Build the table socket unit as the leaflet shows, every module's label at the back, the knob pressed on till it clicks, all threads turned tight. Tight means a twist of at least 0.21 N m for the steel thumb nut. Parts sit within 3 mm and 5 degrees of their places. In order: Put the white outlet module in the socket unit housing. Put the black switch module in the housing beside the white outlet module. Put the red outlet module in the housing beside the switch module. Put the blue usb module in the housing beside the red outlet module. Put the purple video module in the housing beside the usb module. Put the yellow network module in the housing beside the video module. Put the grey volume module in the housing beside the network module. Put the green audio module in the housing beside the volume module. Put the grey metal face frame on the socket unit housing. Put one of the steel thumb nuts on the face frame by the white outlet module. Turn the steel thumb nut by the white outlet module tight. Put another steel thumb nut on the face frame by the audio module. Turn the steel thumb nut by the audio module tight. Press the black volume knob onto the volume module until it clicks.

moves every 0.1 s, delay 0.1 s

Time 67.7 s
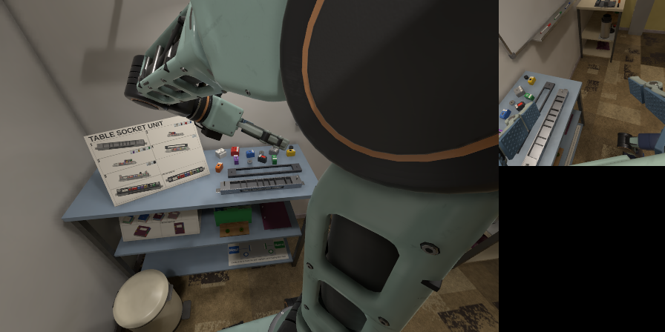C540 R512566359574557536553485417138e519502272

hold
B504499500
B514497500
B528493499
B541490499
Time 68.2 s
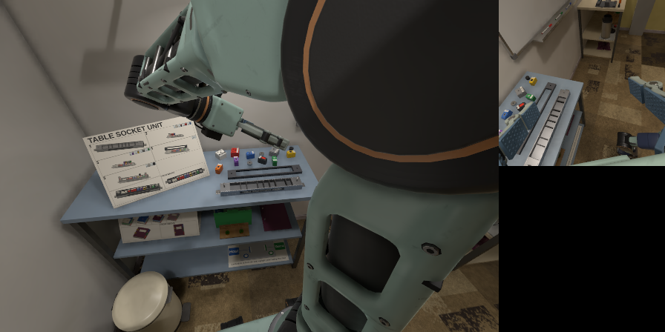C540 R512566359574557537553485417138e519502273

B551487498
B557485498
B559485498
B558486499
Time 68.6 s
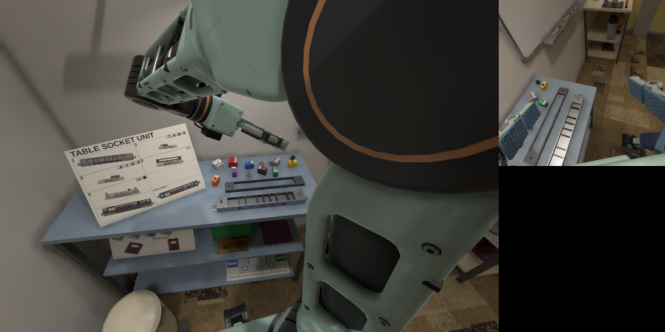C541 R512566359574557537553485417138e519502272

B554487499
B546488499
B534491499
B521495499
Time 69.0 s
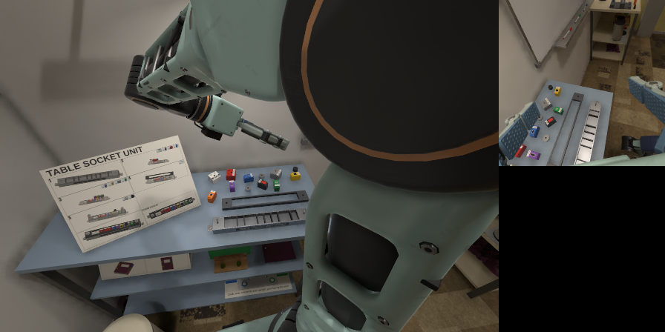C541 R512566359574557536553484417138e519502272

hold
hold
hold
hold
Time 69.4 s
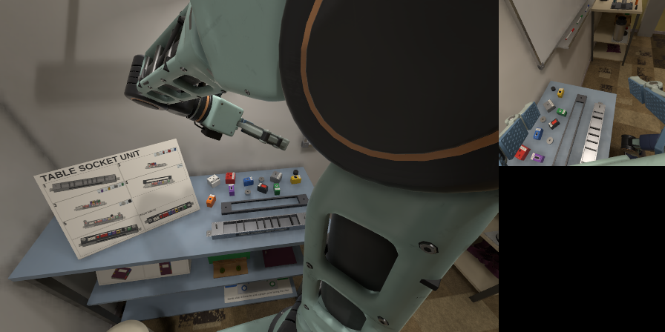C540 R512566359574557536553484417138e519502272

hold
hold
R495508506499499503460
R488517513499498507460
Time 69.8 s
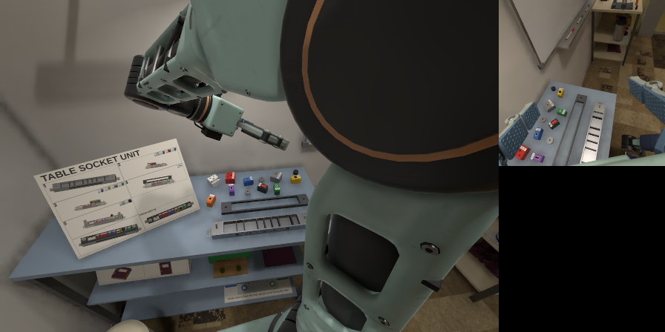C540 R512566359573557537553485417138e519502272

R479529522498497512460
R473538527497496516460
R470544531496496518460
R468546533496495519460
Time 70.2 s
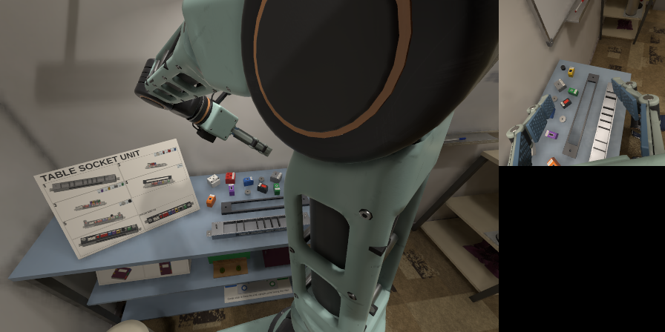C540 R502580369560571537559492420091e515503277

R467546534497494519500
R466546535498494520500
R466546534498495520500
R466545533498494520500
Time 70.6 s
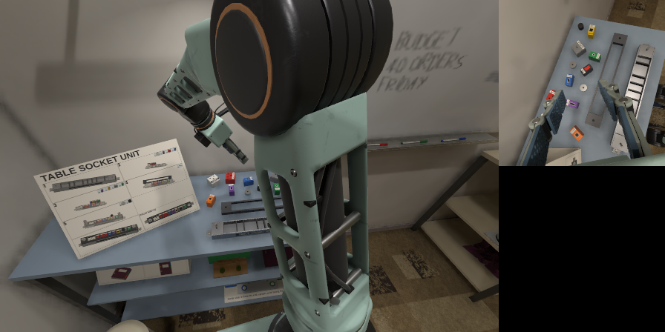C540 R486602385533588536565507424058e508508291

R466546534498494520500
R467545534499494520500
R467545534499494520500
R468544532498495519500
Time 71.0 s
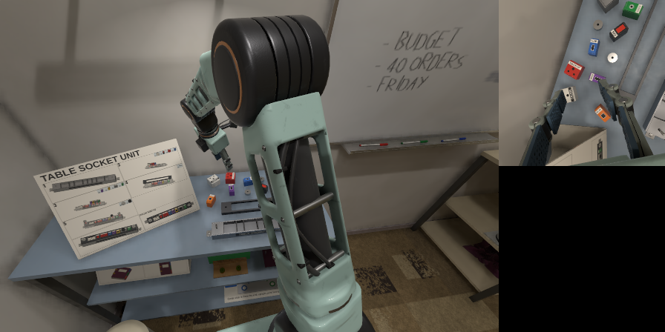C540 R472622399504594534567522429058e506515307

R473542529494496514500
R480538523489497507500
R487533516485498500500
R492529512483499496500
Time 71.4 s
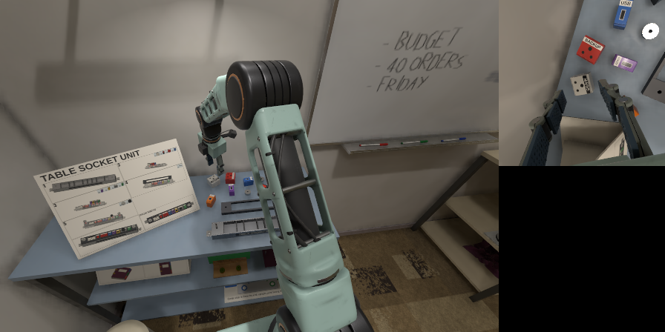C540 R463638409493598519567518428058e505531327

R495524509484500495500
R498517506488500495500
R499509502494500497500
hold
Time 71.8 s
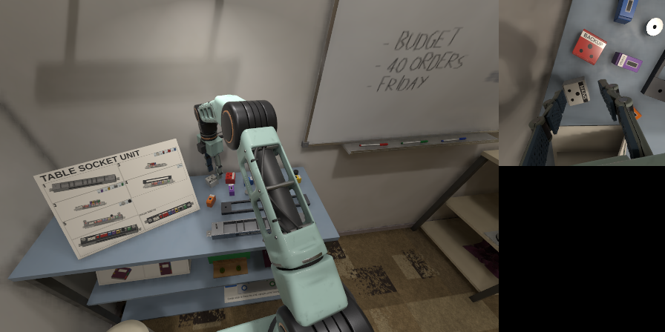C541 R461646412500600500568500427058e500548338

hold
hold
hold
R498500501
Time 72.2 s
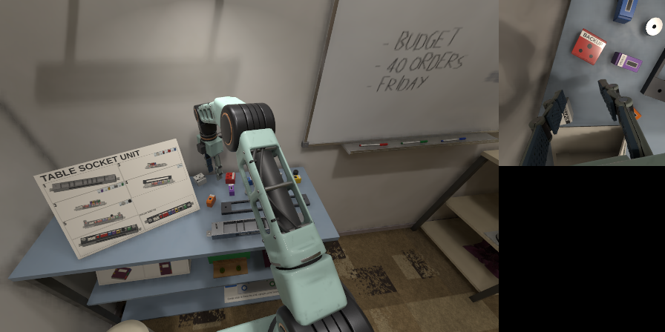C540 R461646412500600500568500427058e500548338

R489500503499501502500
R477500505499502503500
R464501507499502503500
R457501508500502504500
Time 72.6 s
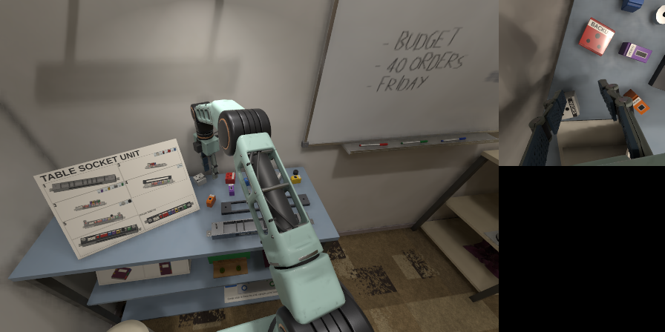C540 R452646414497600499566502425058e496555340

R467505506500502503500
R483506503500501502500
R493504502
hold
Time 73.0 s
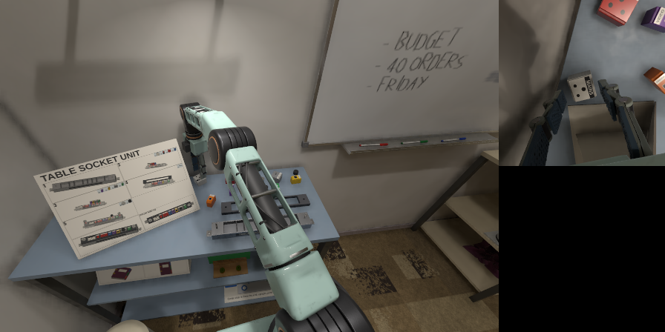C540 R442648416494600499565504424058e491563341

hold
hold
R500507498
R499514497499499499500
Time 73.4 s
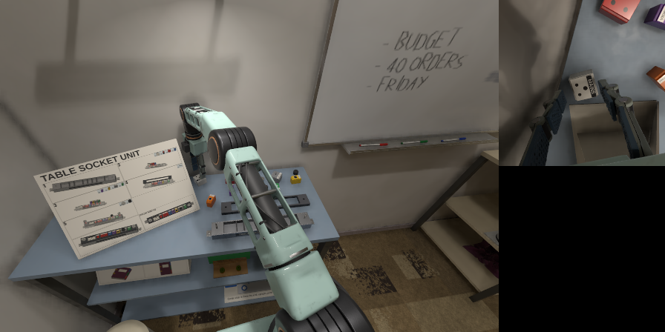C540 R442649415493600500565504424058e491563341

R499517498
R500514499500500500476
R501508500
R500502500500500500500
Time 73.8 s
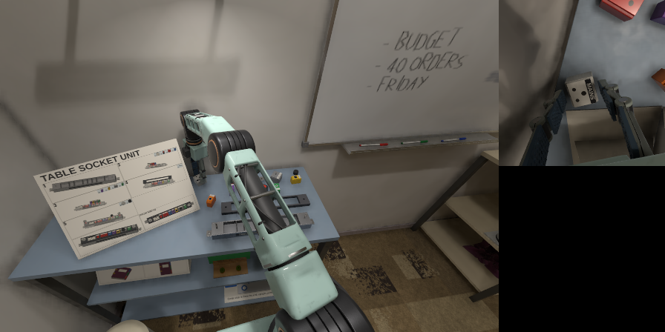C540 R442655415494600499565503424049e491566342

hold
hold
hold
R500498500
R501489500
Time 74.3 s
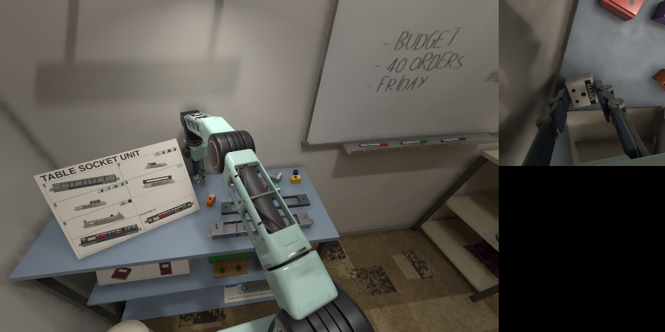C540 R442655415494600499565503424044e491566342

R501477500
R501466498502503501500
R501462496504507502500
R504470492507514505500
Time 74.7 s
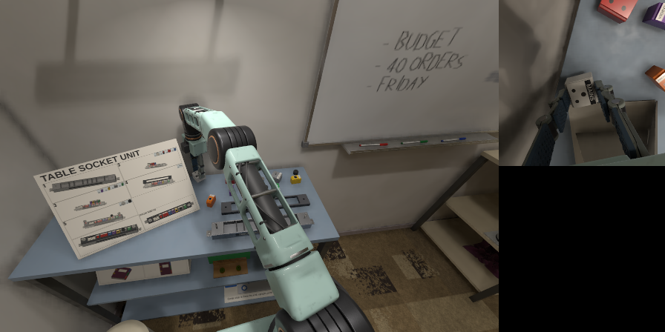C541 R442646414494600500564504423044e492560340

R507484487508521507500
R510491484508525508500
R512494480508532511500
R514497474507540515500e508453457
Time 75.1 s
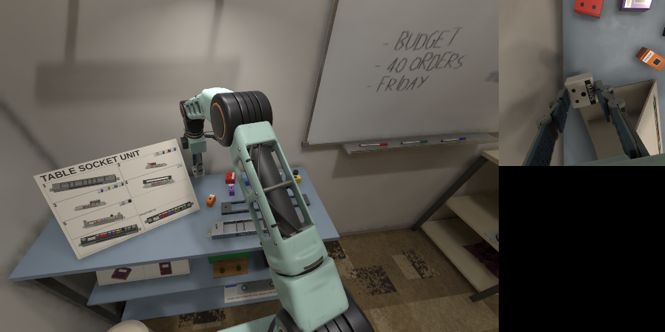C540 R446637409485597517533522408044e500532325

R517500471502544515500e502464460
R518500472496544514500e498476468
R518502472492544512500e496483474
R517501471490544512500e495486476
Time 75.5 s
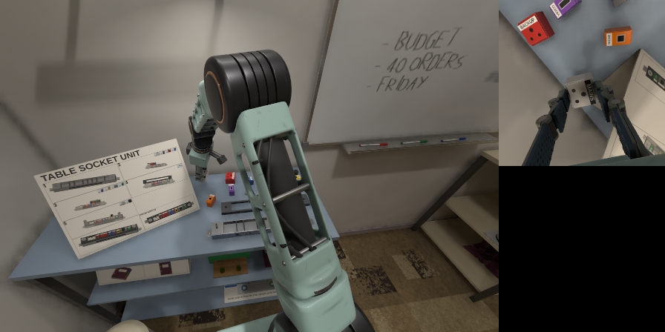C540 R452636399479593531473525407044e500521313

R516500472490543512500
R517500471490544512500
R518501471490545511500
R517501472490544511500
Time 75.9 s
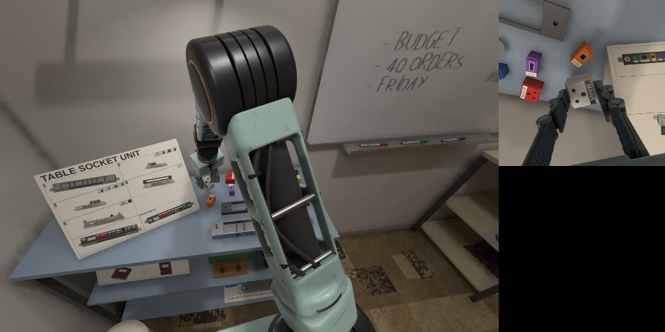C540 R460636386482593531418503442044e499515302

R517501472491544511500
R517500471492545511500
R517500471492545511500
R517500472492545510500
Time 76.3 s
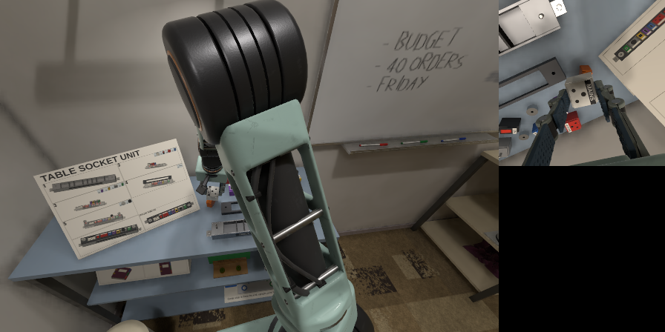C540 R468636372486595529403481515044e499510289

R517501472489545507500
R517501471485545504500
R518501471483546500500e479505487
R519501471483546497500
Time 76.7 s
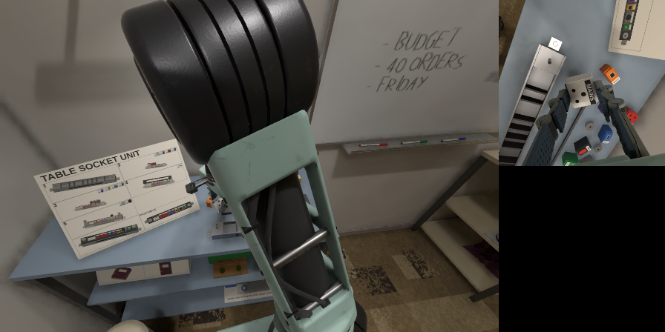C540 R476636360493598519437481575044e494510282

R515506476486539495500
R511514482490531495500
R506519489494519496500
R503519496
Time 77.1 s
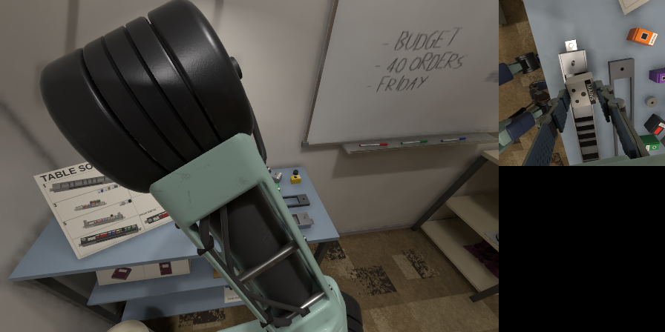C540 R482640350505600502484499599044e484515283

R501513499499501500500
R500505500
hold
R500500500
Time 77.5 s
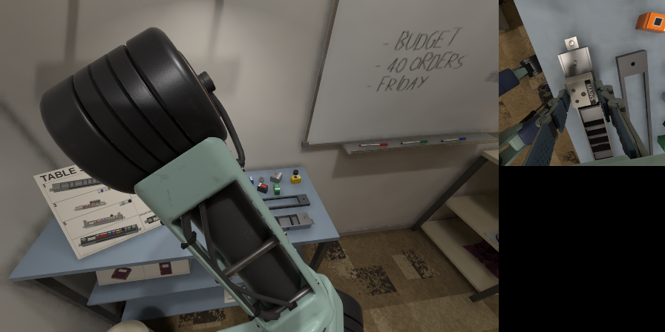C540 R482645350506600500487501599044e483516285

hold
R501501500500500499500
R502502501499500498500
R502502501
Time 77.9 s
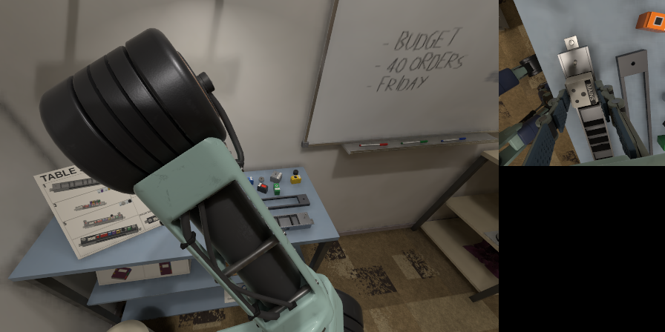C540 R482645350506600500487501599044e482516285

R501503501
R500504500
R500506500
R500508500
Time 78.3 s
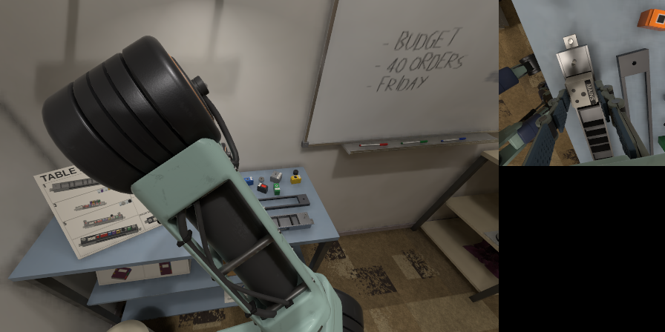C540 R483647350507600499487502599044e481518286

R500510500
R500509500
R500507500
R500504500
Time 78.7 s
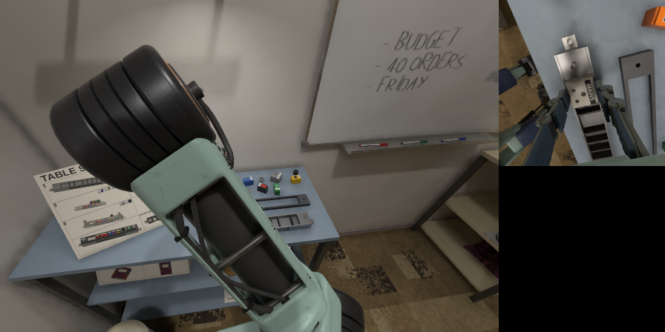C540 R483651350507600499487502599044e479519288

R500502500
hold
hold
R500501500500500500512
hold
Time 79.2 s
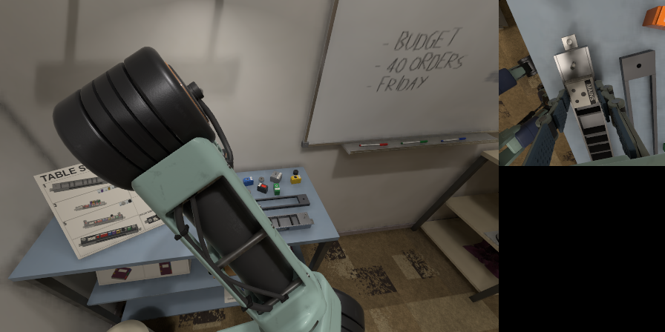C540 R483651350507600499487502599044e479519289

hold
hold
R500496500
R500487500
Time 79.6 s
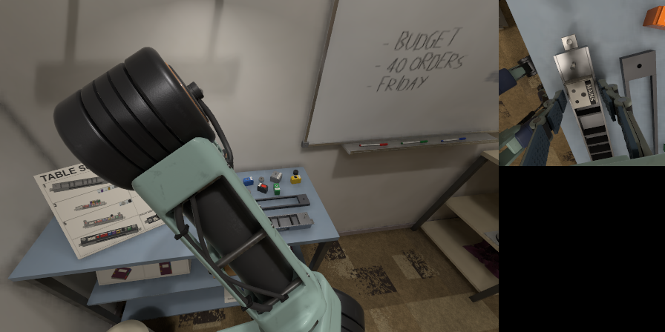C540 R483651350507600499487502599056e479520289

R501479503501499500500
R505476509502496501500
R512480518505491502503
R521489532510483504500
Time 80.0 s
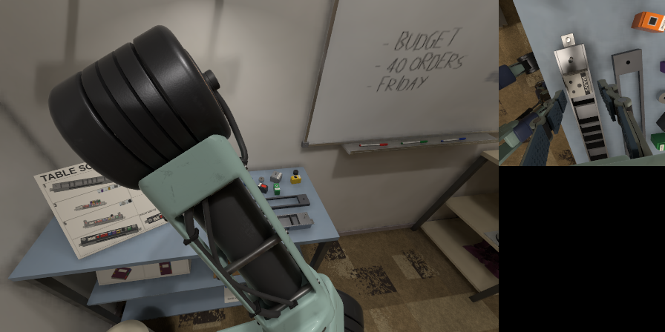C540 R485642354505600504480497598059e486515286

R527497542514477504500
R530500549517475502500
R532499551515474499500
R533499551505474496500
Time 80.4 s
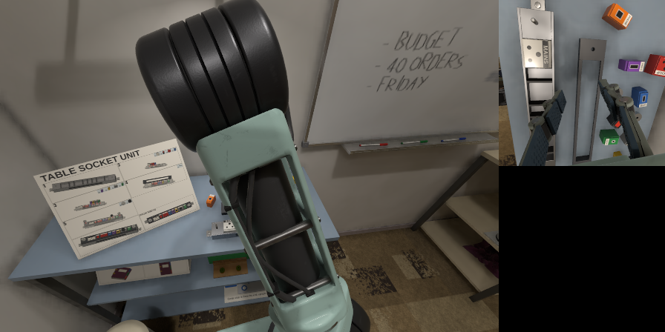C540 R496641371498597523451479585059e495512291

R532500550495474493500
R532501549487474493500
R530502543485476495500
R524506533487481497500
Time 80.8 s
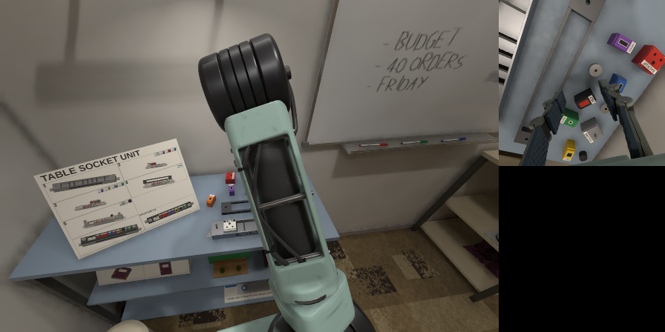C541 R511641395499600508419494558059e501523316

R516511523491487499500
R507516512e501520521
R503516504500498500500
R499509500
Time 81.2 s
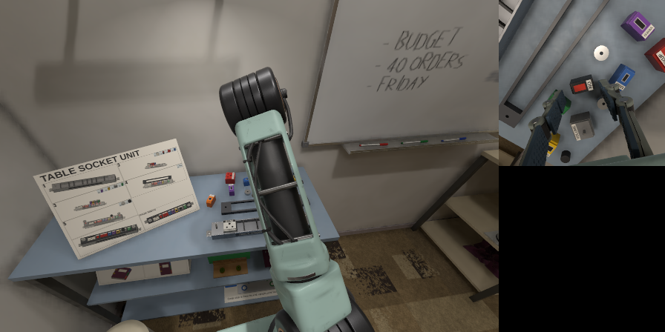C540 R516647401500600499412500548059e503532327

hold
hold
hold
hold
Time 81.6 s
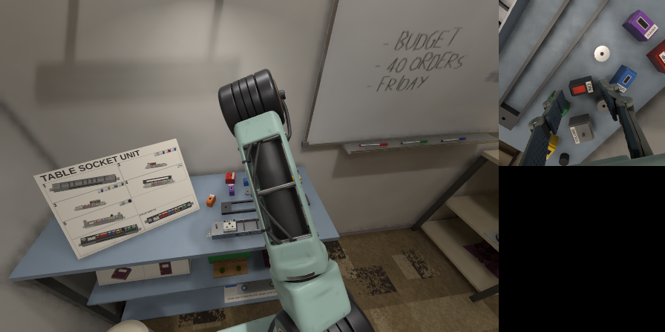C540 R515648401500600500412500547059e503532327

R501507501
R502514502
R501517501
R500514500501500500475
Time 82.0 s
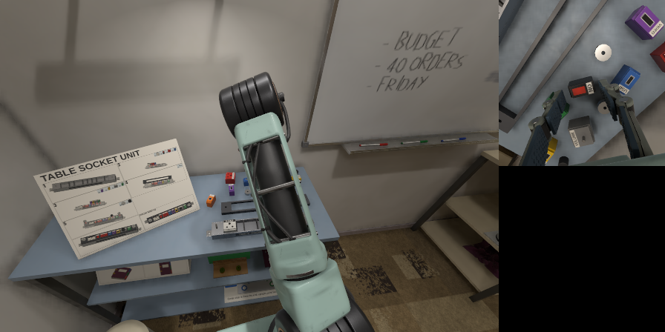C540 R516652401500600500412500547059e503535329

R500508500
hold
R500500500
R500500500
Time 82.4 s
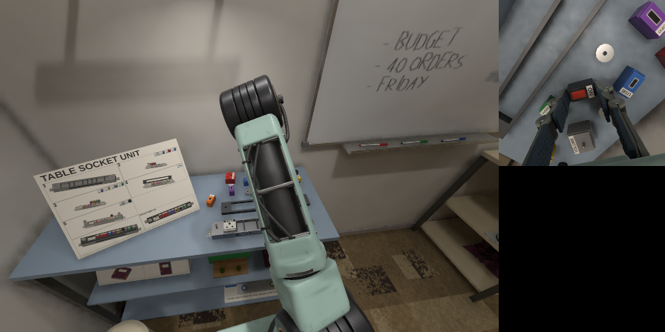C540 R516654401500600501412500547044e503535330

hold
R500498500
R500488500
R500476500
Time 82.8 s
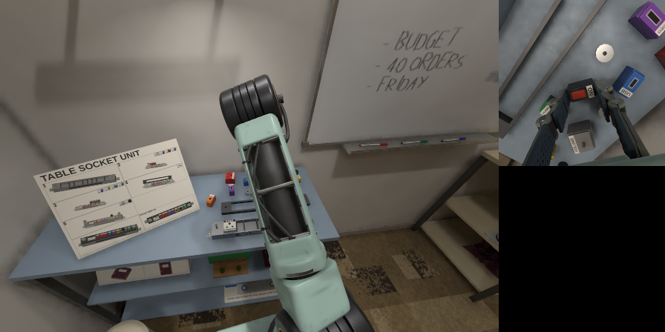C540 R516654401500600501412500547044e503535329

R499464498502501500500
R497459493505504500500
R490468480510511502500
R483483467515519504500
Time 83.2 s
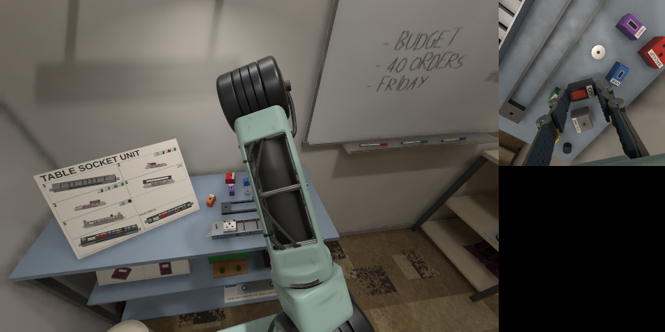C541 R514638398499600510416494554044e503522316

R477494453515525507500
R473497444512529510500
R473500440502531509500
R473501440491531507500e489490463
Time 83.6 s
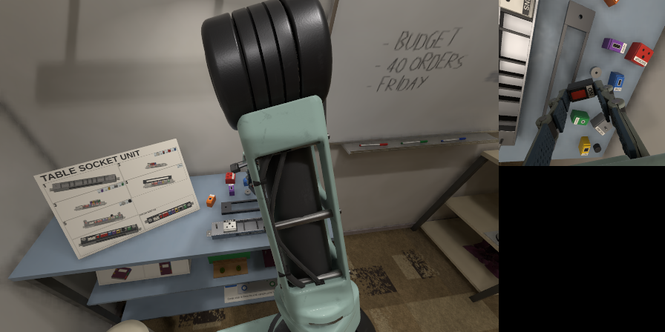C540 R503636375495596528447474581044e505509292

R474502444483529504500
R477503448481527501500
R485510463484520498500
R491518479488512497500
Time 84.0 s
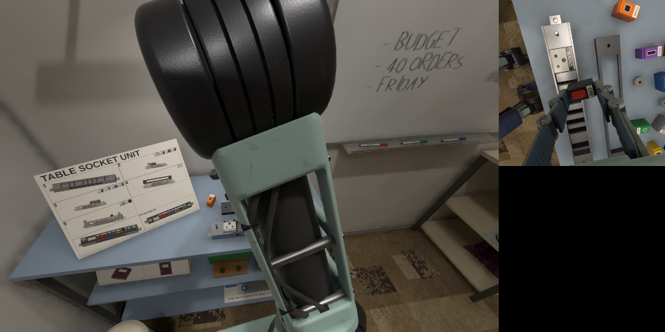C540 R494637355498600510480490597044e500508284

R495522491
R499520497497501500500
R501511499
R501503500500500500500
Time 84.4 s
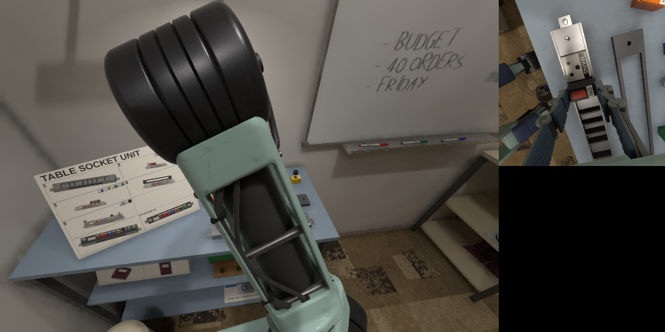C541 R493645351500600501487499599044e491513289

hold
R500500500
hold
R500502500
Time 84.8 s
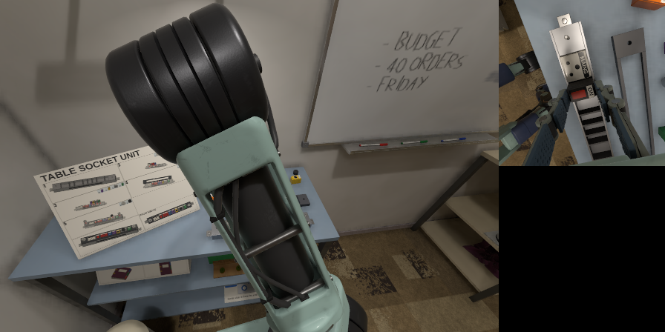C540 R493645351501600501487499599044e491513289

R501504500501500500500
R501506500
R500507500
R500508500
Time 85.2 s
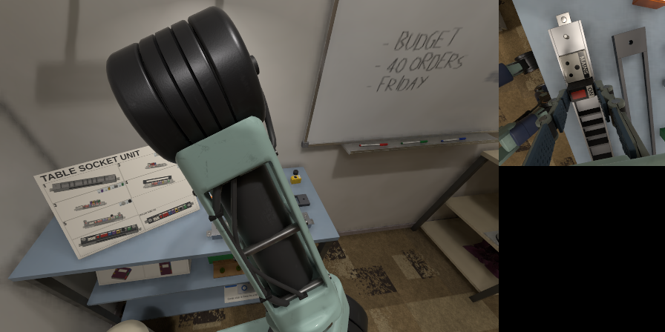C540 R493648351501600502487498599044e490514290

R500509500
R500509500
R500508501
hold
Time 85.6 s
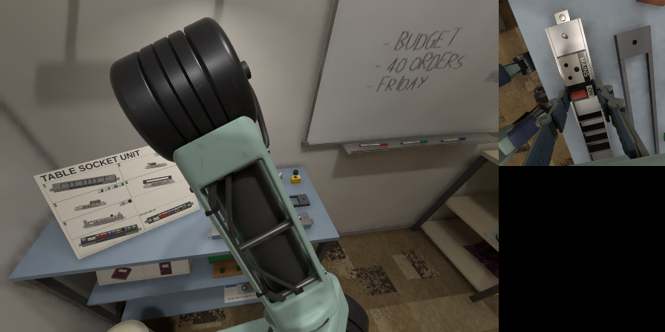C540 R493652351501600502487499599044e489515293

hold
R500501500501500499512
hold
R500501500500500500500
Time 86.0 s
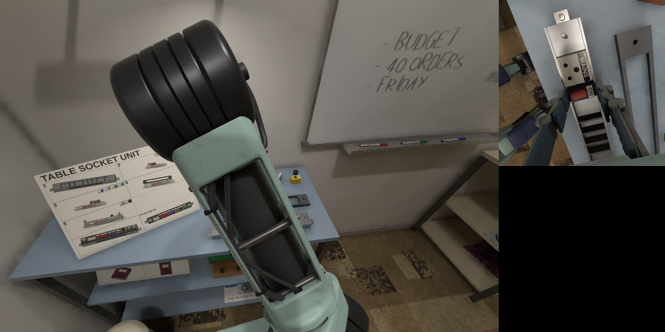C540 R493652351501600502487498599052e488515293

hold
R500498500
R499489500502500501500
R499479502505499502500
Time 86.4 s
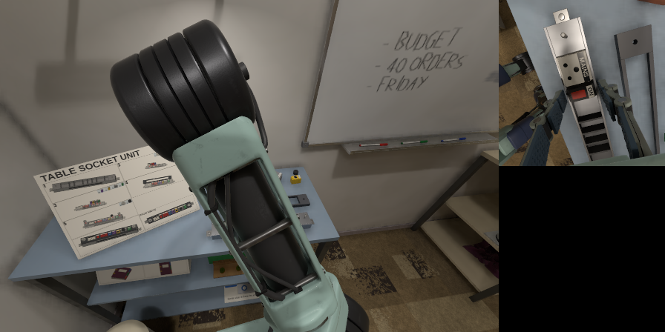C540 R493651351501600502487498599056e489515293

R498475510509494503500
R495479521513488503503
R491488539516478502503
R489496552517469499500
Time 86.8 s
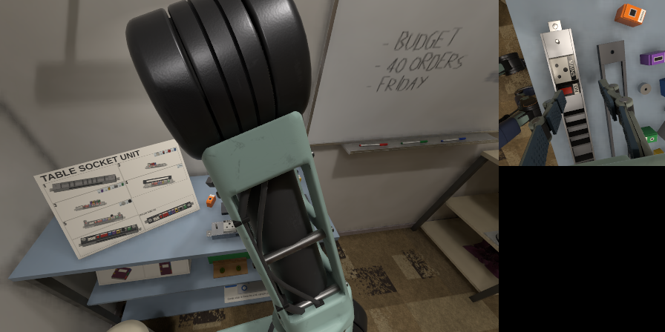C540 R490641361494598520469479593059e498509287

R487499561514464495500
R486500563510463492500
R486500562502463489500
R487500561495463488500
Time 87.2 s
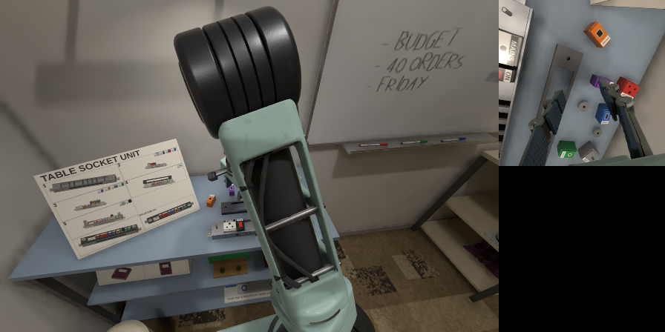C540 R486641384490595529428473564059e499513298

R488501555491466489500e485538549
R490501549489469491500
R491502544488472492500
R492504540489476494500
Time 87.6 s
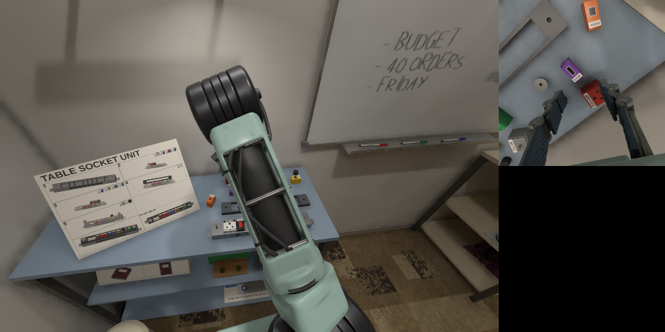C540 R480641406496599511403494524059e493529319

R494509531492481497500
R496516517497490499500
R498517507500496500500
hold
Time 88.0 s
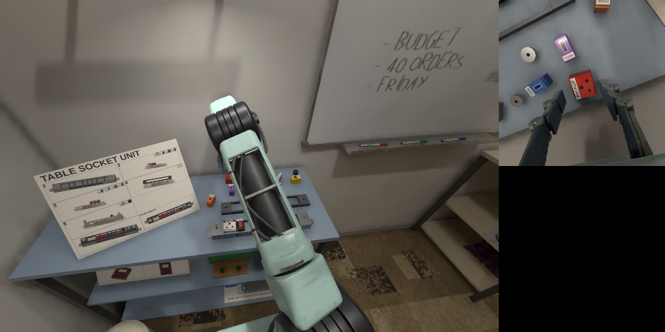C540 R478647417500600499400500501059e493550336

hold
R499499500
hold
hold
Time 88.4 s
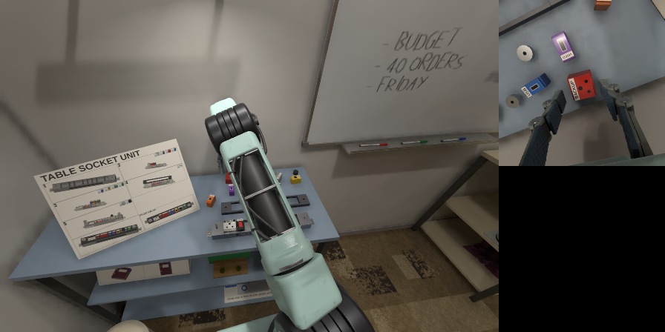C540 R478648417500600500400500501059e493550336

R500507500
R500514500
R501517500
R500514501500500501475
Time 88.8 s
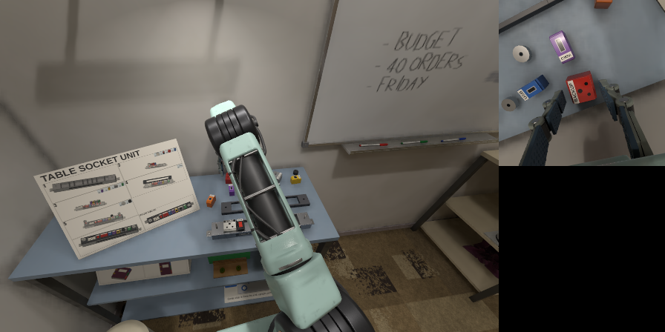C540 R478652417500600500400500501059e493551337

R500509500
hold
hold
hold
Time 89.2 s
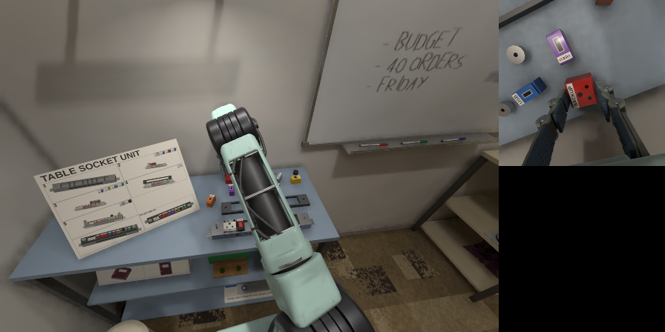C540 R478655417499600500400499501044e493552337

hold
R500498500
R500489500
R500478500501500500500
R501466499503499500500
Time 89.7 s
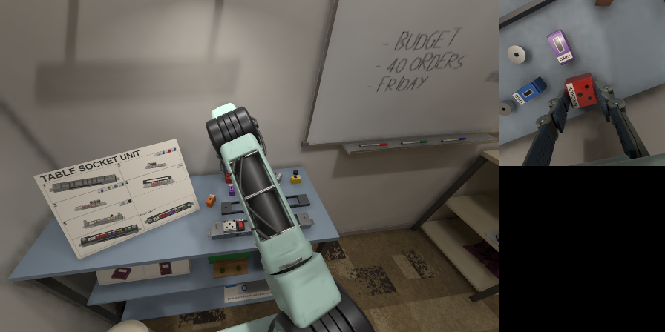C541 R478652417499600500400499501044e494550336

R502461495505496501500
R505468486510489502500
R508480478514483502500
R511490467516476500500
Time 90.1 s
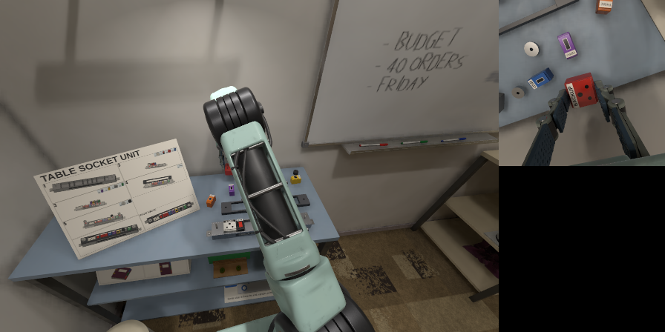C541 R479639415497600509400497493044e495537328

R515496457516469497500
R518500449514464494500
R521500444509460490500
R522501442502459486500
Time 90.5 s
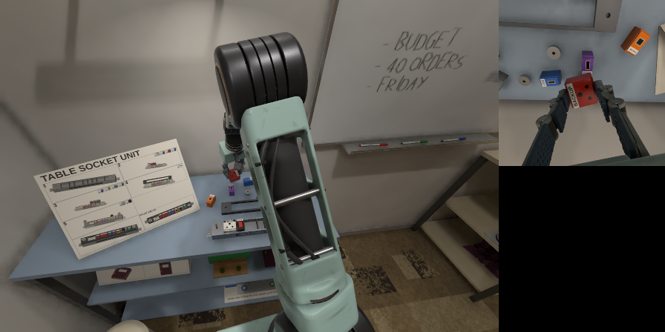C540 R486636395490594532417510445044e509513304

R522501441495458485500
R522502440489457484500
R522501441485458486500
R520502447484462488500
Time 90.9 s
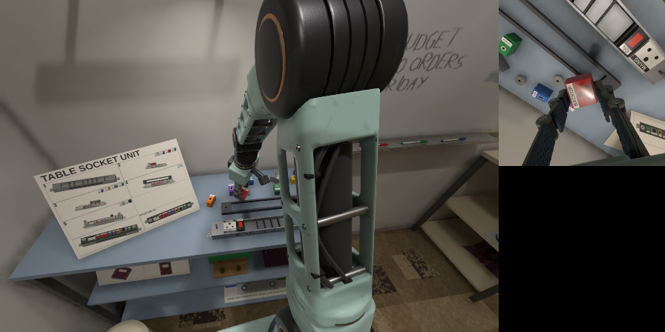C540 R496636369494598520470517406044e518507293

R517505457486468492500
R512509470490478495500
R506515484494489497500
R502516494497496499500e494505510
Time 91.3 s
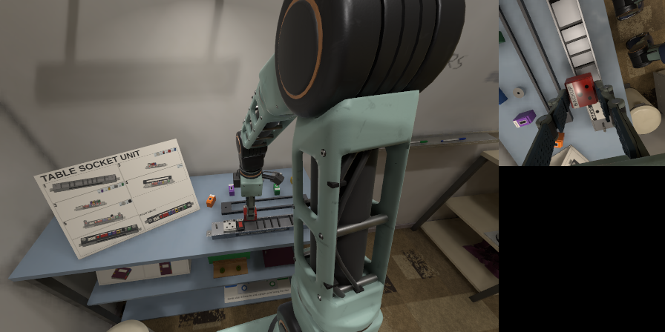C540 R502639353500600502511502401044e519506293

Re495503505
R500502500
hold
hold
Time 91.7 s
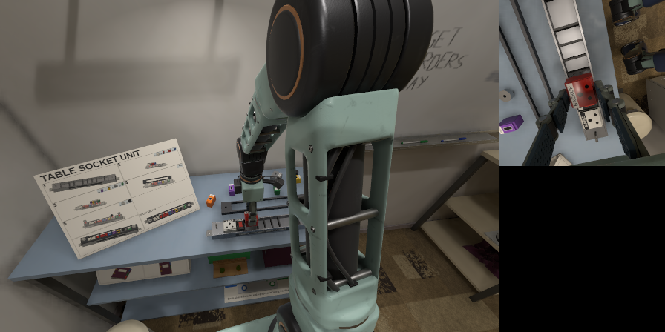C540 R502642352500600501513501401044e518507295

R500504500
R499509500500501499500
R499511500
R499510500
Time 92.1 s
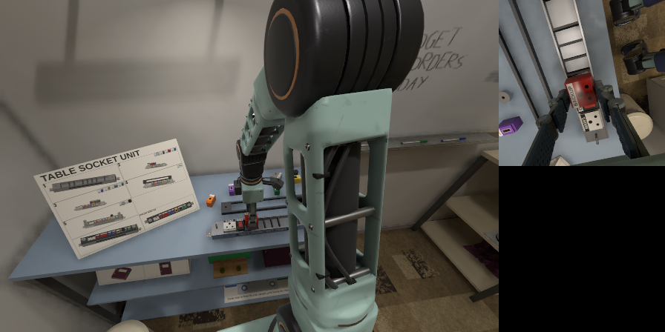C540 R502644352501600501512500401044e517508297

R500509500
R500508500
R500509500
R500510500
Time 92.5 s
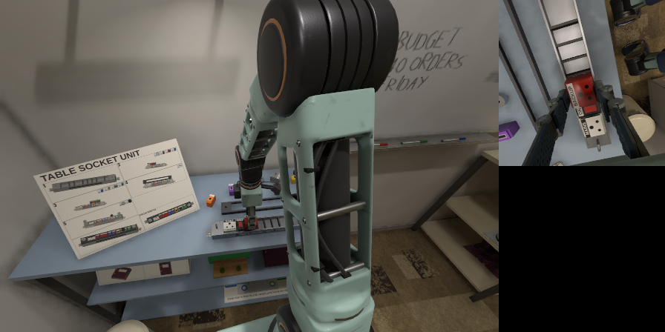C540 R502648352501600500512500401044e516510300

R500509500
R500507500
hold
hold
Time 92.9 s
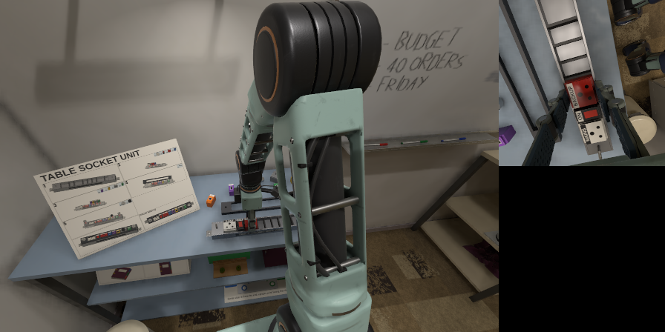C540 R502652353501600500512500401044e515511302

R500502500500500500512
hold
hold
hold
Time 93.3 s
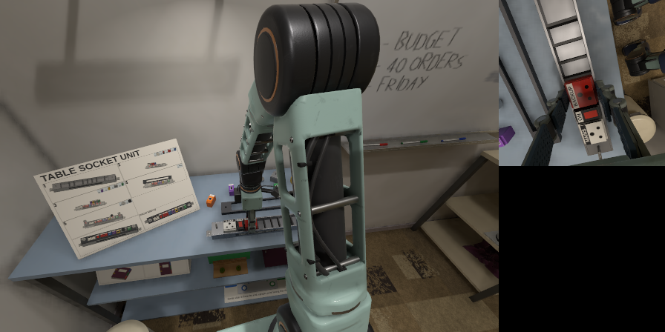C540 R502652353501600500512500401056e515511303

R500498500
R500490500
R500481501
R500476507502505500500
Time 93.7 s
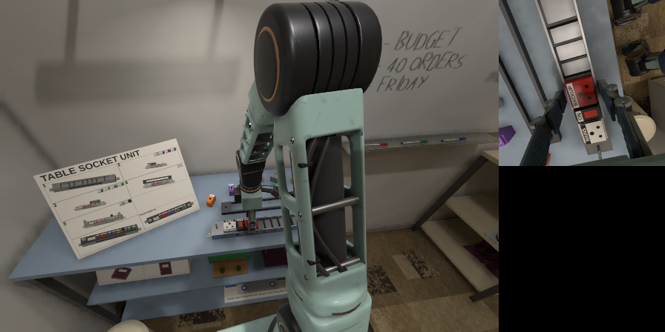C541 R502649353501600500512500401056e516509299

R500478517505511501503
R498486532509521504503
R497495545513531507500
R498500554515537510500
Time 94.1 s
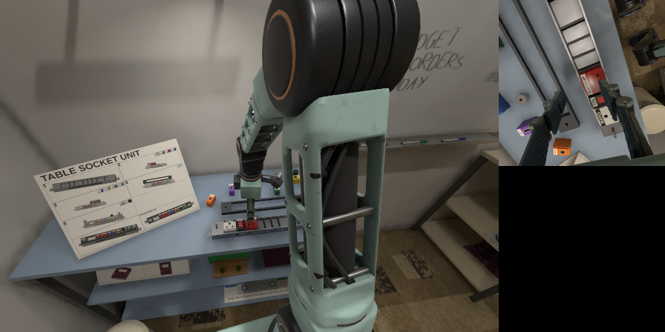C540 R501641363498599510489510401059e517508297

R497500559514539512500
R498500561506540510500
R498500558495540508500
R497500556487539505500
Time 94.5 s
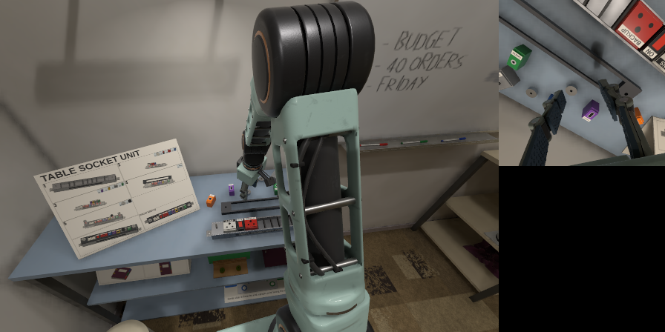C540 R500641388495597525434516426059e511515309

R498501551484535503500
R498504544485530501500
R499508534488524500500
R500512520494515500500
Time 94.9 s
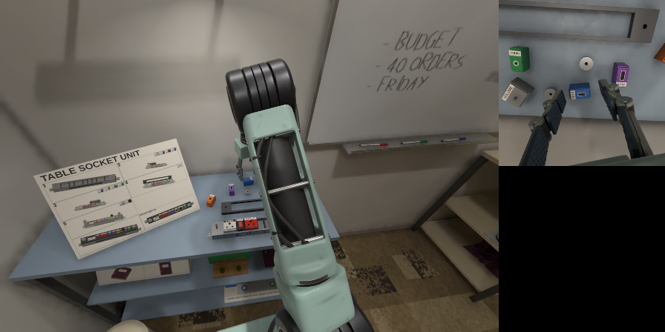C541 R499643408499600503406501465059e504535330

R500516509499506500500e494516511
R500512502
R499505500
hold
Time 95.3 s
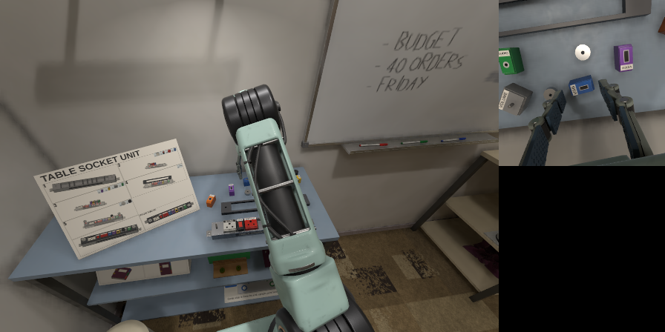C540 R499648412500600500403500474059e502540333

hold
hold
hold
R501507501
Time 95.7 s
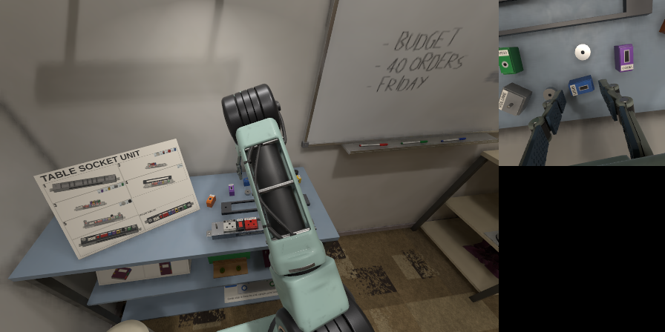C540 R499648412500600500403500474059e502539333

R501514501
R500516501
R500513500500500500475
R500508500
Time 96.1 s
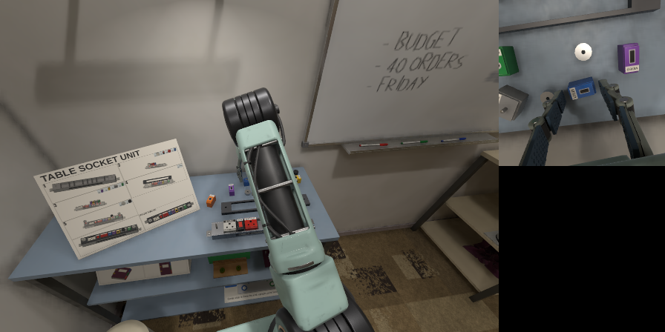C540 R499654412500600500403500474059e502542335

R500503500
hold
hold
hold
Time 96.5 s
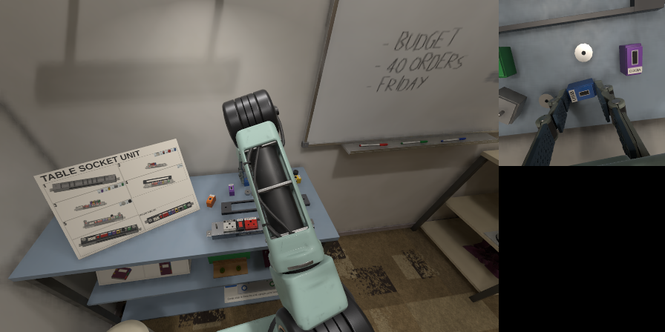C540 R499655412500600500403500474044e502542335

R500498500
R500490500
R500479500
R500467499503499501500
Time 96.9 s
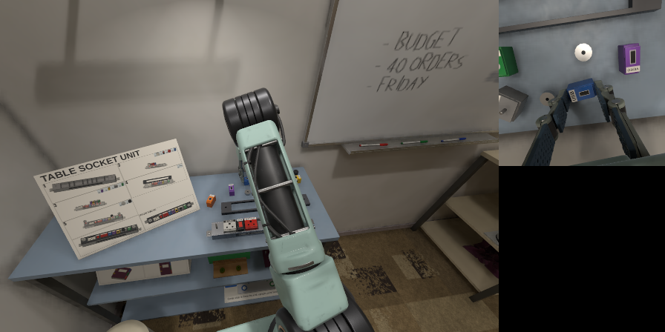C541 R499652412500600500403500474044e502542334

R501462495506496501500
R503468485511489501500
R506480472516480500500
R509490457518470497500
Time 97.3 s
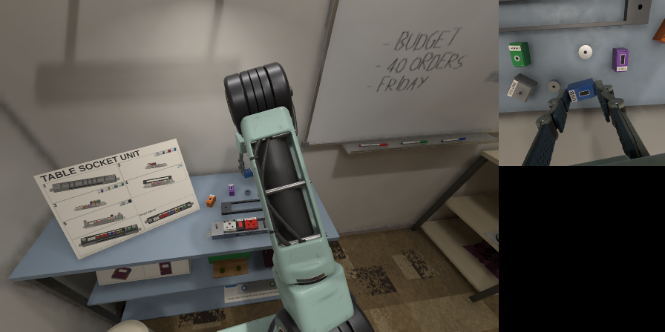C541 R501637406497599516409504458044e507523319

R510496447516463494500
R511500441505461491500
R513501440493460488500
R513502441485460487500
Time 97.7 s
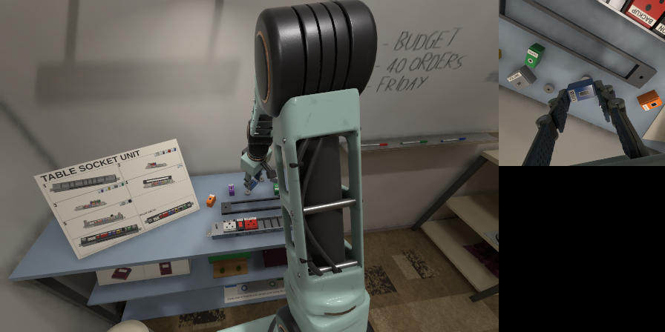C540 R506636382495597525448519417044e517509300

R513502441483460489500
R512502445484463492500
R510504453488468495500
R507511467492477497500
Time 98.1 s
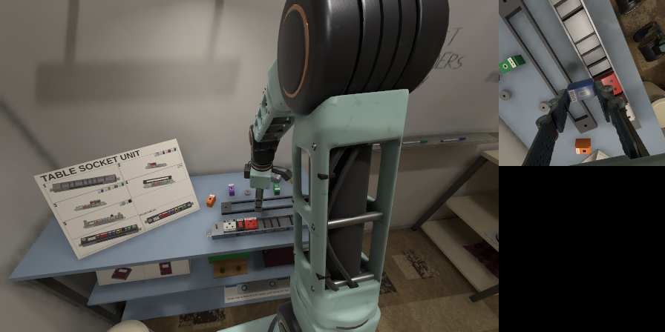C540 R510637359500600504501504400044e521506293

R504518482496488499500
R502521493
R501518498500499500500
R500510500
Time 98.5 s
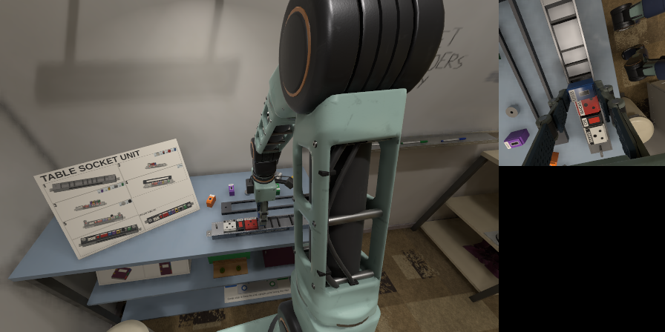C540 R512645354501600501512500401044e520508297

R500503500
hold
hold
R500502500
R500504500
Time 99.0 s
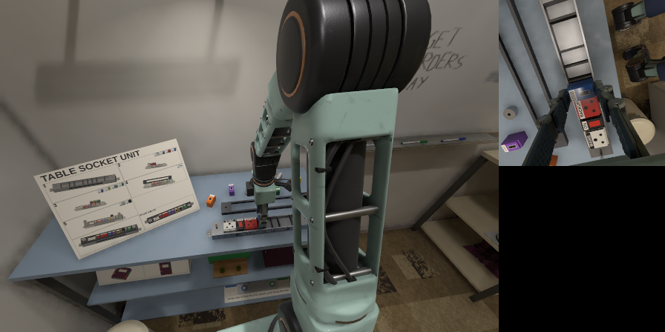C540 R512646354501600501513501401044e520508298

R500506500
R500507500
R500508500
R500510500
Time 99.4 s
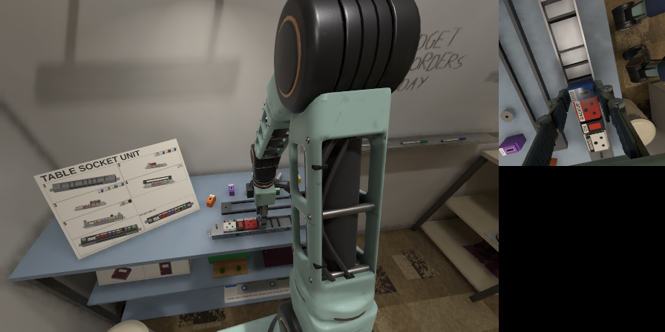C540 R512648354501600501512501401044e520509300

R500509500e495504506
R500507501
R500504500
hold
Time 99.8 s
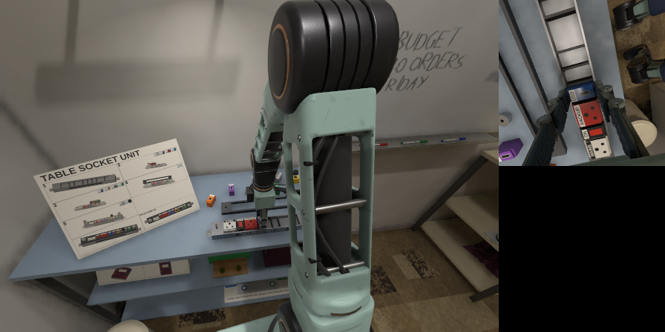C540 R512651354501600501513501401044e518510302

hold
R500502500501500500512
hold
hold
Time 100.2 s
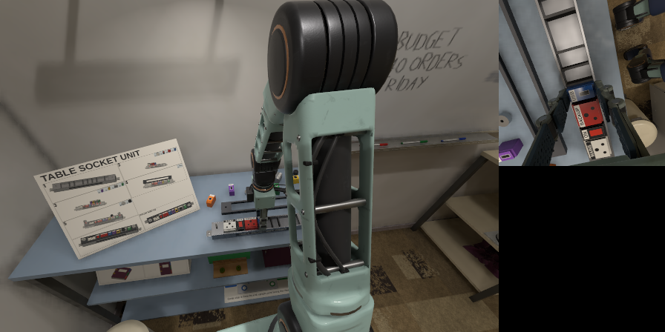C540 R512652354501600501513501401051e518510302

hold
hold
hold
R500494500501500500500
R500483500503500501500
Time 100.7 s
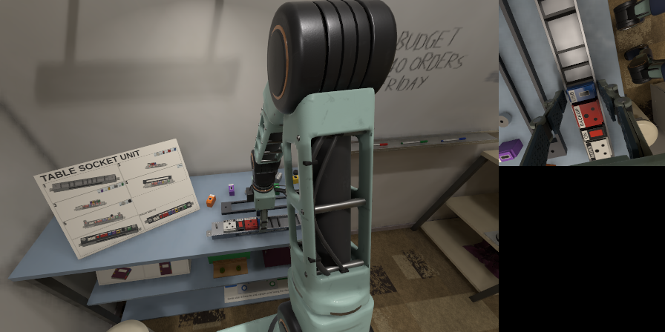C540 R512652354501600502513501401056e519510301

R497476505507500502503
R491476513511500502503
R482483526514500503500
R473492540516499505500
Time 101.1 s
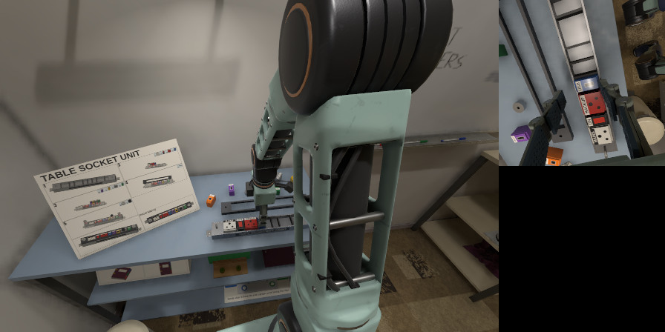C540 R509642358498599514512514402059e520506292

R467499549510499504500
R464500552500499501500
R464500553492499499500
R465501551486500497500
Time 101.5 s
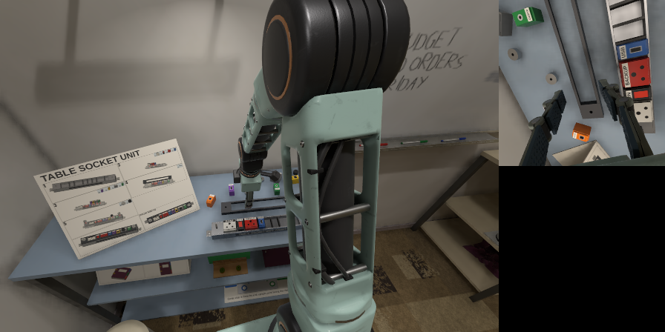C540 R497641376494597524513524404059e516510300

R469502544485500497500
R473504538487499497500e478540544
R482509527492499498500
R490516515497500499500
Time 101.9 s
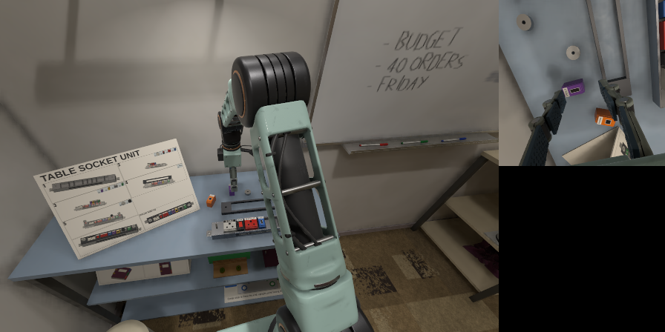C540 R482643396500600501515501401059e505529325

R498516505
R500508501
hold
hold
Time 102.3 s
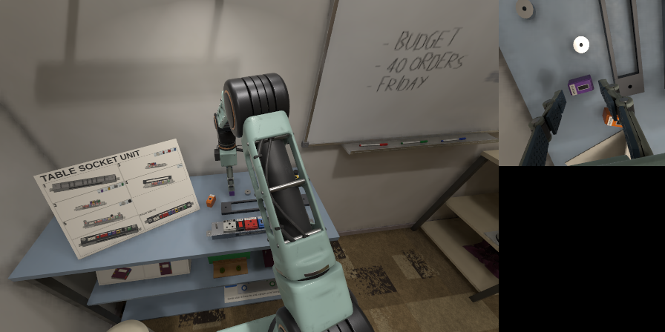C540 R480648399500600499514499401059e504532327

hold
hold
R501507501
R501514501
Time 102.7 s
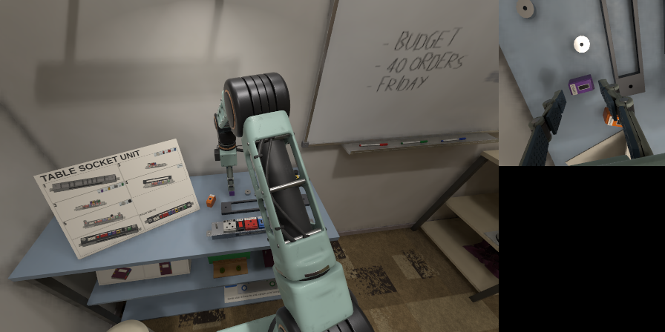C540 R480648399500600500514500401059e504532327

R500517501
R500515500501499500475
R500508500
R500503500500500500500
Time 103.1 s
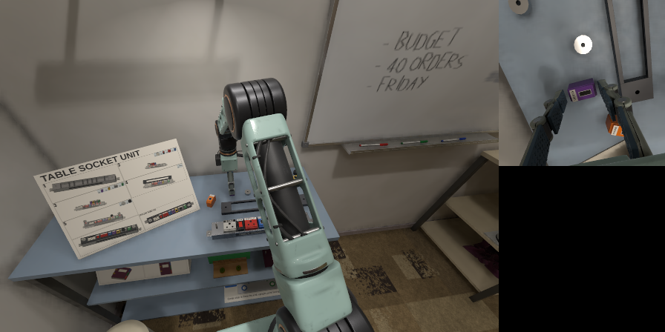C540 R481655399500600501515500401045e503535330

hold
hold
hold
R500498500
R500490500
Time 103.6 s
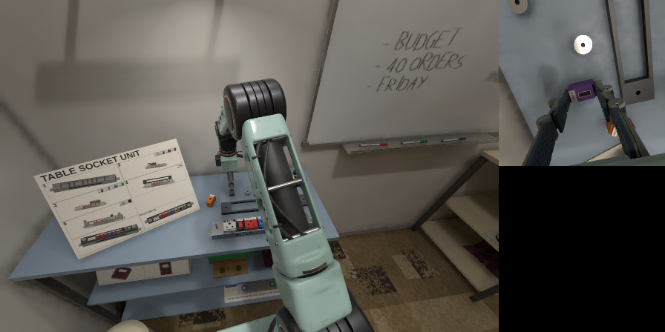C540 R481655399500600500515500401044e503535330

R500480500
R501468499503500501500
R503461497505500501500
R510467489510500503500
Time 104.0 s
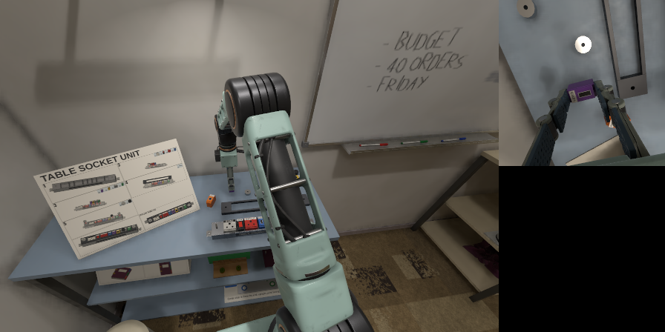C541 R481644399499600503515503401044e506527323

R517480479515500505500
R528490467517501505500
R534495459514501503500
R537500456503500499500
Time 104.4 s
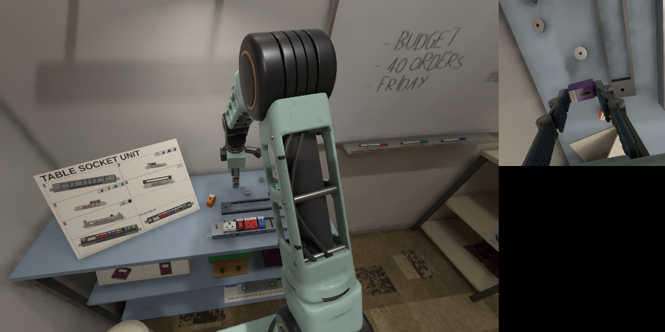C540 R490636388493597525513526404044e515511303

R538501455492501496500
R539501454485501495500
R539501453482501495500
R535502458484500496500
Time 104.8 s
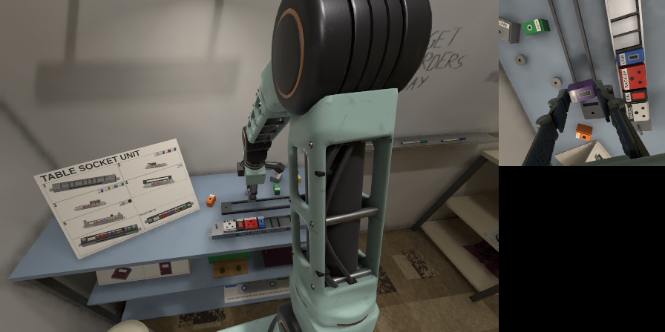C540 R505636371497598518513519403044e520507295

R531504463488500497500
R521511475493501498500
R511518487
R504521495498500499500
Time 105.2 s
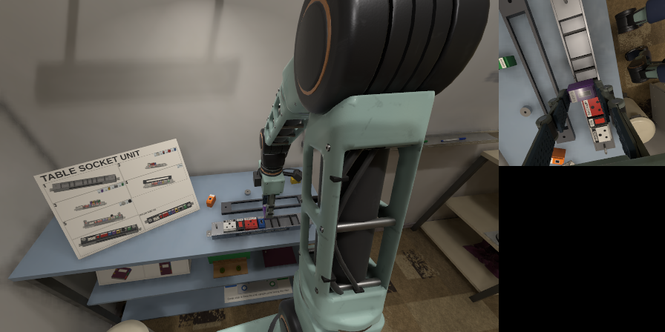C540 R518639356500600502512502401044e523506294

R501518499
R500511499
R500503500
hold
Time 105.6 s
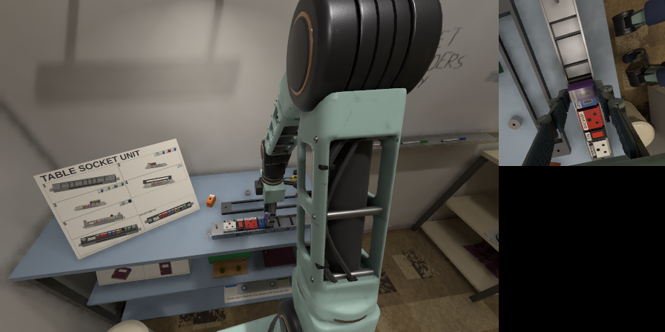C541 R518646354501600500513500401044e522508298

hold
R501501500501500501500
R501503500
R501505500
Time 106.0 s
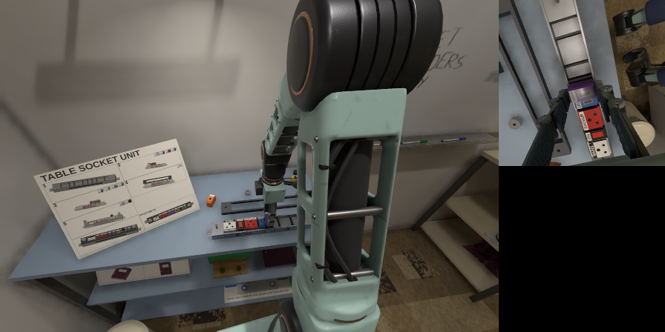C540 R519646355500600501513501401044e523508298

R500507501e496503505
R500508501e495503506
R500509500
R500509500
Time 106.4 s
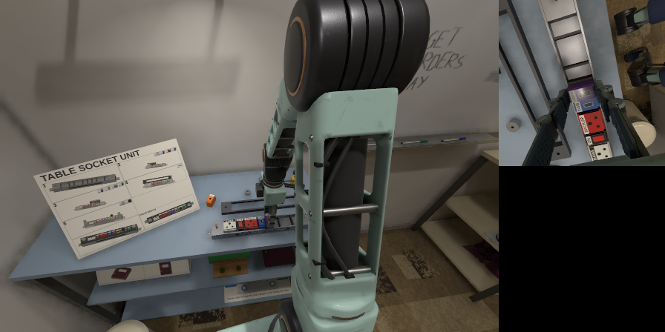C540 R519649355500600501513501401044e522509301

R500508500
R500504500
hold
hold
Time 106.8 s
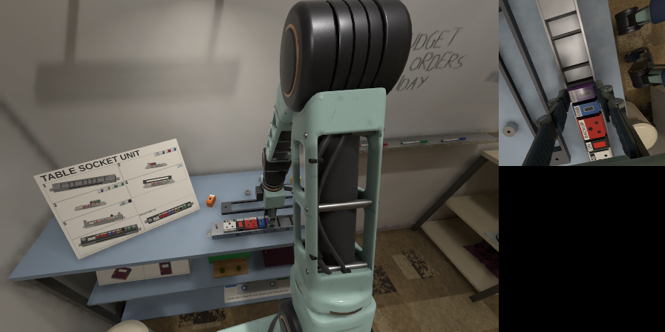C540 R519652355500600501513501401044e521510303

R500501500500500500512
hold
hold
hold
hold
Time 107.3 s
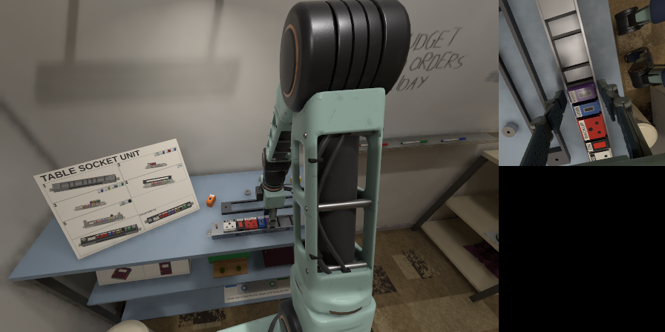C540 R519652355500600501513501401056e521510303

hold
R500493500501500500500
R500482501503500500500
R503476506507504501503
R508477514512510502503
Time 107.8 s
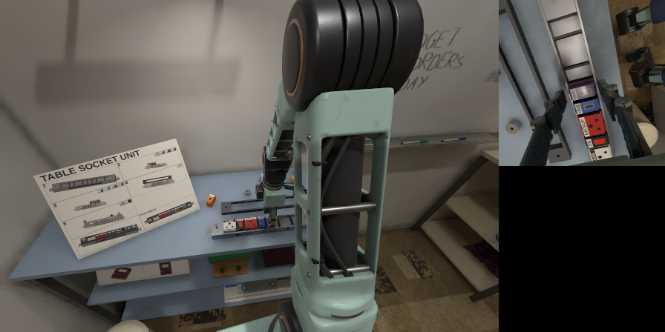C541 R519648355500600504513504401056e522508299

R517484528515519503500
R525492542516529505500
R531499552513535507500
R534501555509538508500
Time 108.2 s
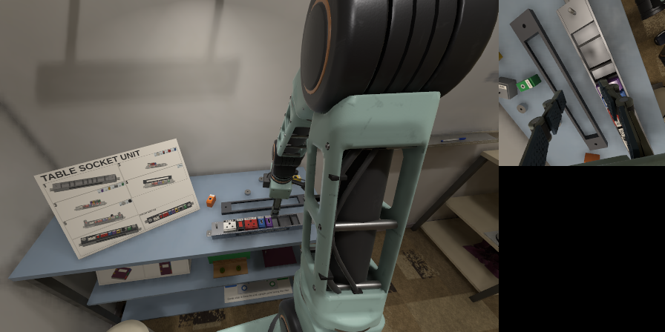C540 R525641367499597524485524404059e524506293

R535500556502539509500
R535500556495539510500
R533501553490537509500
R531501550487535507500
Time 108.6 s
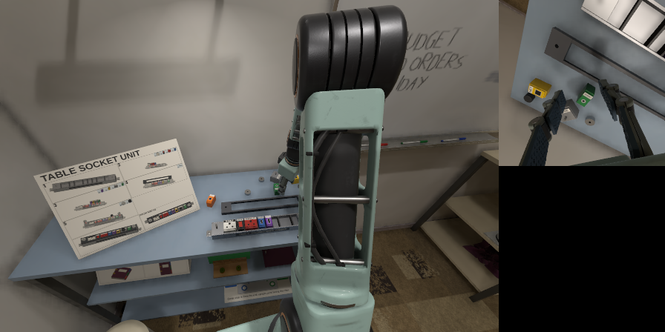C540 R542641394502597524427518435059e524518316

R527501544486532506500
R525503539487529505500
R521508532490523503500
R511514519495513501500e504533525
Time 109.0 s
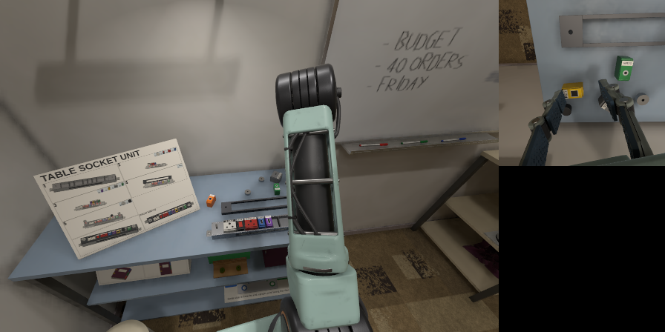C541 R553642411500600502404501472059e527538336

R504517508499505500500
R500511502
hold
R500500500501500500500
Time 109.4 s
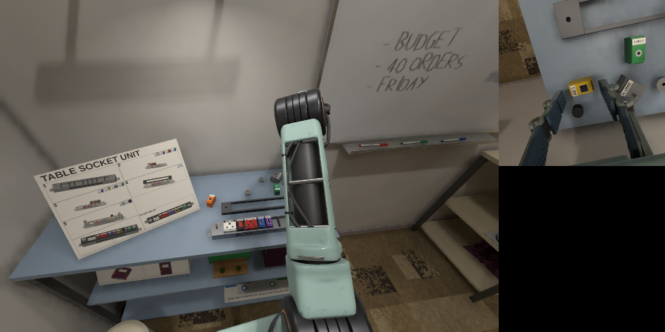C540 R555648415500600499402500480059e527543340

hold
R500502500
R500507501501500499500
R500513501
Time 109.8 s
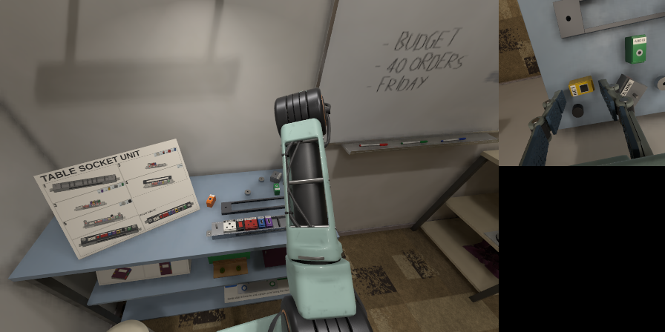C540 R555648415500600500402500480059e527543340

R500515501
R501514501500500500475
R500508500
hold
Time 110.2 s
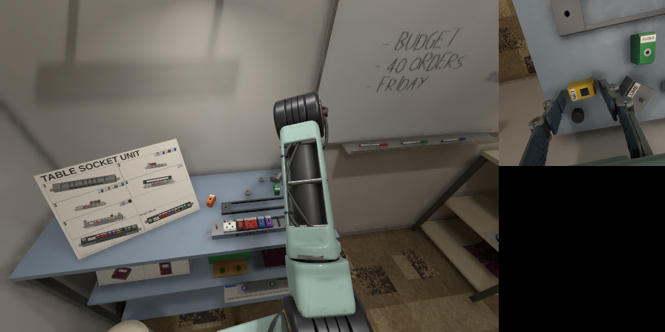C540 R555654415501600500402501480059e527546341

hold
hold
hold
R500497501
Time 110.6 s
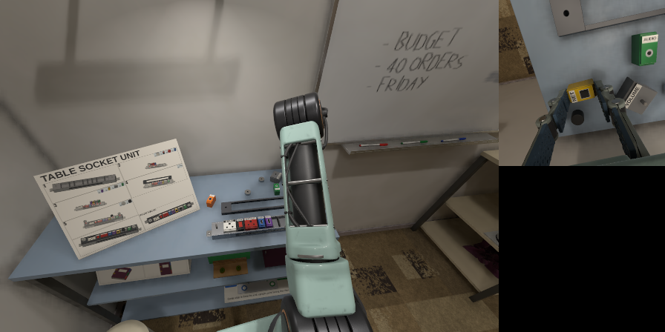C540 R555655415500600500402501480044e527546341

R500487500
R500476499
R499464497503498499500
R497461494506494498500
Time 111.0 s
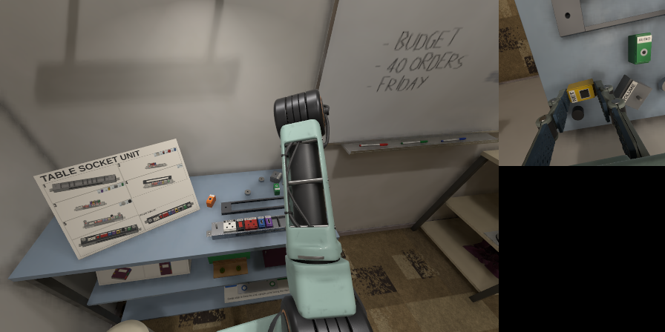C540 R555647415501600501402501480044e526540338

R491470482511486497500
R484484470515478495500
R476493456516469492500
R473497447513463489500
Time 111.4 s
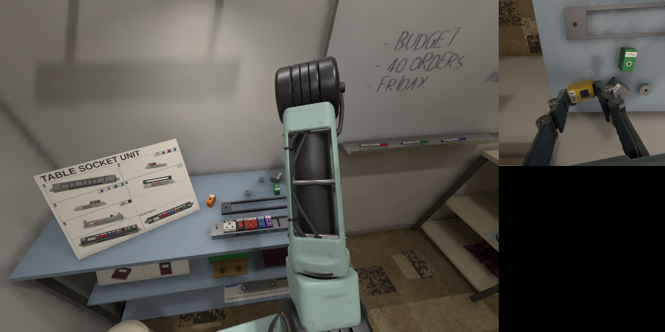C541 R552637408503598518408510462044e524524324

R471500443506461489500
R471501442499461490500
R471502443492460491500
R472502443486461492500
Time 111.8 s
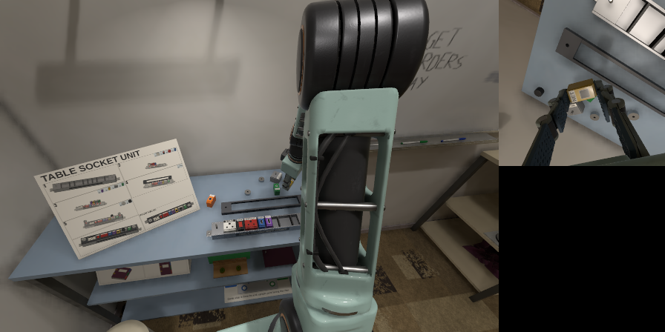C540 R538636381503595531453529417044e525507296

R474502446482463494500
R477503451480466496500
R484510464483475498500
R491518479488487499500
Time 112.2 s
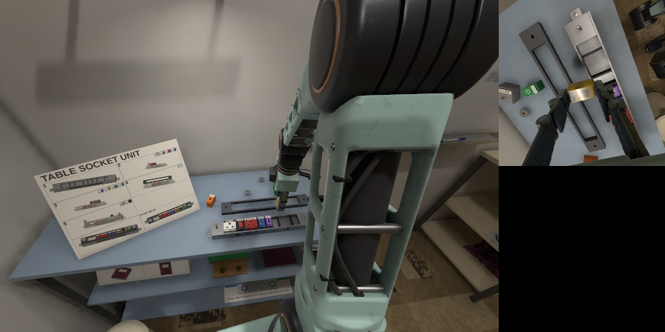C540 R527637360501600509505509401044e525505292

R496522490493494500500
R499520497e495507517
R500512499
hold
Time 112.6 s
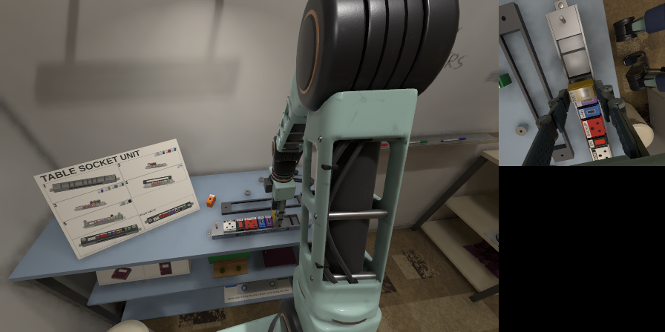C540 R525645356501600500513500401044e523508299

hold
hold
hold
R501502501500500501500
R501504501500500502500
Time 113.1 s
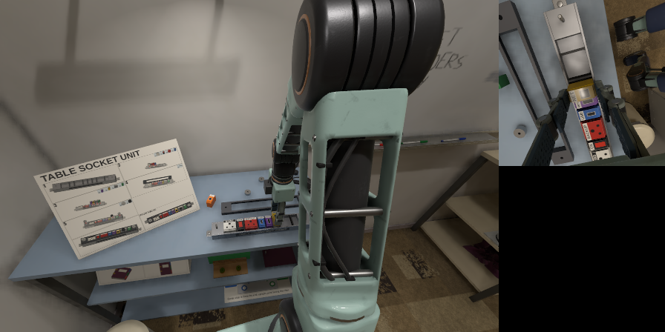C540 R525646356500600501513501401044e524508299

R501506500
R500507499
R500509500
R500510500
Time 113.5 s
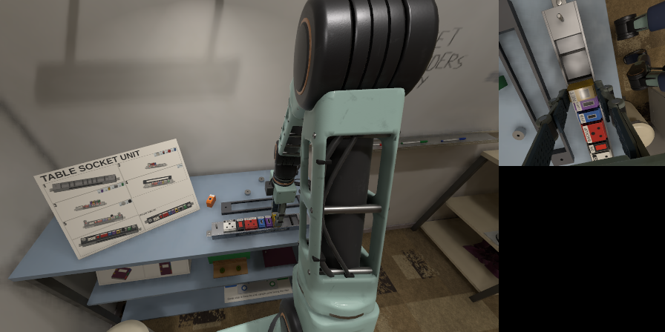C540 R526648356499600501513501401044e524509301

R500509500
R500507500
hold
hold
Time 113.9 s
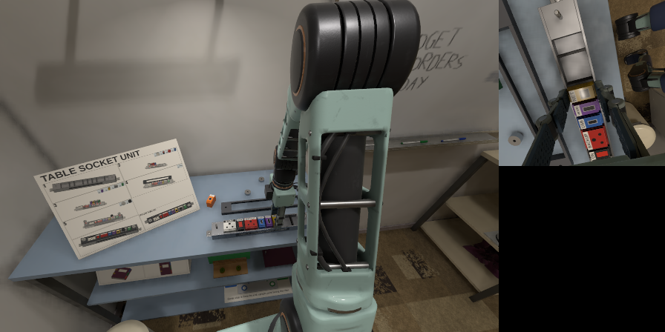C540 R526652356499600501513501401044e524510304

R500501500500500500512
hold
hold
hold
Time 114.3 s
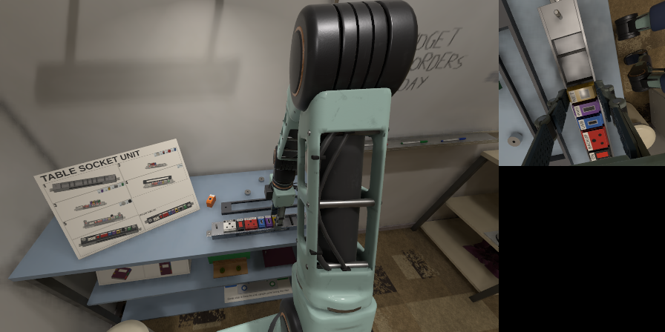C540 R526652356499600500513500401051e524511304

R500498500
R500489500502500500500
R500479502505502500500
R501476509510509501500
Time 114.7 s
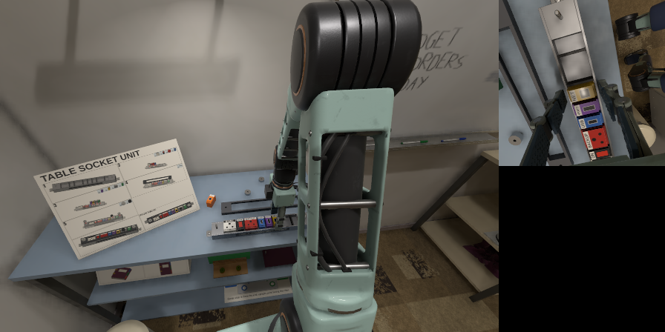C541 R526649356499600503513503401056e524508299

R501479520514518502503
R501488533515530505503
R502495544515541509500
R503500549510545511500
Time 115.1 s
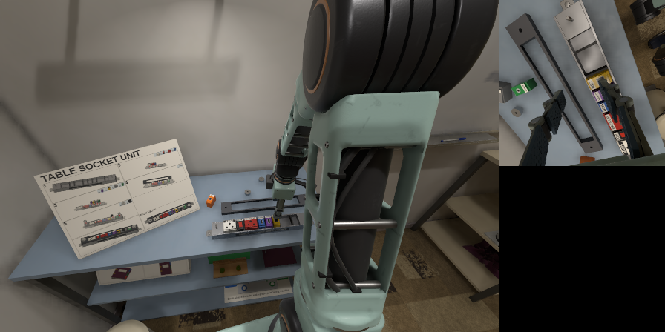C540 R526641366498597523478522405059e524507295

R503500549506546513500
R502500548503545514500
R503500547501544514500
R503500547496545513500e474524535
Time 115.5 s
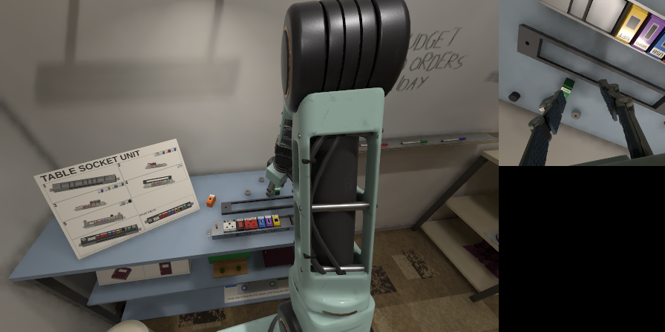C540 R527641385499595531425520437059e520511303

R503500546491545512500
R502500546486544509500
R503501543484542507500
R502504539485539505500
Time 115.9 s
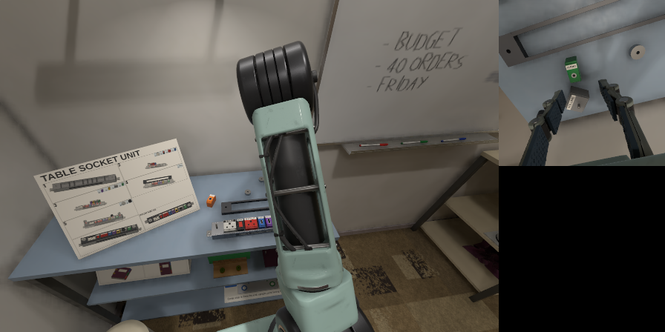C540 R529641405500598518400501497059e509524321

R503507534488535503500
R502513522493523501500
R501518510498510500500
R501513503
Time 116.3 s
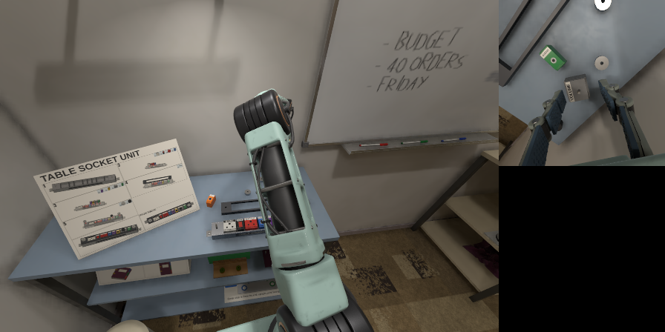C541 R529646419500600499411501546059e508548340

R500505501
hold
hold
R507501499501500500500
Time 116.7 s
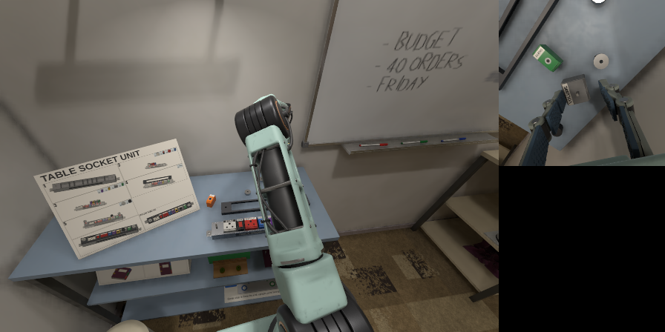C540 R529648420500600500412500547059e508548340

R512504499
R510508499
R504512500
R501513500
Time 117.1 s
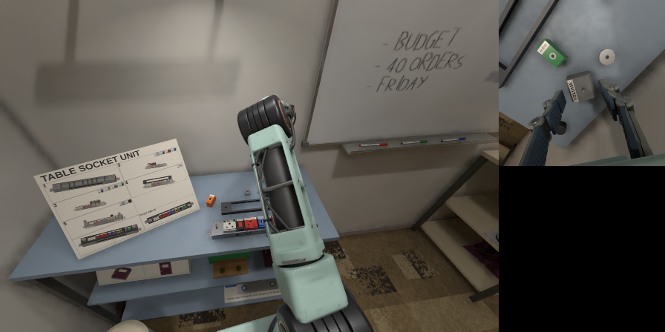C540 R532650419500600500412500547059e510548341

R500512500501500500475
R500507500
R500502500
hold
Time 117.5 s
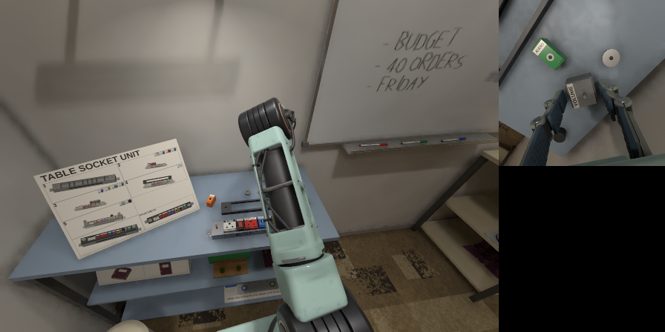C540 R533654419500600501412500547046e510549341

hold
hold
R500498500
R500489500
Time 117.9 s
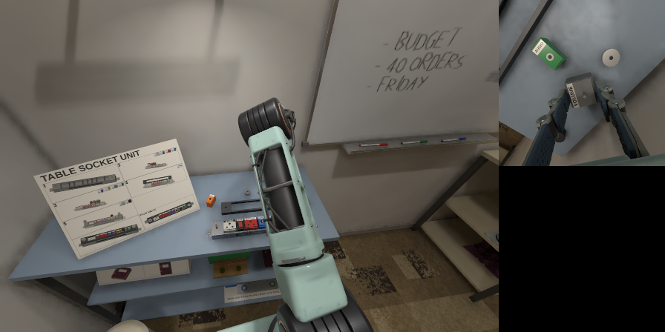C540 R533654419500600501412500547044e510549341

R500477500
R500465498502498500500
R500460494505494500500e495470479
R501469483511482498500
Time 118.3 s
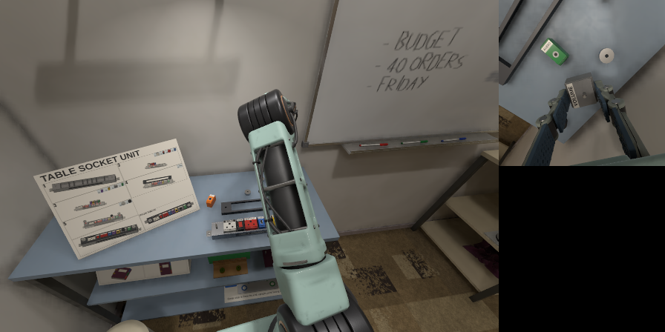C540 R533641418500600505410498543044e509540336

R501482471516470495500
R501492461517462492500
R501497456515457489500
R501500455509455487500
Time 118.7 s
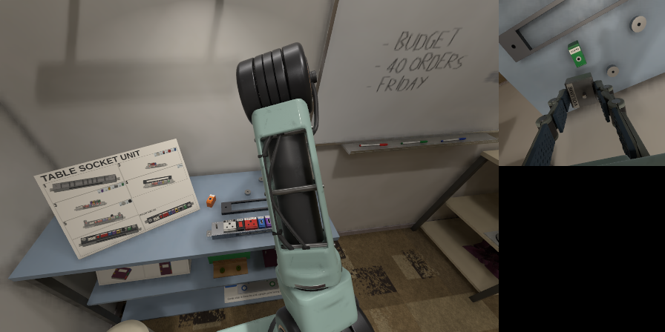C540 R533636403501595530400504491044e513518314

R502500453503455485500
R502500453498456484500
R502501453496455484500
R502501453492455487500
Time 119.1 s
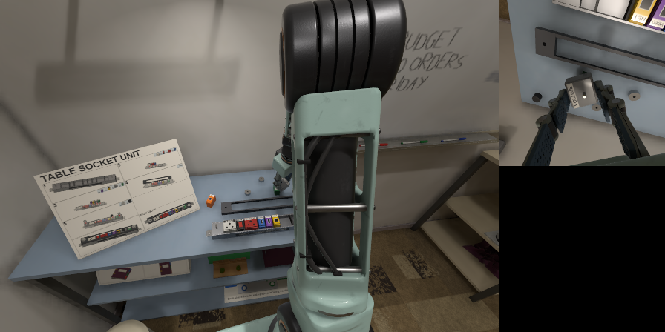C540 R534636383501595533431525431044e522508298

R502501452487454488500
R502501453483454490500
R502502456482457493500
R502509466484468497500
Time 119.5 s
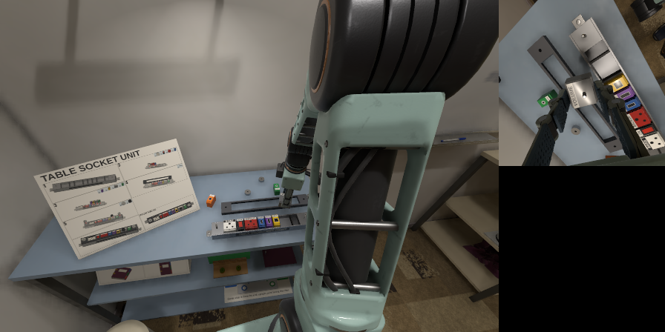C540 R535636365500599516486515402044e525506292

R502517478488480500500
R501522490492490500500
R500520498
R500513500
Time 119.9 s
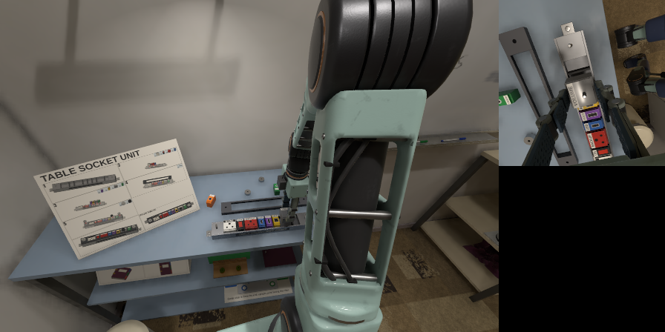C540 R535644357499600500513500401044e526508299

hold
hold
hold
R499502500501500500500e496501500
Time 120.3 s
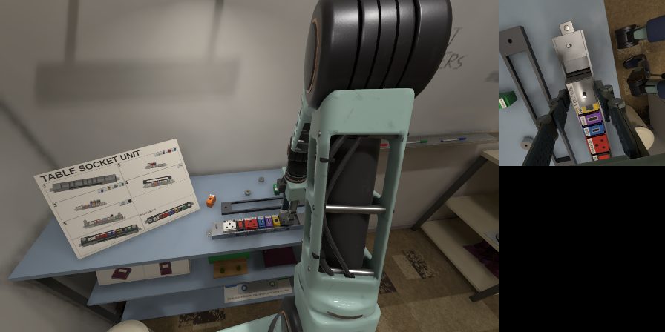C540 R535646357499600500513500401044e526509300

R499504500
R499505500
R500506501
R500508500
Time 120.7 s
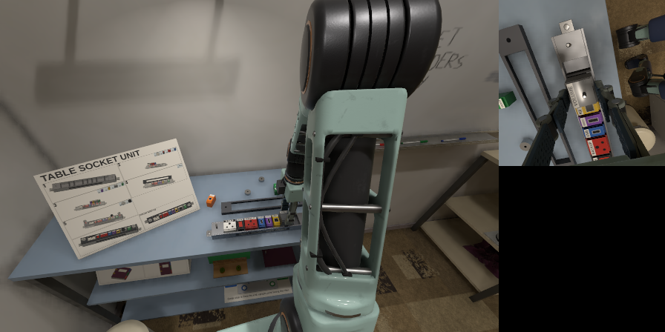C540 R535648357499600501513501401044e525509302

R500510500
R500509500
R500507500
R500504500
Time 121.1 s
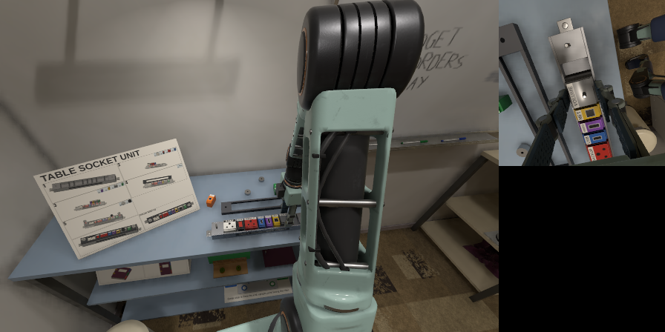C540 R535651357499600501513501401044e525511304

hold
hold
R500502500501500500512
hold
hold
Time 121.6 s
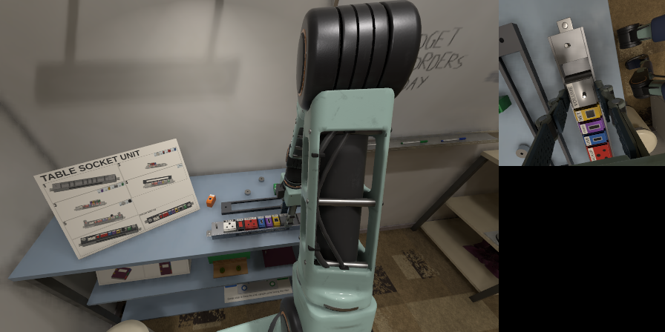C540 R535652357500600502513502401051e525511305

hold
R500493500501500500500
R500482500503500500500
R499475506507500500500
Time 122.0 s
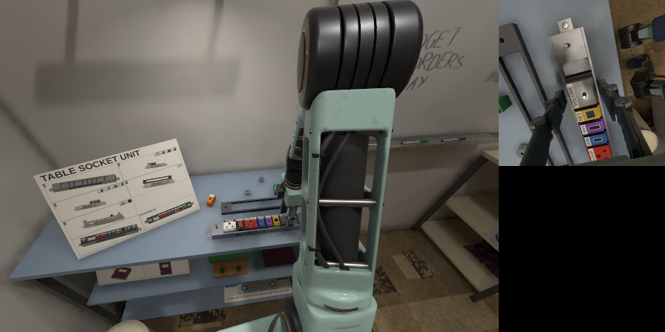C541 R535650357500600503513503401056e526509301

R498477518512501499503
R497484534513502499500
R496493550509502500500
R495499561501503501500
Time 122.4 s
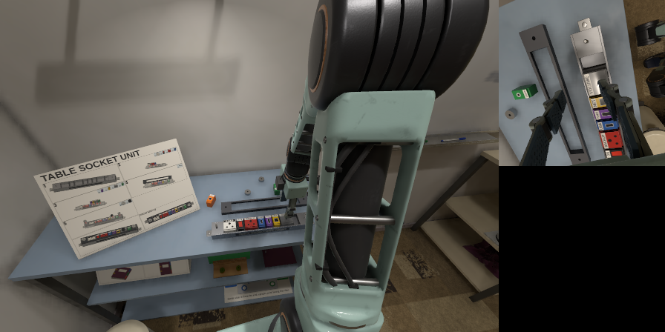C540 R534641365501598517512517402059e526507295

R494500564491503501500
R494502558486503501500
R496505549487502501500e492539553
R497510533492502500500
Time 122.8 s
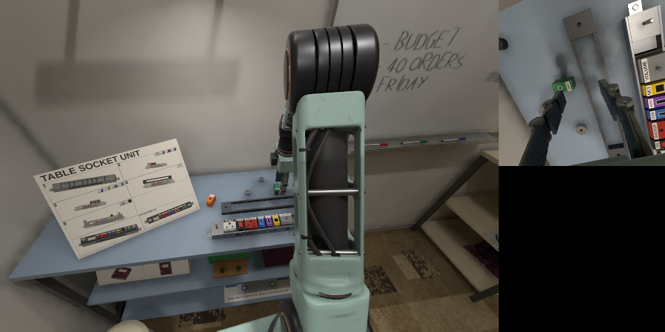C540 R532641391500600508507507401059e523518316

R498516516497501500500
R499515505
R501508501
hold
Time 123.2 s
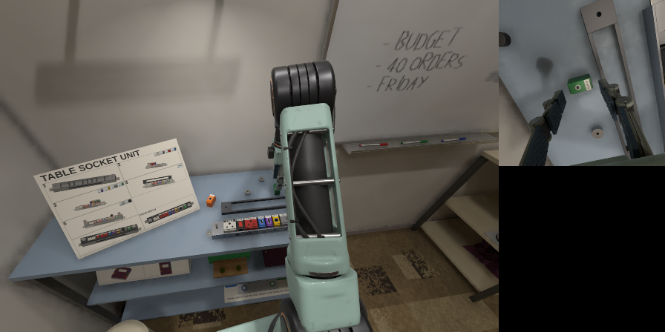C540 R531647400500600499506499400059e522528328

R500500500
hold
R500504500
R501510501501499500500
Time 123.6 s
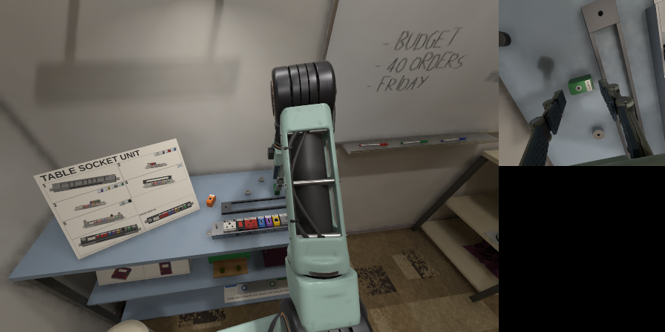C540 R531648400500600500506500400059e522528328

R501515501
R500516501
R500512501500500499475
hold
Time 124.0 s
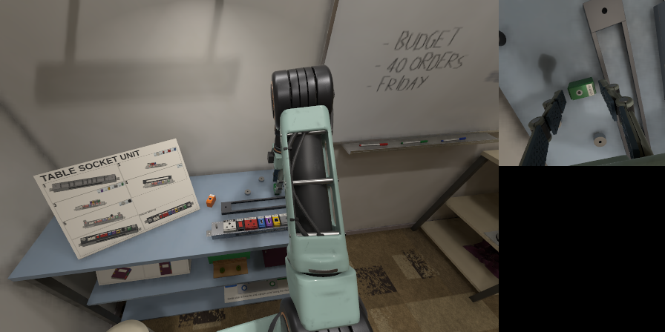C540 R531653400500600500507500400059e522530330

hold
hold
hold
hold
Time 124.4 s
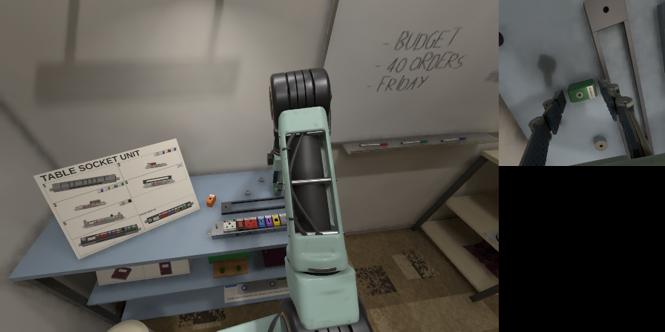C540 R531654400501600500507500400051e522531331

hold
hold
R500494500
R500483500
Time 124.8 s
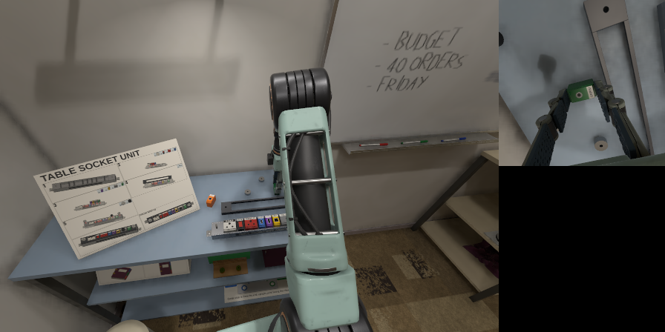C540 R531654400501600500507500400044e522531330

R500471499501501500500
R501463497503504500500
R502466493508515501500
R504476486514531503500
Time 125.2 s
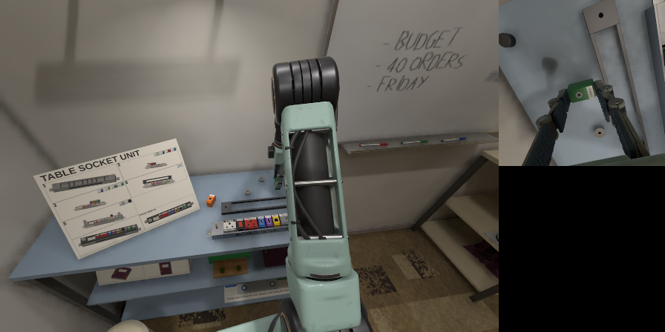C540 R531641400501600505501505400044e522522321

R506486481517541505500
R507494479517544508500
R507498479513545510500
R508500478507545512500e492489478
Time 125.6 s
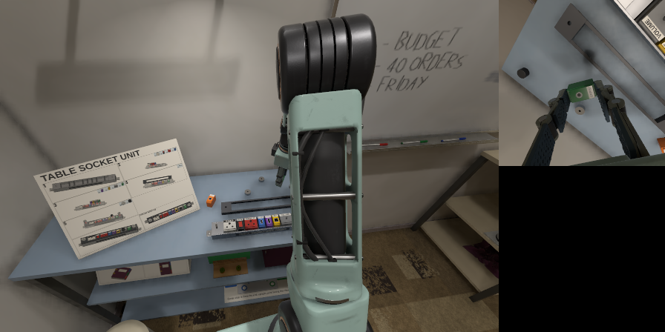C540 R534636393501596526451523416044e521513308

R508500478503545513500
R507500478501544514500
R507500477500544515500
R507500478500544514500
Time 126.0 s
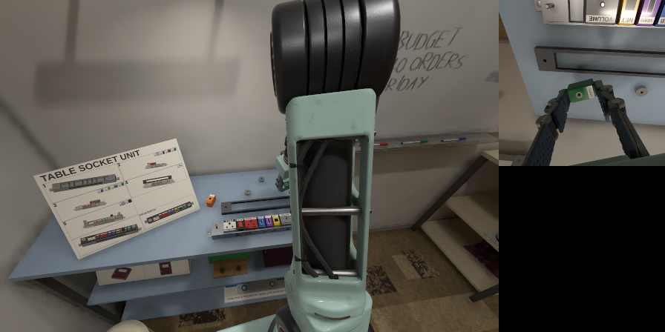C540 R537636382503594533403511476044e518508298

R507501478500545514500
R507501478500545514500
R507501478497544513500e489499493
R507500477493545513500e482503500
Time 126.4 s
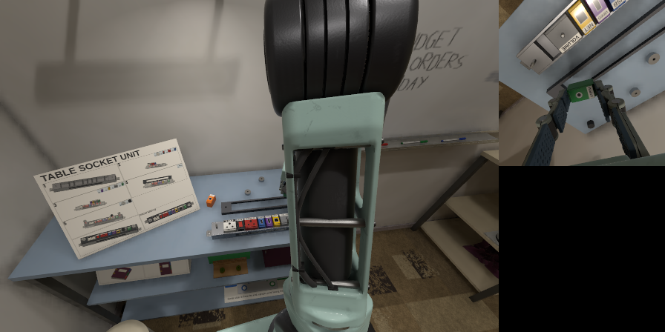C540 R541636372504595531410490542044e515507293

R507501477488546512500
R507502477485546510500
R507506479485543507500
R505513483488534505500
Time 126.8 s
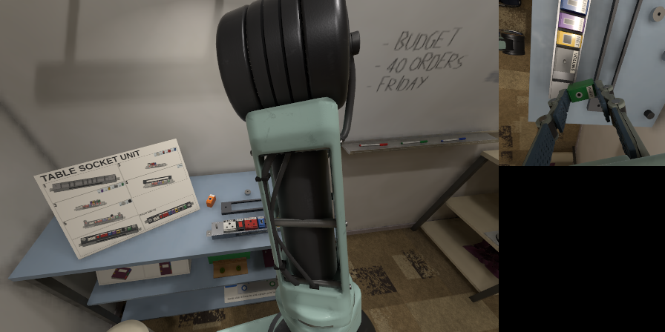C540 R544637362502599511460491591044e505511299

R503519489492523503500
R502521495
R500516498499502500500
hold
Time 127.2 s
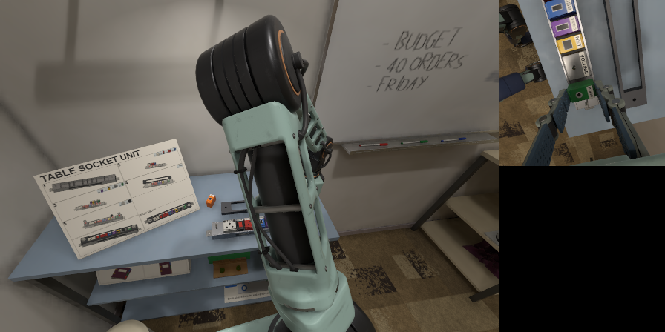C540 R545643358500600501487499599044e502516306

R500501500
R500500500501500500500
hold
hold
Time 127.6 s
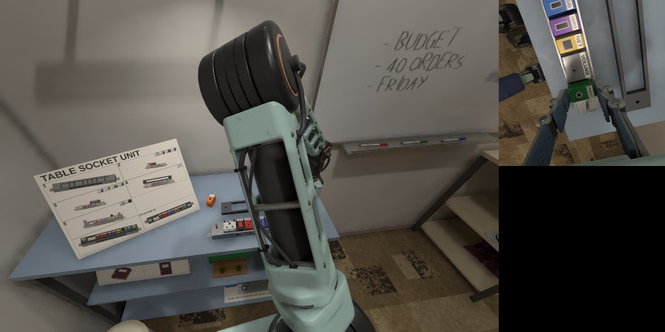C540 R545645358500600501487499599044e502517307

R500501501499500500500
R500504502
R501506501
R501507500
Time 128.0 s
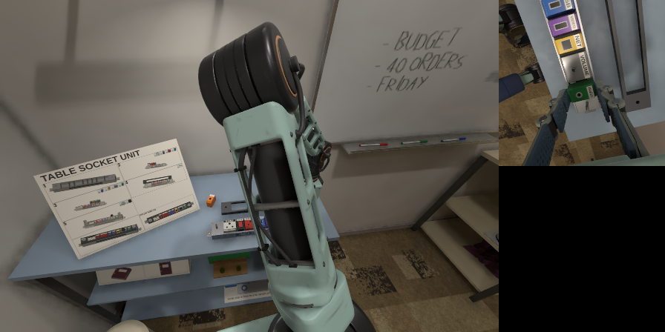C540 R545646358500600501487499599044e502517309

R500508500
R500510500
R500509500
R500507500
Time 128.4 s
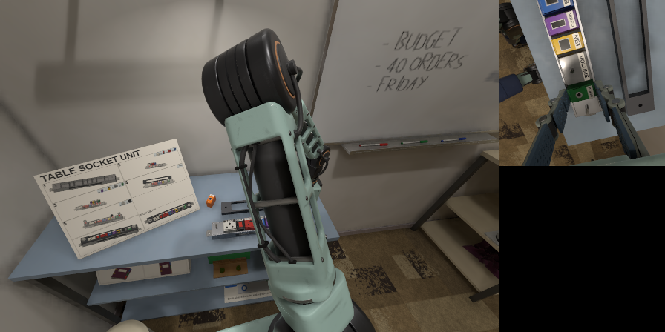C540 R545650358500600501487499599044e502519312

hold
hold
R500502500500500500512
hold
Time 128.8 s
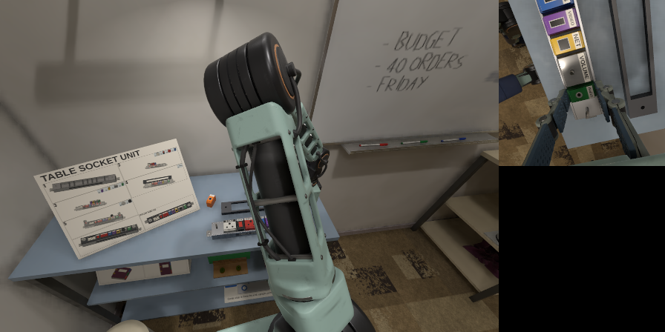C540 R545651358500600501487499599044e502520312

hold
hold
R500497500
R500489500
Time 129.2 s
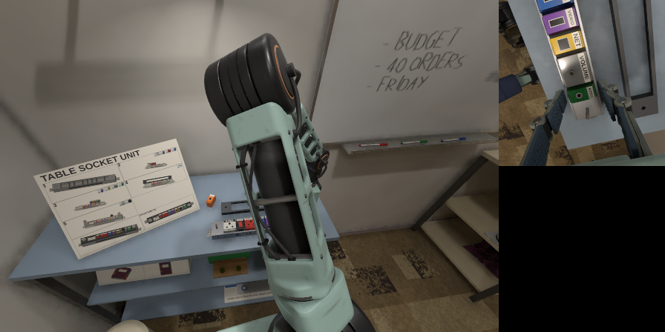C540 R545652358501600501487499599056e502520312

R498480501500500500514
R494476506502500500500e494491482
R486478513505500499500
R474487524509500499500
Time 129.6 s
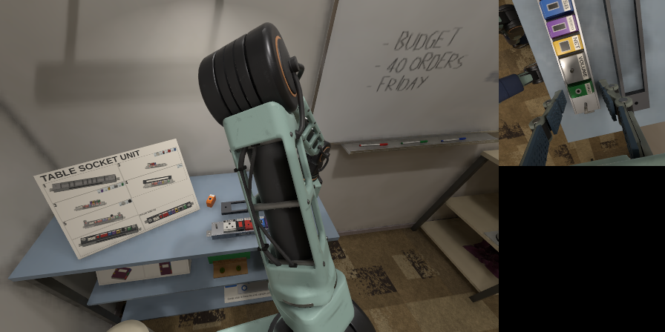C540 R543643360501600503487497599067e500516305

R464495534512500500500
R459500538504500501500
R460502536494500501500
R468509528490500501500
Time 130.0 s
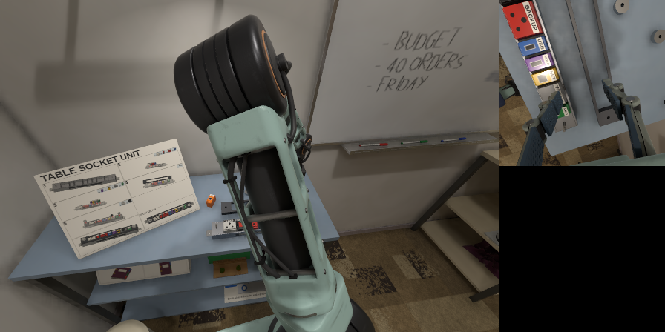C540 R527641375500599511487489599070e493520307

R480517516491500500500
R491520508495500500500
R497520503498500501500
R500512500
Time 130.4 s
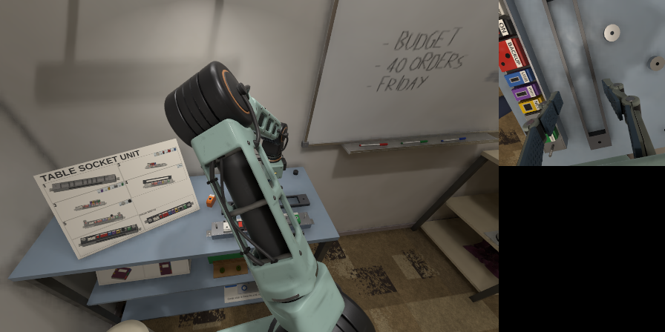C540 R520647381501600500487500599070e488528315

hold
hold
hold
R502509500
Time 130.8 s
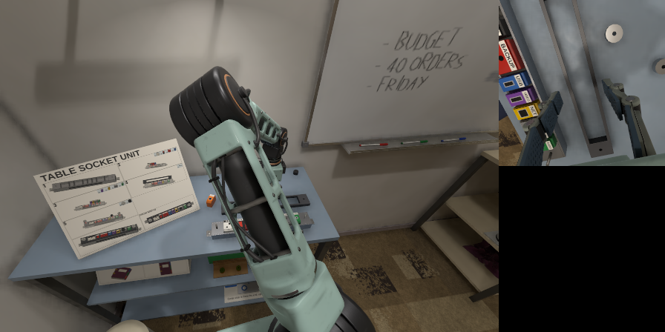C540 R520650381500600500487500599070e489529316

R502518501501500499500
R502521501
R500518500
R501511500
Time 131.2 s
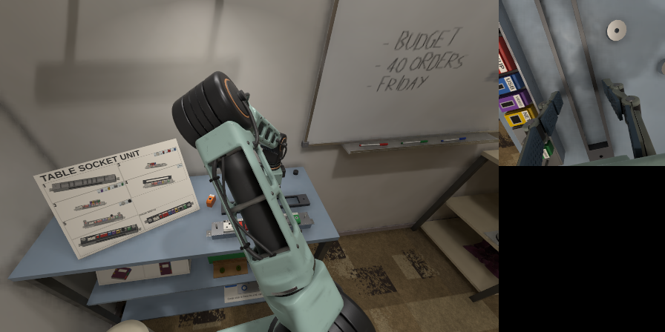C540 R520657381501600501487499599070e488533320

Re498503502
hold
R499500500500500500473
R500500500
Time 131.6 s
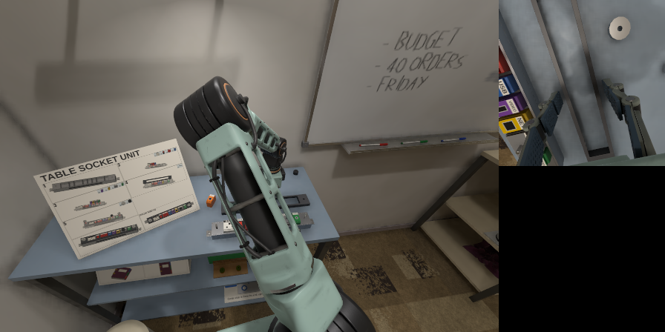C540 R521659381501600501487499599070e488534321

hold
hold
hold
hold
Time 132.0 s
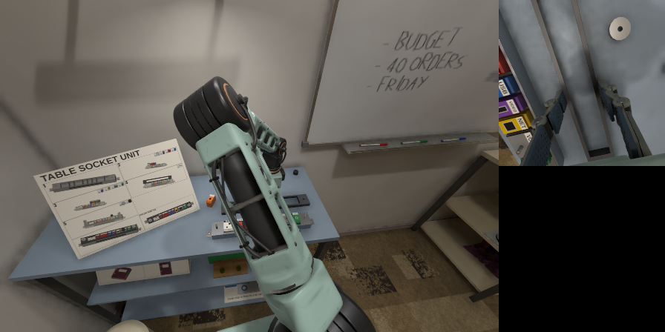C540 R520659381501600501487499599053e488534320

R500498500
R500489500
R500477499
R500466498
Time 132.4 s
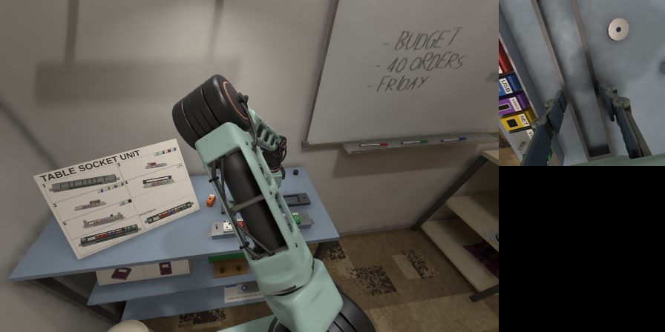C540 R521654381501600501487499599053e488531318

R499462493
R496472480
R493485466e499480469
R491496455500500500500e499479465
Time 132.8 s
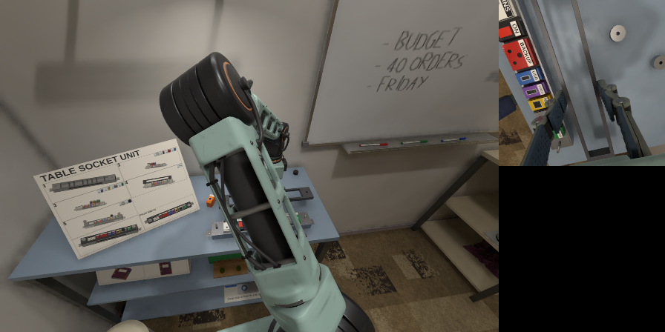C540 R519642373501600501487499599053e489522306

R490500449e503478463
R492501458e504483470
R494500473e504490481
R497500487e502496491
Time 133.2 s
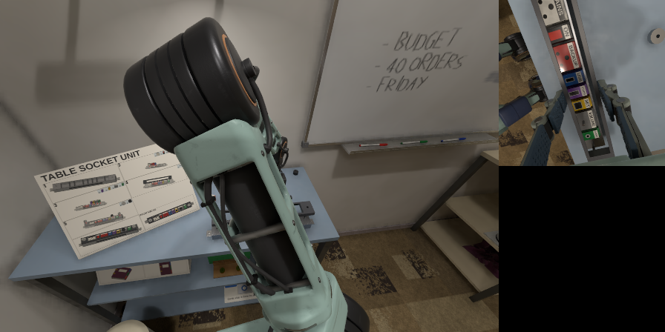C540 R516643357501600502487498599053e490516295

Re500500498
hold
hold
R499502500
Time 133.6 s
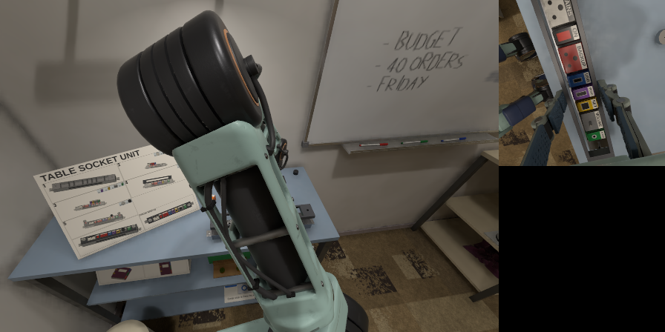C540 R515642354501600501487499599053e490514293

R499504500501500500500
R500505500
R500504499
R500504500
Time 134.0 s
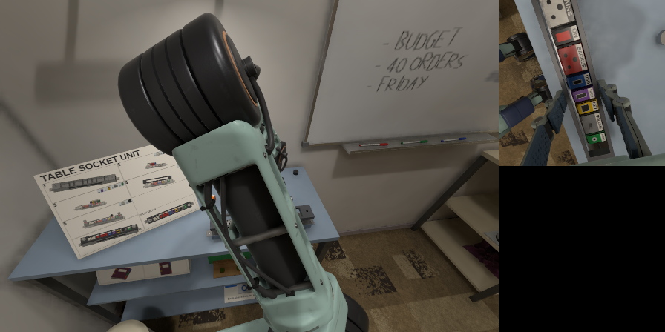C540 R515644354501600502487498599053e490515293

R500504500
hold
hold
R500500500
hold
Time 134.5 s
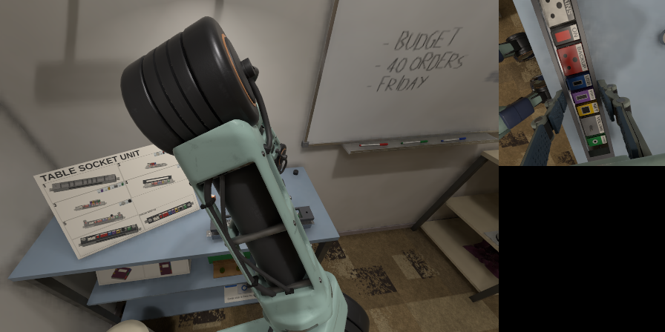C540 R515646354501600502487498599053e490515294

hold
R500501500
R500504500
R500506500
R500507500
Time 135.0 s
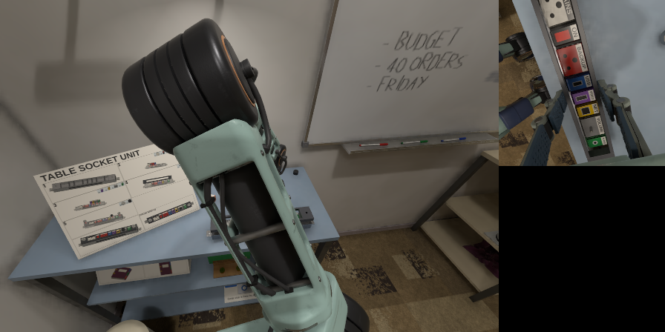C540 R515647354501600502487498599053e489516296

R500508500
R500508500
R500506500
R500505500
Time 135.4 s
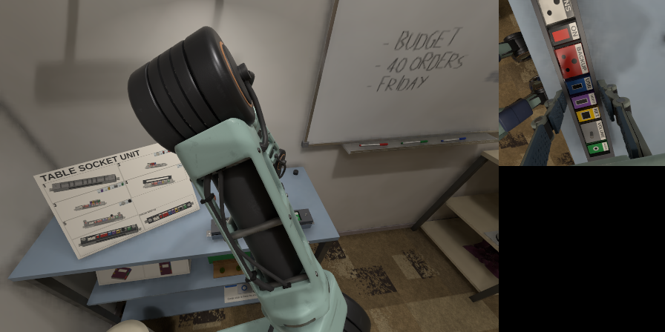C540 R515651354501600502487498599053e489518298

hold
hold
R500502500500500499513
hold
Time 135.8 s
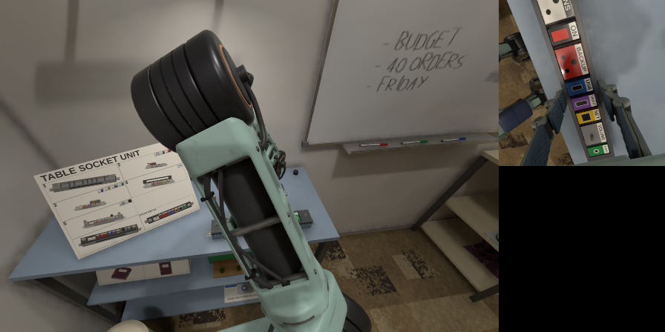C540 R515651355501600501487499599053e488518299

R499502500501500500500
R500500499
R500498500
R500489500502500500500
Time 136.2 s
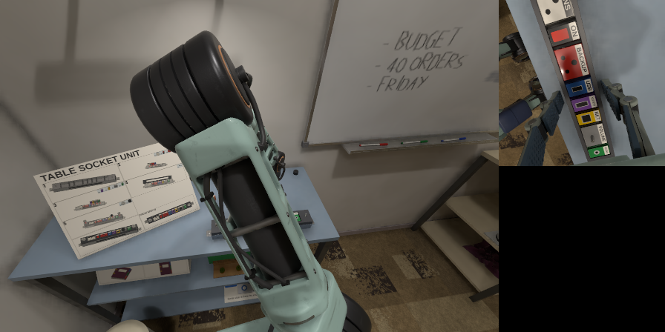C540 R515652354501600502487498599067e489518299

R499480502504498500478
R497478510509492501500
R493481521514483500500
R487489534516471498500
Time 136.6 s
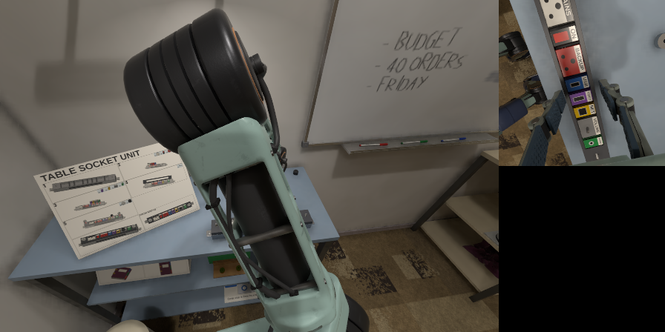C540 R514644358499599512479488597048e496511290

R483496544515462495500
R481499551507457493500
R480500551497456490500
R480501550489456490500e479531546
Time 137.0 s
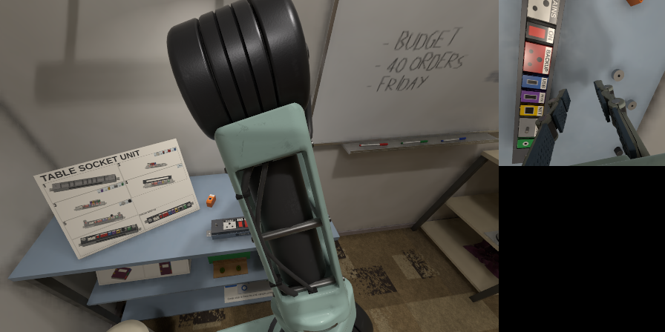C540 R506642377496597525429480567045e497514300

R482502546485458491500e482538551
R487507536487467495500e491536546
R491513525490477498500
R495518514495487499500
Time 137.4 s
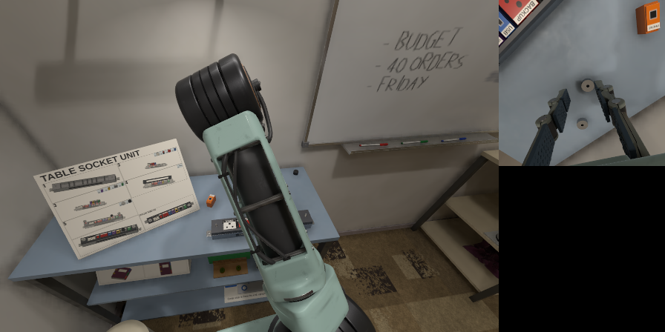C540 R500644394499600503402499520045e492530320

R498519505
R499512500
hold
hold
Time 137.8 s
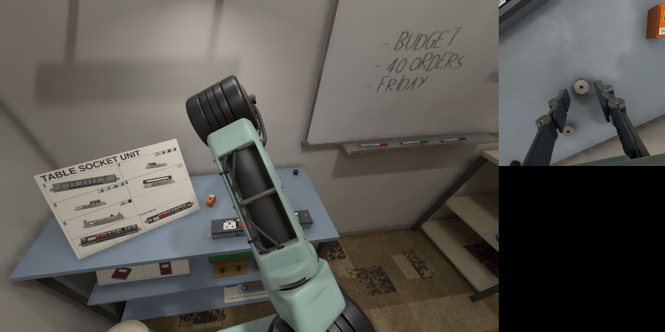C540 R499651396500600500401500513045e491534323

R500499500500500500500
hold
hold
R501509501
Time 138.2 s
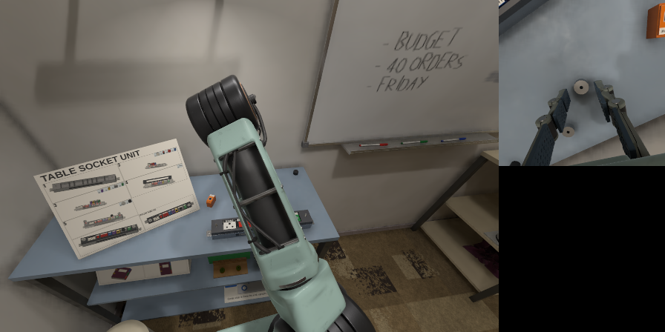C540 R499650396500600500401500513045e491534323

R501517501
R501520501
R500516500500500500472
R500510500
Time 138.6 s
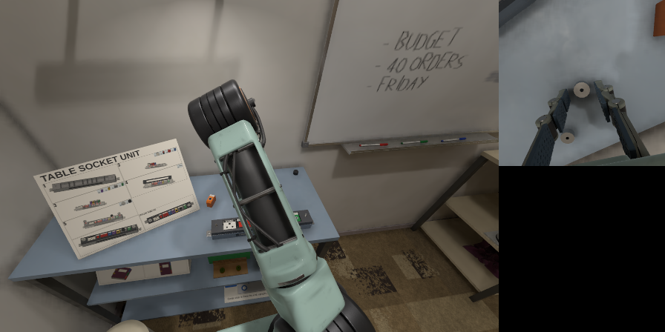C540 R499657397500600500401500513044e491537326

hold
R500500500
hold
hold
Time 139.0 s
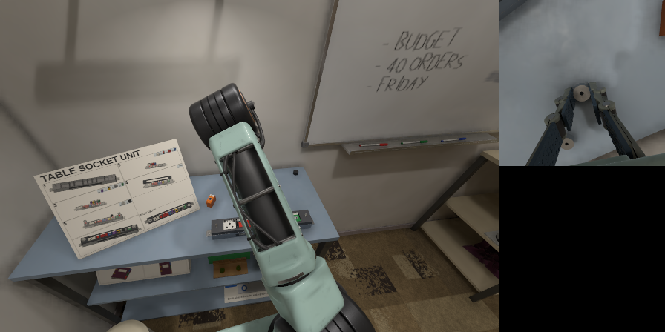C540 R499659397500600500401500513025e491538326

R500498500
R500488500
R500476500500499500500
R499463498500495500500
R497456495500489500500
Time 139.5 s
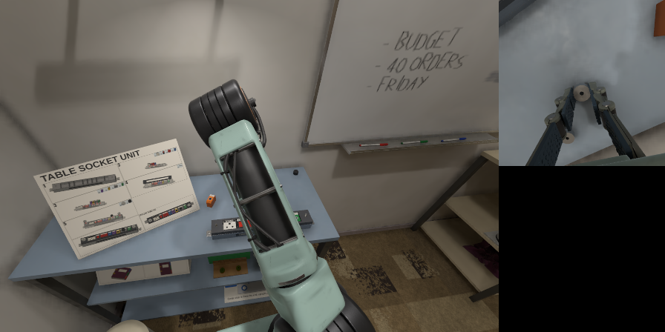C540 R499652397500600500401500512025e492533322

R494460489502475500500
R492471484505461500500e512471471
R490482483511454499500e515468465
R489489482516453499500e522468462
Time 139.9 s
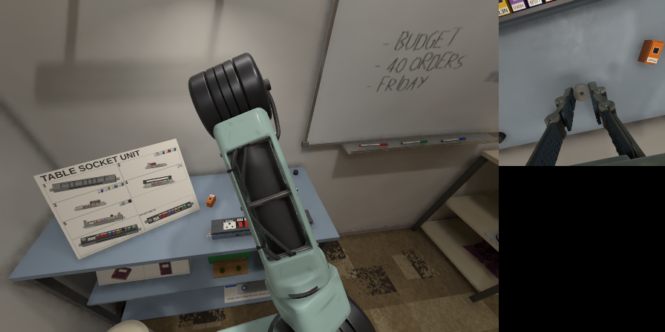C540 R496636391499600506405501468025e498520310

R489493482518453497500e525471464
R489496482517454495500
R489498481513454492500
R490500481508454489500
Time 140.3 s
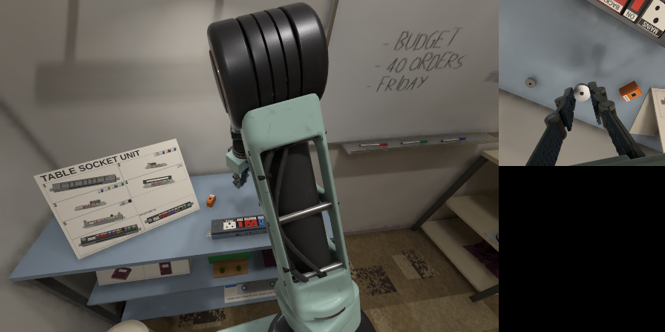C540 R491634384492596528448520417025e508510297

R489500481505454487500
R489500481504454486500
R490500480504455487500
R490500480504455487500
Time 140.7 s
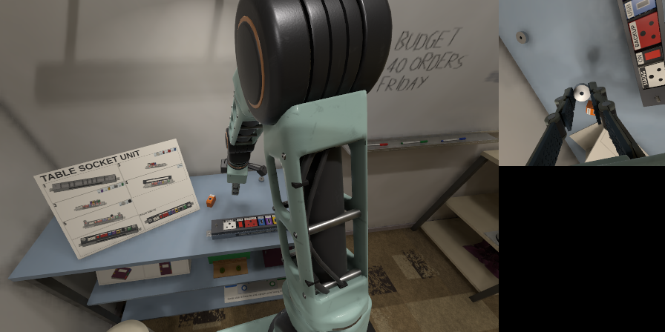C540 R487634375490595530517532407025e513507292

R489500481504454487500
R489500481503455487500
R490500481502455487500
R490500481499455487500
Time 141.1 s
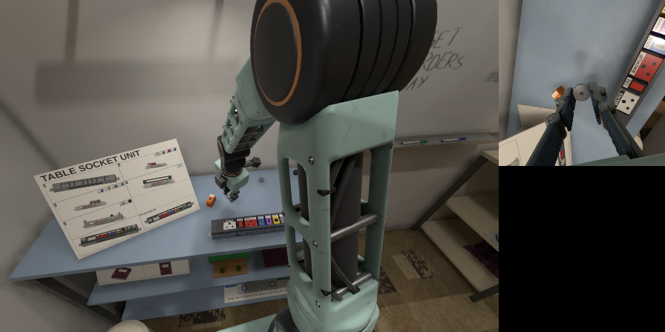C540 R482634367489595528577526442025e516505289

R490500480494454486500e498502504
R489500480490453485500
R489500480489453487500
R491500481489455489500
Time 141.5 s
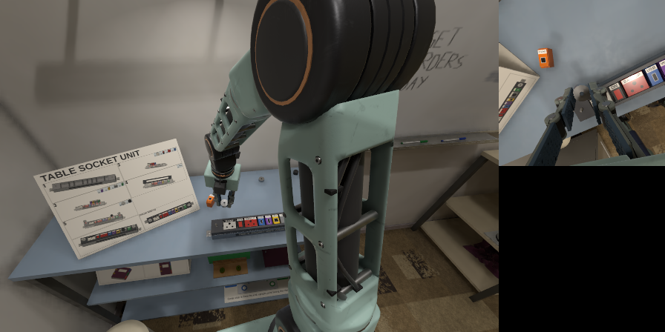C540 R478634358495599512600504506025e515507293

R493500485493464493500
R494501489496473497500e506502508
R496501491498479499500e519502513
R496500493499480499500e528504518
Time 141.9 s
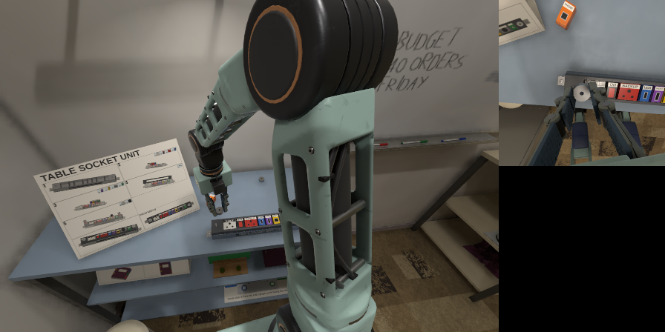C540 R475634352501600502584498554025e518508298

R496499492499478500500e532507521
R494500490499476500500e536511525
R495500491499478500500e533513525
R496499496500488500500e519509515
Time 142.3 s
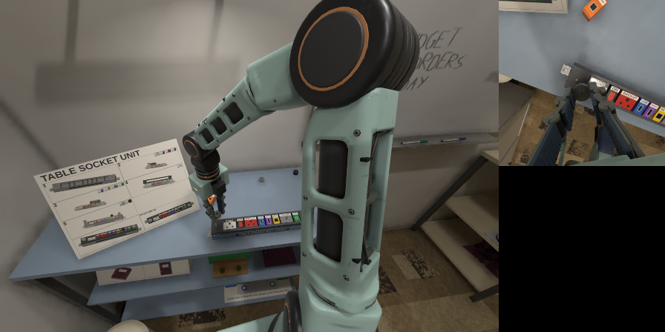C540 R473634348502600501565498576025e528511305

hold
hold
hold
hold
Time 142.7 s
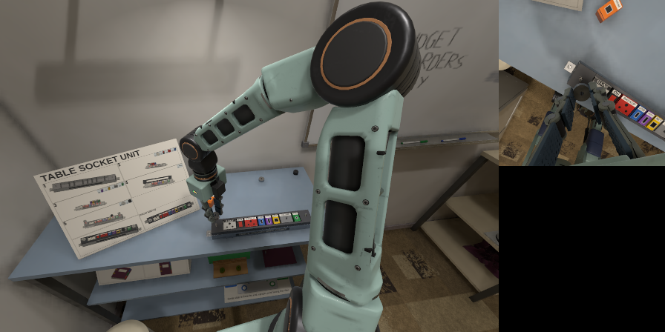C540 R472634347501600502557498582025e533513309

hold
R500500499
R500500499500499500500
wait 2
R498510501499500501500e504508513
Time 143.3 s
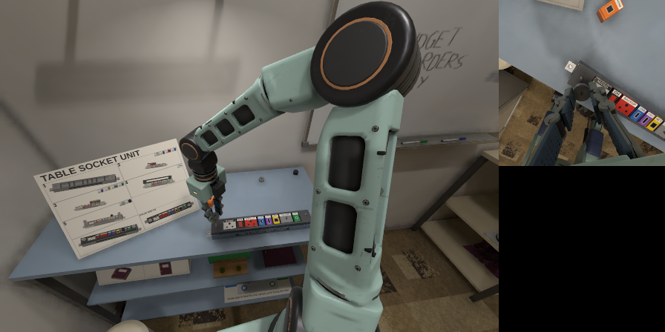C540 R472634347501600502556498583025e533513309

R497521502e507516525
R498524503499500501500e507518526
R499520501e506516521
R499511500
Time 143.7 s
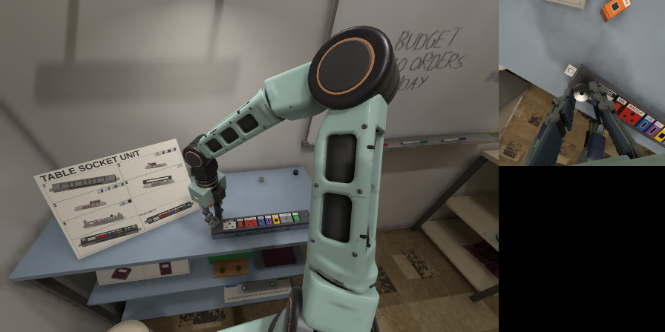C540 R471643348500600500556500583025e536520319

R500504500
R500500500
hold
hold
R500500500
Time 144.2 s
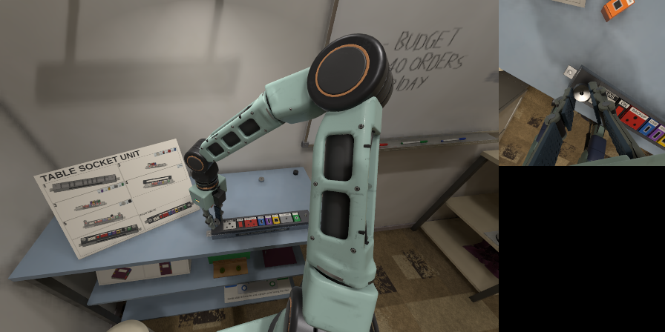C540 R471644348500600500556500583025e536521319

R500501500
R500503500
R500504500
R500504500
R500505500
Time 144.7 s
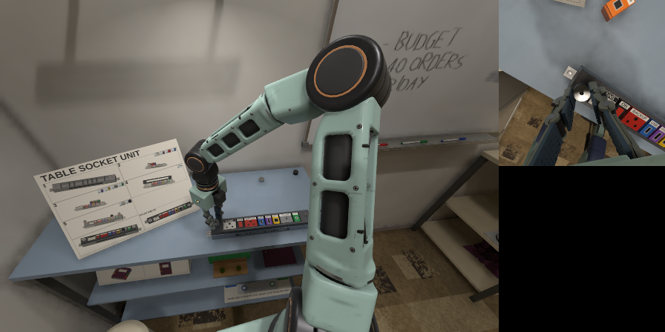C540 R471645348500600500556500583025e535521320

R500504500
R500504499
hold
hold
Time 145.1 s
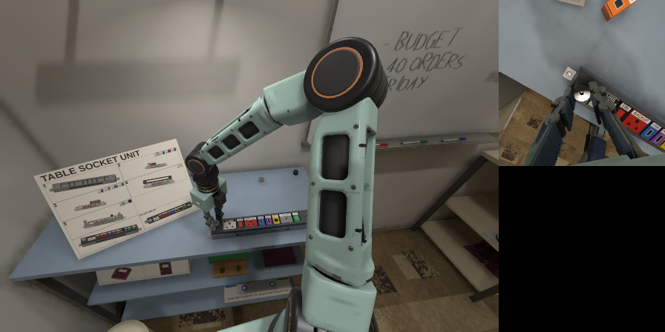C540 R471647348500600501556499583025e535522321

R500502499499514500500
R500502499500529500500
R500502499500543500500
R499502499500553500500
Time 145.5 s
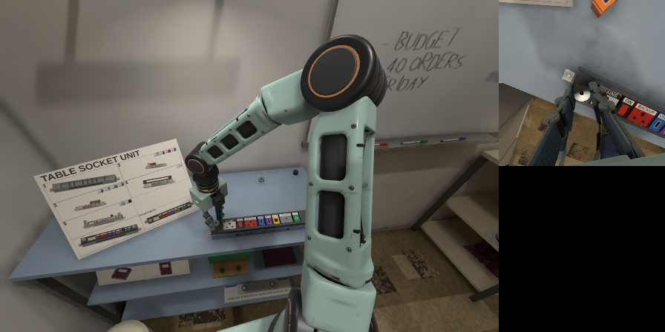C540 R471647348500600500572500570025e533521319

R499502499500558500500
R499503499500559500500
R499503499500559500500
R500503499500559500500
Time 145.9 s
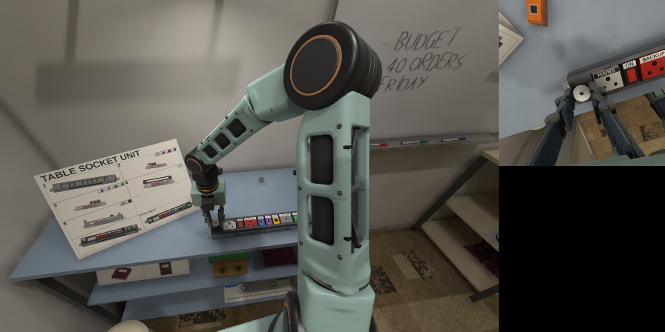C540 R471647348500600500599500484025e524516313

R500503500500560500500
R500503500500560500500
R500503500500559500500
R500503500500559500500
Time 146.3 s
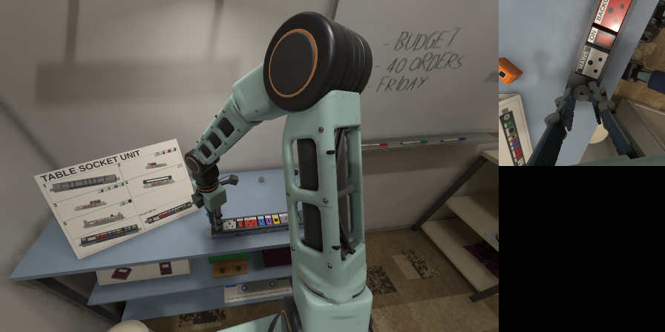C540 R471647348500600500550500414025e518514309

R500503500500559500500
R500503500500559500500
R500503500500559500500
R500503500500559500500
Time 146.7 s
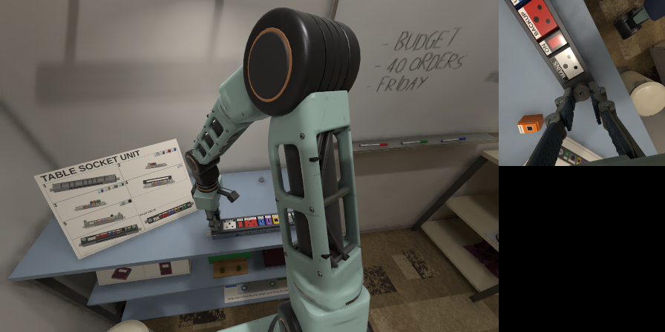C540 R471647348500600500466500406025e512512305

R501503500500559500500
R501503500500560500500
R501503500500560500500
R501503500500560500500
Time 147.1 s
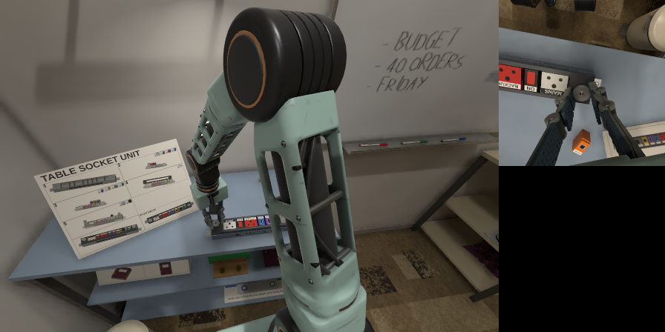C540 R471647349500600500410500455025e508512302

R501503500500560500500
R501503500500560500500
R501503500500559500500
R501503500500560500500
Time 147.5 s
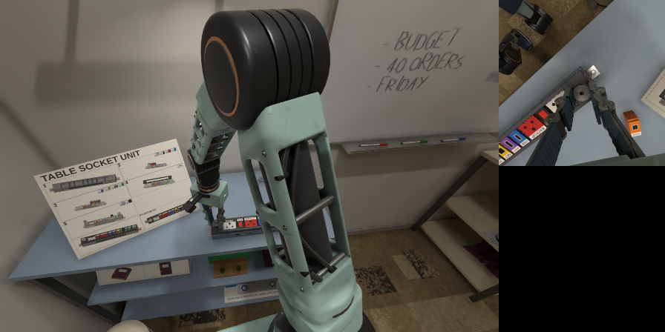C540 R471647349500600500413500550025e502512298

R501503500500560500500
R500503500500560500500
R500503500500559499500
R500503500500559499500
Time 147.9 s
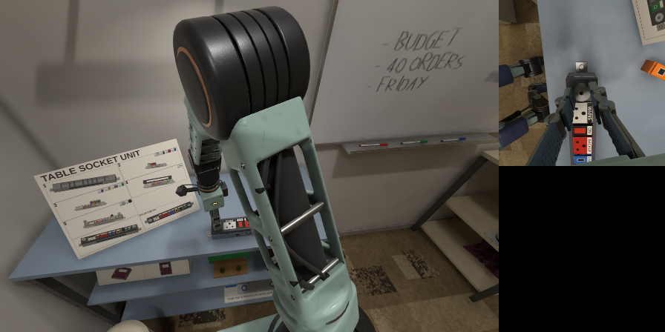C540 R471647349500600500484500599025e497512295

R500503500500560500500
R500503500500560500500
R500503500500559500500
R500504500500558500500e479507490
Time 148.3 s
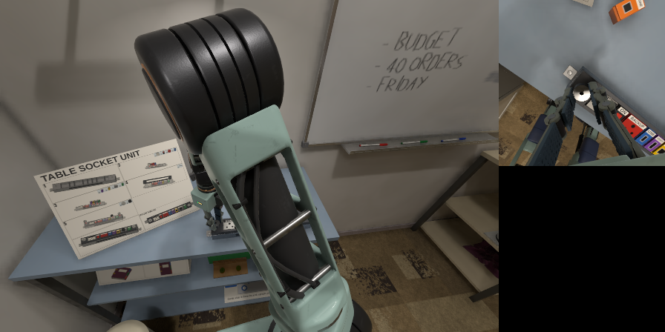C540 R471647349500600500566500576025e491513291

R500504500499549500500e473510487
R500504500499536499500e468514484
R500504500500520499500e475511488
R500504500500508499500
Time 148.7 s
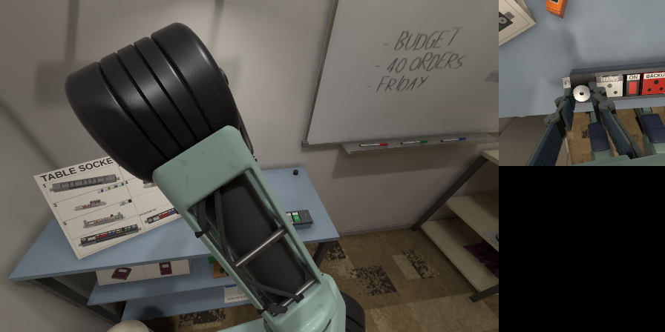C540 R471646349500600500598500522025e481517285

hold
hold
R500504500500500500513
hold
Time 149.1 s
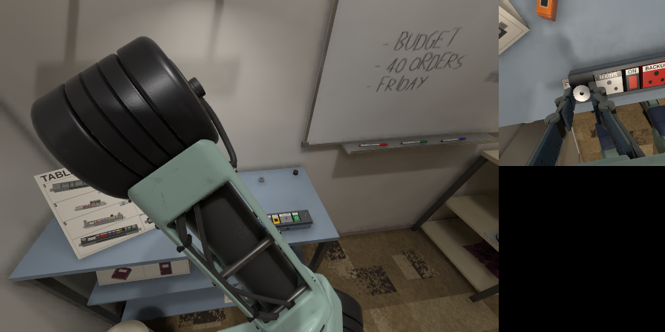C540 R471647349500600500598500519025e481517285

hold
hold
R500499500500498500500
R500499500500487500500e497501496
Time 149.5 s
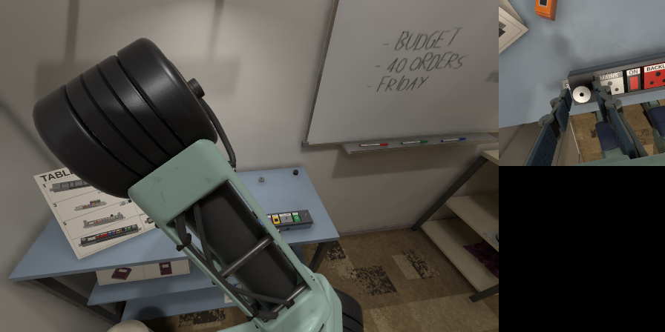C540 R471648348500600500598500519038e480518285

R500499499500473500500
R500499499500457500500
R501499500500446500500
R500500501500443500500
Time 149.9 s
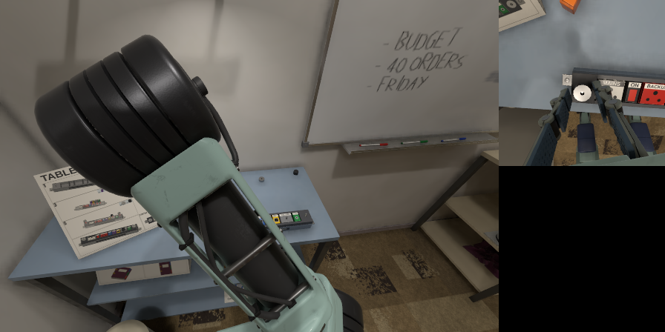C540 R471647348500600500578500563038e484516287

R499500500500442500500
R500500500500442501500
R500500500500442501500
R500499501500442500500
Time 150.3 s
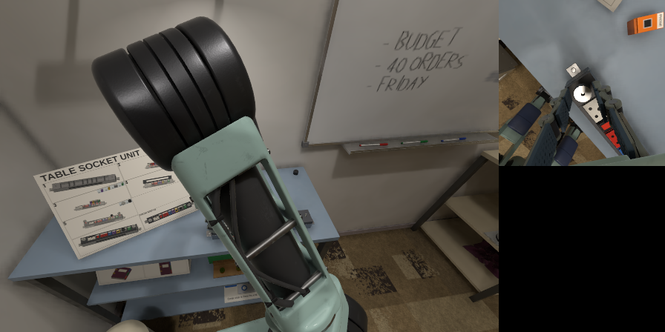C540 R471647348500600500502500600038e491514291

R500499501500441500500
R500500500500441501500
R500500500500442501500
R500500500500441500500
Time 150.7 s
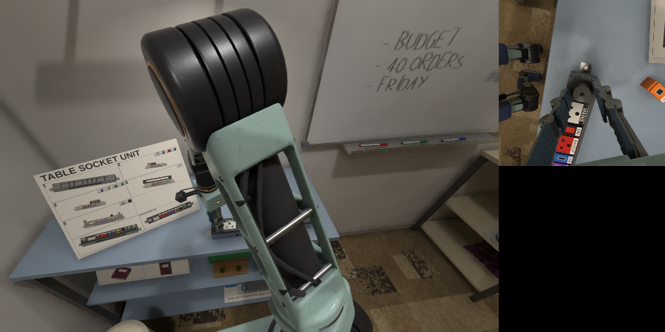C540 R471647348500600500432500573038e495512293

R500500500500441500500
R499500500500442500500
R500500500500442500500
R500500500500442500500
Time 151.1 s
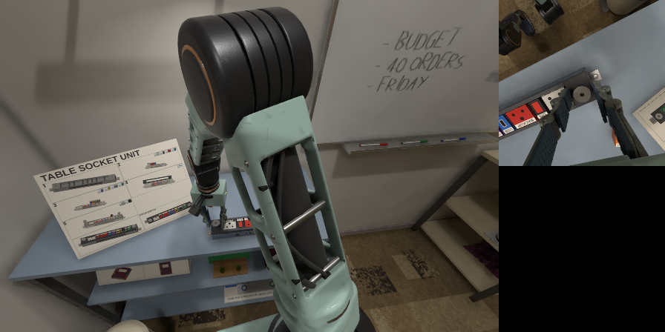C540 R471647348500600500401500483038e502512298

R500500500500441500500
R499500500500442500500
R499500500500442500500
R500500500500441500500
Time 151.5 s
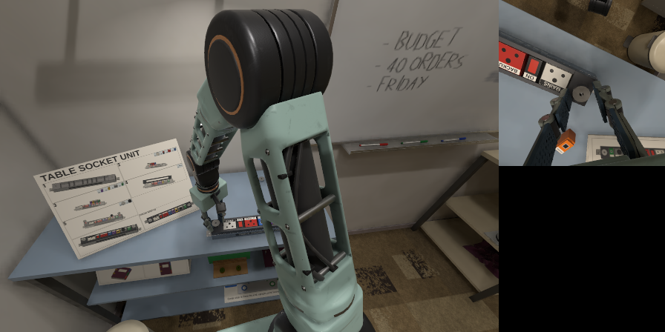C540 R471647348500600500450500413038e507512301

R500500499500442500500
R500500499500442500500
R500500499500441499500
R500500500500442499500
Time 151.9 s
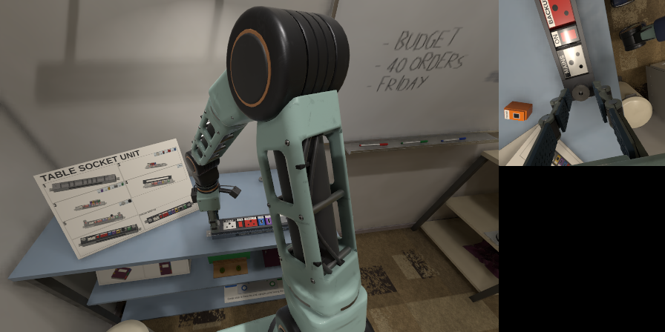C540 R471647348500600500524500403038e511512303

R500500500500442500500
R501500500499441500500
R501501499499441500500
R500500500500442500500
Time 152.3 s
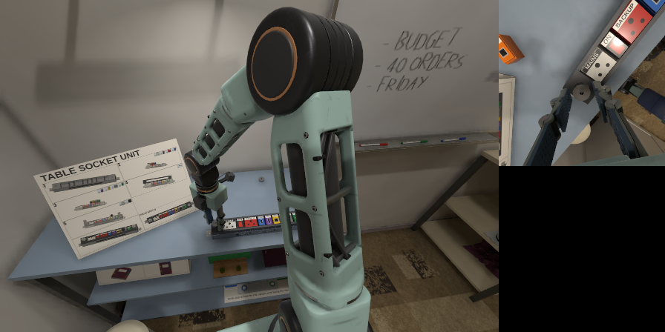C540 R471647348500600500594500467038e517513308

R500500500500441500500
R500500500500442500500
R500500500500444500500
R501500500500452500500e520509515
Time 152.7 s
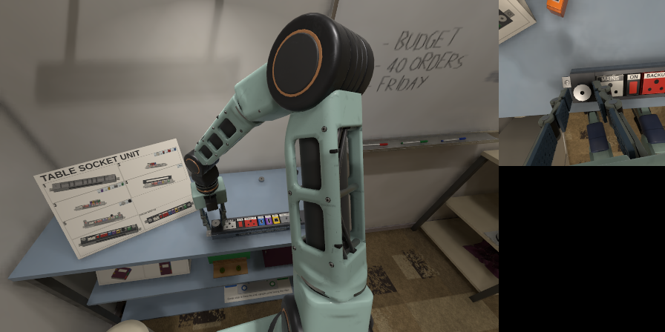C540 R471647348500600500586499551038e524515312

R501500500500464500478e524512519
R500500501500481500500
hold
R499501499500499500500
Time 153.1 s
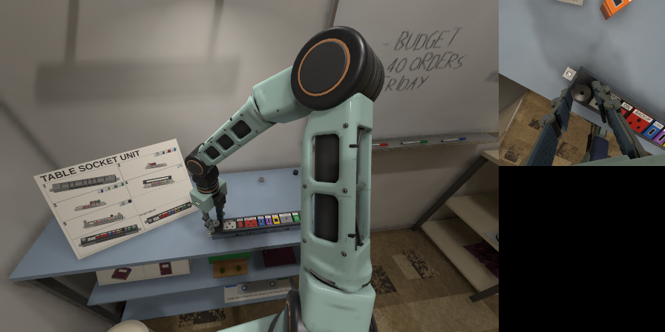C540 R471647348500600501556499583026e530519317

R500501499
hold
R500501499500503500500
R500501499500514500500e505503503
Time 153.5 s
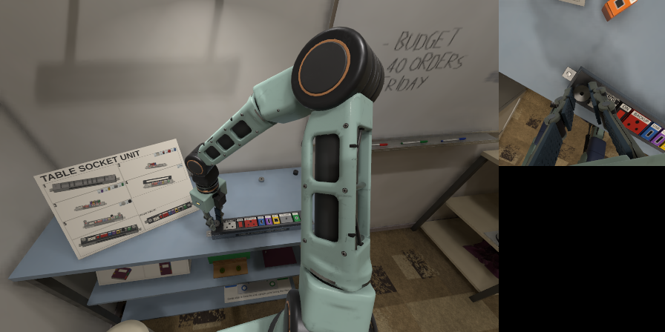C540 R471647348500600501556499583025e530519317

R500501499500528500500
R499501499500543501500
R499501499500553500500
R499501499500558500500e480491486
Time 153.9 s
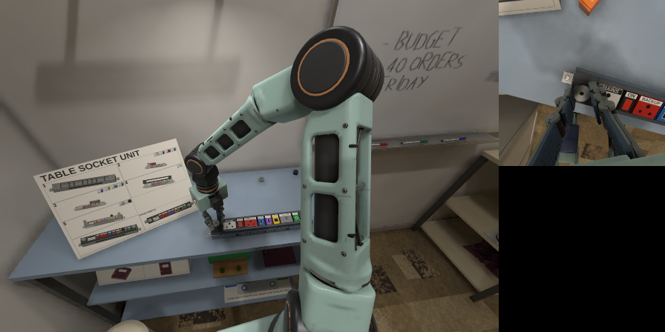C540 R471647348500600501588499548025e527517315

R499501499500560501500
R499501499500560501500
R499501499500559500500
R499501499500559500500
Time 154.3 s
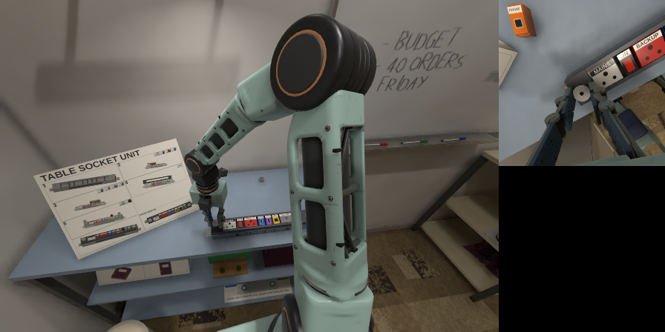C540 R471647348500600500593500463025e520514310

R499501499500559501500
R499501499500558500500
R499501499500559500500
R500501500500559500500
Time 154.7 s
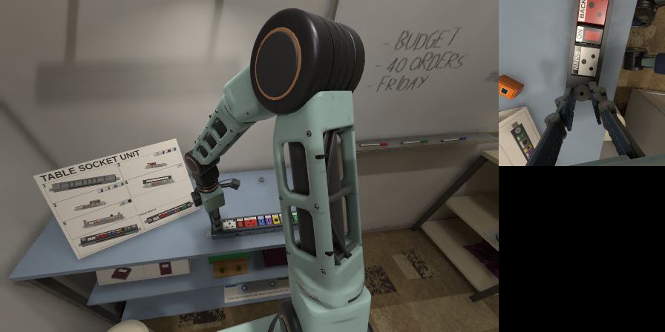C540 R471647348500600500531500405025e514513306

R500501500500559500500
R500501499500559500500
R500501499500559500500
R500501499500558500500
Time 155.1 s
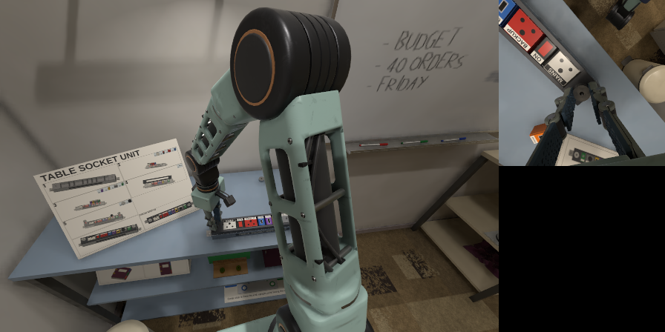C540 R471647348500600500446500416025e509512302

R500501499500558500500
R500501499500558500500
R500502499500559500500
R500502499500559500500
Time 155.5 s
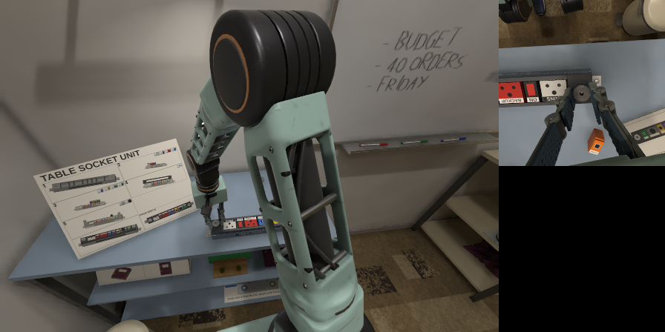C540 R471647348500600500403500477025e505512300

R500502499500559500500
R500502499500559500500
R500502499500559500500
R500502499500559500500
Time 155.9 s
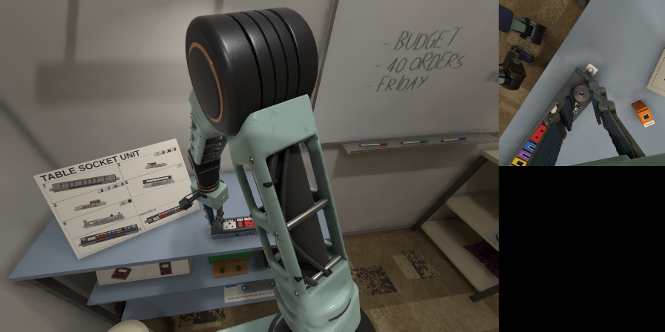C540 R471647349500600500428500569025e499512296

R500502499500558500500
R500502499500559499500
R500502499500558499500
R500502499500559500500
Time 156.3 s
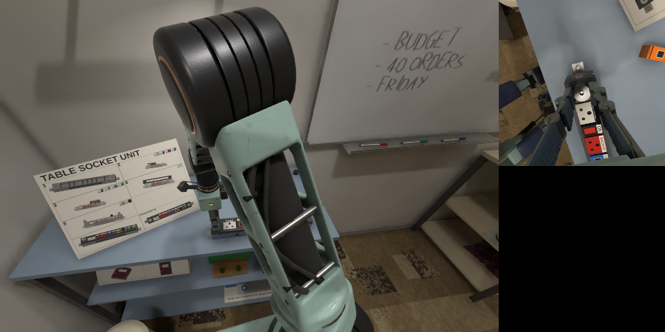C540 R471647348500600500506500600025e494513293

R500502499500560500500
R500502499500559500500
R500502499499557499500e477508489
R500503499499547499500e470511486
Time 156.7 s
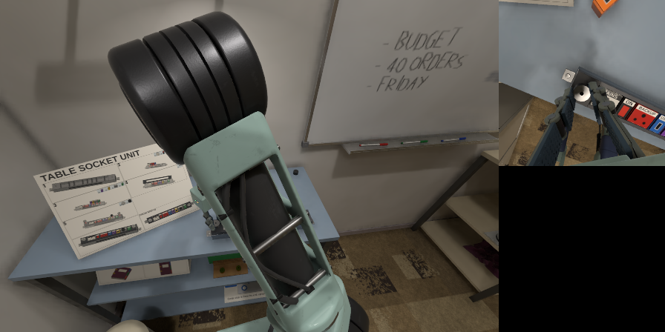C540 R471647348500600501581500559025e487515288

R500503499500536500500e470513485
R500502499500520500500
hold
R500502499500501499500
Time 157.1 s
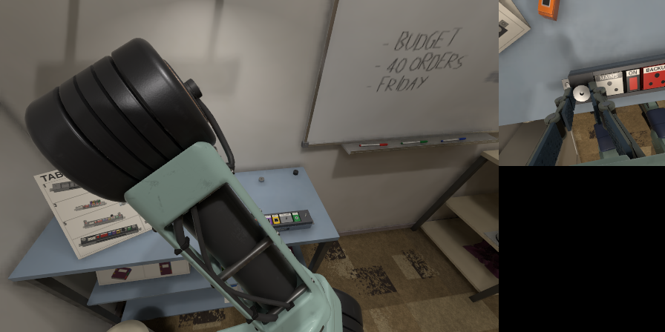C540 R471647348500600501598500519025e480518284

hold
hold
R500502499499499500513
hold
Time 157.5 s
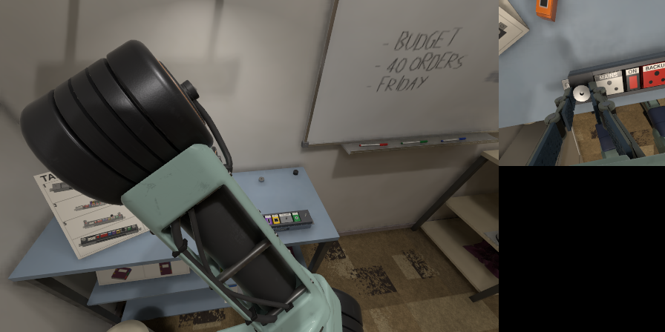C540 R471647348500600501598500518025e479518284

hold
hold
R500500500500498500500
R500500500500488500500e494503497
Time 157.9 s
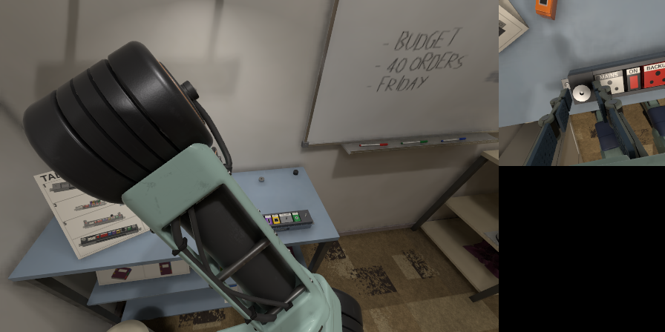C540 R471647348500600500598500519038e479518284

R500500500500474500500
R500500500500460500500
R501500501500450500500
R500500501500446500500
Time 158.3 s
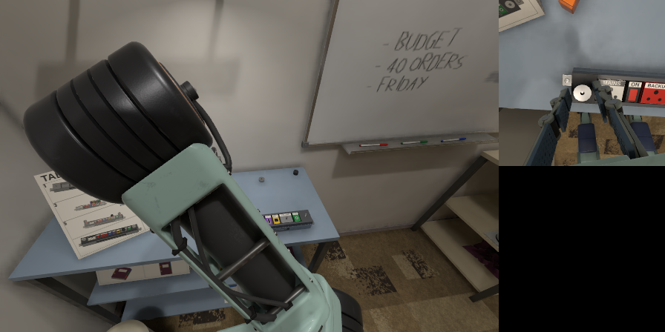C540 R471648348500600500580500561038e482517286

R499499501501445501500
R500499500500445501500
R501499500500445500500
R500500500500445500500
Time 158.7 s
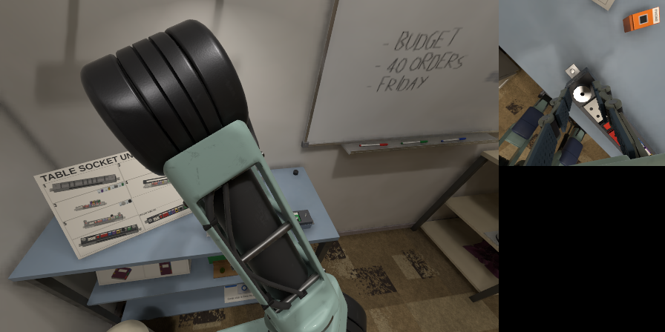C540 R471647348500600500519500598038e487515289

R500500500500444500500
R500500501500444500500
R500500500500444500500
R500500500500445500500
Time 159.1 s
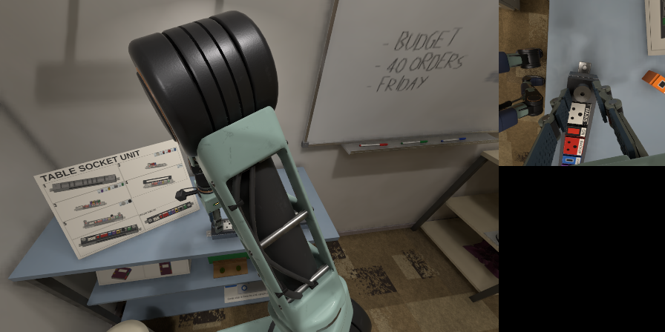C540 R471648348500600501433500574038e495513293

R500500500500444500500
R499500500499445500500
R500500500499445500500
R500500500500444500500
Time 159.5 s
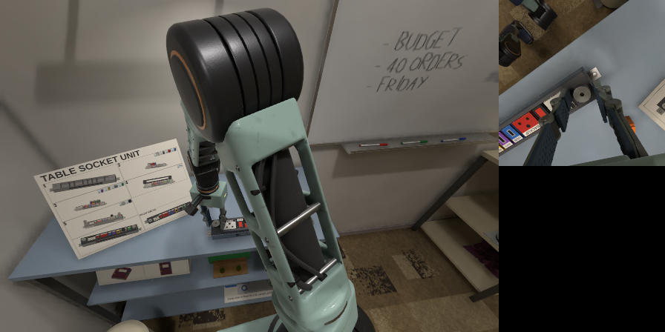C540 R471648348500600500400500500038e500512297

R500500500500444500500
R499500500500444500500
R499500500500445500500
R500499500500444500500
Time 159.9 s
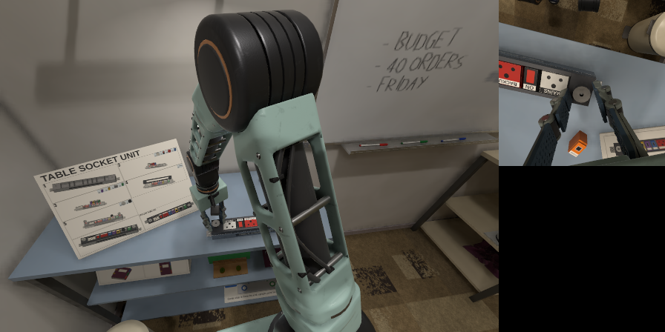C540 R471648348500600500433501426038e505512300

R500500500499445500500
R500500500499445500500
R500500500500445500500
R500500499500444500500
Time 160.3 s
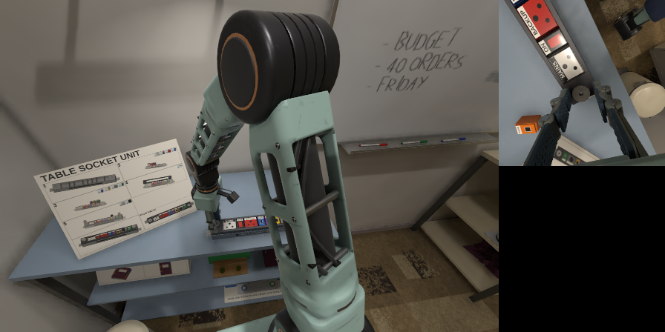C540 R471647348500600500510500401038e510512303

R500500499500445500500
R500500500500445500500
R501500499500444500500
R501500499500444500500
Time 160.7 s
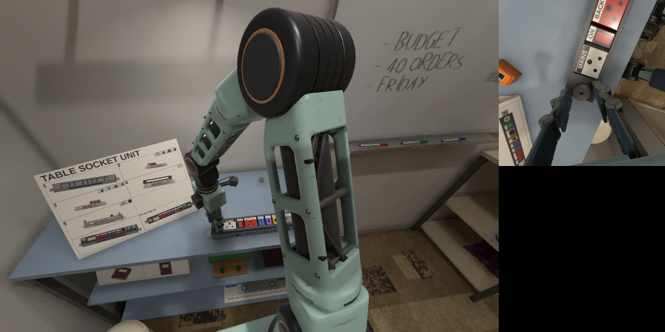C540 R471647348500600501580500440038e515513306

R500500500500447500500
R500500500500456500500
R500500500500467500478
R500501500500481500500
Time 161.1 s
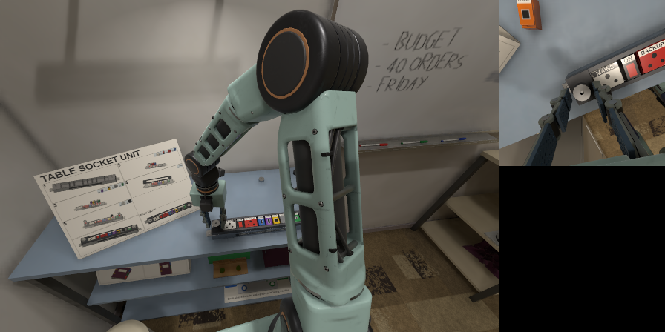C540 R471647348500600501600500508038e519514309

hold
R499500500
R499500500500502500500
R499500500500513500500
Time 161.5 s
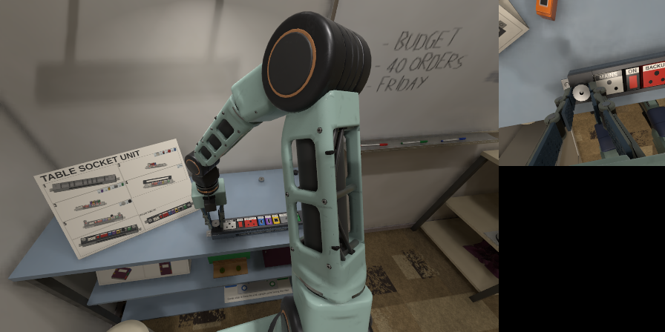C540 R471648348500600501598500519025e519514310

R499500500500526500500
R499500500500541500500
R499500500500550500500
R499500500500555501500
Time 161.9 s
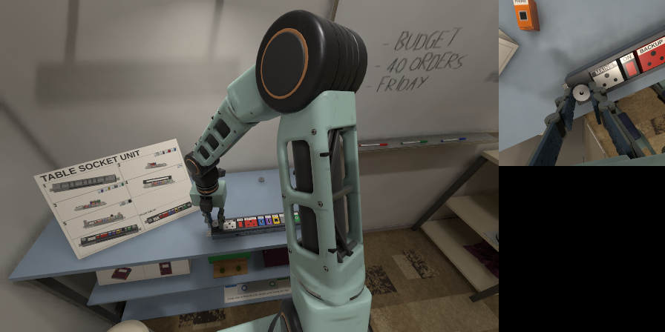C540 R471648348501600500596500474025e516513307

R500501500500556501500
R500501500500555500500
R500501500500555500500
R501501500500556500500
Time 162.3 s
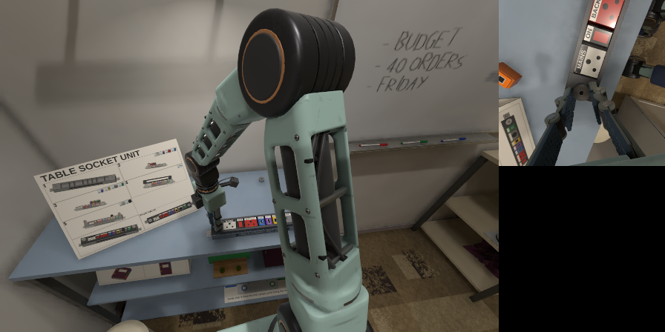C540 R471648348500600500554500416025e512513305

R501501500500556500500
R501501500500556500500
R501501499500556500500
R501501499500555500500
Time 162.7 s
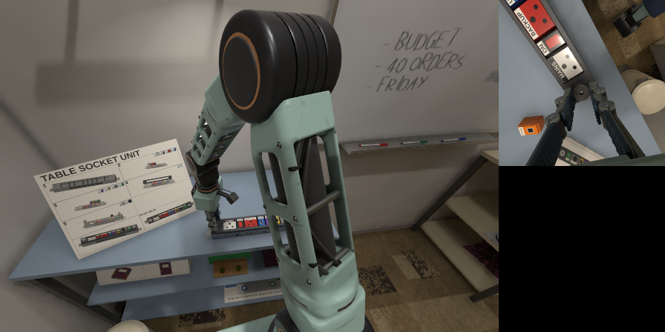C540 R471648348500600500464500407025e506512301

R501501499500556500500e486500490
R501501498500555500500
R501501498500555500500
R501501498499555500500
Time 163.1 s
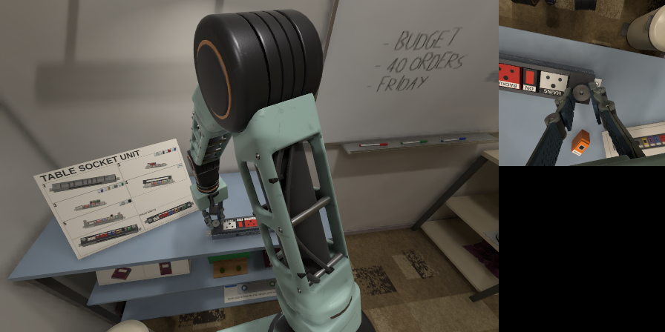C540 R471647349500600501407500464025e501512297

R501501498499555500500
R500501498499555500500
R500501498500555500500
R500501498500556500500
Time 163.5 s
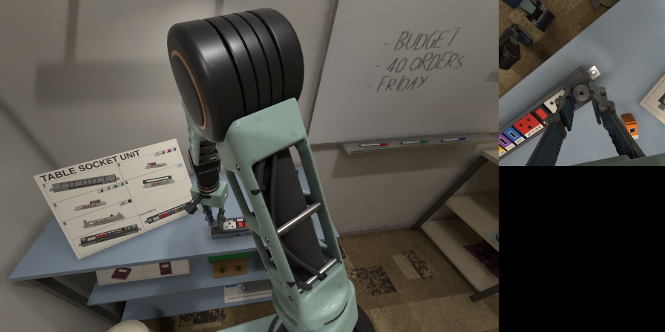C540 R471647349500600501410500544025e496512294

R499501498499556500500
R499501498499555500500
R499501498500555500500
R499501498500556500500
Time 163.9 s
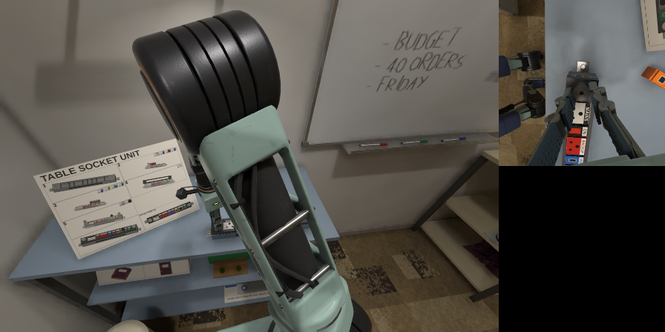C540 R472647349500600501472499596025e491513291

R498501498500556500500
R498501499500556500500
R498502499500555500500
R498502499500555500500e480509490
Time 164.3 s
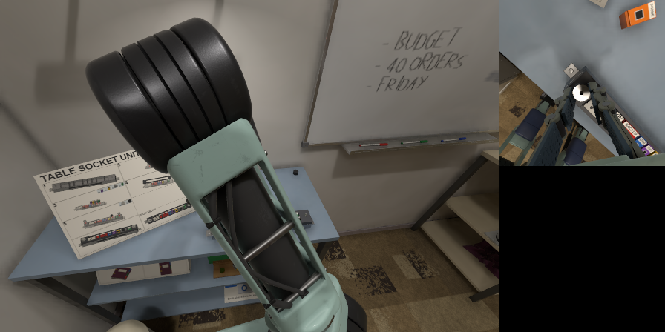C540 R472647348500600501553499585025e485515287

R499502500499553500500
R499502500499545500500e478511490
R499502500500534500500e475514487
R499502500500519500500
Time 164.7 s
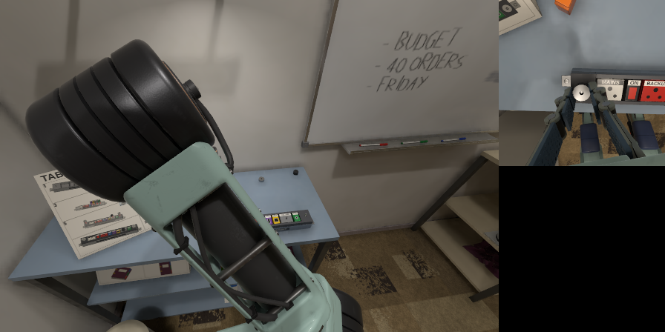C540 R471647348500600500596500529025e476520282

hold
hold
R499502500500499500513
hold
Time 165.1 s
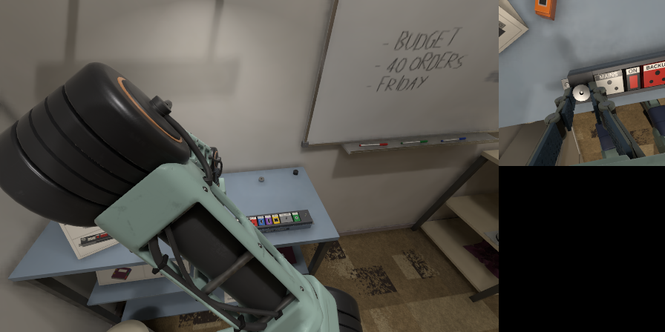C540 R471647348500600500598500518025e474521282

hold
hold
R501500500500498500500
R501500500500487500500
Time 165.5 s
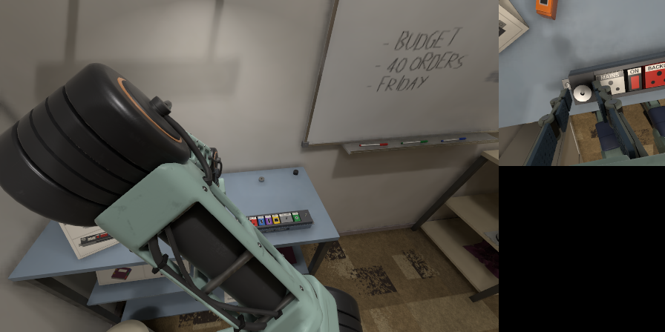C540 R471648348500600500598500519038e474521282

R501500499500474500500
R500499499500460500500
R500499500500450500500
R500500501500446500500
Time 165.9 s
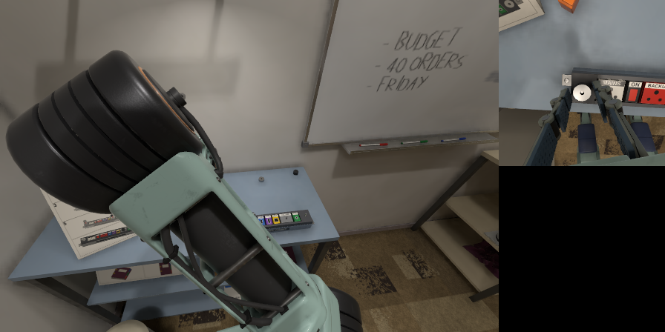C540 R471648348500600500579500561038e480518285

R500500500500445500500
R500499500500445501500
R501500500500445501500
R501500501500445500500
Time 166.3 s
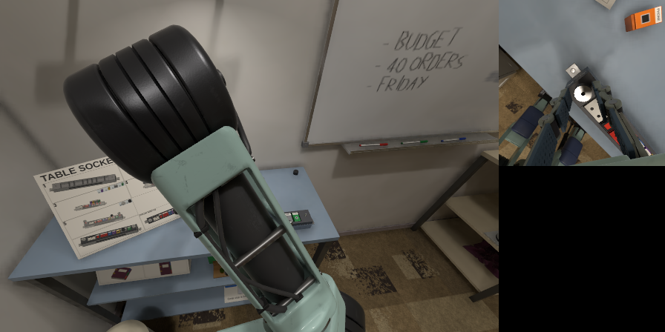C540 R471648348500600500519500598038e486515288

R500500500500446500500
R499499500500445500500
R500500500500445500500
R500500501500445500500
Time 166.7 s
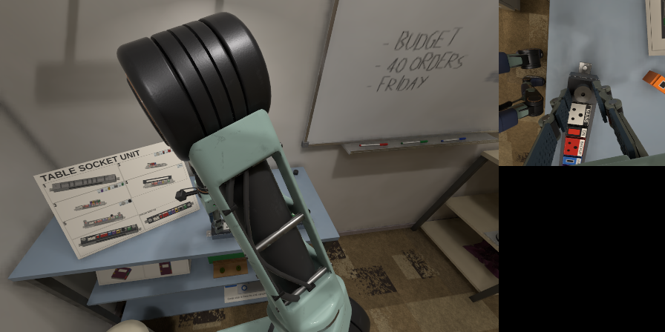C540 R471648348500600500432500573038e493513292

R500500501500445500500
R499500500500444500500
R499500500499444500500
R500500500499444500500e509499506
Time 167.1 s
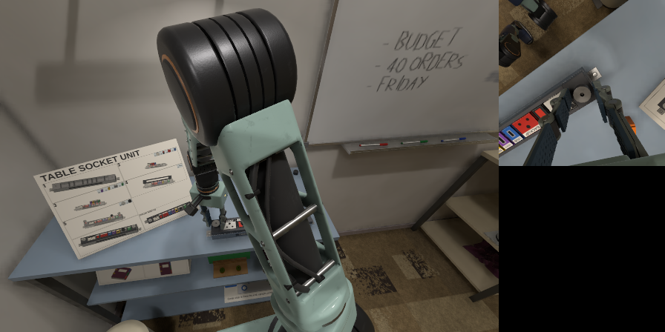C540 R471648348500600501400500499038e498512296

R500500500500445500500
R499500499500445500500
R500499500500445500500
R500499500500445500500
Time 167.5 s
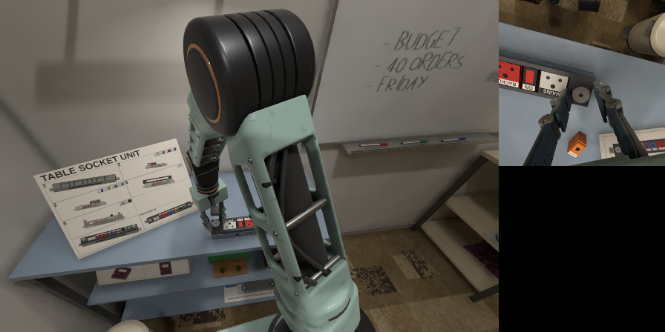C540 R471648348500600500433501426038e503512298

R500500500500444500500
R500500500499444500500
R500500500499444500500
R500500500500445500500
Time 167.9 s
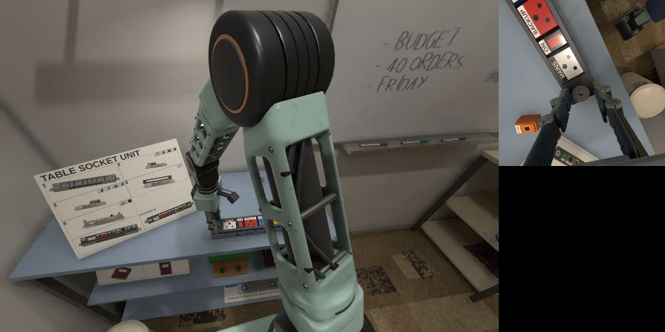C540 R471647348500600500510500401038e508512302

R500500499500445500500
R500500499500445500500
R500500500500445500500
R500500500500444500500
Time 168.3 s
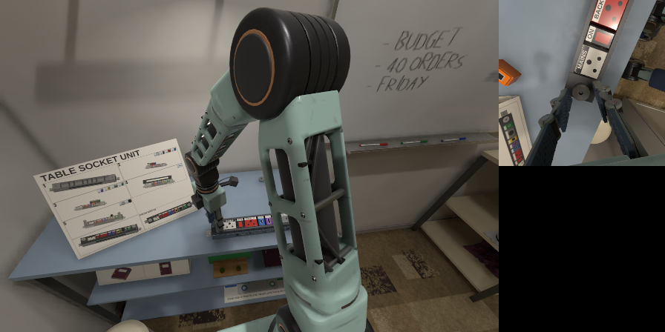C540 R471647348500600500580500440038e513512305

R500501500500447500500
R501501499500455500500
R501500500500467500478
R500499500500481500500
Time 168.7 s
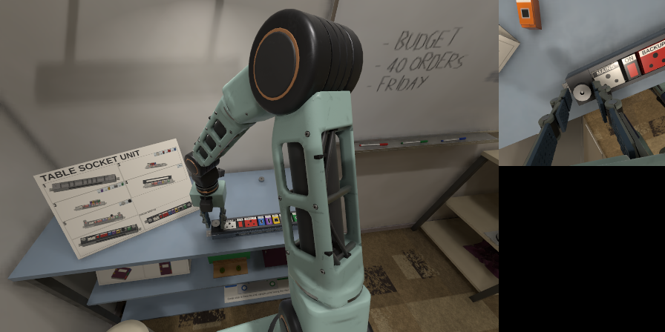C540 R471648348500600501600500508038e517513308

hold
hold
hold
hold
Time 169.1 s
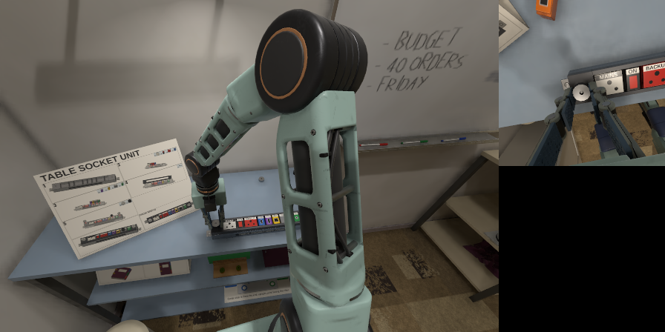C540 R471647348500600501598500519025e517513308

R499500500500503500500
R499500500500514500500
R499501500500527500500e491498495
R499501500500542500500
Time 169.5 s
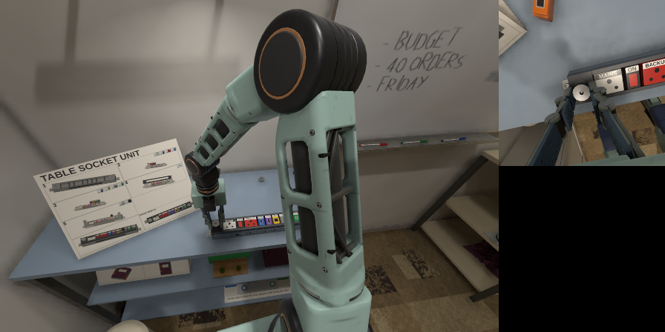C540 R471647348500600501599500511025e517513308

R499501500500553500500
R499501500500559501500
R500501500500559501500
R500501500500559500500
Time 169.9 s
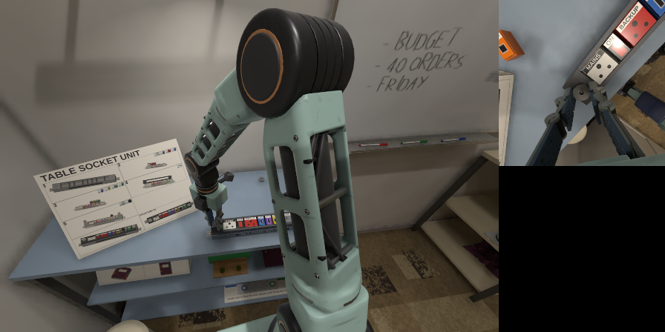C540 R471648348500600500581500442025e512513305

R500501500500558500500
R501501499500558500500
R501501499500560500500
R501501499500559500500
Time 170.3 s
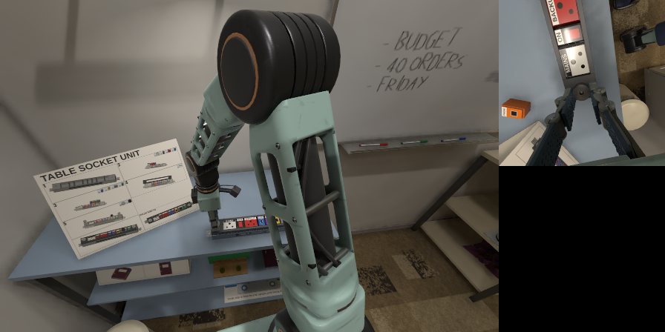C540 R471648348500600500496500400025e506512301

R501501499500559500500
R501501498500559500500e486500491
R501501498500558500500
R501501498499559500500
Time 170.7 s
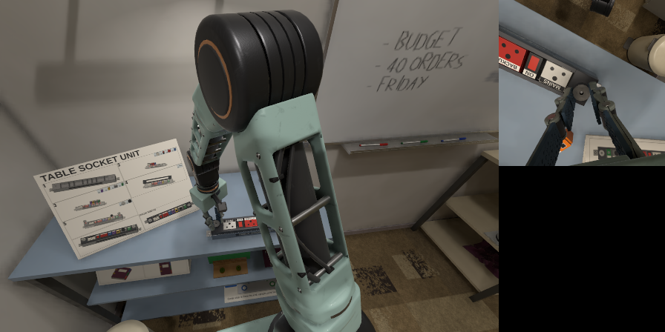C541 R471648349500600501420500440025e500512297

R501501497499559500500
R501501497499558500500
R500501497499558500500
R500501497499558500500
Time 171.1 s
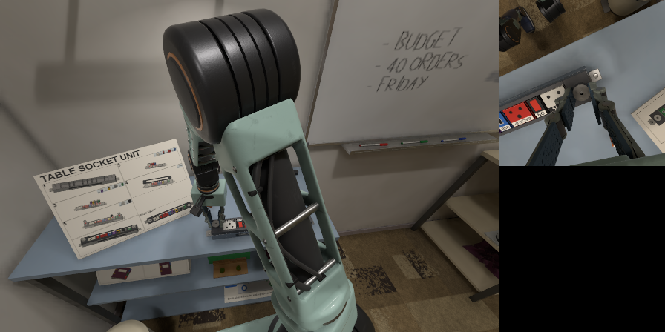C541 R471648349500600501403500523025e495513294

R500501497499559500500
R500501497499559500500e483504490
R499502497500558500500
R499502497500559500500
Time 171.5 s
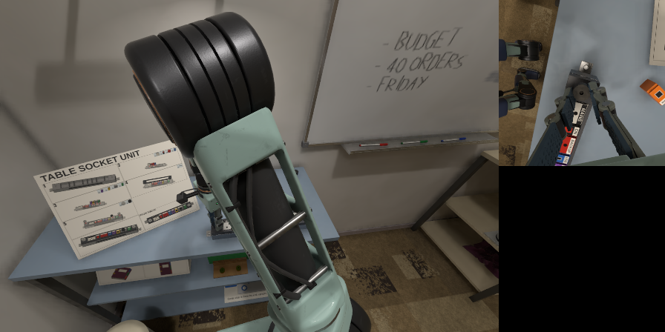C541 R472648349500600501456500590025e489514290

R499502497500558500500
R499502498499559500500
R499502498499559500500
R499502498500559500500
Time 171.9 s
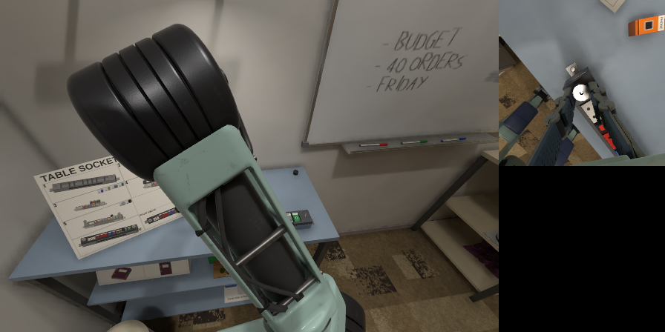C540 R472648348500600500540500592026e482517286

R500502498500558500500
R499502498500549500500
R499501498499538499500
R500501499499520500500
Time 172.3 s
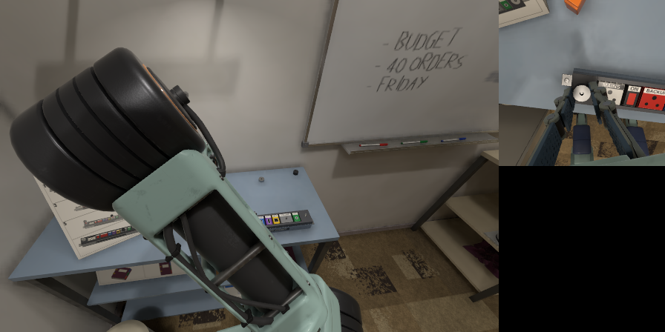C540 R471648348500600501593500538026e475520282

hold
R500501499
hold
R500501499500501500512
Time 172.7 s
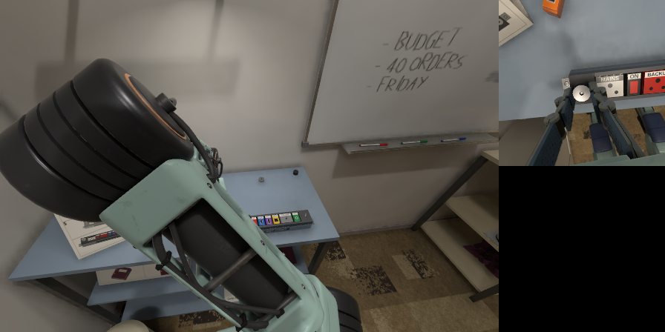C540 R471648348500600501596500528026e475520282

hold
hold
hold
R500498500
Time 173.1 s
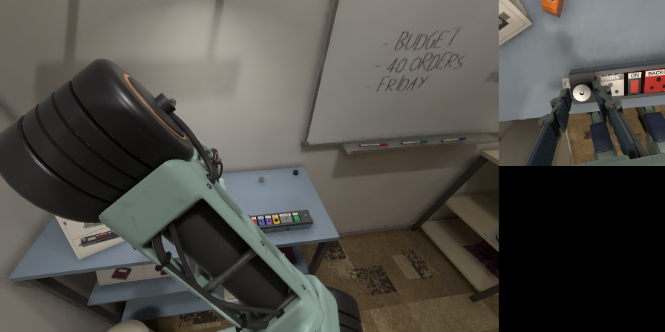C540 R471648348500600501596500527038e475520282

R501490501500499500500
R503481505500496500506
R510482516500487500500
R517488528501476500500
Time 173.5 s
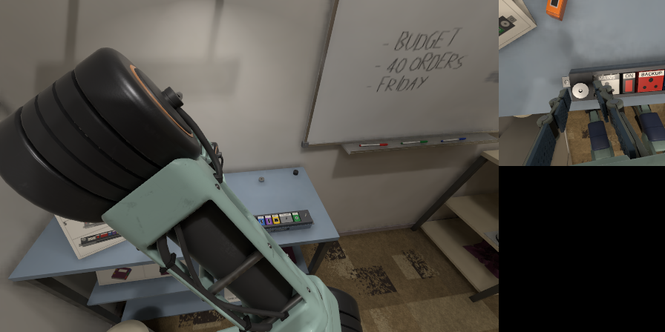C540 R472643350500600501595500532044e477518281

R526495542507465501500
R531498550515458502500
R532499551519457500500
R530499550521459498500
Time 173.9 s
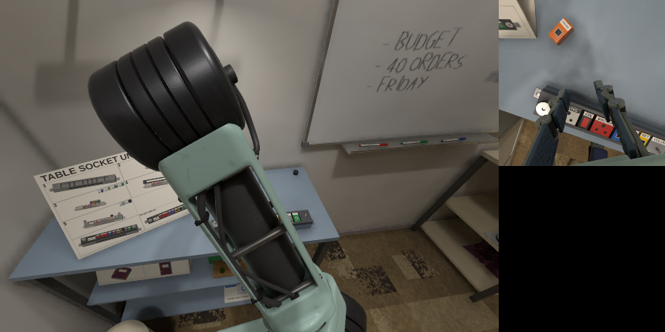C540 R485641371495598517559490580044e490515293

R532499551519457493500
R535499554513456488500
R535500555504455485500
R535500555497455483500
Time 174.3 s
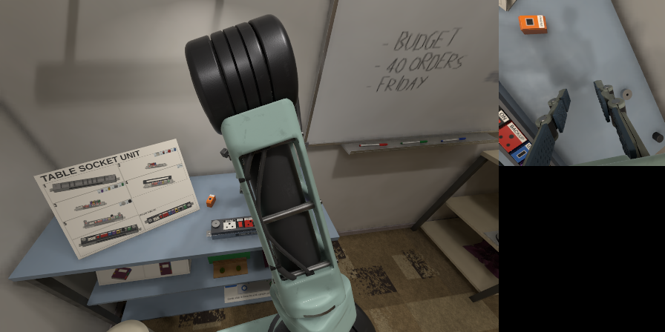C540 R498640391493595530505470595044e500514302

R534500550491457485500
R531500546486459489500
R526506537485467493500
R518514526488477496500
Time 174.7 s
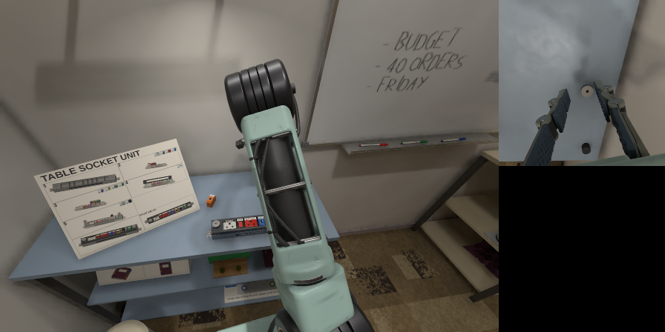C541 R513641413499600507438494579044e507533329

R508521514492487499500
R503523506497495500500
R501518502
hold
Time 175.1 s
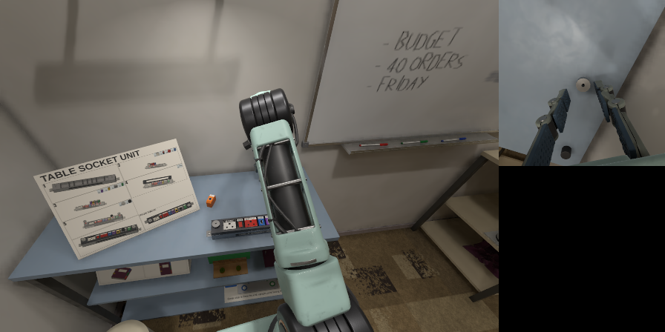C540 R515650417500600499429500571044e510543338

R499501500
R499500500
hold
R500505500
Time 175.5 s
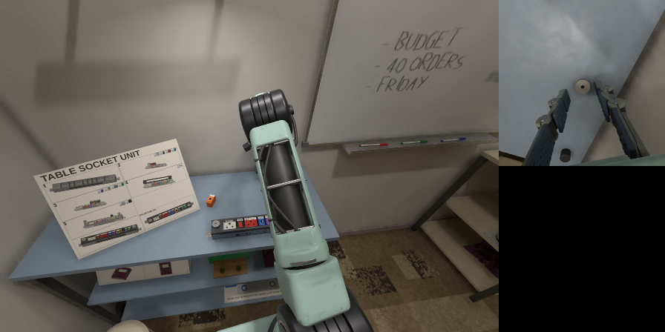C540 R515651417500600500430500571044e509543338

R500513501
R500519501
R500519501
R500513500500500500472
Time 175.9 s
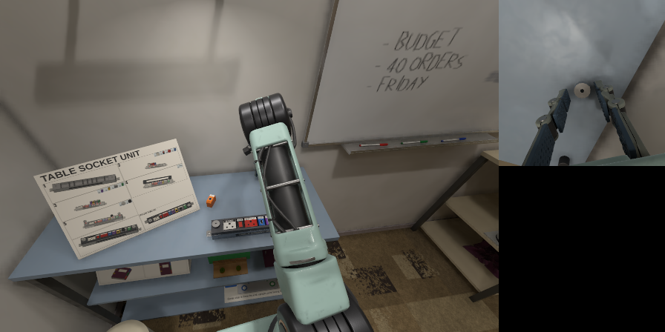C540 R515657417500600500430500571044e509547340

R500506500
R500501500
hold
hold
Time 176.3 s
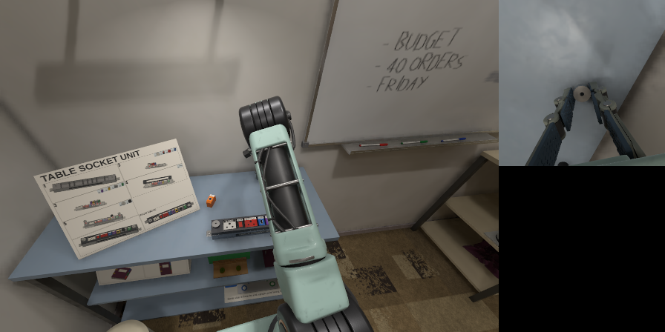C540 R515659417500600500430500571027e509547340

hold
R500494500
R500483500
R501470499500499500500
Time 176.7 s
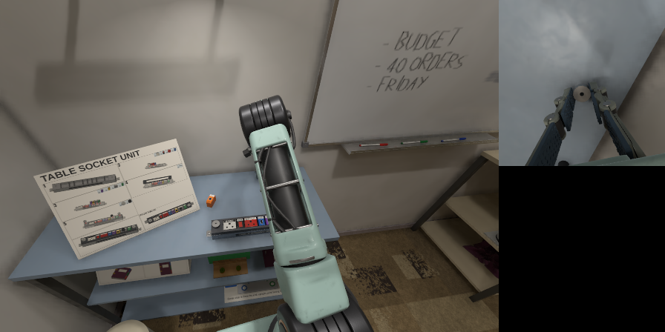C541 R515656417500600500430500571027e509546339

R501459498500496500500
R504456493501486500500e502474482
R509461486504472499500
R513473480508461498500
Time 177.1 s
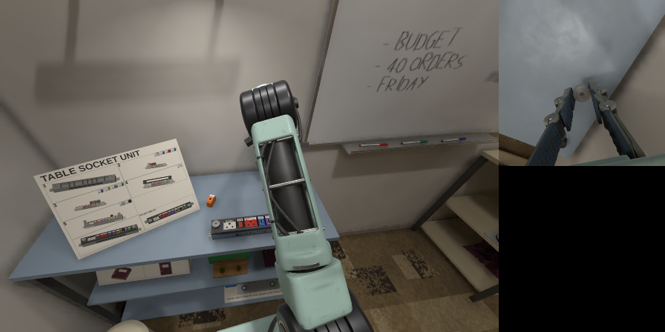C540 R517639414500600503415498553027e511534331

R515484478514456496500
R515492477517455494500
R515496476518454490500
R515498477513455488500
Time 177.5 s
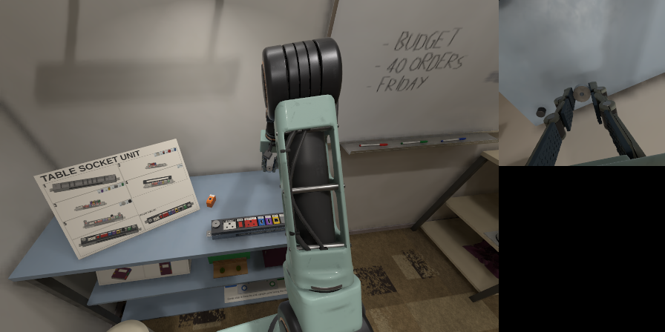C540 R524634404500596527401503489027e520516313

R515499477507455485500
R516500477502456484500
R515500476499456484500
R516500476498456484500
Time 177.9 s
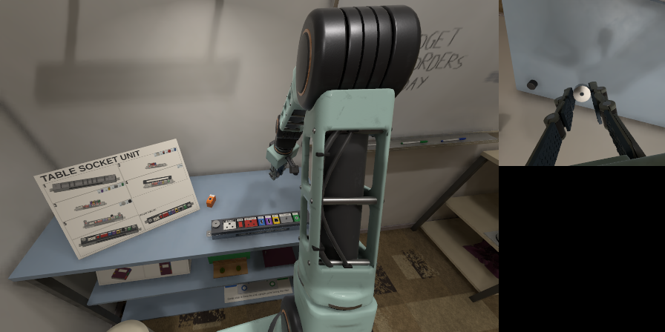C540 R530634394500594533432525431027e528510304

R516500476498457483500
R515500476498457483500
R515500476498456484500
R516500476497455484500
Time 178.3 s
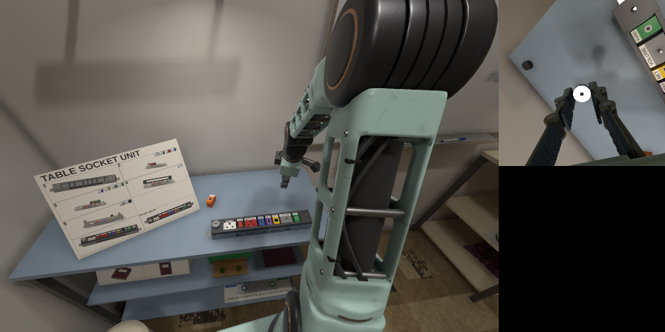C540 R536634385503595532486532406027e532508298

R516500476496456484500
R515500476494455486500
R515501475488455488500
R516500476484455491500
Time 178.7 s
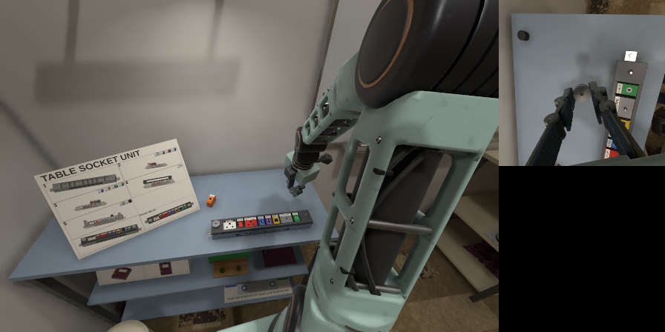C540 R544634373503597524561517423027e538506292

R515500476481454495500
R513500478483460497500
R509501485490472499500
R506500490496481500500
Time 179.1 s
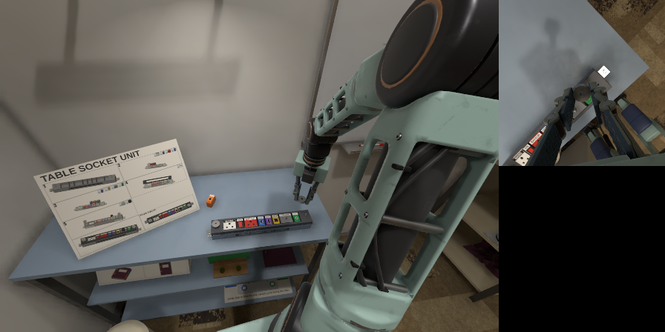C540 R549634364501600504594501466027e544508294

R505500492498484500500
R505500492498484500500e515502495
R505501491497484500500e530505492
R507501490498483500500e541509488
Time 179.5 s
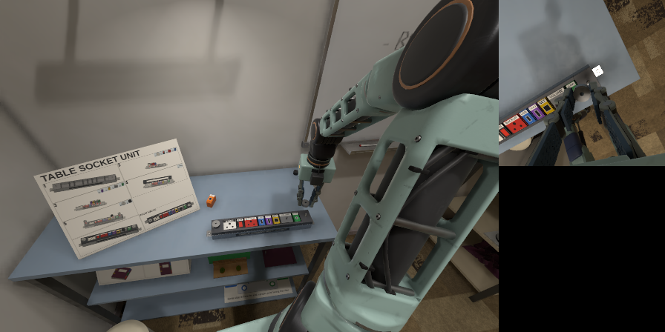C540 R551634360500600500600500490027e551508291

R507500490499481500500e549513484
R506499492500484500500e545513485
R503499496501491500500e526508491
R500499500e509503497
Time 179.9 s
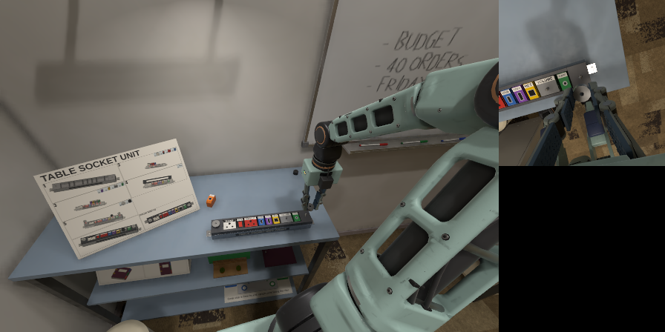C540 R554634357500600500599500512027e567513286

Re501501500
hold
R500504501
R499514505e513511512
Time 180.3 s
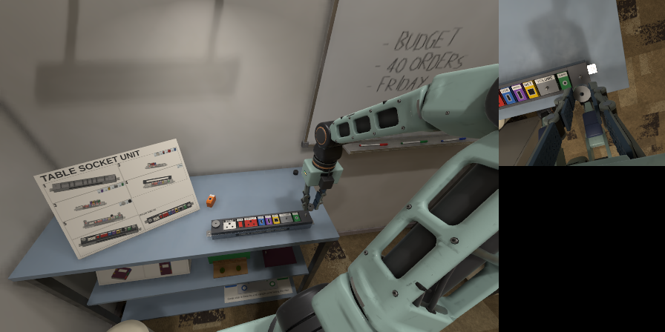C540 R554634357501600500599499513027e568514286

R498521508499500500500e522518517
R499522506e522519515
R500518502e517515509
R500509500e508507503
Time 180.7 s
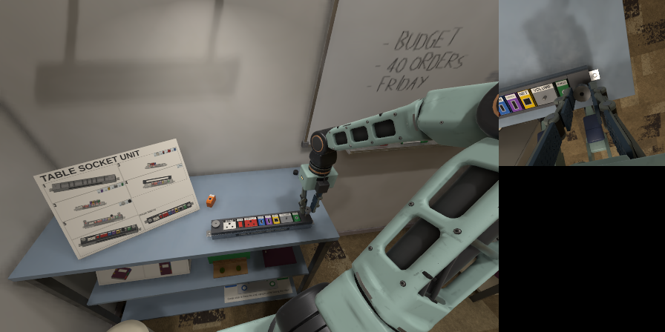C540 R553643359500600499599500513027e577521292

R500502500e501501500
Re500499500
hold
hold
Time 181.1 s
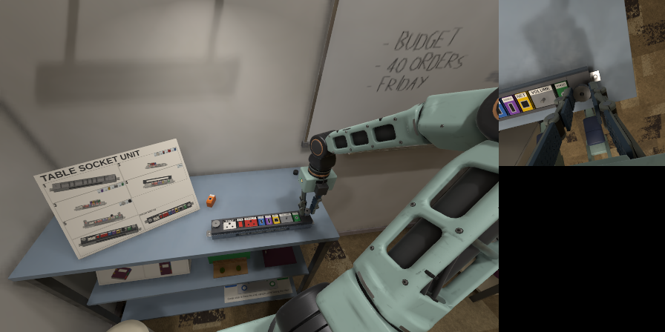C540 R553644359501600499599499513027e577521293

hold
R501500500
hold
hold
hold
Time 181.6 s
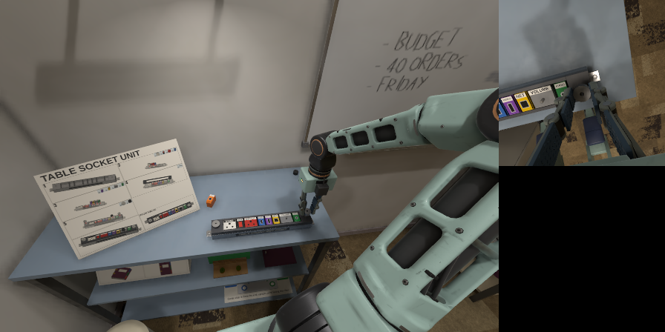C540 R553644359501600499599499513027e577522293

hold
hold
R499499500
hold
R500500500
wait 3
R499501500
R499502500
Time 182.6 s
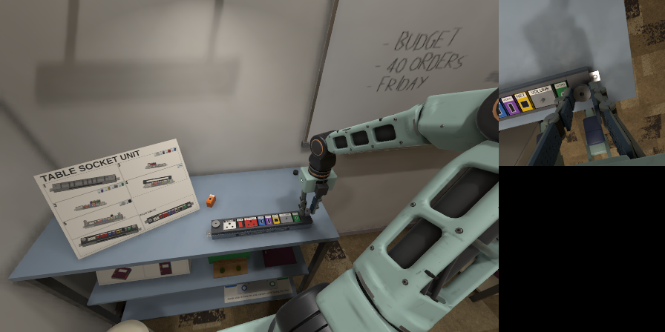C540 R553644359501600499599499513027e577522293

R500503500
R500504500
R500505500
R500505500
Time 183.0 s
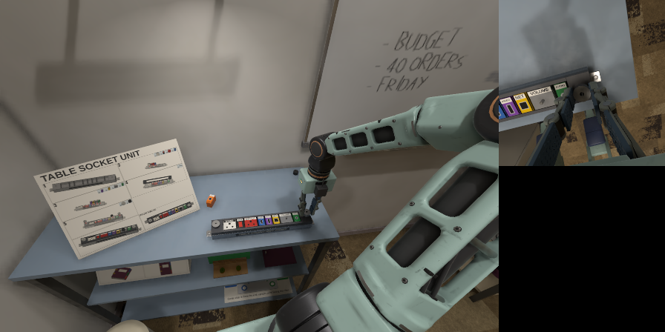C540 R553646359501600499599500513027e578522294

R500504500
R500503500
hold
hold
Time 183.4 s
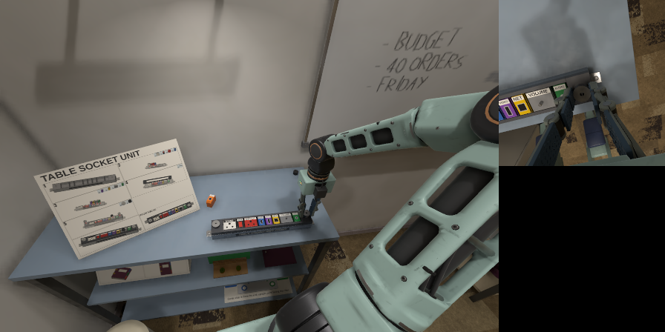C540 R553647360501600499599499513027e578523295

R500502500500513501500
R500502500500528501500
R500502500500543501500
R500502500500554500500
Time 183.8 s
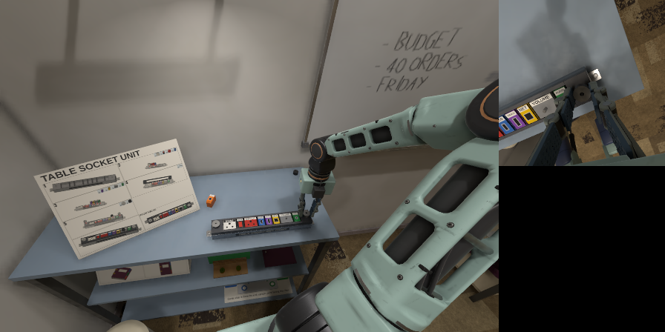C540 R553647360499600499599500486027e576522295

R500502500500559500500
R499502500500559499500
R499502499499560499500
R500502499499560500500
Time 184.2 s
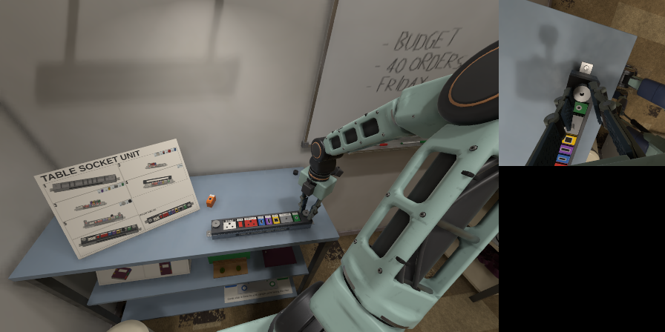C540 R553647360500600500554500416027e567516296

R500502499500561500500
R499502499499560500500
R499502500499559500500
R499502499499558500500
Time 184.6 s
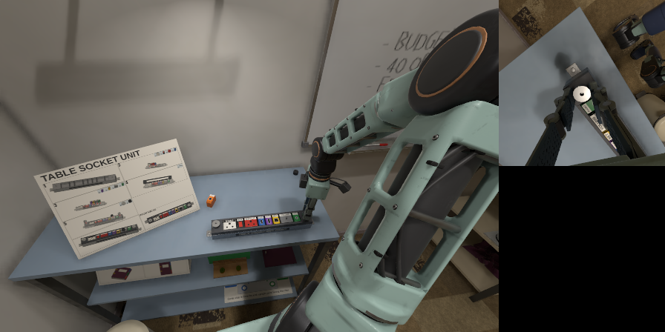C540 R553647359499600500459500409027e556513299

R499502499499560500500
R499502499499559500500e488499505
R499502499499560500500
R499502499499560500500
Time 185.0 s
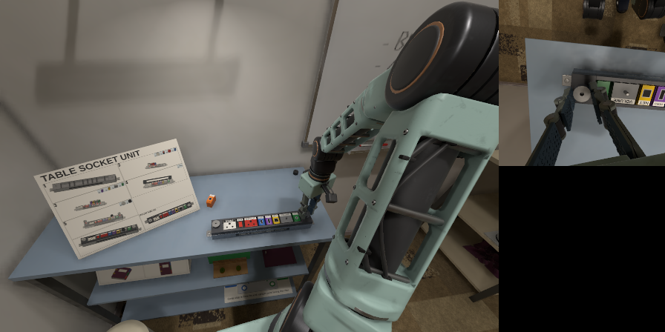C540 R553647359499600500403500474027e549512300

R499502499499559500500
R500502499499559500500
R500502499499559500500
R500502500499559500500
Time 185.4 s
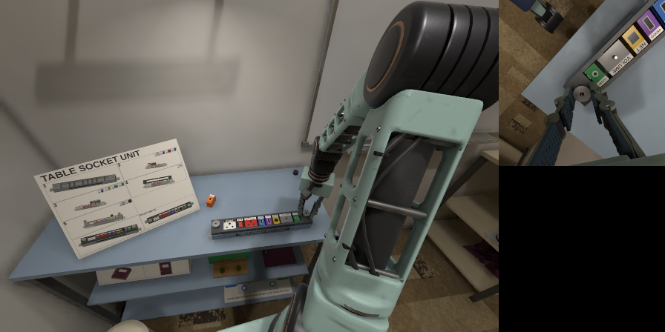C540 R554647359500600500418500558027e543511302

R500502499499559500500
R500502499499559500500
R500502499499559500500
R500502499499559500500e490501504
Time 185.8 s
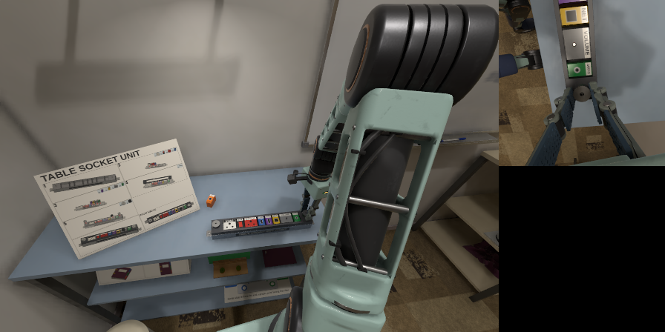C540 R554647359499600500492500600027e538511304

R500502499499559499500
R500502499499559499500
R500502499499559500500
R500502499499559500500
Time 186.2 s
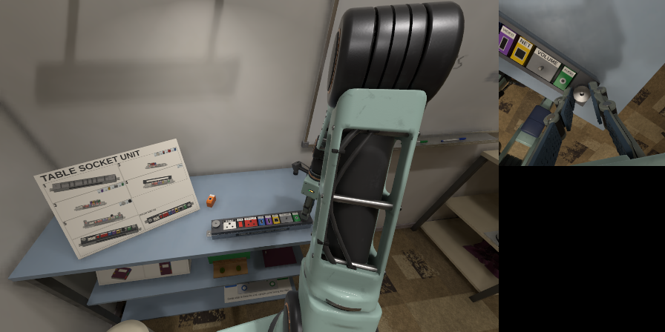C540 R554647360499600500563500578027e534511304

R500502500499560500500
R500502500499559500500e489503506
R500502499499560500500
R500503499498558500500e476507510
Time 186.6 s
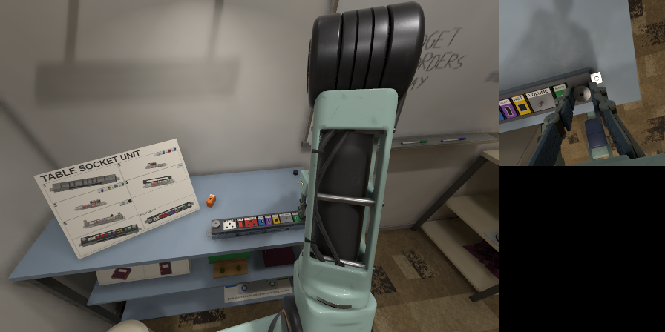C540 R554647360499600500600501490027e527512307

R500503499498549500500e467510513
R499503499499537500500e461513515
R499503499500521499500
hold
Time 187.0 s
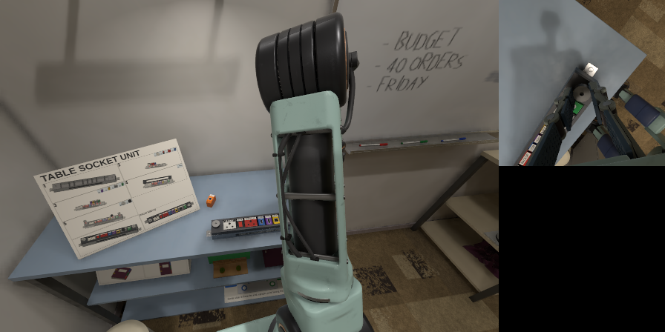C540 R554647360499600501580501440027e515515311

R500502500499501500500
hold
hold
R499503499500500500511
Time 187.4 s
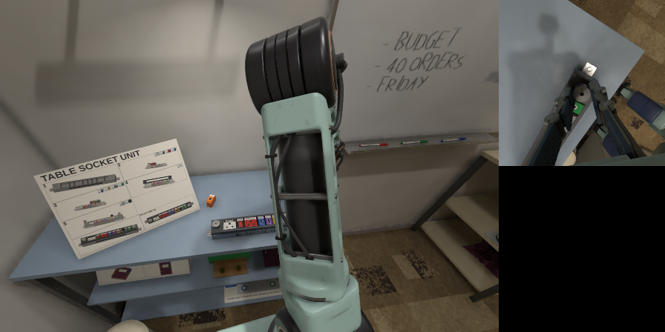C540 R554647360499600500579500439026e514516311

hold
R500502500
hold
R500499500500498500500e496502501
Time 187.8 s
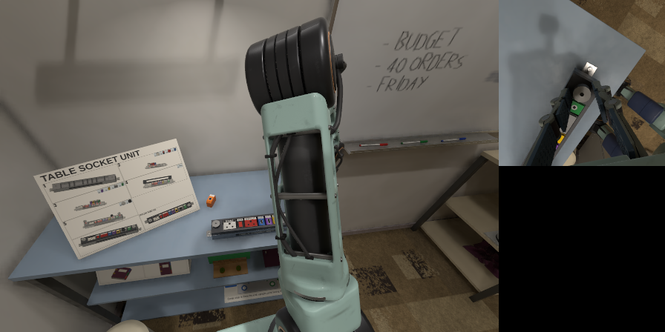C540 R554647359499600500579500439038e514516311

R500499500500487500500e493503502
R500499500500473500500
R500500501500457500500
R500500500501447501500
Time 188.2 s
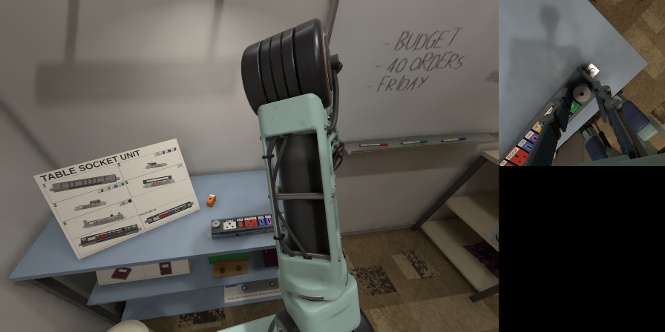C540 R554647359500600499596500473038e515516311

R500500500501443501500
R500499500501442500500
R500499501501441500500e520494493
R499499500501442501500
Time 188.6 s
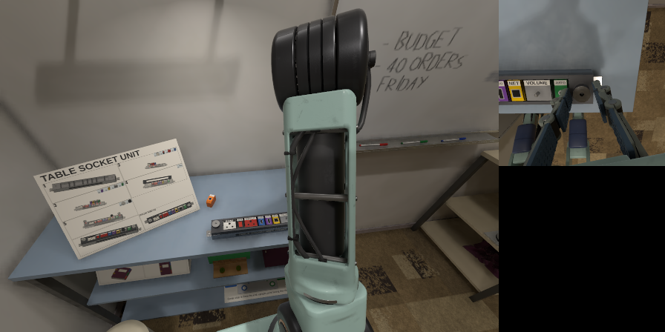C540 R554647359500600500583501556038e523513308

R500500500501442501500
R500500499500442500500
R500500499500442500500
R500500500501441500500
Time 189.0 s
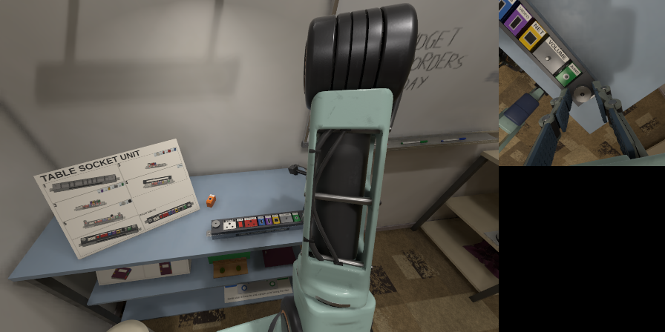C540 R554647359500600499510501599038e529512306

R500500500501441501500
R500500500500441501500
R500500500500442500500
R500500500501442500500
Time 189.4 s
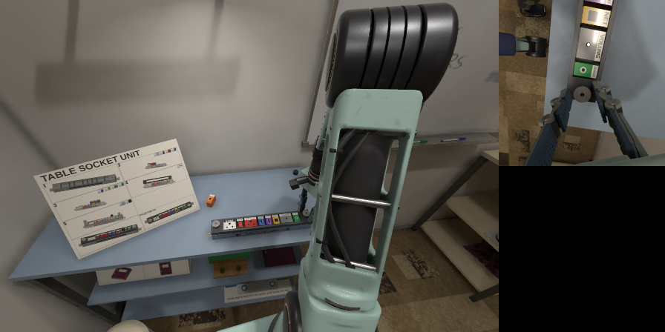C540 R553647359500600499430500572038e535511305

R500500500501441500500
R500500500500442500500
R500500500500441500500
R500500500500441501500
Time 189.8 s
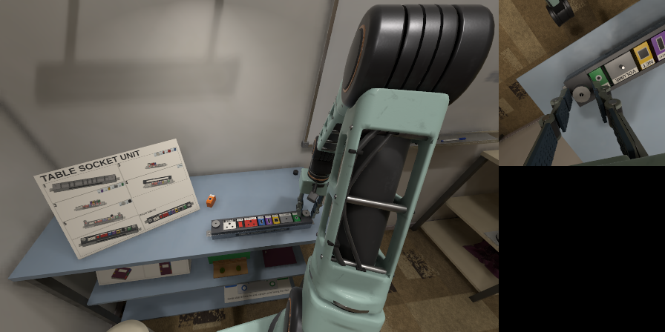C540 R553647359500600500400500503038e539511303

R501500499500441501500
R500500500500442500500
R500500500501441500500
R500500500501442501500
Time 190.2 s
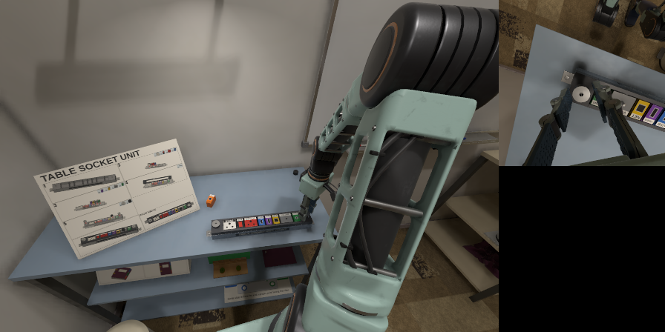C540 R553647359500600500443500418038e545511301

R500500500500442500500
R500500501500442500500
R500500501500442500500
R501500500501442501500e519503495
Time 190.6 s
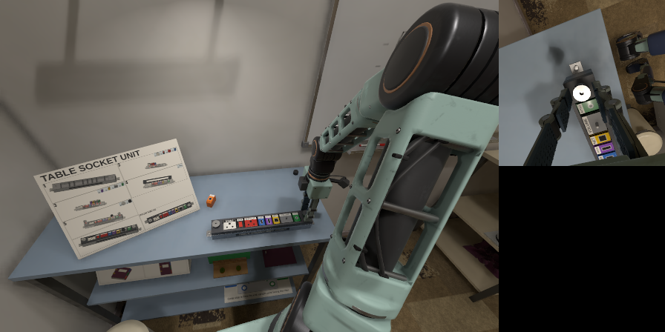C540 R553647359500600499526499403038e551512300

R500500500501441501500
R500500499500442500500
R499500500500441500500
R499500500501444500500
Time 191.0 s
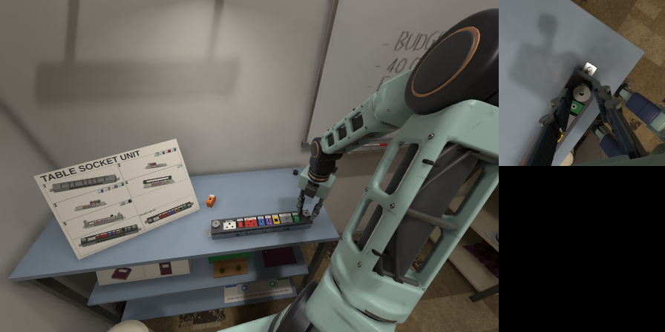C540 R553647359500600499591500459038e559514298

R500500500501453501500e526509493
R500500500500465500478e532513493
R501500500500480500500
hold
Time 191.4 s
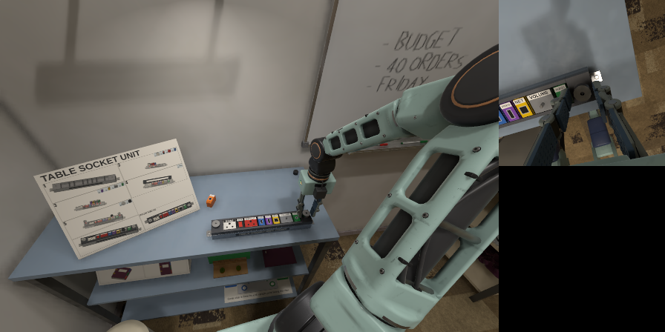C540 R553647359499600500599501512031e568518296

hold
hold
hold
R499501500500503500500
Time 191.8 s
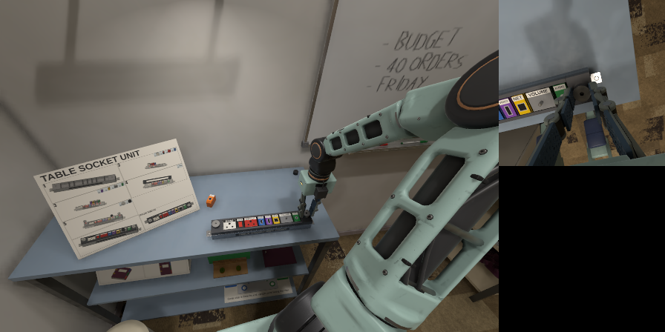C540 R553647359500600500599500513027e569518296

R499501500500514500500e505503500
R499501500500527500500
R500501500500542501500
R499501500499553500500
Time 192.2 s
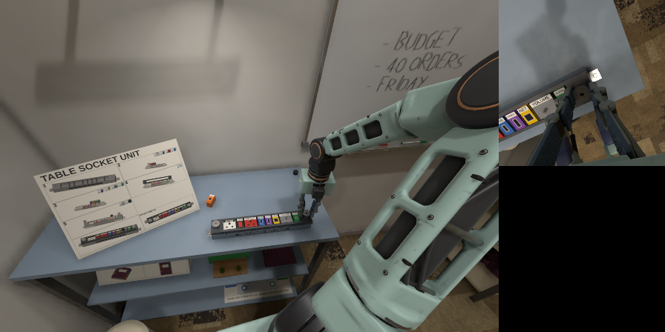C540 R553647359499600500597501475027e567517296

R499501500499558500500
R500501500500560500500
R500501500500559500500
R500501500499559500500
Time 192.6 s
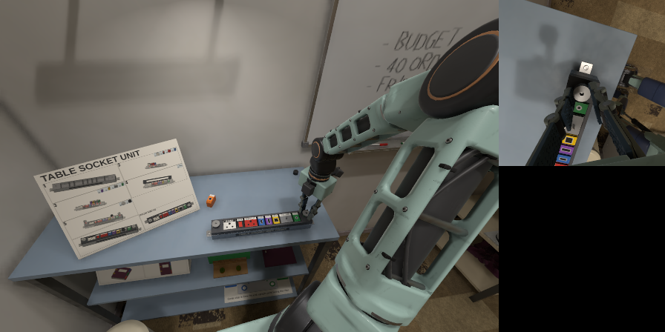C540 R553647359499600500553501415026e561514298

R500501500499559499500
R500501500499558499500
R500501499500558500500
R500501499500558500500
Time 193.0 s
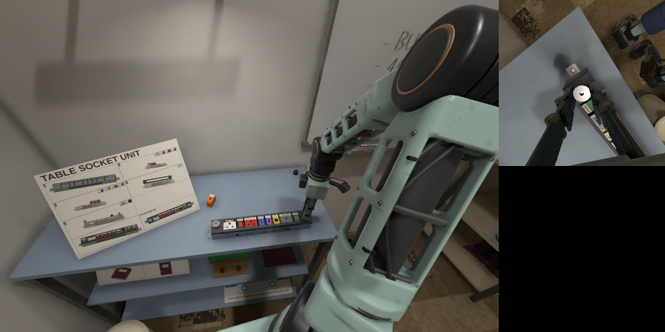C540 R553647359499600500468499405025e553512300

R500501499499559499500
R500501499499558499500
R500501499499559500500
R500501499499558500500
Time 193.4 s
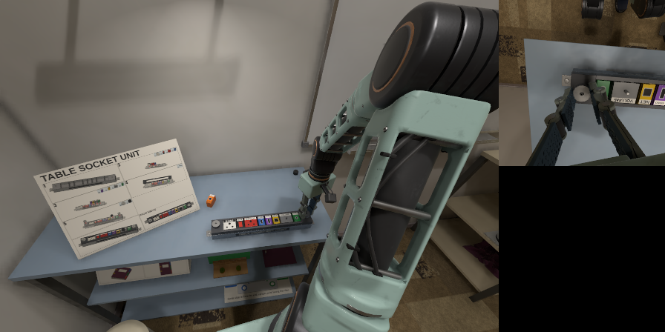C540 R554647360499600500403499474025e545511302

R500501499499559500500
R499501499499559500500
R499501499499558500500
R499501499499558500500
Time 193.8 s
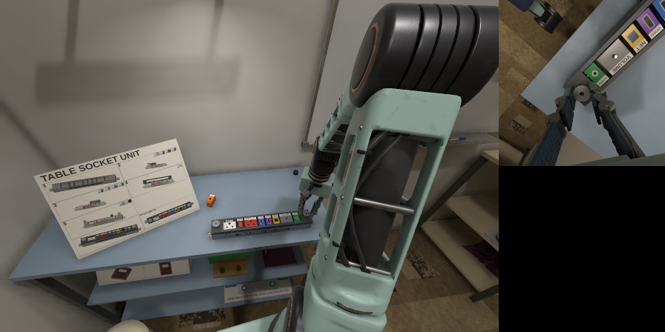C540 R554647360500600501419499558025e539511303

R499501499498558500500
R499501499498558500500
R499501499499558500500
R499501499499558500500
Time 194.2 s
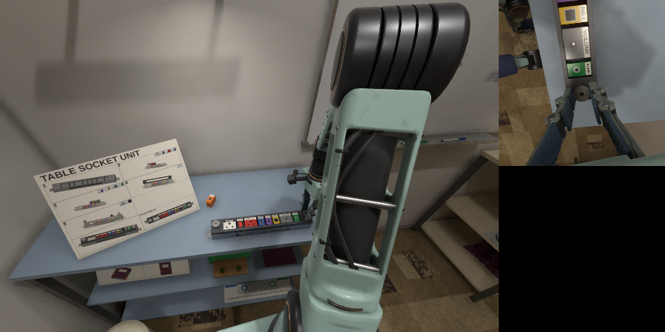C540 R554647359500600500492500600025e534511305

R499501500499559500500
R499501500499558500500
R499501500499559500500e490503505
R499501500498558500500
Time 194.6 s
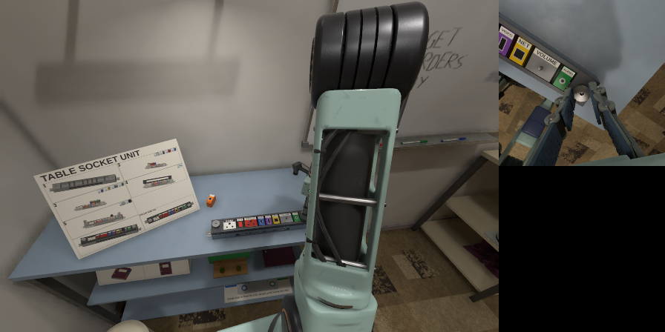C540 R554647359500600500572500569025e528512306

R499501500499559501500
R500501500499559501500
R500501500499558500500
R500502500499556500500
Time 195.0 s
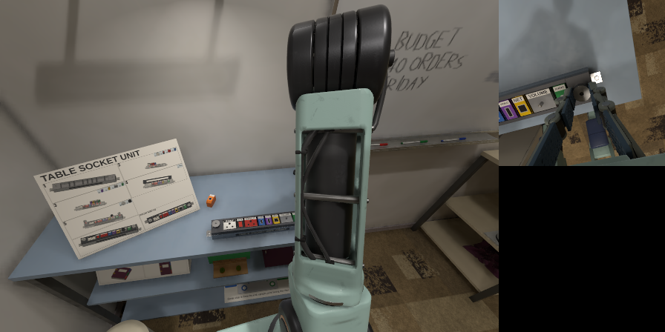C540 R554647359499600500599501489025e522513308

R500502500499548500500e474510511
R500502500499535500500e469513513
R500502501499519500500
hold
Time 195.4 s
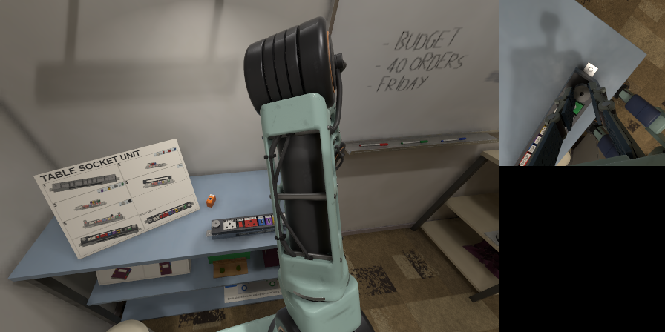C540 R554647359499600500579501439025e513516312

R500502500499501500500
hold
hold
R500502500500499500513
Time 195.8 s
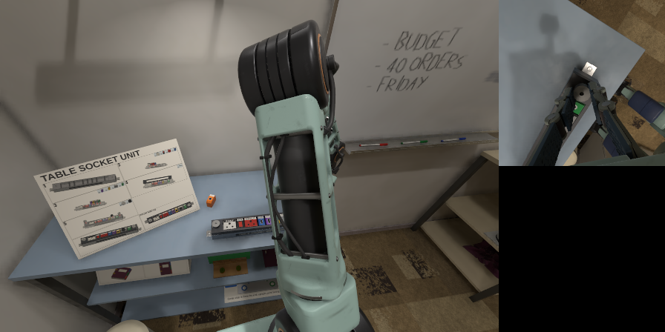C540 R554647360499600500578501438025e512517312

hold
hold
hold
R500499500500497500500e497502501
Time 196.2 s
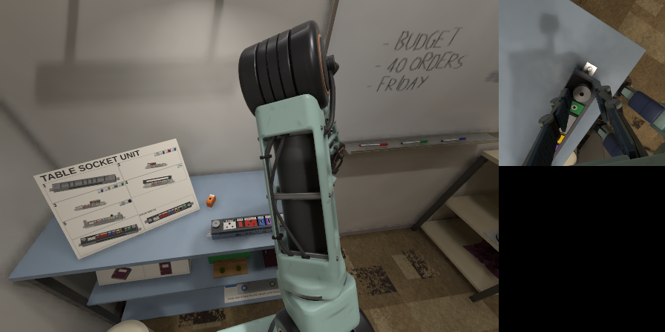C540 R554647359499600500579501438038e512517312

R500499500500487500500e494503502
R500500500500474500500
R500500500500460500500
R500500500501450500500
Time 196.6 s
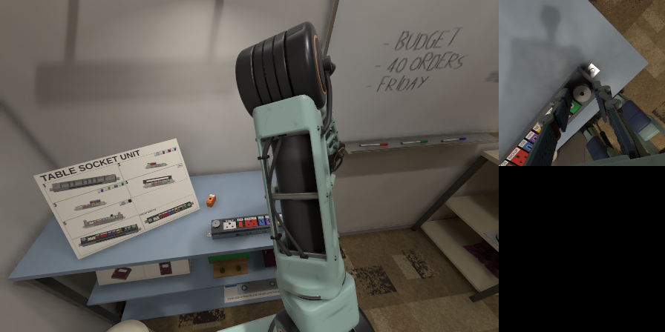C540 R554647359499600499596501471038e513516312

R500500500501446500500
R500500500501444500500e521493493
R500499500501444500500
R500499500501445501500
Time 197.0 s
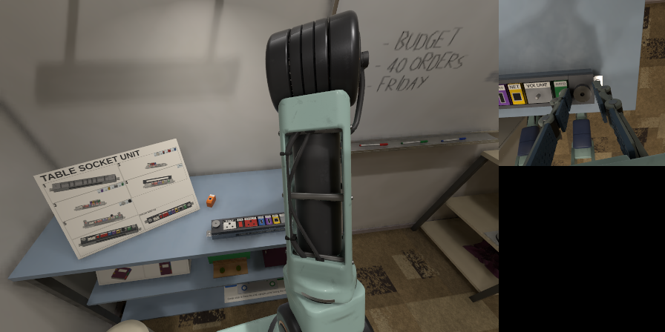C540 R554647359500600500586500551038e521513309

R499500500500445501500
R500500500500445500500
R500500500501445500500
R500500499501444500500
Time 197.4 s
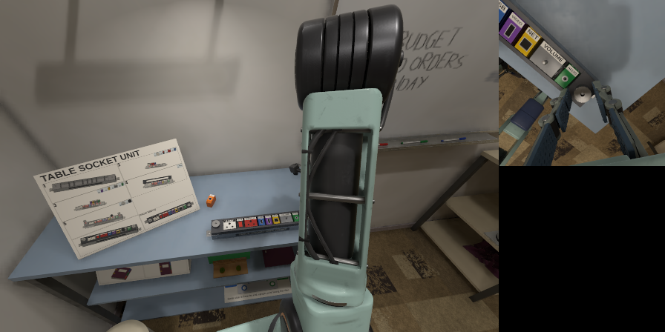C540 R553647359500600500521500598038e527512307

R500500499500444501500
R500499500500445501500
R500500501501445500500
R500500500501445500500
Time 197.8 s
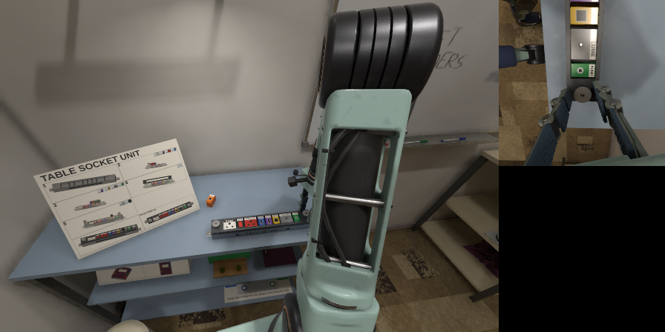C540 R553647359500600500441500581038e533511305

R500500499500445500500
R501500500500444501500
R500500500500445501500
R500500500501445500500
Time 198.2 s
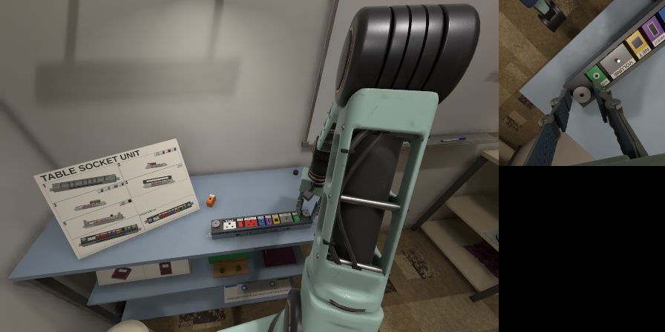C540 R553647359499600499401499511038e538511304

R500500500501445500500
R500500500500445500500
R500500500500445500500
R500500500500445500500
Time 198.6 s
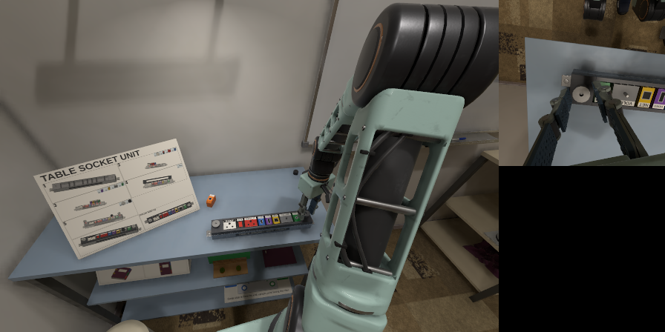C540 R553647359500600500424500435038e543511302

R500500500500444501500
R500500501500444501500
R500500501501444500500
R500500500501445500500e516502495
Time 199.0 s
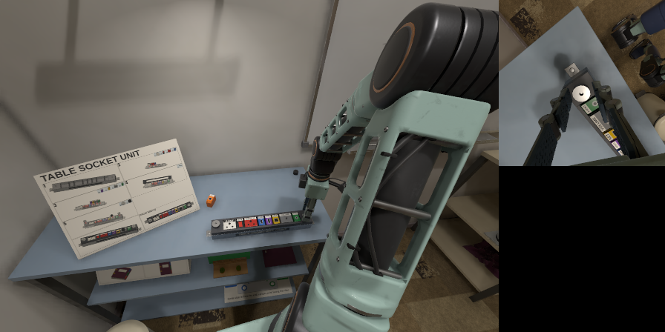C540 R553647359499600500497500400038e548512301

R500500500500444500500
R501500500500447500500
R500500500500455501500
R500500500500467501478
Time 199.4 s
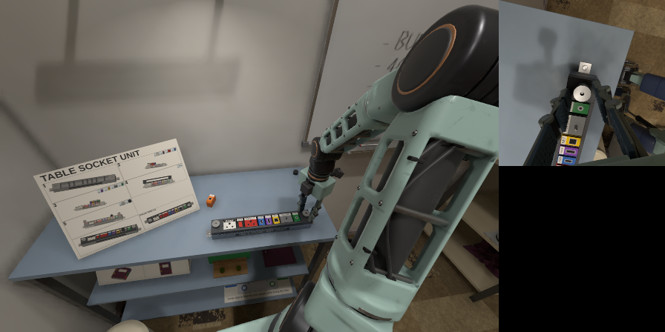C540 R553647359499600499568500427038e555513299

R500500500501482500500
R499500500501494500500
R499500500500499500500
hold
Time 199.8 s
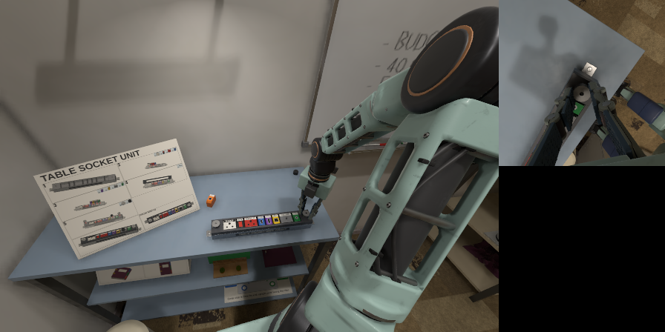C540 R553647359500600500579500439025e556513299

hold
R500500500500503500500
R500500500500513500500
R500500500500526500500
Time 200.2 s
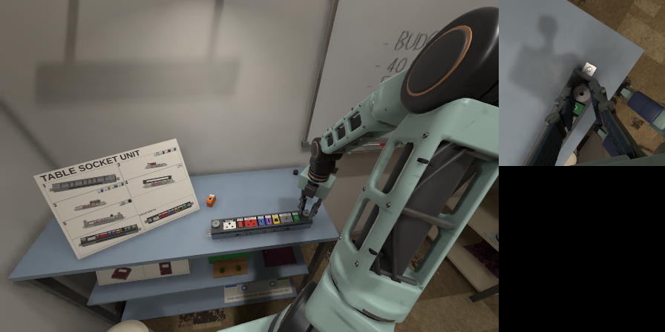C540 R553647359500600500574500433025e555513299

R500500500500540500500
R500500500500550500500
R500500500499554500500
R500500500499556500500
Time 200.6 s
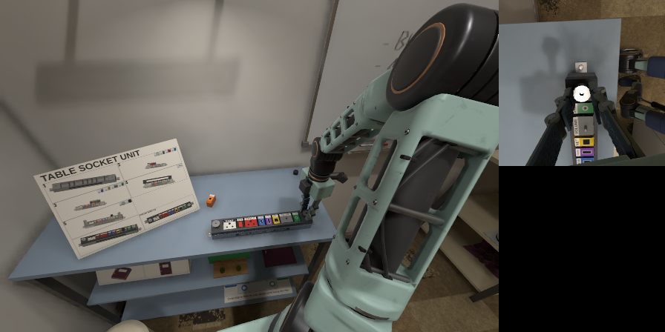C540 R553647359499600500514500401025e550512300

R500500499499556500500
R500500499499556500500
R500500499499555500500
R500500499499555500500
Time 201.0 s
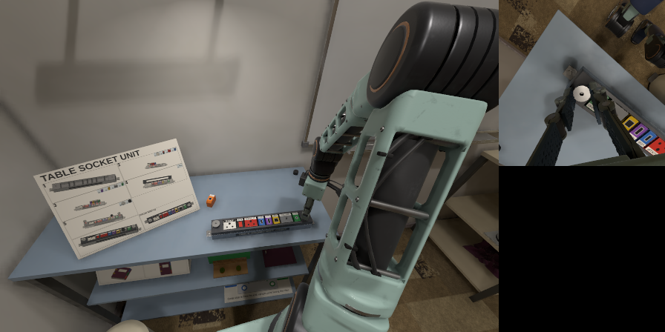C540 R553647359499600501437500423025e544511302

R500501499498556500500
R500501499498556500500
R500501499499555500500
R499501499499556500500
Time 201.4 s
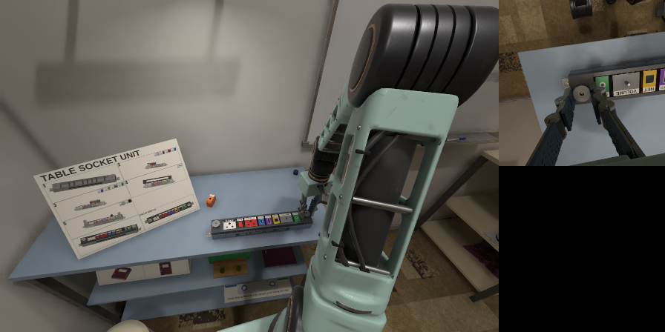C540 R554647359500600500400500495025e539511303

R499501499499556500500
R499501499499555500500
R499501499499555500500
R499501499499556500500
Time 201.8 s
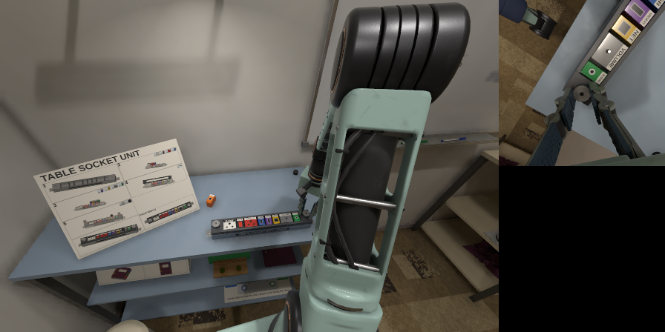C540 R554647359500600500422500563025e535511304

R499501499499556501500
R499501499499556501500
R499501499499555500500
R499501499498556500500
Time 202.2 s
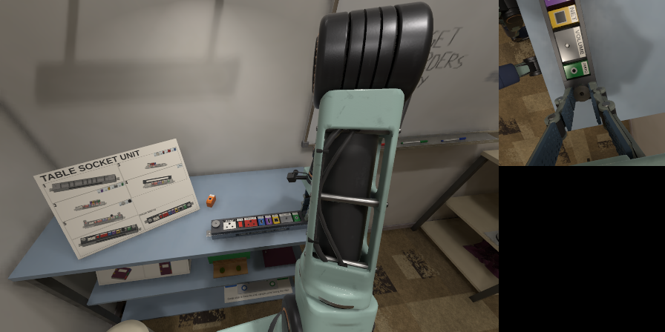C540 R554647359499600501505499600025e528512306

R499501499498556500500
R499501500498555500500
R499501500499555500500
R499501500499555500500
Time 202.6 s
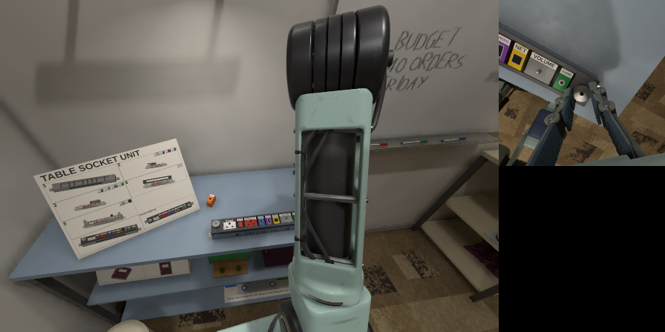C540 R554647359499600500577500564025e522513308

R499501500499555500500
R499501500499556500500
R499501500499556500500
R500501500498554500500
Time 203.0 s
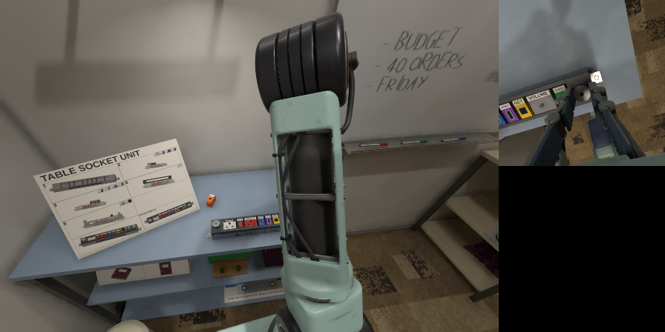C540 R554647359500600501600500496025e517515310

R500502500498545500500
R500502500499533500500e478512510
R500502500500518500500
hold
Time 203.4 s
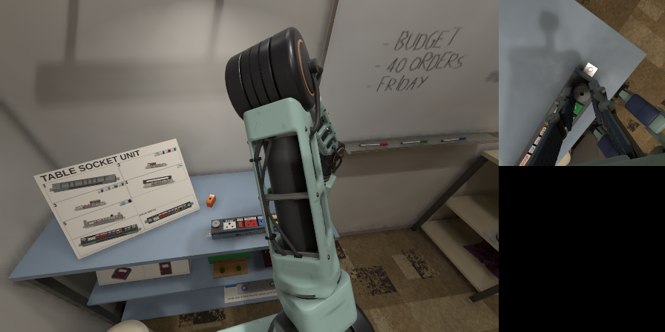C540 R554647359499600500580501440025e509519313

hold
R500502500500500500513
hold
hold
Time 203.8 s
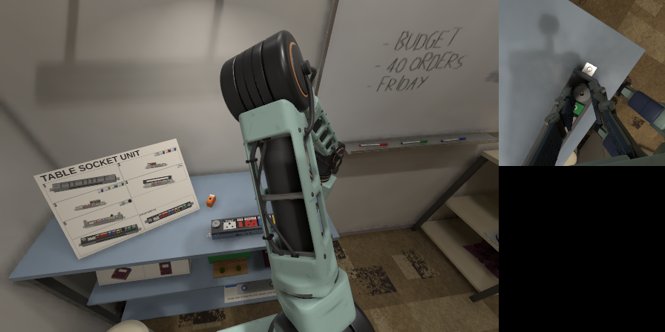C540 R554648359499600500578501438032e507520314

hold
R500499500500497500500
R500499500500487500500
R500500500500474500500
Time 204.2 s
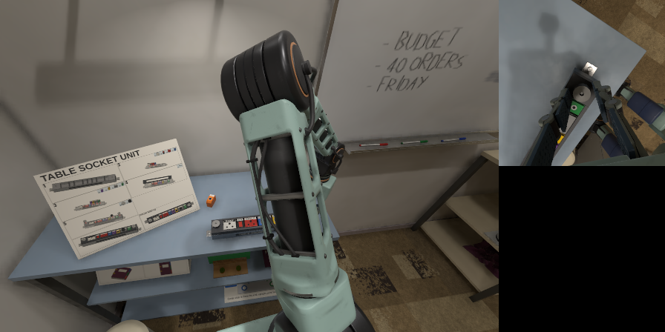C540 R554648359499600500583501445038e508519314

R500500500500460500500
R500500500501450500500
R500499500501446501500
R500499500501445501500
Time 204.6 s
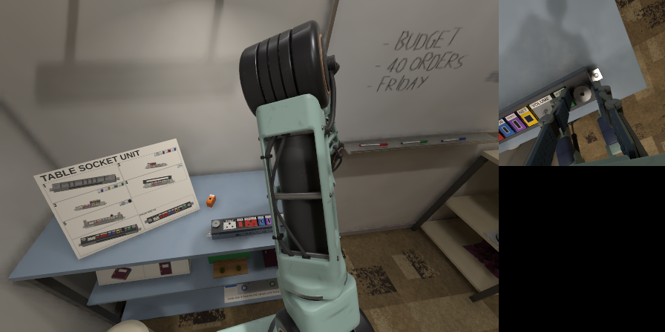C540 R554648359499600500599501510038e515516312

R500500500501444500500
R500500500501445500500
R500500500500445500500
R500499500500444500500
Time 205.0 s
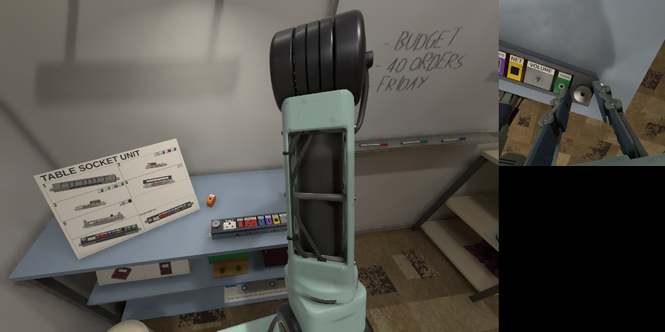C540 R554648359500600499559501581038e522514309

R500500500501444501500
R500500500501444501500
R500500500501444500500
R499500499500445500500
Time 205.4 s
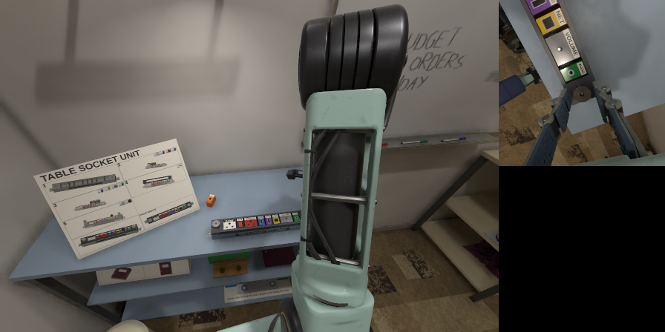C540 R553648359500600500479500598038e528512307

R500500499500445500500
R501500500500444501500
R500500500500445501500
R500500500501445500500
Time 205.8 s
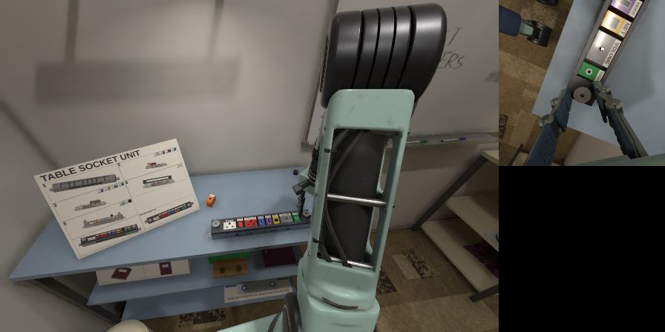C540 R553648359499600499414500550038e534511305

R500499500501445500500
R500499500500444500500
R500500500500444501500
R500501500500444501500
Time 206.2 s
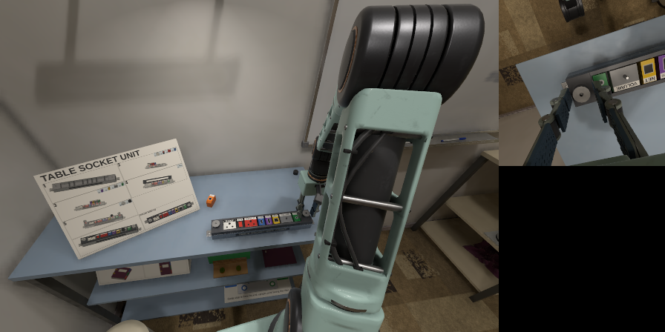C540 R553647359499600500404499470038e539511304

R501500500501445500500
R500500500501444500500
R500500500500445500500
R500500500500445500500
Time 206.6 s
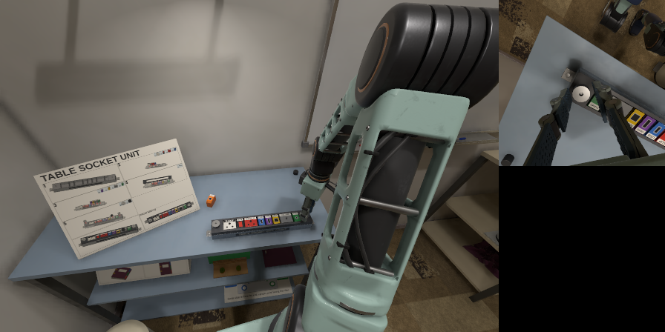C540 R553648359500600500458500409038e544511302

R500500501500445500500
R500500500500445500500
R500500500501445501500
R500500500501447501500
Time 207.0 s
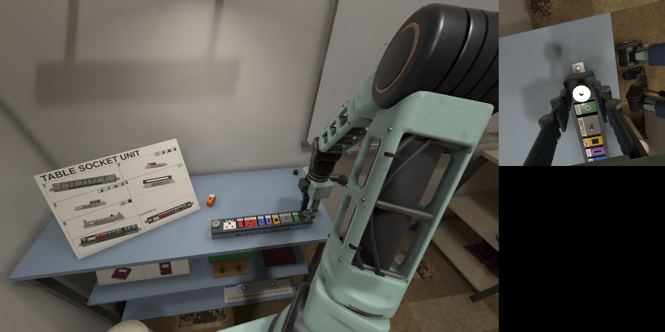C540 R553648359500600499529500404038e548512301

R500500500500455500500
R499500501500466500478
R499500500500482500500
R500500499500494500500
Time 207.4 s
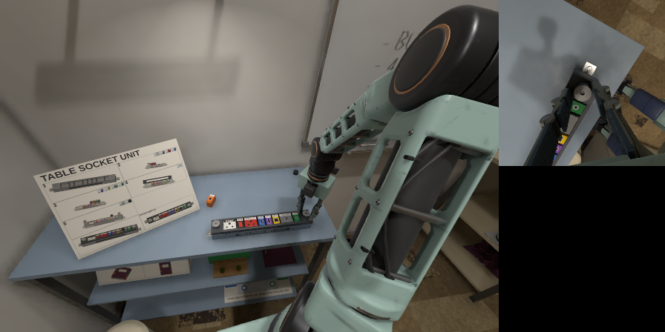C540 R553648359500600500579500438026e553513300

R500500500
hold
hold
R499500500500502500500
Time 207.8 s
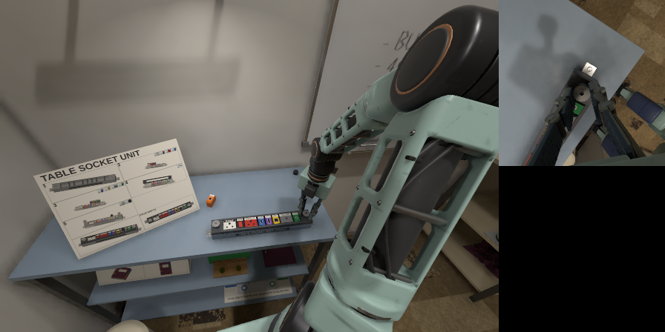C540 R553648359500600500579500439025e553513300

R499500500500514500500
R500500500500528500500
R500500500500542500500
R500500500500553500500
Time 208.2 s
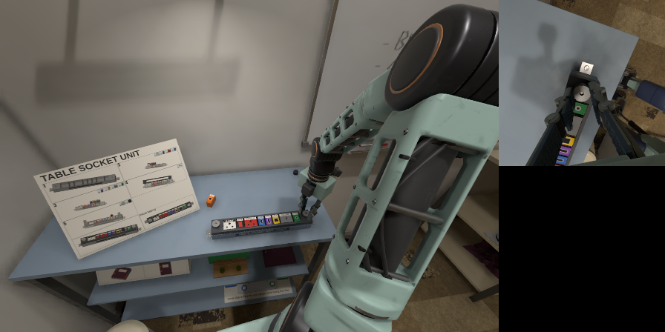C540 R553648359500600500550500414025e550512301

R500500500500558500500
R500501500500559500500
R500501499499559500500
R500501499499559500500
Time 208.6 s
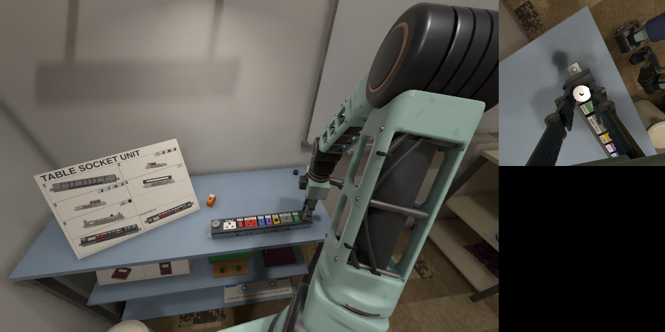C540 R553648359499600500466500406025e544511302

R500501499499558500500
R500501499499558500500
R500501499499558500500
R500501499498559500500
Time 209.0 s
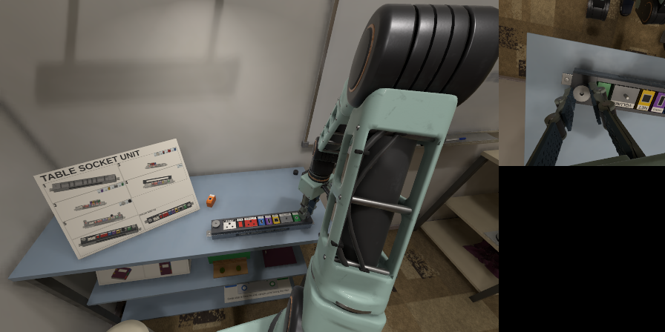C540 R554648360500600501406500466025e539511303

R499501499498558500500
R499501498499559500500
R499501498499559500500
R499501498499558500500
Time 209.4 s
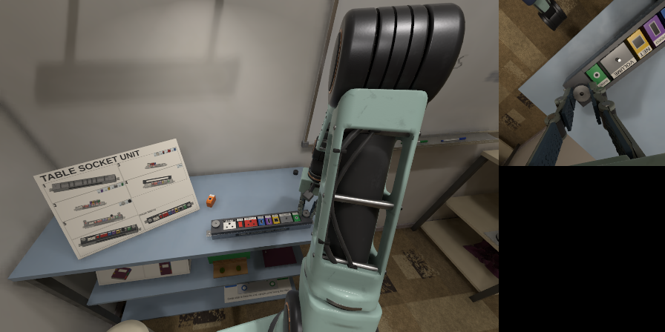C540 R554648359500600500414500551025e533511305

R499501498499558500500
R499501499499558501500
R499501499499558501500
R498501499499558500500
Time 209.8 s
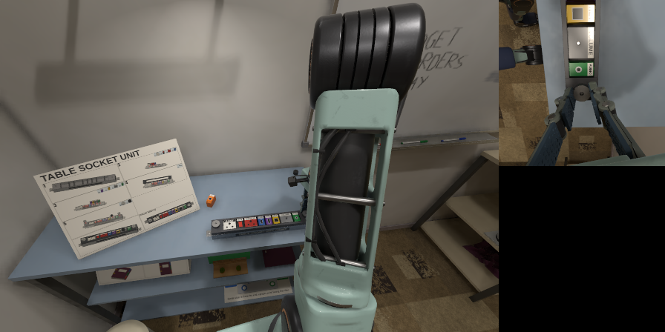C540 R554648359499600500472500596025e529512306

R498501499499559500500
R498501499498559500500
R499501500498559500500
R499501500498558500500
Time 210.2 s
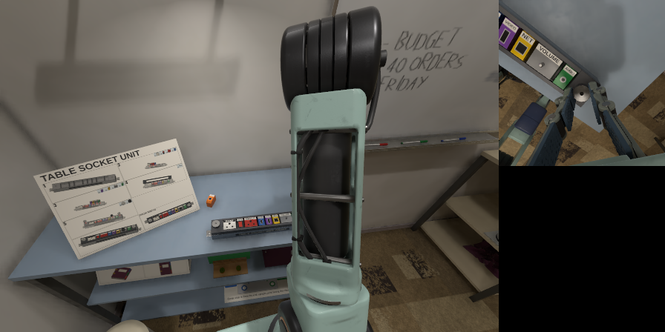C540 R554647359500600500565500576025e521514309

R499501500499559500500
R499501500499558500500
R499502500499558500500
R499502500499557500500
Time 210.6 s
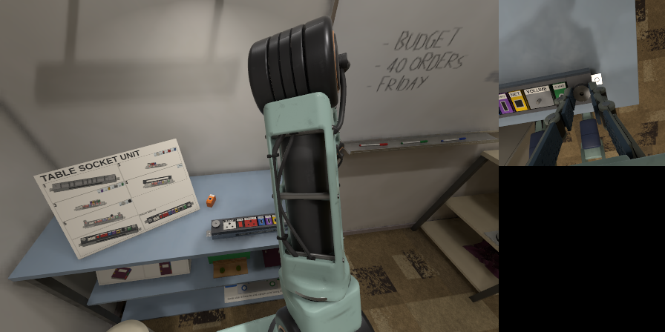C540 R554647359500600500600500500026e513516312

R500502500499550500500
R500501500499537500500
R500501500500520500500
R500501500500508500500
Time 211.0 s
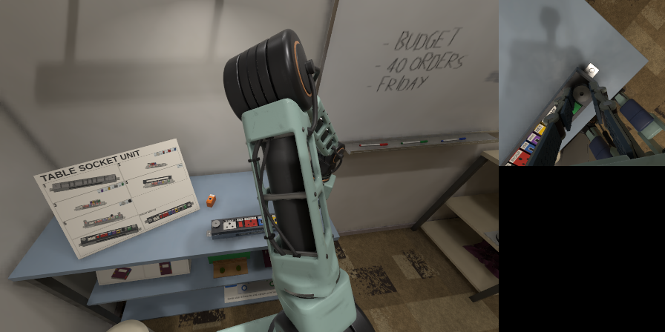C540 R554648359499600500585501447027e507519314

hold
hold
R500501500499513500500e489507505
R500501499499527500500e475516510
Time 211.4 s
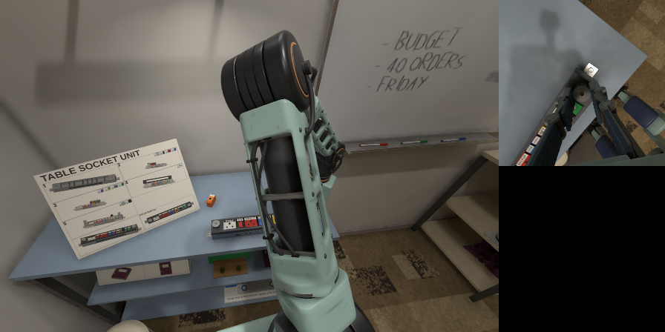C540 R554648359499600500580501440026e506520315

R500502500499528499500e467523513
R501502499499523499500e460533517
R501502499499521500500e449551523
R501502500499516499500e454553521
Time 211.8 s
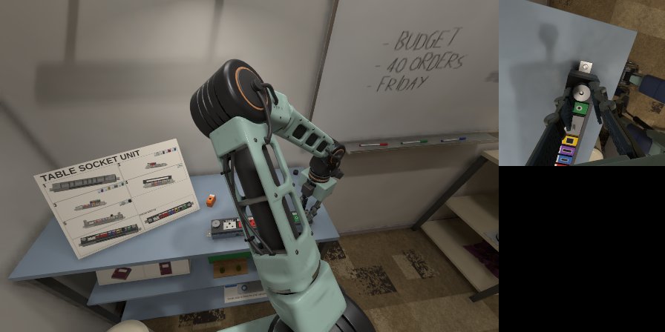C540 R553647359498600500553501415027e489534322

R501502500499508498500e475533512
hold
R501502500500501500500
hold
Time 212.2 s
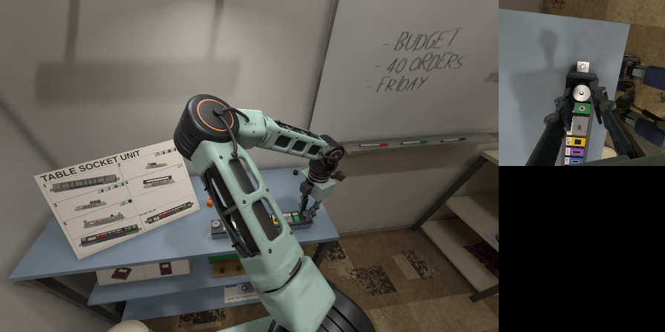C540 R554648360499600500548500412027e483542324

R501502500500501500511
hold
R501501500
hold
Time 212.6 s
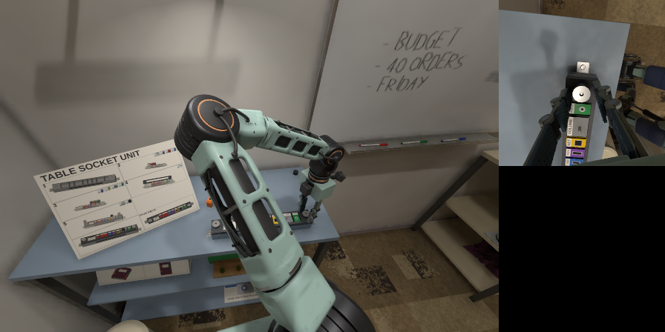C540 R554648359499600500547500412038e483542325

R500494501500499500500
R500485502500498500500e498497495
R501481508500490500506e500495496
R502485519501478500500e507493500
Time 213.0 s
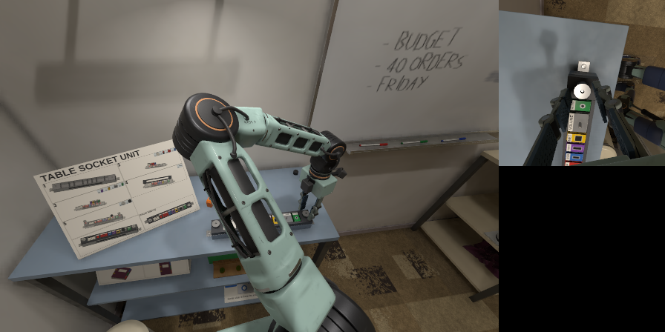C540 R554643361499600500553500415040e483541323

R502491529501466500500e514493505
R503496535501459500500e519495508
R503499538502456500500e520497510
R503500539504455499500
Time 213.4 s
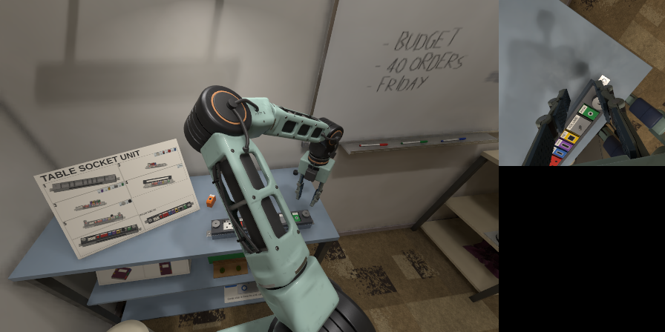C540 R555640373499600500586501450044e488539325

R503500540508455497500
R503500541513455494500
R503499541517454491500
R503499541520455487500e512482489
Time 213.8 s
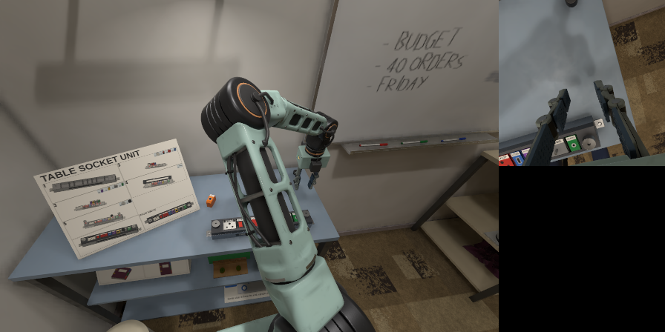C540 R556641391502599513599496515044e496536327

R503499540518456485500e514486493
R503499539512457484500e517493500
R503499539504458485500e517504511
R503500539495457487500e516518523
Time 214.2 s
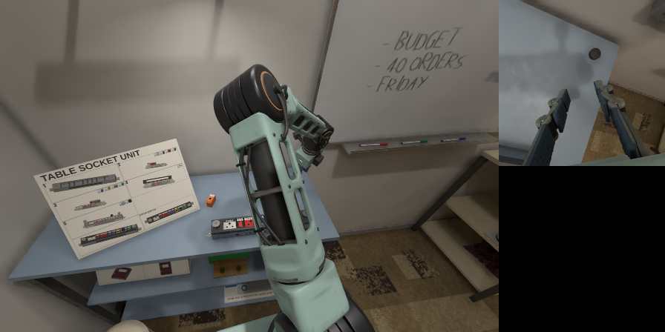C540 R557640410505593536559468574044e504532327

R503501537489458490500e519530531
R503501534485461493500
R503502530484465495500
R503510525487471497500
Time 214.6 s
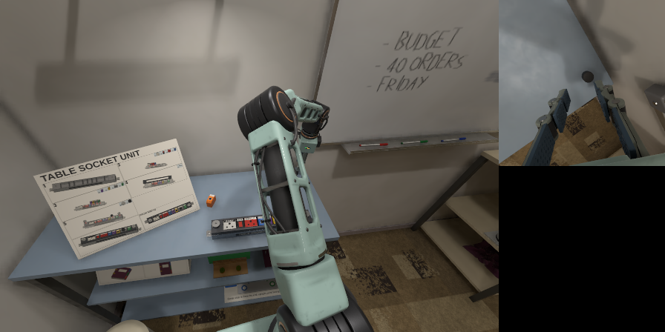C540 R558640425501599516504484599044e514548341

R502518519490478500500
R500521510495489501500
R500519503
R499511501
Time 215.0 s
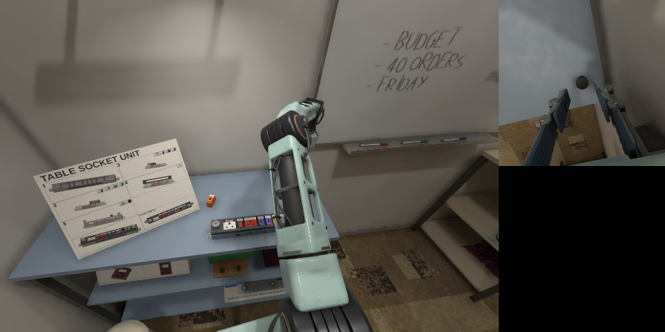C541 R559649429499600506483494598044e523560348

hold
R499500501501500500500
R500499500
hold
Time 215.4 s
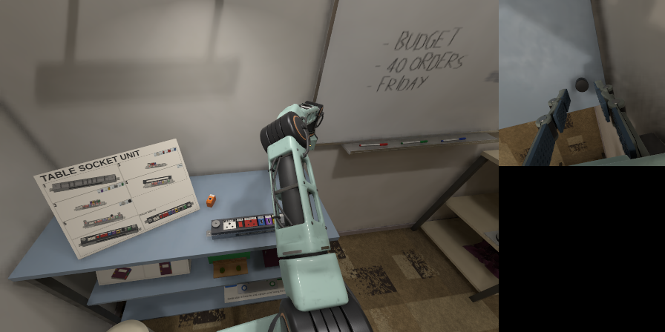C540 R558650429499600507483493598044e522560348

hold
R500502500
R500509501
R499517502
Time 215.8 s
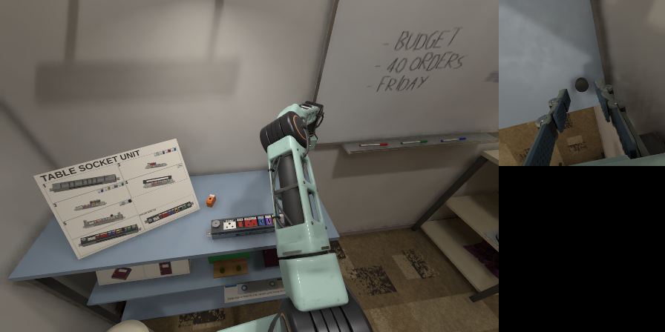C540 R559651430499600507484493598044e522561348

R500520502
R500517501500500500470
R500510500
hold
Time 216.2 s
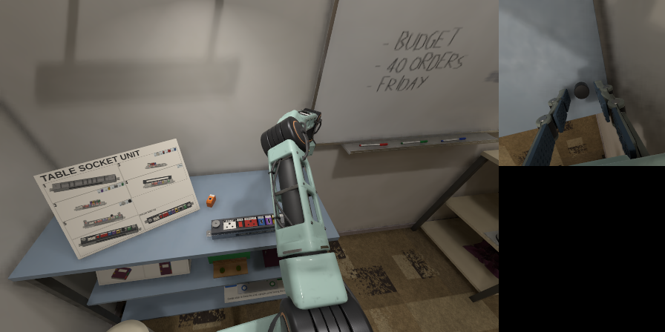C540 R559657430499600507484493598036e523564350

hold
hold
hold
R500502499
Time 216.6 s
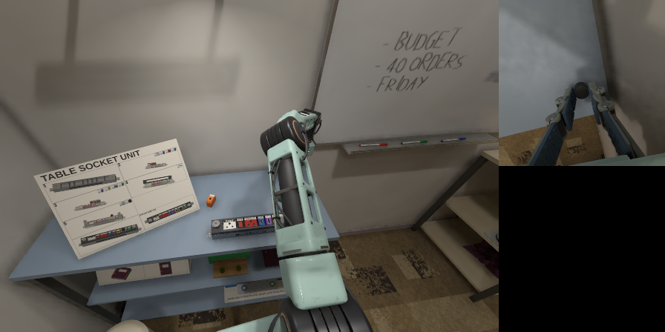C540 R559657430499600507484492598024e523564350

R500493499
R500480499
R500464499
R499457496
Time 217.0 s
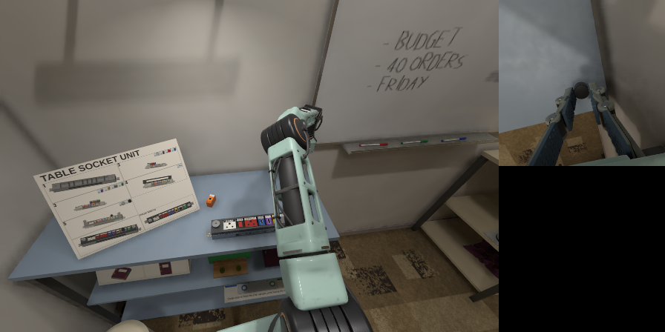C540 R558650430499600507484493598024e523560348

R495456487502500499500e484466484
R492463477505500499500e472457476
R489475468509500498500
R489488462511501497500
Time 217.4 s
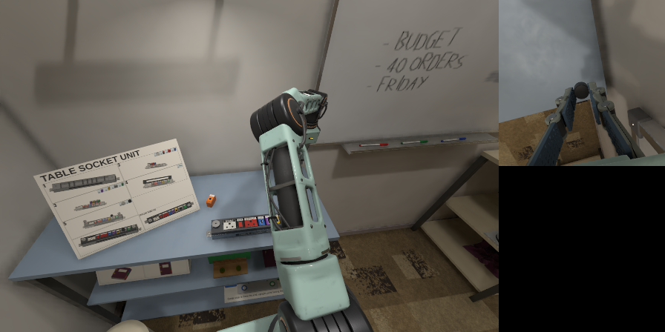C540 R556634421500599516483485597024e513542337

R487495458511501497500
R485497451512501498500
R484500443509501498500
R482501438499501500500
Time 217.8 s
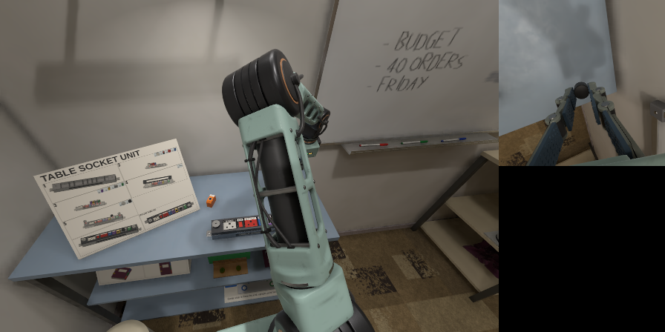C541 R550632403503595532484469594024e506525321

R482502439488501502500e488486471
R483503440481501503500e484496483
R483501439479501502500
R484500441481501502500
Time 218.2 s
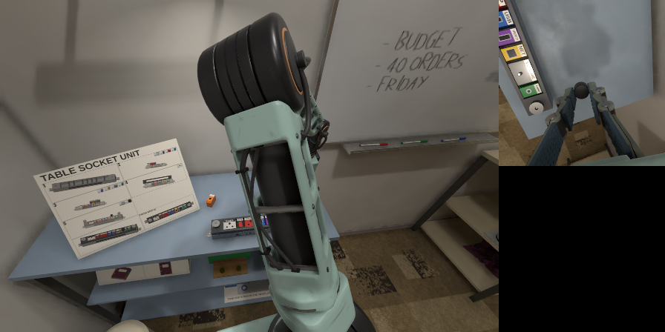C540 R543632377501598518486483597024e503515305

R485500448486501501500
R490500461
R493500475496501500500
R497500489
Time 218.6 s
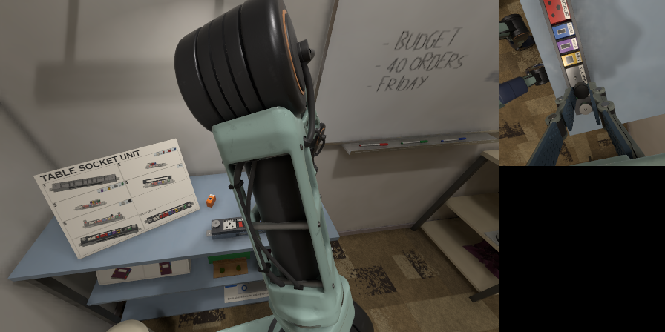C540 R537632358500600503486497599024e501511296

R500500497
hold
hold
hold
R498511501
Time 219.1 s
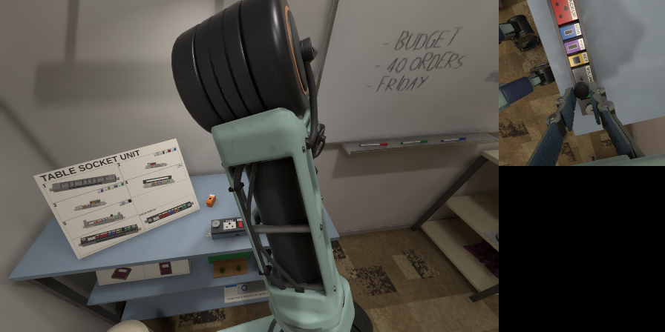C540 R537632356500600501487499599024e501511294

R497521501499500500500
R498523501
R499520501
R500512500500500501500
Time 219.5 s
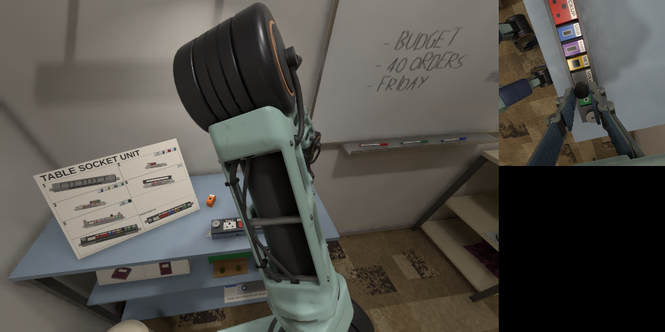C540 R536640356500600500487500599024e499515301

hold
hold
hold
hold
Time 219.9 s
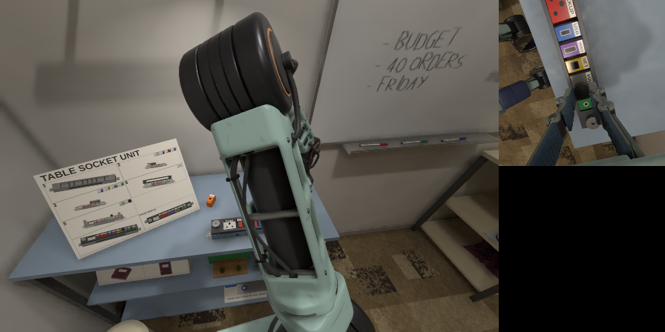C540 R536642356499600500487500599024e499515302

R500501499
R500503499
R500504500
R500506500
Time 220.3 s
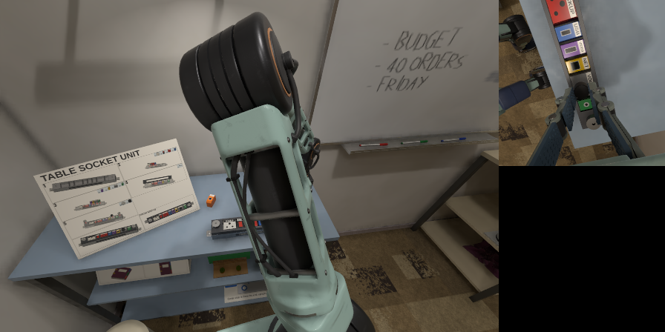C540 R536643357499600500487500599024e499515303

R500507499
R500505500
R500504500
hold
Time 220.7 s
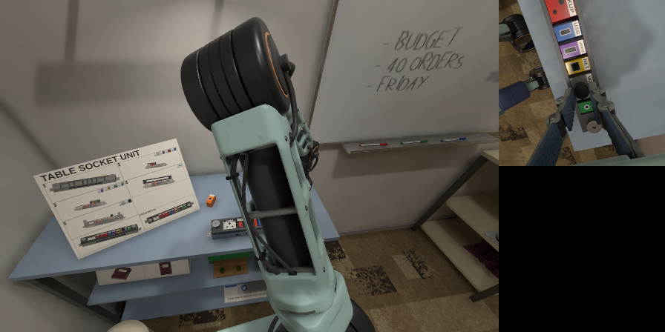C540 R536645356500600500487500599024e499516304

R500502500
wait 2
R500504500
R500506500
R500507500
R500508500
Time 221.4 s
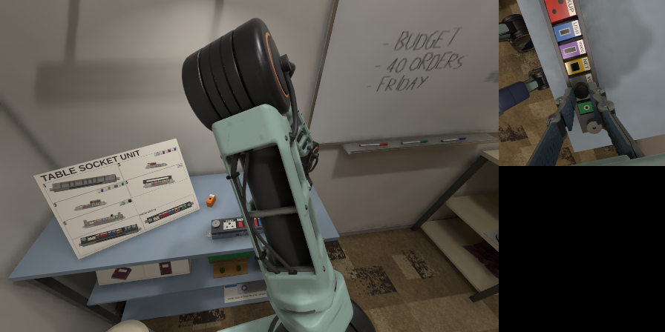C540 R536646357499600500487500599024e499516305

R500510500
R500511500
hold
hold
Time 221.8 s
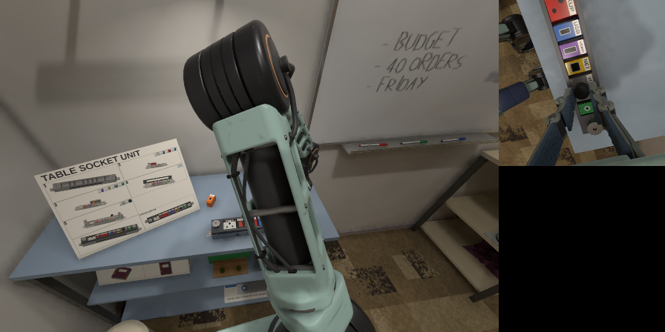C540 R536647357499600500487500599024e499517306

hold
R500507501
hold
R500504501
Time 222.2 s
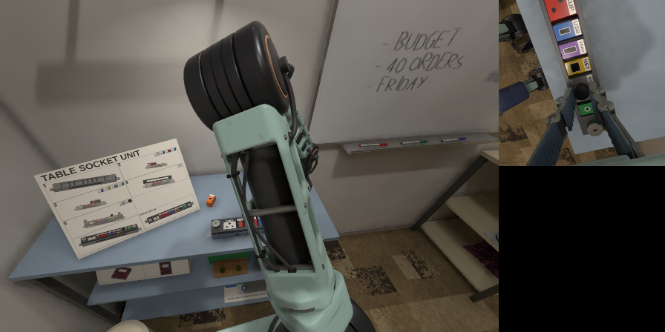C540 R536647357499600500487500599024e499517306

R500501501
R500499501
R500497500e496500498
R500497500e496500498
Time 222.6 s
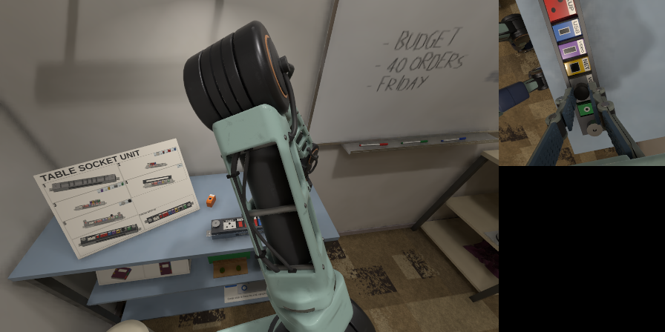C540 R536647356500600500487500599023e498517305

R500497500e498499499
hold
hold
R500497500500500500517
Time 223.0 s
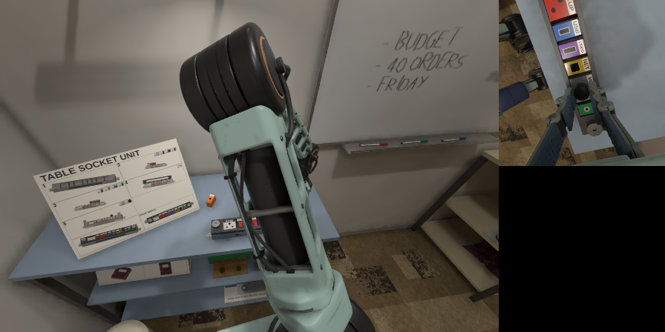C541 R536647356500600500487500599023e498517305

hold
hold
hold
R500499500
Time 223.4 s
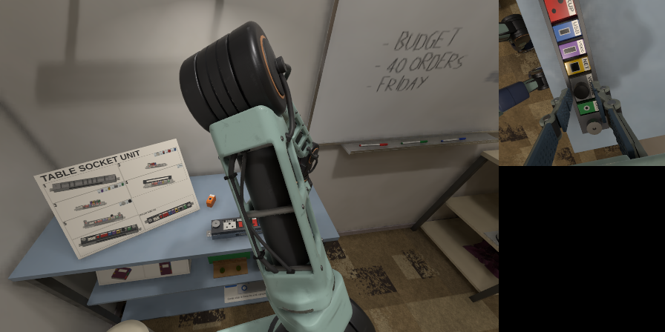C540 R536646356499600500487500599041e498517305

R500490500
R500478500501500499529
R500466500504500499500
R500460500507500499500
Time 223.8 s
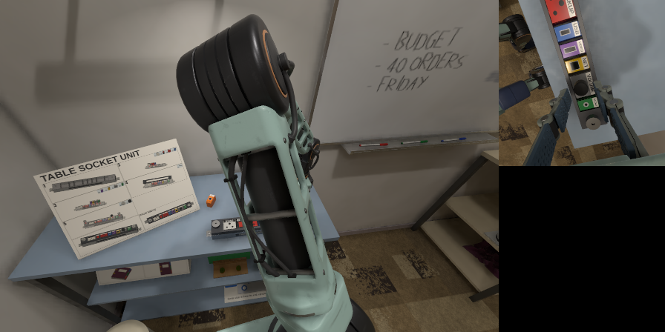C540 R536640356500600501487499599047e499512297

R500467500508500499500
R500478500507500499500
R500484501507500499500
R500484501507500499500
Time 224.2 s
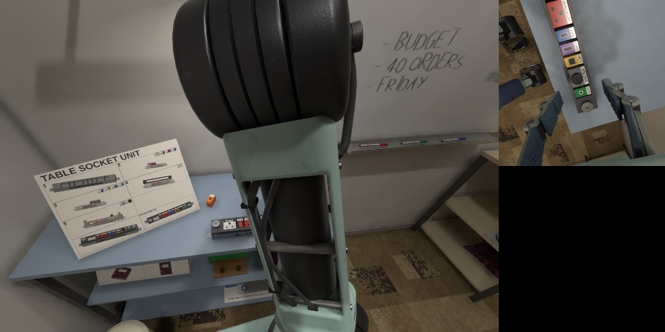C540 R536627357501599513487487598070e507505281

R500485500507500500500
R500484500507500500500e503496475
R500483500508500499500e483501477
R499486501507500499500e479503483
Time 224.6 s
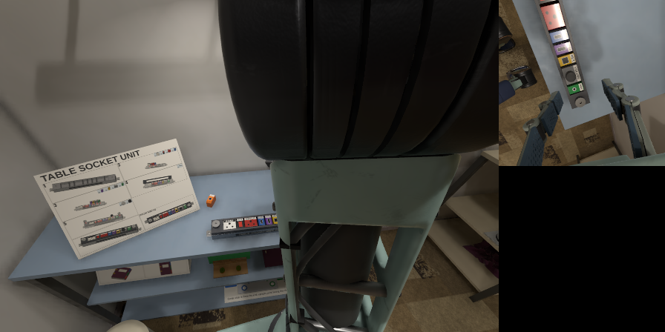C540 R536620357502597524487476596070e508503270

R500493500
hold
hold
hold
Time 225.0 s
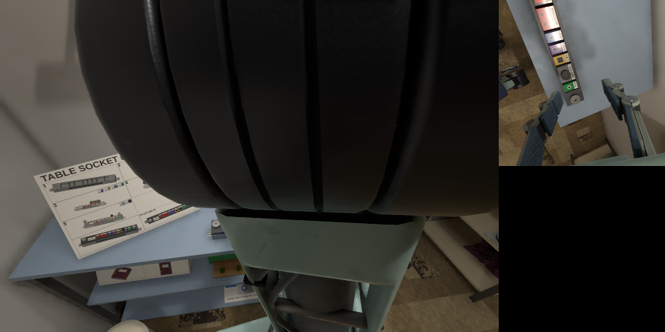C540 R536617357502596529487472595070e505504268

hold
hold
hold
hold
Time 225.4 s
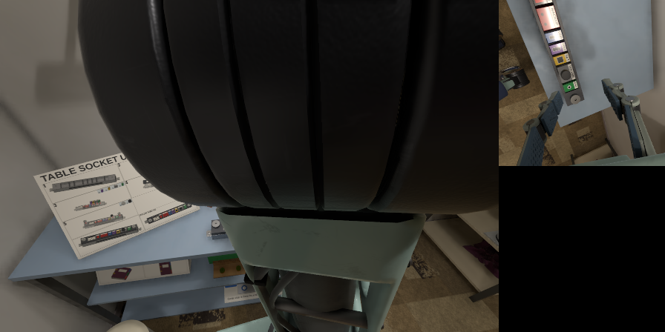C540 R536617357502596528487472595070e505504268

hold
hold
hold
hold
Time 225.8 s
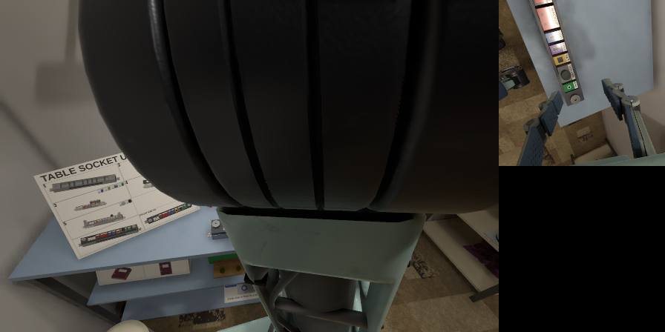C540 R536617357502596528487472595070e505504268

done
